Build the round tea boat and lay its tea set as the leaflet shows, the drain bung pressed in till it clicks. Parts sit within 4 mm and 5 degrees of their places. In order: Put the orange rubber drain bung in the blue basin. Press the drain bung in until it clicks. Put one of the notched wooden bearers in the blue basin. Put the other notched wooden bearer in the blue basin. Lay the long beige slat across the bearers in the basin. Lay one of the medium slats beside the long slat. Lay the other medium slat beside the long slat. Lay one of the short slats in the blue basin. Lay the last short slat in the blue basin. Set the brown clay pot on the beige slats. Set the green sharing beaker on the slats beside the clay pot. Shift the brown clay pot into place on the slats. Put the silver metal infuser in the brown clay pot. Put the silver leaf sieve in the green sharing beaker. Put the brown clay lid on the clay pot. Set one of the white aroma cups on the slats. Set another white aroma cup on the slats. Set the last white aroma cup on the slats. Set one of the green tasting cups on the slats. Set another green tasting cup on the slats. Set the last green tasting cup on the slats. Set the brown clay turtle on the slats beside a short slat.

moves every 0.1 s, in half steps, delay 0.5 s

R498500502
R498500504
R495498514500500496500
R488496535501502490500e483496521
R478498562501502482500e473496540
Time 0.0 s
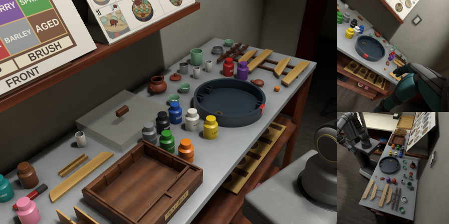C536 R635610466500600500442500582081t513490603i518589604m503590605e605558385

R466506589500502476500e464496559
R454522613500500474500
R441544632500500476500e464506593
R428570643501498482500e471516604
R418598646e484526611
R410620641500498500500e496536613
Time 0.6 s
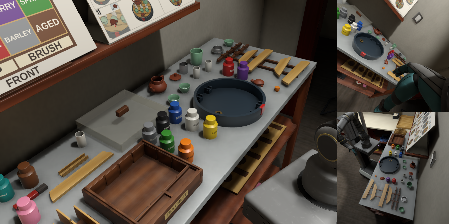C536 R633609473508600500443504582081t513490603i518589604m503590605e601557390

R407634627501500510500e508544608
R407634611501504518500e519550599
R414624590502506524500e528550584
R425606571504508526500e531546568
R437582552504508524500e530538550
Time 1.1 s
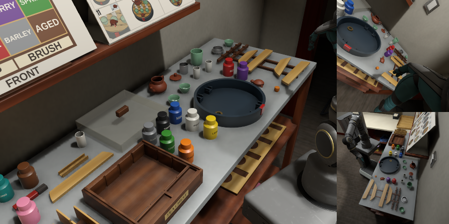C536 R617626504519598499443512581081t513490603i518589604m503590605e596561412

R456554535503506518500e524528532
R473530520503504512500
hold
hold
hold
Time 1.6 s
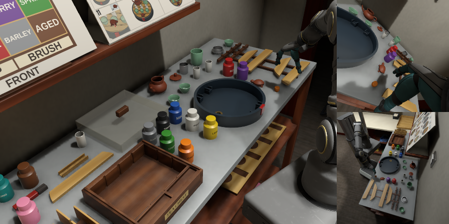C536 R602647519505600499445504583081t513490603i518589604m503590605e600570429

hold
R500502502t500505501i500495501m500494500
R500506502t500511501i500489501m500489500
R500508502t500511501i500488501m500488500
R498512502t500513500i500488500m500488500
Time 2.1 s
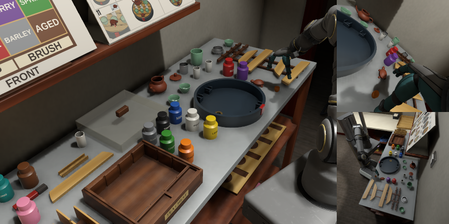C536 R599651522500600500446500584081t513490603i518589604m503590605e602572431

R498522502t500511500i500489500m500488500
R498538504t500512500i500489500m500488500
R500554504t500503500i500499500m500499500
R500564504t500509499i500496499m500498499
R500564502t500503500i500497500m500497500
R500558500t500503500m500497500
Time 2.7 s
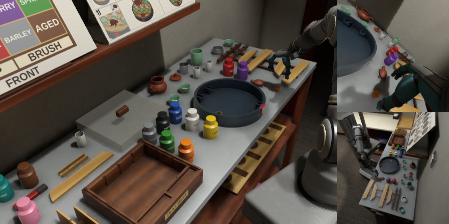C536 R599653522500600500446500584059t513504605i518574606m503575605e603573432

R500544500t501508499i500493499m500494499
R500532500t500501500i500499500m500499500
Rt500499500i500501500m500499500
hold
hold
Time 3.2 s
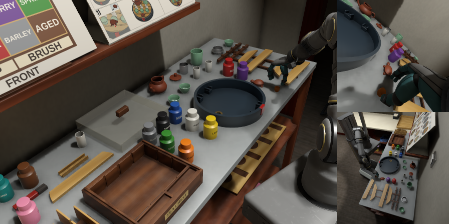C536 R599665523500600500446500584040t513514604i518565605m504566605e605578436

hold
Rt500502500i500497500m500498500
Rt500505500i500495500m500496500
Ri500495500m500496500
Rt500504500i500495500m500496500
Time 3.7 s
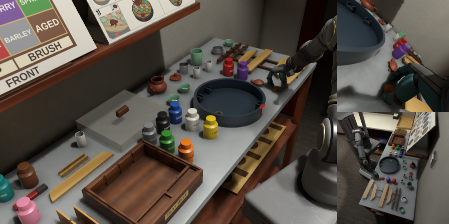C536 R599669523500600500446500584038t513514604i518565605m504565605e606579437

Rt500504500i500495500m500496500
Ri500495500m500496500
Rt500504500i500495500m500496500
Rt500504500i500495500m500496500
Rt500504500i500495500m500496500
Rt500504500i500495500m500496500
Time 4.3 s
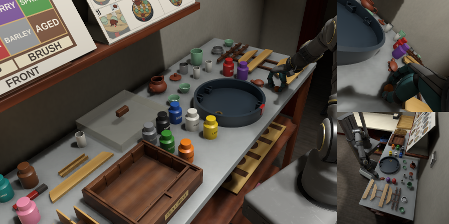C536 R599669523500600500446500584027t513520604i518558605m504559605e606579437

Rt500502500i500494500m500496500
Rt500501500i500499500m499500500
Rt500507498i500496498m500499499
Rt501514496i499493497m500498499
Rt501517494i499490496m501495498
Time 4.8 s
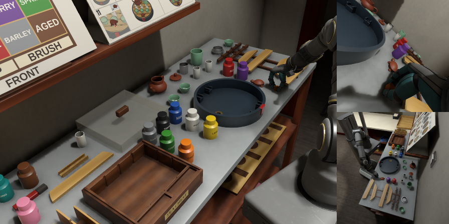C536 R599669523500600500446500584016t513524605i518551606m504554605e606579437

R498490500
R498478498t500512496m500492497
R487454493500496500500i500495498m500497499
R475436484500494500500t501506498
R450420469500488500500t500495503i501501502m500500502
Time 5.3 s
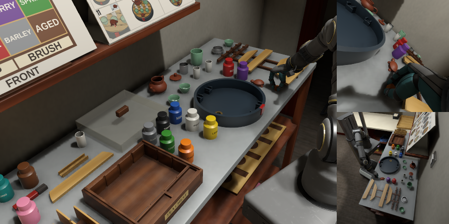C536 R599669523500600500446500584008t514529603i517546604m503553605e606579437

R425416455500482500500t500497503
R402430441500476500500i500499502m500499502
R393448435498474500500t500502501i500497500m500497501
R422472451t500504500m500496500
R456488473m500497500
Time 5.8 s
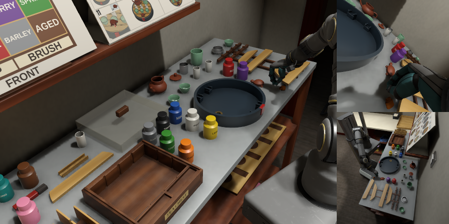C536 R594658520500600500443500582000t513534603i518544605m504547604e603574433

R487498493500496500500t501507498i499495498m500498499
Rt501508497i499493498m500498499
Rt500504499i500496499m500500499
Ri500496499
Rm500501500
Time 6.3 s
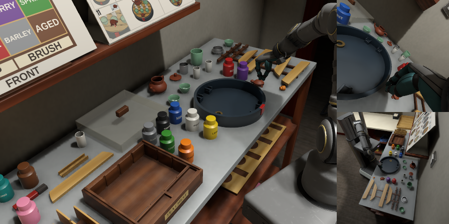C536 R579650510500600500433500574000t513534605i518543606m504544605e598566423

R508502503500504500500t501499500i500501500m500504501
R519506509502510500500t501491500i500511501m500510501
R539512519506522500500t501485500i501517501m500515501
R560520530508534501500t500486500i500517500m500513500
R585528540512548503500t500490500i500512499
R602532549514558505500i499506499
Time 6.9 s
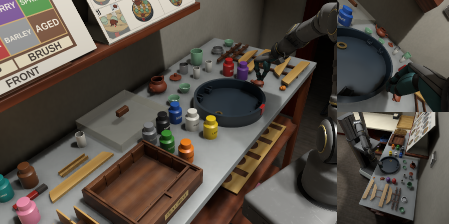C536 R578650510500600500433500574000t512535605i518542605m504544605e598566423

R604532549514560505500
R595530543514554503500i500501499
R572524533510542503500
R550516523508530501500
R527508514
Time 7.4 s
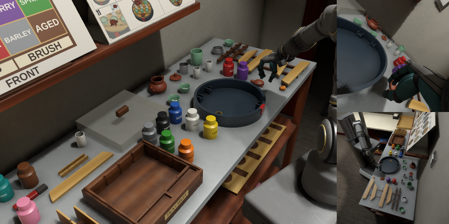C536 R591654516499600506453494588028t513519605i518560606m504560605e601568425

hold
hold
hold
hold
hold
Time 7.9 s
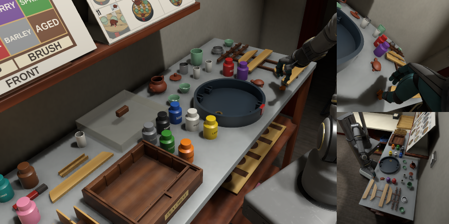C536 R605659523500599513479487597029t513518605i518560605m504560605e606571428

hold
R498500502
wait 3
R498502500
R498506500500498502500
R498516498
R498526498500496502500
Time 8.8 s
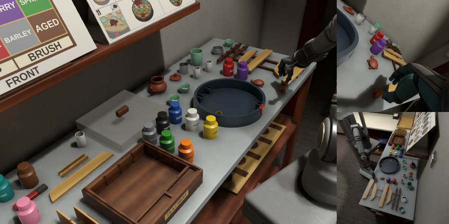C536 R606659524500599514480487597030t513518605i518560605m504560605e606571429

R500534500
R500540500
R500540500
R500538500
R500528500
R500520502
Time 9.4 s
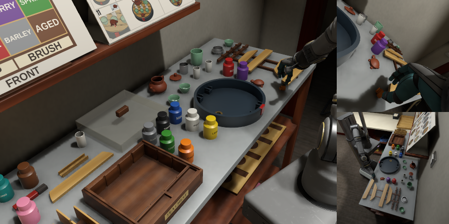C536 R605662523499599514479486597030t513518605i518560605m504560605e609573430

hold
hold
hold
Rt500504500i500498500m500498500
Rt500506500i500496500m500495500
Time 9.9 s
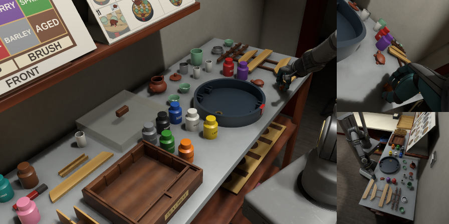C536 R605669523499599514479486597030t513518605i518560605m504560605e616577432

Ri500496500
Rt500506500i500496500m500495500
Rt500505500i500496500m500495500
Rt500505500i500496500m500495500
Rt500501500i500496500m500501500
Ri500495500
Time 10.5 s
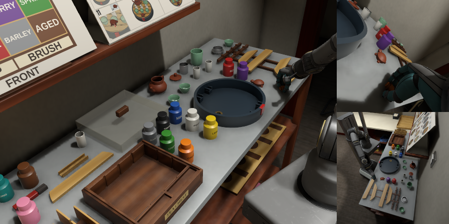C536 R605670523499599514479486597022t513523605i518557605m504556605e616578432

Rt500506498i500499499m500498499
Rt501511497i499497499m500495499
Ri499496498
R500494500
R498490498
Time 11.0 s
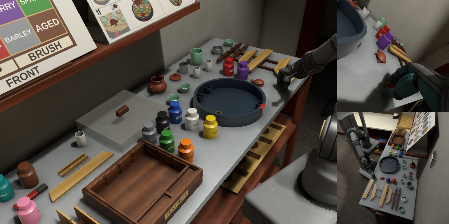C536 R605670524499599514479486597016t513525605i518553606m504555605e616578432

R492484497500496500500
R485482491500490500500
R473484486500482500500
R464490478500476500500
R458498475500470500500
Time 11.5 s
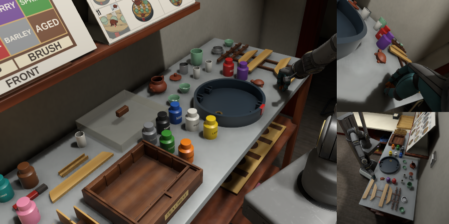C536 R605669524499599514479486597014t513527605i517553605m503554606e616577432

R456504475500470500500
R462510479500474500500
R471514484500480502500e504506504
R481514491e504506506
R492514497e502506506
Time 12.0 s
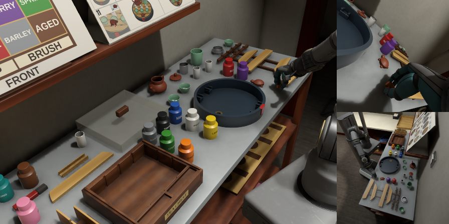C536 R600667520497599514467486593014t513527605i517553605m503554606e615575430

R496508498500498500500e504506504
Re502504502
hold
R500500500
Rt500508498m500496498
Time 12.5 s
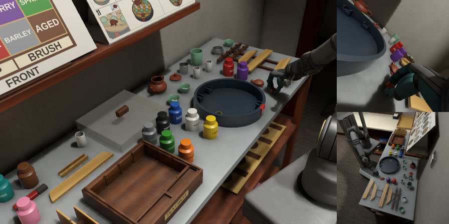C536 R594669517495599513455486588014t513527605i517553605m503554606e616576430

hold
hold
hold
Rt500507498i500497499m500497499
Rt500502500i500499500m500499500
Rt500499500i500501500m500501500
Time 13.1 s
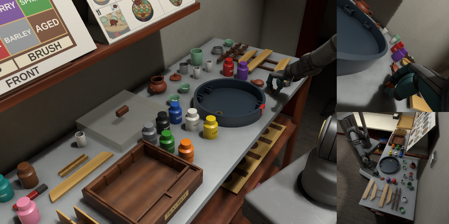C536 R594670517495599513455486588014t513527605i517553605m503553605e616576430

Rt500499500i500501500m500501500
Rt500498500i500502500m500502500
Rt500498500i500503500m500503500
Rt500493500i500506500m500506500
Rt500489499i500510500m500510499
Ri500508500m500507500
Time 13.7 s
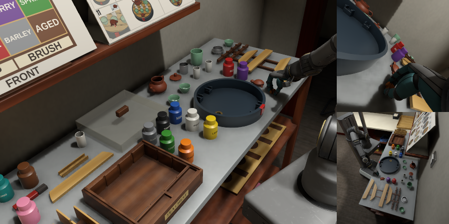C536 R594670517495599513455486588016t513525605i517554605m503554605e616576430

Rt500492499i500504500
Rt500494500i500501500
hold
hold
R500490500
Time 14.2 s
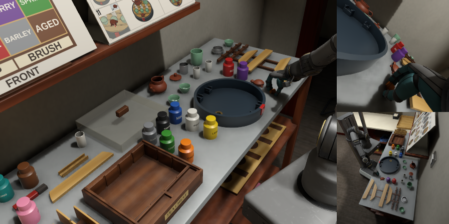C536 R594670517495599513455486588035t513517604i517563605m503563605e616576430

R500478500t500499500
R500460502498500502500t500501500
R500448504496498504500t500502500
R506452506489498515500
R511464509482498525500t500502500
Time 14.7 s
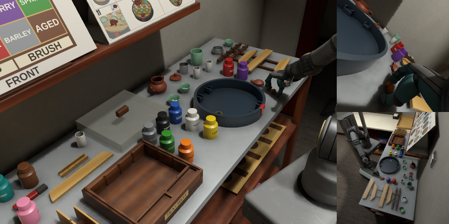C536 R595670517495599513455486588040t513512604i517564605m503564605e616576430

R521482513471498538500
R525494516461496551500
R529502518456494559500
R533506518452494563500
R531506516456494559500
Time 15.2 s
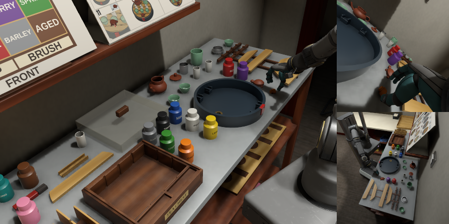C536 R595661518488599509455487588039t513513604i517564605m503564605e611573428

R525504512462496553500
R519504509471496540500
R512502505480498527500
hold
hold
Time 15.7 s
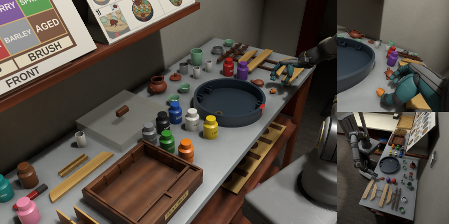C536 R599660520452586480456496589038t513514604i517564605m503564605e617588440

hold
R498500500500500502500
hold
hold
hold
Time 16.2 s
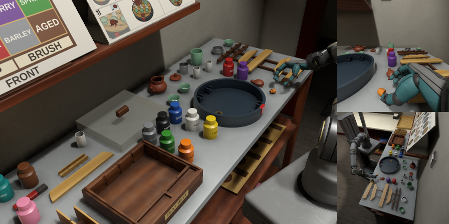C536 R602661521438571468454500589038t513514604i517564605m503564605e621601445

R498504500500504500500
R496510498500508500500
R492516497500514500500
R490522495500520498500
R490522495500520498500
R492520495500516498500
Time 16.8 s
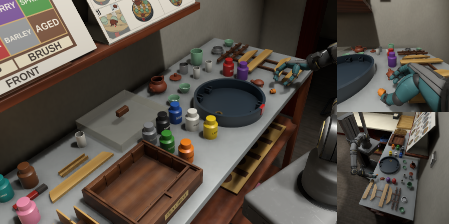C536 R602661521437571468454500589038t513514604i517564605m503564605e621601445

R492516495500510500500
R490514497
R484516495
R482518495
R481518493
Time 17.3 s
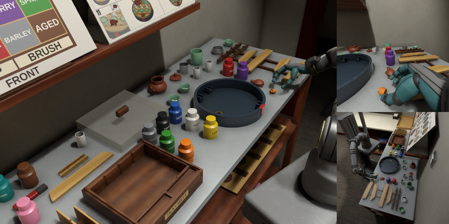C536 R600664520434571475464500593038t513514604i517564605m503564605e621596443

R486516495
R490510497
hold
hold
Rm501501500
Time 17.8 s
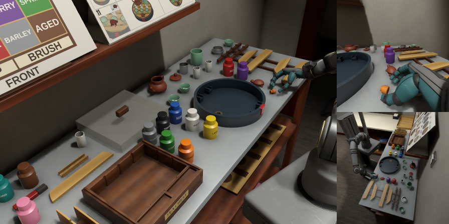C536 R597668520433571477467500594038t513514604i517564605m503564605e621595442

hold
hold
hold
Rt500503500i500498500m500497500
Rt500505500i500496500m499495500
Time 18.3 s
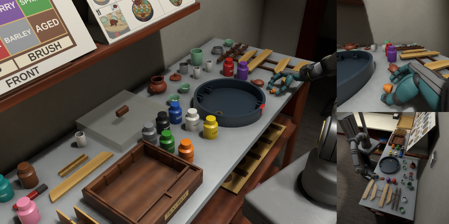C536 R596669519433571477467500594038t513514604i517564605m504565605e621595442

Ri500496500
Rt500504500i500496500m500495500
Rt500504500i500496500m500495500
Rt500504500i500496500m500495500
Rt500504500i500496500m500495500
Rt500504500i500496500m500495500
Rt500504500i500496500m500495500
Rt500504500i500496500m500495500
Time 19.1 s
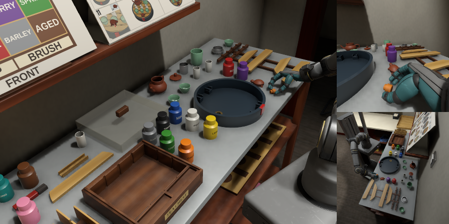C536 R596669519433571477467500594026t513520604i517558605m504558605e621596442

Rt500502500i500496500m500497500
Rt500499500i500495500m500500499
Ri500495500m500500499
Rt500504499i500499499m500498499
Rt500509498i500498499m500496499
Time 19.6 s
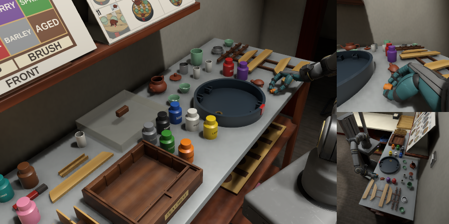C536 R596669519433571477467500594016t513524605i517553605m504552606e621596442

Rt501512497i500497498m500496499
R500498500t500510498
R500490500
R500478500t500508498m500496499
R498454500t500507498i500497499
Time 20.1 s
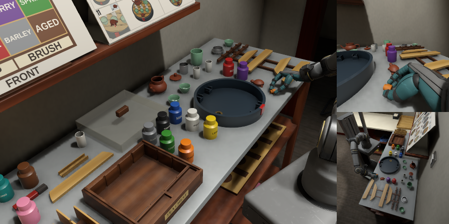C536 R596669519433571477467500594014t513524604i518551605m504551605e621596442

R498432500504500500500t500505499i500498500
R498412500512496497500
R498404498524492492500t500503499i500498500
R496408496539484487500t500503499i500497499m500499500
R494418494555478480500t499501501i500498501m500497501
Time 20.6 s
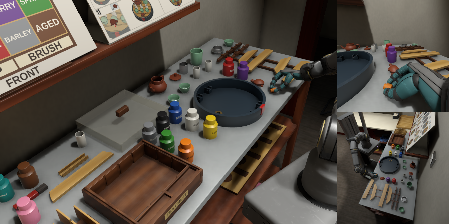C536 R596667519433571477467500594013t513526605i518550605m503552606e621594442

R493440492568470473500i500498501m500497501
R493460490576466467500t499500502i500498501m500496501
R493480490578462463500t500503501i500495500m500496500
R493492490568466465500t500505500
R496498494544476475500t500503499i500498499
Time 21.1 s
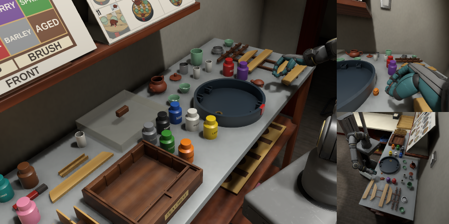C536 R596649519439578486460485591002t513532603i518546604m504547605e619583435

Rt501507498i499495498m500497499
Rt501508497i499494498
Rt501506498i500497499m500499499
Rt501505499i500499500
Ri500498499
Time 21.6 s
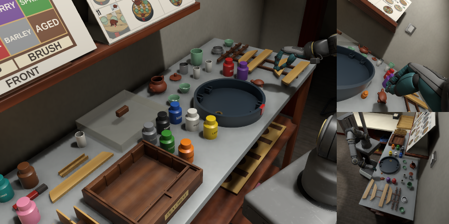C536 R595645518459590517434458563000t513534605i518542606m504542605e620577428

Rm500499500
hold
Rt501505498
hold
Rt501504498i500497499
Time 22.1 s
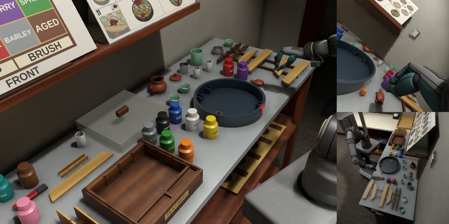C536 R595645518460590518433458562000t512535605i518542605m503541605e620577428

hold
R494502500498504498500t500499499i500502500m500504500
R488508501494508494500t500489501i500512501m500512501
R474518504485516487500t500482501i501519501m500516501
R462528505477524480500t501483501i500517500m500518500
R446540506470534472500
R436548506465542464500
R436548506467546464500m500502500
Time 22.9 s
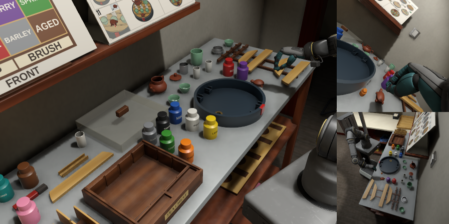C536 R595645518461590518434459563000t512533604i518545606m503545605e620576428

R442542506474542466500
R456532505482534473500
R468520504488522479500
R482510503
R492504503498506494500
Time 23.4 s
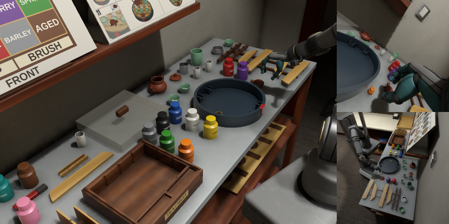C536 R584655518484599503448488585034t513516605i518562606m503563605e608572429

hold
hold
hold
R500504500
R500508500500498498500
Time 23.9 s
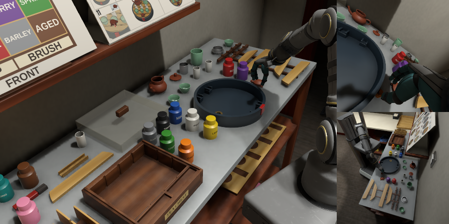C536 R579658519495600498459500591034t513516605i518562606m503563605e597571430

R500518500
R500528500
R500540500
R502546500
R502546500
R500540500
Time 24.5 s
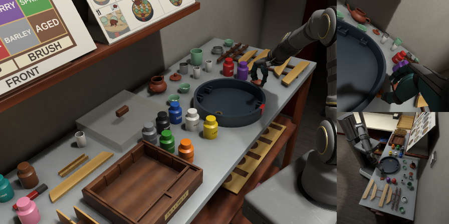C536 R579659519496600498459500591034t513516605i518562606m503563605e596572431

R500530500
R500520500
R500512500
hold
hold
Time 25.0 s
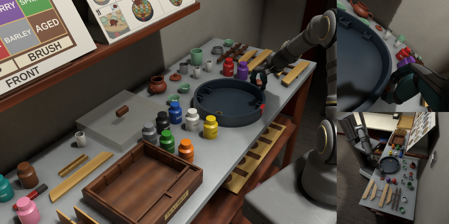C536 R580668519496600498458500591034t513516605i518562606m503563605e599575434

hold
Rt500507500i500494500m500495500
hold
Ri500494500m500495500
Rt500506500i500493500m500495500
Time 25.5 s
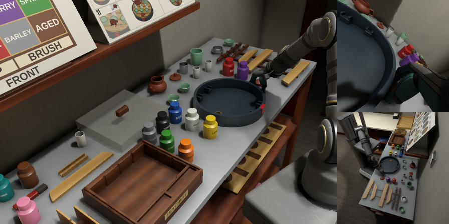C536 R580671519496600498458500591034t513516605i518562606m503562605e599576435

Rt500505500i500494500m500495500
Rt500506500i500493500m500495500
Rm500495500
Rt500501499i499498499m500495500
Rt500506498i499495498m500499499
Rt500511497i499493498m500499499
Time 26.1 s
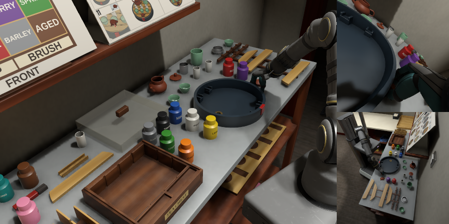C536 R580671519496600498458500591017t513525605i518553606m503555605e599576435

Rt501515495i500491497m500498498
Rt501514496
R500498500m501496498
R500494500m501495498
R502488502496504506500t502511497
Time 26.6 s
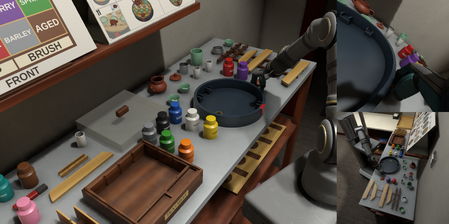C536 R580671519496600498458500591013t513526605i518550606m503553605e599576435

R506480502493512519500
R512478503488520531500
R518480503487526539500
R524484502485528543500
R528490502487528545500
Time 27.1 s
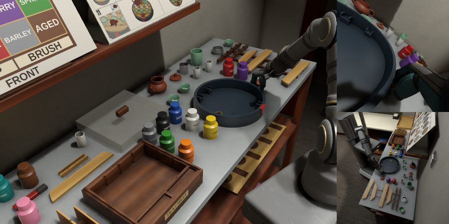C536 R580670519495600498459500591011t512528604i519549605m503553605e599576435

R532492502489530549500
R534496502492530551500
R534500502494532553500
R532502502494532555500
R530504500498532554500
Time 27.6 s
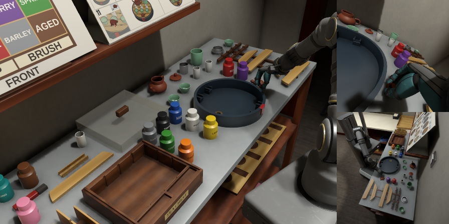C536 R582666519470595492474500597011t513527605i519549605m503553605e605577435

R528506498500532554500
R524508496502532554500
R520510497504530552500
R514514497505530550500
R508514497509528547500e550544497
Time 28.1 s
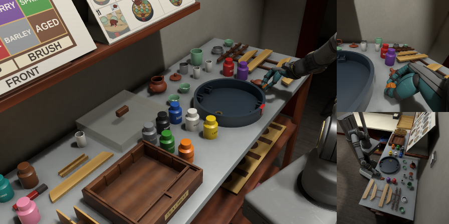C536 R588665519434575499498500600011t513528605i519549605m503553605e617581434

R504516496509528545500
R502518496511526543500
R502518496508522534500
R500516498
R500510500503506510500
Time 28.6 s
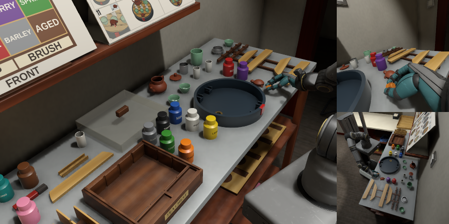C536 R591667519415550515518500598011t513528605i519548605m504553605e630589433

hold
Rt503512496i498493498
hold
hold
Rt501506498i500496498m500497499
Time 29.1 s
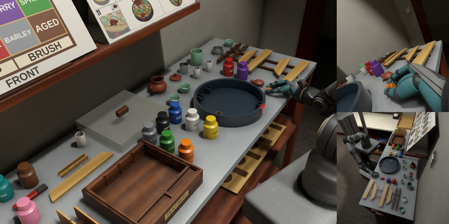C536 R591669519409529529531500595011t513527605i519549605m503553605e635596433

Rt499499500i501500500m500499500
Rt498499500i501501500m500501500
Rt499498500i500502500m500502500
Rt499498500i500502500m500503500
Rt500497500i500503500m500503500
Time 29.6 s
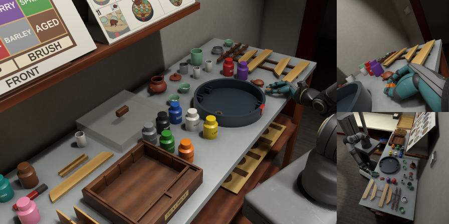C536 R591670519409529529531500595011t514528604i518550606m503553605e636597433

Rt500492500i500509500m500508500
Rt500490500i500511500m500509500
Ri499509500m500506500
hold
Rt500499500
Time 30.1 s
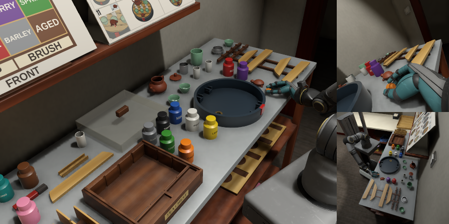C536 R591670519409529529531500595018t513524605i519552606m503556605e636597433

hold
hold
hold
R500496500
R500490500
R498480500500500494500
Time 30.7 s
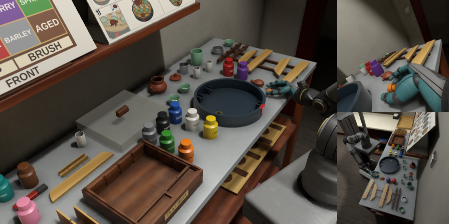C536 R591670519409529529531500595036t513515605i518563606m503564605e636597433

R498470500495500486500
R496464500492500472500
R494464502487500461500
R490470503485500451500
R486474505482500445500
R482478505480500439500
R478480508477500435500
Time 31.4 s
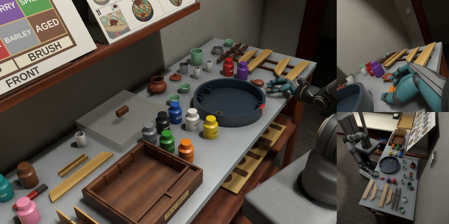C536 R591665519412538528531500595036t513515605i518563606m503564605e634592431

R476482508477500433500e447458484
R475482510479500431500e485482487
R477482510479500429500e498498496
R477484510477500427500
R478490508475500428500
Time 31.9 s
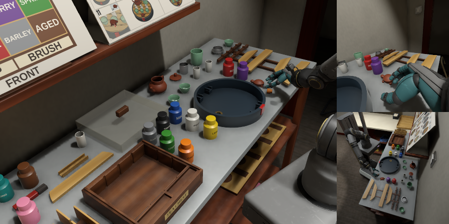C536 R589662520431569522531500595036t513515605i518563606m503564605e621577428

R478496506475500428500
R482498503477500429500
R484500503477500429500
R488504503477500431500
R488506503479500433500
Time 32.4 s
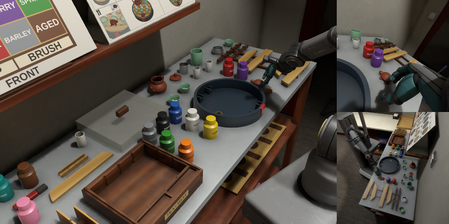C536 R586660521472596509530500595036t513515605i518563606m503564605e617575428

R490510503480500437500
R492510503482500441500
R494510502485502453500
R496506502492500470500
R498502500497500486500
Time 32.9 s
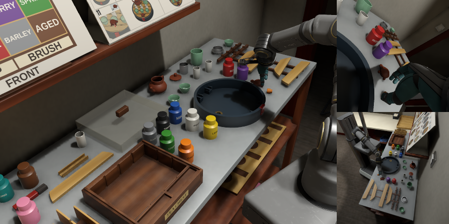C536 R584660521520598493530500595036t513515605i518563606m503564605e604579437

R500500500
hold
hold
hold
hold
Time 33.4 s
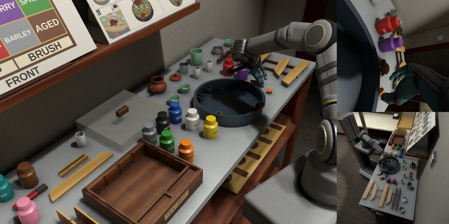C536 R584661521547587485530500595036t513515605i518563606m503564605e595585443

hold
hold
R502500500
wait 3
R508506497500498500500
R514514495
R522520494498496500500
R522522494498494500500
R520520497
R514518495
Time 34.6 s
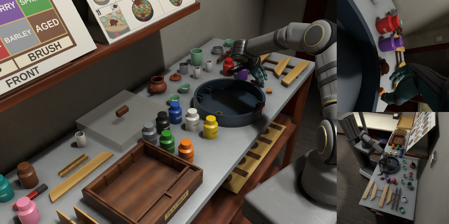C536 R584662521548587485530500595036t513515605i518563606m503564605e595585443

R514520495
R514524495
R514524497
R512520497
R508512499
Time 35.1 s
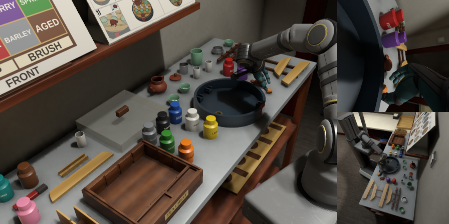C536 R588666520548587486527501596036t513515605i518563606m503564605e597585443

R504506500
hold
hold
Rt500506500i500494500m500495500
hold
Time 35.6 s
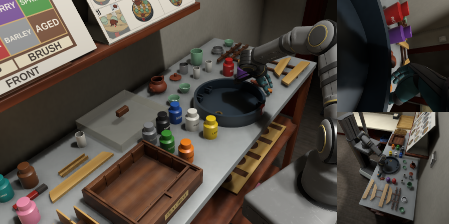C536 R591670519548587486527501596036t513515605i518563606m503564605e598586443

Ri500493500m500495500
Rt499505500i500493500m500495500
Rt499505500i500493500m500495500
Rt500505500i500492499m500495500
Rt500505500i500492499m500495500
Rt500500499i500497499m500495500
Rm500495500
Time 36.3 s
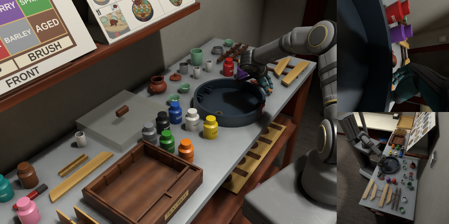C536 R591670520548587486527500596025t513521605i517558606m503559605e598586444

Rm500494499
Rm500494500
Rt501504499i500497499m500499499
Rt501509499i500495499
Rt501510498i500494498m500500498
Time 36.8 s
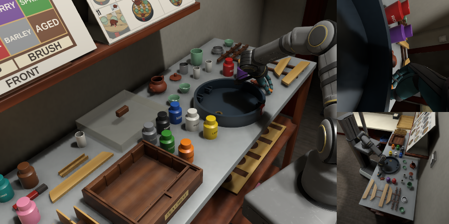C536 R591670520548587486527500596016t512523605i517552606m503551606e598586444

R500498500m500498499
R500494500t500506499i500496499
R502490500503500508500
R504484500508500522500
R506484498513500539500
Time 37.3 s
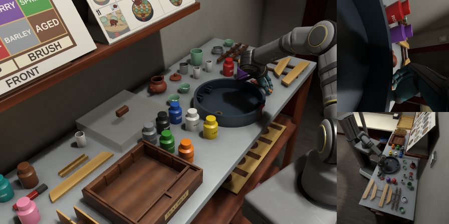C536 R591670520548587486527501596014t513523604i517551605m503549605e598586444

R508484497515500549500
R508488497516500557500
R508490497516500559500t500507498i500495498
R508494497518500563500t500508498
R510496497519500565500i500494498e561484462
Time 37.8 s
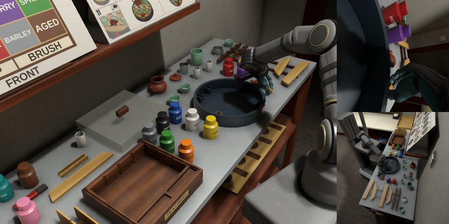C536 R591669520543590488527500596014t512524605i518551605m503549605e601583441

R508498497519500567500e562492464
R510500497519500567500t501508498e562502470
R508500499519500567500
R508504497519500567500e571526479
R506508496517500567500e610562474
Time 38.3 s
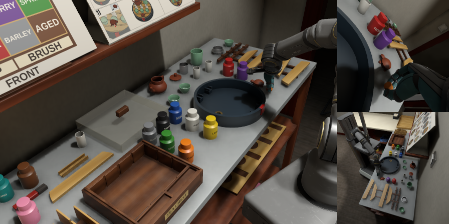C536 R591667519505600499527500596014t512524605i518551605m503549605e612577433

R506510496517500565500e640602466
R508508497518500563500e645630458
R508504501520500561500e623640455
R508504501520500559500
R506508502518500555500
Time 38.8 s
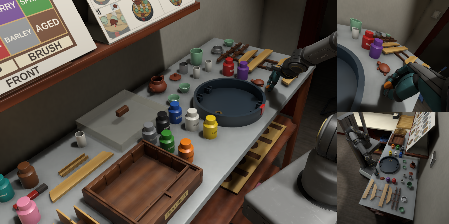C536 R591667520460591512527500596014t512524604i518551605m503549605e626580428

R504508502513502543500
R502506500508502528500
Rt501506498i499496499m501498499
R500502500
hold
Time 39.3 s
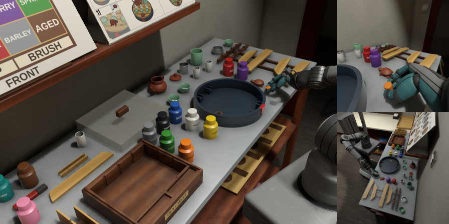C536 R591668519423560521527500596014t512524604i518551605m503549605e649605420

Rt501506499
hold
hold
hold
hold
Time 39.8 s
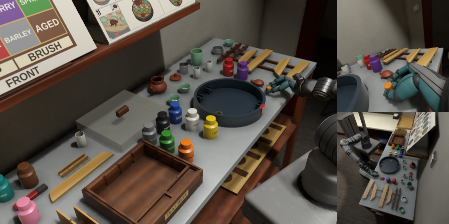C536 R592668519417550524528500596014t512524604i517551605m504549605e652614417

R498500500
hold
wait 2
R498502500
R498506502
R498508502
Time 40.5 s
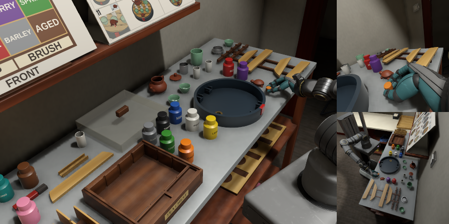C536 R592669519417550524528500596014t512524604i517551605m504549605e652614418

R498508502
hold
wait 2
Rt500503499i500498499m500499500
Rt499500500i500500501m499500500
Rt500499500i500501500m500501500
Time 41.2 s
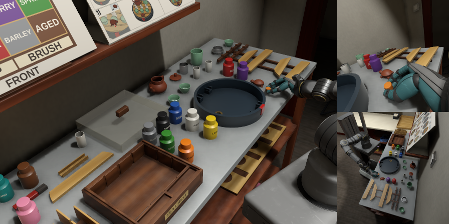C536 R591670519417550524528500596014t512524604i517551605m504549605e653615418

Rt500498500i500502500m500502500
Rt500498500i500502499m500503500
Rt500497500i500503500m500504501
Rt500493500i500509500m500514501
Rt500492500i500511500m500519500
Rt501495500m500519500
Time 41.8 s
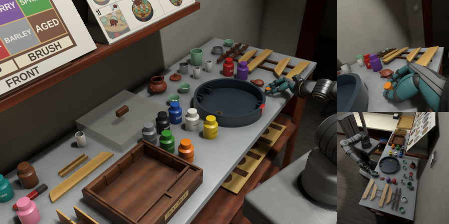C536 R591670519417550524528500596016t512522605i517552606m504549605e653615418

Rm499514500
Rm499509500
Rm499505500
R502496500m499502500
R510488497m499499501
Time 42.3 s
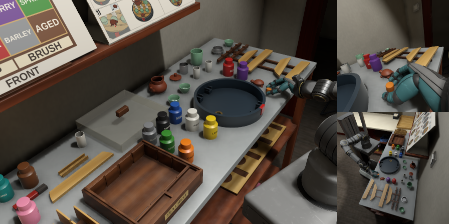C536 R591670519417550524528500596035t512515605i517562605m504562605e653615418

R518478495m499498501
R526466492m500494501e490436495
R524464494498492494500m500494500e471410510
R514468499495482482500e442384532
R502474504494472470500m500497500e417378548
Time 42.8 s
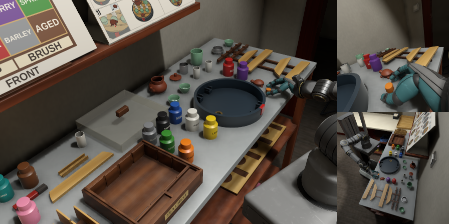C536 R592669519417550524528500596042t513514605i517565605m503572605e653614417

R492476507493466460500e403388553
R489476509495462456500
R487478509497460452500
R484480507499458450500
R482482507502456448500
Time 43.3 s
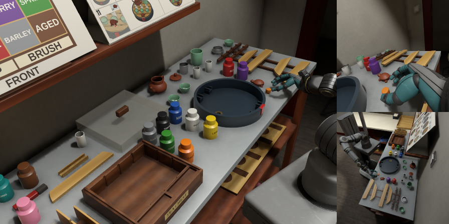C536 R596664518418554519523500597039t513514605i517565605m503566605e646597421

R482484505504454448500
R480486505508454447500
R480488503510454449500
R480490503515456451500
R482492503517458453500
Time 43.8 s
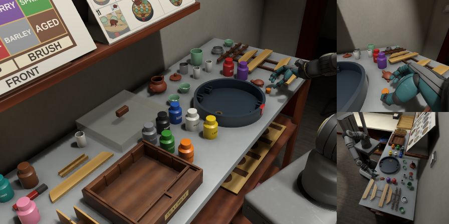C536 R594660519440580496492499600038t513514605i517565605m503565605e628582429

R484494501519458457500
R486498499521460458500
R488502499521462462500
R490504499518470471500
hold
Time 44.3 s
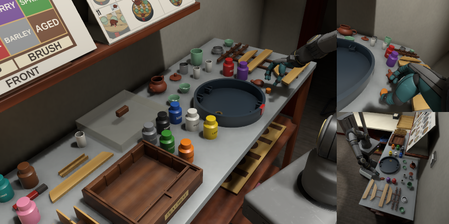C536 R591659519474596489461500592038t513514605i517565605m503565605e617578432

hold
R500500500502498498500
hold
hold
hold
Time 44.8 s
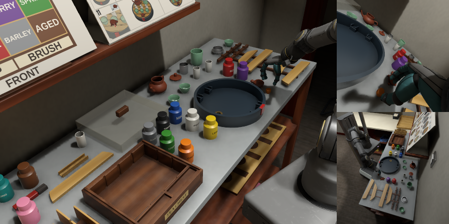C536 R590659519498600499441500581038t513514605i517565605m503565605e613576431

R502504500
R502510500
R504522498
R504534498
R504542498
R502542500
R500534500
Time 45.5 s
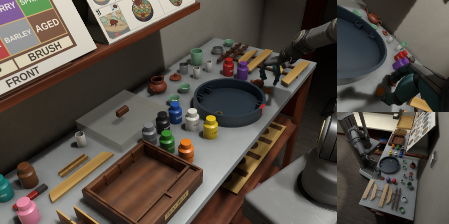C536 R590659519500600500440500580038t513514605i517565605m503565605e614576431

R500524500
R498514500
hold
hold
hold
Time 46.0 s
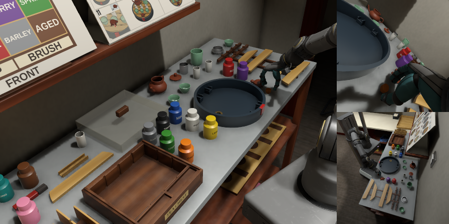C536 R591666519500600500440500580038t513514605i517565605m503565605e616579434

Rt500503500i500497500m500497500
Rt500505500i500495500m500495500
Rm500495500
Rt500505500i500495500m500495500
Rt500504500i500495500m500495500
Rt500504500i500495500m500495500
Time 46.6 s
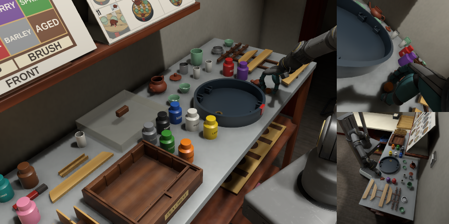C536 R591669519500600500440500580038t513514605i517565605m503564605e616580434

Rt499505500i500495500m500495500
Rt499505500i500495500m500495500
Rt500505500i500495500m500495500
Rt500505500i500495500m500495500
Rt500500499i500500499m500494500
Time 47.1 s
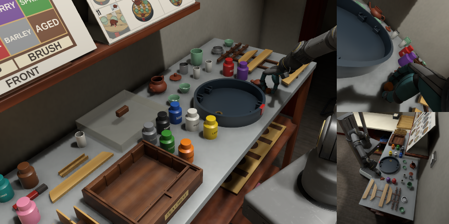C536 R591669519500600500440500580024t513520605i517557605m503557605e616580434

Rt500505499i500497499m500499499
Rt501512496i500493497m501498498
Rt501515496i500492498m501498498
R500498500t501513496
R500488500m500496498
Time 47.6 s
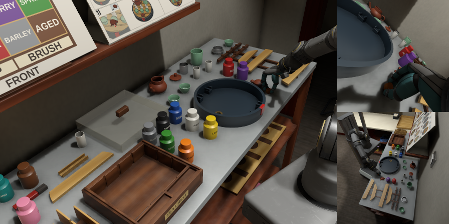C536 R590669519500600500440500580015t512524605i518552606m503550606e616580434

R498474498i499492497
R487450493500498500500i499491497m500495498
R471426482500496500500
R443406466500492500500t502513496
R418400448500488500500
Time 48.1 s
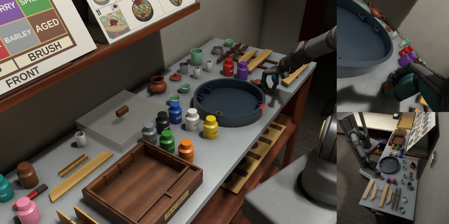C536 R591669519500600500440500580013t513526604i518552605m504551605e616580434

R395410433500484500500t502514496i499490497
R380430422498484500500t502516495m500495498
R372460417498482500500i499489497
R370490415498482500500i499489496
R370520415498482500500
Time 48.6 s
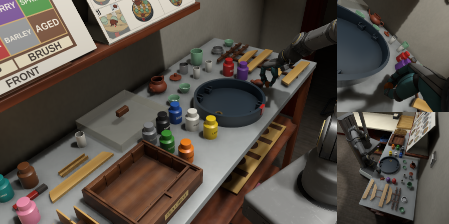C536 R585656516500600500438500578012t513526604i518552605m503550605e611571427

R372546417498482500500
R380562422500482500500
R397570431500484500500
R422558447500488502500
R447544466
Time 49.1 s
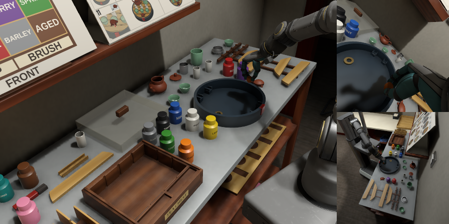C536 R561646500500600500429500570012t513527604i517552606m503550605e601563416

R471526482
R487518493500498500500
R496516498
R500518500
R500516500
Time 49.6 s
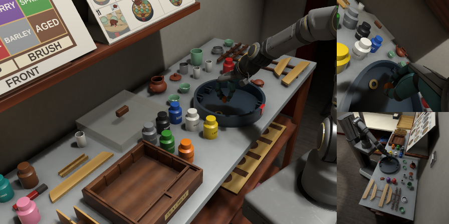C536 R540657485500600500422500562012t513527604i517552605m503550605e596564419

R500512502
R500508502
hold
hold
hold
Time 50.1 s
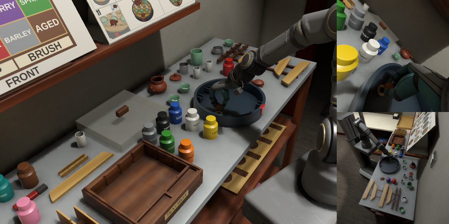C536 R537662484500600500421500561012t513526604i517552605m503550605e596565422

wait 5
R502498500
Rt501516495
hold
hold
R500502502
R502506502
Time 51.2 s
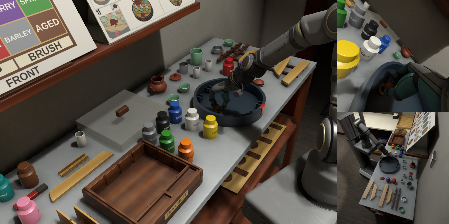C536 R537663484500600500421500561012t513526604i517552605m503550605e596566423

R502512502
R500516502
R500516500
R500512500
R500508500
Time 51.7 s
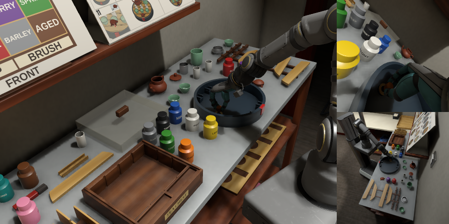C536 R537663484500600500421500561012t512526604i517552605m503550605e596566423

hold
hold
hold
R502512502
R502518502
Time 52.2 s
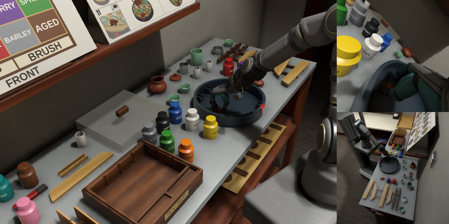C536 R537666484500600500421500561012t512526604i517552605m503550605e597567424

R502524502
R502528502
hold
hold
R502508502
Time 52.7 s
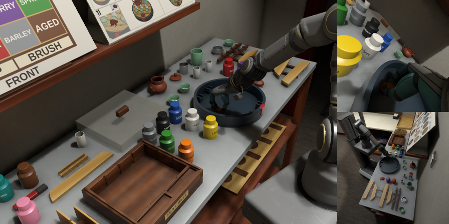C536 R537666484500600500421500561012t513526604i517552605m503549605e597567425

R502500502
R502494502
R502490502
hold
hold
hold
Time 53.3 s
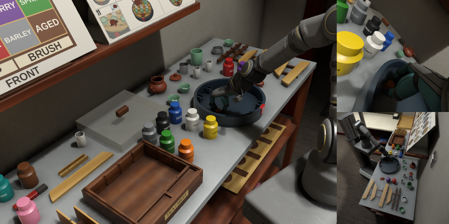C536 R537668484500600501421500561012t513526604i517552605m503548604e597568426

hold
hold
R500494500
R500488500
R500478500
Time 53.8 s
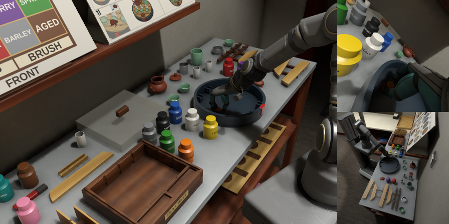C536 R537666484500600500421500561012t513526605i517553605m503549605e597567425

R500472500
R500472502
R500476502
hold
hold
hold
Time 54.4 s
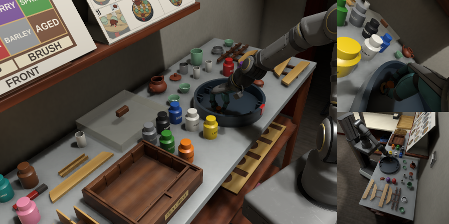C536 R537663484500600500421500561012t513526605i517553605m503549605e597566423

R500498500
hold
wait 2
R502506502
R504512504498502500500
R504522504t502516495m501495498
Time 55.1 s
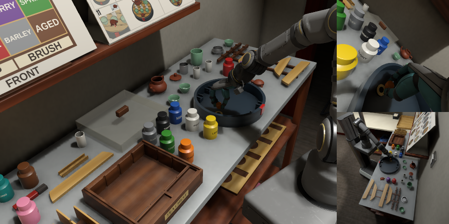C536 R537660484500600500421500561012t513526605i517553605m503549605e596565421

R502528504
R500528502
R500524502
R500514500
hold
hold
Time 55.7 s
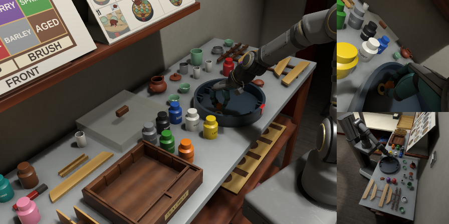C536 R538663484500600499422500562012t513526605i517553605m503549605e596566423

hold
R500508502
R500516502
R500522500
R500524500
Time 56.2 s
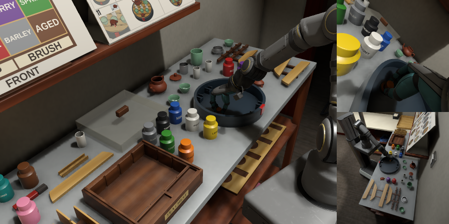C536 R538666484500600499422500562012t514526605i517553605m504549605e597567425

R502524500500500500500
R502518502t500517494m500498499
R502510502
R502500502
R502494502
R502490502
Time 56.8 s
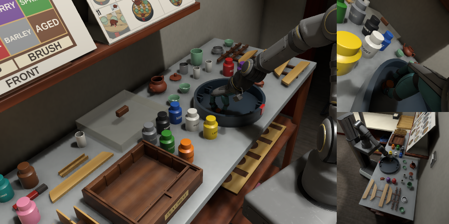C536 R537668484500600500422500562011t515526605i517553605m504547604e597568426

hold
hold
hold
hold
R500494500
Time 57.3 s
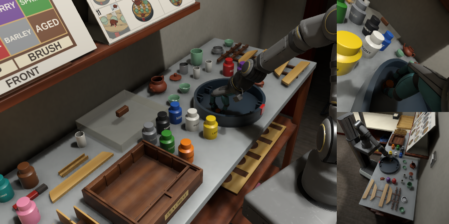C536 R538667484500600500421500562012t515527604i517553606m503548604e597568425

R500488500
R500478500
R500470500
R500470502
R500476502
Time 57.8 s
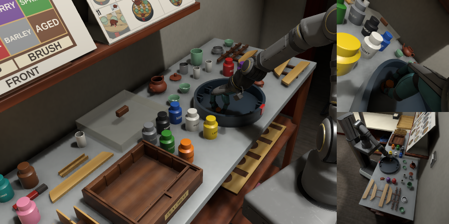C536 R538666484500600500422500562012t514527604i517553606m503548604e597567425

R500486502
Rt502515495m500496498
hold
hold
hold
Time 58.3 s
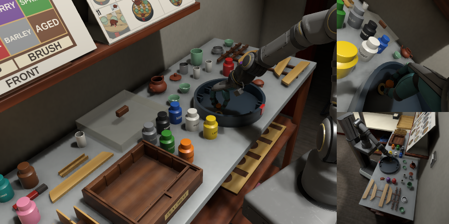C536 R538661484500600500422500562012t514527604i517553606m503548604e596565422

R500504502
R498512502
R498522502
R498528502500498500500
R500528500
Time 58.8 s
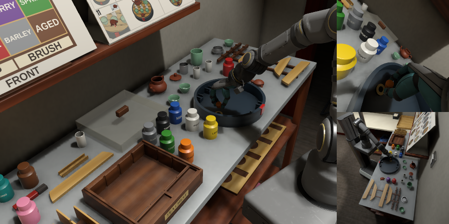C536 R538660484500600500422500562011t514527604i517553606m503548604e596565421

R500522500
R500514500
hold
hold
hold
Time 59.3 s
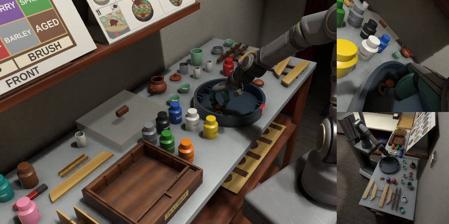C536 R538665485500600500421500561011t514527604i517553606m503548604e597567424

R500508500
R500516500
R500524500
R500524500
R500522502m501499500
R500520502t500517494
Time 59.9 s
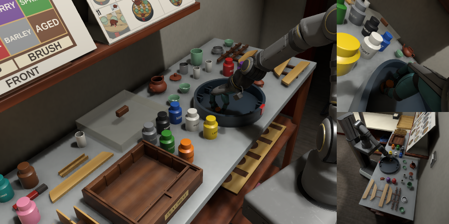C536 R537666485500600500421500561011t514527604i517553606m503548604e597568425

R500510502
R500500502
R500494502
R500490502
R500490502
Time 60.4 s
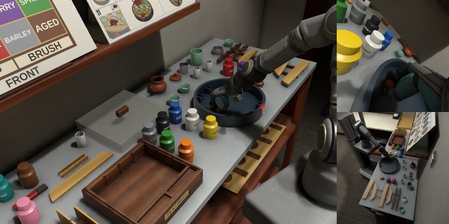C536 R537668484499600500421499561011t514526604i517552605m504546603e597569427

Rt501516495m500497498
hold
hold
hold
R500494500
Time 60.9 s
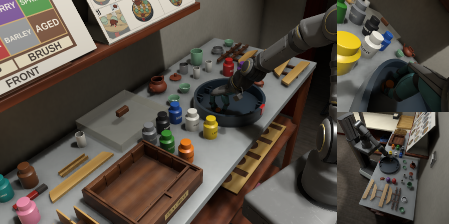C536 R537666485500600500421500561011t513527604i517553605m504548604e597568425

R500488500
R500478500
R500470502
R500470502
R500476500t503515495
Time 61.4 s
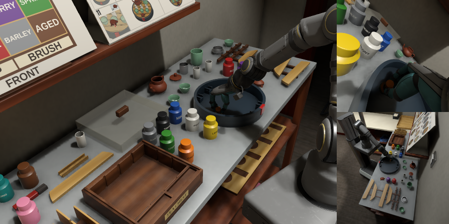C536 R537666485500600500421500561011t513527604i517553605m504548604e597568425

hold
hold
hold
hold
hold
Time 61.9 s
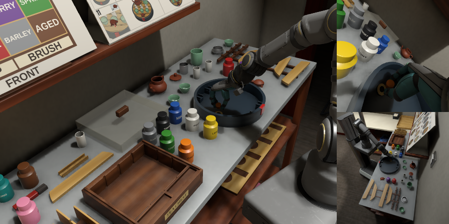C536 R537661485500600500421500561011t513527604i517553605m504547604e597565422

R509502509494500504500
R515504519490500507500
R526508532485500513500
R529514536483500515500
R528522534483500515500
R524530528485500511500
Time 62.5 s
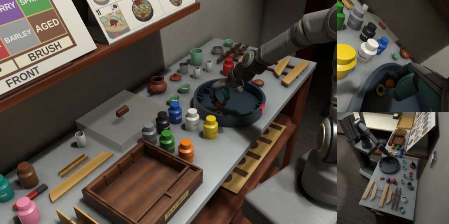C536 R538661485500600499421500561011t514527604i517553605m504547603e597565422

R515532519
R509530509
R502524504
R500518500
hold
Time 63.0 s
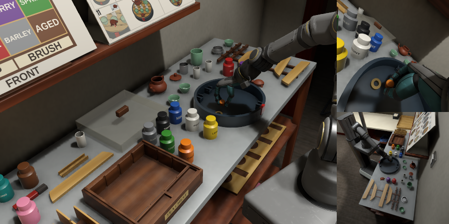C536 R542664491491599488421500561011t514527604i517553605m504547603e604572430

R500506500
hold
hold
hold
Rt501512497i500490497m500498500
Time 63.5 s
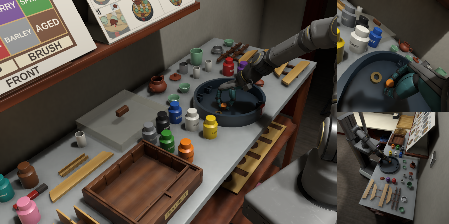C536 R543669492490599486421500561011t514527604i517553605m504547603e606575433

Rt500504499i500497499m500499500
Rt500499500i500501500m500501500
Rt500499500
Rt500498500i500502500m500502500
Rt500498500i500502500m500503500
Rt500494500i500506500m500509501
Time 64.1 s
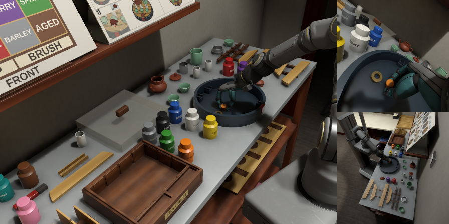C536 R543669492490599486421500561011t514526604i518553606m504547604e606575433

Rt500490500i500510500m500515501
Rt499491500i500508500
hold
Rm500505501
hold
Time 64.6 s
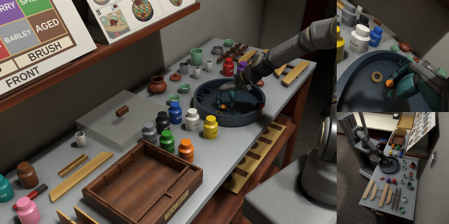C536 R543669492490599486421500561017t514523605i518556606m503550604e606575433

Rm500503501
hold
hold
R498496500508500495500
R498492498515500489500
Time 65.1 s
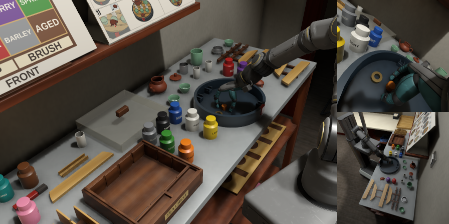C536 R543669492490599486421500561039t513514605i518565606m503565605e606575433

R496488496521500483500
R496488496523500482500m500499500
R496490498517500487500
hold
hold
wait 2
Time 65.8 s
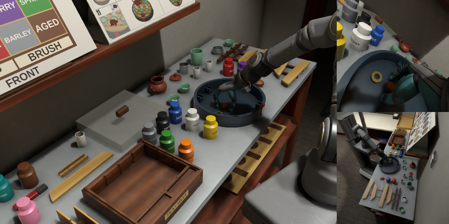C536 R543667491497600496421500561040t513514605i518565606m503566606e602571430

R500500502
hold
hold
R500500502
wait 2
Rt500505500i500494500m500494500
hold
Rt500505500i500494500m500494500
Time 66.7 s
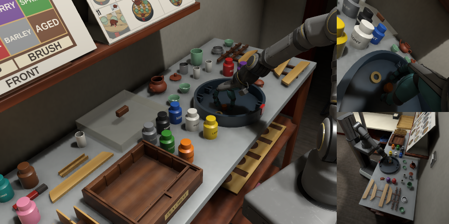C536 R543667492500600500421500561039t513514605i518565606m503565606e600570428

Rt500505500i500493500m500494500
Rt500505500i500493500m500494500
Rt500505500i500493500m500494500
Rt500505500i500493500m500494500
Rt500505500i500493500m500494500
Rt500500499i500498499m500494499
Rm500494500
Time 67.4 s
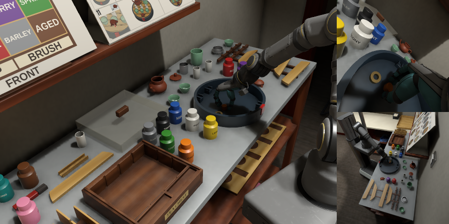C536 R543667492500600500421500561025t513520605i518557606m504557606e600570428

Rt500507498i500494498m500498499
Rt501515497i500490498m500498499
Rt501517496i499490497
Rt501515497i499490497m500497498
R500498500t501513496m500496497
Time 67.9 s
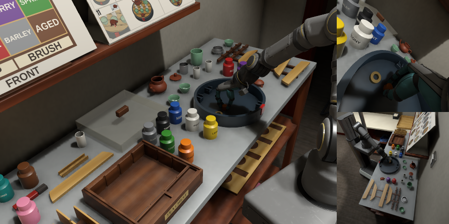C536 R543667492500600500421500561015t513522605i518550606m503549606e600570428

R500492500
R500484498i499489496
R498476494
R491474487
R482480477t501514496
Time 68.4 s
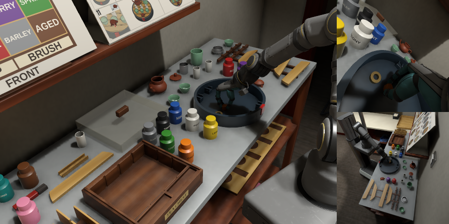C536 R543667492500600500421500561012t513525605i518549606m503549606e600570428

R476488470
R474496466t502515496
R476502468i499489496
R482506475
R489506485
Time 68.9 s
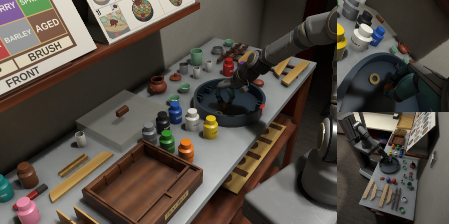C536 R542663490500600500421500561012t513524604i518549606m503549605e599568425

hold
hold
hold
R500500500
hold
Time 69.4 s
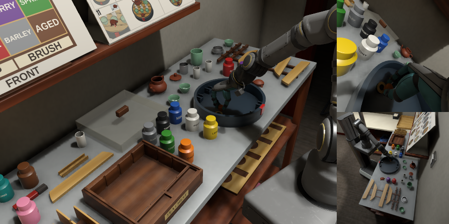C536 R538663484500600500421500561012t513525605i518549606m503549605e597566423

hold
hold
R498502502
R496504502
R494506502
R496506502
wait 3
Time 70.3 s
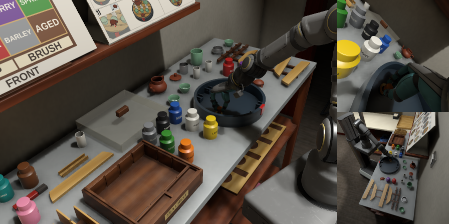C536 R537664484500600500421500561012t513524605i518549606m503549605e597566423

R500502500
hold
R500504498
R500504500t502516495i499488495m501496499
R500506500i499487495
R502508500
Rt503518494i498486495m500495498
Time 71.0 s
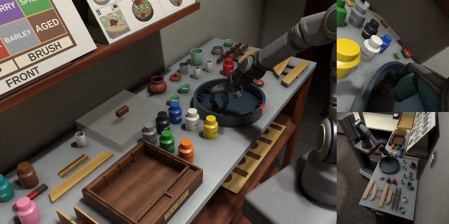C536 R537665484500600500421500561012t513524605i518549606m503549605e596567424

hold
hold
hold
Rt501509498i500492498m501497499
Rt499500500i501500500m501500500
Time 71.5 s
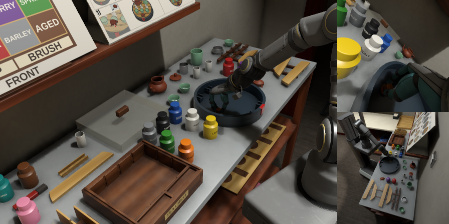C536 R537665484500600500421500561012t513525605i519549606m504549605e596567424

Rt500499500i500501500m500501500
Rt500498500i500501500m500502500
Rt500498500i499502500m500502500
Rt500497500m500503500
Rt500492499i499512498m500510499
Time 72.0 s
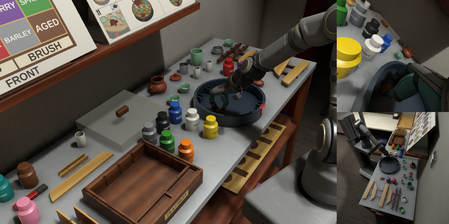C536 R537665484500600500421500561013t513525605i518550607m503550606e596567424

Rt500493500i500510498m500509500
Rt500497500i500507499m500506500
Rt500501500
R500496502
R500488500i500499500
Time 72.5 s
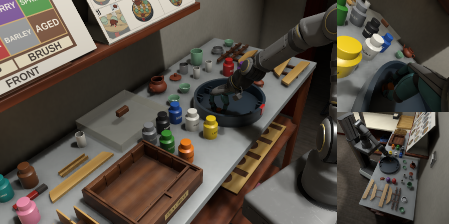C536 R537666484500600500421500561019t513521605i517553607m503553606e597567425

R500478500
R500470500
R500470500
R500472502
R500480502
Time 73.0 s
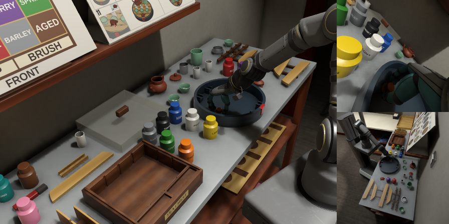C536 R537666484500600500421500561031t513518604i517561606m503560605e596567424

R500488502
hold
hold
hold
hold
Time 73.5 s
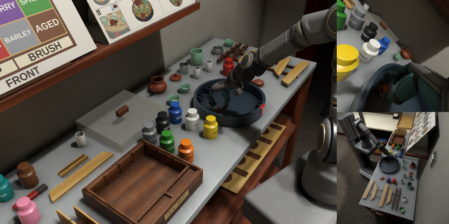C536 R537660484500600500421500561030t513518604i517561606m503560605e596565420

Rt503502501i501503500m500501500
Rt524513498i502519499m500510502
Rt540530488i503537493m500530503
Rt540546473i504551479m500554490
Rt519553463i503541478m500555480
Rt497545466m501538479
Rt488528479i501510491
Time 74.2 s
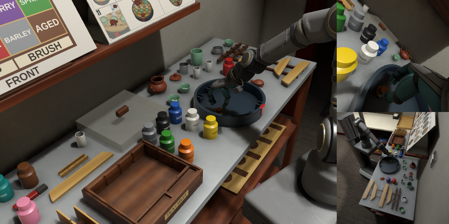C536 R537659484500600500421500561031t519520605i518566606m503563606e596565420

Rt494510492i499500500m500504496
Rt495496504i495482515m499482512
Rt494482511i492454525m499442516
Rt485470511i493431519m501417489
Rt476462502i497439508m502431466
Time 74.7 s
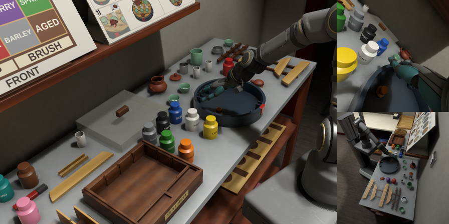C536 R537659484500600500421500561026t551585563i522620583m504627588e596565420

Rt476467495i500460498m502465462
Rt483478495i502482496
Rt492491497i501495499
Rt495497498m500499495
R502500502t498498499
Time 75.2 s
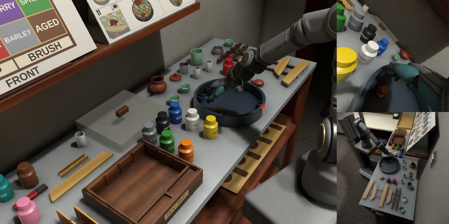C536 R537659484500600500421500561000t536560574i513557608m504546586e596565420

R508502501t498499499i500499500
R510506501500502500500t499498499
R508514499
R502518500t499499500i500499500
R500518500
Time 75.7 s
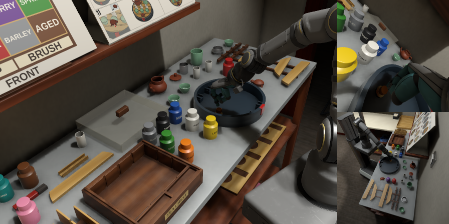C536 R537659484500600500421500561000t519539568i515542605m505537563e596565420

R500514502
R500514500
R502514500
R502518500
R502518502
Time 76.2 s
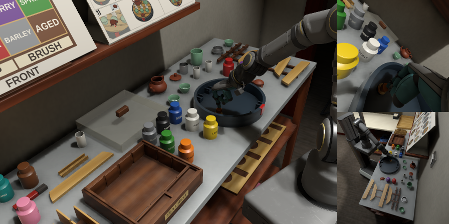C536 R538662484500600500422500562000t518537567i515540605m505536562e597565422

R502520502
R500520502i498507502
Ri498508503
Ri498510504
R500504504i497513506
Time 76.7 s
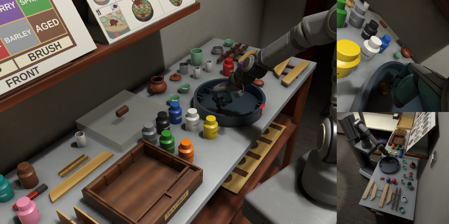C536 R538664484500600500421500562000t517537568i516535602m505536562e597566423

Ri497515506
Ri497514505
Ri497516505
R498502506i497517505
R496494506500500500500i497518505
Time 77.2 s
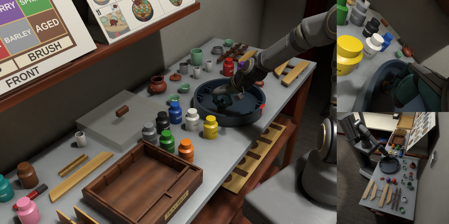C536 R538666483500600500421500562000t517537568i516532601m505536562e597567424

R496484506i497518505
R496470506i497518505
R498462504i497517504
R498460502
R498464500i500499500
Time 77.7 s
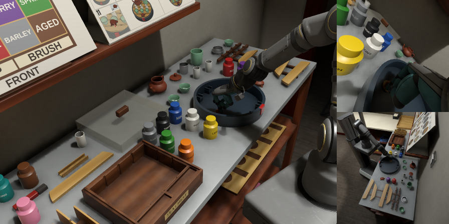C536 R538665483500600500421500562000t517536568i515535603m505536562e597567424

R500476500i501493498
Ri501492498
R500496502i501494498
hold
hold
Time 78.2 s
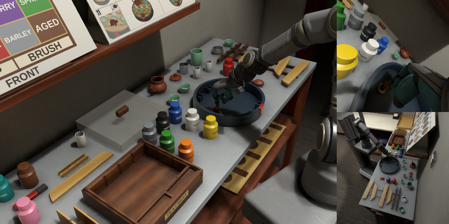C536 R538659484500600500421500562000t517537568i513549607m505536562e596564419

hold
Rt500501502i500503501m500500501
Rt499499515i499515504m500501510
Rt498484532i500532504m499512529
Rt496464534i502541500m499531539
Rt496455522i504535496m499549532
Rt498466507m500539516
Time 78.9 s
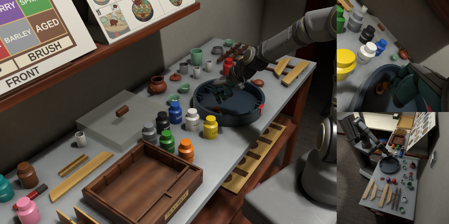C536 R538657484500600500421500562000t517537569i514542605m505536563e596564418

Rm500524502
Rt500493498m500511499
hold
Rm500504500
hold
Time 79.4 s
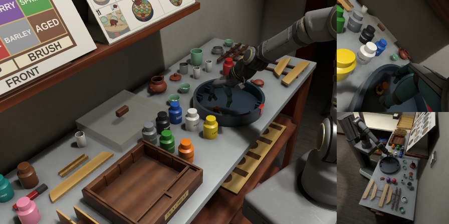C536 R538657484500600500421500562073t513496605i517584606m504578606e596564418

hold
hold
hold
hold
hold
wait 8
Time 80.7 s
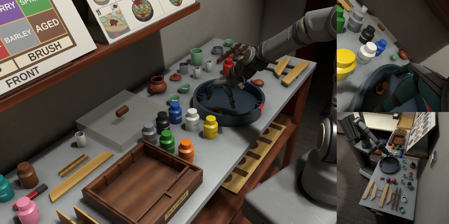C536 R538657484500600500421500562081t513489603i517588605m504590605e596564418

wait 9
R498504502t500507501i500497501m500497500
R494508504t500513501i500491500m500491500
R490514507t500516501i500488500m500488500
R489518509t500513500i500490499m500488500
R489520511t499513500i500490500m500488500
R489522509t499507500i500488500m500488500
R490522507t500507500i500494500m500489500
R494520504i500495500m500495500
R498516504t501500500i500499500m500501500
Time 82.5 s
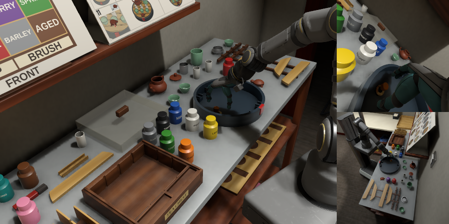C536 R537659485500600500421500562060t513505604i517576605m504578605e596565420

R500512502t500504500i500496500m500499500
R500510500t500501500i500498500m500498500
R500508500t500504500i500497500m500498500
Rt500510498i500493499m500496499
Rt500499500i501500500m500499500
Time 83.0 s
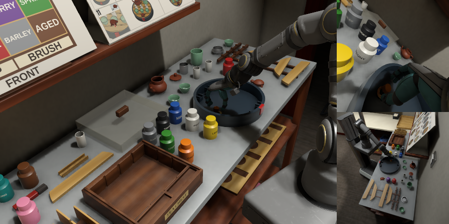C536 R535663486500600500421500562040t513514604i517566605m504566605e595567424

Rt500497500
hold
Ri500502500
hold
hold
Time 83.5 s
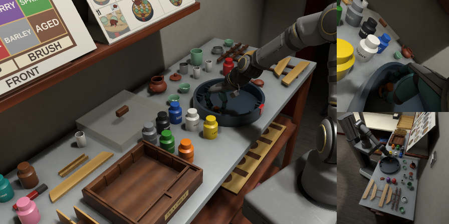C536 R535665486500600500421500562029t513520604i517560605m504563605e595567425

Rt500505500i500495500m500495500
Ri500496500
Ri500496500m500495500
Rt500504500i500496500m500495500
Ri500496500m500495500
Rt500503500i500496500m500495500
Rt500503500i500496500m500495500
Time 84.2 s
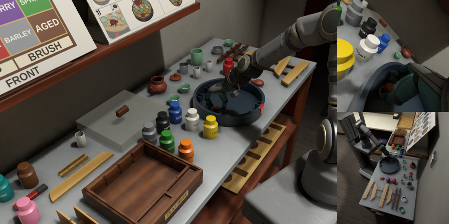C536 R535665486500600500421500562030t513518604i518561605m504560605e595567425

Rt500504500i500496500m500495500
Ri500496500m500495500
Rt499504500i500496500m500497500
Rt499499500i500495500m500500499
Ri500497500m500501499
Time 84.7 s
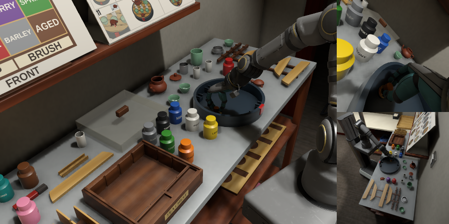C536 R535665486500600500421500562020t513522604i518555605m504553605e595567425

Rt500507498i500497499m500497499
Rt501514496i499495497m500494498
Rt501512497i499497498m500496499
Rt501511497i499495498m500495498
R500498500t501511497i500494498
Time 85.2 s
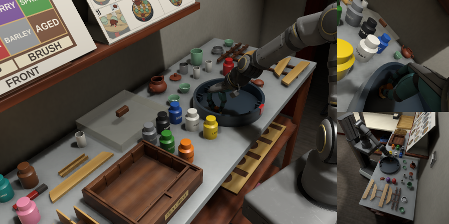C536 R535665486500600500421500562016t513522605i518550606m504551605e595567425

R502494500
R504492496
R510492493
R509496491
hold
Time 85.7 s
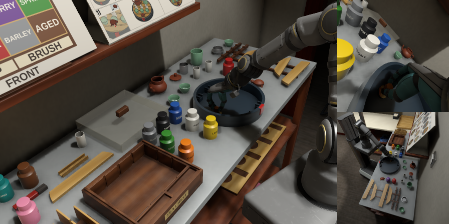C536 R535665486500600500421500562013t513525604i517551605m503550605e595567425

hold
hold
hold
hold
R500502500
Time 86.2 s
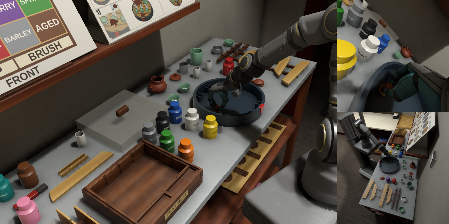C536 R536664485500600500421500562013t513525604i518550605m503550605e596566424

R500506500
R500508500
R500508502
R500506502
R500506500
hold
Rt501512497i499493498m500494498
Rt501514496i499492498
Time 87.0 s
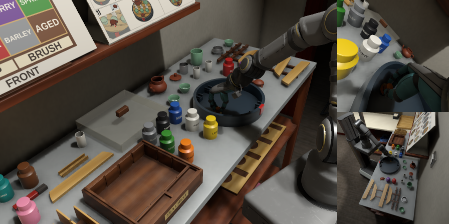C536 R536665485500600500421500562013t513525604i518550605m503551605e596567424

Rt502516495i499491497m501493497
Rm501493497
hold
Rt502526489i499485493m500489495
Rt505537479i499476488m500485492
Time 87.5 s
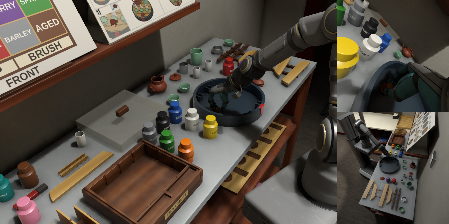C536 R536665484500600500421500562012t513526604i518550605m503550605e596567424

Rt505539477i499475486m501484491
Ri499475486
R502504502i499474486m504485492
R502508502
R500512502t503537478
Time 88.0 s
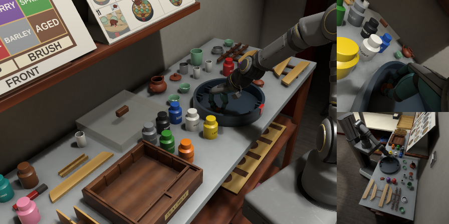C536 R536665484500600500421500562009t514527604i517550605m500548604e596567425

R500516498
R500520498
R500522498
R500522498m498481489
R500522498
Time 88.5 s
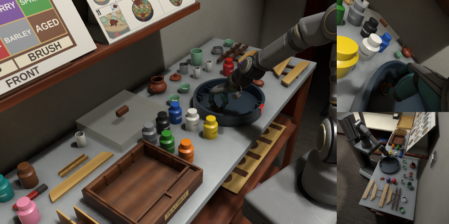C536 R537665485500600500422500562010t515528604i519550605m505551606e596567425

hold
Rt504539477m499483492
hold
hold
hold
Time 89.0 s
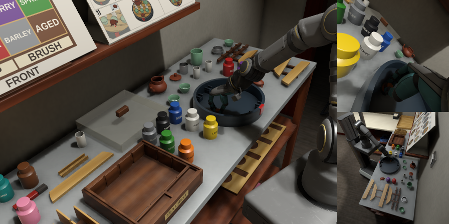C536 R536667485500600501421499562010t515527604i519549605m505551605e596568426

R502510502
R502504502
R502498502
R502494502
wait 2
Rt504535480i498477487m501485492
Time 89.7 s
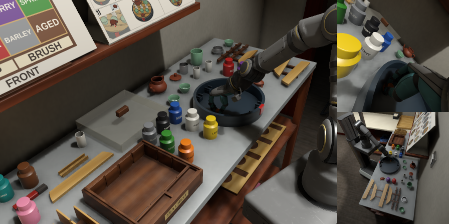C536 R536667484500600501421499562010t514528604i518549605m503550605e596568426

Rt504538477i498474485m501483491
hold
hold
hold
hold
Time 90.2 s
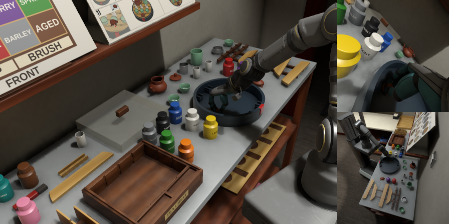C536 R536666484500600500421500562009t514528604i518549605m503551606e596568425

R500500500
hold
R500502500
Rt503534482i498479489m497483491
Rt503529487i498483492m496485493
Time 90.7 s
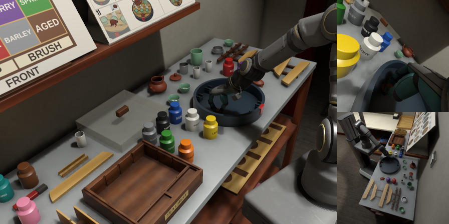C536 R536666485500600500421500562010t515527604i518549605m508551606e596568425

Rt503529486
Rt504533483i499480490m496484492
Rt505536479i501476488
Rt501520493i502487495m502493497
Rt498499500i499500500m501501500
Rt498498500i498501500m502503501
Rt498498500i499501500m501503501
Rt498498500i499501500m501503500
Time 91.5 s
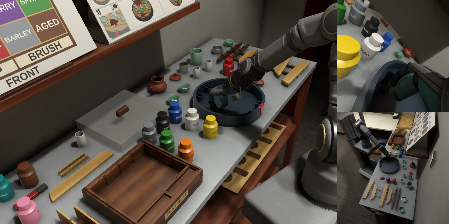C536 R536667484500600500421500562009t517528604i516550605m501548605e596568425

Rt498497500i499502500m500503500
Rt498492500i500509500m500509499
Rt498493500i501511499m501508499
Rt499495500i503508499
Rt499499500i503502500
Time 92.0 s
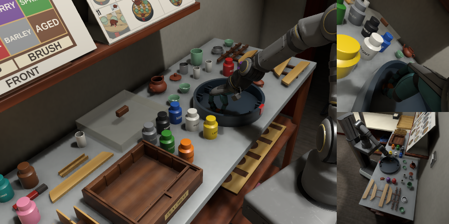C536 R536667484500600500421500562016t516524604i515552605m503552606e596568425

R500494500
R500484500i501498501
R501466508
R501442518500502500500
R503422540500506500500
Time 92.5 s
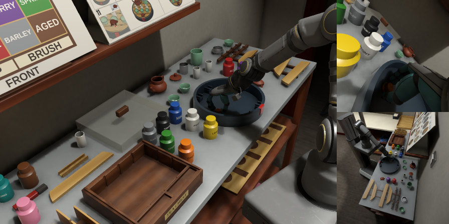C536 R536667484500600500421500562032t513518604i517562605m504561605e596568425

R505408566500512500500
R505410596500516500500
R506424620500522500500
R505446636500524500500
R508468644500526500500
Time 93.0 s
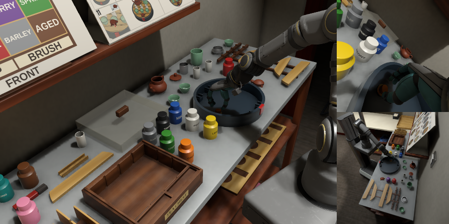C536 R537659487500600500422500563031t513518604i518561605m504561605e595565422

R508486638500526500500
R507496626502522500500
R505500600502518500500
R503502572502514500500
R501502544
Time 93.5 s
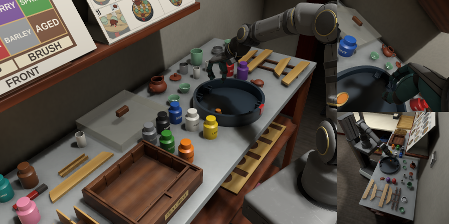C536 R537645510500600499432500573031t513518604i518561605m504561605e590569428

hold
hold
hold
hold
B500498501
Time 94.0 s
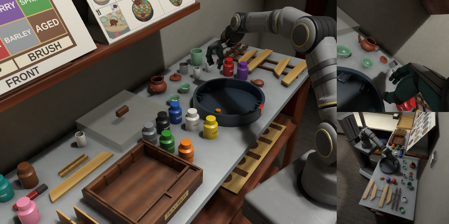C536 R538644529500600499441501581031t513518604i518561605m504561605e584581439

B501493503
B503484506
B506474509
B508466512
B509458515
B510451517
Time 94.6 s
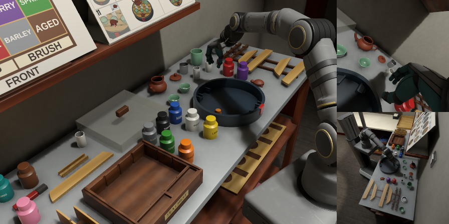C536 R538644531500600500441500581031t513518604i518561605m504561605e585581440

B512444520
B513438522
B514433524
B515429525
B516427526
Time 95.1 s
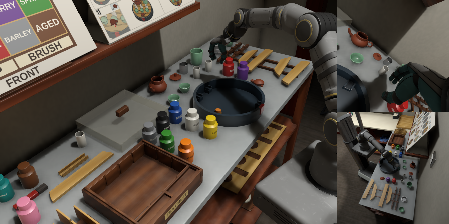C536 R544644541500600500438500578031t513518604i518561605m504561605e594581453

B517426527
B517425527
B517426527
B516427526
B515431525
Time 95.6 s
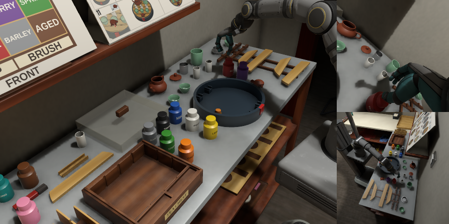C536 R554644564500600500431500572031t513518604i518561605m504561605e610581477

B514435524
B513440522
B512445519
B510452517
B508460514
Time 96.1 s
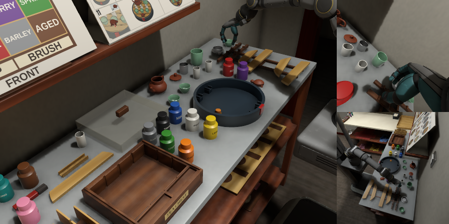C536 R561644585500600500425500566031t513518604i518561605m504561605e626581506

B506469512
R500498498 B505477508
B503486505
hold
hold
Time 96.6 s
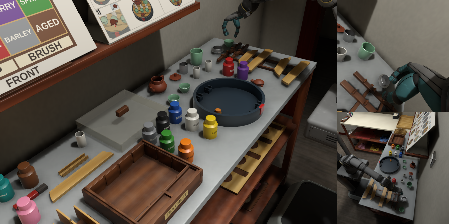C536 R565644602500600500421500561031t513518604i518561605m504561605e635581527

hold
hold
hold
Rt500503500i500495500m500497500
Rt500504500m500496500
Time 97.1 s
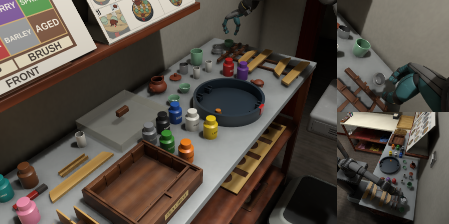C536 R566644605500600500420500560031t513518604i518561605m504561605e637581532

Ri500495500m500496500
Rt500504500m500496500
Rt500506499i500494499m500498500
Rt500499500i500500499m500500501
Rt500503499i500498499m500499500
Rt500499501i500503501
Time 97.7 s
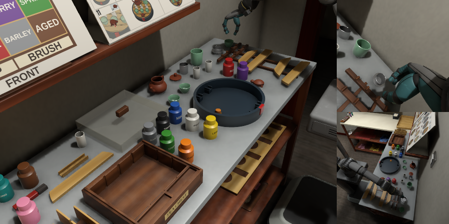C536 R566644605500600500420500560024t513521604i518557606m504558605e637581532

Ri500502501
hold
hold
R500504500
R500512498
R502526498500502500500
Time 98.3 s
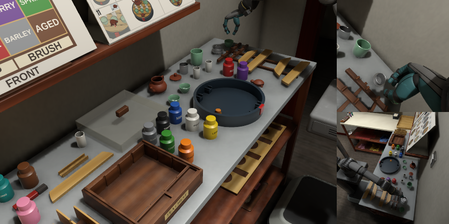C536 R566644605500600500420500560019t513524605i518555606m504555605e637581532

R502540498
R502554498
R500562498500502500500
R500568498
R502568496
R502564498
R502556498
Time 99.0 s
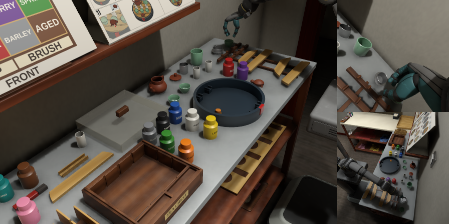C536 R566650605500600500421500561019t513524605i518555606m504555605e637582533

R500544500
R500530500
R500516500
hold
hold
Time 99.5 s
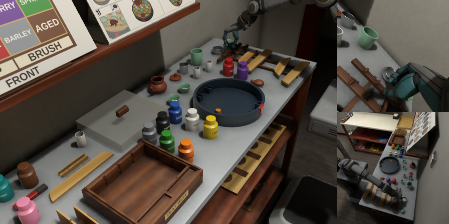C536 R567663605500600500421500561019t513524605i518555606m504555605e636586536

hold
Rt500504500i500498500m500498500
Rt499504500i501498500
Rt499504500m500498500
Rt500505500i500498500m500497500
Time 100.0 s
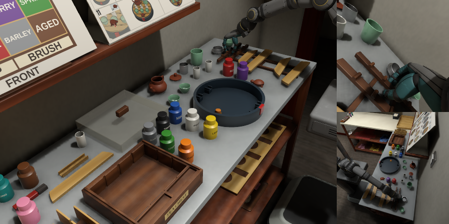C536 R567667604500600500421500561019t513524605i518555606m504555605e635588536

Rt501505500i500498500
Rt501505499i500498500m500497500
Rt501507498i500497499m499496499
hold
Rt500507498i499497500
Rt499507498
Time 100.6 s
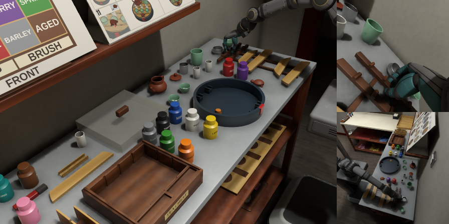C536 R567667604500600500421500561011t513529605i518553606m504552605e635588536

hold
Ri500497499
hold
hold
R500488500
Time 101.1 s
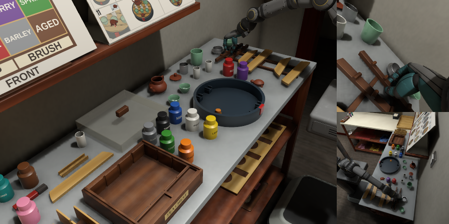C536 R567667604500600500421500561008t513531605i518552606m502551605e635588536

R500474500
R500448496500498500500
R499426486500494500500
R495408462500482500500
R492398436500470500500
R487398401500454500500
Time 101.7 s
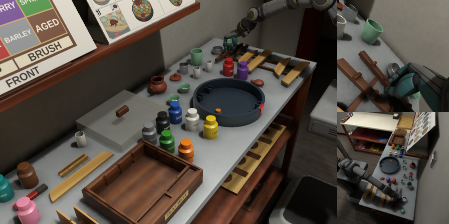C536 R567667604500600500421500561008t513531605i518552606m502551605e635587536

R485406375500440500500
R484428353500430500500
R483450345498426500500
R481474341498424500500
R481488341498422498500
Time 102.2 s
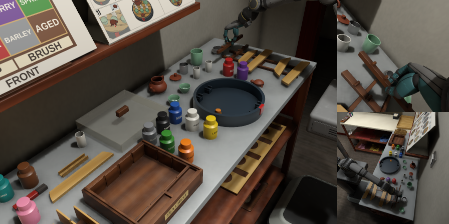C536 R565649596500600500413500550008t512531605i518552606m502551605e640578530

R481500339498422498500
R481508339498422498500
R481520339498422500500
R481532339498422500500
R481546339498424500500
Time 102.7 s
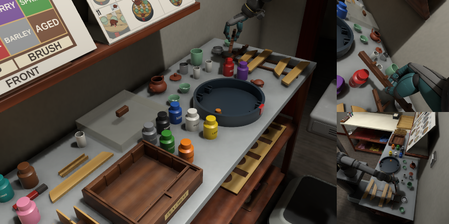C536 R562639569500600501400500508008t512531605i518552606m502551605e648569523

R481556343498426500500
R484556355498430500500
R487552373498438500500
R489538405498454500500
R493528434498468500500
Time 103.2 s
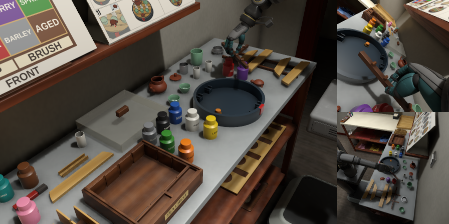C536 R558643533500600501413501450008t512531605i518552606m502551605e647568522

R496518466
R499512484
R500514496
R500516500
R500516502
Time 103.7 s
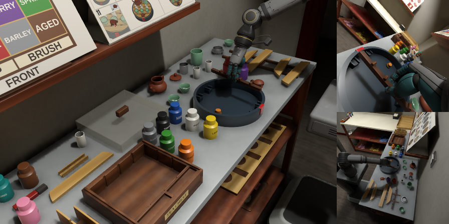C536 R556652510500600500438500421008t512531605i518552606m502551605e640573525

R500512502
hold
hold
hold
hold
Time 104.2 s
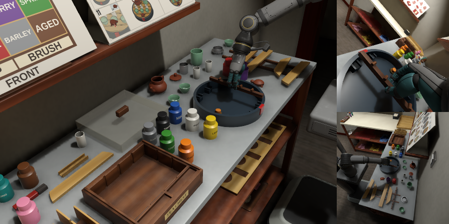C536 R555656507500600500442500418008t512531605i518552606m502551605e638575526

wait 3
R496500504500494502500
R493502509498488502500
R491512509498486502500
R492520507
R496526504498494500500
R498522502
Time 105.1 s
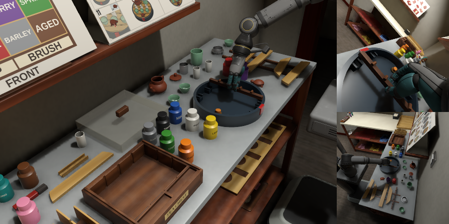C536 R555657507500600500442500418008t512531605i518552606m502551605e638575526

R500514502
hold
hold
hold
hold
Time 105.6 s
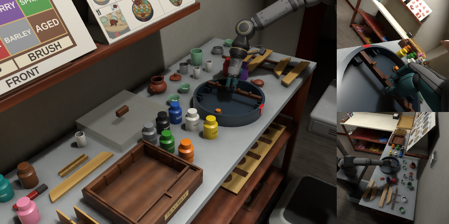C536 R554661508499600498448498414008t512531605i518552606m502551605e635579529

R500502500498500502500
R502506500
R502512500496500502500
R502516502
R500516502
R500512502
R500506500
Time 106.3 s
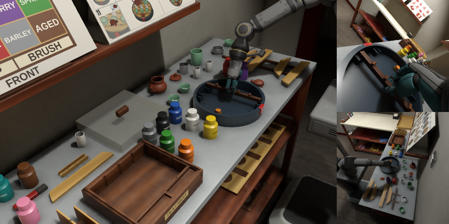C536 R554662508499600498448498414008t512531605i518552606m502551605e635580530

hold
hold
hold
Rt500503499i500499499m500498499
Rt499500500i500499500m500499500
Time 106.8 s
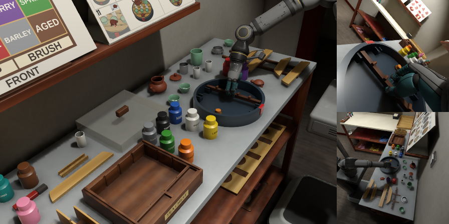C536 R554665508498600497448496414008t512531605i518552606m502551605e634582531

Rt500499500i500501500m500501500
Rt500498500i500502500m500502500
Rt500498500i500503500m500503500
Rt500497500i500503500m500503500
Rt500494500i500504500m500504500
Ri500502500m501502500
Ri500500499
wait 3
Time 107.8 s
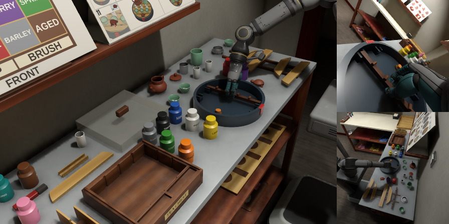C536 R554665508498600497448496414015t512527605i518556606m502554606e634582531

R500496502
R500488500
R500470502
R502450504500502500500
R505432518500508500500
R509422537500520500500
R515420569500536498500
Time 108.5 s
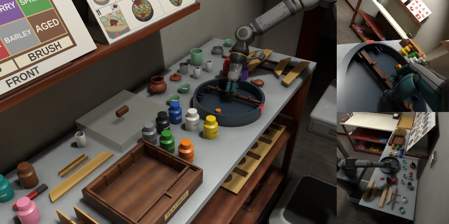C536 R554665508498600497448496414021t512523605i518556605m503556606e635582531

R521424599500552498500
R529438624500564496500
R532458642500574496500
R535476650500578496500
R533490654500580498500
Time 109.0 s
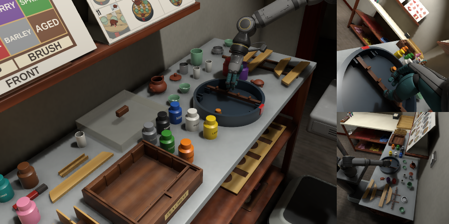C536 R554653511498600497443496418021t512523605i518556605m503556606e640575528

R535496654500582498500
R533502654502582498500
R535512652502582498500
R533524652502580498500
R533538652502580498500
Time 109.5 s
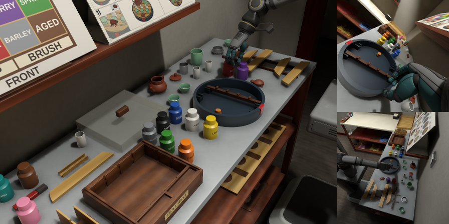C536 R560643537499600497412498453021t512523605i518556605m503556606e650569524

R533552654502580498500
R532558644504576498500
R529560630504570498500
R523550605504556498500
R515538577502542500500
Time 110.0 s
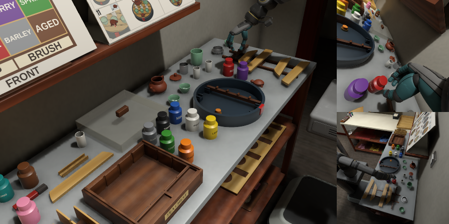C536 R567645568499600498400499508021t512523605i518556605m503556606e650570525

R509524547502526500500
hold
R501504508
hold
hold
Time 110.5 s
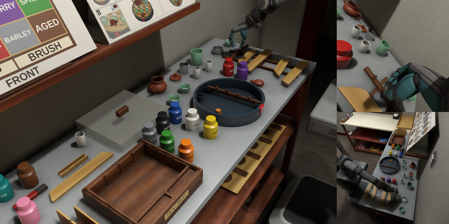C536 R573656596500600499417500556021t512523605i518556605m503556606e642577530

hold
hold
hold
R500504498t500499500i499501501m500501500
R502510496
R502522494500502500500
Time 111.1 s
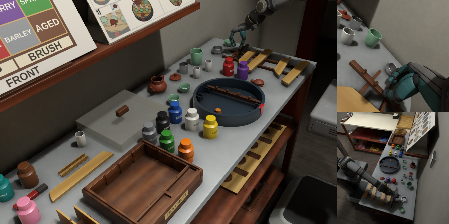C536 R573658599500600500421500561021t512523605i518556605m503556606e641578531

R504532494
R502538496
R502540498
R500534500
R500524500
hold
R500504500
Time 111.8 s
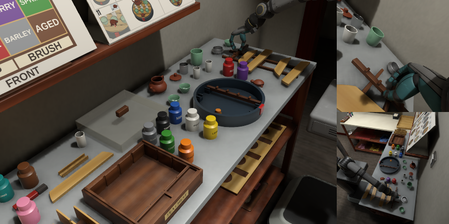C536 R574662598500600500421500561023t512522605i517557606m503557606e640579531

hold
hold
Rt500504500i501498500m500498500
Rm500497500
Ri501498500
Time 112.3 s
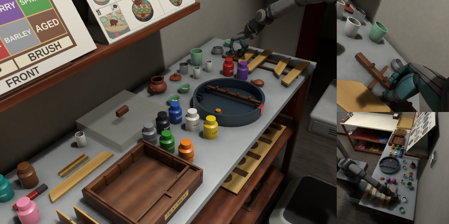C536 R574667598500600500421500561023t512522605i517557606m503557606e640581533

Rt501505500i501497500m500497500
Rt501505500i500497500m500497500
Rt501505500i500497500m500497500
Rt501506499i500497499m500496499
Rt501507498i500496499m500496498
Rt500507498m500496498
Rt500507498
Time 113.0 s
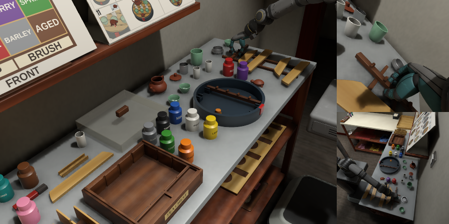C536 R574667598500600500421500561014t513527605i519554606m503553606e640581533

Rt499507498i499497499
hold
hold
R500488500
R500472500
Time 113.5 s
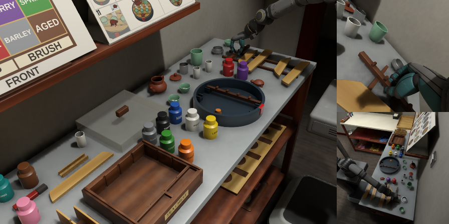C536 R574667598500600500421500561009t513531605i519552606m503551605e640581533

R500444500
R500420496502498500500
R495400480500490498500
R487392457500480498500
R477388423500466500500
R469392394500454500500
R463408368500442500500
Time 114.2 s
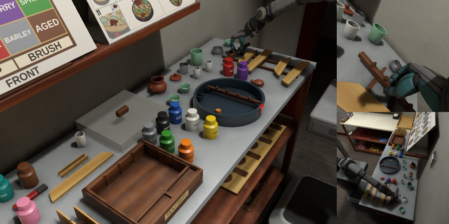C536 R574662598500600500421500561008t513531605i518552606m503551605e641578531

R460430352498434498500
R455458345498430498500
R455478343498430500500
R455492343498430500500
R455500343498430500500
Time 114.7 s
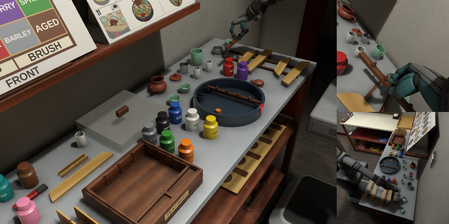C536 R570641586500600501411500545008t513531605i518552606m503551605e646568521

R455508341498430500500
R453518341498430500500
R455534341498430500500
R455550345498430500500
R455564345498430500500
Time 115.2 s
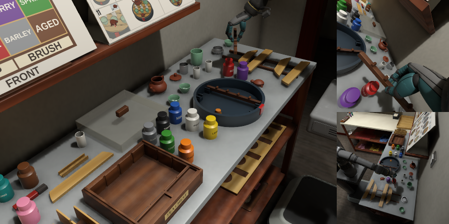C536 R561633555500600501400500500008t513531605i518552606m503551605e648564514

R455570347498432500500
R460568356498436500500
R465562374498444500500
R473546404498458500500
R481534433498472500500
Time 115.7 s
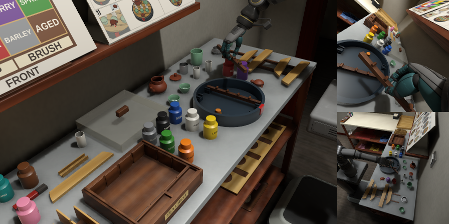C536 R551641519500600500415501448008t513531605i518552606m503551605e642566515

R492520465500484502500
R497514486
R500514496
R500516500
R500516502
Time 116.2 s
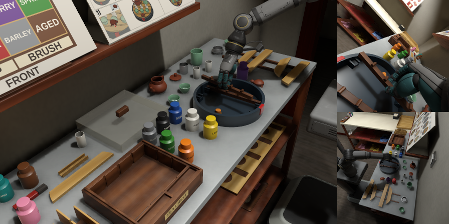C536 R545652496501600500438500422008t513531605i518552606m503551605e629574519

R500512502
hold
hold
hold
hold
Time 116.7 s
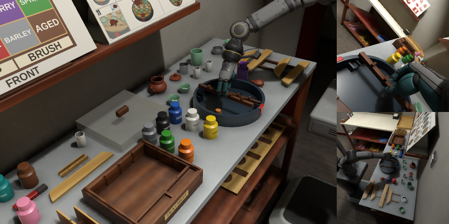C536 R544656493500600500442500419008t513531605i518552606m503551605e628576519

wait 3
R500502502500496498500
R500504504500494496500
R500506504502490494500
R500506504502490496500
R500512502502492496500
R502518502
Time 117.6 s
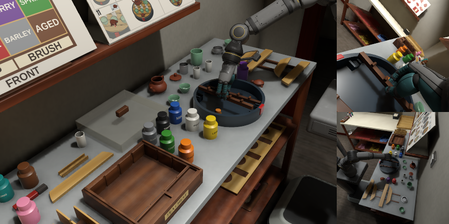C536 R544657493500600500442500419008t513531605i518552606m503551605e627577520

R502520502
R500516502
hold
R500504500
hold
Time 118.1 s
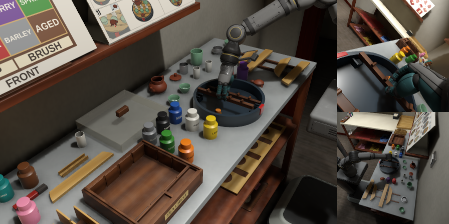C536 R544660493504600501447503415008t513531605i518552606m503551605e625579520

hold
hold
R500502502500500502500
R500506502
R500512500498498502500
R502516500
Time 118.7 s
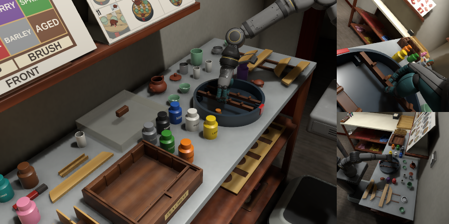C536 R544661493504600501447503415008t513531605i518552606m503551605e624580521

R502516500
R502512502
R500508502
hold
hold
hold
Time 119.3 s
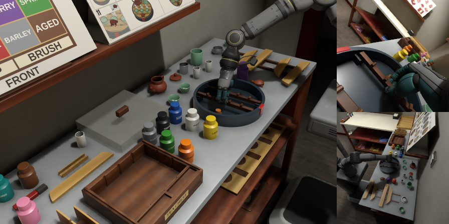C536 R544664493502600500448502415008t513531605i518552606m503551605e624581522

Rt500503499i500498499m500498499
Rt499500500i500500501m500499500
Rt500499500i500501500m500501500
Rt500498500i500502500m500502500
Rt500498500i500502499m500503500
Rt500497500i500503500m500503500
Rt500490500i500508500m500508500
Rt500489500i500509500m500509500
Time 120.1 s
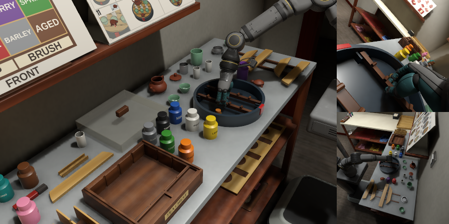C536 R544665493502600500448501415010t513530605i518553606m503551605e623582522

Ri500506500m501506500
Rm501503500
hold
hold
hold
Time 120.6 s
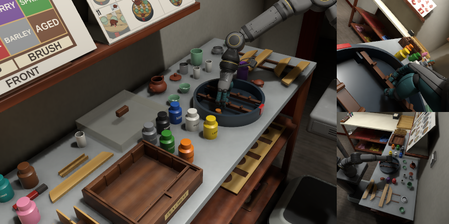C536 R544665493502600500448502415026t513522605i518560606m503559605e623582522

hold
R502494500i500499500
R502484500
R502466500
R500446502
R505428508500504500500
R509414519500510502500
R523410541500522502500
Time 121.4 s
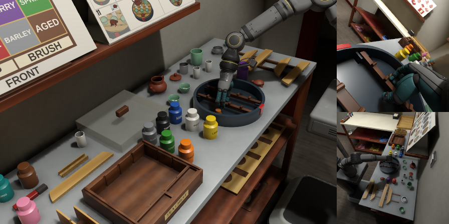C536 R544664493502600500448502415033t513517605i518562606m504562605e623581522

R539410567500536500500
R555422592500550500500
R568440616500562500500
R575462629502568500500
R580482637500572500500
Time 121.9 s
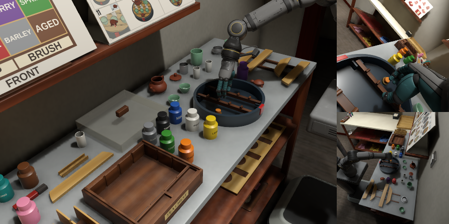C536 R546649497502600500442501419033t513517605i518562606m504562605e629575519

R580494639500574500500
R580500639500574500500
R580502639502574500500
R580510639502574500500
R582522639502576500500
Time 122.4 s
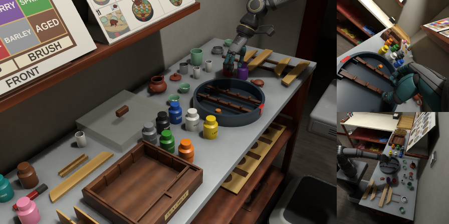C536 R558639518501600500415501447033t513517605i518562606m504562605e647563512

R582538639500576500500
R580556639500574500500
R580570639500574500500
R575576631502570500500
R570572617502564500500
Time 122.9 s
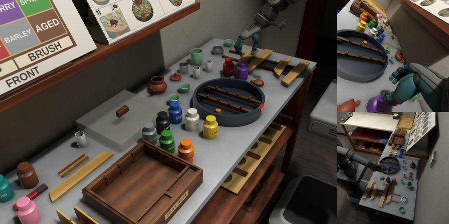C536 R575641549500600500400500502033t513517605i518562606m504562605e654560505

R557560596502552500500
R541544569502538500500
R523526544502524500500
R510514521
hold
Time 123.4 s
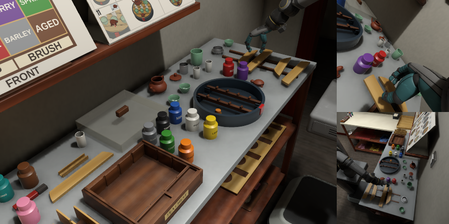C536 R590653573500600499411500546033t513517605i518562606m504562605e656563514

hold
hold
hold
hold
hold
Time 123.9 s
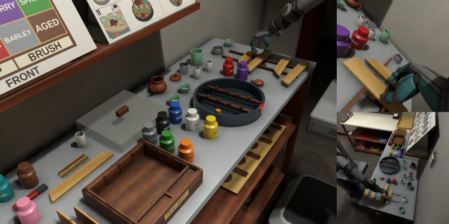C536 R595659583500600500421500561033t513517605i518562606m504562605e655565519

R500504498t500495500i500505500m500505500
R500508498
R500520496m500504500
R500528496500502498500
R500536498
R500536500
R500532500500500500500
R500522500
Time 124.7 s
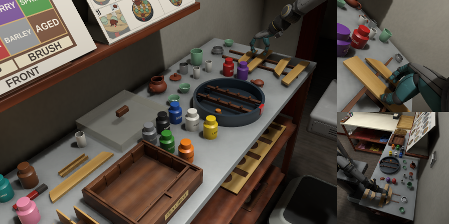C536 R595660582500600500421500561041t512513605i518566606m504567605e655565519

R500512500
hold
hold
hold
hold
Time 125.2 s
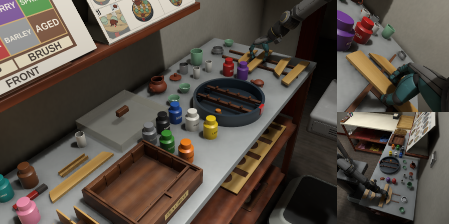C536 R595667582500600500421500562042t512512605i518567606m504567605e655568523

Rt500507500i500495500m500495500
hold
Ri500494500m500495500
Rt500501500m500495500
Rt501507499i499496499m500498500
Rt501514497i499492498m500497499
Rt502520495i499490497m500496498
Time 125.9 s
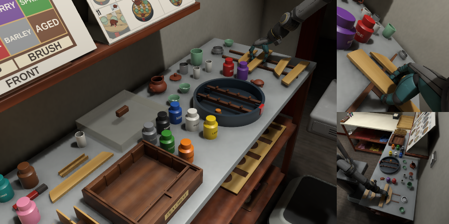C536 R595668582500600500421500562035t512516605i518563606m504564605e655568524

Rt501518495
R500494500t501518495i500488497m500494498
R500484500t501517496
R500462500i500488498
R500436500
R498414498
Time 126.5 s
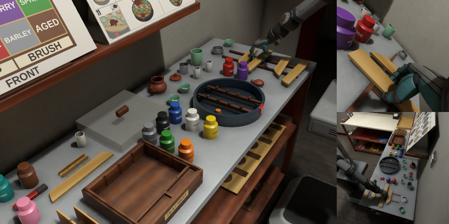C536 R595668582500600500421500562031t513518605i517562605m504562605e655568524

R494400494
R481396485
R464400470
R440416448
R419438427498498500500
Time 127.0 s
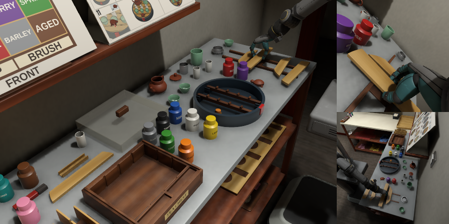C536 R595661582500600500421500562031t512518605i518562605m504562605e654565518

R403464408
R397482397
R398494389500498500500
R404496382
R411500378
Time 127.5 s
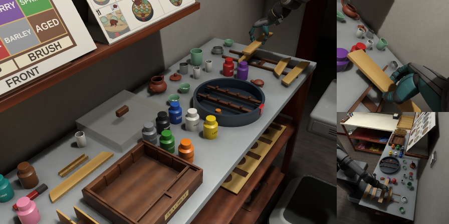C536 R589642576500600500421500562031t512518605i518562605m504562605e653560505

R419504371500498502500
R426514365
R434524358
R442538352498498500500
R449550347
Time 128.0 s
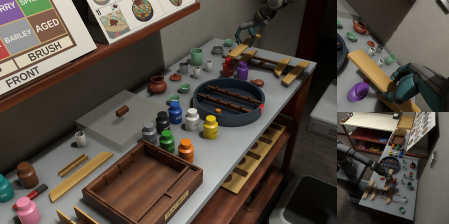C536 R567639552501600500420501560031t512518605i518562605m504562605e649559499

R458556353
R464556364
R472546388
R480534419498498502500
R489522451
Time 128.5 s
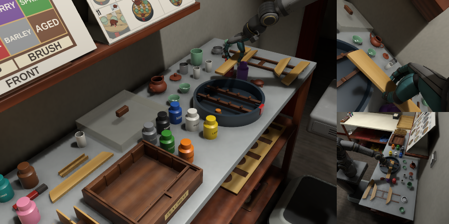C536 R555643526501600500420500559031t512518605i518562605m504562605e644560494

R496514476
R499512492500500500500
R500514498
R500516502
R500514502
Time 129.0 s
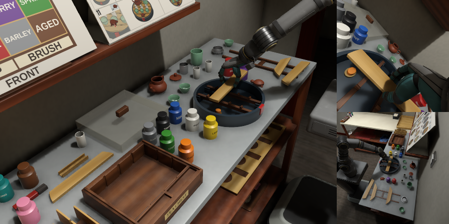C536 R548653501500600500419500559031t512518605i518562605m504562605e636562491

R502510504
R500506502
R500502502
hold
hold
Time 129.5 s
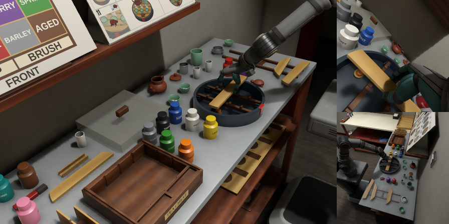C536 R548656500500600500419500559031t512518605i518562605m504562605e634563490

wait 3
R502500502498500500500
R502504502
R502510502498502500500
R502516502498502500500e491504509
R500520502
R500520502
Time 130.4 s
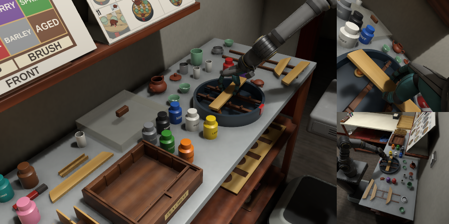C536 R548657500500600500419500559031t512518605i518562605m504562605e634563490

R500516502
R500510502
hold
R500502502
hold
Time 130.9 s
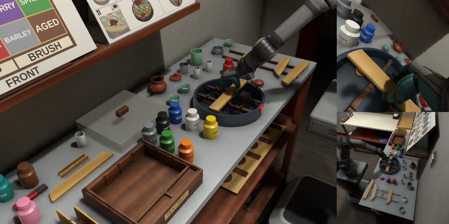C536 R548660500500600498419501559031t512518605i518562605m504562605e632564491

hold
Rt501513497i500491498m500496499
Rt500504500i500497500m500498500
Rt500499500i500501500m500501500
Rt500499500i500502500
Rt500499500i500502500m500502500
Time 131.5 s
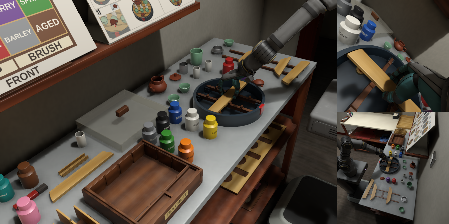C536 R548662500500600498419501559031t512518605i518562605m504562605e631564491

Rt500498500i500502500m500503500
Rt500496500i500504500m500504500
Ri500503500m500503500
Rt500497500m500501500
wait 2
R500488502
R498472502
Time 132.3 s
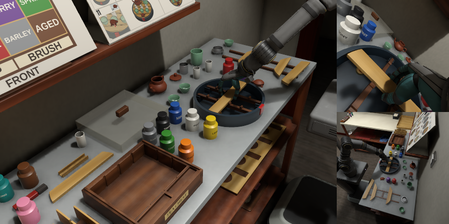C536 R548662500500600498419501559041t512513605i518566606m503567605e631564491

R482444505
R461422509
R427416515
R395422521502500500500
R370446527
R354470530
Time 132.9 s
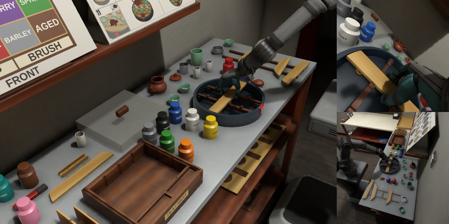C536 R548658500500600498419501559043t512512605i518567606m503567605e633563492

R358488530502502502500
R370498527
R401500521
R433502515
R465500508500500502500
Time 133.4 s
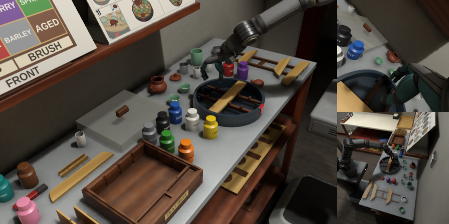C536 R527644504501600499419501559043t512512605i518567606m503567605e623570496

hold
hold
hold
hold
B500502500
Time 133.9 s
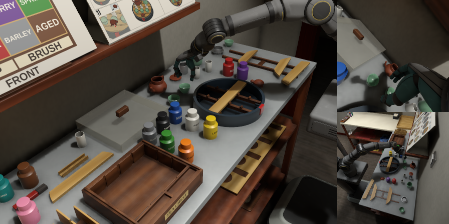C536 R507644508500600500420501560043t512512605i518567606m503567605e608586497

B501507500
B501516500
B501526500
R498500498 B502535499
B503543499
B503550499
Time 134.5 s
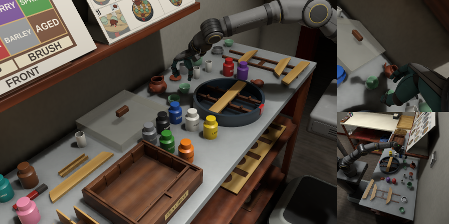C536 R506644508500600500420500560043t512512605i518567606m503567605e607586496

B503557499
B503563499
B504568499
B504572498
B505574498
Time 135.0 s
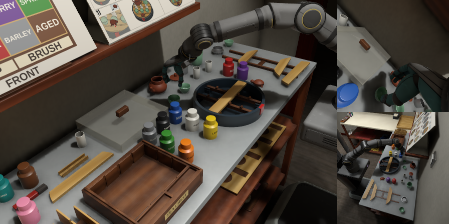C536 R494644494500600500420500560043t512512605i518567606m503567605e595586483

B505576498
B505577499
B504577499
B504575499
B504571498
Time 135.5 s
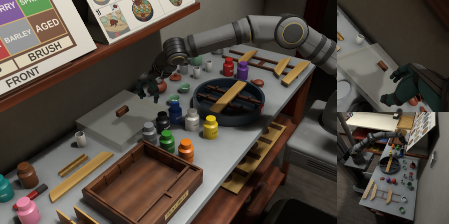C536 R472644469500600500420500561043t512512605i518567606m503567605e573586457

B504567498
B504562499
B503557499
B503550499
B502542499
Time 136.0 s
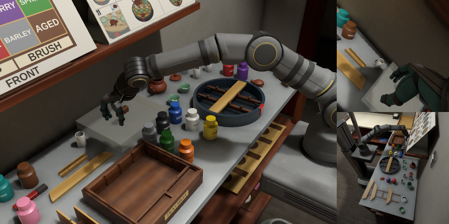C536 R448644441500600500421500561043t512512605i518567606m503567605e548586429

B502534500
B501525500
B501516500
hold
hold
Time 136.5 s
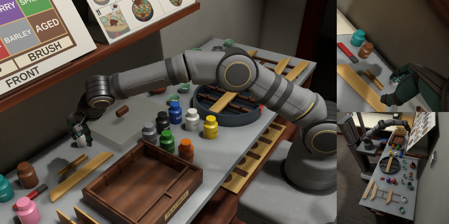C536 R430644422500600500421500561043t512512605i518567606m503567605e530586409

hold
hold
hold
hold
hold
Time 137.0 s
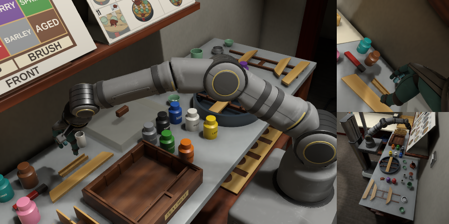C536 R425644417500600500421500561043t512512605i518567606m503567605e525586404

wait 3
R502504504
R504514504
R506530506
R509544507
R511560507
R511570509
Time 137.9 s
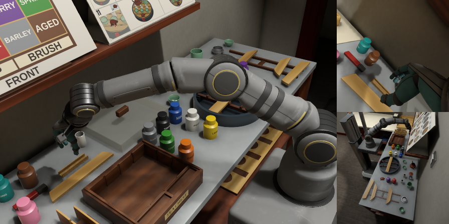C536 R425644416500600500421500561043t512512605i518567606m503567605e525586404

R511578509
R509578507
R506574506
R504566502
R502550502
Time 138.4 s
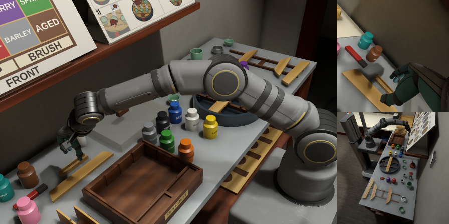C536 R426654417500600500421500561043t512512605i518567606m503567605e525587404

R502534502
R500516502
hold
hold
hold
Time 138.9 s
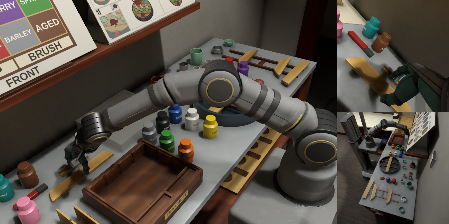C536 R427669418500600500421500561043t512512605i518567606m503567605e523591404

R502498502
R502488502
R502472502m500500501
R500456502
R500454502
R500462502
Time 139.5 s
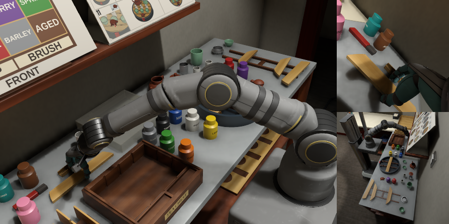C536 R427670418499600500421499561043t512512605i518567606m503567605e522592403

hold
R502488500
hold
hold
hold
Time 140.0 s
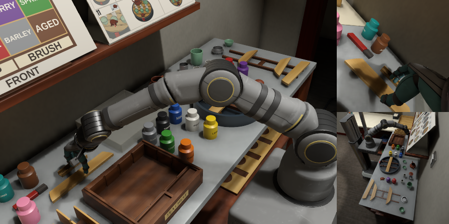C536 R427663418500600500421500561043t512512605i518567606m503567606e524589404

R500504502
R500510500
R500520500
R500528500502502500500
R500536502
R500538502
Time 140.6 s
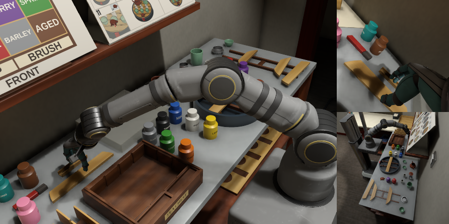C536 R427662418500600500421500561043t512512605i518567606m503567606e524589404

R500530502500500500500
R502520500
hold
R502508502
Rm500500499
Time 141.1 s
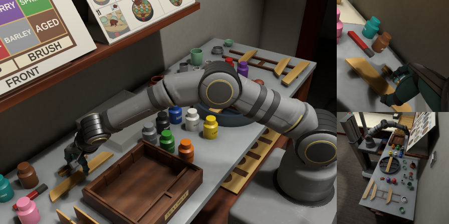C536 R427668418500600501422500562043t512512605i518567606m503567606e522591403

hold
R502506502
hold
hold
R502498502m500500501
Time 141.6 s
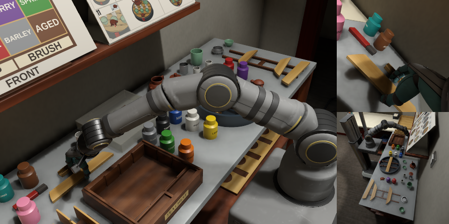C536 R427670418499600501421499562043t512512605i518567606m503567605e522592403

R502488502
R502472502
R500456502
R500454502
R500462500
R502478500
R502488502
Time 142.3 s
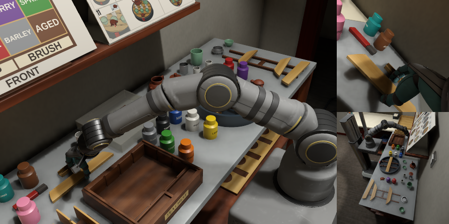C536 R427669418500600501421499562043t512512605i518567606m503567605e522591403

hold
hold
hold
R500502502t501499500i500501500m500502500
R500508502
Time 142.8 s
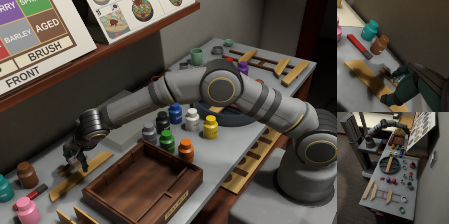C536 R427662418500600501421500562043t512512605i518567606m503567605e524589403

R502518502
R502528502498498500500
R502534502
R502536502
R500528502
R500520502
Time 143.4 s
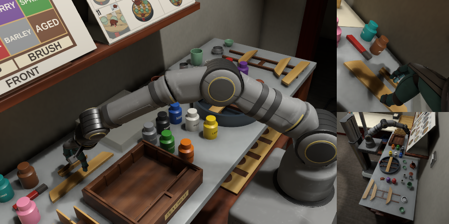C536 R427663418500600500421500562044t513511605i518567606m503568605e523589403

hold
hold
hold
R502504500
R502506500500502500500
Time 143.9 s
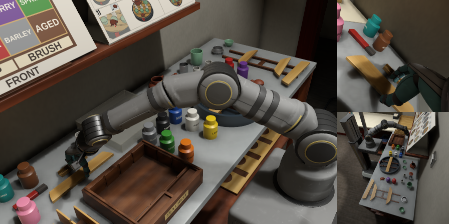C536 R427669418500600500421500561045t513511605i518568606m503568605e522592403

hold
R502506500
Rm500499500
hold
hold
Rt500505500i500495500m500495500
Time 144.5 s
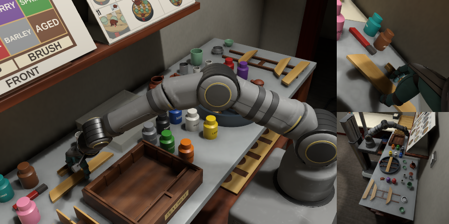C536 R427670418500600500421499561045t513511605i518568606m503569605e522592403

hold
Rt500505500i500495500
Rt500505499i500494499m500495500
Rt500505500i500494500m500496501
Rt500501500i500499500m500501501
Rt500507499i499497500m501500500
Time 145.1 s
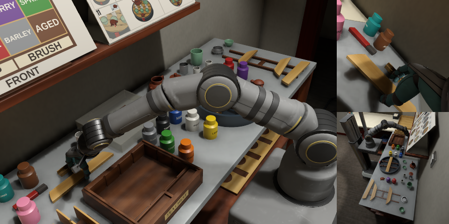C536 R427670418499600501421499562041t513513605i518566606m503567605e522592402

Rt501514497i499493498m501498499
Rt501518495i499490497m500496498
Rt501517496i500490497
R500496502t501518496i500488498m500495499
R502486502i500488498
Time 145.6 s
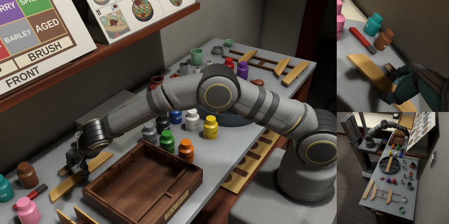C536 R427670418499600501421499562034t513515605i518561606m503561606e522592402

R502462502e509486513
R502432502
R500406502
R500390502
R508392505500504500500
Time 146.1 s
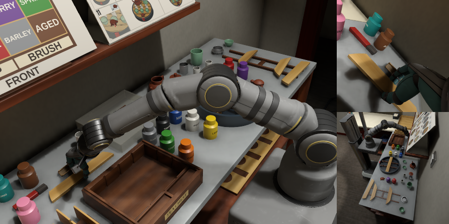C536 R427670418500600500421499562031t513517604i518561605m503561605e522592402

R521402513500512500500
R544426525500528500500
R569452539500546502500
R596476555500564502500
R617490568502578502500
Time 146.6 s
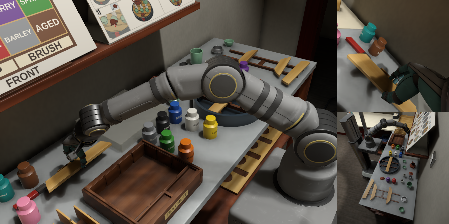C536 R427655418500600500421500562031t513518604i518561606m503562605e526586404

R630496575502586502500
R636498577502590504500
R638500579500592504500
R638500579500592504500
R636500579498592504500
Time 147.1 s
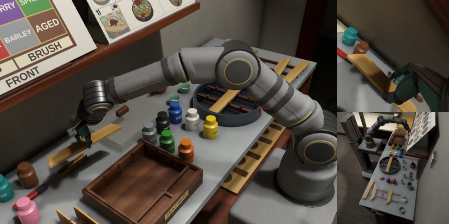C536 R439643425499600500440499580031t513518604i518561606m503562605e534575402

R636500579498594504500
R636500581498594504500
R638500581498594504500
R638500579498592504500
R638500579496592504500
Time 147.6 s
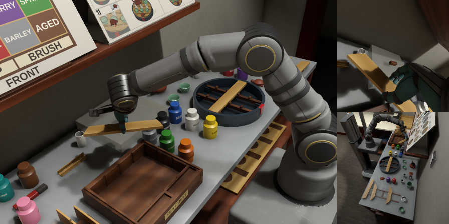C536 R465643440496600502499498600031t513518604i518561606m503562605e543568400

R638500579496592504500
R636500579496592506500
R636500579496592506500t502517496m500493498
R636500577496592506500
R636500577494592506500
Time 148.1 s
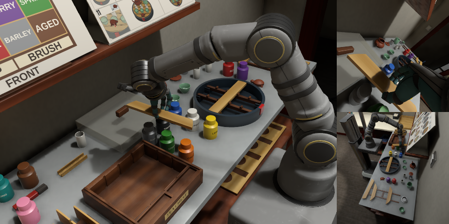C536 R493643456494600504559501581031t513518604i518561606m503562605e549565403

R636500577494590506500
R636504579495590508500e512516561
R636512579495590508500e513524571
R630526575495586508500
R619544568494578506500
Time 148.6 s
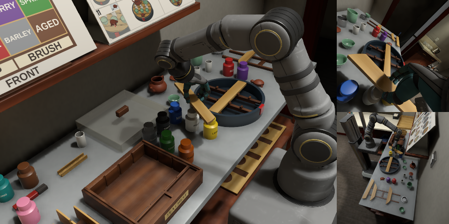C536 R520643472492600506596506529031t513517604i518561606m503561605e552565410

R596550555496564506500
R571546539496546504500
R544534525498530504500
R523522512
R508516505
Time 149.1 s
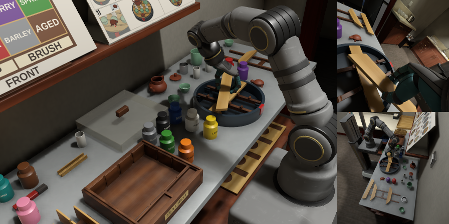C536 R547646487490599507593512466031t513517604i518561606m503561605e554570424

R502516500
R500516500
R500514500
R500510500
hold
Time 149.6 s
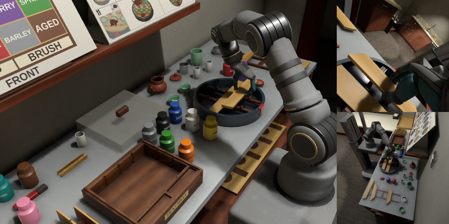C536 R559654494489599507580513442031t513517604i518561606m503561605e555576432

hold
hold
hold
hold
Rt500517496
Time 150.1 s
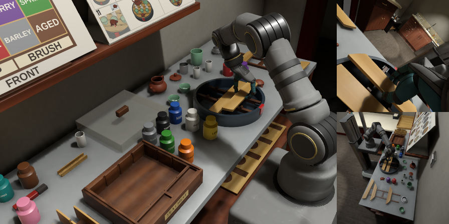C536 R559656494489599508580513442031t513517604i518561606m503561605e554576433

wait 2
R498500500
R496502498498500498500
R494502498
R492504499498498496500
R494506498
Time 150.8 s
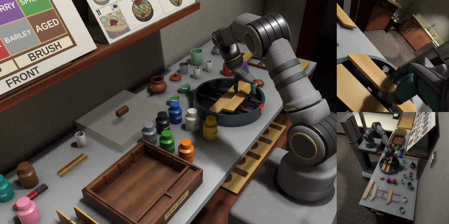C536 R559657494489599508580513442031t513517604i518561606m503561605e554576433

R496512498
R500516500
R500518500
R500514500
R500510500
hold
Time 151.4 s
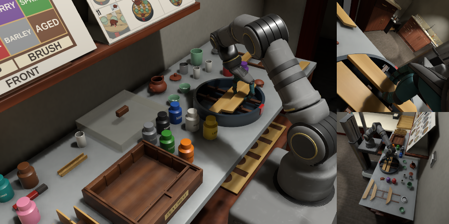C536 R558658494491599507581511442031t513517604i518561606m503561605e553577433

hold
hold
Rt500501500i500506500m500506500
Rt500501500i500507500
Rt500501500i499507500
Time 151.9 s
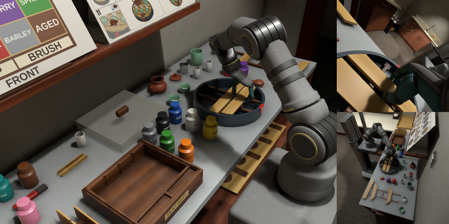C536 R558661494491599506581511442031t513517604i518561606m503561605e553578434

Ri500507500m500506500
Rt500500499i500503500m500503500
Rt500501500i501501500
Rt500501500i500499500
Rt500501500m500499500
Ri500499500
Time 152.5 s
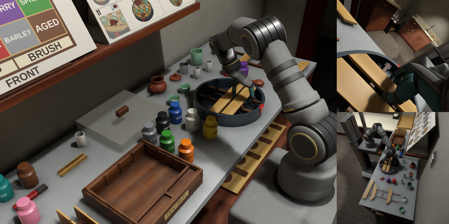C536 R558661494491599507581511442037t513517605i518567606m503567605e553578434

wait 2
R500494500
R500486500
R500472500
R500464500
R500464500
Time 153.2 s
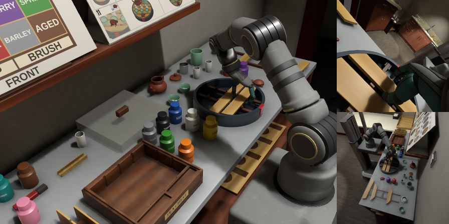C536 R558661494491599507581511442039t513517604i518569606m503569605e553578434

R500472500
R500482500
hold
hold
hold
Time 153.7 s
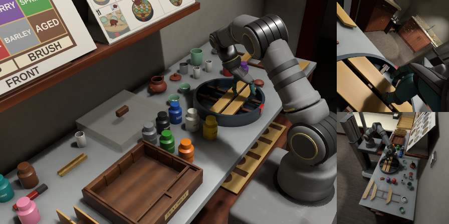C536 R558656494491599507581511442039t513518604i518569606m503569605e554577433

hold
R500500502500494500500t500490500i500502499m500502500
R500498504500484500500
R501496508502466498500i500502500
R501494512504450496500
R501492516504432494500
R501492518505422492500
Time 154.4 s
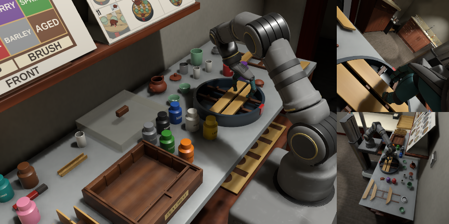C536 R558654494491599507581511442039t513518604i518569606m503569605e554576432

R501490520505414492500
R501490520505410492500
R501490520506410494500
R501490520506410494500
R501490520506410494500
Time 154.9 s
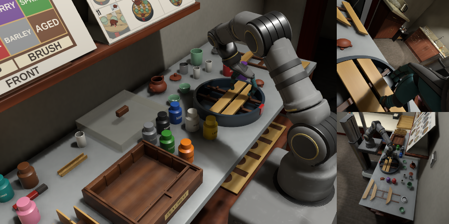C536 R558653496491599505595510469050t513508604i518571605m503570605e554573428

R502492522504410494500
R502494522504410494500
R503496520504410494500
R503498520504410494500
R501498520504410496500
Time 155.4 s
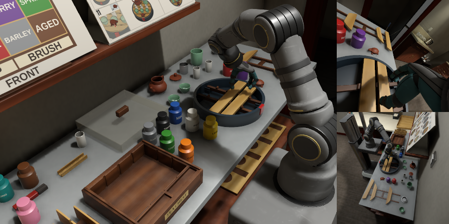C536 R559651500493600504595505531050t513508604i518571606m503570605e558566420

R501502520502410496500
R501504520502410496500
R503506520502414496500
R503504520502418496500
R503504520502420496500
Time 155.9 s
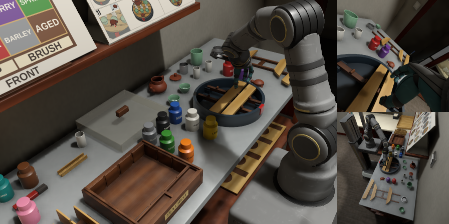C536 R559650504496600503558500581050t513508604i518571606m503570605e566562415

R504504522500420498500
R502504522500418498500e599524541
R500504522500414500500e604534547
R498502522500414500500e600544547
R499502520500420502500e589548546
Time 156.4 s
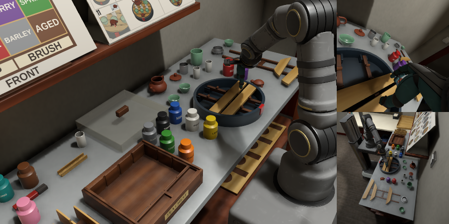C536 R559651507498600501501499600050t513508604i518571606m503570605e576561417

R501500518500434502500
R501502512498452502500
R500502506498470502500
hold
R498500500500494500500
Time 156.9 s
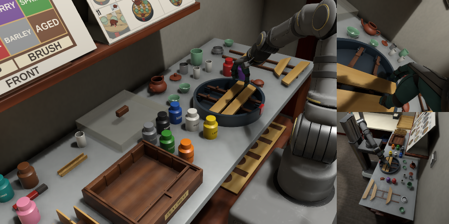C536 R560653511501600500445500584050t513508604i518571606m503570605e595568426

hold
hold
hold
hold
hold
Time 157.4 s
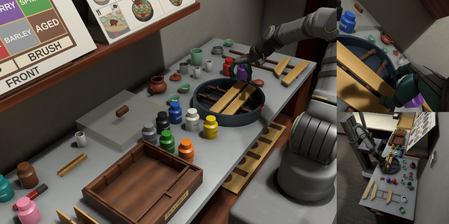C536 R560653513500600500424500565050t513508604i518571606m503570605e601573430

hold
R498500500
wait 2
B499498500
B496490500
B492479500
B487467500
B482457500
B479448500
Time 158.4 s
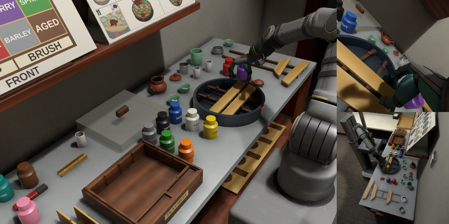C536 R560653513500600500424500565050t513508604i518571606m503570605e601572430

B476441500
B475436500
B474434500
B474434500
B474436500
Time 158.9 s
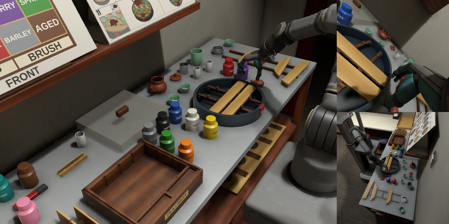C536 R579653524500600500424500565050t513508604i518571606m503570605e617572439

B476440500
B479447500
B482456500
B486466500
B490476500
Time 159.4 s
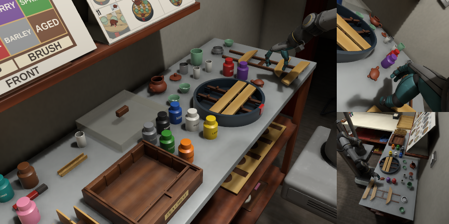C536 R606653540500600500424500565050t513508604i518571606m503570605e647572457

B495488500
hold
hold
hold
hold
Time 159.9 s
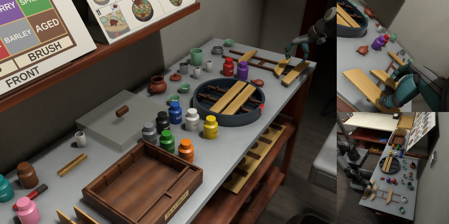C536 R626653551500600500424500565050t513508604i518571606m503570605e666572468

hold
hold
hold
hold
hold
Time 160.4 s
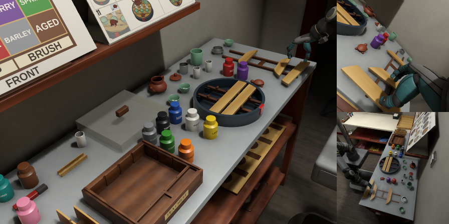C536 R626653551500600500424500565050t513508604i518571606m503570605e667572468

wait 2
R500504500
R500510500
R502524500
R502534500
R502546500
R500552498
R500554498
R500550500
R500538500
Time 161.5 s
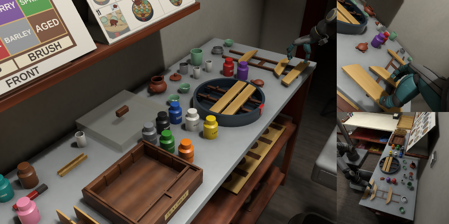C536 R627656551500600500424500565050t513508604i518571606m503570605e668574469

R500526500
hold
hold
hold
hold
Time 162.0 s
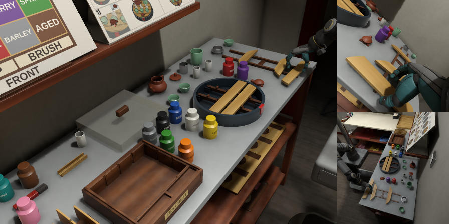C536 R627666551500600500424500565050t513508604i518571606m503570605e670578473

Rt500506500i500495500m500495500
hold
Rt500506500m500495500
Rt500504500i500495500m500495500
Rt500504500i500495500m500495500
Rt500504500i500494500m500495500
Ri500494500m500495500
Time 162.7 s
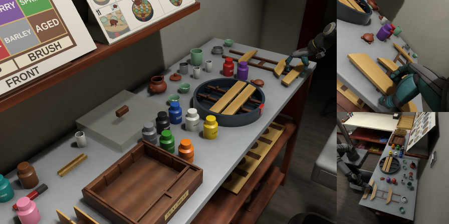C536 R627668551500600500424500565046t513510604i518569606m503568605e670579474

Rt500499500i500499500m501500500
Rt500506499i499496499m501499499
Rt501513498i499493498m500497499
Rt501518496i499490497m500495498
hold
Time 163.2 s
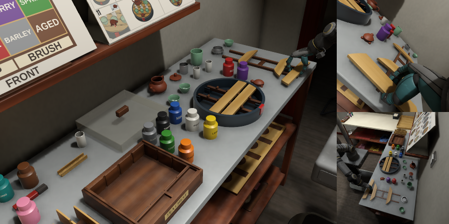C536 R627668551500600500424500565034t513515604i518562606m503562605e670579474

R498496500i500489498m500494499
R498488500m500494499
R494474498
R485458493
R465442484498498498500
R440430470
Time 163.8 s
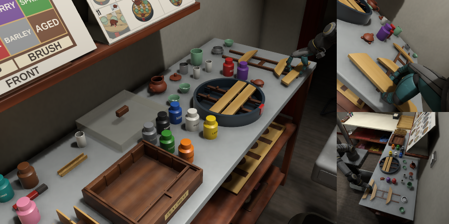C536 R627668551500600500424500565031t513517604i517561605m503561605e670579474

R411426458498496496500
R388428446498498496500
R369438437496496496500
R363454431496496496500
R361470432496496496500
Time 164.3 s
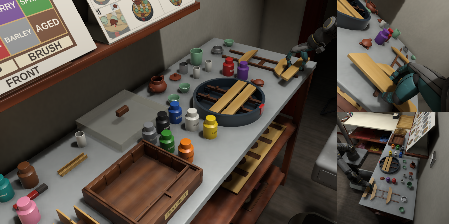C536 R623659549501600500424501565031t513517604i518560606m503561605e666573470

R361486432496496494500
R361494432
R361502432496496496500
R361506432496498496500
R361510433496496496500
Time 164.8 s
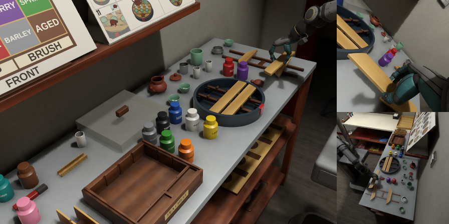C536 R598648536504600498422504563031t513517604i518560606m503561605e652565462

R359516432498496496500
R361522432498496496500
R367524435498498496500
R382522440498498496500
R404518453498498498500
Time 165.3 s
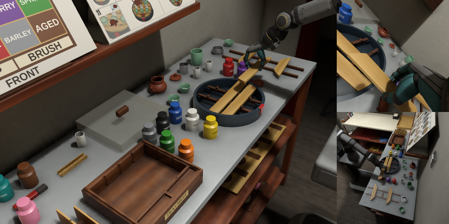C536 R567648521507600494421509561031t513517604i518560606m503561605e638564461

R431512465
R458508479
R479508491
R492510499
R498516500
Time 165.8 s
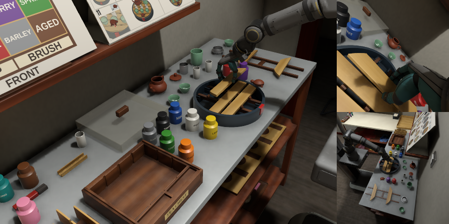C536 R544652510511599493420513559031t513517604i518560606m503561605e622569462

R500516500
R502514500
R502510502
hold
hold
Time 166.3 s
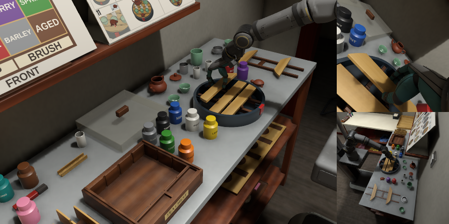C536 R539655507510599493420513559031t513517604i518560606m503561605e618571462

R500500500
hold
hold
hold
hold
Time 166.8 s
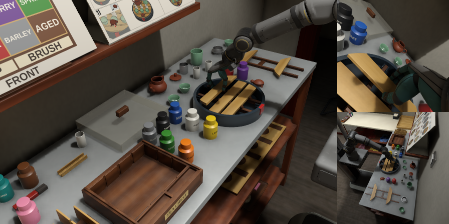C536 R539657507510599493420513559031t513517604i518560606m503561605e618572462

hold
hold
R502498502
hold
hold
R502498502
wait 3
R500500500
R498504500502498498500
R498510500
R498514502
R500516502
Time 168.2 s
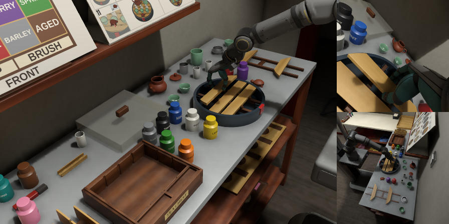C536 R539657507510599493420512559031t513517604i518560606m503561605e618572462

R500518502
R500514500
R500510500
hold
hold
hold
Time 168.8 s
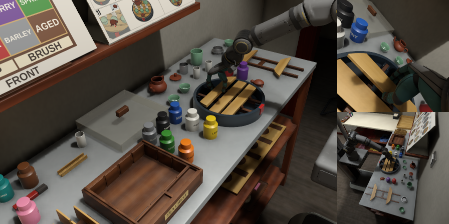C536 R539659507511599494420513558031t513517604i518560606m503561605e617573463

Rt501500500i500506500m500506500
Rt501500500i500507500
Rt500501500i499507500
Ri499507500m500505500
R500500500t499500500i500503500m500502500
Ri501501500
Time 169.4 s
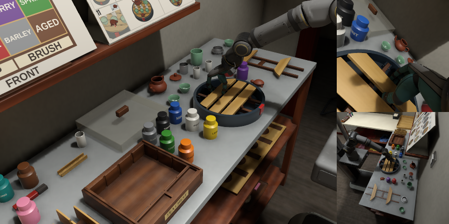C536 R539661507511599494420513558031t513517604i518560606m503561605e616573463

Ri501499500m500499500
Rt500501500
Ri500499500
hold
hold
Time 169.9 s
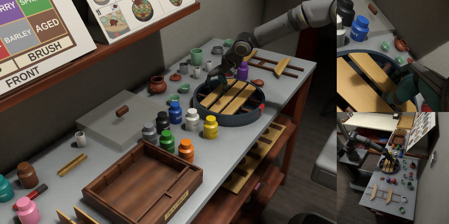C536 R539661507511599494420513558040t512516604i518569606m503568605e616573463

R500494502
R500486502
R500474502
R500464500
R502464500
R502470500
hold
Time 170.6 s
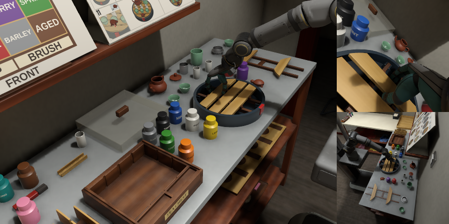C536 R539660507511599494420513558039t512517604i518569606m503568605e616573463

hold
hold
hold
hold
R509496507500500502500t500491500i500502500m500503500
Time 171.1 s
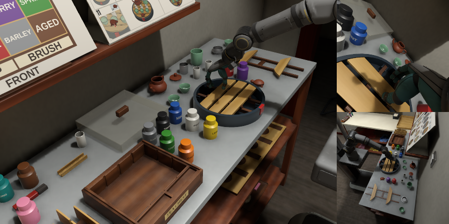C536 R539654507511599494420513558039t513517604i518569606m503567605e618571462

R521492517
R544482533
R565474548500498502500e551486512
R591466568502498504500e567482515
R608466581502496504500
R618464588502498506500
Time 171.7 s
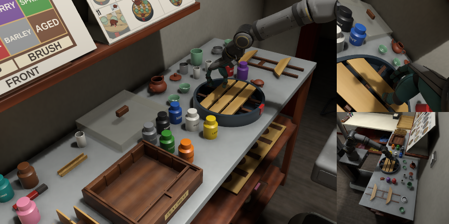C536 R541653508510599494420512558047t512510604i518570606m503570605e619571462

R623468590502496504500
R625472592502498504500
R625482592502496504500
R625494592502498506500
R623506592502496506500
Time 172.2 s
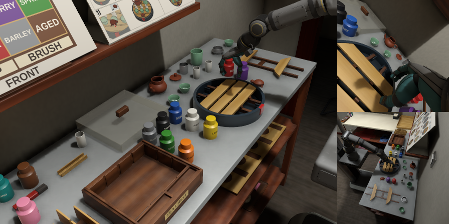C536 R557648521508600495418509557049t512508604i518570606m503570605e632567465

R623520592
R623534592502496504500
R625548592504498504500
R623558590504498506500
R612558582
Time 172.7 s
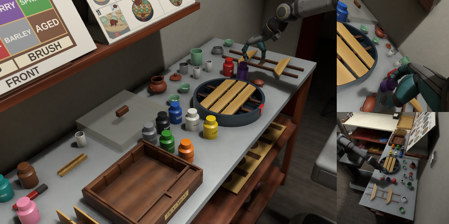C536 R582644539504600497417505556049t512508604i518570606m503570605e646569469

R597552571502498504500
R572538553
R549526535
R525514518502500500500
hold
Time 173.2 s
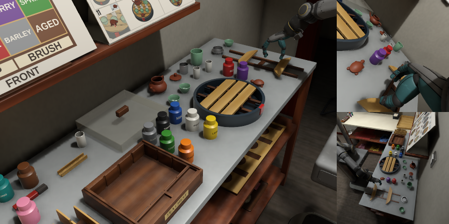C536 R607653558501600499416502554049t512508604i518570606m503570605e658579479

hold
hold
hold
hold
hold
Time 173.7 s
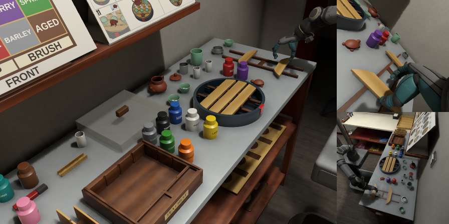C536 R617659565500600500415500553049t512508604i518570606m503570605e662586483

hold
hold
R498500500
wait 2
R496504500
R496508500500498500500
R494520498e509516507
R494528498e509518509
R496536500e509520509
R496536500e503518510
R498532500e503516508
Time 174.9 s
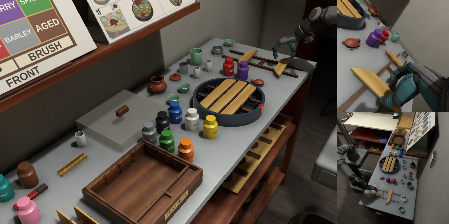C536 R617660566500600500415500553049t512508604i518570606m503570605e662587484

R498522500e502512506
R500512500e500506504
R500504500e500502502
hold
hold
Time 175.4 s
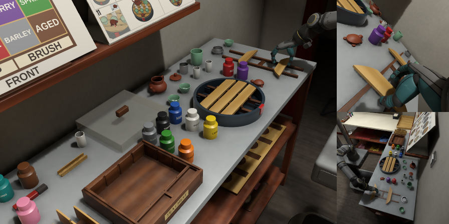C536 R616666565500600500415500553049t512508604i518570606m503570605e663590485

hold
Rt500506500i500496500m500495500
hold
Rt500506500i500496500m500495500
Rt500504500i500495500m500495500
Rt500504500i500495500m500495500
Ri500494500m500495500
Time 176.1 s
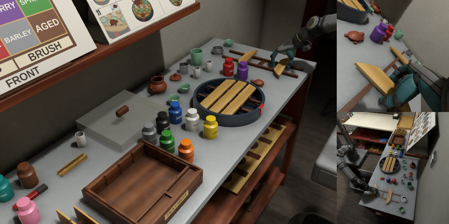C536 R616668565500600500415500553049t512509604i518570606m503570605e664591486

Rt500504500i500494500m500495500
Rt500499500i500496500m500500499
Rt501506499i500496499m500498499
Rt501513498i500493498m500497499
Rt501518496i499490497m500494499
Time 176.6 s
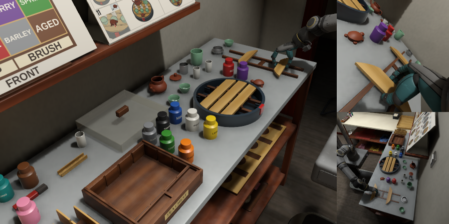C536 R616668565500600500415500553034t513516604i518562606m503562606e664591486

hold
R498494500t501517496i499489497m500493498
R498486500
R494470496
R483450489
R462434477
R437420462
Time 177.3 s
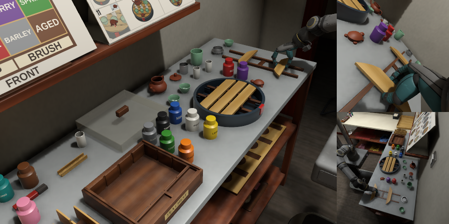C536 R616668565500600500415500553031t513517604i517560605m503561605e664591486

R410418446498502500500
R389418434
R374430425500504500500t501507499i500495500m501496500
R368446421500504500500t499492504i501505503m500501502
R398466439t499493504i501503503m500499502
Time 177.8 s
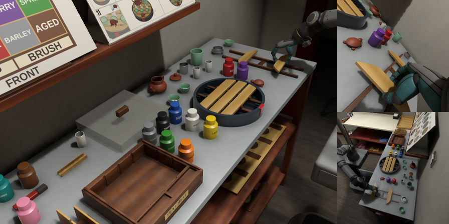C536 R611658563500600500415500553029t513518604i517559605m503560605e661585482

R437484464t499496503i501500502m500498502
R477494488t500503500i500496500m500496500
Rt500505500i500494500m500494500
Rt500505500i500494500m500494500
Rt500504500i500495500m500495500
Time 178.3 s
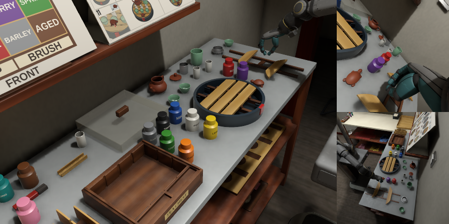C536 R590645550500600500416500555010t513530603i517551604m504554605e650572473

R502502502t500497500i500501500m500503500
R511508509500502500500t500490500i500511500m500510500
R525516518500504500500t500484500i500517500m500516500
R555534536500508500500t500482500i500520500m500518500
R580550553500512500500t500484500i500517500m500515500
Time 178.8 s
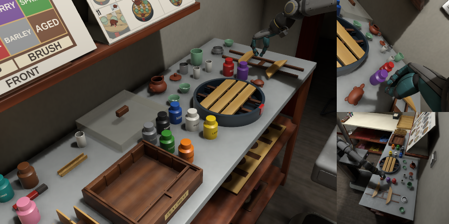C536 R585644546500600500416500555003t513531605i518546606m503547606e649572473

R597564565500514500500
R601566569500514500500
R584556556500512500500
R561540540
R534522522
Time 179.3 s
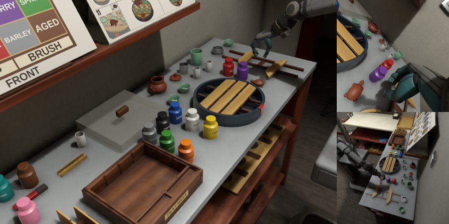C536 R590647550500600500418500557035t513516605i518563606m503564606e651574475

R515510511502502500500
R504502504
hold
hold
hold
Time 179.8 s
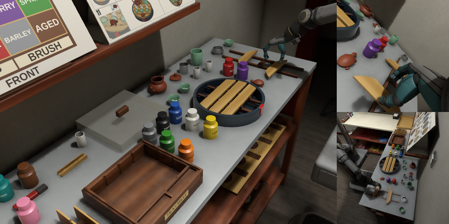C536 R607659562500600499423500563049t513509605i518571606m503570606e657581481

hold
R500502500
R500508502
R500520502
R500530502
R500536502
R500536500
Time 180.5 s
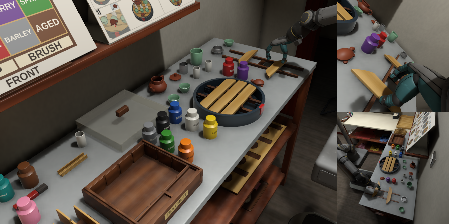C536 R608659562500600500423500564050t513508605i518571606m503570606e658582481

R498530500498500500500
R498522500
hold
hold
hold
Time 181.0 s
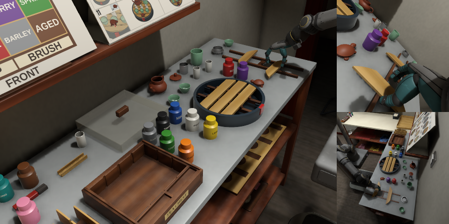C536 R608665562500600500423500564050t513508605i518571606m503570606e658584483

hold
Rt500506500i500497500m500495500
hold
Rt500506500i500497500m500494500
Rt500505500i500495500m500494500
Rm500494500
Rt500504500i500494500m500494500
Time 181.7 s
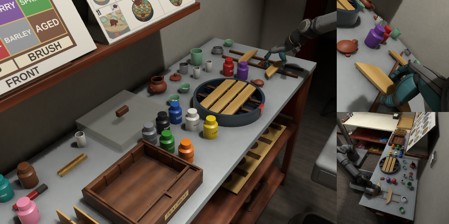C536 R608668562500600499423500564049t513509605i518571606m503570606e658586484

Rt500499500i500493500m500499500
Ri500493499m500500499
Rt500501499i500498499m500498499
Rt500510499i500496499m500496499
Rt501517497i499493499m500494499
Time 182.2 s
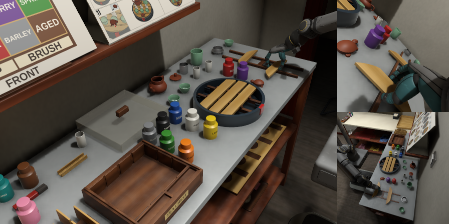C536 R608668562500600499423500564035t513515605i518564606m503562606e658586484

Rt501520496i499490498m500493498
R500494500t501518496i499489497
R500484500m500492498
R492466495i500489497
R479442487
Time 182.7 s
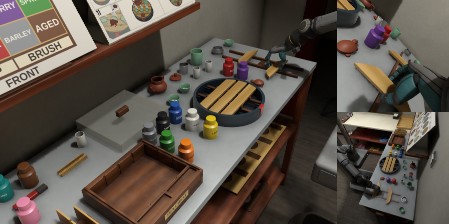C536 R608668562500600499423500564033t513515605i518560605m503560605e658586484

R456422473
R429408457500498500500
R404408441
R383414428500496500500
R370434421
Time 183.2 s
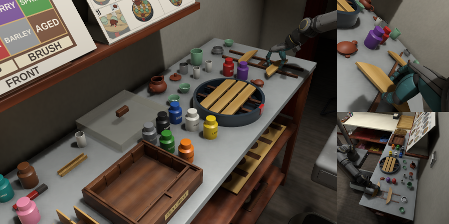C536 R607663562500600500423500564031t513516605i518560605m503560606e657583482

R364458415500496500500
R364478415
R364492415500496500500
R364502415
R364512415500496500500
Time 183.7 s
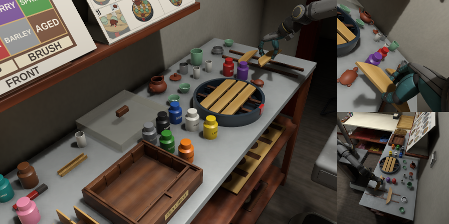C536 R588646550500600500422500563031t513516605i518560605m503560606e648572473

R364522415
R364534415500496500500
R370538421
R381540426500496502500
R404532441
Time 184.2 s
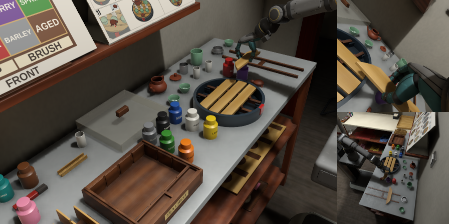C536 R563644535500600500421500561031t513516605i518560605m503560606e634569467

R431524457500498502500
R458516475
R479512487
R492512497
R500516500
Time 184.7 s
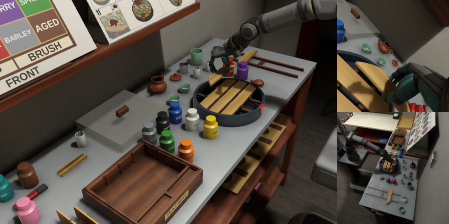C536 R537651518500600499420500560031t513516605i518560605m503560606e618573464

R502516500
R502516500
R500510500
hold
hold
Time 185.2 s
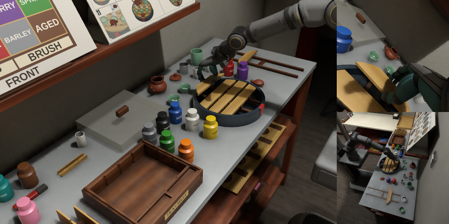C536 R530654514500600499419500559031t513516605i518560605m503560606e613575463

hold
hold
hold
hold
Rt500518496m501492497
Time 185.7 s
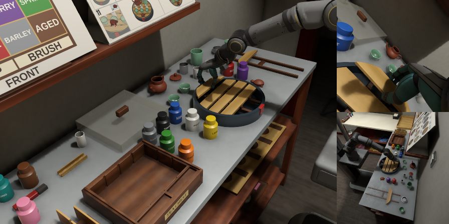C536 R530657514500600499419500559031t513516605i518560605m503560606e613576464

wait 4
R502500502
hold
hold
hold
R500500500500498496500
R500504502500498494500
R500510502
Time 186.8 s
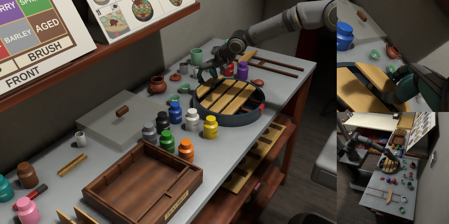C536 R530657514500600499419500559031t513516605i518559605m504559605e613576464

R500514502
R500514500
R500512500
hold
hold
hold
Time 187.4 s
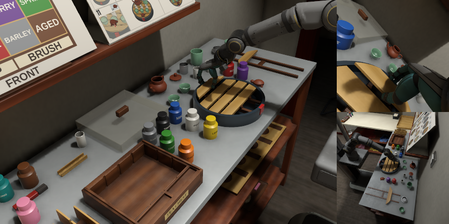C536 R530658514502600499419502558031t513516605i518559605m504559605e612577464

Rt500501500i500506500m500506500
Rt500501500m500505500
Rt500499500m500505500
Rt500499500i500505500m500505500
Ri500502500m501506500
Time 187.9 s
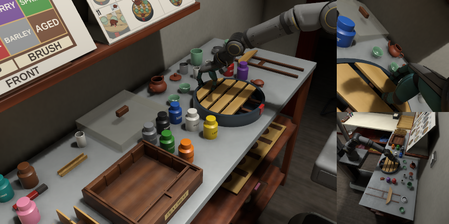C536 R530660514502600499419502558031t513516605i518559605m504560605e611577464

Ri500501500m501506500
Rm501506500
Ri500499500m500505501
Rm499503501
Rt500501500m498500501
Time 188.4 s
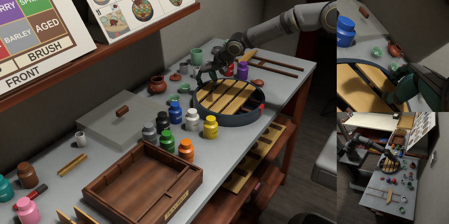C536 R530660514502600499419502558037t513516605i518566605m504566605e612577464

Rm498498501
Rm498496501
Rm499496501
Rm500498501
Rm502501501
Rm503504500
R500494500m503505499
R500488500m503504499
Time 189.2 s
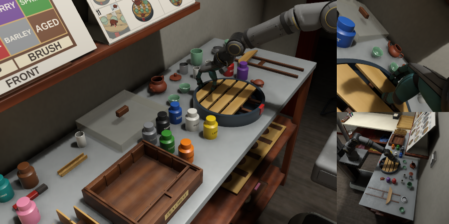C536 R530660514502600499419502558035t513516605i518565605m502564606e612577464

R500474502m501504499
R500464502m499501500
R500464502m498500500
R500470500m498499500
R500482500i500501500
hold
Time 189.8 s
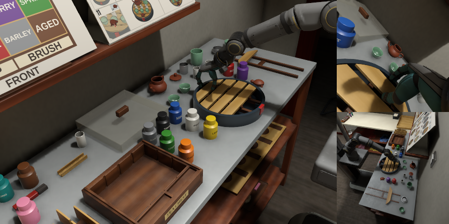C536 R530658514502600499419502558037t513516605i518565605m506567605e612577464

hold
hold
hold
R510498505t500492500i500504500m500503500
R523496512i500505500
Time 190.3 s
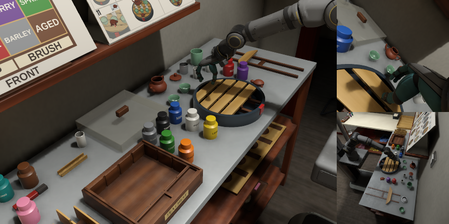C536 R530653514502600499419502558037t513516605i518565605m504567605e613575463

R546490525m500503500
R569486537t500496500
R596484549e570476519
R614484558500498502500
R627482565
R631482567
R633482567500500502500
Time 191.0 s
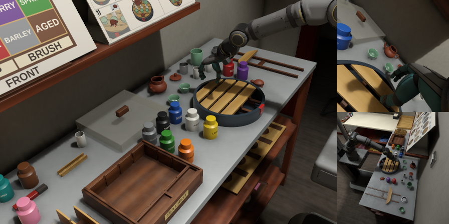C536 R535652517502600500419502558049t512509605i518570605m504570605e617573464

R631482567
R619482562
R602484553
R575488539
R552492526
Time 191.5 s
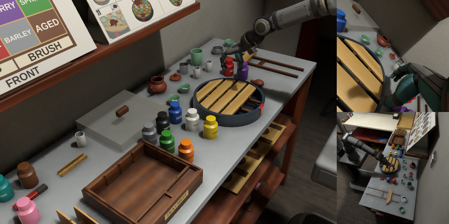C536 R560648529501600500418501558050t512508605i518570605m504570605e634569468

R527494514
R513498507500500500500
hold
hold
hold
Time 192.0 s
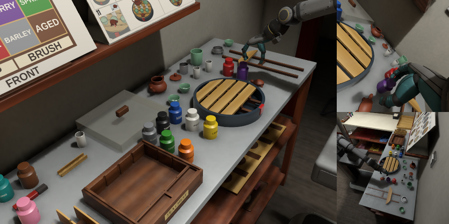C536 R579646540500600500418500558050t512508605i518570605m504570605e646569469

hold
B504494500
B512483500
B521470500
B529459500
B534452500
B537447500
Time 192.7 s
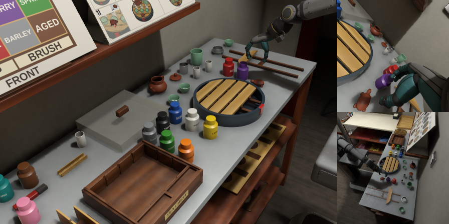C536 R581645541500600500418500558050t512508605i518570605m504570605e647569470

B537447500
B535450500
B530457500
B524466500
B515478500
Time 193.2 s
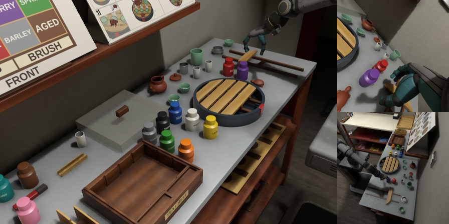C536 R582645565500600500418500558050t512508605i518570605m504570605e648569494

B507490500
hold
hold
hold
hold
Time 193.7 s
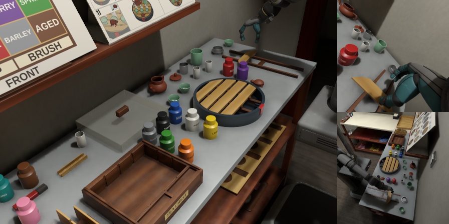C536 R584646589500600500418500558050t512508605i518570605m504570605e650569518

hold
hold
hold
hold
hold
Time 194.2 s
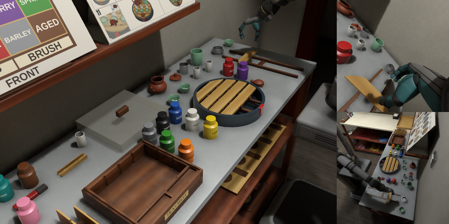C536 R584645590500600500418500558050t512508605i518570605m504570605e650569519

R498504500
R498512498
R496526498
R496540498
R496552498500498500500
R496562498
R498566498
R498568498
R498562498
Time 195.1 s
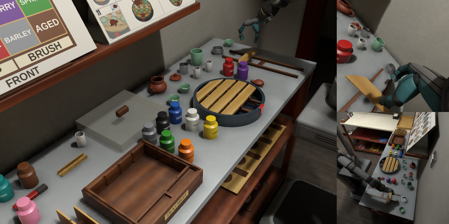C536 R583650590500600500418500558050t512508605i518570605m504570605e649570520

R498556498
R498542500
R500530500
hold
hold
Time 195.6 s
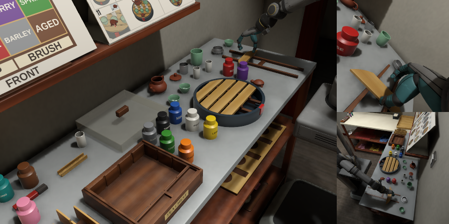C536 R583663589500600500418500557050t512508605i518570605m504570605e649574525

hold
hold
Rt500505499i500494500m500495500
hold
Rt500505500m500495500
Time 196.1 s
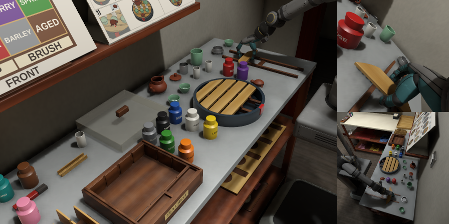C536 R583668589500600500418500557050t512508605i518570605m504570605e648577528

Rt500505500i500495500m500495500
Ri500495500m500495500
Rt500504500m500496500
Rt500504500i500495500m500496500
Rt500499500i499500500m500501500
Rt500506499i500497499m500499499
Rt501512498i500493498m500497499
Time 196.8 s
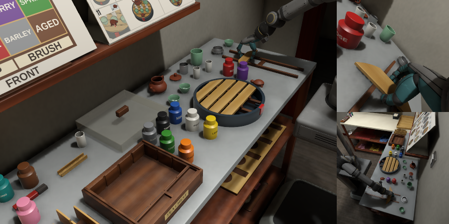C536 R583668589500600500418500557035t513515604i518562605m504563605e648577528

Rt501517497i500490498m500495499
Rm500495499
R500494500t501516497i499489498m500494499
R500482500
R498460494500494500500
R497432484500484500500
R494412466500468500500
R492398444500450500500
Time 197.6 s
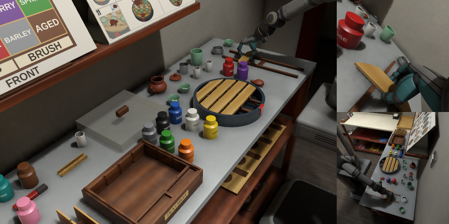C536 R583668589500600500418500557031t512517604i518560605m504561605e648576528

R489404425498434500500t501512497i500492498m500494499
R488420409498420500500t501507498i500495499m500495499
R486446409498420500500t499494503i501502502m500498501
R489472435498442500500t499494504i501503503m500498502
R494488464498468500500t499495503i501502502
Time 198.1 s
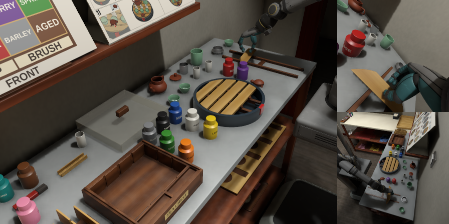C536 R582655585500600501411500545012t513529602i517551603m504556604e653572523

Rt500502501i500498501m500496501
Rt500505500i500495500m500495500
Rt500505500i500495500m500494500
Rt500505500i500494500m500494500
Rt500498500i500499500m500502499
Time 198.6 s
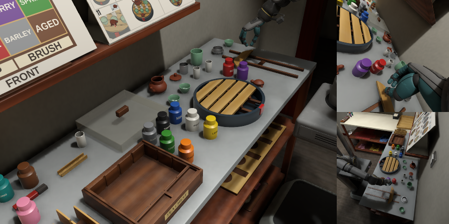C536 R580644570500600500400500502011t513528604i518551605m504552605e659572521

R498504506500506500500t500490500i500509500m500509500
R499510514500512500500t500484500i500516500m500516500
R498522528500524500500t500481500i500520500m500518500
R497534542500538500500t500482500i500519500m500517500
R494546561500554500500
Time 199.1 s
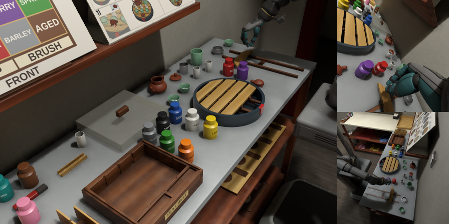C536 R580644570500600500400500501000t513533605i518545606m504546605e659572521

R493556573502566500500
R493556575502566500500
R493552567502560500500
R494538553502546500500
R497526536502532500500
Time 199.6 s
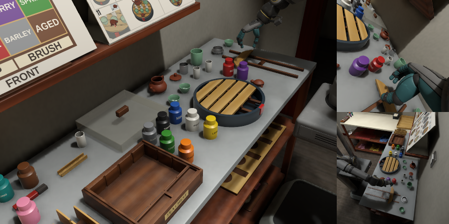C536 R579650577500600499403500523048t513510605i518570606m503569605e657572523

R497512520502520500500
hold
hold
hold
hold
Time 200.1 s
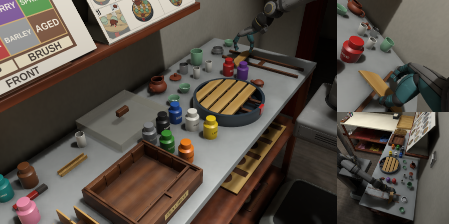C536 R578658588500600499416500554050t513508605i518571606m503570605e647573525

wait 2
R500506504500498500500
R500512506
R501522510
R501530508500498500500
R500538506
R500538504
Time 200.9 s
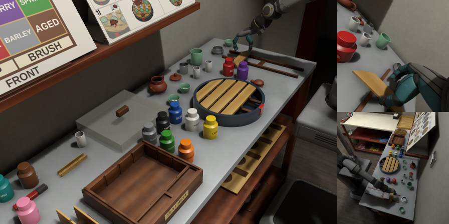C536 R578659589500600500418500558050t513508605i518571606m503570605e645573524

R500532502
R500522500
R500512500
R500506500
hold
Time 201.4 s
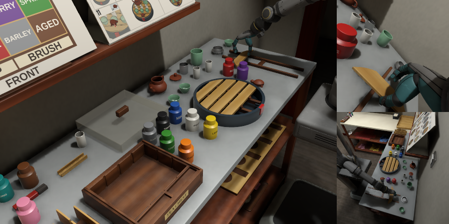C536 R578664590500600500418500557050t513508605i518571606m503570605e645577528

hold
hold
Rt500505500i500496500m500495500
hold
Rt500505500i500496500m500495500
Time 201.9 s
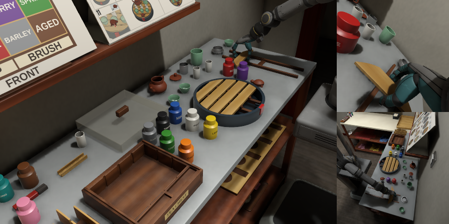C536 R578668590500600500418500557050t513508605i518571606m503570605e645578529

Rt500504500i500495500m500495500
Rt500504500i500495500m500495500
Rt500504500i500494500m500495500
Rt500504500i500494500m500494500
Rt500499500i500494500m500499500
Rt500503499i500497499m500499499
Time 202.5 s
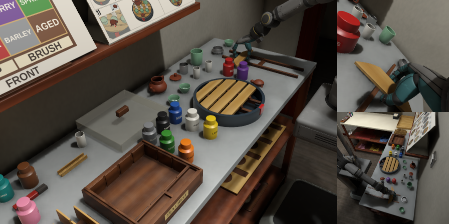C536 R578668590500600500418500557039t513513605i518565606m504564606e645578529

Rt500510498i500495498m500497498
Rt501517496i499492497m500495498
Rt501518497i499490498m500494499
R500492500m500494499
R500482500500498500500t501516497
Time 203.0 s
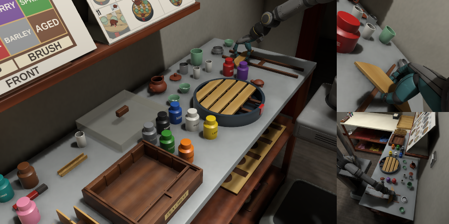C536 R578668590500600500418500557034t513514605i518560606m503561606e645578529

R500460494500494500500
R497434484500484500500
R496410464500470502500
R494396442500450500500
R493402422500434500500
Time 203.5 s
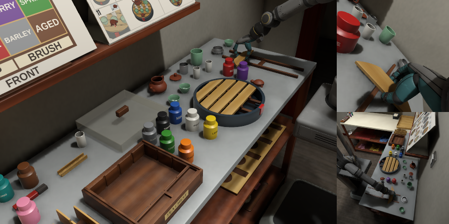C536 R578667590500600500418500557031t513516605i517560605m503560605e645578529

R490420409500420500500
R489446401498412500500
R489470397498408500500
R489488395498408500500
R489496395498408500500
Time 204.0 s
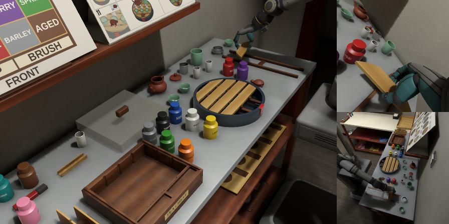C536 R577649581500600501405500531031t513516605i517560605m503560605e652572524

R489500395498408500500
R487500395498408500500
R487500393498408500500
R487500393498408500500
R489500393498408500500
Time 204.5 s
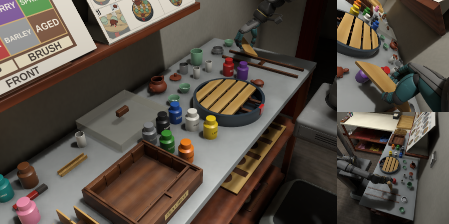C536 R575644562500600501403500475031t513516605i517560605m503560605e658574524

R489500395500408500500
R489500395500408500500e454522523
R489500395500408498500e445522520
R489500395500410498500
R489500395500410498500
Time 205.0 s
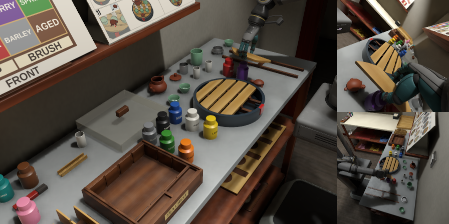C536 R573644541500600500437500422031t513516605i517560605m503560605e655578529

R489500395498410500500
R489498397498410500500
R489504397498410500500
R489512397500410500500
R489526401500414500500
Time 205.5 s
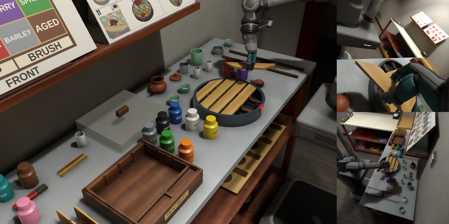C536 R570644519500600501496501400031t513516605i517560605m503560605e644582532

R490544409500422500500
R493550424500436500500
R496546446500454500500
R498532466500470500500
R499520484
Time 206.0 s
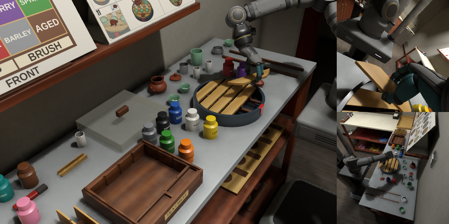C536 R568646496500600500561500421031t513516605i517560605m503560605e627586531

R500516494
R500516500
R500516502t500516497m500494498
R500514502
R500510502
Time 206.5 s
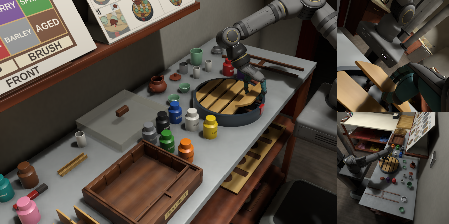C536 R567654487500600500580500440031t513516605i517560605m503560605e615590527

hold
hold
hold
hold
hold
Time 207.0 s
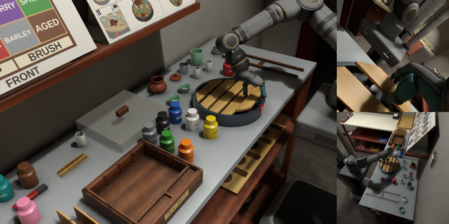C536 R567657487500600500581500441031t513516605i517560605m503560605e614591528

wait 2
R502502502
R502504504498498502500
R502510504
R502514504
R500514502
R500512502
R500506500
hold
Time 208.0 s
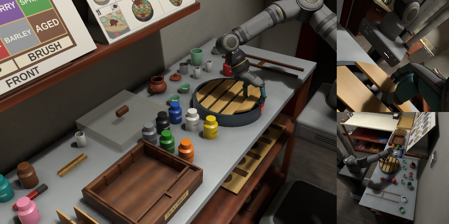C536 R567658487500600500581500441031t513516605i517560605m503560605e615592528

hold
Rt500501500i500506500m500506500
Rt500501500
Rt500501500i499507500
Rt500501500i499507500m500507501
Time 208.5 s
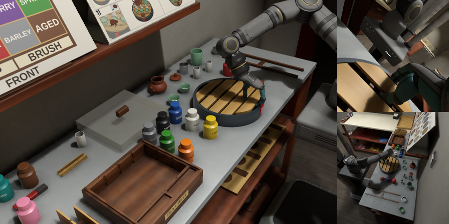C536 R567660487499600499581500441031t513516605i517560605m503560605e614593528

Rt500499500i499508500m500508501
Rt500499500i500509500m500509501
Rt500499500
Ri501509500
Ri502508500
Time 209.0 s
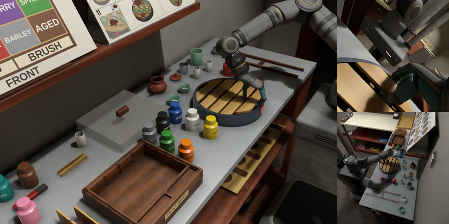C536 R567660487499600499581500441034t513517605i517564605m503563605e614593528

hold
Ri502508500
Ri502507500m499507501
Rm498507501
Ri501506500
R506498498i500505500m498507501
R506492498i499504500
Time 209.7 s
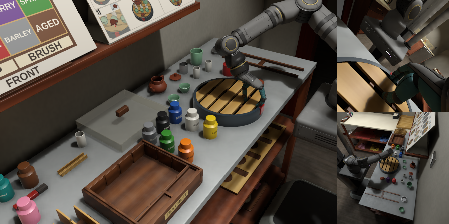C536 R566660487499600499581500441036t513517605i518565605m503565605e614593528

R506482498i498502500
R504468498i498501501m500507501
R502464500i498498501m502503501
R500466502i500500501m502497500
R500476502i501500500m501496500
Rm500496499
Ri501501499
hold
Ri501501500
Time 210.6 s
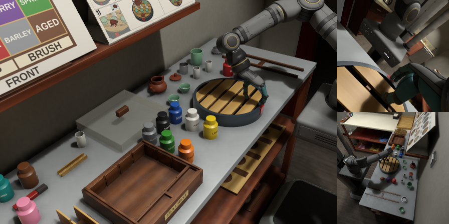C536 R567656487499600499581500441040t513516605i516566606m503571606e615590528

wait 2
R496498502502508500500t500492500i500503500m500504500
R488496507502518500500t500486500i500508500m500510500
R473492512506534502500t500485500i500510500m500512500
R457488519508552503500i500508500
R442486526510568505500e508494501
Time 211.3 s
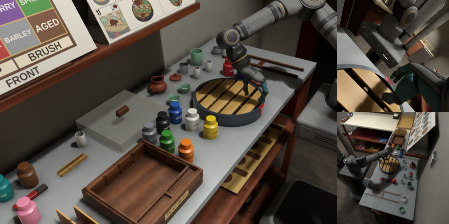C536 R567654487499600499581500441039t513516605i518568605m503567605e616590527

R430484531511580509500
R422484535511588511500
R418484538511590513500
R415484540511590515500
R413486542511590517500
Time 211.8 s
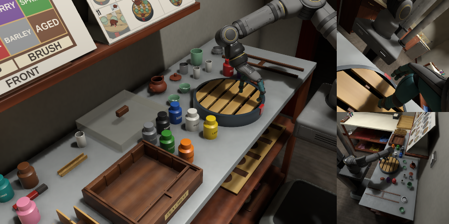C536 R562652489499600503568503427064t512501605i518578606m503578605e616589527

R407488547511590519500
R403490549510590521500
R397494553510590523500
R394498558510588525500
R388502562510588529500
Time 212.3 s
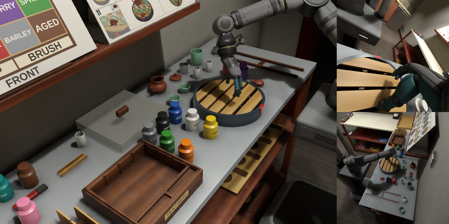C536 R546649496496599513513513402066t512500605i518578606m503579605e618585526

R384504564508588532500
R380506566508588534500
R376508569508586534500
R373508573508586535500
R371508575507584538500
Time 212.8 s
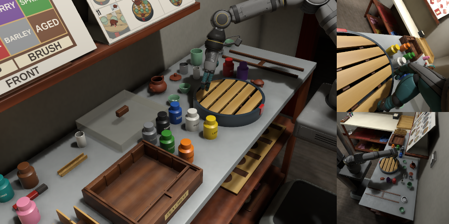C536 R526648507493597523451517415066t512500605i518578606m503579605e615582521

R377506571507578538500
R390506562506568534500
R415502544506550528500
R440500530505534520500
R467500516505518514500
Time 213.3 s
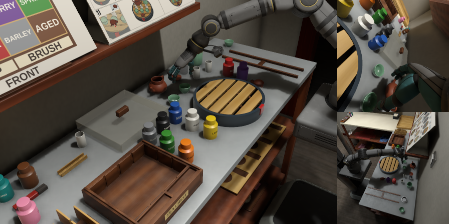C536 R501650521491594533408505460066t512500605i518578606m503579605e602586510

hold
R496500502
hold
hold
hold
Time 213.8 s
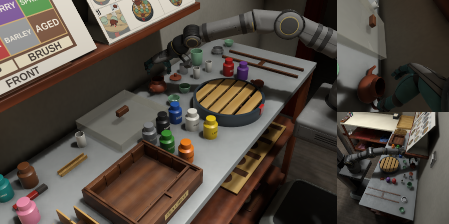C536 R482651531488591540401487499066t512500605i518579606m503579605e590600500

hold
R502502500
R504508500
R506520498
R508530497500500498500
R506538498
R504538498
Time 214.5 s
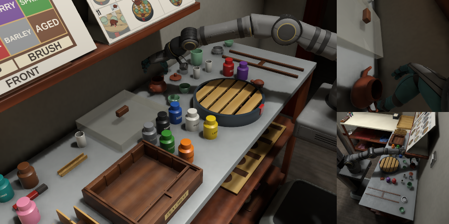C536 R481651532486590541401485501066t512500605i518579606m503579605e589600499

R502532500
R502524500
hold
hold
hold
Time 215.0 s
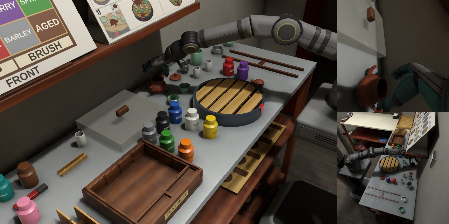C536 R482656531487590541401485501066t512500605i518579606m503579605e589601499

hold
Rt500504500i500496500m500495500
hold
Rt500504500i500496500m500495500
Rt500504500i500496500m500495500
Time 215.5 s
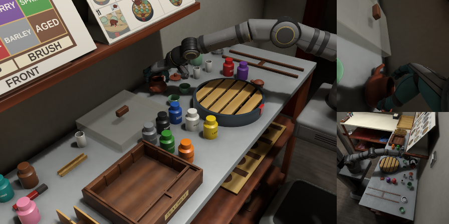C536 R482660531487590541401486501066t512500605i518578606m503579605e589602499

Rt500504500i500496500m500495500
Rt500504500i500496500m500495500
Rt500504500i500496500m500495500
Rt500504500i500496500m500495500
Rt500504500i500495500m500495500
Rt500499500i500495500m501500500
Ri500495500
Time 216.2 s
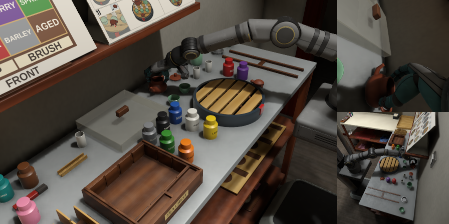C536 R482660531487590541401486501052t513507605i518571606m503570605e589602499

Rt500505500i500498500m500498500
Rt501515499i500494499m500495499
Rt502522497i500489498m500493499
R502492502t502522496i500488497m500493498
R502482502t502522496i499486497m500491498
R510458495
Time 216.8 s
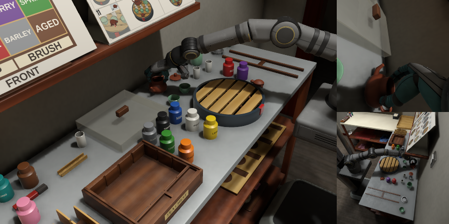C536 R482660531487590541401485501047t513507605i518566606m504567605e589602499

R523432486500504502500t501521496i499485497m500493499
R546414469500506502500m501495499e541402479
R573414449500512500500
R599434431498514500500
R621458419498518498500
R632480415498520500500
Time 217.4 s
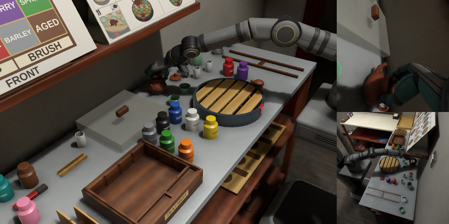C536 R482657531487590541401486501041t513511605i518566605m503563605e590598498

R638492412500522498500
R632496415500522498500
R621498421500520498500
R600500437500516500500
R573500453500512500500
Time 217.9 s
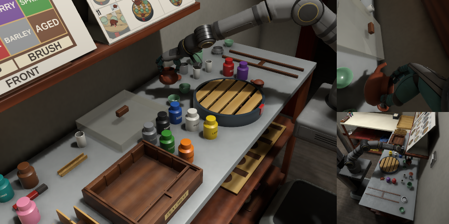C536 R499644519490590542402485509041t513511605i518566605m503563605e604574485

R544500471
R523500486500504498500
hold
R504500500500502498500
hold
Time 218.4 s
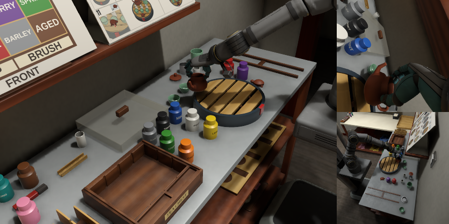C536 R525643503495590543404484523041t513511605i518566605m503563605e620563474

hold
R500498502
hold
hold
R500504502502502500500
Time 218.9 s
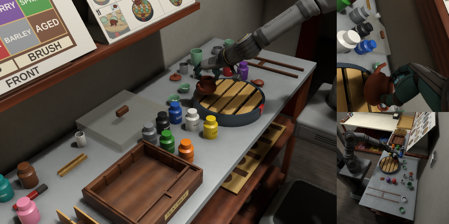C536 R528643501497590543404485525041t513511605i518566605m503563605e622563474

R500510500506502500500
R502522500508504499500
R502528500508504499500
R502530500
R502522500
R502514502
hold
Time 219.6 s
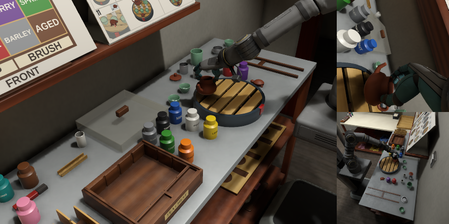C536 R528644501498589545404485525041t513511605i518566605m503563605e621563473

hold
hold
Rt502515497i499488498m501495499
Rt501505500i499496500m500498500
Rt500499500i500501500m500501500
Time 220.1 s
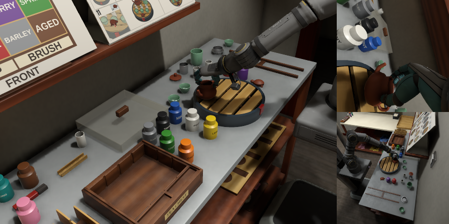C536 R528648500498588548405484526041t512512605i519566605m503564604e618565471

Rt500499500i500501500m500502500
Rt500498500i500502500m500503500
Rt500498500i500502500m500503501
Rt500494500i500505500m500507501
Rt500490500i500510500m500512501
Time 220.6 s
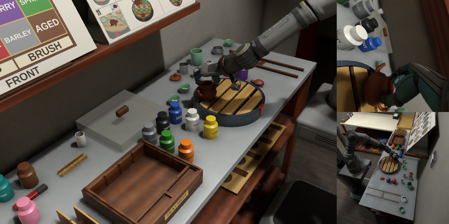C536 R528648500498588548405484526044t512510604i519568605m503564604e618565471

Rt501489500i499511500m500513501
Rm500510500
hold
hold
R500498502
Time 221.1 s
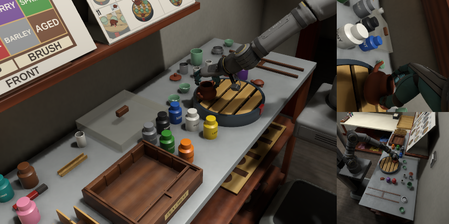C536 R528649500499588547405484526056t512505605i519574606m503572605e618565471

R500492502
R500484504
R501468510498502502500
R502454522496504502500
R499440548492508505500
R499436576488512505500
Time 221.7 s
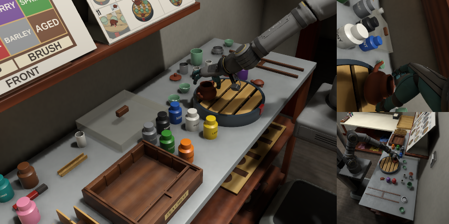C536 R528649500499588547405484526072t513497604i518581605m503582605e618565471

R498440610482518507500
R497450637478522508500
R497466655475524510500
R495480663475524510500
R497492665475526510500
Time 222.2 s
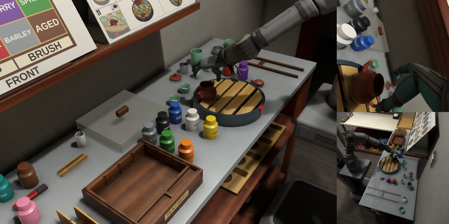C536 R528640506498590544406483530072t513497604i518581605m503582605e622562475

R497500665474526508500
R497510665474528506500
R497522665474528506500
R497540665474528506500
R497556661474526506500
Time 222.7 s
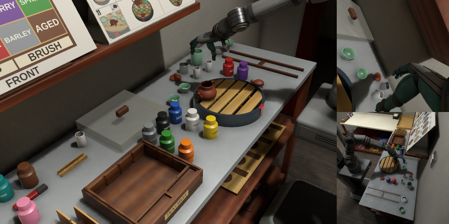C536 R527634538500596527414486550072t513497604i518581605m503582605e619564485

R498562648476524504500
R499562630480522501500
R501548598484518501500
R501534566490512501500
R500518534
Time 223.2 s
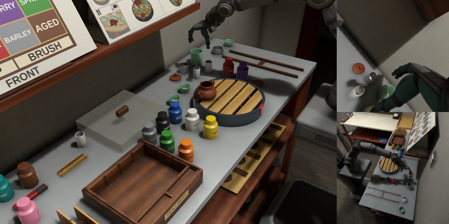C536 R526639567500599511425493566072t513497604i518581605m503582605e610574504

hold
hold
R500500502
hold
hold
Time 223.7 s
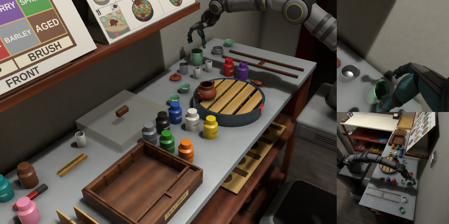C536 R526648587500600500433501574072t513497604i518581605m503582605e604592519

hold
R498504500
R498510500
R498524500
R500534500
R500544500
R500546500
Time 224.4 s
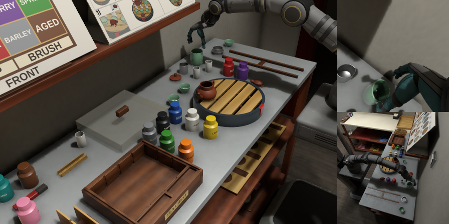C536 R525648587500600500433500574072t513497604i518581605m503582605e604592519

R500538500500500502500
R500526500
R500512502
hold
hold
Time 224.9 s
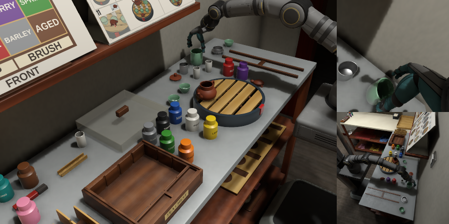C536 R525655587500600500433500574072t513497604i518581605m503582605e603594519

R502500500
hold
hold
hold
Rt500503500i500498500m500497500
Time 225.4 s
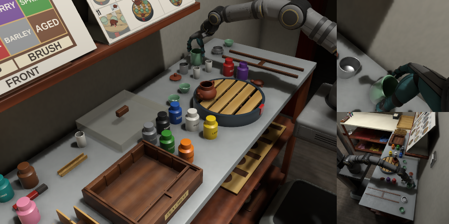C536 R525659587500600500433500574072t513497604i518581605m503582605e603595520

Rt500505500i500496500m500495500
Rt500505500i500496500m500495500
Rt500505500i500496500m500495500
Rt500505500i500496500m500495500
Rt500505500i500496500m500495500
Rt500505500i500496500m500495500
Rt499500500i500496500m500495500
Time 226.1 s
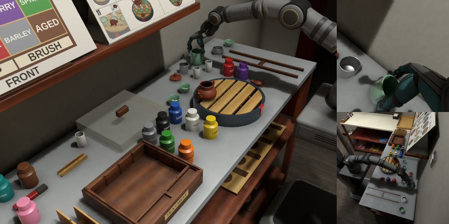C536 R525659587500600500433500574064t513501605i518578605m503578605e603595520

Ri500496500m500495500
Ri500495500m501500500
Ri500495500m500501500
Ri500499500
Rt501507500i500497500m500497500
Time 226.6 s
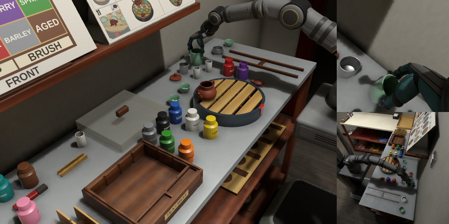C536 R525659587500600500433500574053t513506605i518572605m503570605e603595520

Rt501514499i500494499m500495499
R500498500t501519499i500490499m500493499
R500488500t501517499
R500474500t501518498i499488498m500493499
R502450496500502500500
R503426490
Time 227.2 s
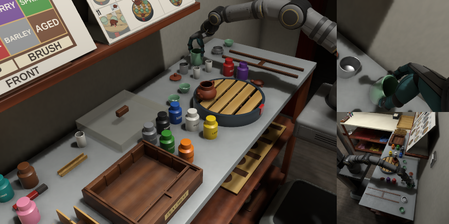C536 R525659587500600500433500574050t513506604i518569605m503569605e603595520

R510408469500506500500
R516400445500508500500
R524410410500514500500
R530428386500518498500
R537454365500520498500
R540476357498522498500
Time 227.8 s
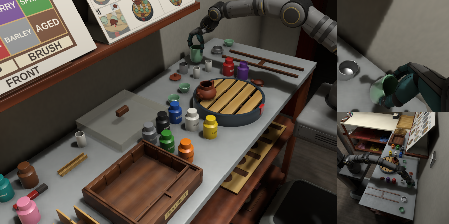C536 R525651586500600500434500575049t513507604i517568605m503568605e604590518

R542492353498522500500
R540502353498522500500
R540512353500524498500
R538520355500524498500
R535526367500522498500t500518498i500489499
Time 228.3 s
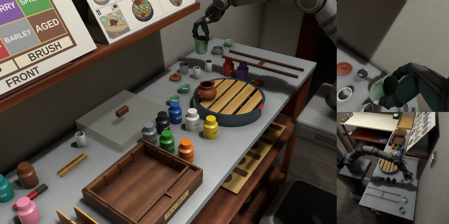C536 R530636566500600501442499581049t513507604i517568605m503568605e611571500

R532528383500518498500
R524524414498512498500
R518518441498508498500
R510510469
hold
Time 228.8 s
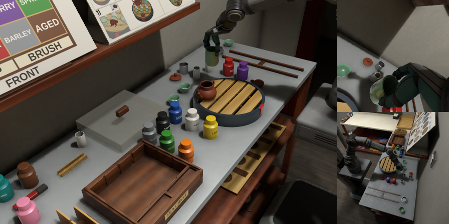C536 R538637537499600500456499590049t513507604i517568605m503568605e621563484

hold
hold
hold
hold
hold
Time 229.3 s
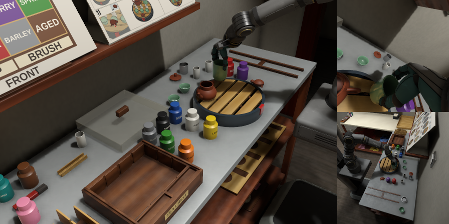C536 R542641522500600500462500593049t512507604i518568605m503568605e624561480

R500504502
R498510500500502500500
R498522500
R498530500
R500530502
R500524502
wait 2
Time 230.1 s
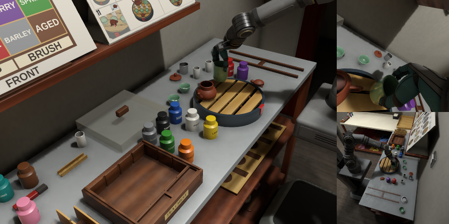C536 R542643521500600500463500593049t512507604i518568605m503568605e623562480

hold
Rt500513499i500491499m501495499
Rt500504500i500497500m500498500
Rt500499500i500501500m500501500
Rt500499500i500502500
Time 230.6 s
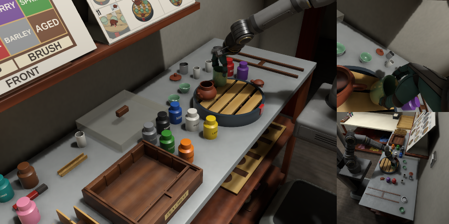C536 R542647521500600500463500593049t512507604i518568605m503568605e621563480

Rt500499500i500502500m500502500
Rt500498500i500502500m500503500
Rt500495500i500507500m500507500
Rt500494500i500508500m500508500
Rt500497500
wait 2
R500488502
R500472500
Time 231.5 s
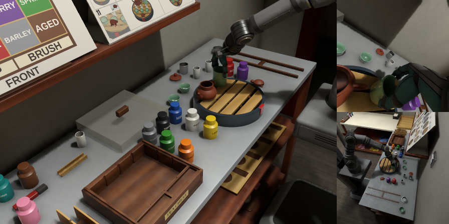C536 R542648521500600500463500593063t512500604i518575605m503575605e621563480

R495450492500496502500
R486436479500492500500
R467442452500484500500
R451460427500476500500
R437486408500470500500
R433504402500468500500
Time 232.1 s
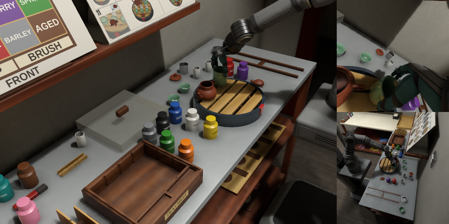C536 R542645521500600500463500593066t512500604i518578605m503578605e622562480

R444514420500472500500
R460516443500480500500
R478512469
R491506487
R498502496498498500500
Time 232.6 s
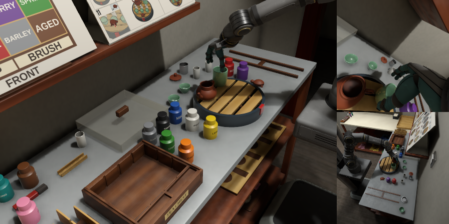C536 R534637509500600500451500587066t512500604i518578605m503578605e622562478

hold
hold
hold
hold
R500504504
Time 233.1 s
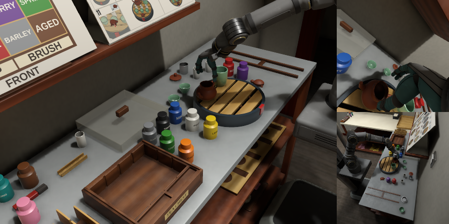C536 R527639499500600500441500581066t512500604i518578605m503578605e618564476

R500510504500502502500
R502522506
R502532504
R502538504500502500500
R500538504
R500532504
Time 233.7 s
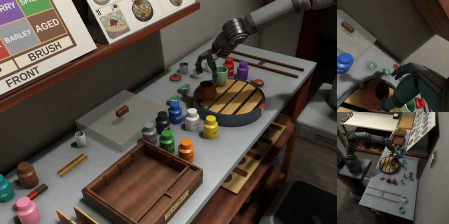C536 R527640499500600500441500581066t512500604i518578605m503578605e618564476

R500524502
hold
hold
hold
hold
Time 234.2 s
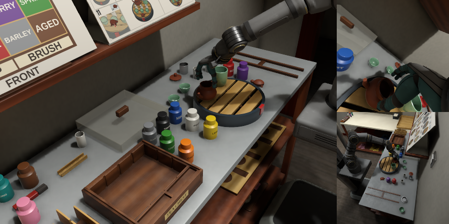C536 R527647500500600500442500582066t512500604i518578605m503578605e616566476

Rt500506500i500494500m500495500
hold
Rm500495500
Rt500505500i500495500m500495500
Rt500505500i500495500m500495500
Rt500505500i500495500m500495500
Rt500505500i500495500m500495500
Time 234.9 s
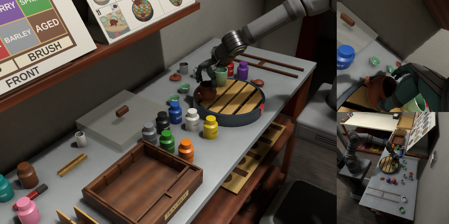C536 R527648500500600500442500582062t512502604i518575605m503576605e615566475

Rt500505500i500495500m500495500
Rt500499500i499500500m500495500
Rt500503500i500498500m500499500
Rt501512499i499493499m500498499
Rt501521497i500488498m500496499
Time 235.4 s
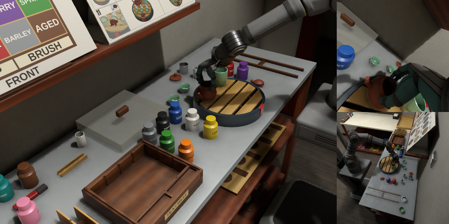C536 R527648500500600500442500582046t512509604i518568605m503568605e615566475

R502494502t501522496i500487498m501494498
R502484504t501522496i500486498m501492499
R502472506500502500500m501492498
R503464510500504500500
R503468512500506500500t502521496
R503478510
hold
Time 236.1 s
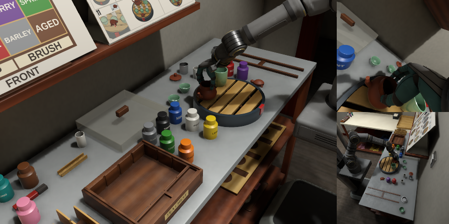C536 R527648500500600500442500582042t512512604i518566605m503567605e615566475

hold
hold
hold
hold
hold
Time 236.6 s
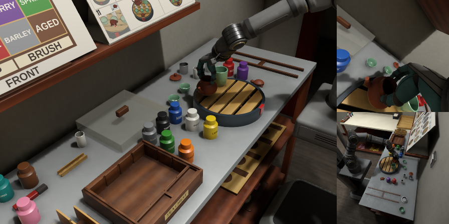C536 R528643501500600500444500583042t512511604i519565605m504566605e617565476

R500504502
R500510504500502500500
R500522504
R500530504
R502530502
R502524502
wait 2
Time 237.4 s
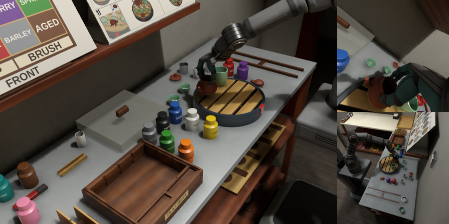C536 R528644501500600500445500584042t512511604i519565605m504566605e616565476

hold
R500502502t502516497i499489498m500494499
Rt501506500i499496500m500498500
Rt500499500i500501500m500501500
Rt500499500
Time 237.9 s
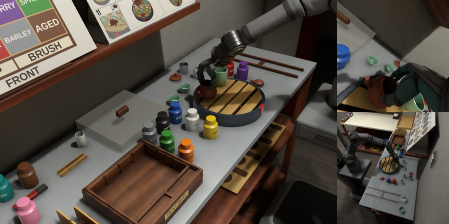C536 R528649501500600500445500584045t512510605i519567606m503567605e615566475

Rt500499500i500502500m500502500
Rt500498500i500502500m500503500
Rt500495500i500506500m500506500
Rt500493500i500508500m500507500
Rt500495500i499506500
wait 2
R502492502
R502482502
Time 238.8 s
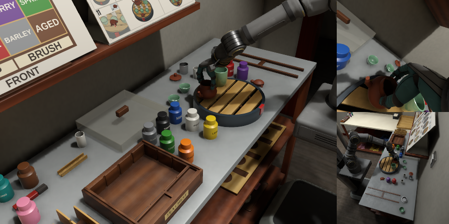C536 R528649501500600500445500584057t512504605i519574606m503574605e614566475

R502462506
R503442510502496504500
R504424522507492508500
R506414534511486513500
R509412549517480517500
R508416562519474521500
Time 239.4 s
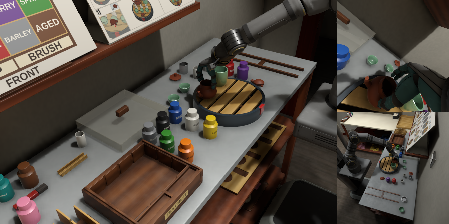C536 R528646502500600500445500584060t512503605i518575606m503575605e615566476

R507432574521472521500
R502454582521470519500
R494490593519470513500
R487520599517468507500
R477552608510468501500
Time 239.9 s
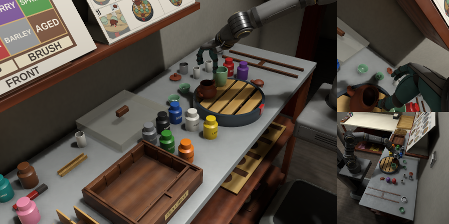C536 R529630509491599508437488577060t512503605i518575606m503575605e625561479

R470570612506468496500
R460582619499470488500
R452586624495470482500
R445588628488470479500e441588662
R439584631484470477500
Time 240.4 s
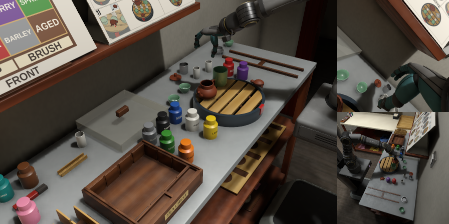C536 R527628527480597516424474559060t512503605i518575606m503575605e627560483

R442574622483472479500
R449564606483476481500
R464548581485482487500
R478534554489488491500
R490520531494494494500
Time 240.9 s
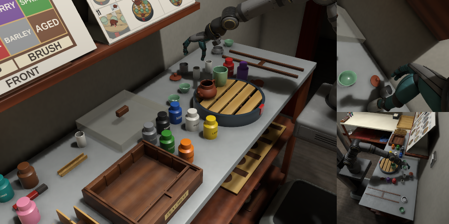C536 R517646551490599510410487542060t512503605i518575606m503575605e613574508

hold
hold
hold
hold
hold
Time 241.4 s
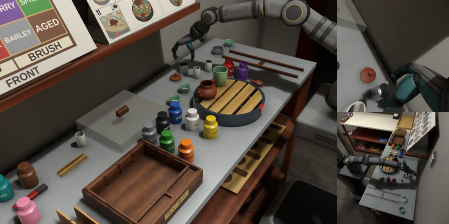C536 R510655566500600500405500531060t512503605i518575606m503575605e604599523

hold
R500504500t500501500
R500512500500500502500t501505500i500498500m500498500
R502524500t500502500i500499500
R502532500t500503500i500499500
R502532500t500507500i500496500m500497500
R500524502t500501500i500499500m500499500
R500514502t500499500i500499500
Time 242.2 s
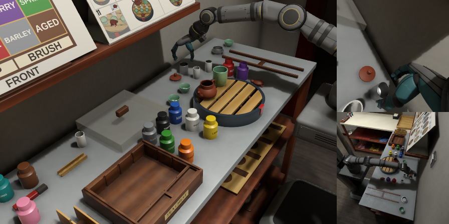C536 R510656567500600500405500531060t512503604i518575606m503575605e603600523

hold
hold
hold
hold
Rt500505500i500496500m500495500
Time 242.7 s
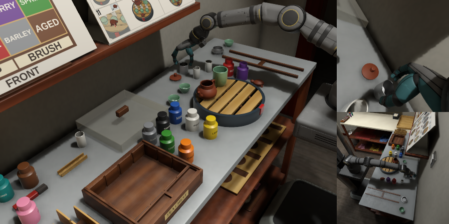C536 R510662567500600500405500531052t513508605i518572606m503572605e603602523

hold
Ri500496500m500495500
Rt500504500i500496500m500495500
Rt500504500i500495500m500495500
Rt500504500i500495500m500495500
Rt500504500i500495500m500495500
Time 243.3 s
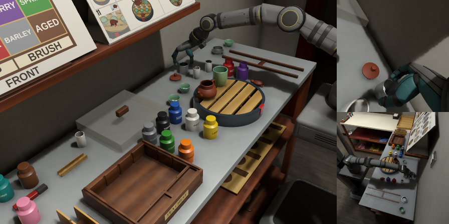C536 R510662567500600500405500531048t513509605i518570606m504569605e603602523

Rt500504500i500494500m500495500
Rt500504500i500494500m500495500
Rt500501500i500498500m500499500
Rt500506499i500497499
Rt501511498i500495498m500499499
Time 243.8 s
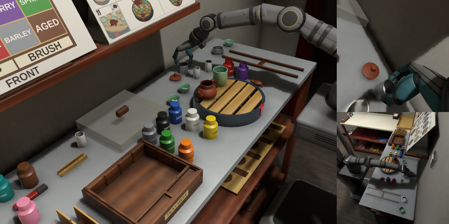C536 R510662567500600500405500531035t513515605i518563606m504562605e603602523

R502494500t501512498i500494499m500497499
R502486500t501512498i500492499m500495499
R502468498
R502448496500498500500
R507428485502496504500i499492498
R518414467505490508500
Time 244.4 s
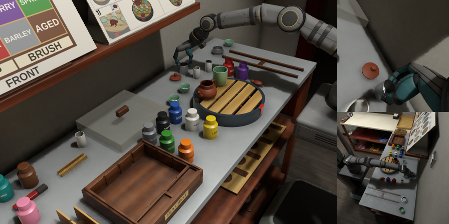C536 R510662567500600500405500531033t513516604i518561605m503561605e603602523

R532406442511482513500
R546402413515474517500
R556402388519468519500
R563402371523462520500
R563404363523458516500
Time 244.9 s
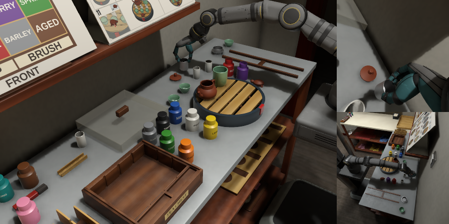C536 R510654566499600501405499530032t513516604i518560606m503560606e606595522

R557404364521456511500
R547410370516456503500
R538422377512456497500
R528446386505456490500
R519476394499456484500
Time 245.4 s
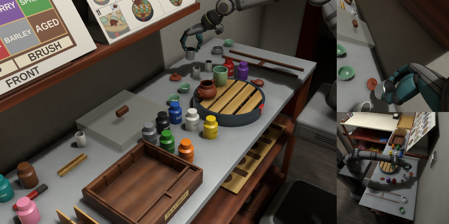C536 R519634547485598512402483510032t513516605i518560605m503560606e626570514

R509508403492458476500
R500536410488458473500
R494552420484460471500
R491558434484464473500
R491550451485472479500
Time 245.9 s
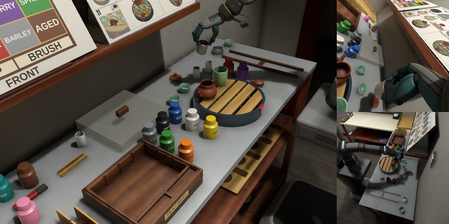C536 R528618519480597516404484476032t513516605i518560605m503560606e637562505

R494538464489480485500e462534535
R497524480491488491500e476524524
R499512490e487514513
Re494506504
hold
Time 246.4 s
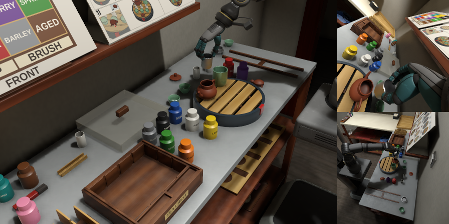C536 R528627503496600504412498452032t513516605i518560605m503560606e629568512

hold
hold
hold
hold
R500504502
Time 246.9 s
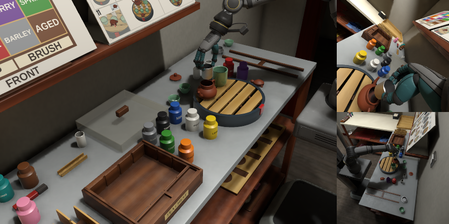C536 R528631500500600500415500447032t513516605i518560605m503560606e626571515

R500510504
R500522506
R500532506
R500542506
R500550504502500500500
R502552502
R502548502
R500534500
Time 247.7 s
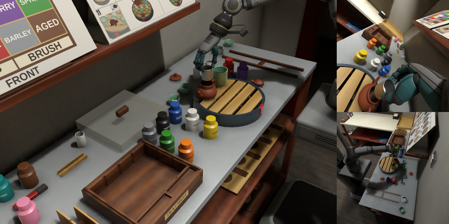C536 R528634501500600500415500447032t513516605i518560605m503560606e625572516

R500524500
hold
hold
hold
hold
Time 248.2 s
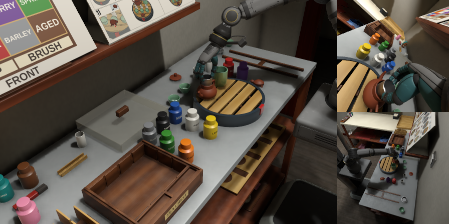C536 R528643501500600501415500447032t513516605i518560605m503560606e624574518

Rt500506499i500496499m500498499
Rt501500500i500499500m500499500
Rt500499500i500501500m500501500
Rt500499500i500502500m500502500
Rt500498500i500503500m500503500
Rt500497500i500503500m500503500
Rt500492500i500508500m500509500
Rt500488500i500513500m500514500
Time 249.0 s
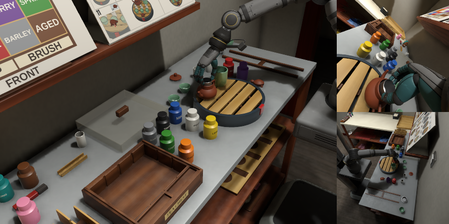C536 R528645501500600501415500447034t513515605i518561605m503560606e623575518

Rt500491500
hold
hold
hold
R502494502
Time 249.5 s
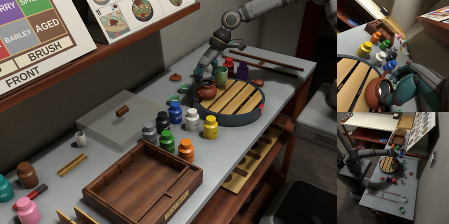C536 R528645501500600501415500447045t513509605i518567606m503567606e623575518

R502484502
R503466510500504500500
R506448526500510500500
R512446553498524500500
R520456585500536500500
R526474610498550500500
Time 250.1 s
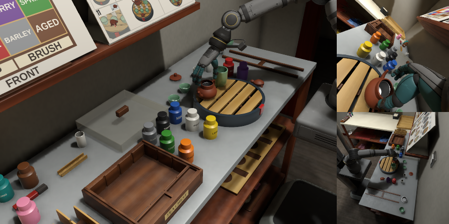C536 R528645501500600501415500447062t513502605i518576606m503577606e623574518

R531488632500558500500
R534496646500564500500
R535498652500566500500
R535498654500568500500
R535498654500568500500
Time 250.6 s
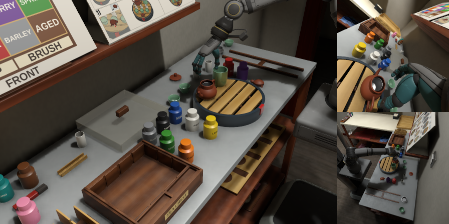C536 R530636510500600500409500459062t513502605i518576606m503577606e629570515

R537500654502568500500
R537500654502568500500
R537502654502568500500
R535504654502568500500
R535516654502568500500
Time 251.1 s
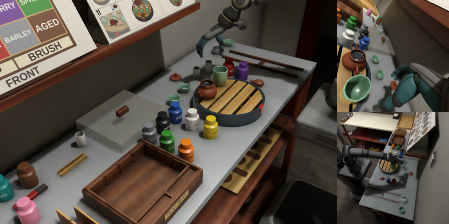C536 R536635539500600499400500503062t513502605i518576606m503577606e633568514

R535532652502568500500
R535556652502568500500
R535578652502568500500
R532590644502566500500
R529592630502560500500
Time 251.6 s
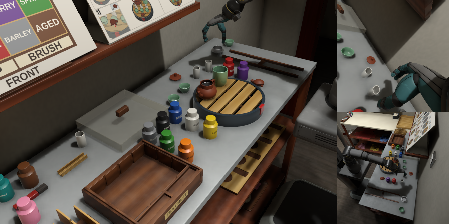C536 R544636574500600499415500553062t513502605i518576606m503577606e629571517

R523578605502548500500
R517558575502534500500
R509536545502520500500
R504518524
R501508510
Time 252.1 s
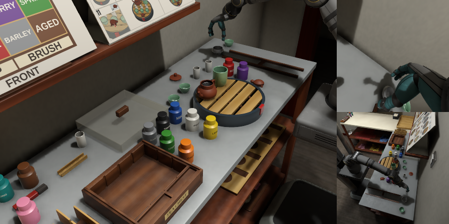C536 R550648601500600499445501583062t513502605i518576606m503577606e618586526

hold
hold
hold
hold
hold
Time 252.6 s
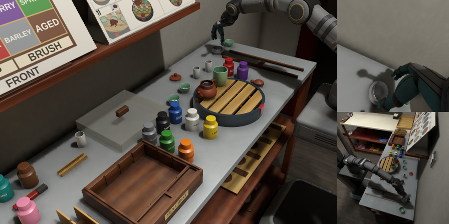C536 R553657614500600500462500593062t513502605i518576606m503577606e614597530

R500502498500502500500
R500508496
R500520496
R500530496
R500536496500500498500
R500538498
R500532498
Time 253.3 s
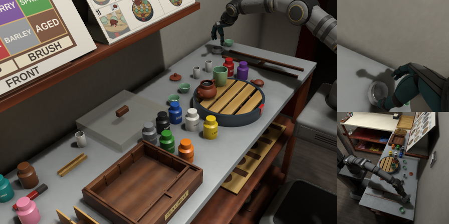C536 R553658614500600500463500593062t513502605i518576606m503577606e613597530

R502522500
R502512500
hold
hold
hold
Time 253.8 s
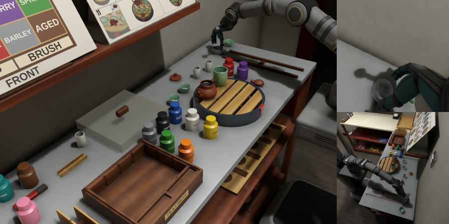C536 R553664613501600500463500593062t513502605i518576606m503577606e612599530

hold
Rt500505500i500496500m500495500
hold
Ri500496500
Rt500504500i500496500m500495500
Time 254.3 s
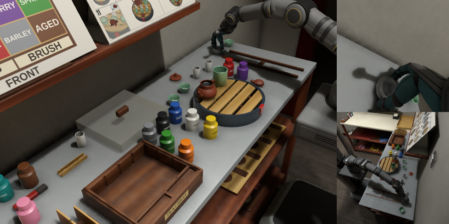C536 R553667613501600500463500593062t513502605i518576606m503577606e612599530

Rt500504500i500496500m500495500
Rt500504500i500496500m500495500
Rt500504500i500495500m500494500
Rt500504500i500495500m500494500
Rt500504500i500495500m500494500
Rt499499500i500495500m500500499
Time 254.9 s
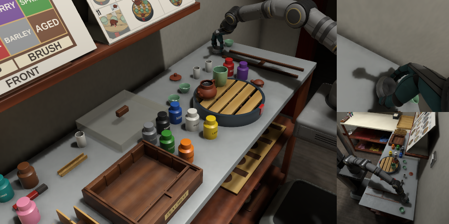C536 R553667613501600500463500593048t513509605i518570606m503569606e612599530

Rt500502500i500499500m500498499
Rt500507499i500497499m500497499
Rt501512499i500495499m500496499
Rt501513498i500494499m500496499
R500494500i499493499m501495499
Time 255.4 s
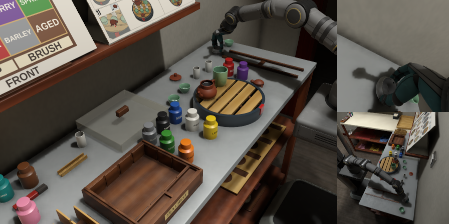C536 R553667613501600500463500593042t513510605i518565606m503564606e612599530

R500484500m501494499
R500466494
R499444482500502500500i500493499e511462487
R495422462500504500500
R494408436500508500500
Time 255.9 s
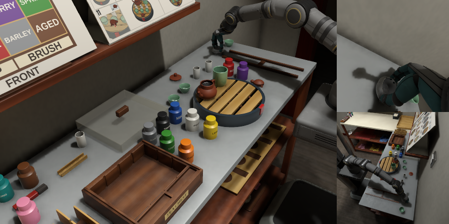C536 R553667613501600500463500593040t513512604i518564605m503564605e612599530

R489400407500510500500
R488396383500512500500
R487396367498514500500
R484398359498516500500
R484408357498516500500
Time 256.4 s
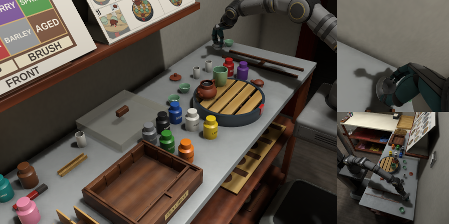C536 R552653607500600500465500594040t513511604i518564605m504563605e614591526

R484424355498516498500
R484446355498516498500
R484470355498516498500
R484492355500516500500
R484506355500516500500
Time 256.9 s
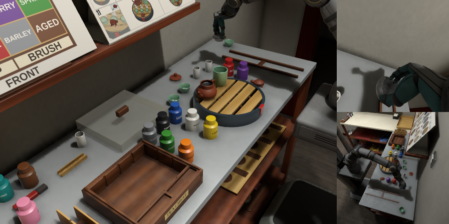C536 R549633580500600500475499597040t513511604i518564605m504563605e617571507

R484516357500516500500
R484520357498516498500
R485524367498514498500
R486522381498514498500
R489518407
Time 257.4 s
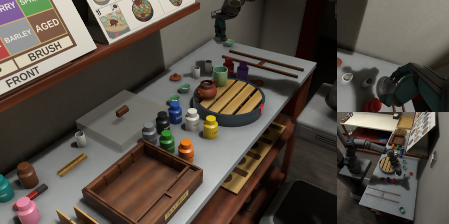C536 R546629553499600500485499599040t513511604i518564605m504563605e622564493

R493512434500508500500
R497508460
hold
hold
hold
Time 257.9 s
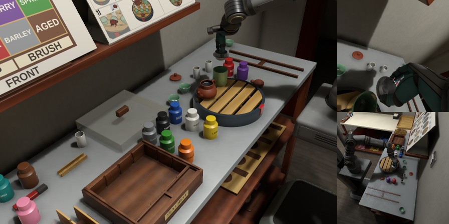C536 R543633527500600500495500600040t513511604i518564605m504563605e621563486

hold
R500498502
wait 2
R500504500
R498508500
R498520500498500498500
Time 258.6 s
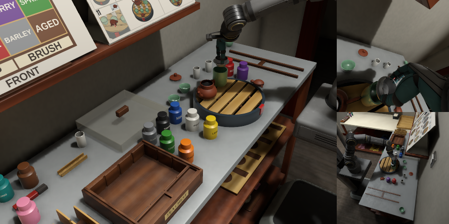C536 R543634522500600500496500600040t513511604i518564605m504563605e621563485

R498528502
R500536502
R500536502
R500530500
R500520500
R500512502
hold
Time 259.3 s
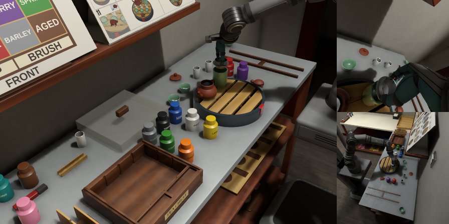C536 R543638522501600499497501600040t513511604i518564605m504563605e619564485

hold
hold
Rt500509499i500495499m500496499
Rt500503500i500498500m500499500
Rt500499500i500501500m500501500
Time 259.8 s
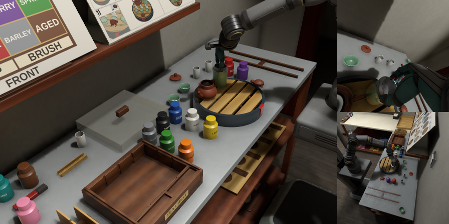C536 R542642521501600499496501600040t513511604i518564605m504563605e617565485

Rt500499500i500502500m500502500
Rt500499500i500502500m500502500
Rt500498500i500503500m500503500
Rt500495500i500506500m500508500
Rt500494500i500507500m500511500
Rt500497500m500511500
Rm500504500
Rt499501500m500499500
R502492500i499501500
R500484502
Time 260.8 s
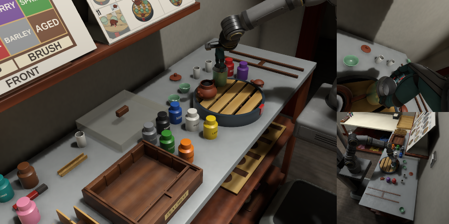C536 R542642522501600499497501600050t513507604i518569605m503569605e617565485

R500468502502498502500
R496456504502494506500
R493444509505484512500
R489440513509474519500
R479444519514462525500
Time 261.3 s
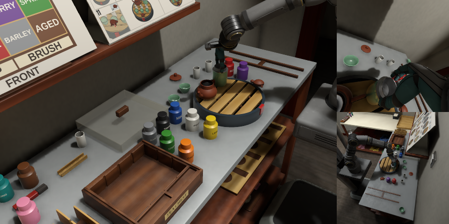C536 R543642522501600499497501600056t513505604i518573605m503574605e618565485

R472454526516454529500
R462474533516450529500
R455496539516446525500
R445522546511446517500
R434546555507444512500
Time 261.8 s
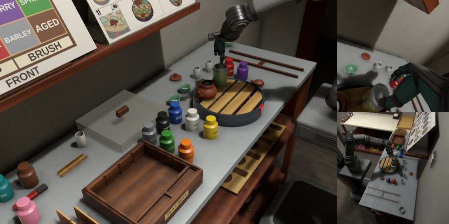C536 R540632523492600503485495599056t512505604i517573605m503574605e625561484

R422572566500444504500
R411592574496442496500
R399604581489442491500e420590650
R392606588485444487500
R396594587479448489500
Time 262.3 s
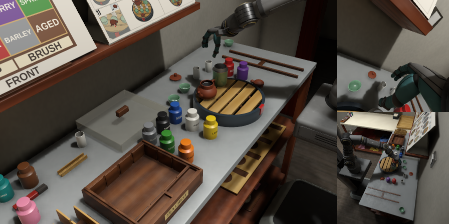C536 R530631531475597506452482586056t512505604i517574605m503574605e626561487

R408578585477456492500
R433560569480466495500
R455544551484476497500
R476528530
hold
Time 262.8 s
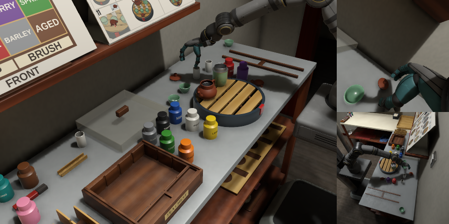C536 R510651545483598491421492561056t512505604i517574605m503574605e610580513

hold
R500502500500500500500
hold
hold
hold
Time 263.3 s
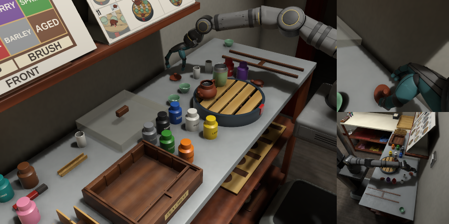C536 R500660555488597479412500547056t512505604i517574605m503574605e602605524

R504502500t500502500i500498500m500498500
R504504500t500508500i500492500m500492500
R506506500t500512500i500488500m500488500
R506510500t500501500i500498500m500497500
R506520500t500505500i500497500m500499500
R504530502t500501500i500498500m500497500
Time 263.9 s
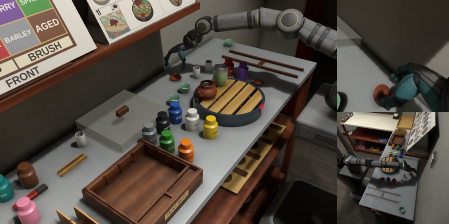C536 R500660554489597479412500547056t512505604i517573605m503574605e602606524

R502532502t500504500i500495500m500494500
R502526502t500504500i500496500
R500514500t500504500m500499500
Rt500501500m500499500
Rt500502500i500498500m500499500
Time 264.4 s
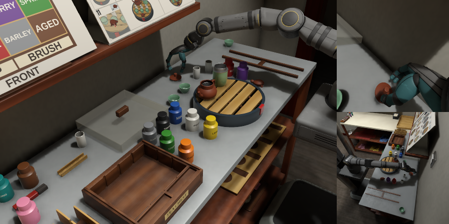C536 R501663554488597479412500547039t512514605i517565605m503566606e602605524

Rt500501500i500499500
hold
hold
Rt501505500i501498500m500497500
Rt500504500
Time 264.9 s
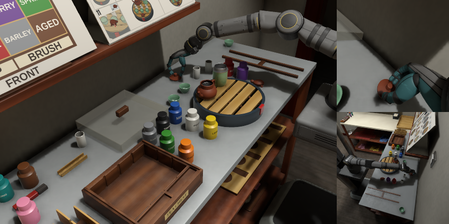C536 R501667554489597479412500547030t513518605i517560605m504560606e602607525

Rt500504500
Rt500504500i501498500m499498500
Rt500504500i501498500m499497500
Rt500504500
Rt500504500i500498500m500497500
Rt500504500i500498500m501497500
Rt501505500m501497500
Rt501505499i500498500m500497499
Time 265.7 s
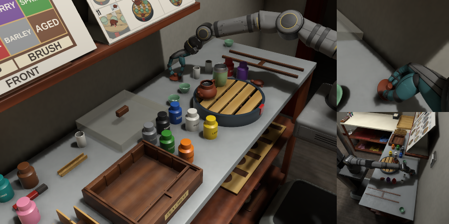C536 R501667554489597479412500547021t513524605i519557605m503557606e602607525

Rt501505499i499498500m500496499
Rt501505499m500496499
Rt500505499i500498500
Rt499505499i500498500m500497499
R502494502t499506499
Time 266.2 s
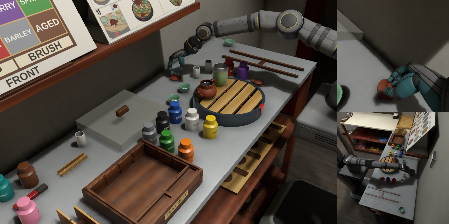C536 R501667554489597479412500547012t513529605i519555605m503553606e602607525

R502486502t499507498i500498500
R506470496t499507498
R511448485502496504500t499507498
R524426466509490507500
R540410445513482513500
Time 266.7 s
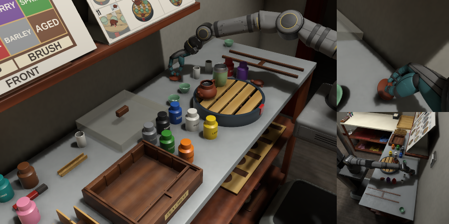C536 R501666554489597479412500547007t514532604i519553606m503551605e602607525

R559402420519474519500
R575400399523468520500
R582406382525462520500
R582412378525458514500e606406469
R572428383523456508500e593438479
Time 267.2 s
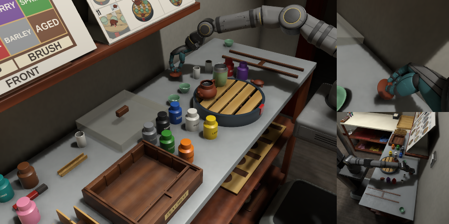C536 R503658551487597481411497544006t514534604i519554606m503551605e608596525

R563446391516454501500e574468495
R549468400509452491500e551494512
R538484409501450484500e526518530
R526496418494450478500e501538546
R519504427486450473500
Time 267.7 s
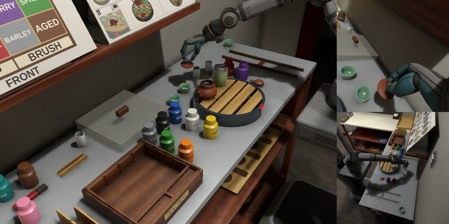C536 R519638529476597494404478517006t513534604i519554606m503551605e629573520

R512508437482454471500
R507510449480458471500
R501510462482466477500
R500508474487476483500
R499504484491486489500
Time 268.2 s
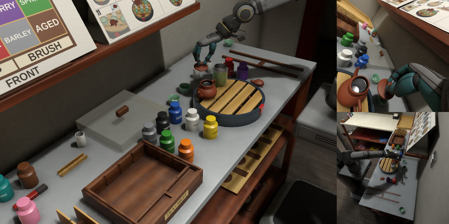C536 R527634511487599491402485488006t513534604i519554606m503551605e634575524

hold
hold
R500498502498500500500
hold
hold
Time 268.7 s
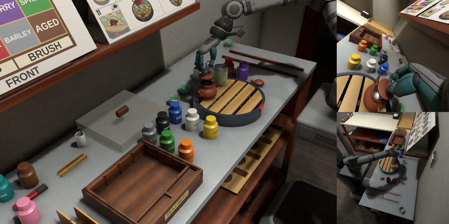C536 R528636502507597479407499464006t513534604i519554606m503551605e626585530

hold
R502500500
hold
hold
hold
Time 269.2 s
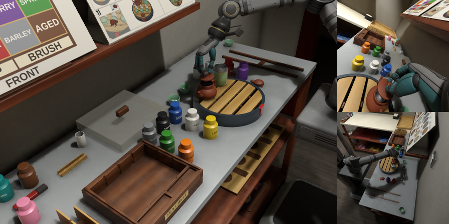C536 R528636501509597477407500462006t513534604i519554606m503551605e625585530

R500504504
R502512504
R502524506502500500500
R504534506
R502532506
R502526502
R502516502
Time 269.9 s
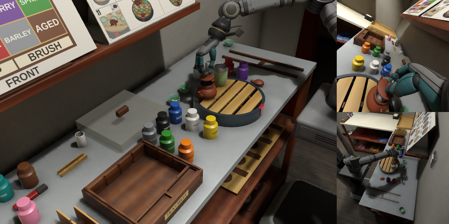C536 R529637501509597477407500462006t513534604i519554606m503551605e625585530

hold
R500502502500502500500
Rt498503499
hold
Rt497504498
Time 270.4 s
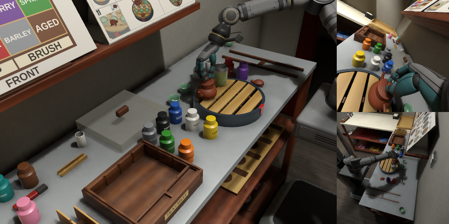C536 R529643502509597478407500462006t513534604i519554606m503551605e625587531

Rt499502499i500499500m500498499
Rt501501500i500501500m500501500
Rt501500500
Rt501499500i500502500m500502500
Rt500498500i500503500m500503500
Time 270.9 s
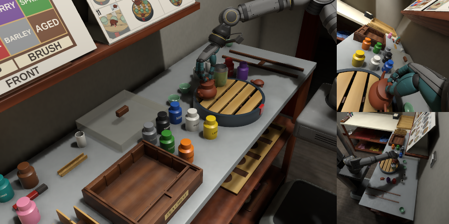C536 R529643502509597478407500463007t512533604i519554606m503551605e625587531

R502500500t500497500i500503500m500504500
Rt500489500i500507499m500508500
Rt500484500i499510499m500512500
Rt500481500i499513499m501515500
Ri499508500m501510500
Ri499503500m501504500
hold
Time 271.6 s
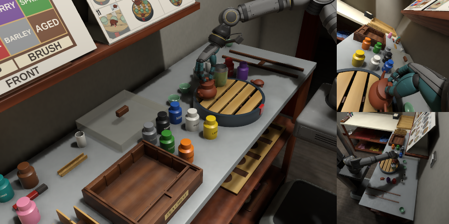C536 R529643502509597478407500463014t513530605i519557606m503555605e626587531

Rm500499500
hold
R500496500
R500488500
R500472506
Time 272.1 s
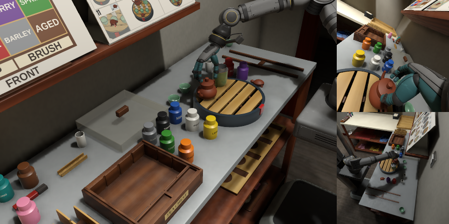C536 R529643502509597478407500463046t513510605i518569605m504569605e626587531

R501454516502502500500
R504440536504504500500
R508434558506508502500
R512438585508512501500
R516452611512516501500
R517476631514518501500e521502511
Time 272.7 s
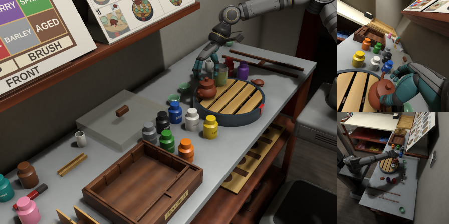C536 R529640503509597478407500463047t513510605i518569605m504569605e626586530

R518500641514520501500e519512517
R518526645514522503500e518522523
R518548645514522503500
R518568645516522503500
R518584643516522503500
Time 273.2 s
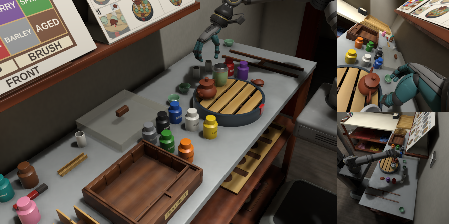C536 R531629523506599485404502473047t513510605i518569605m504569605e630582530

R517590635514520503500
R516584619512518505500
R513568595510514503500
R509550570508510503500
R505530542506506502500
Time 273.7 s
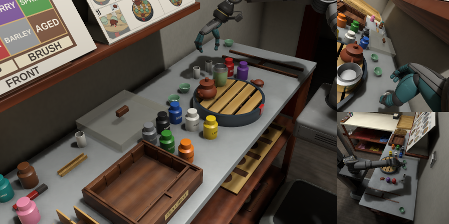C536 R534638550503600493401502486047t513510605i518569605m504569605e633588535

R501514520
R501504508
hold
hold
hold
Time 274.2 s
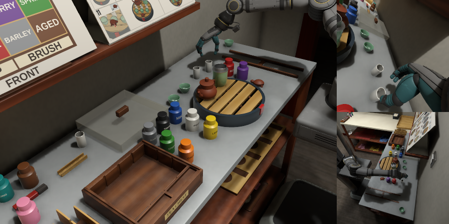C536 R537652569500600499400500496047t513510605i518569605m504569605e632596539

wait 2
R502504498
R504510494
R503522492500502500500
R503532492
R502540494
R502542498
R502536500
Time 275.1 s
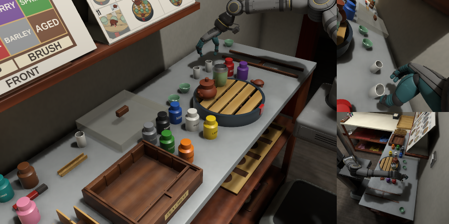C536 R537653569500600500400500496047t513510605i518569605m504569605e633596539

R500526500
R500514500
hold
hold
hold
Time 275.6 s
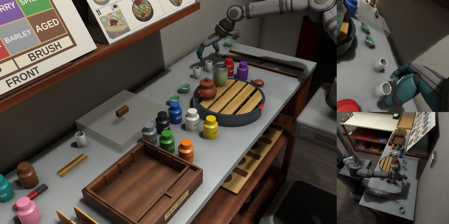C536 R537660568500600500400500497047t513510605i518569605m504569605e633598540

Rt500503500i500497500m500497500
Rt500505500i500495500m500495500
Ri500495500m500495500
Rt499505500i500495500m500495500
Rt499504500i500495500m500495500
Rt500504500i500494500m500495500
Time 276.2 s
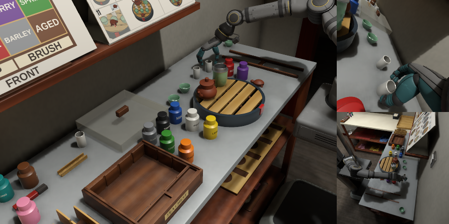C536 R537662568500600500400500497044t513511605i518568605m504567605e633599540

Rt500505500i500494500m500495500
Rt500505500i500494500m500495500
Rt500505500i500494500m500495500
Rt500500499i500499500m500495500
Rt500505499i500497499m500499499
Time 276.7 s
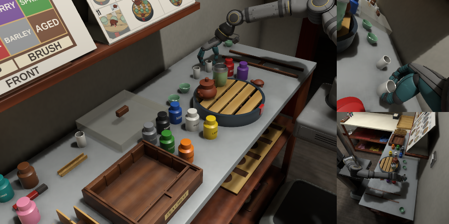C536 R537662568500600500400500497031t513517605i517560606m504560605e633599540

Rt501510498i500495498m500499499
Rt501514497i500493498m500498499
Rm500497499
R500498500i500492498m500496498
R500490500
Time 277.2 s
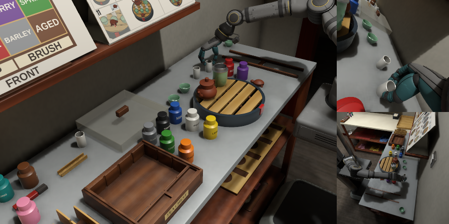C536 R537662568500600500400500497025t513518605i518556606m504555606e633599540

R502478498i499492498
R505456492500496500500e510486497
R510436477500490500500e518476495
R519418455500478500500e530468492
R527406432500468500500
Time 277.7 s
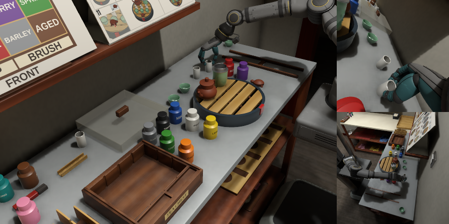C536 R537662568500600500400500497023t513521604i518556605m503556605e633598540

R538400407500456500500
R544400389500448500500
R549402374500442498500
R551406370498438498500
R553418368498438498500e537478487
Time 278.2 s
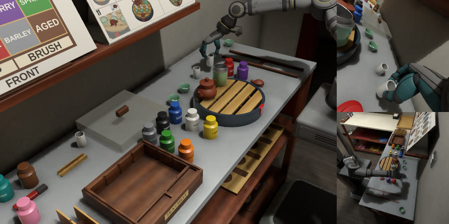C536 R540648561500600500401500485023t513521604i518556605m503556605e637593539

R553434370498438498500e532488494
R552458376498442498500
R546478387498446498500
R538496407498456500500
R527508430498466500500
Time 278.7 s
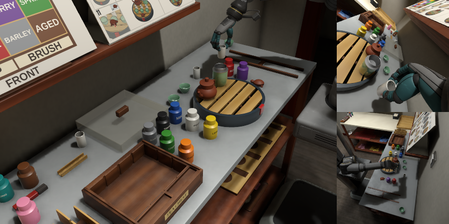C536 R550629536500600501415500448023t513521604i518556605m503556605e647585535

R517524457498480500500
R508540477498488498500
R503562492
R500576498
R500578500
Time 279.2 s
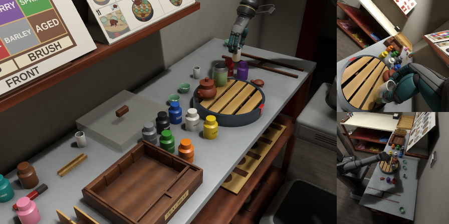C536 R558626517500600500434500424023t513521604i518556605m503556605e651584534

R500568500
R500552500
R500534500
R500520502
hold
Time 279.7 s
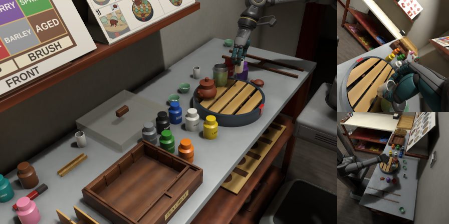C536 R559639514500600500439500421023t513521604i518556605m503556605e651588537

hold
hold
hold
hold
hold
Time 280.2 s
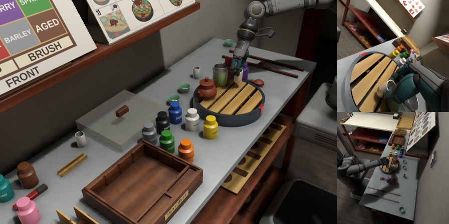C536 R559645514500600500439500421023t513521604i518556605m503556605e650590538

R500504500
R500510500
R500522500502502502500
R498530500
R498530500
R500524500
R500514500
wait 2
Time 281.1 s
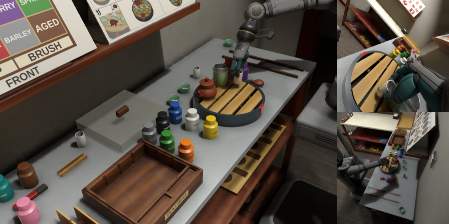C536 R559647514500600500438500421023t513521604i518556605m503556605e650590538

hold
R500500502t500506499i500496499m500498500
Rt500501500i500500501m500500501
Rt500499500i500501500m500501500
Rt500498500i500502500m500502500
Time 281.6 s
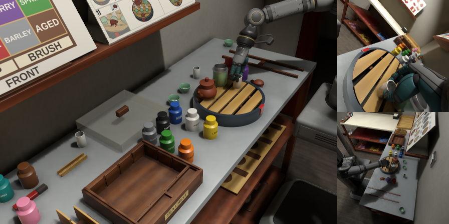C536 R559651514500600501438500422023t513521604i518556605m503556605e650591539

Rt500498500i500502499m500502499
R500500500t500497500i500503500m500503500
Rt500493500i500509500m500508500
Rt500492500i500510500m500509500
hold
Rm500504500
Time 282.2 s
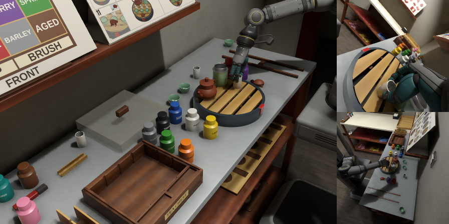C536 R559651514500600501438500422027t512518605i518558606m503558605e650591539

hold
hold
R500494500
R500484500
R500464500
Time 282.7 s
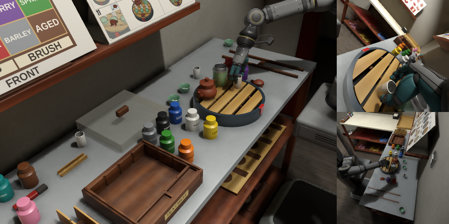C536 R559651514500600501438500422046t512510605i518569605m503568605e650591539

R500442502e506490494
R495420508500502500500
R487406517498508500500
R472404534498518500500
R455410551500530500500
R437436573500542500500
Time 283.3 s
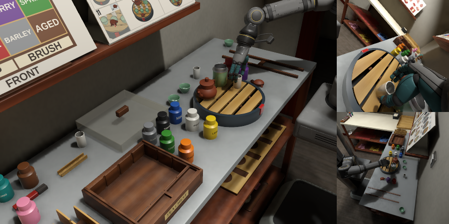C536 R559647514499600501438500422046t512510605i518569605m503568605e650590538

R422470588500552500500
R415514600500558500500
R409550607500562500500
R409578609500562500500
R409594607500564500500e424540509
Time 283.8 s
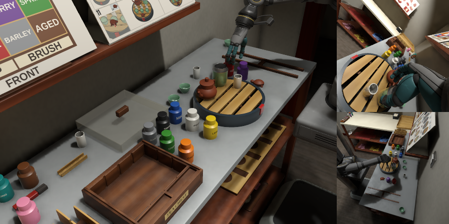C536 R554630519500600500430500429046t512510605i518569605m503568605e648585535

R415598602502560502500
R422592592502554502500
R437576573502542502500
R455554551502530502500
R474534532502520500500
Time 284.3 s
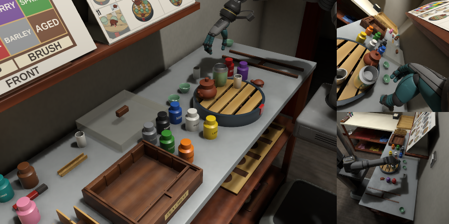C536 R535637541501600499406500466046t512510605i518569605m503568605e634587534

R487518517
hold
hold
hold
hold
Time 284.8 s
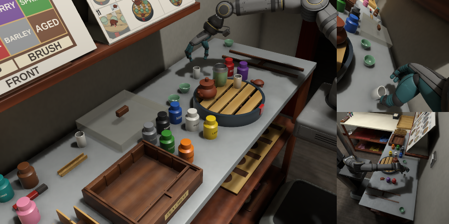C536 R522651556500600499400500495046t512510605i518569605m503568605e622595535

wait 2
R504504498
R506510494502500502500
R507522491
R507532491
R506542494
R504544496
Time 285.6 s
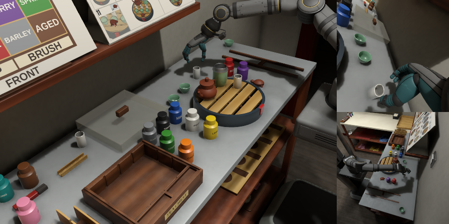C536 R522653556500600500400500497046t512510605i518569605m503568605e621596534

R502536498
R500524500
R500512500
hold
R502502500
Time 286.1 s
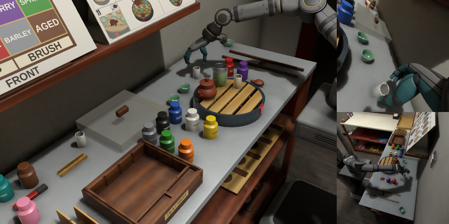C536 R523658555500600501400500497046t512510605i518569605m503568605e622596535

hold
hold
hold
Rt500504500i500497500m500497500
Rt500506500i500495500m500495500
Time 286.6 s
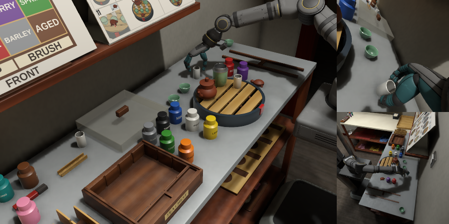C536 R523662555500600500400500497046t512510605i518569605m503568605e622597536

Ri500495500
Rt500505500i500495500m500495500
Rt500504500i500495500m500495500
Rt500504500i500495500m500495500
Rt500505500i500495500m500495500
Rt500505500i500495500m500495500
Rt500505500i500494500m500495500
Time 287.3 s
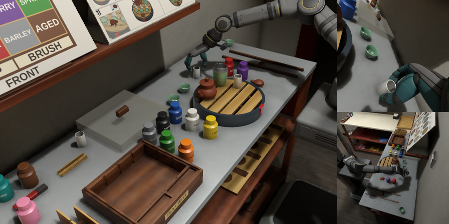C536 R523663555500600500400500497036t512515605i518563605m503563605e622597536

Rt500500499i500499500m500497500
Rt500505499i500497499m500499500
Rt501510497i500495498m500499499
R500498500t501514497i500493498m500498499
R500490500
R500478500i499492498m500496498
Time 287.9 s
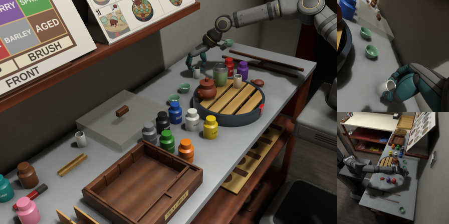C536 R523662555500600500400500497025t513519605i518557606m503556606e622597536

R500454498t501511498
R503432492500498500500
R506414476500490500500
R511404453500482500500e521464488
R517400425500472500500
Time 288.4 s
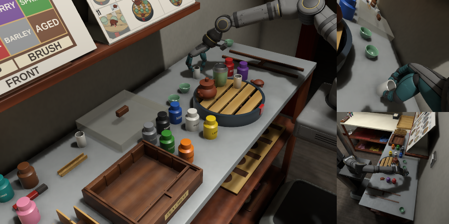C536 R523661555500600500400500497023t513521604i518557605m503557605e622597535

R523396398500462500500
R530396380500454498500
R531398366498450498500
R532402359498448498500
R532410357498446498500
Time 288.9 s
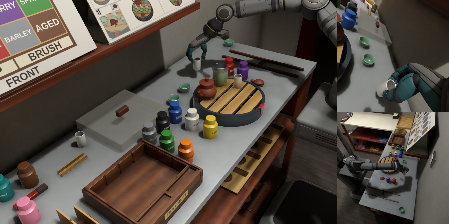C536 R524645548499600501401499489023t513521605i518557605m503556605e625590533

R534432357498446498500e507480487
R532456359498446500500e501490492
R533490363498448500500e496500498
R531518370498450500500e490506501
R526546388500458498500e484514507
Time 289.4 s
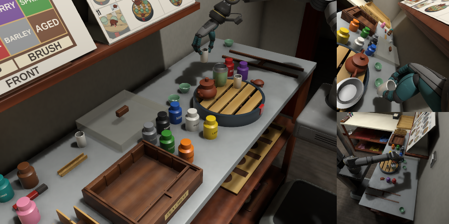C536 R530625522500600501410500457023t513521605i517557605m503556605e631581529

R522568410498466498500e483518511
R514584441498478500500e483524513
R510592465498486500500e487526515
R505586484e489526515
R502574494
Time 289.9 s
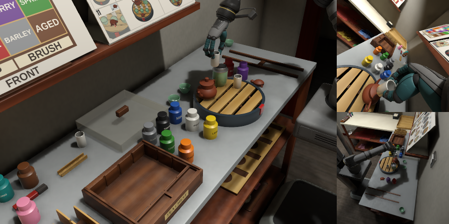C536 R536622497499600500428500430023t513521605i517557605m503556605e630580528

R502556498
R500538502
R500520502
R500508502
hold
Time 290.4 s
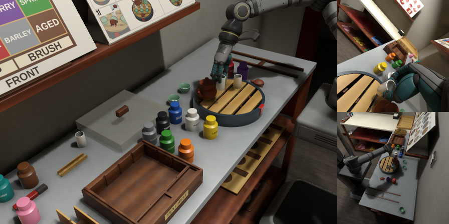C536 R539639487500600500439500421023t513521605i517557605m503556605e627585530

hold
hold
hold
hold
R500504500t500511497m501497499
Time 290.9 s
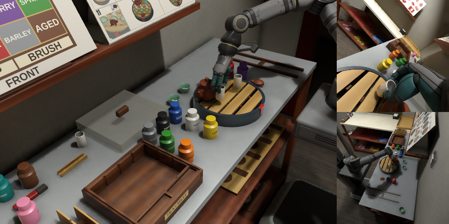C536 R538645487500600500439500421023t513521605i517557605m503556605e627586531

R500510500
R500522500
R502530500502502500500
R502530500
R502524500
R500512500500500500500
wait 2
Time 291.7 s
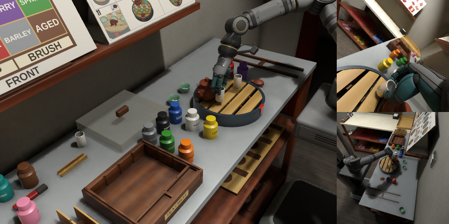C536 R538649487500600500438500421023t512521604i517557605m503556605e626587531

hold
R500500502t501506499i500496499m500498500
Rt501500500i500500501m500499500
Rt500499500i500501500m500501500
Rt500498500i500502500m500502500
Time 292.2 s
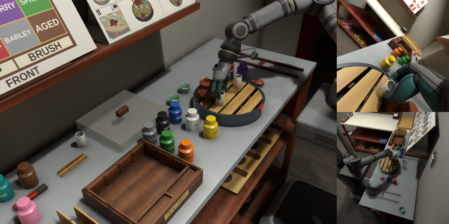C536 R538651486500600500438500422023t512521604i517557605m504556605e625588532

Rt500498500i500502500m500503500
Rt500497500i500503500m500503500
Rt500494500i500506500m500507500
hold
hold
Rt501499500
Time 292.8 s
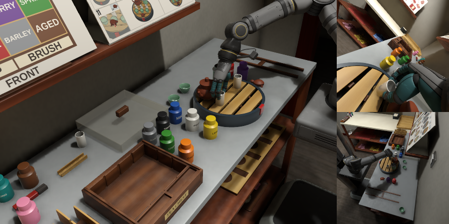C536 R538651487500600500438500422029t512518605i518560606m503559605e625588532

hold
hold
R500496500
R500490500
R500476502
R498462506500504502500
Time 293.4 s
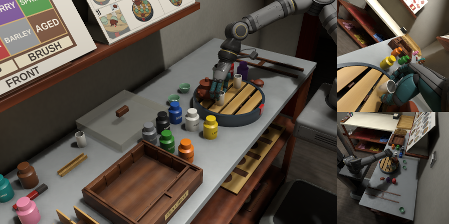C536 R538651487500600500438500422040t513513605i518565606m503565605e625588532

R493450517498514502500
R484442529494528506500
R473440550491546509500
R463442569489562513500
R454450583485576513500
R448464590481584513500
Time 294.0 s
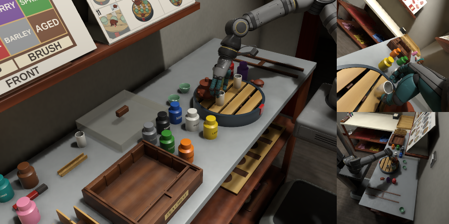C536 R538645488499600500435500424040t513513605i518565606m503565605e627586531

R446480594479588514500
R446492594477588512500
R445500596475588512500
R445504596473588510500
R445512596470588508500
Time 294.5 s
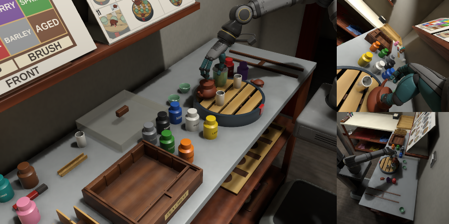C536 R530636500491599494411489456040t513513605i518565606m503565605e633578527

R447524596466588506500
R447536596464586506500
R447548596464586504500
R448554592464580503500
R452556584466574500500
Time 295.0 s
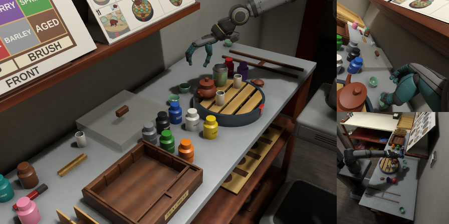C536 R519636519478596485404481519040t513513605i518565606m503565605e628571516

R461548569472560500500
R471536550480544499500
R482524531488528499500
hold
hold
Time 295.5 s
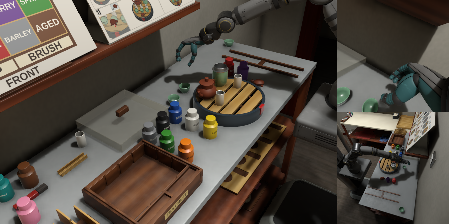C536 R507645537465591476431492572040t513513605i518565606m503565605e612575508

hold
R502500500500500500500
hold
hold
R500500502 B500504500
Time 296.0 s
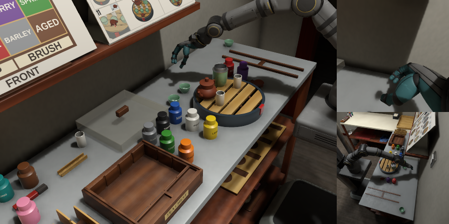C536 R503649544460588475447500585040t513513605i518565606m503565605e605580506

B500512500
B500522500
B500532500
B500541500
B500548500
B500555500
B500562500
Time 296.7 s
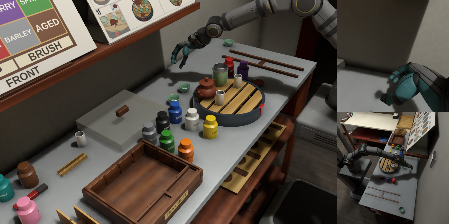C536 R502650542460588475447500585040t513513605i518565606m503565605e602580503

B500567500
B500571500
B501574500
B501576500
B500576500
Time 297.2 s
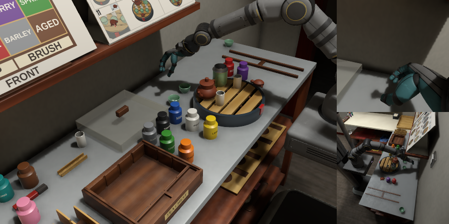C536 R487650524460588475447500585040t513513605i518565606m503565605e587580484

B500576500
B500574500
B500570500
B500565500
B500560500
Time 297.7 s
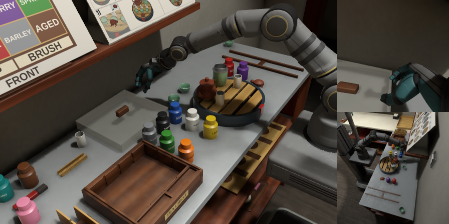C536 R462650492460588475447500585040t513513605i518565606m503565605e564580455

B500554500
B500546500
B500538500
B500529500
B500520500
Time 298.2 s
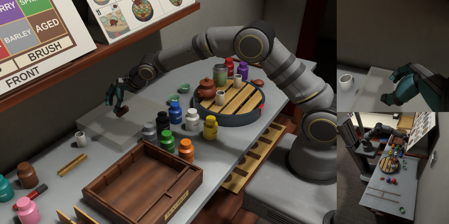C536 R443650467460588475447500585040t513513605i518565606m503565605e543580428

B500510500
hold
hold
hold
hold
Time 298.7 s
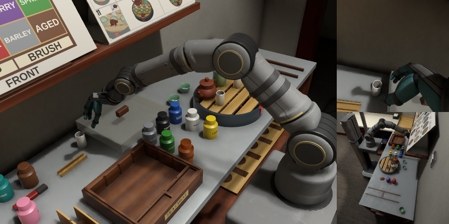C536 R430650452460588475447500585040t513513605i518565606m503565605e532580414

Rt500498500i500502500m500502500
hold
hold
hold
hold
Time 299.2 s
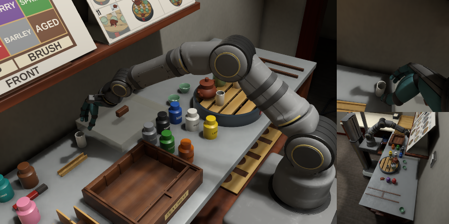C536 R429650451460588475447500585040t513513605i518565606m503565605e531580413

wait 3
R488506505t500502500i500499500
R474514506t500506500i500496500m500498500
R459530509t500502500i500498500
R453544509t500504500i500497500
R465554508t500499500i500501500
R480556505
R494546502t500498500
R498532500
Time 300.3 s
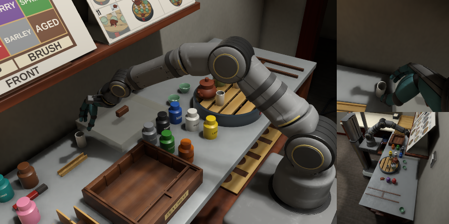C536 R426652451461588475447500585038t513515605i518565606m503566605e529584414

R500518500
hold
hold
hold
Rt500503500i500496500m500497500
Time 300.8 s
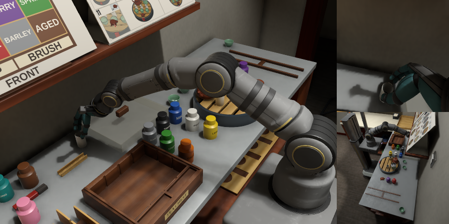C536 R421661452461588475447500585039t513514605i518565606m503565605e523592415

Rt500505500i500494500m500495500
Rt500505500i500494500m500495500
Rt500505500i500493500m500495500
Rt500505500i500493500m500495500
Rt500505500i500493500m500495500
Rt500499500i500499499m500495500
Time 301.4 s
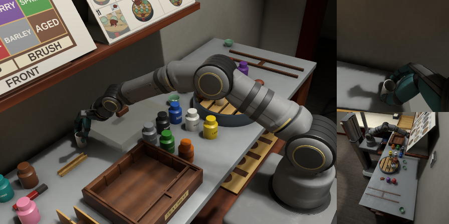C536 R421663452460588475447500585037t513515605i518564606m503564605e523593415

Rm500495500
Rt500504499i500495499m500500499
Rt501510498i500493499m500500499
Rt501514497i500490498m500499499
Rt501514497m500497499
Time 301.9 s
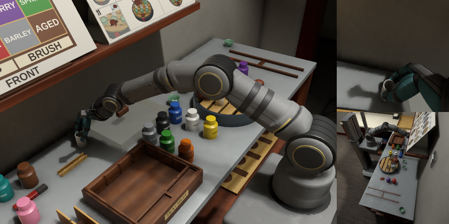C536 R421663452460588475447500585025t513519605i518556606m503556605e523593415

R500498502
R500488502
R502474502i499490497
R506450502500500502500
R514428505502502504500
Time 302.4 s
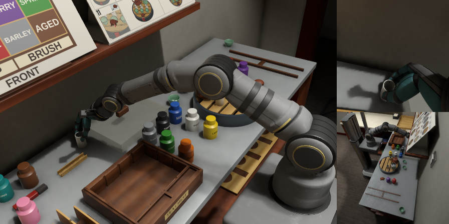C536 R421663452460588475447500585024t512519605i519555606m503555605e523593415

R533410512507504510500t502513497
R557398518511506515500i499490497
R588394530518510523500
R615394538520512527500
R634406547520512527500
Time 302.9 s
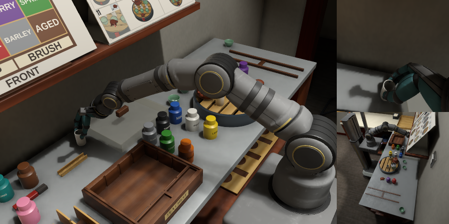C536 R422658452460588475447500585023t512519605i519555606m503555605e525589415

R642422550514512521500
R640452552
R630478549500506502500
R615500544496502494500
R597514537491500489500
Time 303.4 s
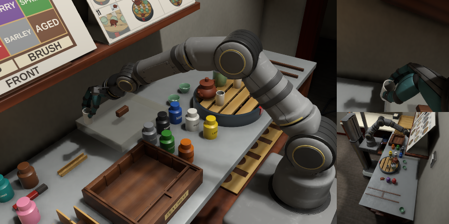C536 R436638458447584487453484587023t512519605i518555606m503555605e540570407

R585518534489500485500
R576520533487498485500
R581526536485498481500
R585534538483496479500
R574532533483496479500
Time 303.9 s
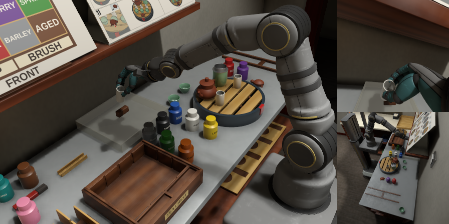C536 R462630468442581492459479589023t512519605i518555606m503555605e560562410

R558524526487496483500
R541506517
R537488515496500494500
R554464522498502498500t503513497i499489497
R576446531500504500500e573504487
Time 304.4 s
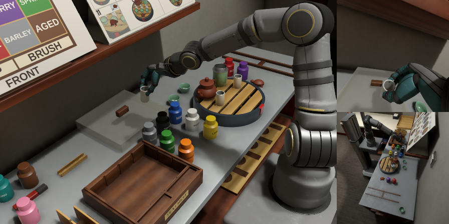C536 R481637475454587482456495589023t512519605i518555606m503555605e575566422

R607434541500504500500
R628432547500504500500
R640446554500506500500
R644464556
R646484556498506500500
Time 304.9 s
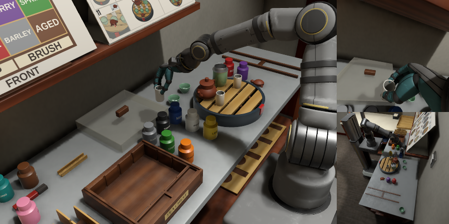C536 R489635478459589479455500589023t513519605i518555606m503555605e584568423

R646498556498506500500
R642516554
R636534551500506500500e570554495
R615560542
R591580536
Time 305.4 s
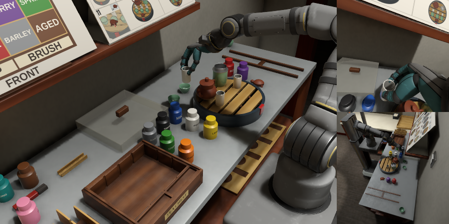C536 R515624488457589481459500591023t513519605i518555606m503555605e604572419

R558588522
R531584514
R512566505500502498500
R502546502
R498526500
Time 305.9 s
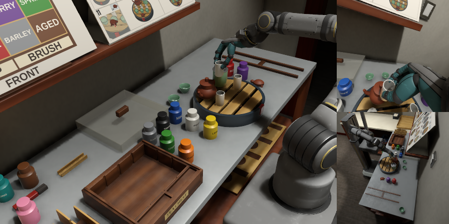C536 R543630499456588482462500593023t513519605i518555606m503555605e618583418

R498512500500500500500t501513497
hold
hold
hold
hold
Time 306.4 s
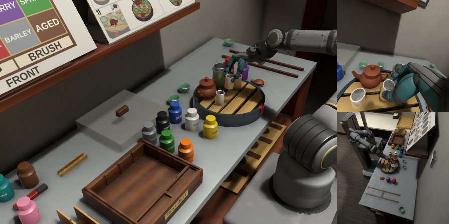C536 R548644501457588482463500593023t513519605i518555606m503555605e620587420

hold
hold
hold
R496500500
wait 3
R500504500
R500512502
R502524502t500513498i499488497
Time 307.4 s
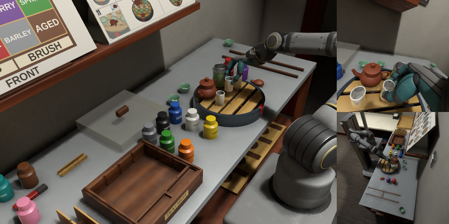C536 R548645501456588482463500593023t513519605i518555606m503555605e620587420

R502532502
R500532502
R500526502
hold
hold
hold
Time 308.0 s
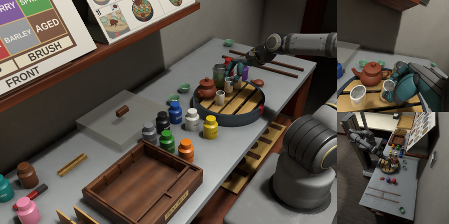C536 R548648501456588482463500593023t512519605i518555606m503555605e620588421

hold
Rt501507499i499494499m500499500
Rt499500500i500499500m500500501
Rt500499500i500501500m500501500
Rt500498500i500501500m500502500
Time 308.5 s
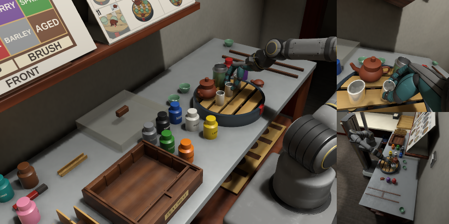C536 R549651501456588482463500593023t512519605i518555606m503555605e620590422

R498502500t500498500i500502500m500503500
Rt500497500i500503500m500503500
Rt500494499i500510499m500508500
Rt501490499i500514499m500513500
Rt501487499i500517499m500518500
Rm500513500
hold
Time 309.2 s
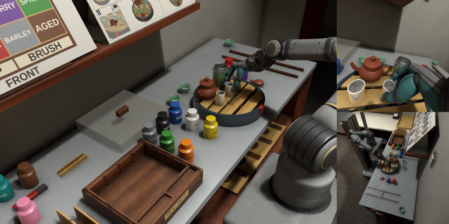C536 R549652501456588482463500593029t512516605i518557607m503558605e620590422

Rt500498500
hold
hold
R498494500
R498482500
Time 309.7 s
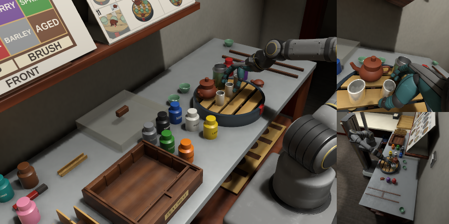C536 R549652501456588482463500593062t513502604i518576605m503576605e620590422

R498458500
R498430500
R494412500500500498500e491472483
R486408501502502496500e485468485
R466422504501504492500e466458494
R436446508503506484500
R399472511504508476500
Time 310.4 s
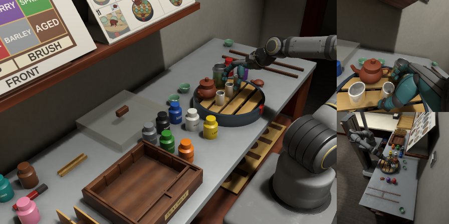C536 R549646501457588482463500593062t512502604i518576605m503576605e620588421

R367494515508510465500
R345516517511514461500
R335536520515514457500e323464546
R337558519517516459500e329498552
R347582519517514461500
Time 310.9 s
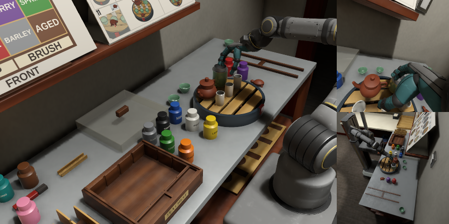C536 R538632502465592485466502594062t512502604i518577605m503576605e611578420

R371596515514512469500
R403598511512510475500
R440586506
R470566502505504492500
R490542501
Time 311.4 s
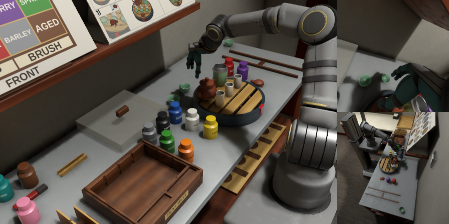C536 R510641506489599494475503597062t512502604i518577605m503576605e578572430

R498520500502500498500
R500508500
hold
hold
hold
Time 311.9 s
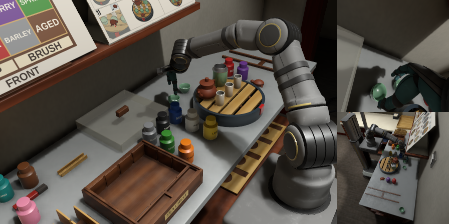C536 R497656507500600500480500598062t512502604i518577605m503576605e562580437

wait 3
R502504500
R502510500
R504522500
R504532500
R504540500
R502542500
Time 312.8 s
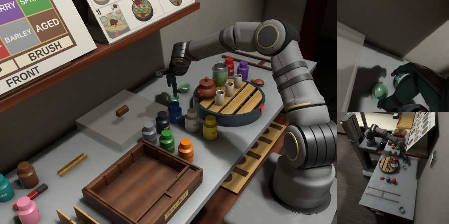C536 R497658507500600500479500598062t512502604i518577605m503576605e562581437

R500534500
R500524500
R500512502e503508508
hold
hold
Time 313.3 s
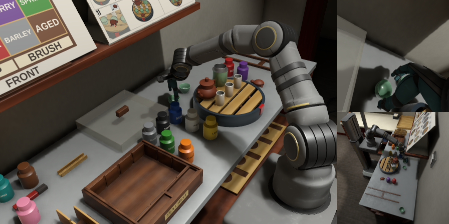C536 R498664507500600500479500598062t512502604i518577605m503576605e561582438

hold
hold
Rt500506500i499495500m500495500
hold
Ri500495500m500495500
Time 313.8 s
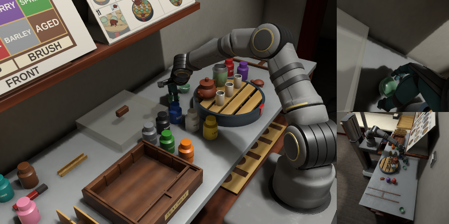C536 R498667508500600500479500598062t512502604i518577605m503576605e561584439

Rt500505500i500495500m500495500
Rt500505500i500495500m500495500
Ri500495500m500495500
Rt500504500i500495500m500495500
Rt500504500i500495500m500495500
Rt501500500i500498500m500495500
Rt500499500i500501500m500495500
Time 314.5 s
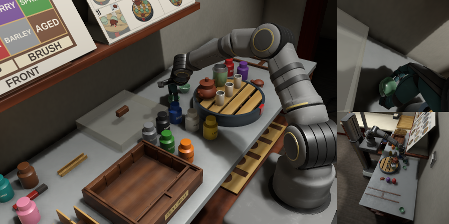C536 R498667508500600500479500598047t513509604i518569605m503569605e561584439

Rt500503500i500498500m501500500
Rt500509499i500495499m500500499
Rt500513499i500492499m500499499
Rt500508499i500495499
R500494500t501508499i500494499m500497499
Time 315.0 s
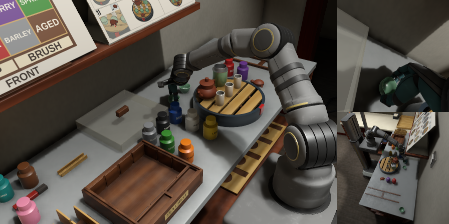C536 R498667508500600500479500598041t513511605i518565606m503563605e561584439

R500484500
R500464500t501509499
R500442500m500497500
R502420500
R506406500
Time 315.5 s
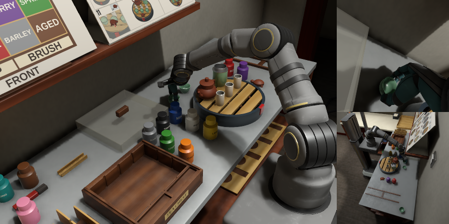C536 R498667508500600500479500598039t512513604i518564605m503564605e561584439

R520398499500504500500i499494499
R538394497500506500500t500510499
R568394495500510500500i499493499e549452456
R598394493500514500500
R622398492498518500500t501511498m500496499
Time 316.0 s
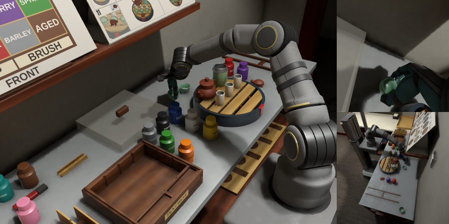C536 R498657508500600500479500598039t513513604i518564605m503563605e563579436

R638406490498520500500
R646426490498520498500
R650450490500522498500
R650478490500522498500
R650504490500522500500
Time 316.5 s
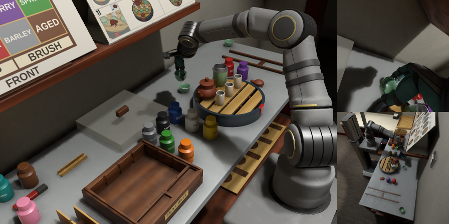C536 R509636507500600501485499599038t512513604i518564605m503563605e572569426

R646532490498522500500
R640556490498520500500
R622576492498518498500e519498491
R598590493500514498500
R568592495500510498500
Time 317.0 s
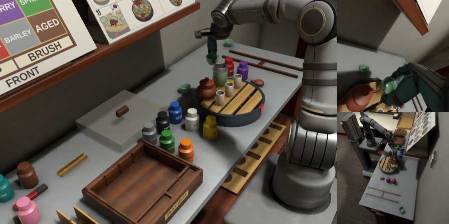C536 R539624505500600501500499600038t513513604i517564605m503563605e579561410

R538588497
R514570499
R504552500
R500530500
hold
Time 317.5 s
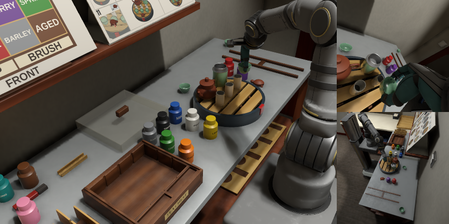C536 R564637503500600500512500599038t513513604i517564605m503563605e582560407

hold
hold
hold
hold
hold
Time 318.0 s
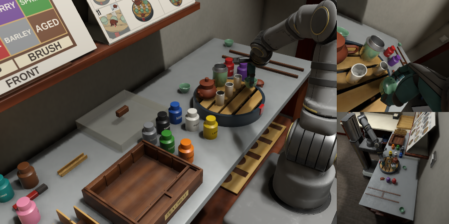C536 R567649503500600500514500599038t513513604i517564605m503563605e583562412

Rt500511499m501496499
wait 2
R499506510
R499512520
R500524528500502500500
R500532530
R500532522
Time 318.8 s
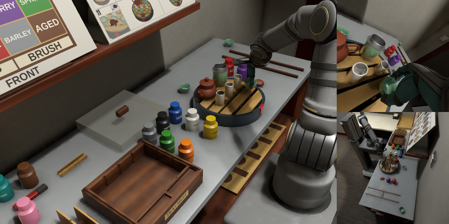C536 R567649503500600500514500599038t512513604i517564605m504563605e583562412

R499526514500500502500
hold
hold
R500502500
hold
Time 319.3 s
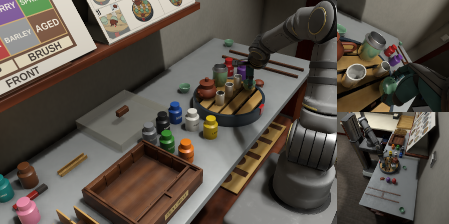C536 R567654508500600500515500599038t512513604i517564605m504563605e584565418

hold
hold
R498500500
Rt500506500i500496500m500498500
Rt500499500i500499500m500499500
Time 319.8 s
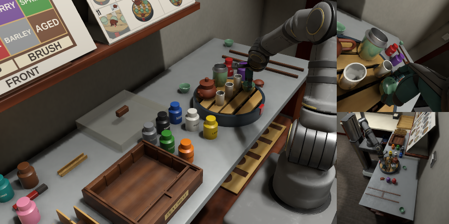C536 R568656508500600500514500599038t512513604i517564605m504563605e584565419

Ri500501500m500501500
Rt500499500i500502500m500502500
Rt500498500i500503500m500503500
Rt500497500i500503500m500503500
Rt500492500i500508500m500509500
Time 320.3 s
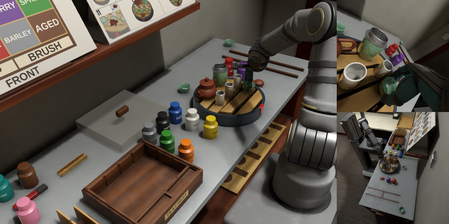C536 R567656508500600500514500599039t512512605i518564605m504563605e584565419

Rt501492500i500509500m500511500
Ri500508500
hold
hold
hold
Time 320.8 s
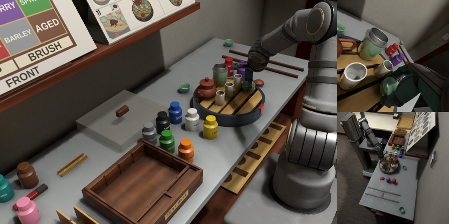C536 R567656508499600500514500599052t512506605i518571605m503570606e584565419

R500494500
R500484500
R500464500
R498440500
R490418505
R477402510500498500500e500486472
R453402517500496500500e497494486
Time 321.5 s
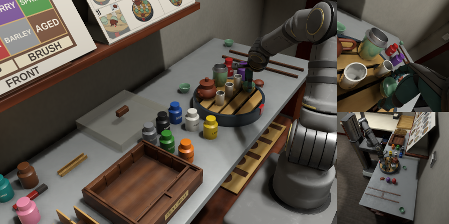C536 R567656508500600500514500599062t513502605i518577605m503577605e584565419

R426408525500494500500e495502508
R398430535500490498500
R375454543500490500500
R363484550500488500500
R355510550500488500500
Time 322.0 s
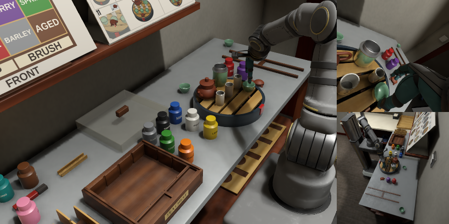C536 R566642509500600500514500599062t513502605i518577605m503577605e584562413

R355538550500488500500
R355562550500488500500e436578593
R363584548502488500500
R375598545502488500500
R400600535
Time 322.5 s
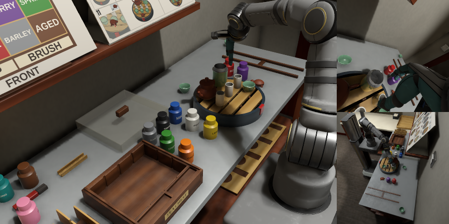C536 R541631517500600500507500600062t513502605i518577605m503577605e580568424

R428592525502494500500
R457576515502496500500
R478554508
R492532503
R498516502
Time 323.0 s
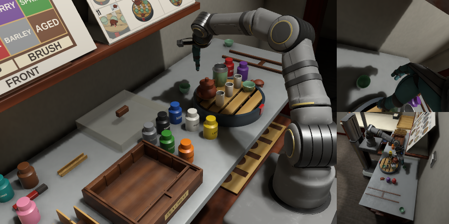C536 R516644526500600499499501600062t513502605i518577605m503577605e566585441

hold
hold
hold
hold
hold
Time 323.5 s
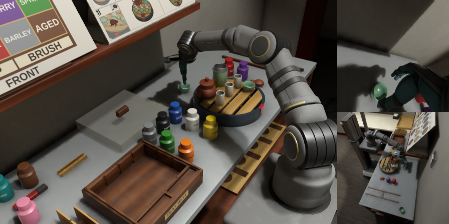C536 R508657528501600500497500600062t513502605i518577605m503577605e561591444

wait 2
R502504498
R502510498500500502500
R504520498
R502530498
R502538500
R502540500
R500534500
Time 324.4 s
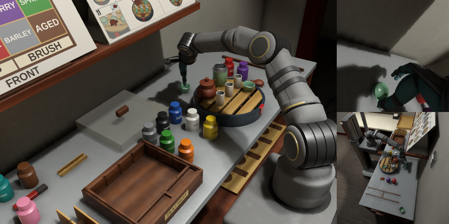C536 R509658528500600500497500600062t513502605i518577605m503577605e561591444

R500524498e502512506
hold
R500506500
hold
hold
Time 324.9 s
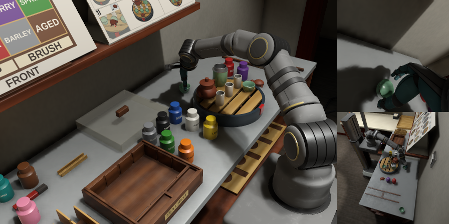C536 R509665528500600500497500600062t513502605i518577605m503577605e561593445

hold
Rt500503500i500497500m500497500
Rt500505500i500495500m500495500
hold
Rt500505500i500495500m500495500
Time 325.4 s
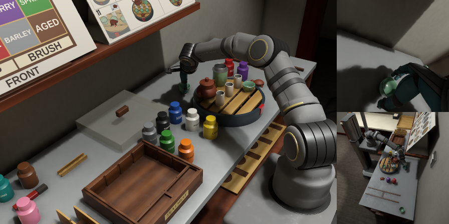C536 R509667528500600500497500600062t513502605i518576605m503576605e561594445

Rt500504500i500495500m500495500
Rt500504500i500495500m500495500
Rt500504500i500495500m500495500
Rt500504500i500495500m500495500
Rt500504500i500495500m500495500
Rt500504500i500495500m500495500
Rt500499500i500501500m500495500
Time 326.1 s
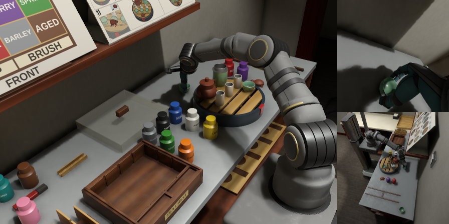C536 R509667528500600500497500600047t513509605i518568605m504569605e561594445

Rt500503500i500498500m500499500
Rt500508499i500496499m500499499
Rt500513499i500492499m500498499
R500496500i500493499m500497499
R500486500t501512498i500492499m500495499
R500470500
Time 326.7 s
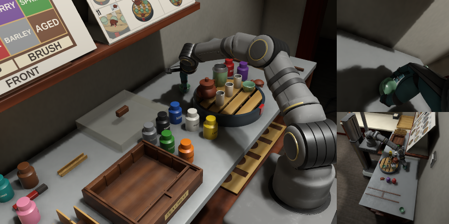C536 R509667528500600500497500600041t513510605i518564606m504562606e561594445

R502442500
R506418496500502500500
R517396487500512500500
R532386472500528500500
R559382454500548500500
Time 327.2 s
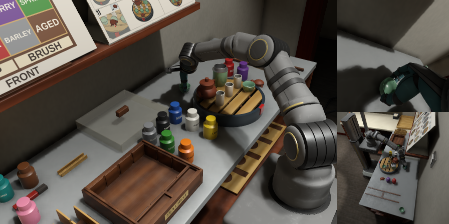C536 R509665528500600500497500600038t513513605i518563605m503563605e561594445

R582382436500566500500e524416436
R601388423500582500500e525418428
R608400414498590498500
R614426410498594498500
R614452408498594498500
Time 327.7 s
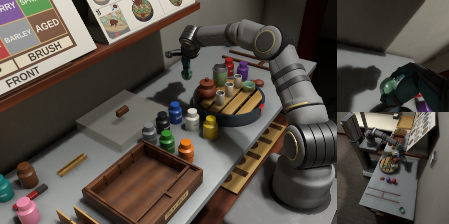C536 R513646524499600500509500600038t513513604i518563605m503563605e563583439

R616476408498596498500
R614492410498594498500
R607508418498588498500
R593524427498578498500
R570548445498560498500
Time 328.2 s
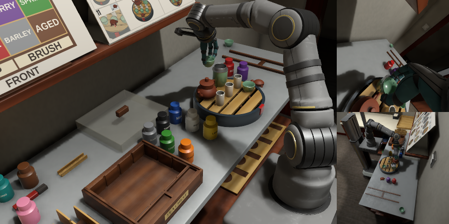C536 R537627506499600501568500573038t513513604i518563605m503563605e568568424

R550570462498542498500e511502509
R527584480
R513586491
R504570498
R500550498
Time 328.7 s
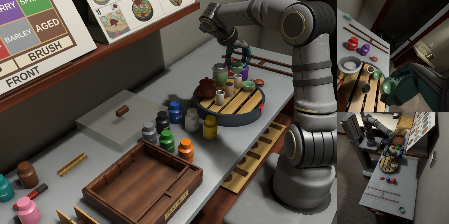C536 R555630492500600501595500530038t513513604i518563605m503563605e570563416

R500528500
hold
hold
hold
hold
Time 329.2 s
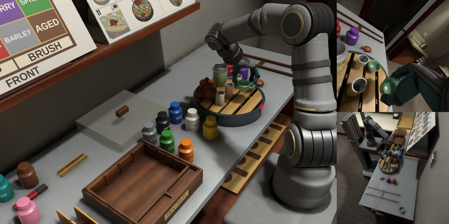C536 R558645489500600500598500521038t513513604i518563605m503563605e571565421

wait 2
R498504504
R499510510
R497522520
R496532526
R496538526
R495540520
R499532514
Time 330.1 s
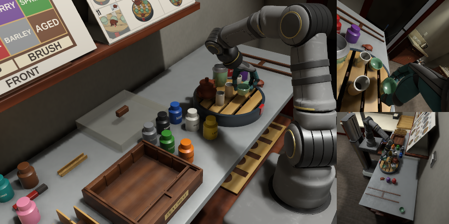C536 R558647489500600500598500521038t513513604i518563605m503563605e570566422

R498524506
hold
hold
R500502500
hold
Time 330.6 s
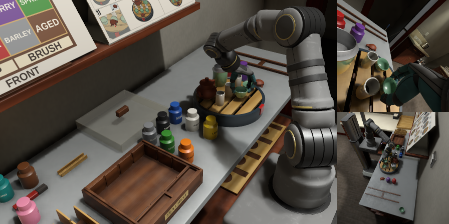C536 R558653494500600500598500521038t513513604i518563605m503563605e569570428

R500500500500502500500
hold
hold
hold
Rt500506499i499496499m500497499
Rt500499500i500499500m500499500
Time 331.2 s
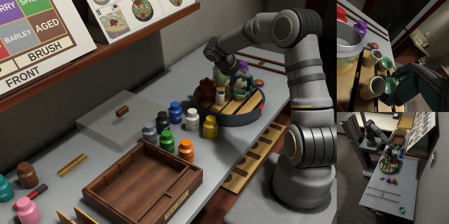C536 R558656494500600500598500521038t513513604i518563605m503563605e569571428

Ri500501500m500501500
Rt500499500i500502500m500502500
Rt500499500i500503500m500503500
Rt500498500i500503500m500503500
Rt500492500i500509500m500510500
Rt500491500i500511500m500511500
Rt500493500
Rt500497500
hold
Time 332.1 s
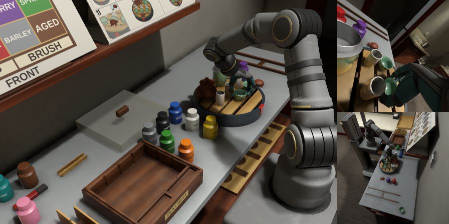C536 R557656494500600500598500520043t513510604i518566605m503565605e569571429

Ri499501500
R500494500
R500484500
R498464500500498500500
R492438501500494500500
R478416500500486500500e506478468
R456402497500472500500e503474462
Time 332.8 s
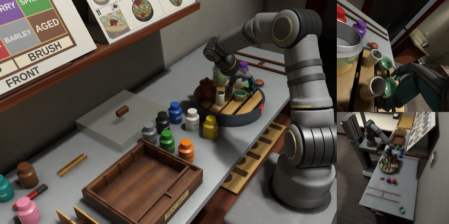C536 R558656494500600500598500520062t513502604i518577605m503576605e569571428

R431400495500454500500
R403402495500436500500
R383418492500422500500
R371442491500414500500
R367466489500412500500
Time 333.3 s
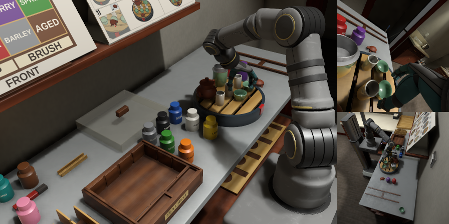C536 R555643494500600500596500526063t513502604i517577605m503576605e570567424

R365484489500410500500
R365496489500410500500
R365506489500410500500
R365520491500410502500e492514525
R365536491500410502500
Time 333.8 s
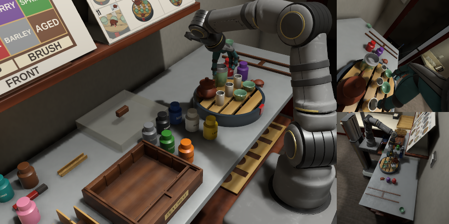C536 R535629493500600500575500566063t513502604i517577605m503576605e567563416

R365554491500410502500
R365570491500410502500
R371578491498414502500
R383576492498422502500
R405564493500436502500
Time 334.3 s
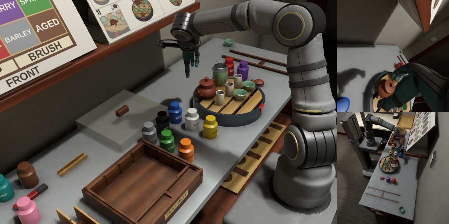C536 R508629490501600500521500598063t513502604i517577605m503576605e565565418

R431548495500454502500
R458530497500472502500
R480516499
hold
hold
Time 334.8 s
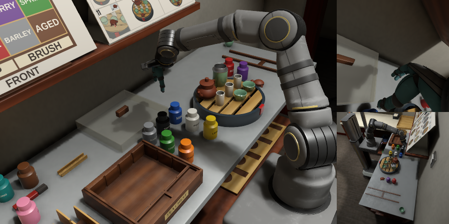C536 R482642488501600500462501593063t513502604i517577605m503576605e559574430

hold
hold
R500500502
hold
B500497500
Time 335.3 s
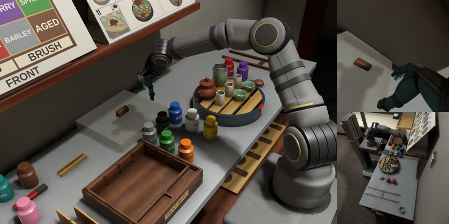C536 R474647488500600500447500585063t513502604i517577605m503576605e557578433

B500491500
B499483500
B499476500
B499469500
B499463499
B498457499
B498451500
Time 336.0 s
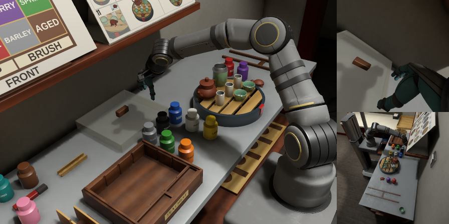C536 R477648491500600500448500585063t513502604i517577605m503576605e559578435

B498445500
B498439499
B497435499
B497431500
B497428500
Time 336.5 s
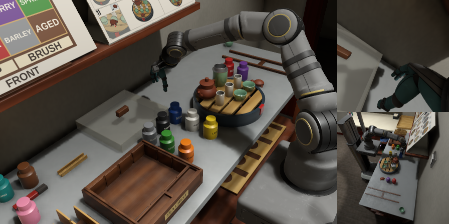C536 R489648505500600500448500585063t513502604i517577605m503576605e572578450

B498425499
B498423499
B497421499
B497421499
B497421499
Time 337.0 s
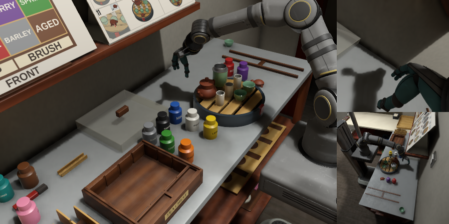C536 R511648530500600500448500585063t513502604i517577605m503576605e593578475

B497421500
B497422500
B497424499
B497427499
B497429499
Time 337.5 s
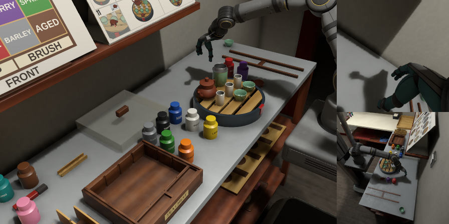C536 R539648563500600500448500586063t513502604i517577605m503576605e619578505

B498433500
B498438500
B498443500
B498448499
B498454499
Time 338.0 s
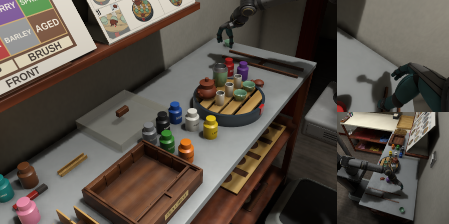C536 R561648589500600500448500586063t513502604i517577605m503576605e644578533

B498460499
B499466500
B499473500
B499480500
B499488500
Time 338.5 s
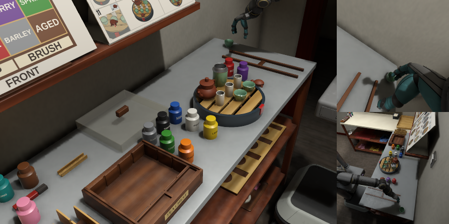C536 R580648610500600500449500586063t513502604i517577605m503576605e662578554

hold
hold
hold
hold
hold
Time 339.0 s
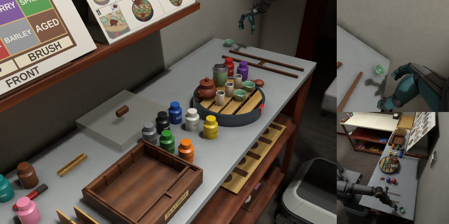C536 R588648620500600500449500586063t513502604i517577605m503576605e671578564

hold
hold
hold
hold
hold
hold
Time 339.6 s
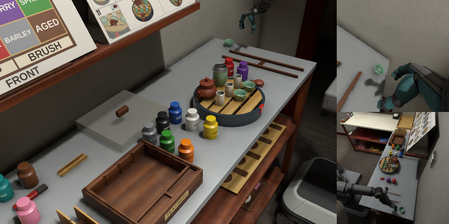C536 R588648620500600500449500586063t513502604i517577605m503576605e671578564

hold
R502500500
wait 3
R492500507
R481504513
R458512527
R439524540500498500500
R421540550
R420554554
R431564545
R450568534
R471562520
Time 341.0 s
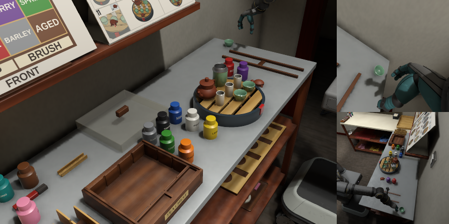C536 R584649622500600500448500586063t513502604i517577605m503576605e666583567

R487552509502498502500
R496538502
R500526500
hold
R500506502
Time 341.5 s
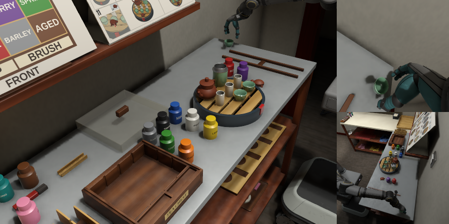C536 R571660631501600499448501585063t513502604i517577605m503576605e652601570

hold
hold
hold
Rt500503500i500498500m500497500
Rt500506500i500496500m500495500
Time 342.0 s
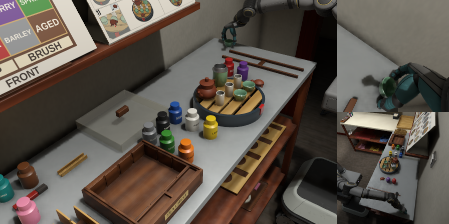C536 R570667631500600500447500585063t513502604i517577605m503576605e651604570

hold
Rt500505500i500496500m500495500
Rt500505500i500496500m500495500
Rt500505500i500496500m500495500
Rt500505500i500496500m500495500
Rt500504500i500495500m500495500
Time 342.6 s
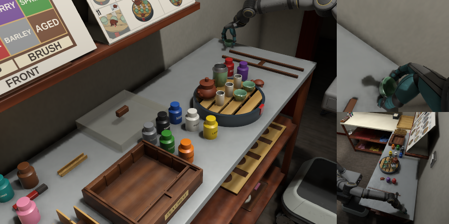C536 R570667632500600500447500585054t513507604i517574605m503572605e651604570

Rt500504500i500495500m500495500
Rt500504500i500495500m500497500
Rt499499500i500495500m500500499
Rt500502500i500499500m500498500
Rt500507499i500497499m500497499
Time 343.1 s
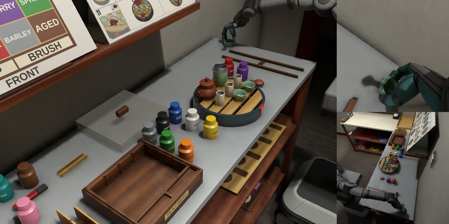C536 R570667632500600500447500585042t513512604i517568605m503565606e651604570

Rt501511498i500496499m500496499
R502498500t500509499i500496499m500497499
R502490500m501496499
R500476498i500495499
R499452486500496500500
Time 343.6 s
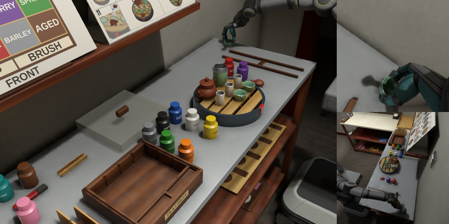C536 R570667632500600500447500585039t513513604i517565605m503563605e651604570

R496430470500492500500e520458495
R494410442500482500500e532436492
R490400416500474500500e539424485
R488394389500466500500e544414477
R485392369498460500500t501510499i500495500m500496499
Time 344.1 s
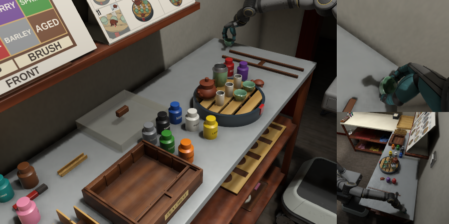C536 R570664631500600500447500585038t513513604i518564605m504563605e651602570

R484394355498456500500t501511499
R484398351498454498500t501512498i500494499m500495499
R483412349500454498500
R483428349500454498500e524458470
R483454349498454500500
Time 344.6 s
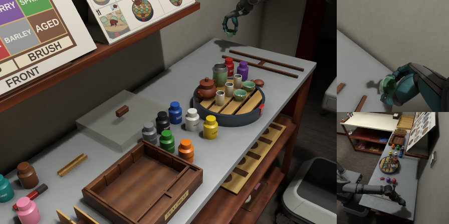C536 R567645614500600501433499574038t513513604i518564605m504563605e659587566

R484474351498454500500
R484490351498454500500
R482496351498454500500
R482498351498454500500
R484498351498454500500e483500491
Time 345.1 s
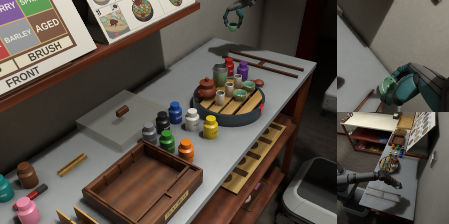C536 R564628584500600501413500549038t514514604i518564605m504563605e665576559

R484498351498454500500e477504492
R484500351498456500500e469510492
R484500353500456500500
R484500353500456500500
R484498353500454500500
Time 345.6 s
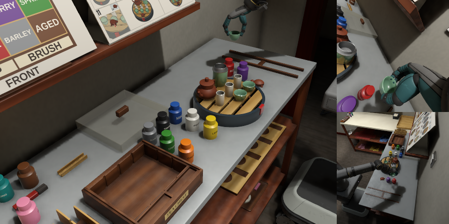C536 R561627554500600500402500519038t514514604i518564605m504563605e665573555

R484500353498454500500
R484502353498454500500
R484506355498456500500e434532473
R484518361500458500500
R485534371500460500500
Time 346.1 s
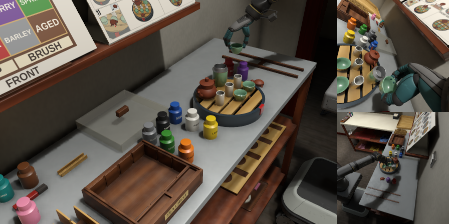C536 R557627524500600501401500488038t514514604i518564605m504563605e658575553

R489558395500466500500
R492574418498474500500
R497580450
R498574474498492502500
R499558492
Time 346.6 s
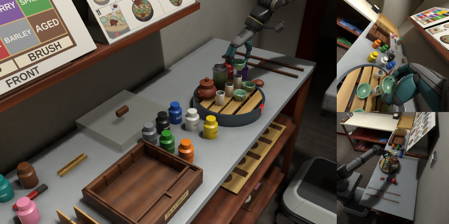C536 R554630492501600501410501456038t514514604i518564605m504563605e645581546

R500538500
R502520502
hold
hold
hold
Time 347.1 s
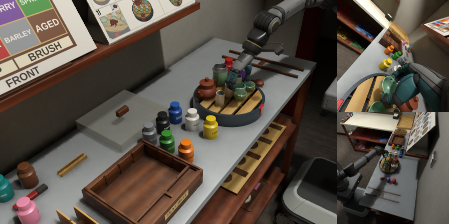C536 R553644483500600500415500448038t514514604i518564605m504563605e638587543

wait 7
R492500499
R481504493t502511499
R471514488e473532484
R469526486e469536480
R477536490
R488540495500500500500
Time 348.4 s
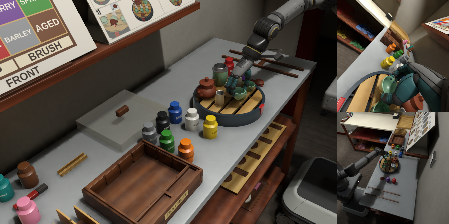C536 R553647483500600500415500448038t514514604i518564605m504563605e638587543

R496534498
R500526502t499511498i499494500
R500514502
hold
hold
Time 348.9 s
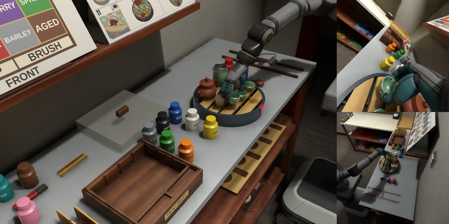C536 R548651481500600500415500447038t515514605i518564605m504563605e633593540

hold
hold
Rt500506499i500497499m500497499
Rt500499500i500499500m500499500
Ri500501500m500501500
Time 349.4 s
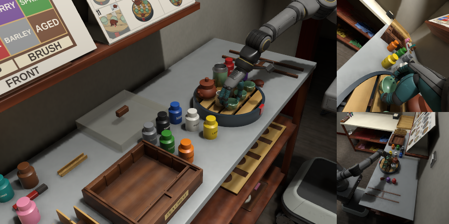C536 R547656480500600500415500447039t515512604i517565605m503563605e632594540

Rt500499500i500502500m500502500
Rt500498500i500503500m500503500
Rt500497500i500503500m500503500
Rt499494500i500506500m500507500
Rt499496500
Rt499497500i500503500m500505500
Rt499499500
R502492502
R502482502
R502460502
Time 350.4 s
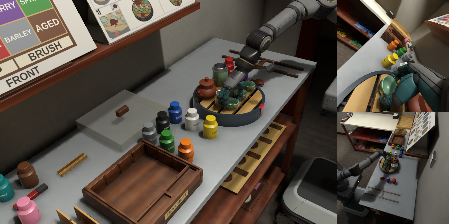C536 R547656481500600500415500447052t514507605i518572605m503571605e632594540

R502434502
R507414510500496500500
R518408525500492500500
R534418550500484500500e533480546
R553442576500476500500
R569464599500468500500
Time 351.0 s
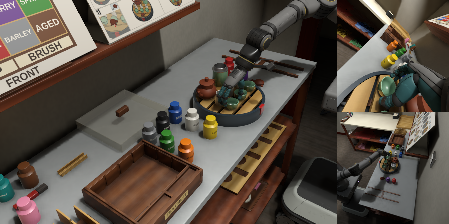C536 R547651481500600500415500447053t513506605i518572605m503572605e633592540

R580484617500462498500
R589496626500458498500e576528609
R591504632498456498500
R594518634498454498500
R594534634500454498500
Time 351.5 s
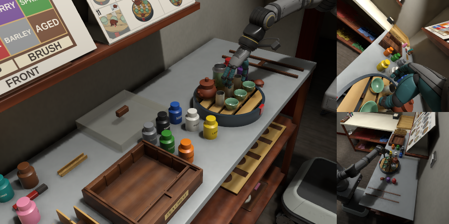C536 R553637488500600500420500440053t513506605i518572605m503572605e641588549

R591558626500456498500e575568575
R582580615500460498500
R569592595500468498500
R551592571500476500500
R531578544500484500500
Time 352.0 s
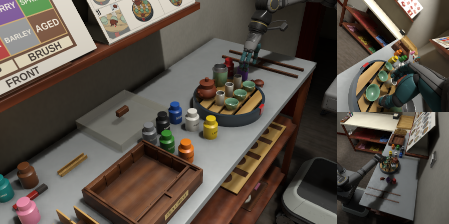C536 R570637514500600500441500419053t513506605i518572605m503572605e657595570

R515558521
R507536510
hold
hold
hold
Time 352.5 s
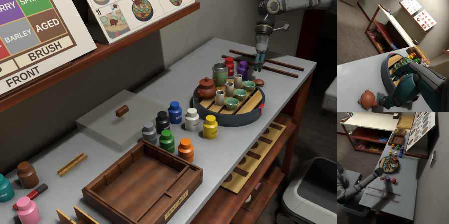C536 R585653534500600500462500408053t513506605i518572605m503572605e668608580

R500500500
hold
hold
hold
hold
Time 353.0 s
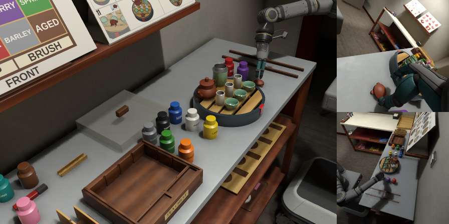C536 R586659536500600500464500407053t513506605i518572605m503572605e669610580

R498502500500504500500t500499500i500501500m500502500
R498504500500506500500
R496506500500508498500m500501500
R498510500500508498500i500501500
R498520500
R500534500500504500500e500520504
R500544500e500522504
R500546500e500524504
R500538502
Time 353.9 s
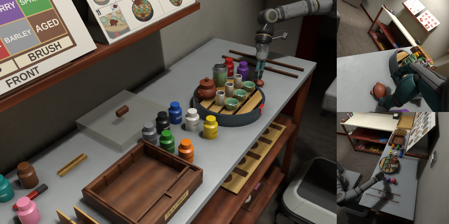C536 R585660536500600500461500408055t513506605i518573605m503574605e668609580

R500528502
hold
hold
hold
hold
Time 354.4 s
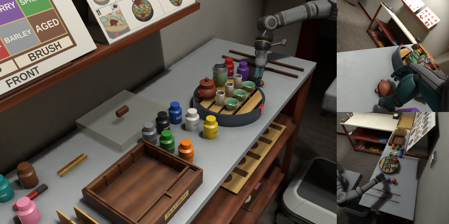C536 R585668536501600500459500409056t513506605i518574605m503574605e668613581

Rt500503500i500498500m500497500
Rt500505500i500496500m500495500
Ri500496500m500495500
Rt500505500i500495500m500495500
Rt499504500i500495500m500495500
Rt499504500i500495500m500495500
Rt500504500i500495500m500495500
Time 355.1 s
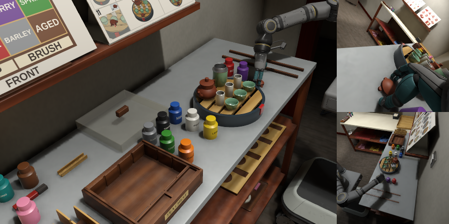C536 R585670536500600500459500409054t513507605i518573605m503572605e668614581

Rt500504500i500495500m500495500
Rt500504500i500495500m500495500
Rt500504500i500495500m500495500
Rt500499500i500494500m500499500
Rt500504499i500498499m500499499
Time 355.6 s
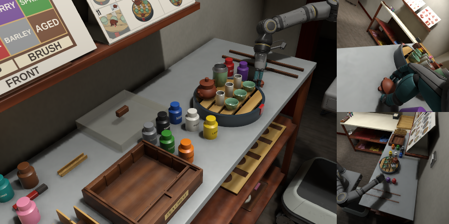C536 R585670536500600500459500409040t513513605i518565605m503564605e668614581

Rt501509499i500496499m500498499
Rt501514498i500495499m500497499
R500498500t501512498i500494499
R500486500t501512498i500492499m500495499
R500472500i500492498
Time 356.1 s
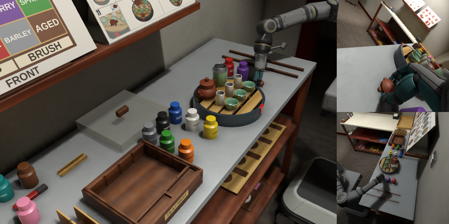C536 R585670536500600500459500409033t513514605i518559606m503560605e668614581

R498442498500504500500
R494416494500510500500
R481396483500526500500
R468386472500544500500e501428480
R455382457500564500500
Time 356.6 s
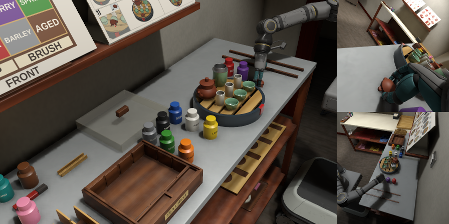C536 R585668536500600500459500409031t513517605i518560606m503560605e668613581

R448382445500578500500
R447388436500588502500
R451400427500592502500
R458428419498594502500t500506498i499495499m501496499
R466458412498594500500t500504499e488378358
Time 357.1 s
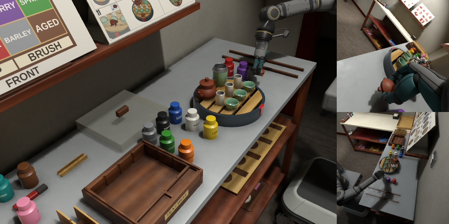C536 R582651533501600500445501416031t513517605i518560605m503560605e668601578

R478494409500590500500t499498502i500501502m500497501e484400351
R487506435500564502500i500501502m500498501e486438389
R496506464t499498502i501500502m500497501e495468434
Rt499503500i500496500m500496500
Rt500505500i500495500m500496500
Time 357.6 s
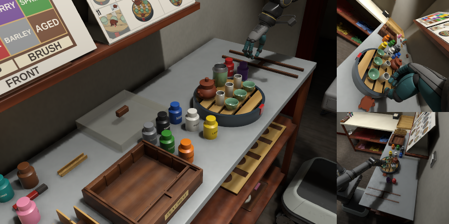C536 R572632519501600501407501464011t514529602i517551603m504554604e667573557

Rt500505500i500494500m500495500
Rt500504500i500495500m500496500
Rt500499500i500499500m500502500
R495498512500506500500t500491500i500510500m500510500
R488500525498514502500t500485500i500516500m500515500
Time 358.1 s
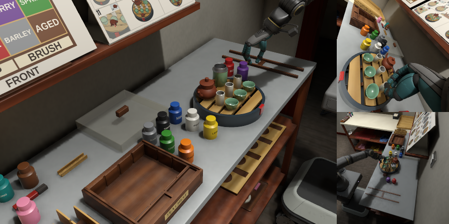C536 R570632509500600500400500497008t513529604i518549605m504549605e665566543

R476506552496530502500t500482500i500520500m500518500
R467516576494546504500t500481500i500519500m500518500
R472534592492562505500t500481500i500519500m500519500
R488556593490576507500t500483500i500516500m500516500
R517578573490578505500e490494471
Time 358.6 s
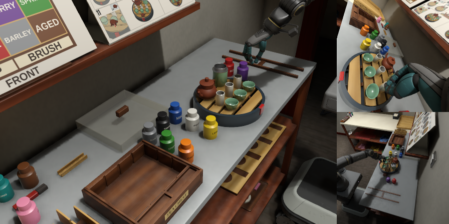C536 R569632509500600500400500499011t513528604i518550606m504552605e665565543

R544596549490576505500e490494471
R552598526492560503500
R547592511494544502500
R530572504496526502500
R516552501
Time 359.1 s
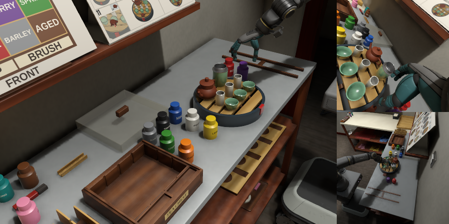C536 R564638524497600495406499535065t513501605i518579606m504579605e663565539

R506530502
hold
hold
hold
hold
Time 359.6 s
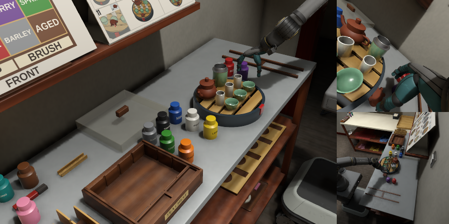C536 R572656529493599492424500566072t513497605i518581606m504581605e659566536

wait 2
R500504502
R500512502500502498500
R500526502
R500538502500504498500
R500546502
R500548502
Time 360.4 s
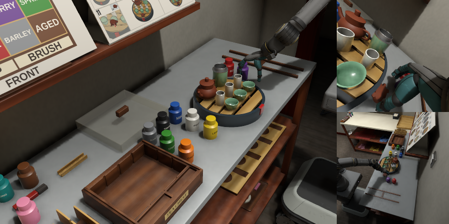C536 R573659528493599492425500566072t513497605i518581606m504581605e658566536

R500540500
R500528500
hold
R500506502
hold
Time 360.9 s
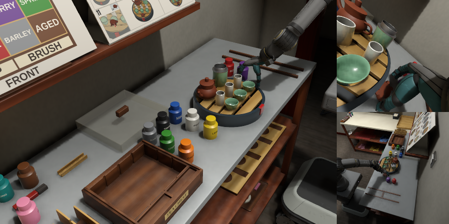C536 R573667529494600492426500568072t513497605i518581606m504581605e654569537

hold
hold
Rt500502500i500499500m500497500
Rt500505500i500497500m500495500
Rm500495500
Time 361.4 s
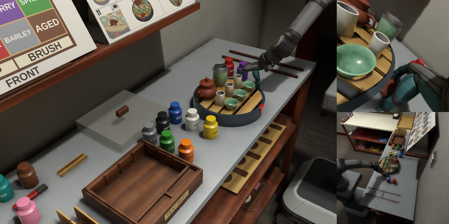C536 R573670529494600492426500568072t513497605i518581606m504581605e651571538

Rt500504500i500497500m500495500
Rt500504500i500497500m500495500
Rt500504500m500495500
Rt500504500i500498500m500495500
Rt500504500i500497500m500495500
Rt500504500m500495500
Rt500504500m500495500
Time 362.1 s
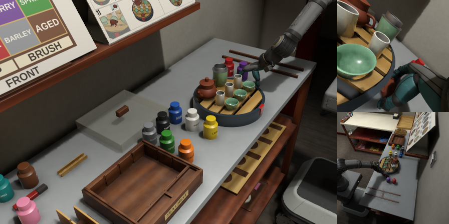C536 R573670529494600492426500568062t513502605i518578606m504575605e651571538

Rt500499500i500497500m500498500
Rm500501500
Ri500502500
Rt500505500i500501500m500498500
Rt500508500i500498500m500496500
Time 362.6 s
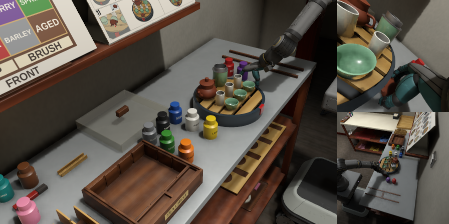C536 R573670529494600492426500568051t513507605i518574606m504568605e651571538

R504498504
R510498505t500507500i500496500
R521498511500506500500m500498499
R531498514500516500500
R541498517500536500500i499495500
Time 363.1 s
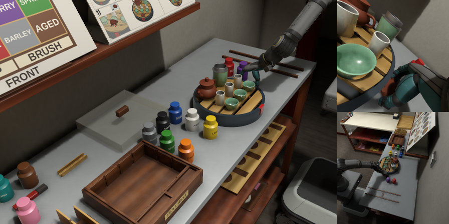C536 R573670529494600492426500568051t513507605i518574606m504567605e651571538

R547498519500558500500m500499500
R552498520502578498500
R554500520502590498500e483508491
R556500520502594498500e480512495
R556500520500592500500
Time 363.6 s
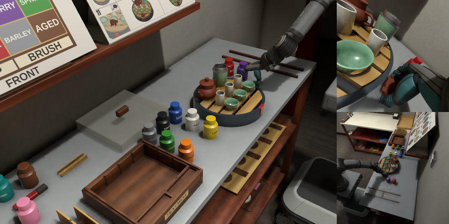C536 R577670530493599493432500573047t512510605i518574606m503564605e653569537

R551500518500582500500
R545500517500568502500
R533500514500546500500
R523498510500528500500
R512498505500514500500
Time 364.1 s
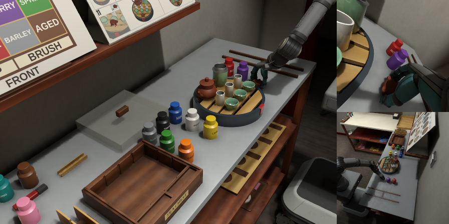C536 R586670534491600498477500597047t512510605i518574606m503564605e651570535

R506498504
hold
hold
hold
Rt501505500i500496500
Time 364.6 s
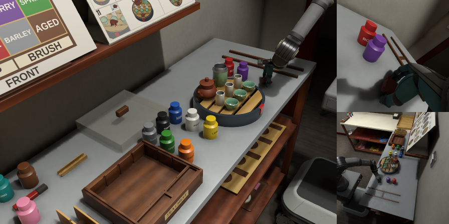C536 R594670537490599501516500599047t512510605i518574606m503564605e650571534

Rt500502500i500499500
Rt500499500i500501500m500501500
Rt500499500i500501500m500502500
Rt500498500i500502500m500503500
Rt500497500i500503500m500503500
Rt500494500i500505500m500507500
Rm500509500
Ri500502500
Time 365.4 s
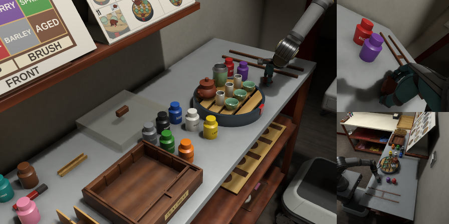C536 R594670537489599502518500598049t512509605i518575606m503565605e650571534

Ri500499499
Ri500497499
R500492502i500497499
R500482502i500498500
R500464502
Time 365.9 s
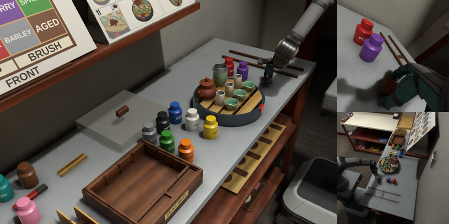C536 R594670537489599502518500598062t512503605i518580606m503574605e650571534

R502450500502498500500
R500436498506490498500
R500432496512480495500
R497434492521464490500
R499442488531450486500
R499458484537438481500e521486479
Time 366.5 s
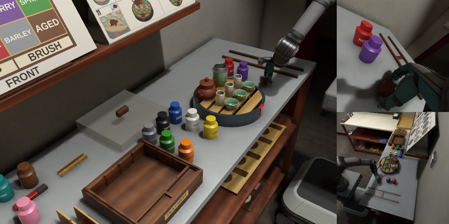C536 R594666537489599502517500598061t512502605i518576605m503576605e653569533

R499474482541430477500
R497488482540428471500
R495496480540426467500
R497502482540428463500
R497506482537430459500
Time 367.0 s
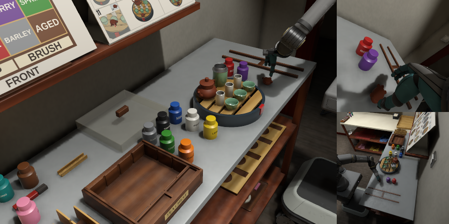C536 R594653535494599515492485598061t512502605i518576605m503576605e659564528

R497514482537432455500
R497522482535434451500
R497532482534436447500
R497540484532440446500
R497542484528446446500
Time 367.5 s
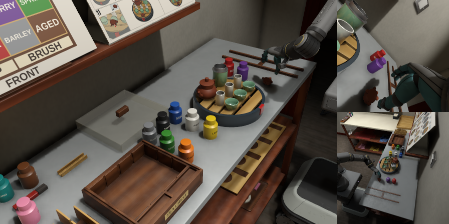C536 R593651533501592539445468577061t512502605i518576605m503576605e660563526

R497540488525454452500
R499530490517466463500
R500520494512478473500
hold
R500504500
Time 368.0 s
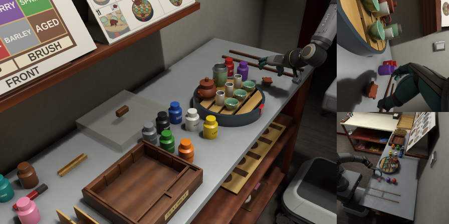C536 R593656530508578562409481536061t512502605i518576605m503576605e655566526

R500500502500498498500
R500500502
hold
hold
hold
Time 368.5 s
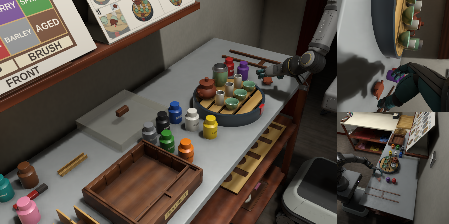C536 R593661528512568572401500516061t512502605i518576605m503576605e652568526

R502508506500498500500i500498500m500499500
R503518512500496500500t500501500i500497500
R503526518500492500500t500505500i500494500m500497500e489510515
R503526520500492500500t500500499i500499500m501500500
R503522518t500502500i500498500m500498500
R503518516t500499499i500503500m500501500
R503516518
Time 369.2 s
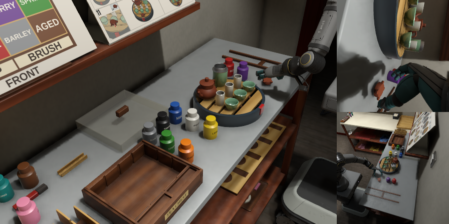C536 R593662528511568573401500515061t512502605i518575605m503575605e651568527

R503518520t500499500
R503516520
R501514518
R501508512
hold
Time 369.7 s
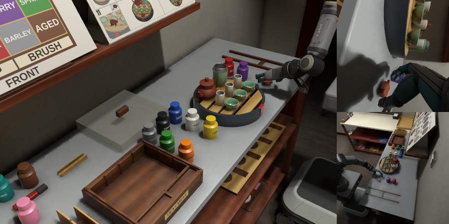C536 R593667531508568573401500511057t513505604i518573605m503574605e649570529

hold
hold
Rt500503500i500496500m500497500
Rt500505500i500494500m500495500
Rm500495500
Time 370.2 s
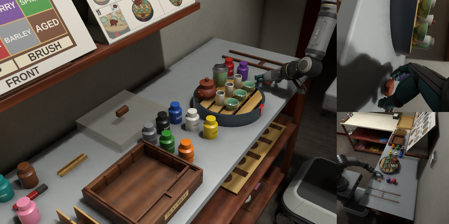C536 R594670535508568573401500511059t513504605i518575605m503575605e648571530

Rt500505500i500494500m500495500
Rt500504500i500495500m500495500
Rt500504500i500495500m500495500
Rt500504500i500495500m500495500
Rt500504500i500495500m500495500
Rt500504500i500495500m500495500
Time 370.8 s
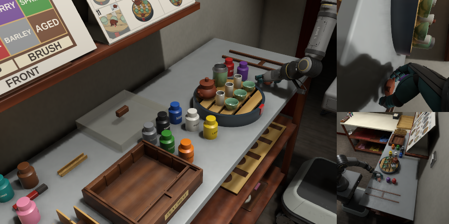C536 R594670535508568573401500511049t513508605i518568605m503570605e648571530

Rt500504500i500496500m500495500
Rt500504500i500496500m500495500
Rt500499500i500501500m500495500
Rt500504500i500498500m500500499
Rt500509499i500496499m500499499
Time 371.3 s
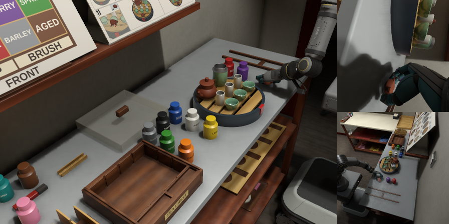C536 R594670535508568573401500511035t513514605i518561605m503562605e648571530

Rt501513498i500493499m500498499
R500496502
R500492502t501512498i499492498m500495499
R500488504496498498500t500509498i499493498
R502486504490498495500t500508499i499494499
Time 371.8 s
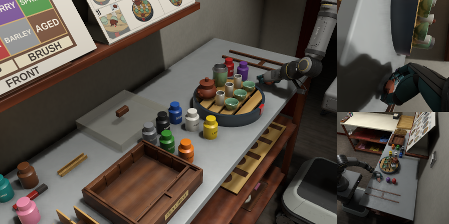C536 R594670535508568573401500511032t513516605i518559605m503560605e648571530

R505486508477496488500i500495499
R507486510465496480500m501496499
R509486513450494473500
R511484515438492470500t500510498
R509482517430488469500t500511498i499494499
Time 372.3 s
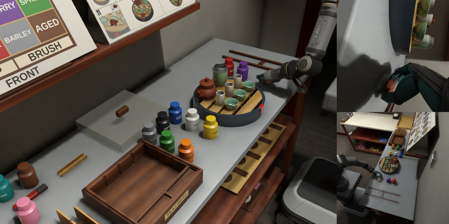C536 R594668535509570571401502510030t513516605i518558605m503559605e650570530

R507480518424486469500t500513498m500495499e558492556
R503480518422484473500e545520603
R503480520418484476500t500512498
R505480520416484478500i500493498
R509480519416482480500
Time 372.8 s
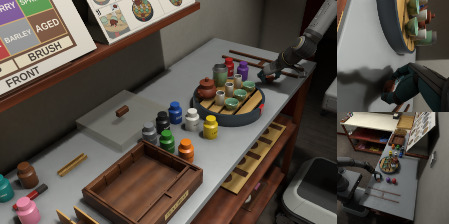C536 R596667536521586547403522503030t513516605i518558605m504559605e664563532

R511486519414482480500
R511492519415484482500
R511496519415484484500
R511500519415486486500
R513504517417488490500
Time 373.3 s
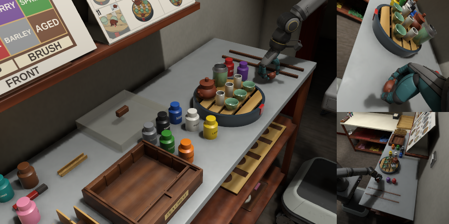C536 R598663538536593495410533473030t513517605i518558605m503560606e672572558

R513506517419490492500
R511506513427492493500
R509506511439494494500
R507506508456496495500
R506506506470498498500t500508498i499496499m500496498
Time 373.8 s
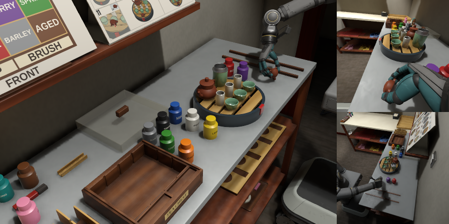C536 R600662540547574453416521450030t513517605i518558605m503560606e674598578

R504504502484500499500
Rm500496499
hold
hold
hold
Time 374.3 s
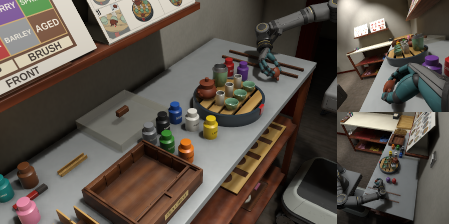C536 R602662542552547429419501441030t513516605i518558605m503559605e672616582

hold
R500500500
hold
hold
R500502500
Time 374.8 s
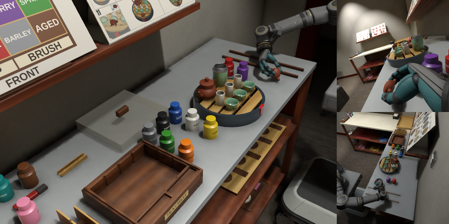C536 R603663542552546428419500442030t513516604i518558605m503560605e672618582

R500504500
R500508500
R500510500
R500510500
R500508500
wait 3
Rt500506499i500497499m501497499
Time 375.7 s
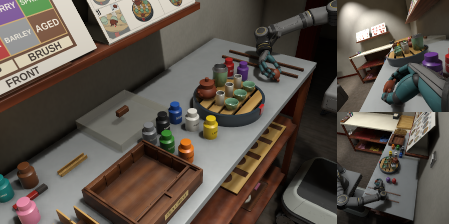C536 R602664542552546428419500442030t513516604i518558605m503560605e672619582

Rt500502500i500499500m500499500
Rt500499500i500501500m500501500
Rt500499500
Rt500498500i500502500m500502500
Rt500498500i500503500m500503500
Rt500495500i500508500m500507500
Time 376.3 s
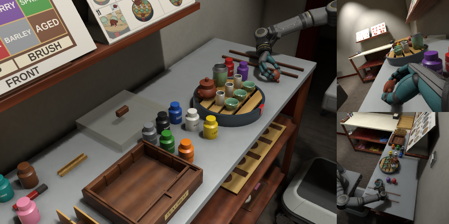C536 R602665542552546428419500442031t513516604i518558605m503560605e672619582

Rt500490500i500513500m500512500
Ri500512500m500511500
hold
Ri500504500
hold
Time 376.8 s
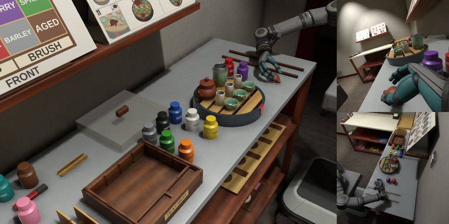C536 R602665542552546428419500442036t512513604i518561605m503563606e672619582

hold
hold
hold
R500496502502500502500
R498490502504500504500
R496478504511500507500e508486501
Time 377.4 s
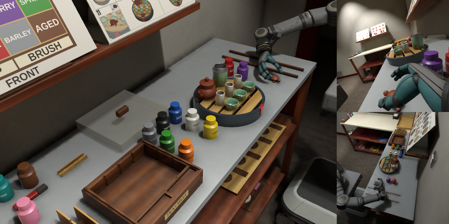C536 R602665542552546428419500442059t512504604i518575605m503575606e672619582

R494468506517500513500
R495456510525500516500
R493450513529500520500
R493450511527500520500
R493456511525500518500
R495466508519500515500
R496476506513500509500
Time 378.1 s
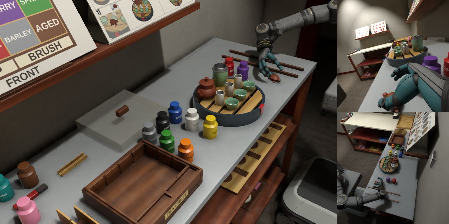C536 R601660543548557433419500442059t512504604i518575605m503575606e674615582

R498486504506500506500
hold
hold
hold
hold
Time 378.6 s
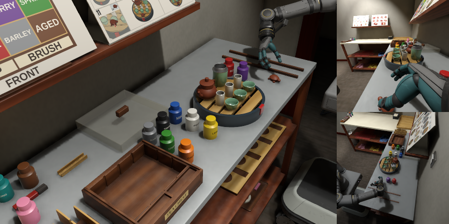C536 R600653545541571442419500442059t512504604i518575605m503575606e677606581

R502500500504506498500t500501500i500499500m500499500
R502500500510512493500
R502502500521526485500
R502502500531538478500
R504502498540552471500
R506502498544562469500
R506504498548568469500
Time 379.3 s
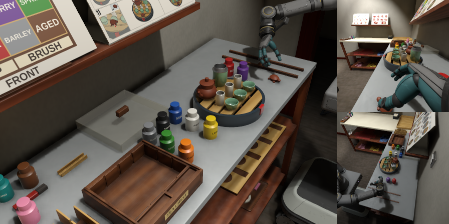C536 R600652545540572444417502444058t512504604i518574605m503574606e678604581

R506506498548572469500
R504506498546574471500
R504504498546576473500
R504504498544578475500e471414366
R506504498544578475500
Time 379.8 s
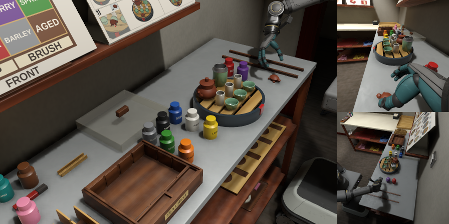C536 R600653545536578449407526473057t512504604i518574605m503574606e682585572

R506504498541580477500
R504504498541582479500
R504502500539584483500
R504502500539584483500
R504502500537584485500
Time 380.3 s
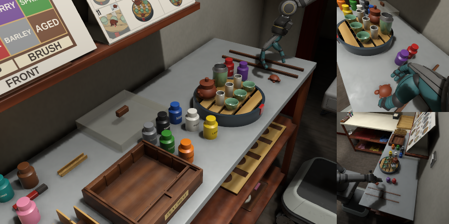C536 R601655545529587459417544533057t512504604i518574605m503574606e678564547

R504504500535586488500
R504506500535586490500
R504506498534588492500
R504506498532588492500e437530518
R504506498530588494500
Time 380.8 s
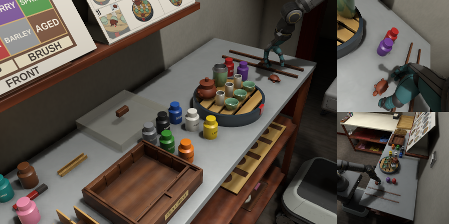C536 R602656544521593469457537582057t512504604i518574605m503574606e671561534

R506508500528590496500
R506506500526590498500
R506506498524590502500
R504506498522588504500
R506506498518582505500
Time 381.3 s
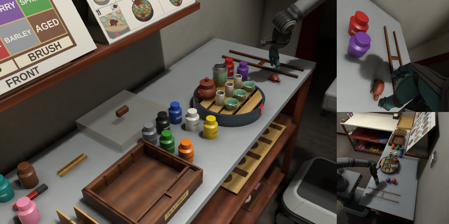C536 R602657544513597481516517597057t512504604i518574605m503574606e660565536

R504506500516574505500
R504504500512558505500e485516509
R502502500508540503500
R502500502504522504500
hold
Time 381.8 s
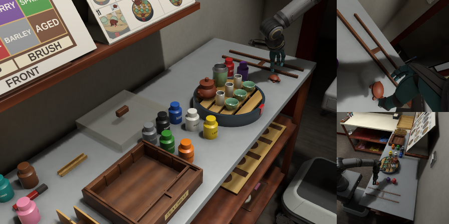C536 R603659544504600493571502570057t512504604i518574605m503574606e650571537

hold
hold
R500500500
hold
hold
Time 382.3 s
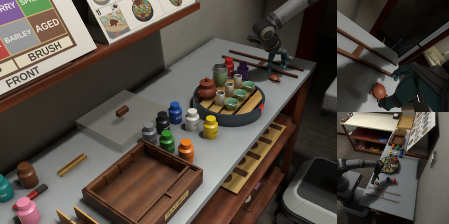C536 R603659544500600500590500543057t512504604i518574605m503574606e648573538

R500504502500502498500
R500512502
R500524502
R498536502
R500544502
R500546500
R500538500
R500526500
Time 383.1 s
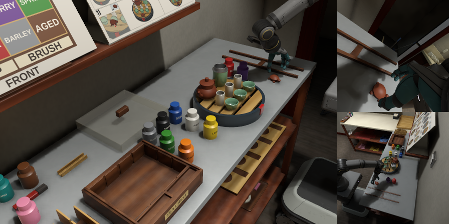C536 R603661544501600500591499542057t512504604i518574605m503574606e647574538

R500514502
hold
hold
hold
Rt500503500i500497500m500497500
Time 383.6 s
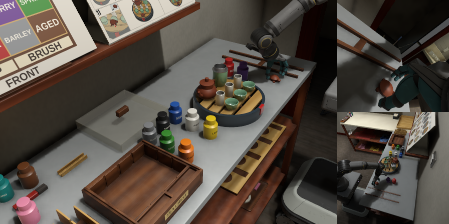C536 R603669544501600500591499542057t512504604i518574605m503574606e644578539

Rt500505500i500495500m500495500
Rt500505500m500495500
Rt500505500i500495500m500495500
Rt500505500i500495500m500494500
Rt500505500i500495500m500494500
Rt500504500i500495500m500494500
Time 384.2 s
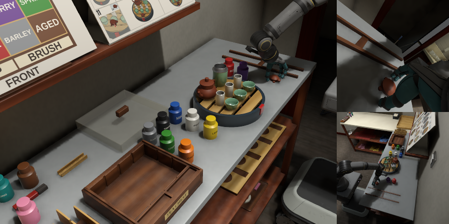C536 R603670544501600500591499542053t512506604i518571605m503571606e644578539

Rt500504500i500495500m500494500
Rt500504500i500495500m500494500
Rt500504500i500495500m500494500
Rt500499500i500495500m500499499
Rt500503500i500498500m500498499
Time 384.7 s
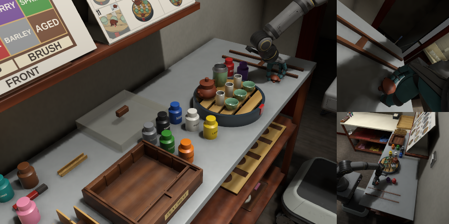C536 R603670544501600500591499542038t513513604i518564605m503563606e644578539

Rt501508499i500497499m501497499
Rt501514498i500495498m501496499
R500498502t501513498
R500488502t501513498i499493499m500495499
R500472500
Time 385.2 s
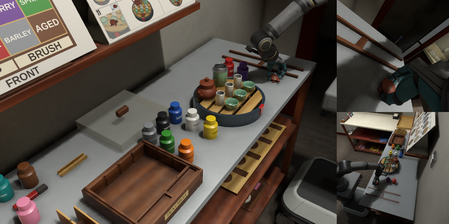C536 R603670544500600500591500542032t513514605i518559606m503558605e644578539

R495444490498490500500
R490420479498478500500
R479400459500460500500e532462472
R470390442500442500500
R461386427500428500500
R456388417500418500500
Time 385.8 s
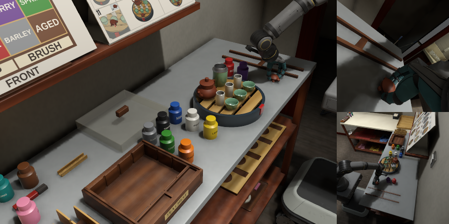C536 R603668544500600500591500542031t513516605i517560606m503559606e645577538

R454404411500412500500
R454422411500410500500
R452450411500408500500
R454474411500410502500
R452496409500410502500e497500484
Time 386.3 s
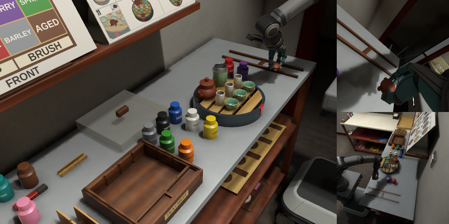C536 R597645532500600499567500574031t513516605i517559606m503558606e651569531

R454510409500410502500
R452524409498410500500
R452534411498408500500t500512498i500492498m500495498
R452546409498408500500
R454554411498410502500
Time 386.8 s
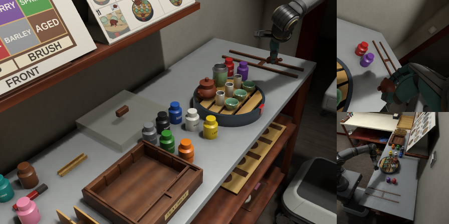C536 R587635514500600500510500600031t513516605i517559606m503558606e653567524

R456554417498416502500
R461548429498426502500e472522502
R472538446498444502500
R481526463498462502500
R491514483498480500500
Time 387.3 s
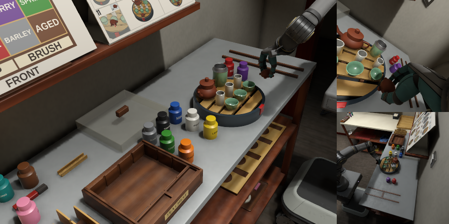C536 R578641497501600500454500589030t513516605i518559605m503558606e649569522

R495506492
hold
hold
hold
hold
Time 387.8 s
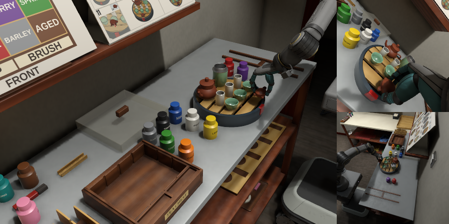C536 R572649484500600500421500561030t513516605i518559605m503558605e645572522

hold
hold
hold
R500498506
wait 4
R500504502500498502500
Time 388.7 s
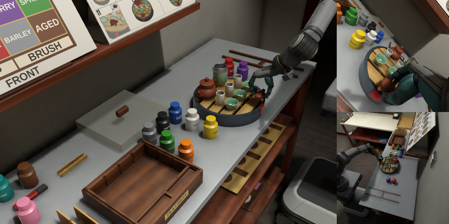C536 R571650483500600500419500559030t513516605i518559605m503558605e645573522

R500508504
R500520504
R500530506500498500500
R500538506
R500538506500498500500
R500530504
R500522504t499512497i500493498
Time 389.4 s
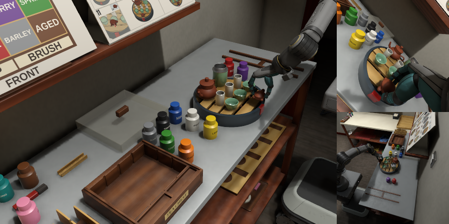C536 R571651484499600500419500558030t513516605i518559605m503558605e645573522

hold
hold
hold
hold
Rt500506499i500497499m500498499
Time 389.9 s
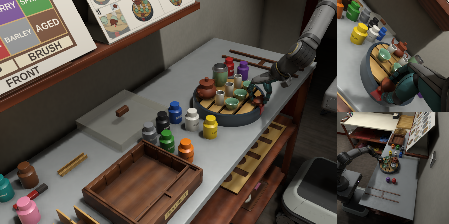C536 R571658484500600500418500558030t513516605i518559605m503558605e642575522

Rt500500501i500499500m500499500
Rt500499500i500501500m500501500
Rt500498500i500502500m500502500
Rt500498500i500502500m500503500
Rt500498500i500503500m500503500
hold
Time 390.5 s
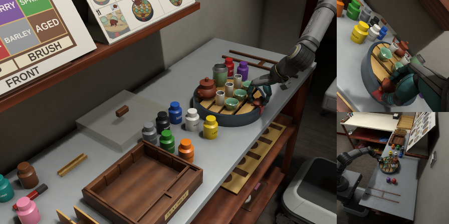C536 R571659484500600500418500558032t512515604i518559605m503559605e642575522

Rt501501500i500503500m500504500
R500494502
R500486502
R500468502500498500500
R500448502500496500500
R502436500502486502500m501500500
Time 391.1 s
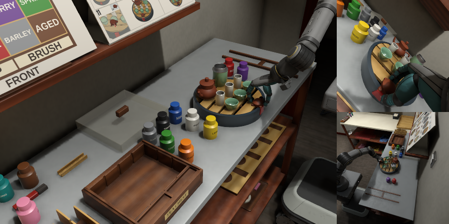C536 R571659484500600500418500558038t512512604i518563605m503563606e642575522

R502438500504474502500e533474516
R502452500506456502500
R502470500510440501500
R502486500512426501500
R504496500514418501500
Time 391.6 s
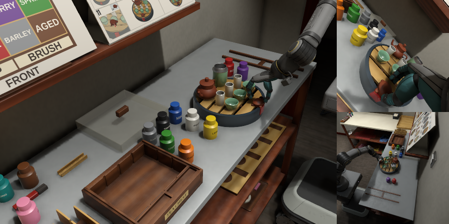C536 R571651484499600501416499554039t512513604i518565605m503565606e645572522

R506502500514416501500
R506510500514416499500e513500541
R504520498514420497500e499512546
R502528498514428497500e485522547
R502530500510442497500
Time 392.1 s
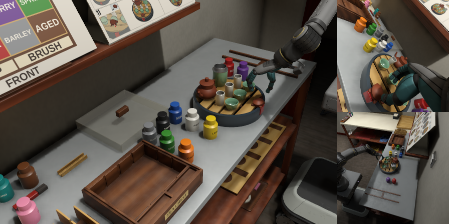C536 R571646484497600507402496517039t512514604i518565605m504565606e652568527

R502524500508458497500
R502516502504474498500
hold
hold
R500500502
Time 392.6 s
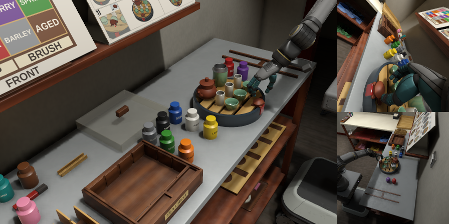C536 R572650483493599514407498464039t512514604i518565605m504565606e652569535

R500498502500500500500
hold
hold
hold
R500504502500498500500t500497500i500503500m500502500
R500512502500494500500t500493500i500507500m500507500
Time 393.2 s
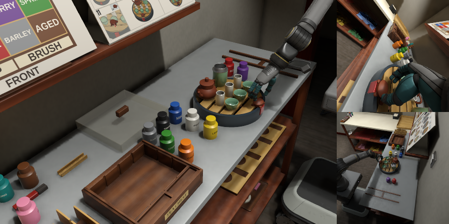C536 R572652483492599515411500453039t512514604i518565605m504565606e651571538

R500524502
R502530502
R502530500
R502524500
hold
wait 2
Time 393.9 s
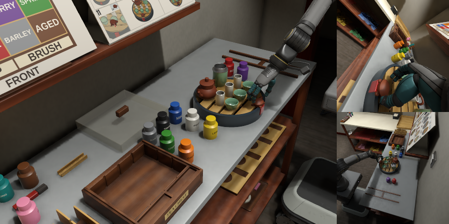C536 R572655484492598515413500451051t512507604i518571605m504572606e650572538

hold
Rt500506500i500495500m500495500
hold
Ri500495500m500495500
Rt500505500i500495500m500495500
Ri500495500m500495500
Rt500504500i500495500m500495500
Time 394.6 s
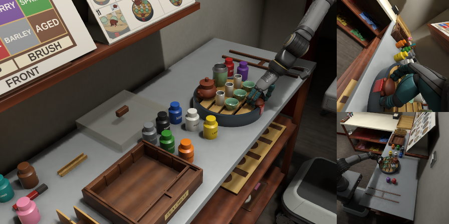C536 R572658483492598515413500451051t512508604i518571605m504571606e649573537

Rt500499500i499500500m500499500
Rt501504499i499498499m500499499
Rt501509499i500496499m500498499
Rt501512498i500493499m500497499
R498500504
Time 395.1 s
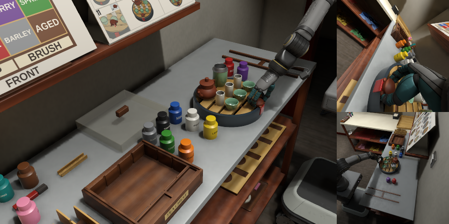C536 R572658483491598515413500451039t512513605i518564605m504564606e649573537

R496500504t501511498i500493499m500495499
R493500509
R487500513t500507499i500495499m500496499
R481500515500498500500
R477498518
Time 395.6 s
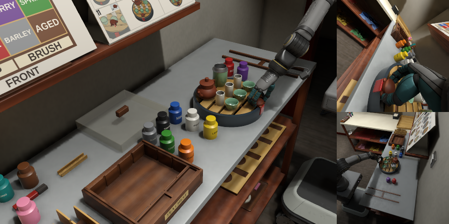C536 R572658483492598515413500451036t513515604i518563605m504564605e649573537

R481498515
R485498513
hold
hold
hold
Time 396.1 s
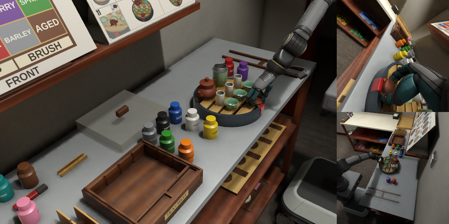C536 R569658485491598515413500451036t513514604i518563605m504563605e647574538

hold
hold
hold
hold
hold
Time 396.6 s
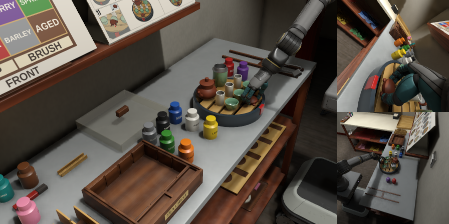C536 R567658487491598515413500450036t513514604i518563605m504563605e647575539

Rt500504500i500498500m500499500
Rt501500500i500499500m500499500
Rt500499500i500501500m500501500
Rt500498500i500502500m500502500
Rt500498500i500503500m500503500
Rt500497500i500503500m500504500
Ri500503500
hold
Rm500501500
hold
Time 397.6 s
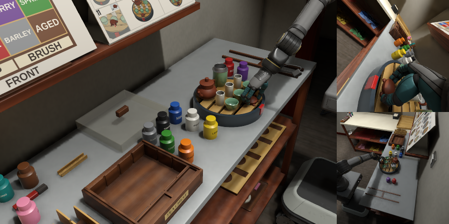C536 R567658487491598515413500450041t513512604i518565605m504565605e647575539

R500494502
R500484502i499501500
R500466502
R500442502
R500422502e523488514
R500408502e525488516
R502404502e525488514
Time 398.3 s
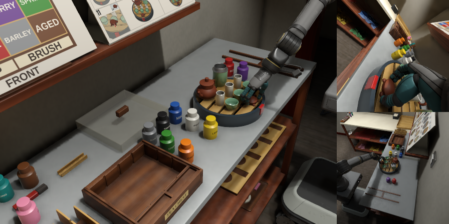C536 R567658487491598515413500450046t513510604i518568605m504568605e647575539

R502404502e523488510
R502416502
R500436502
R500462502
R500480502
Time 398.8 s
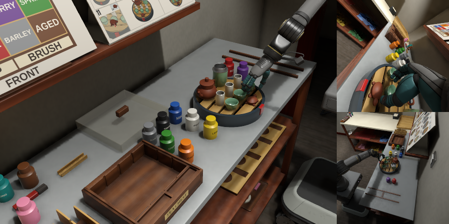C536 R567641487491598515413500450046t513510604i517569605m504568605e651573542

hold
hold
hold
hold
hold
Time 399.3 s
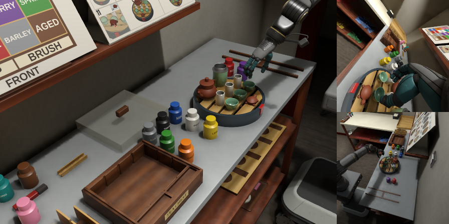C536 R567631487491598515413500450046t513510604i517569605m504568605e654571543

hold
hold
hold
hold
hold
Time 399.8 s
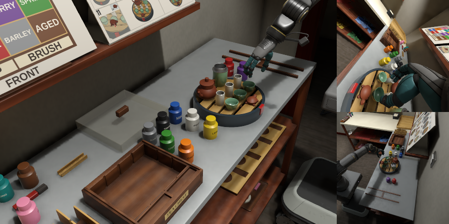C536 R567631487491598515413500450046t513510604i517569605m504568605e654571543

hold
hold
hold
hold
hold
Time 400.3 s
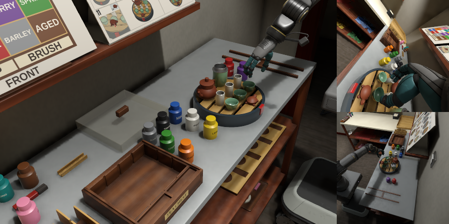C536 R567631487491598515413500450046t513510604i517569605m504568605e654571543

done
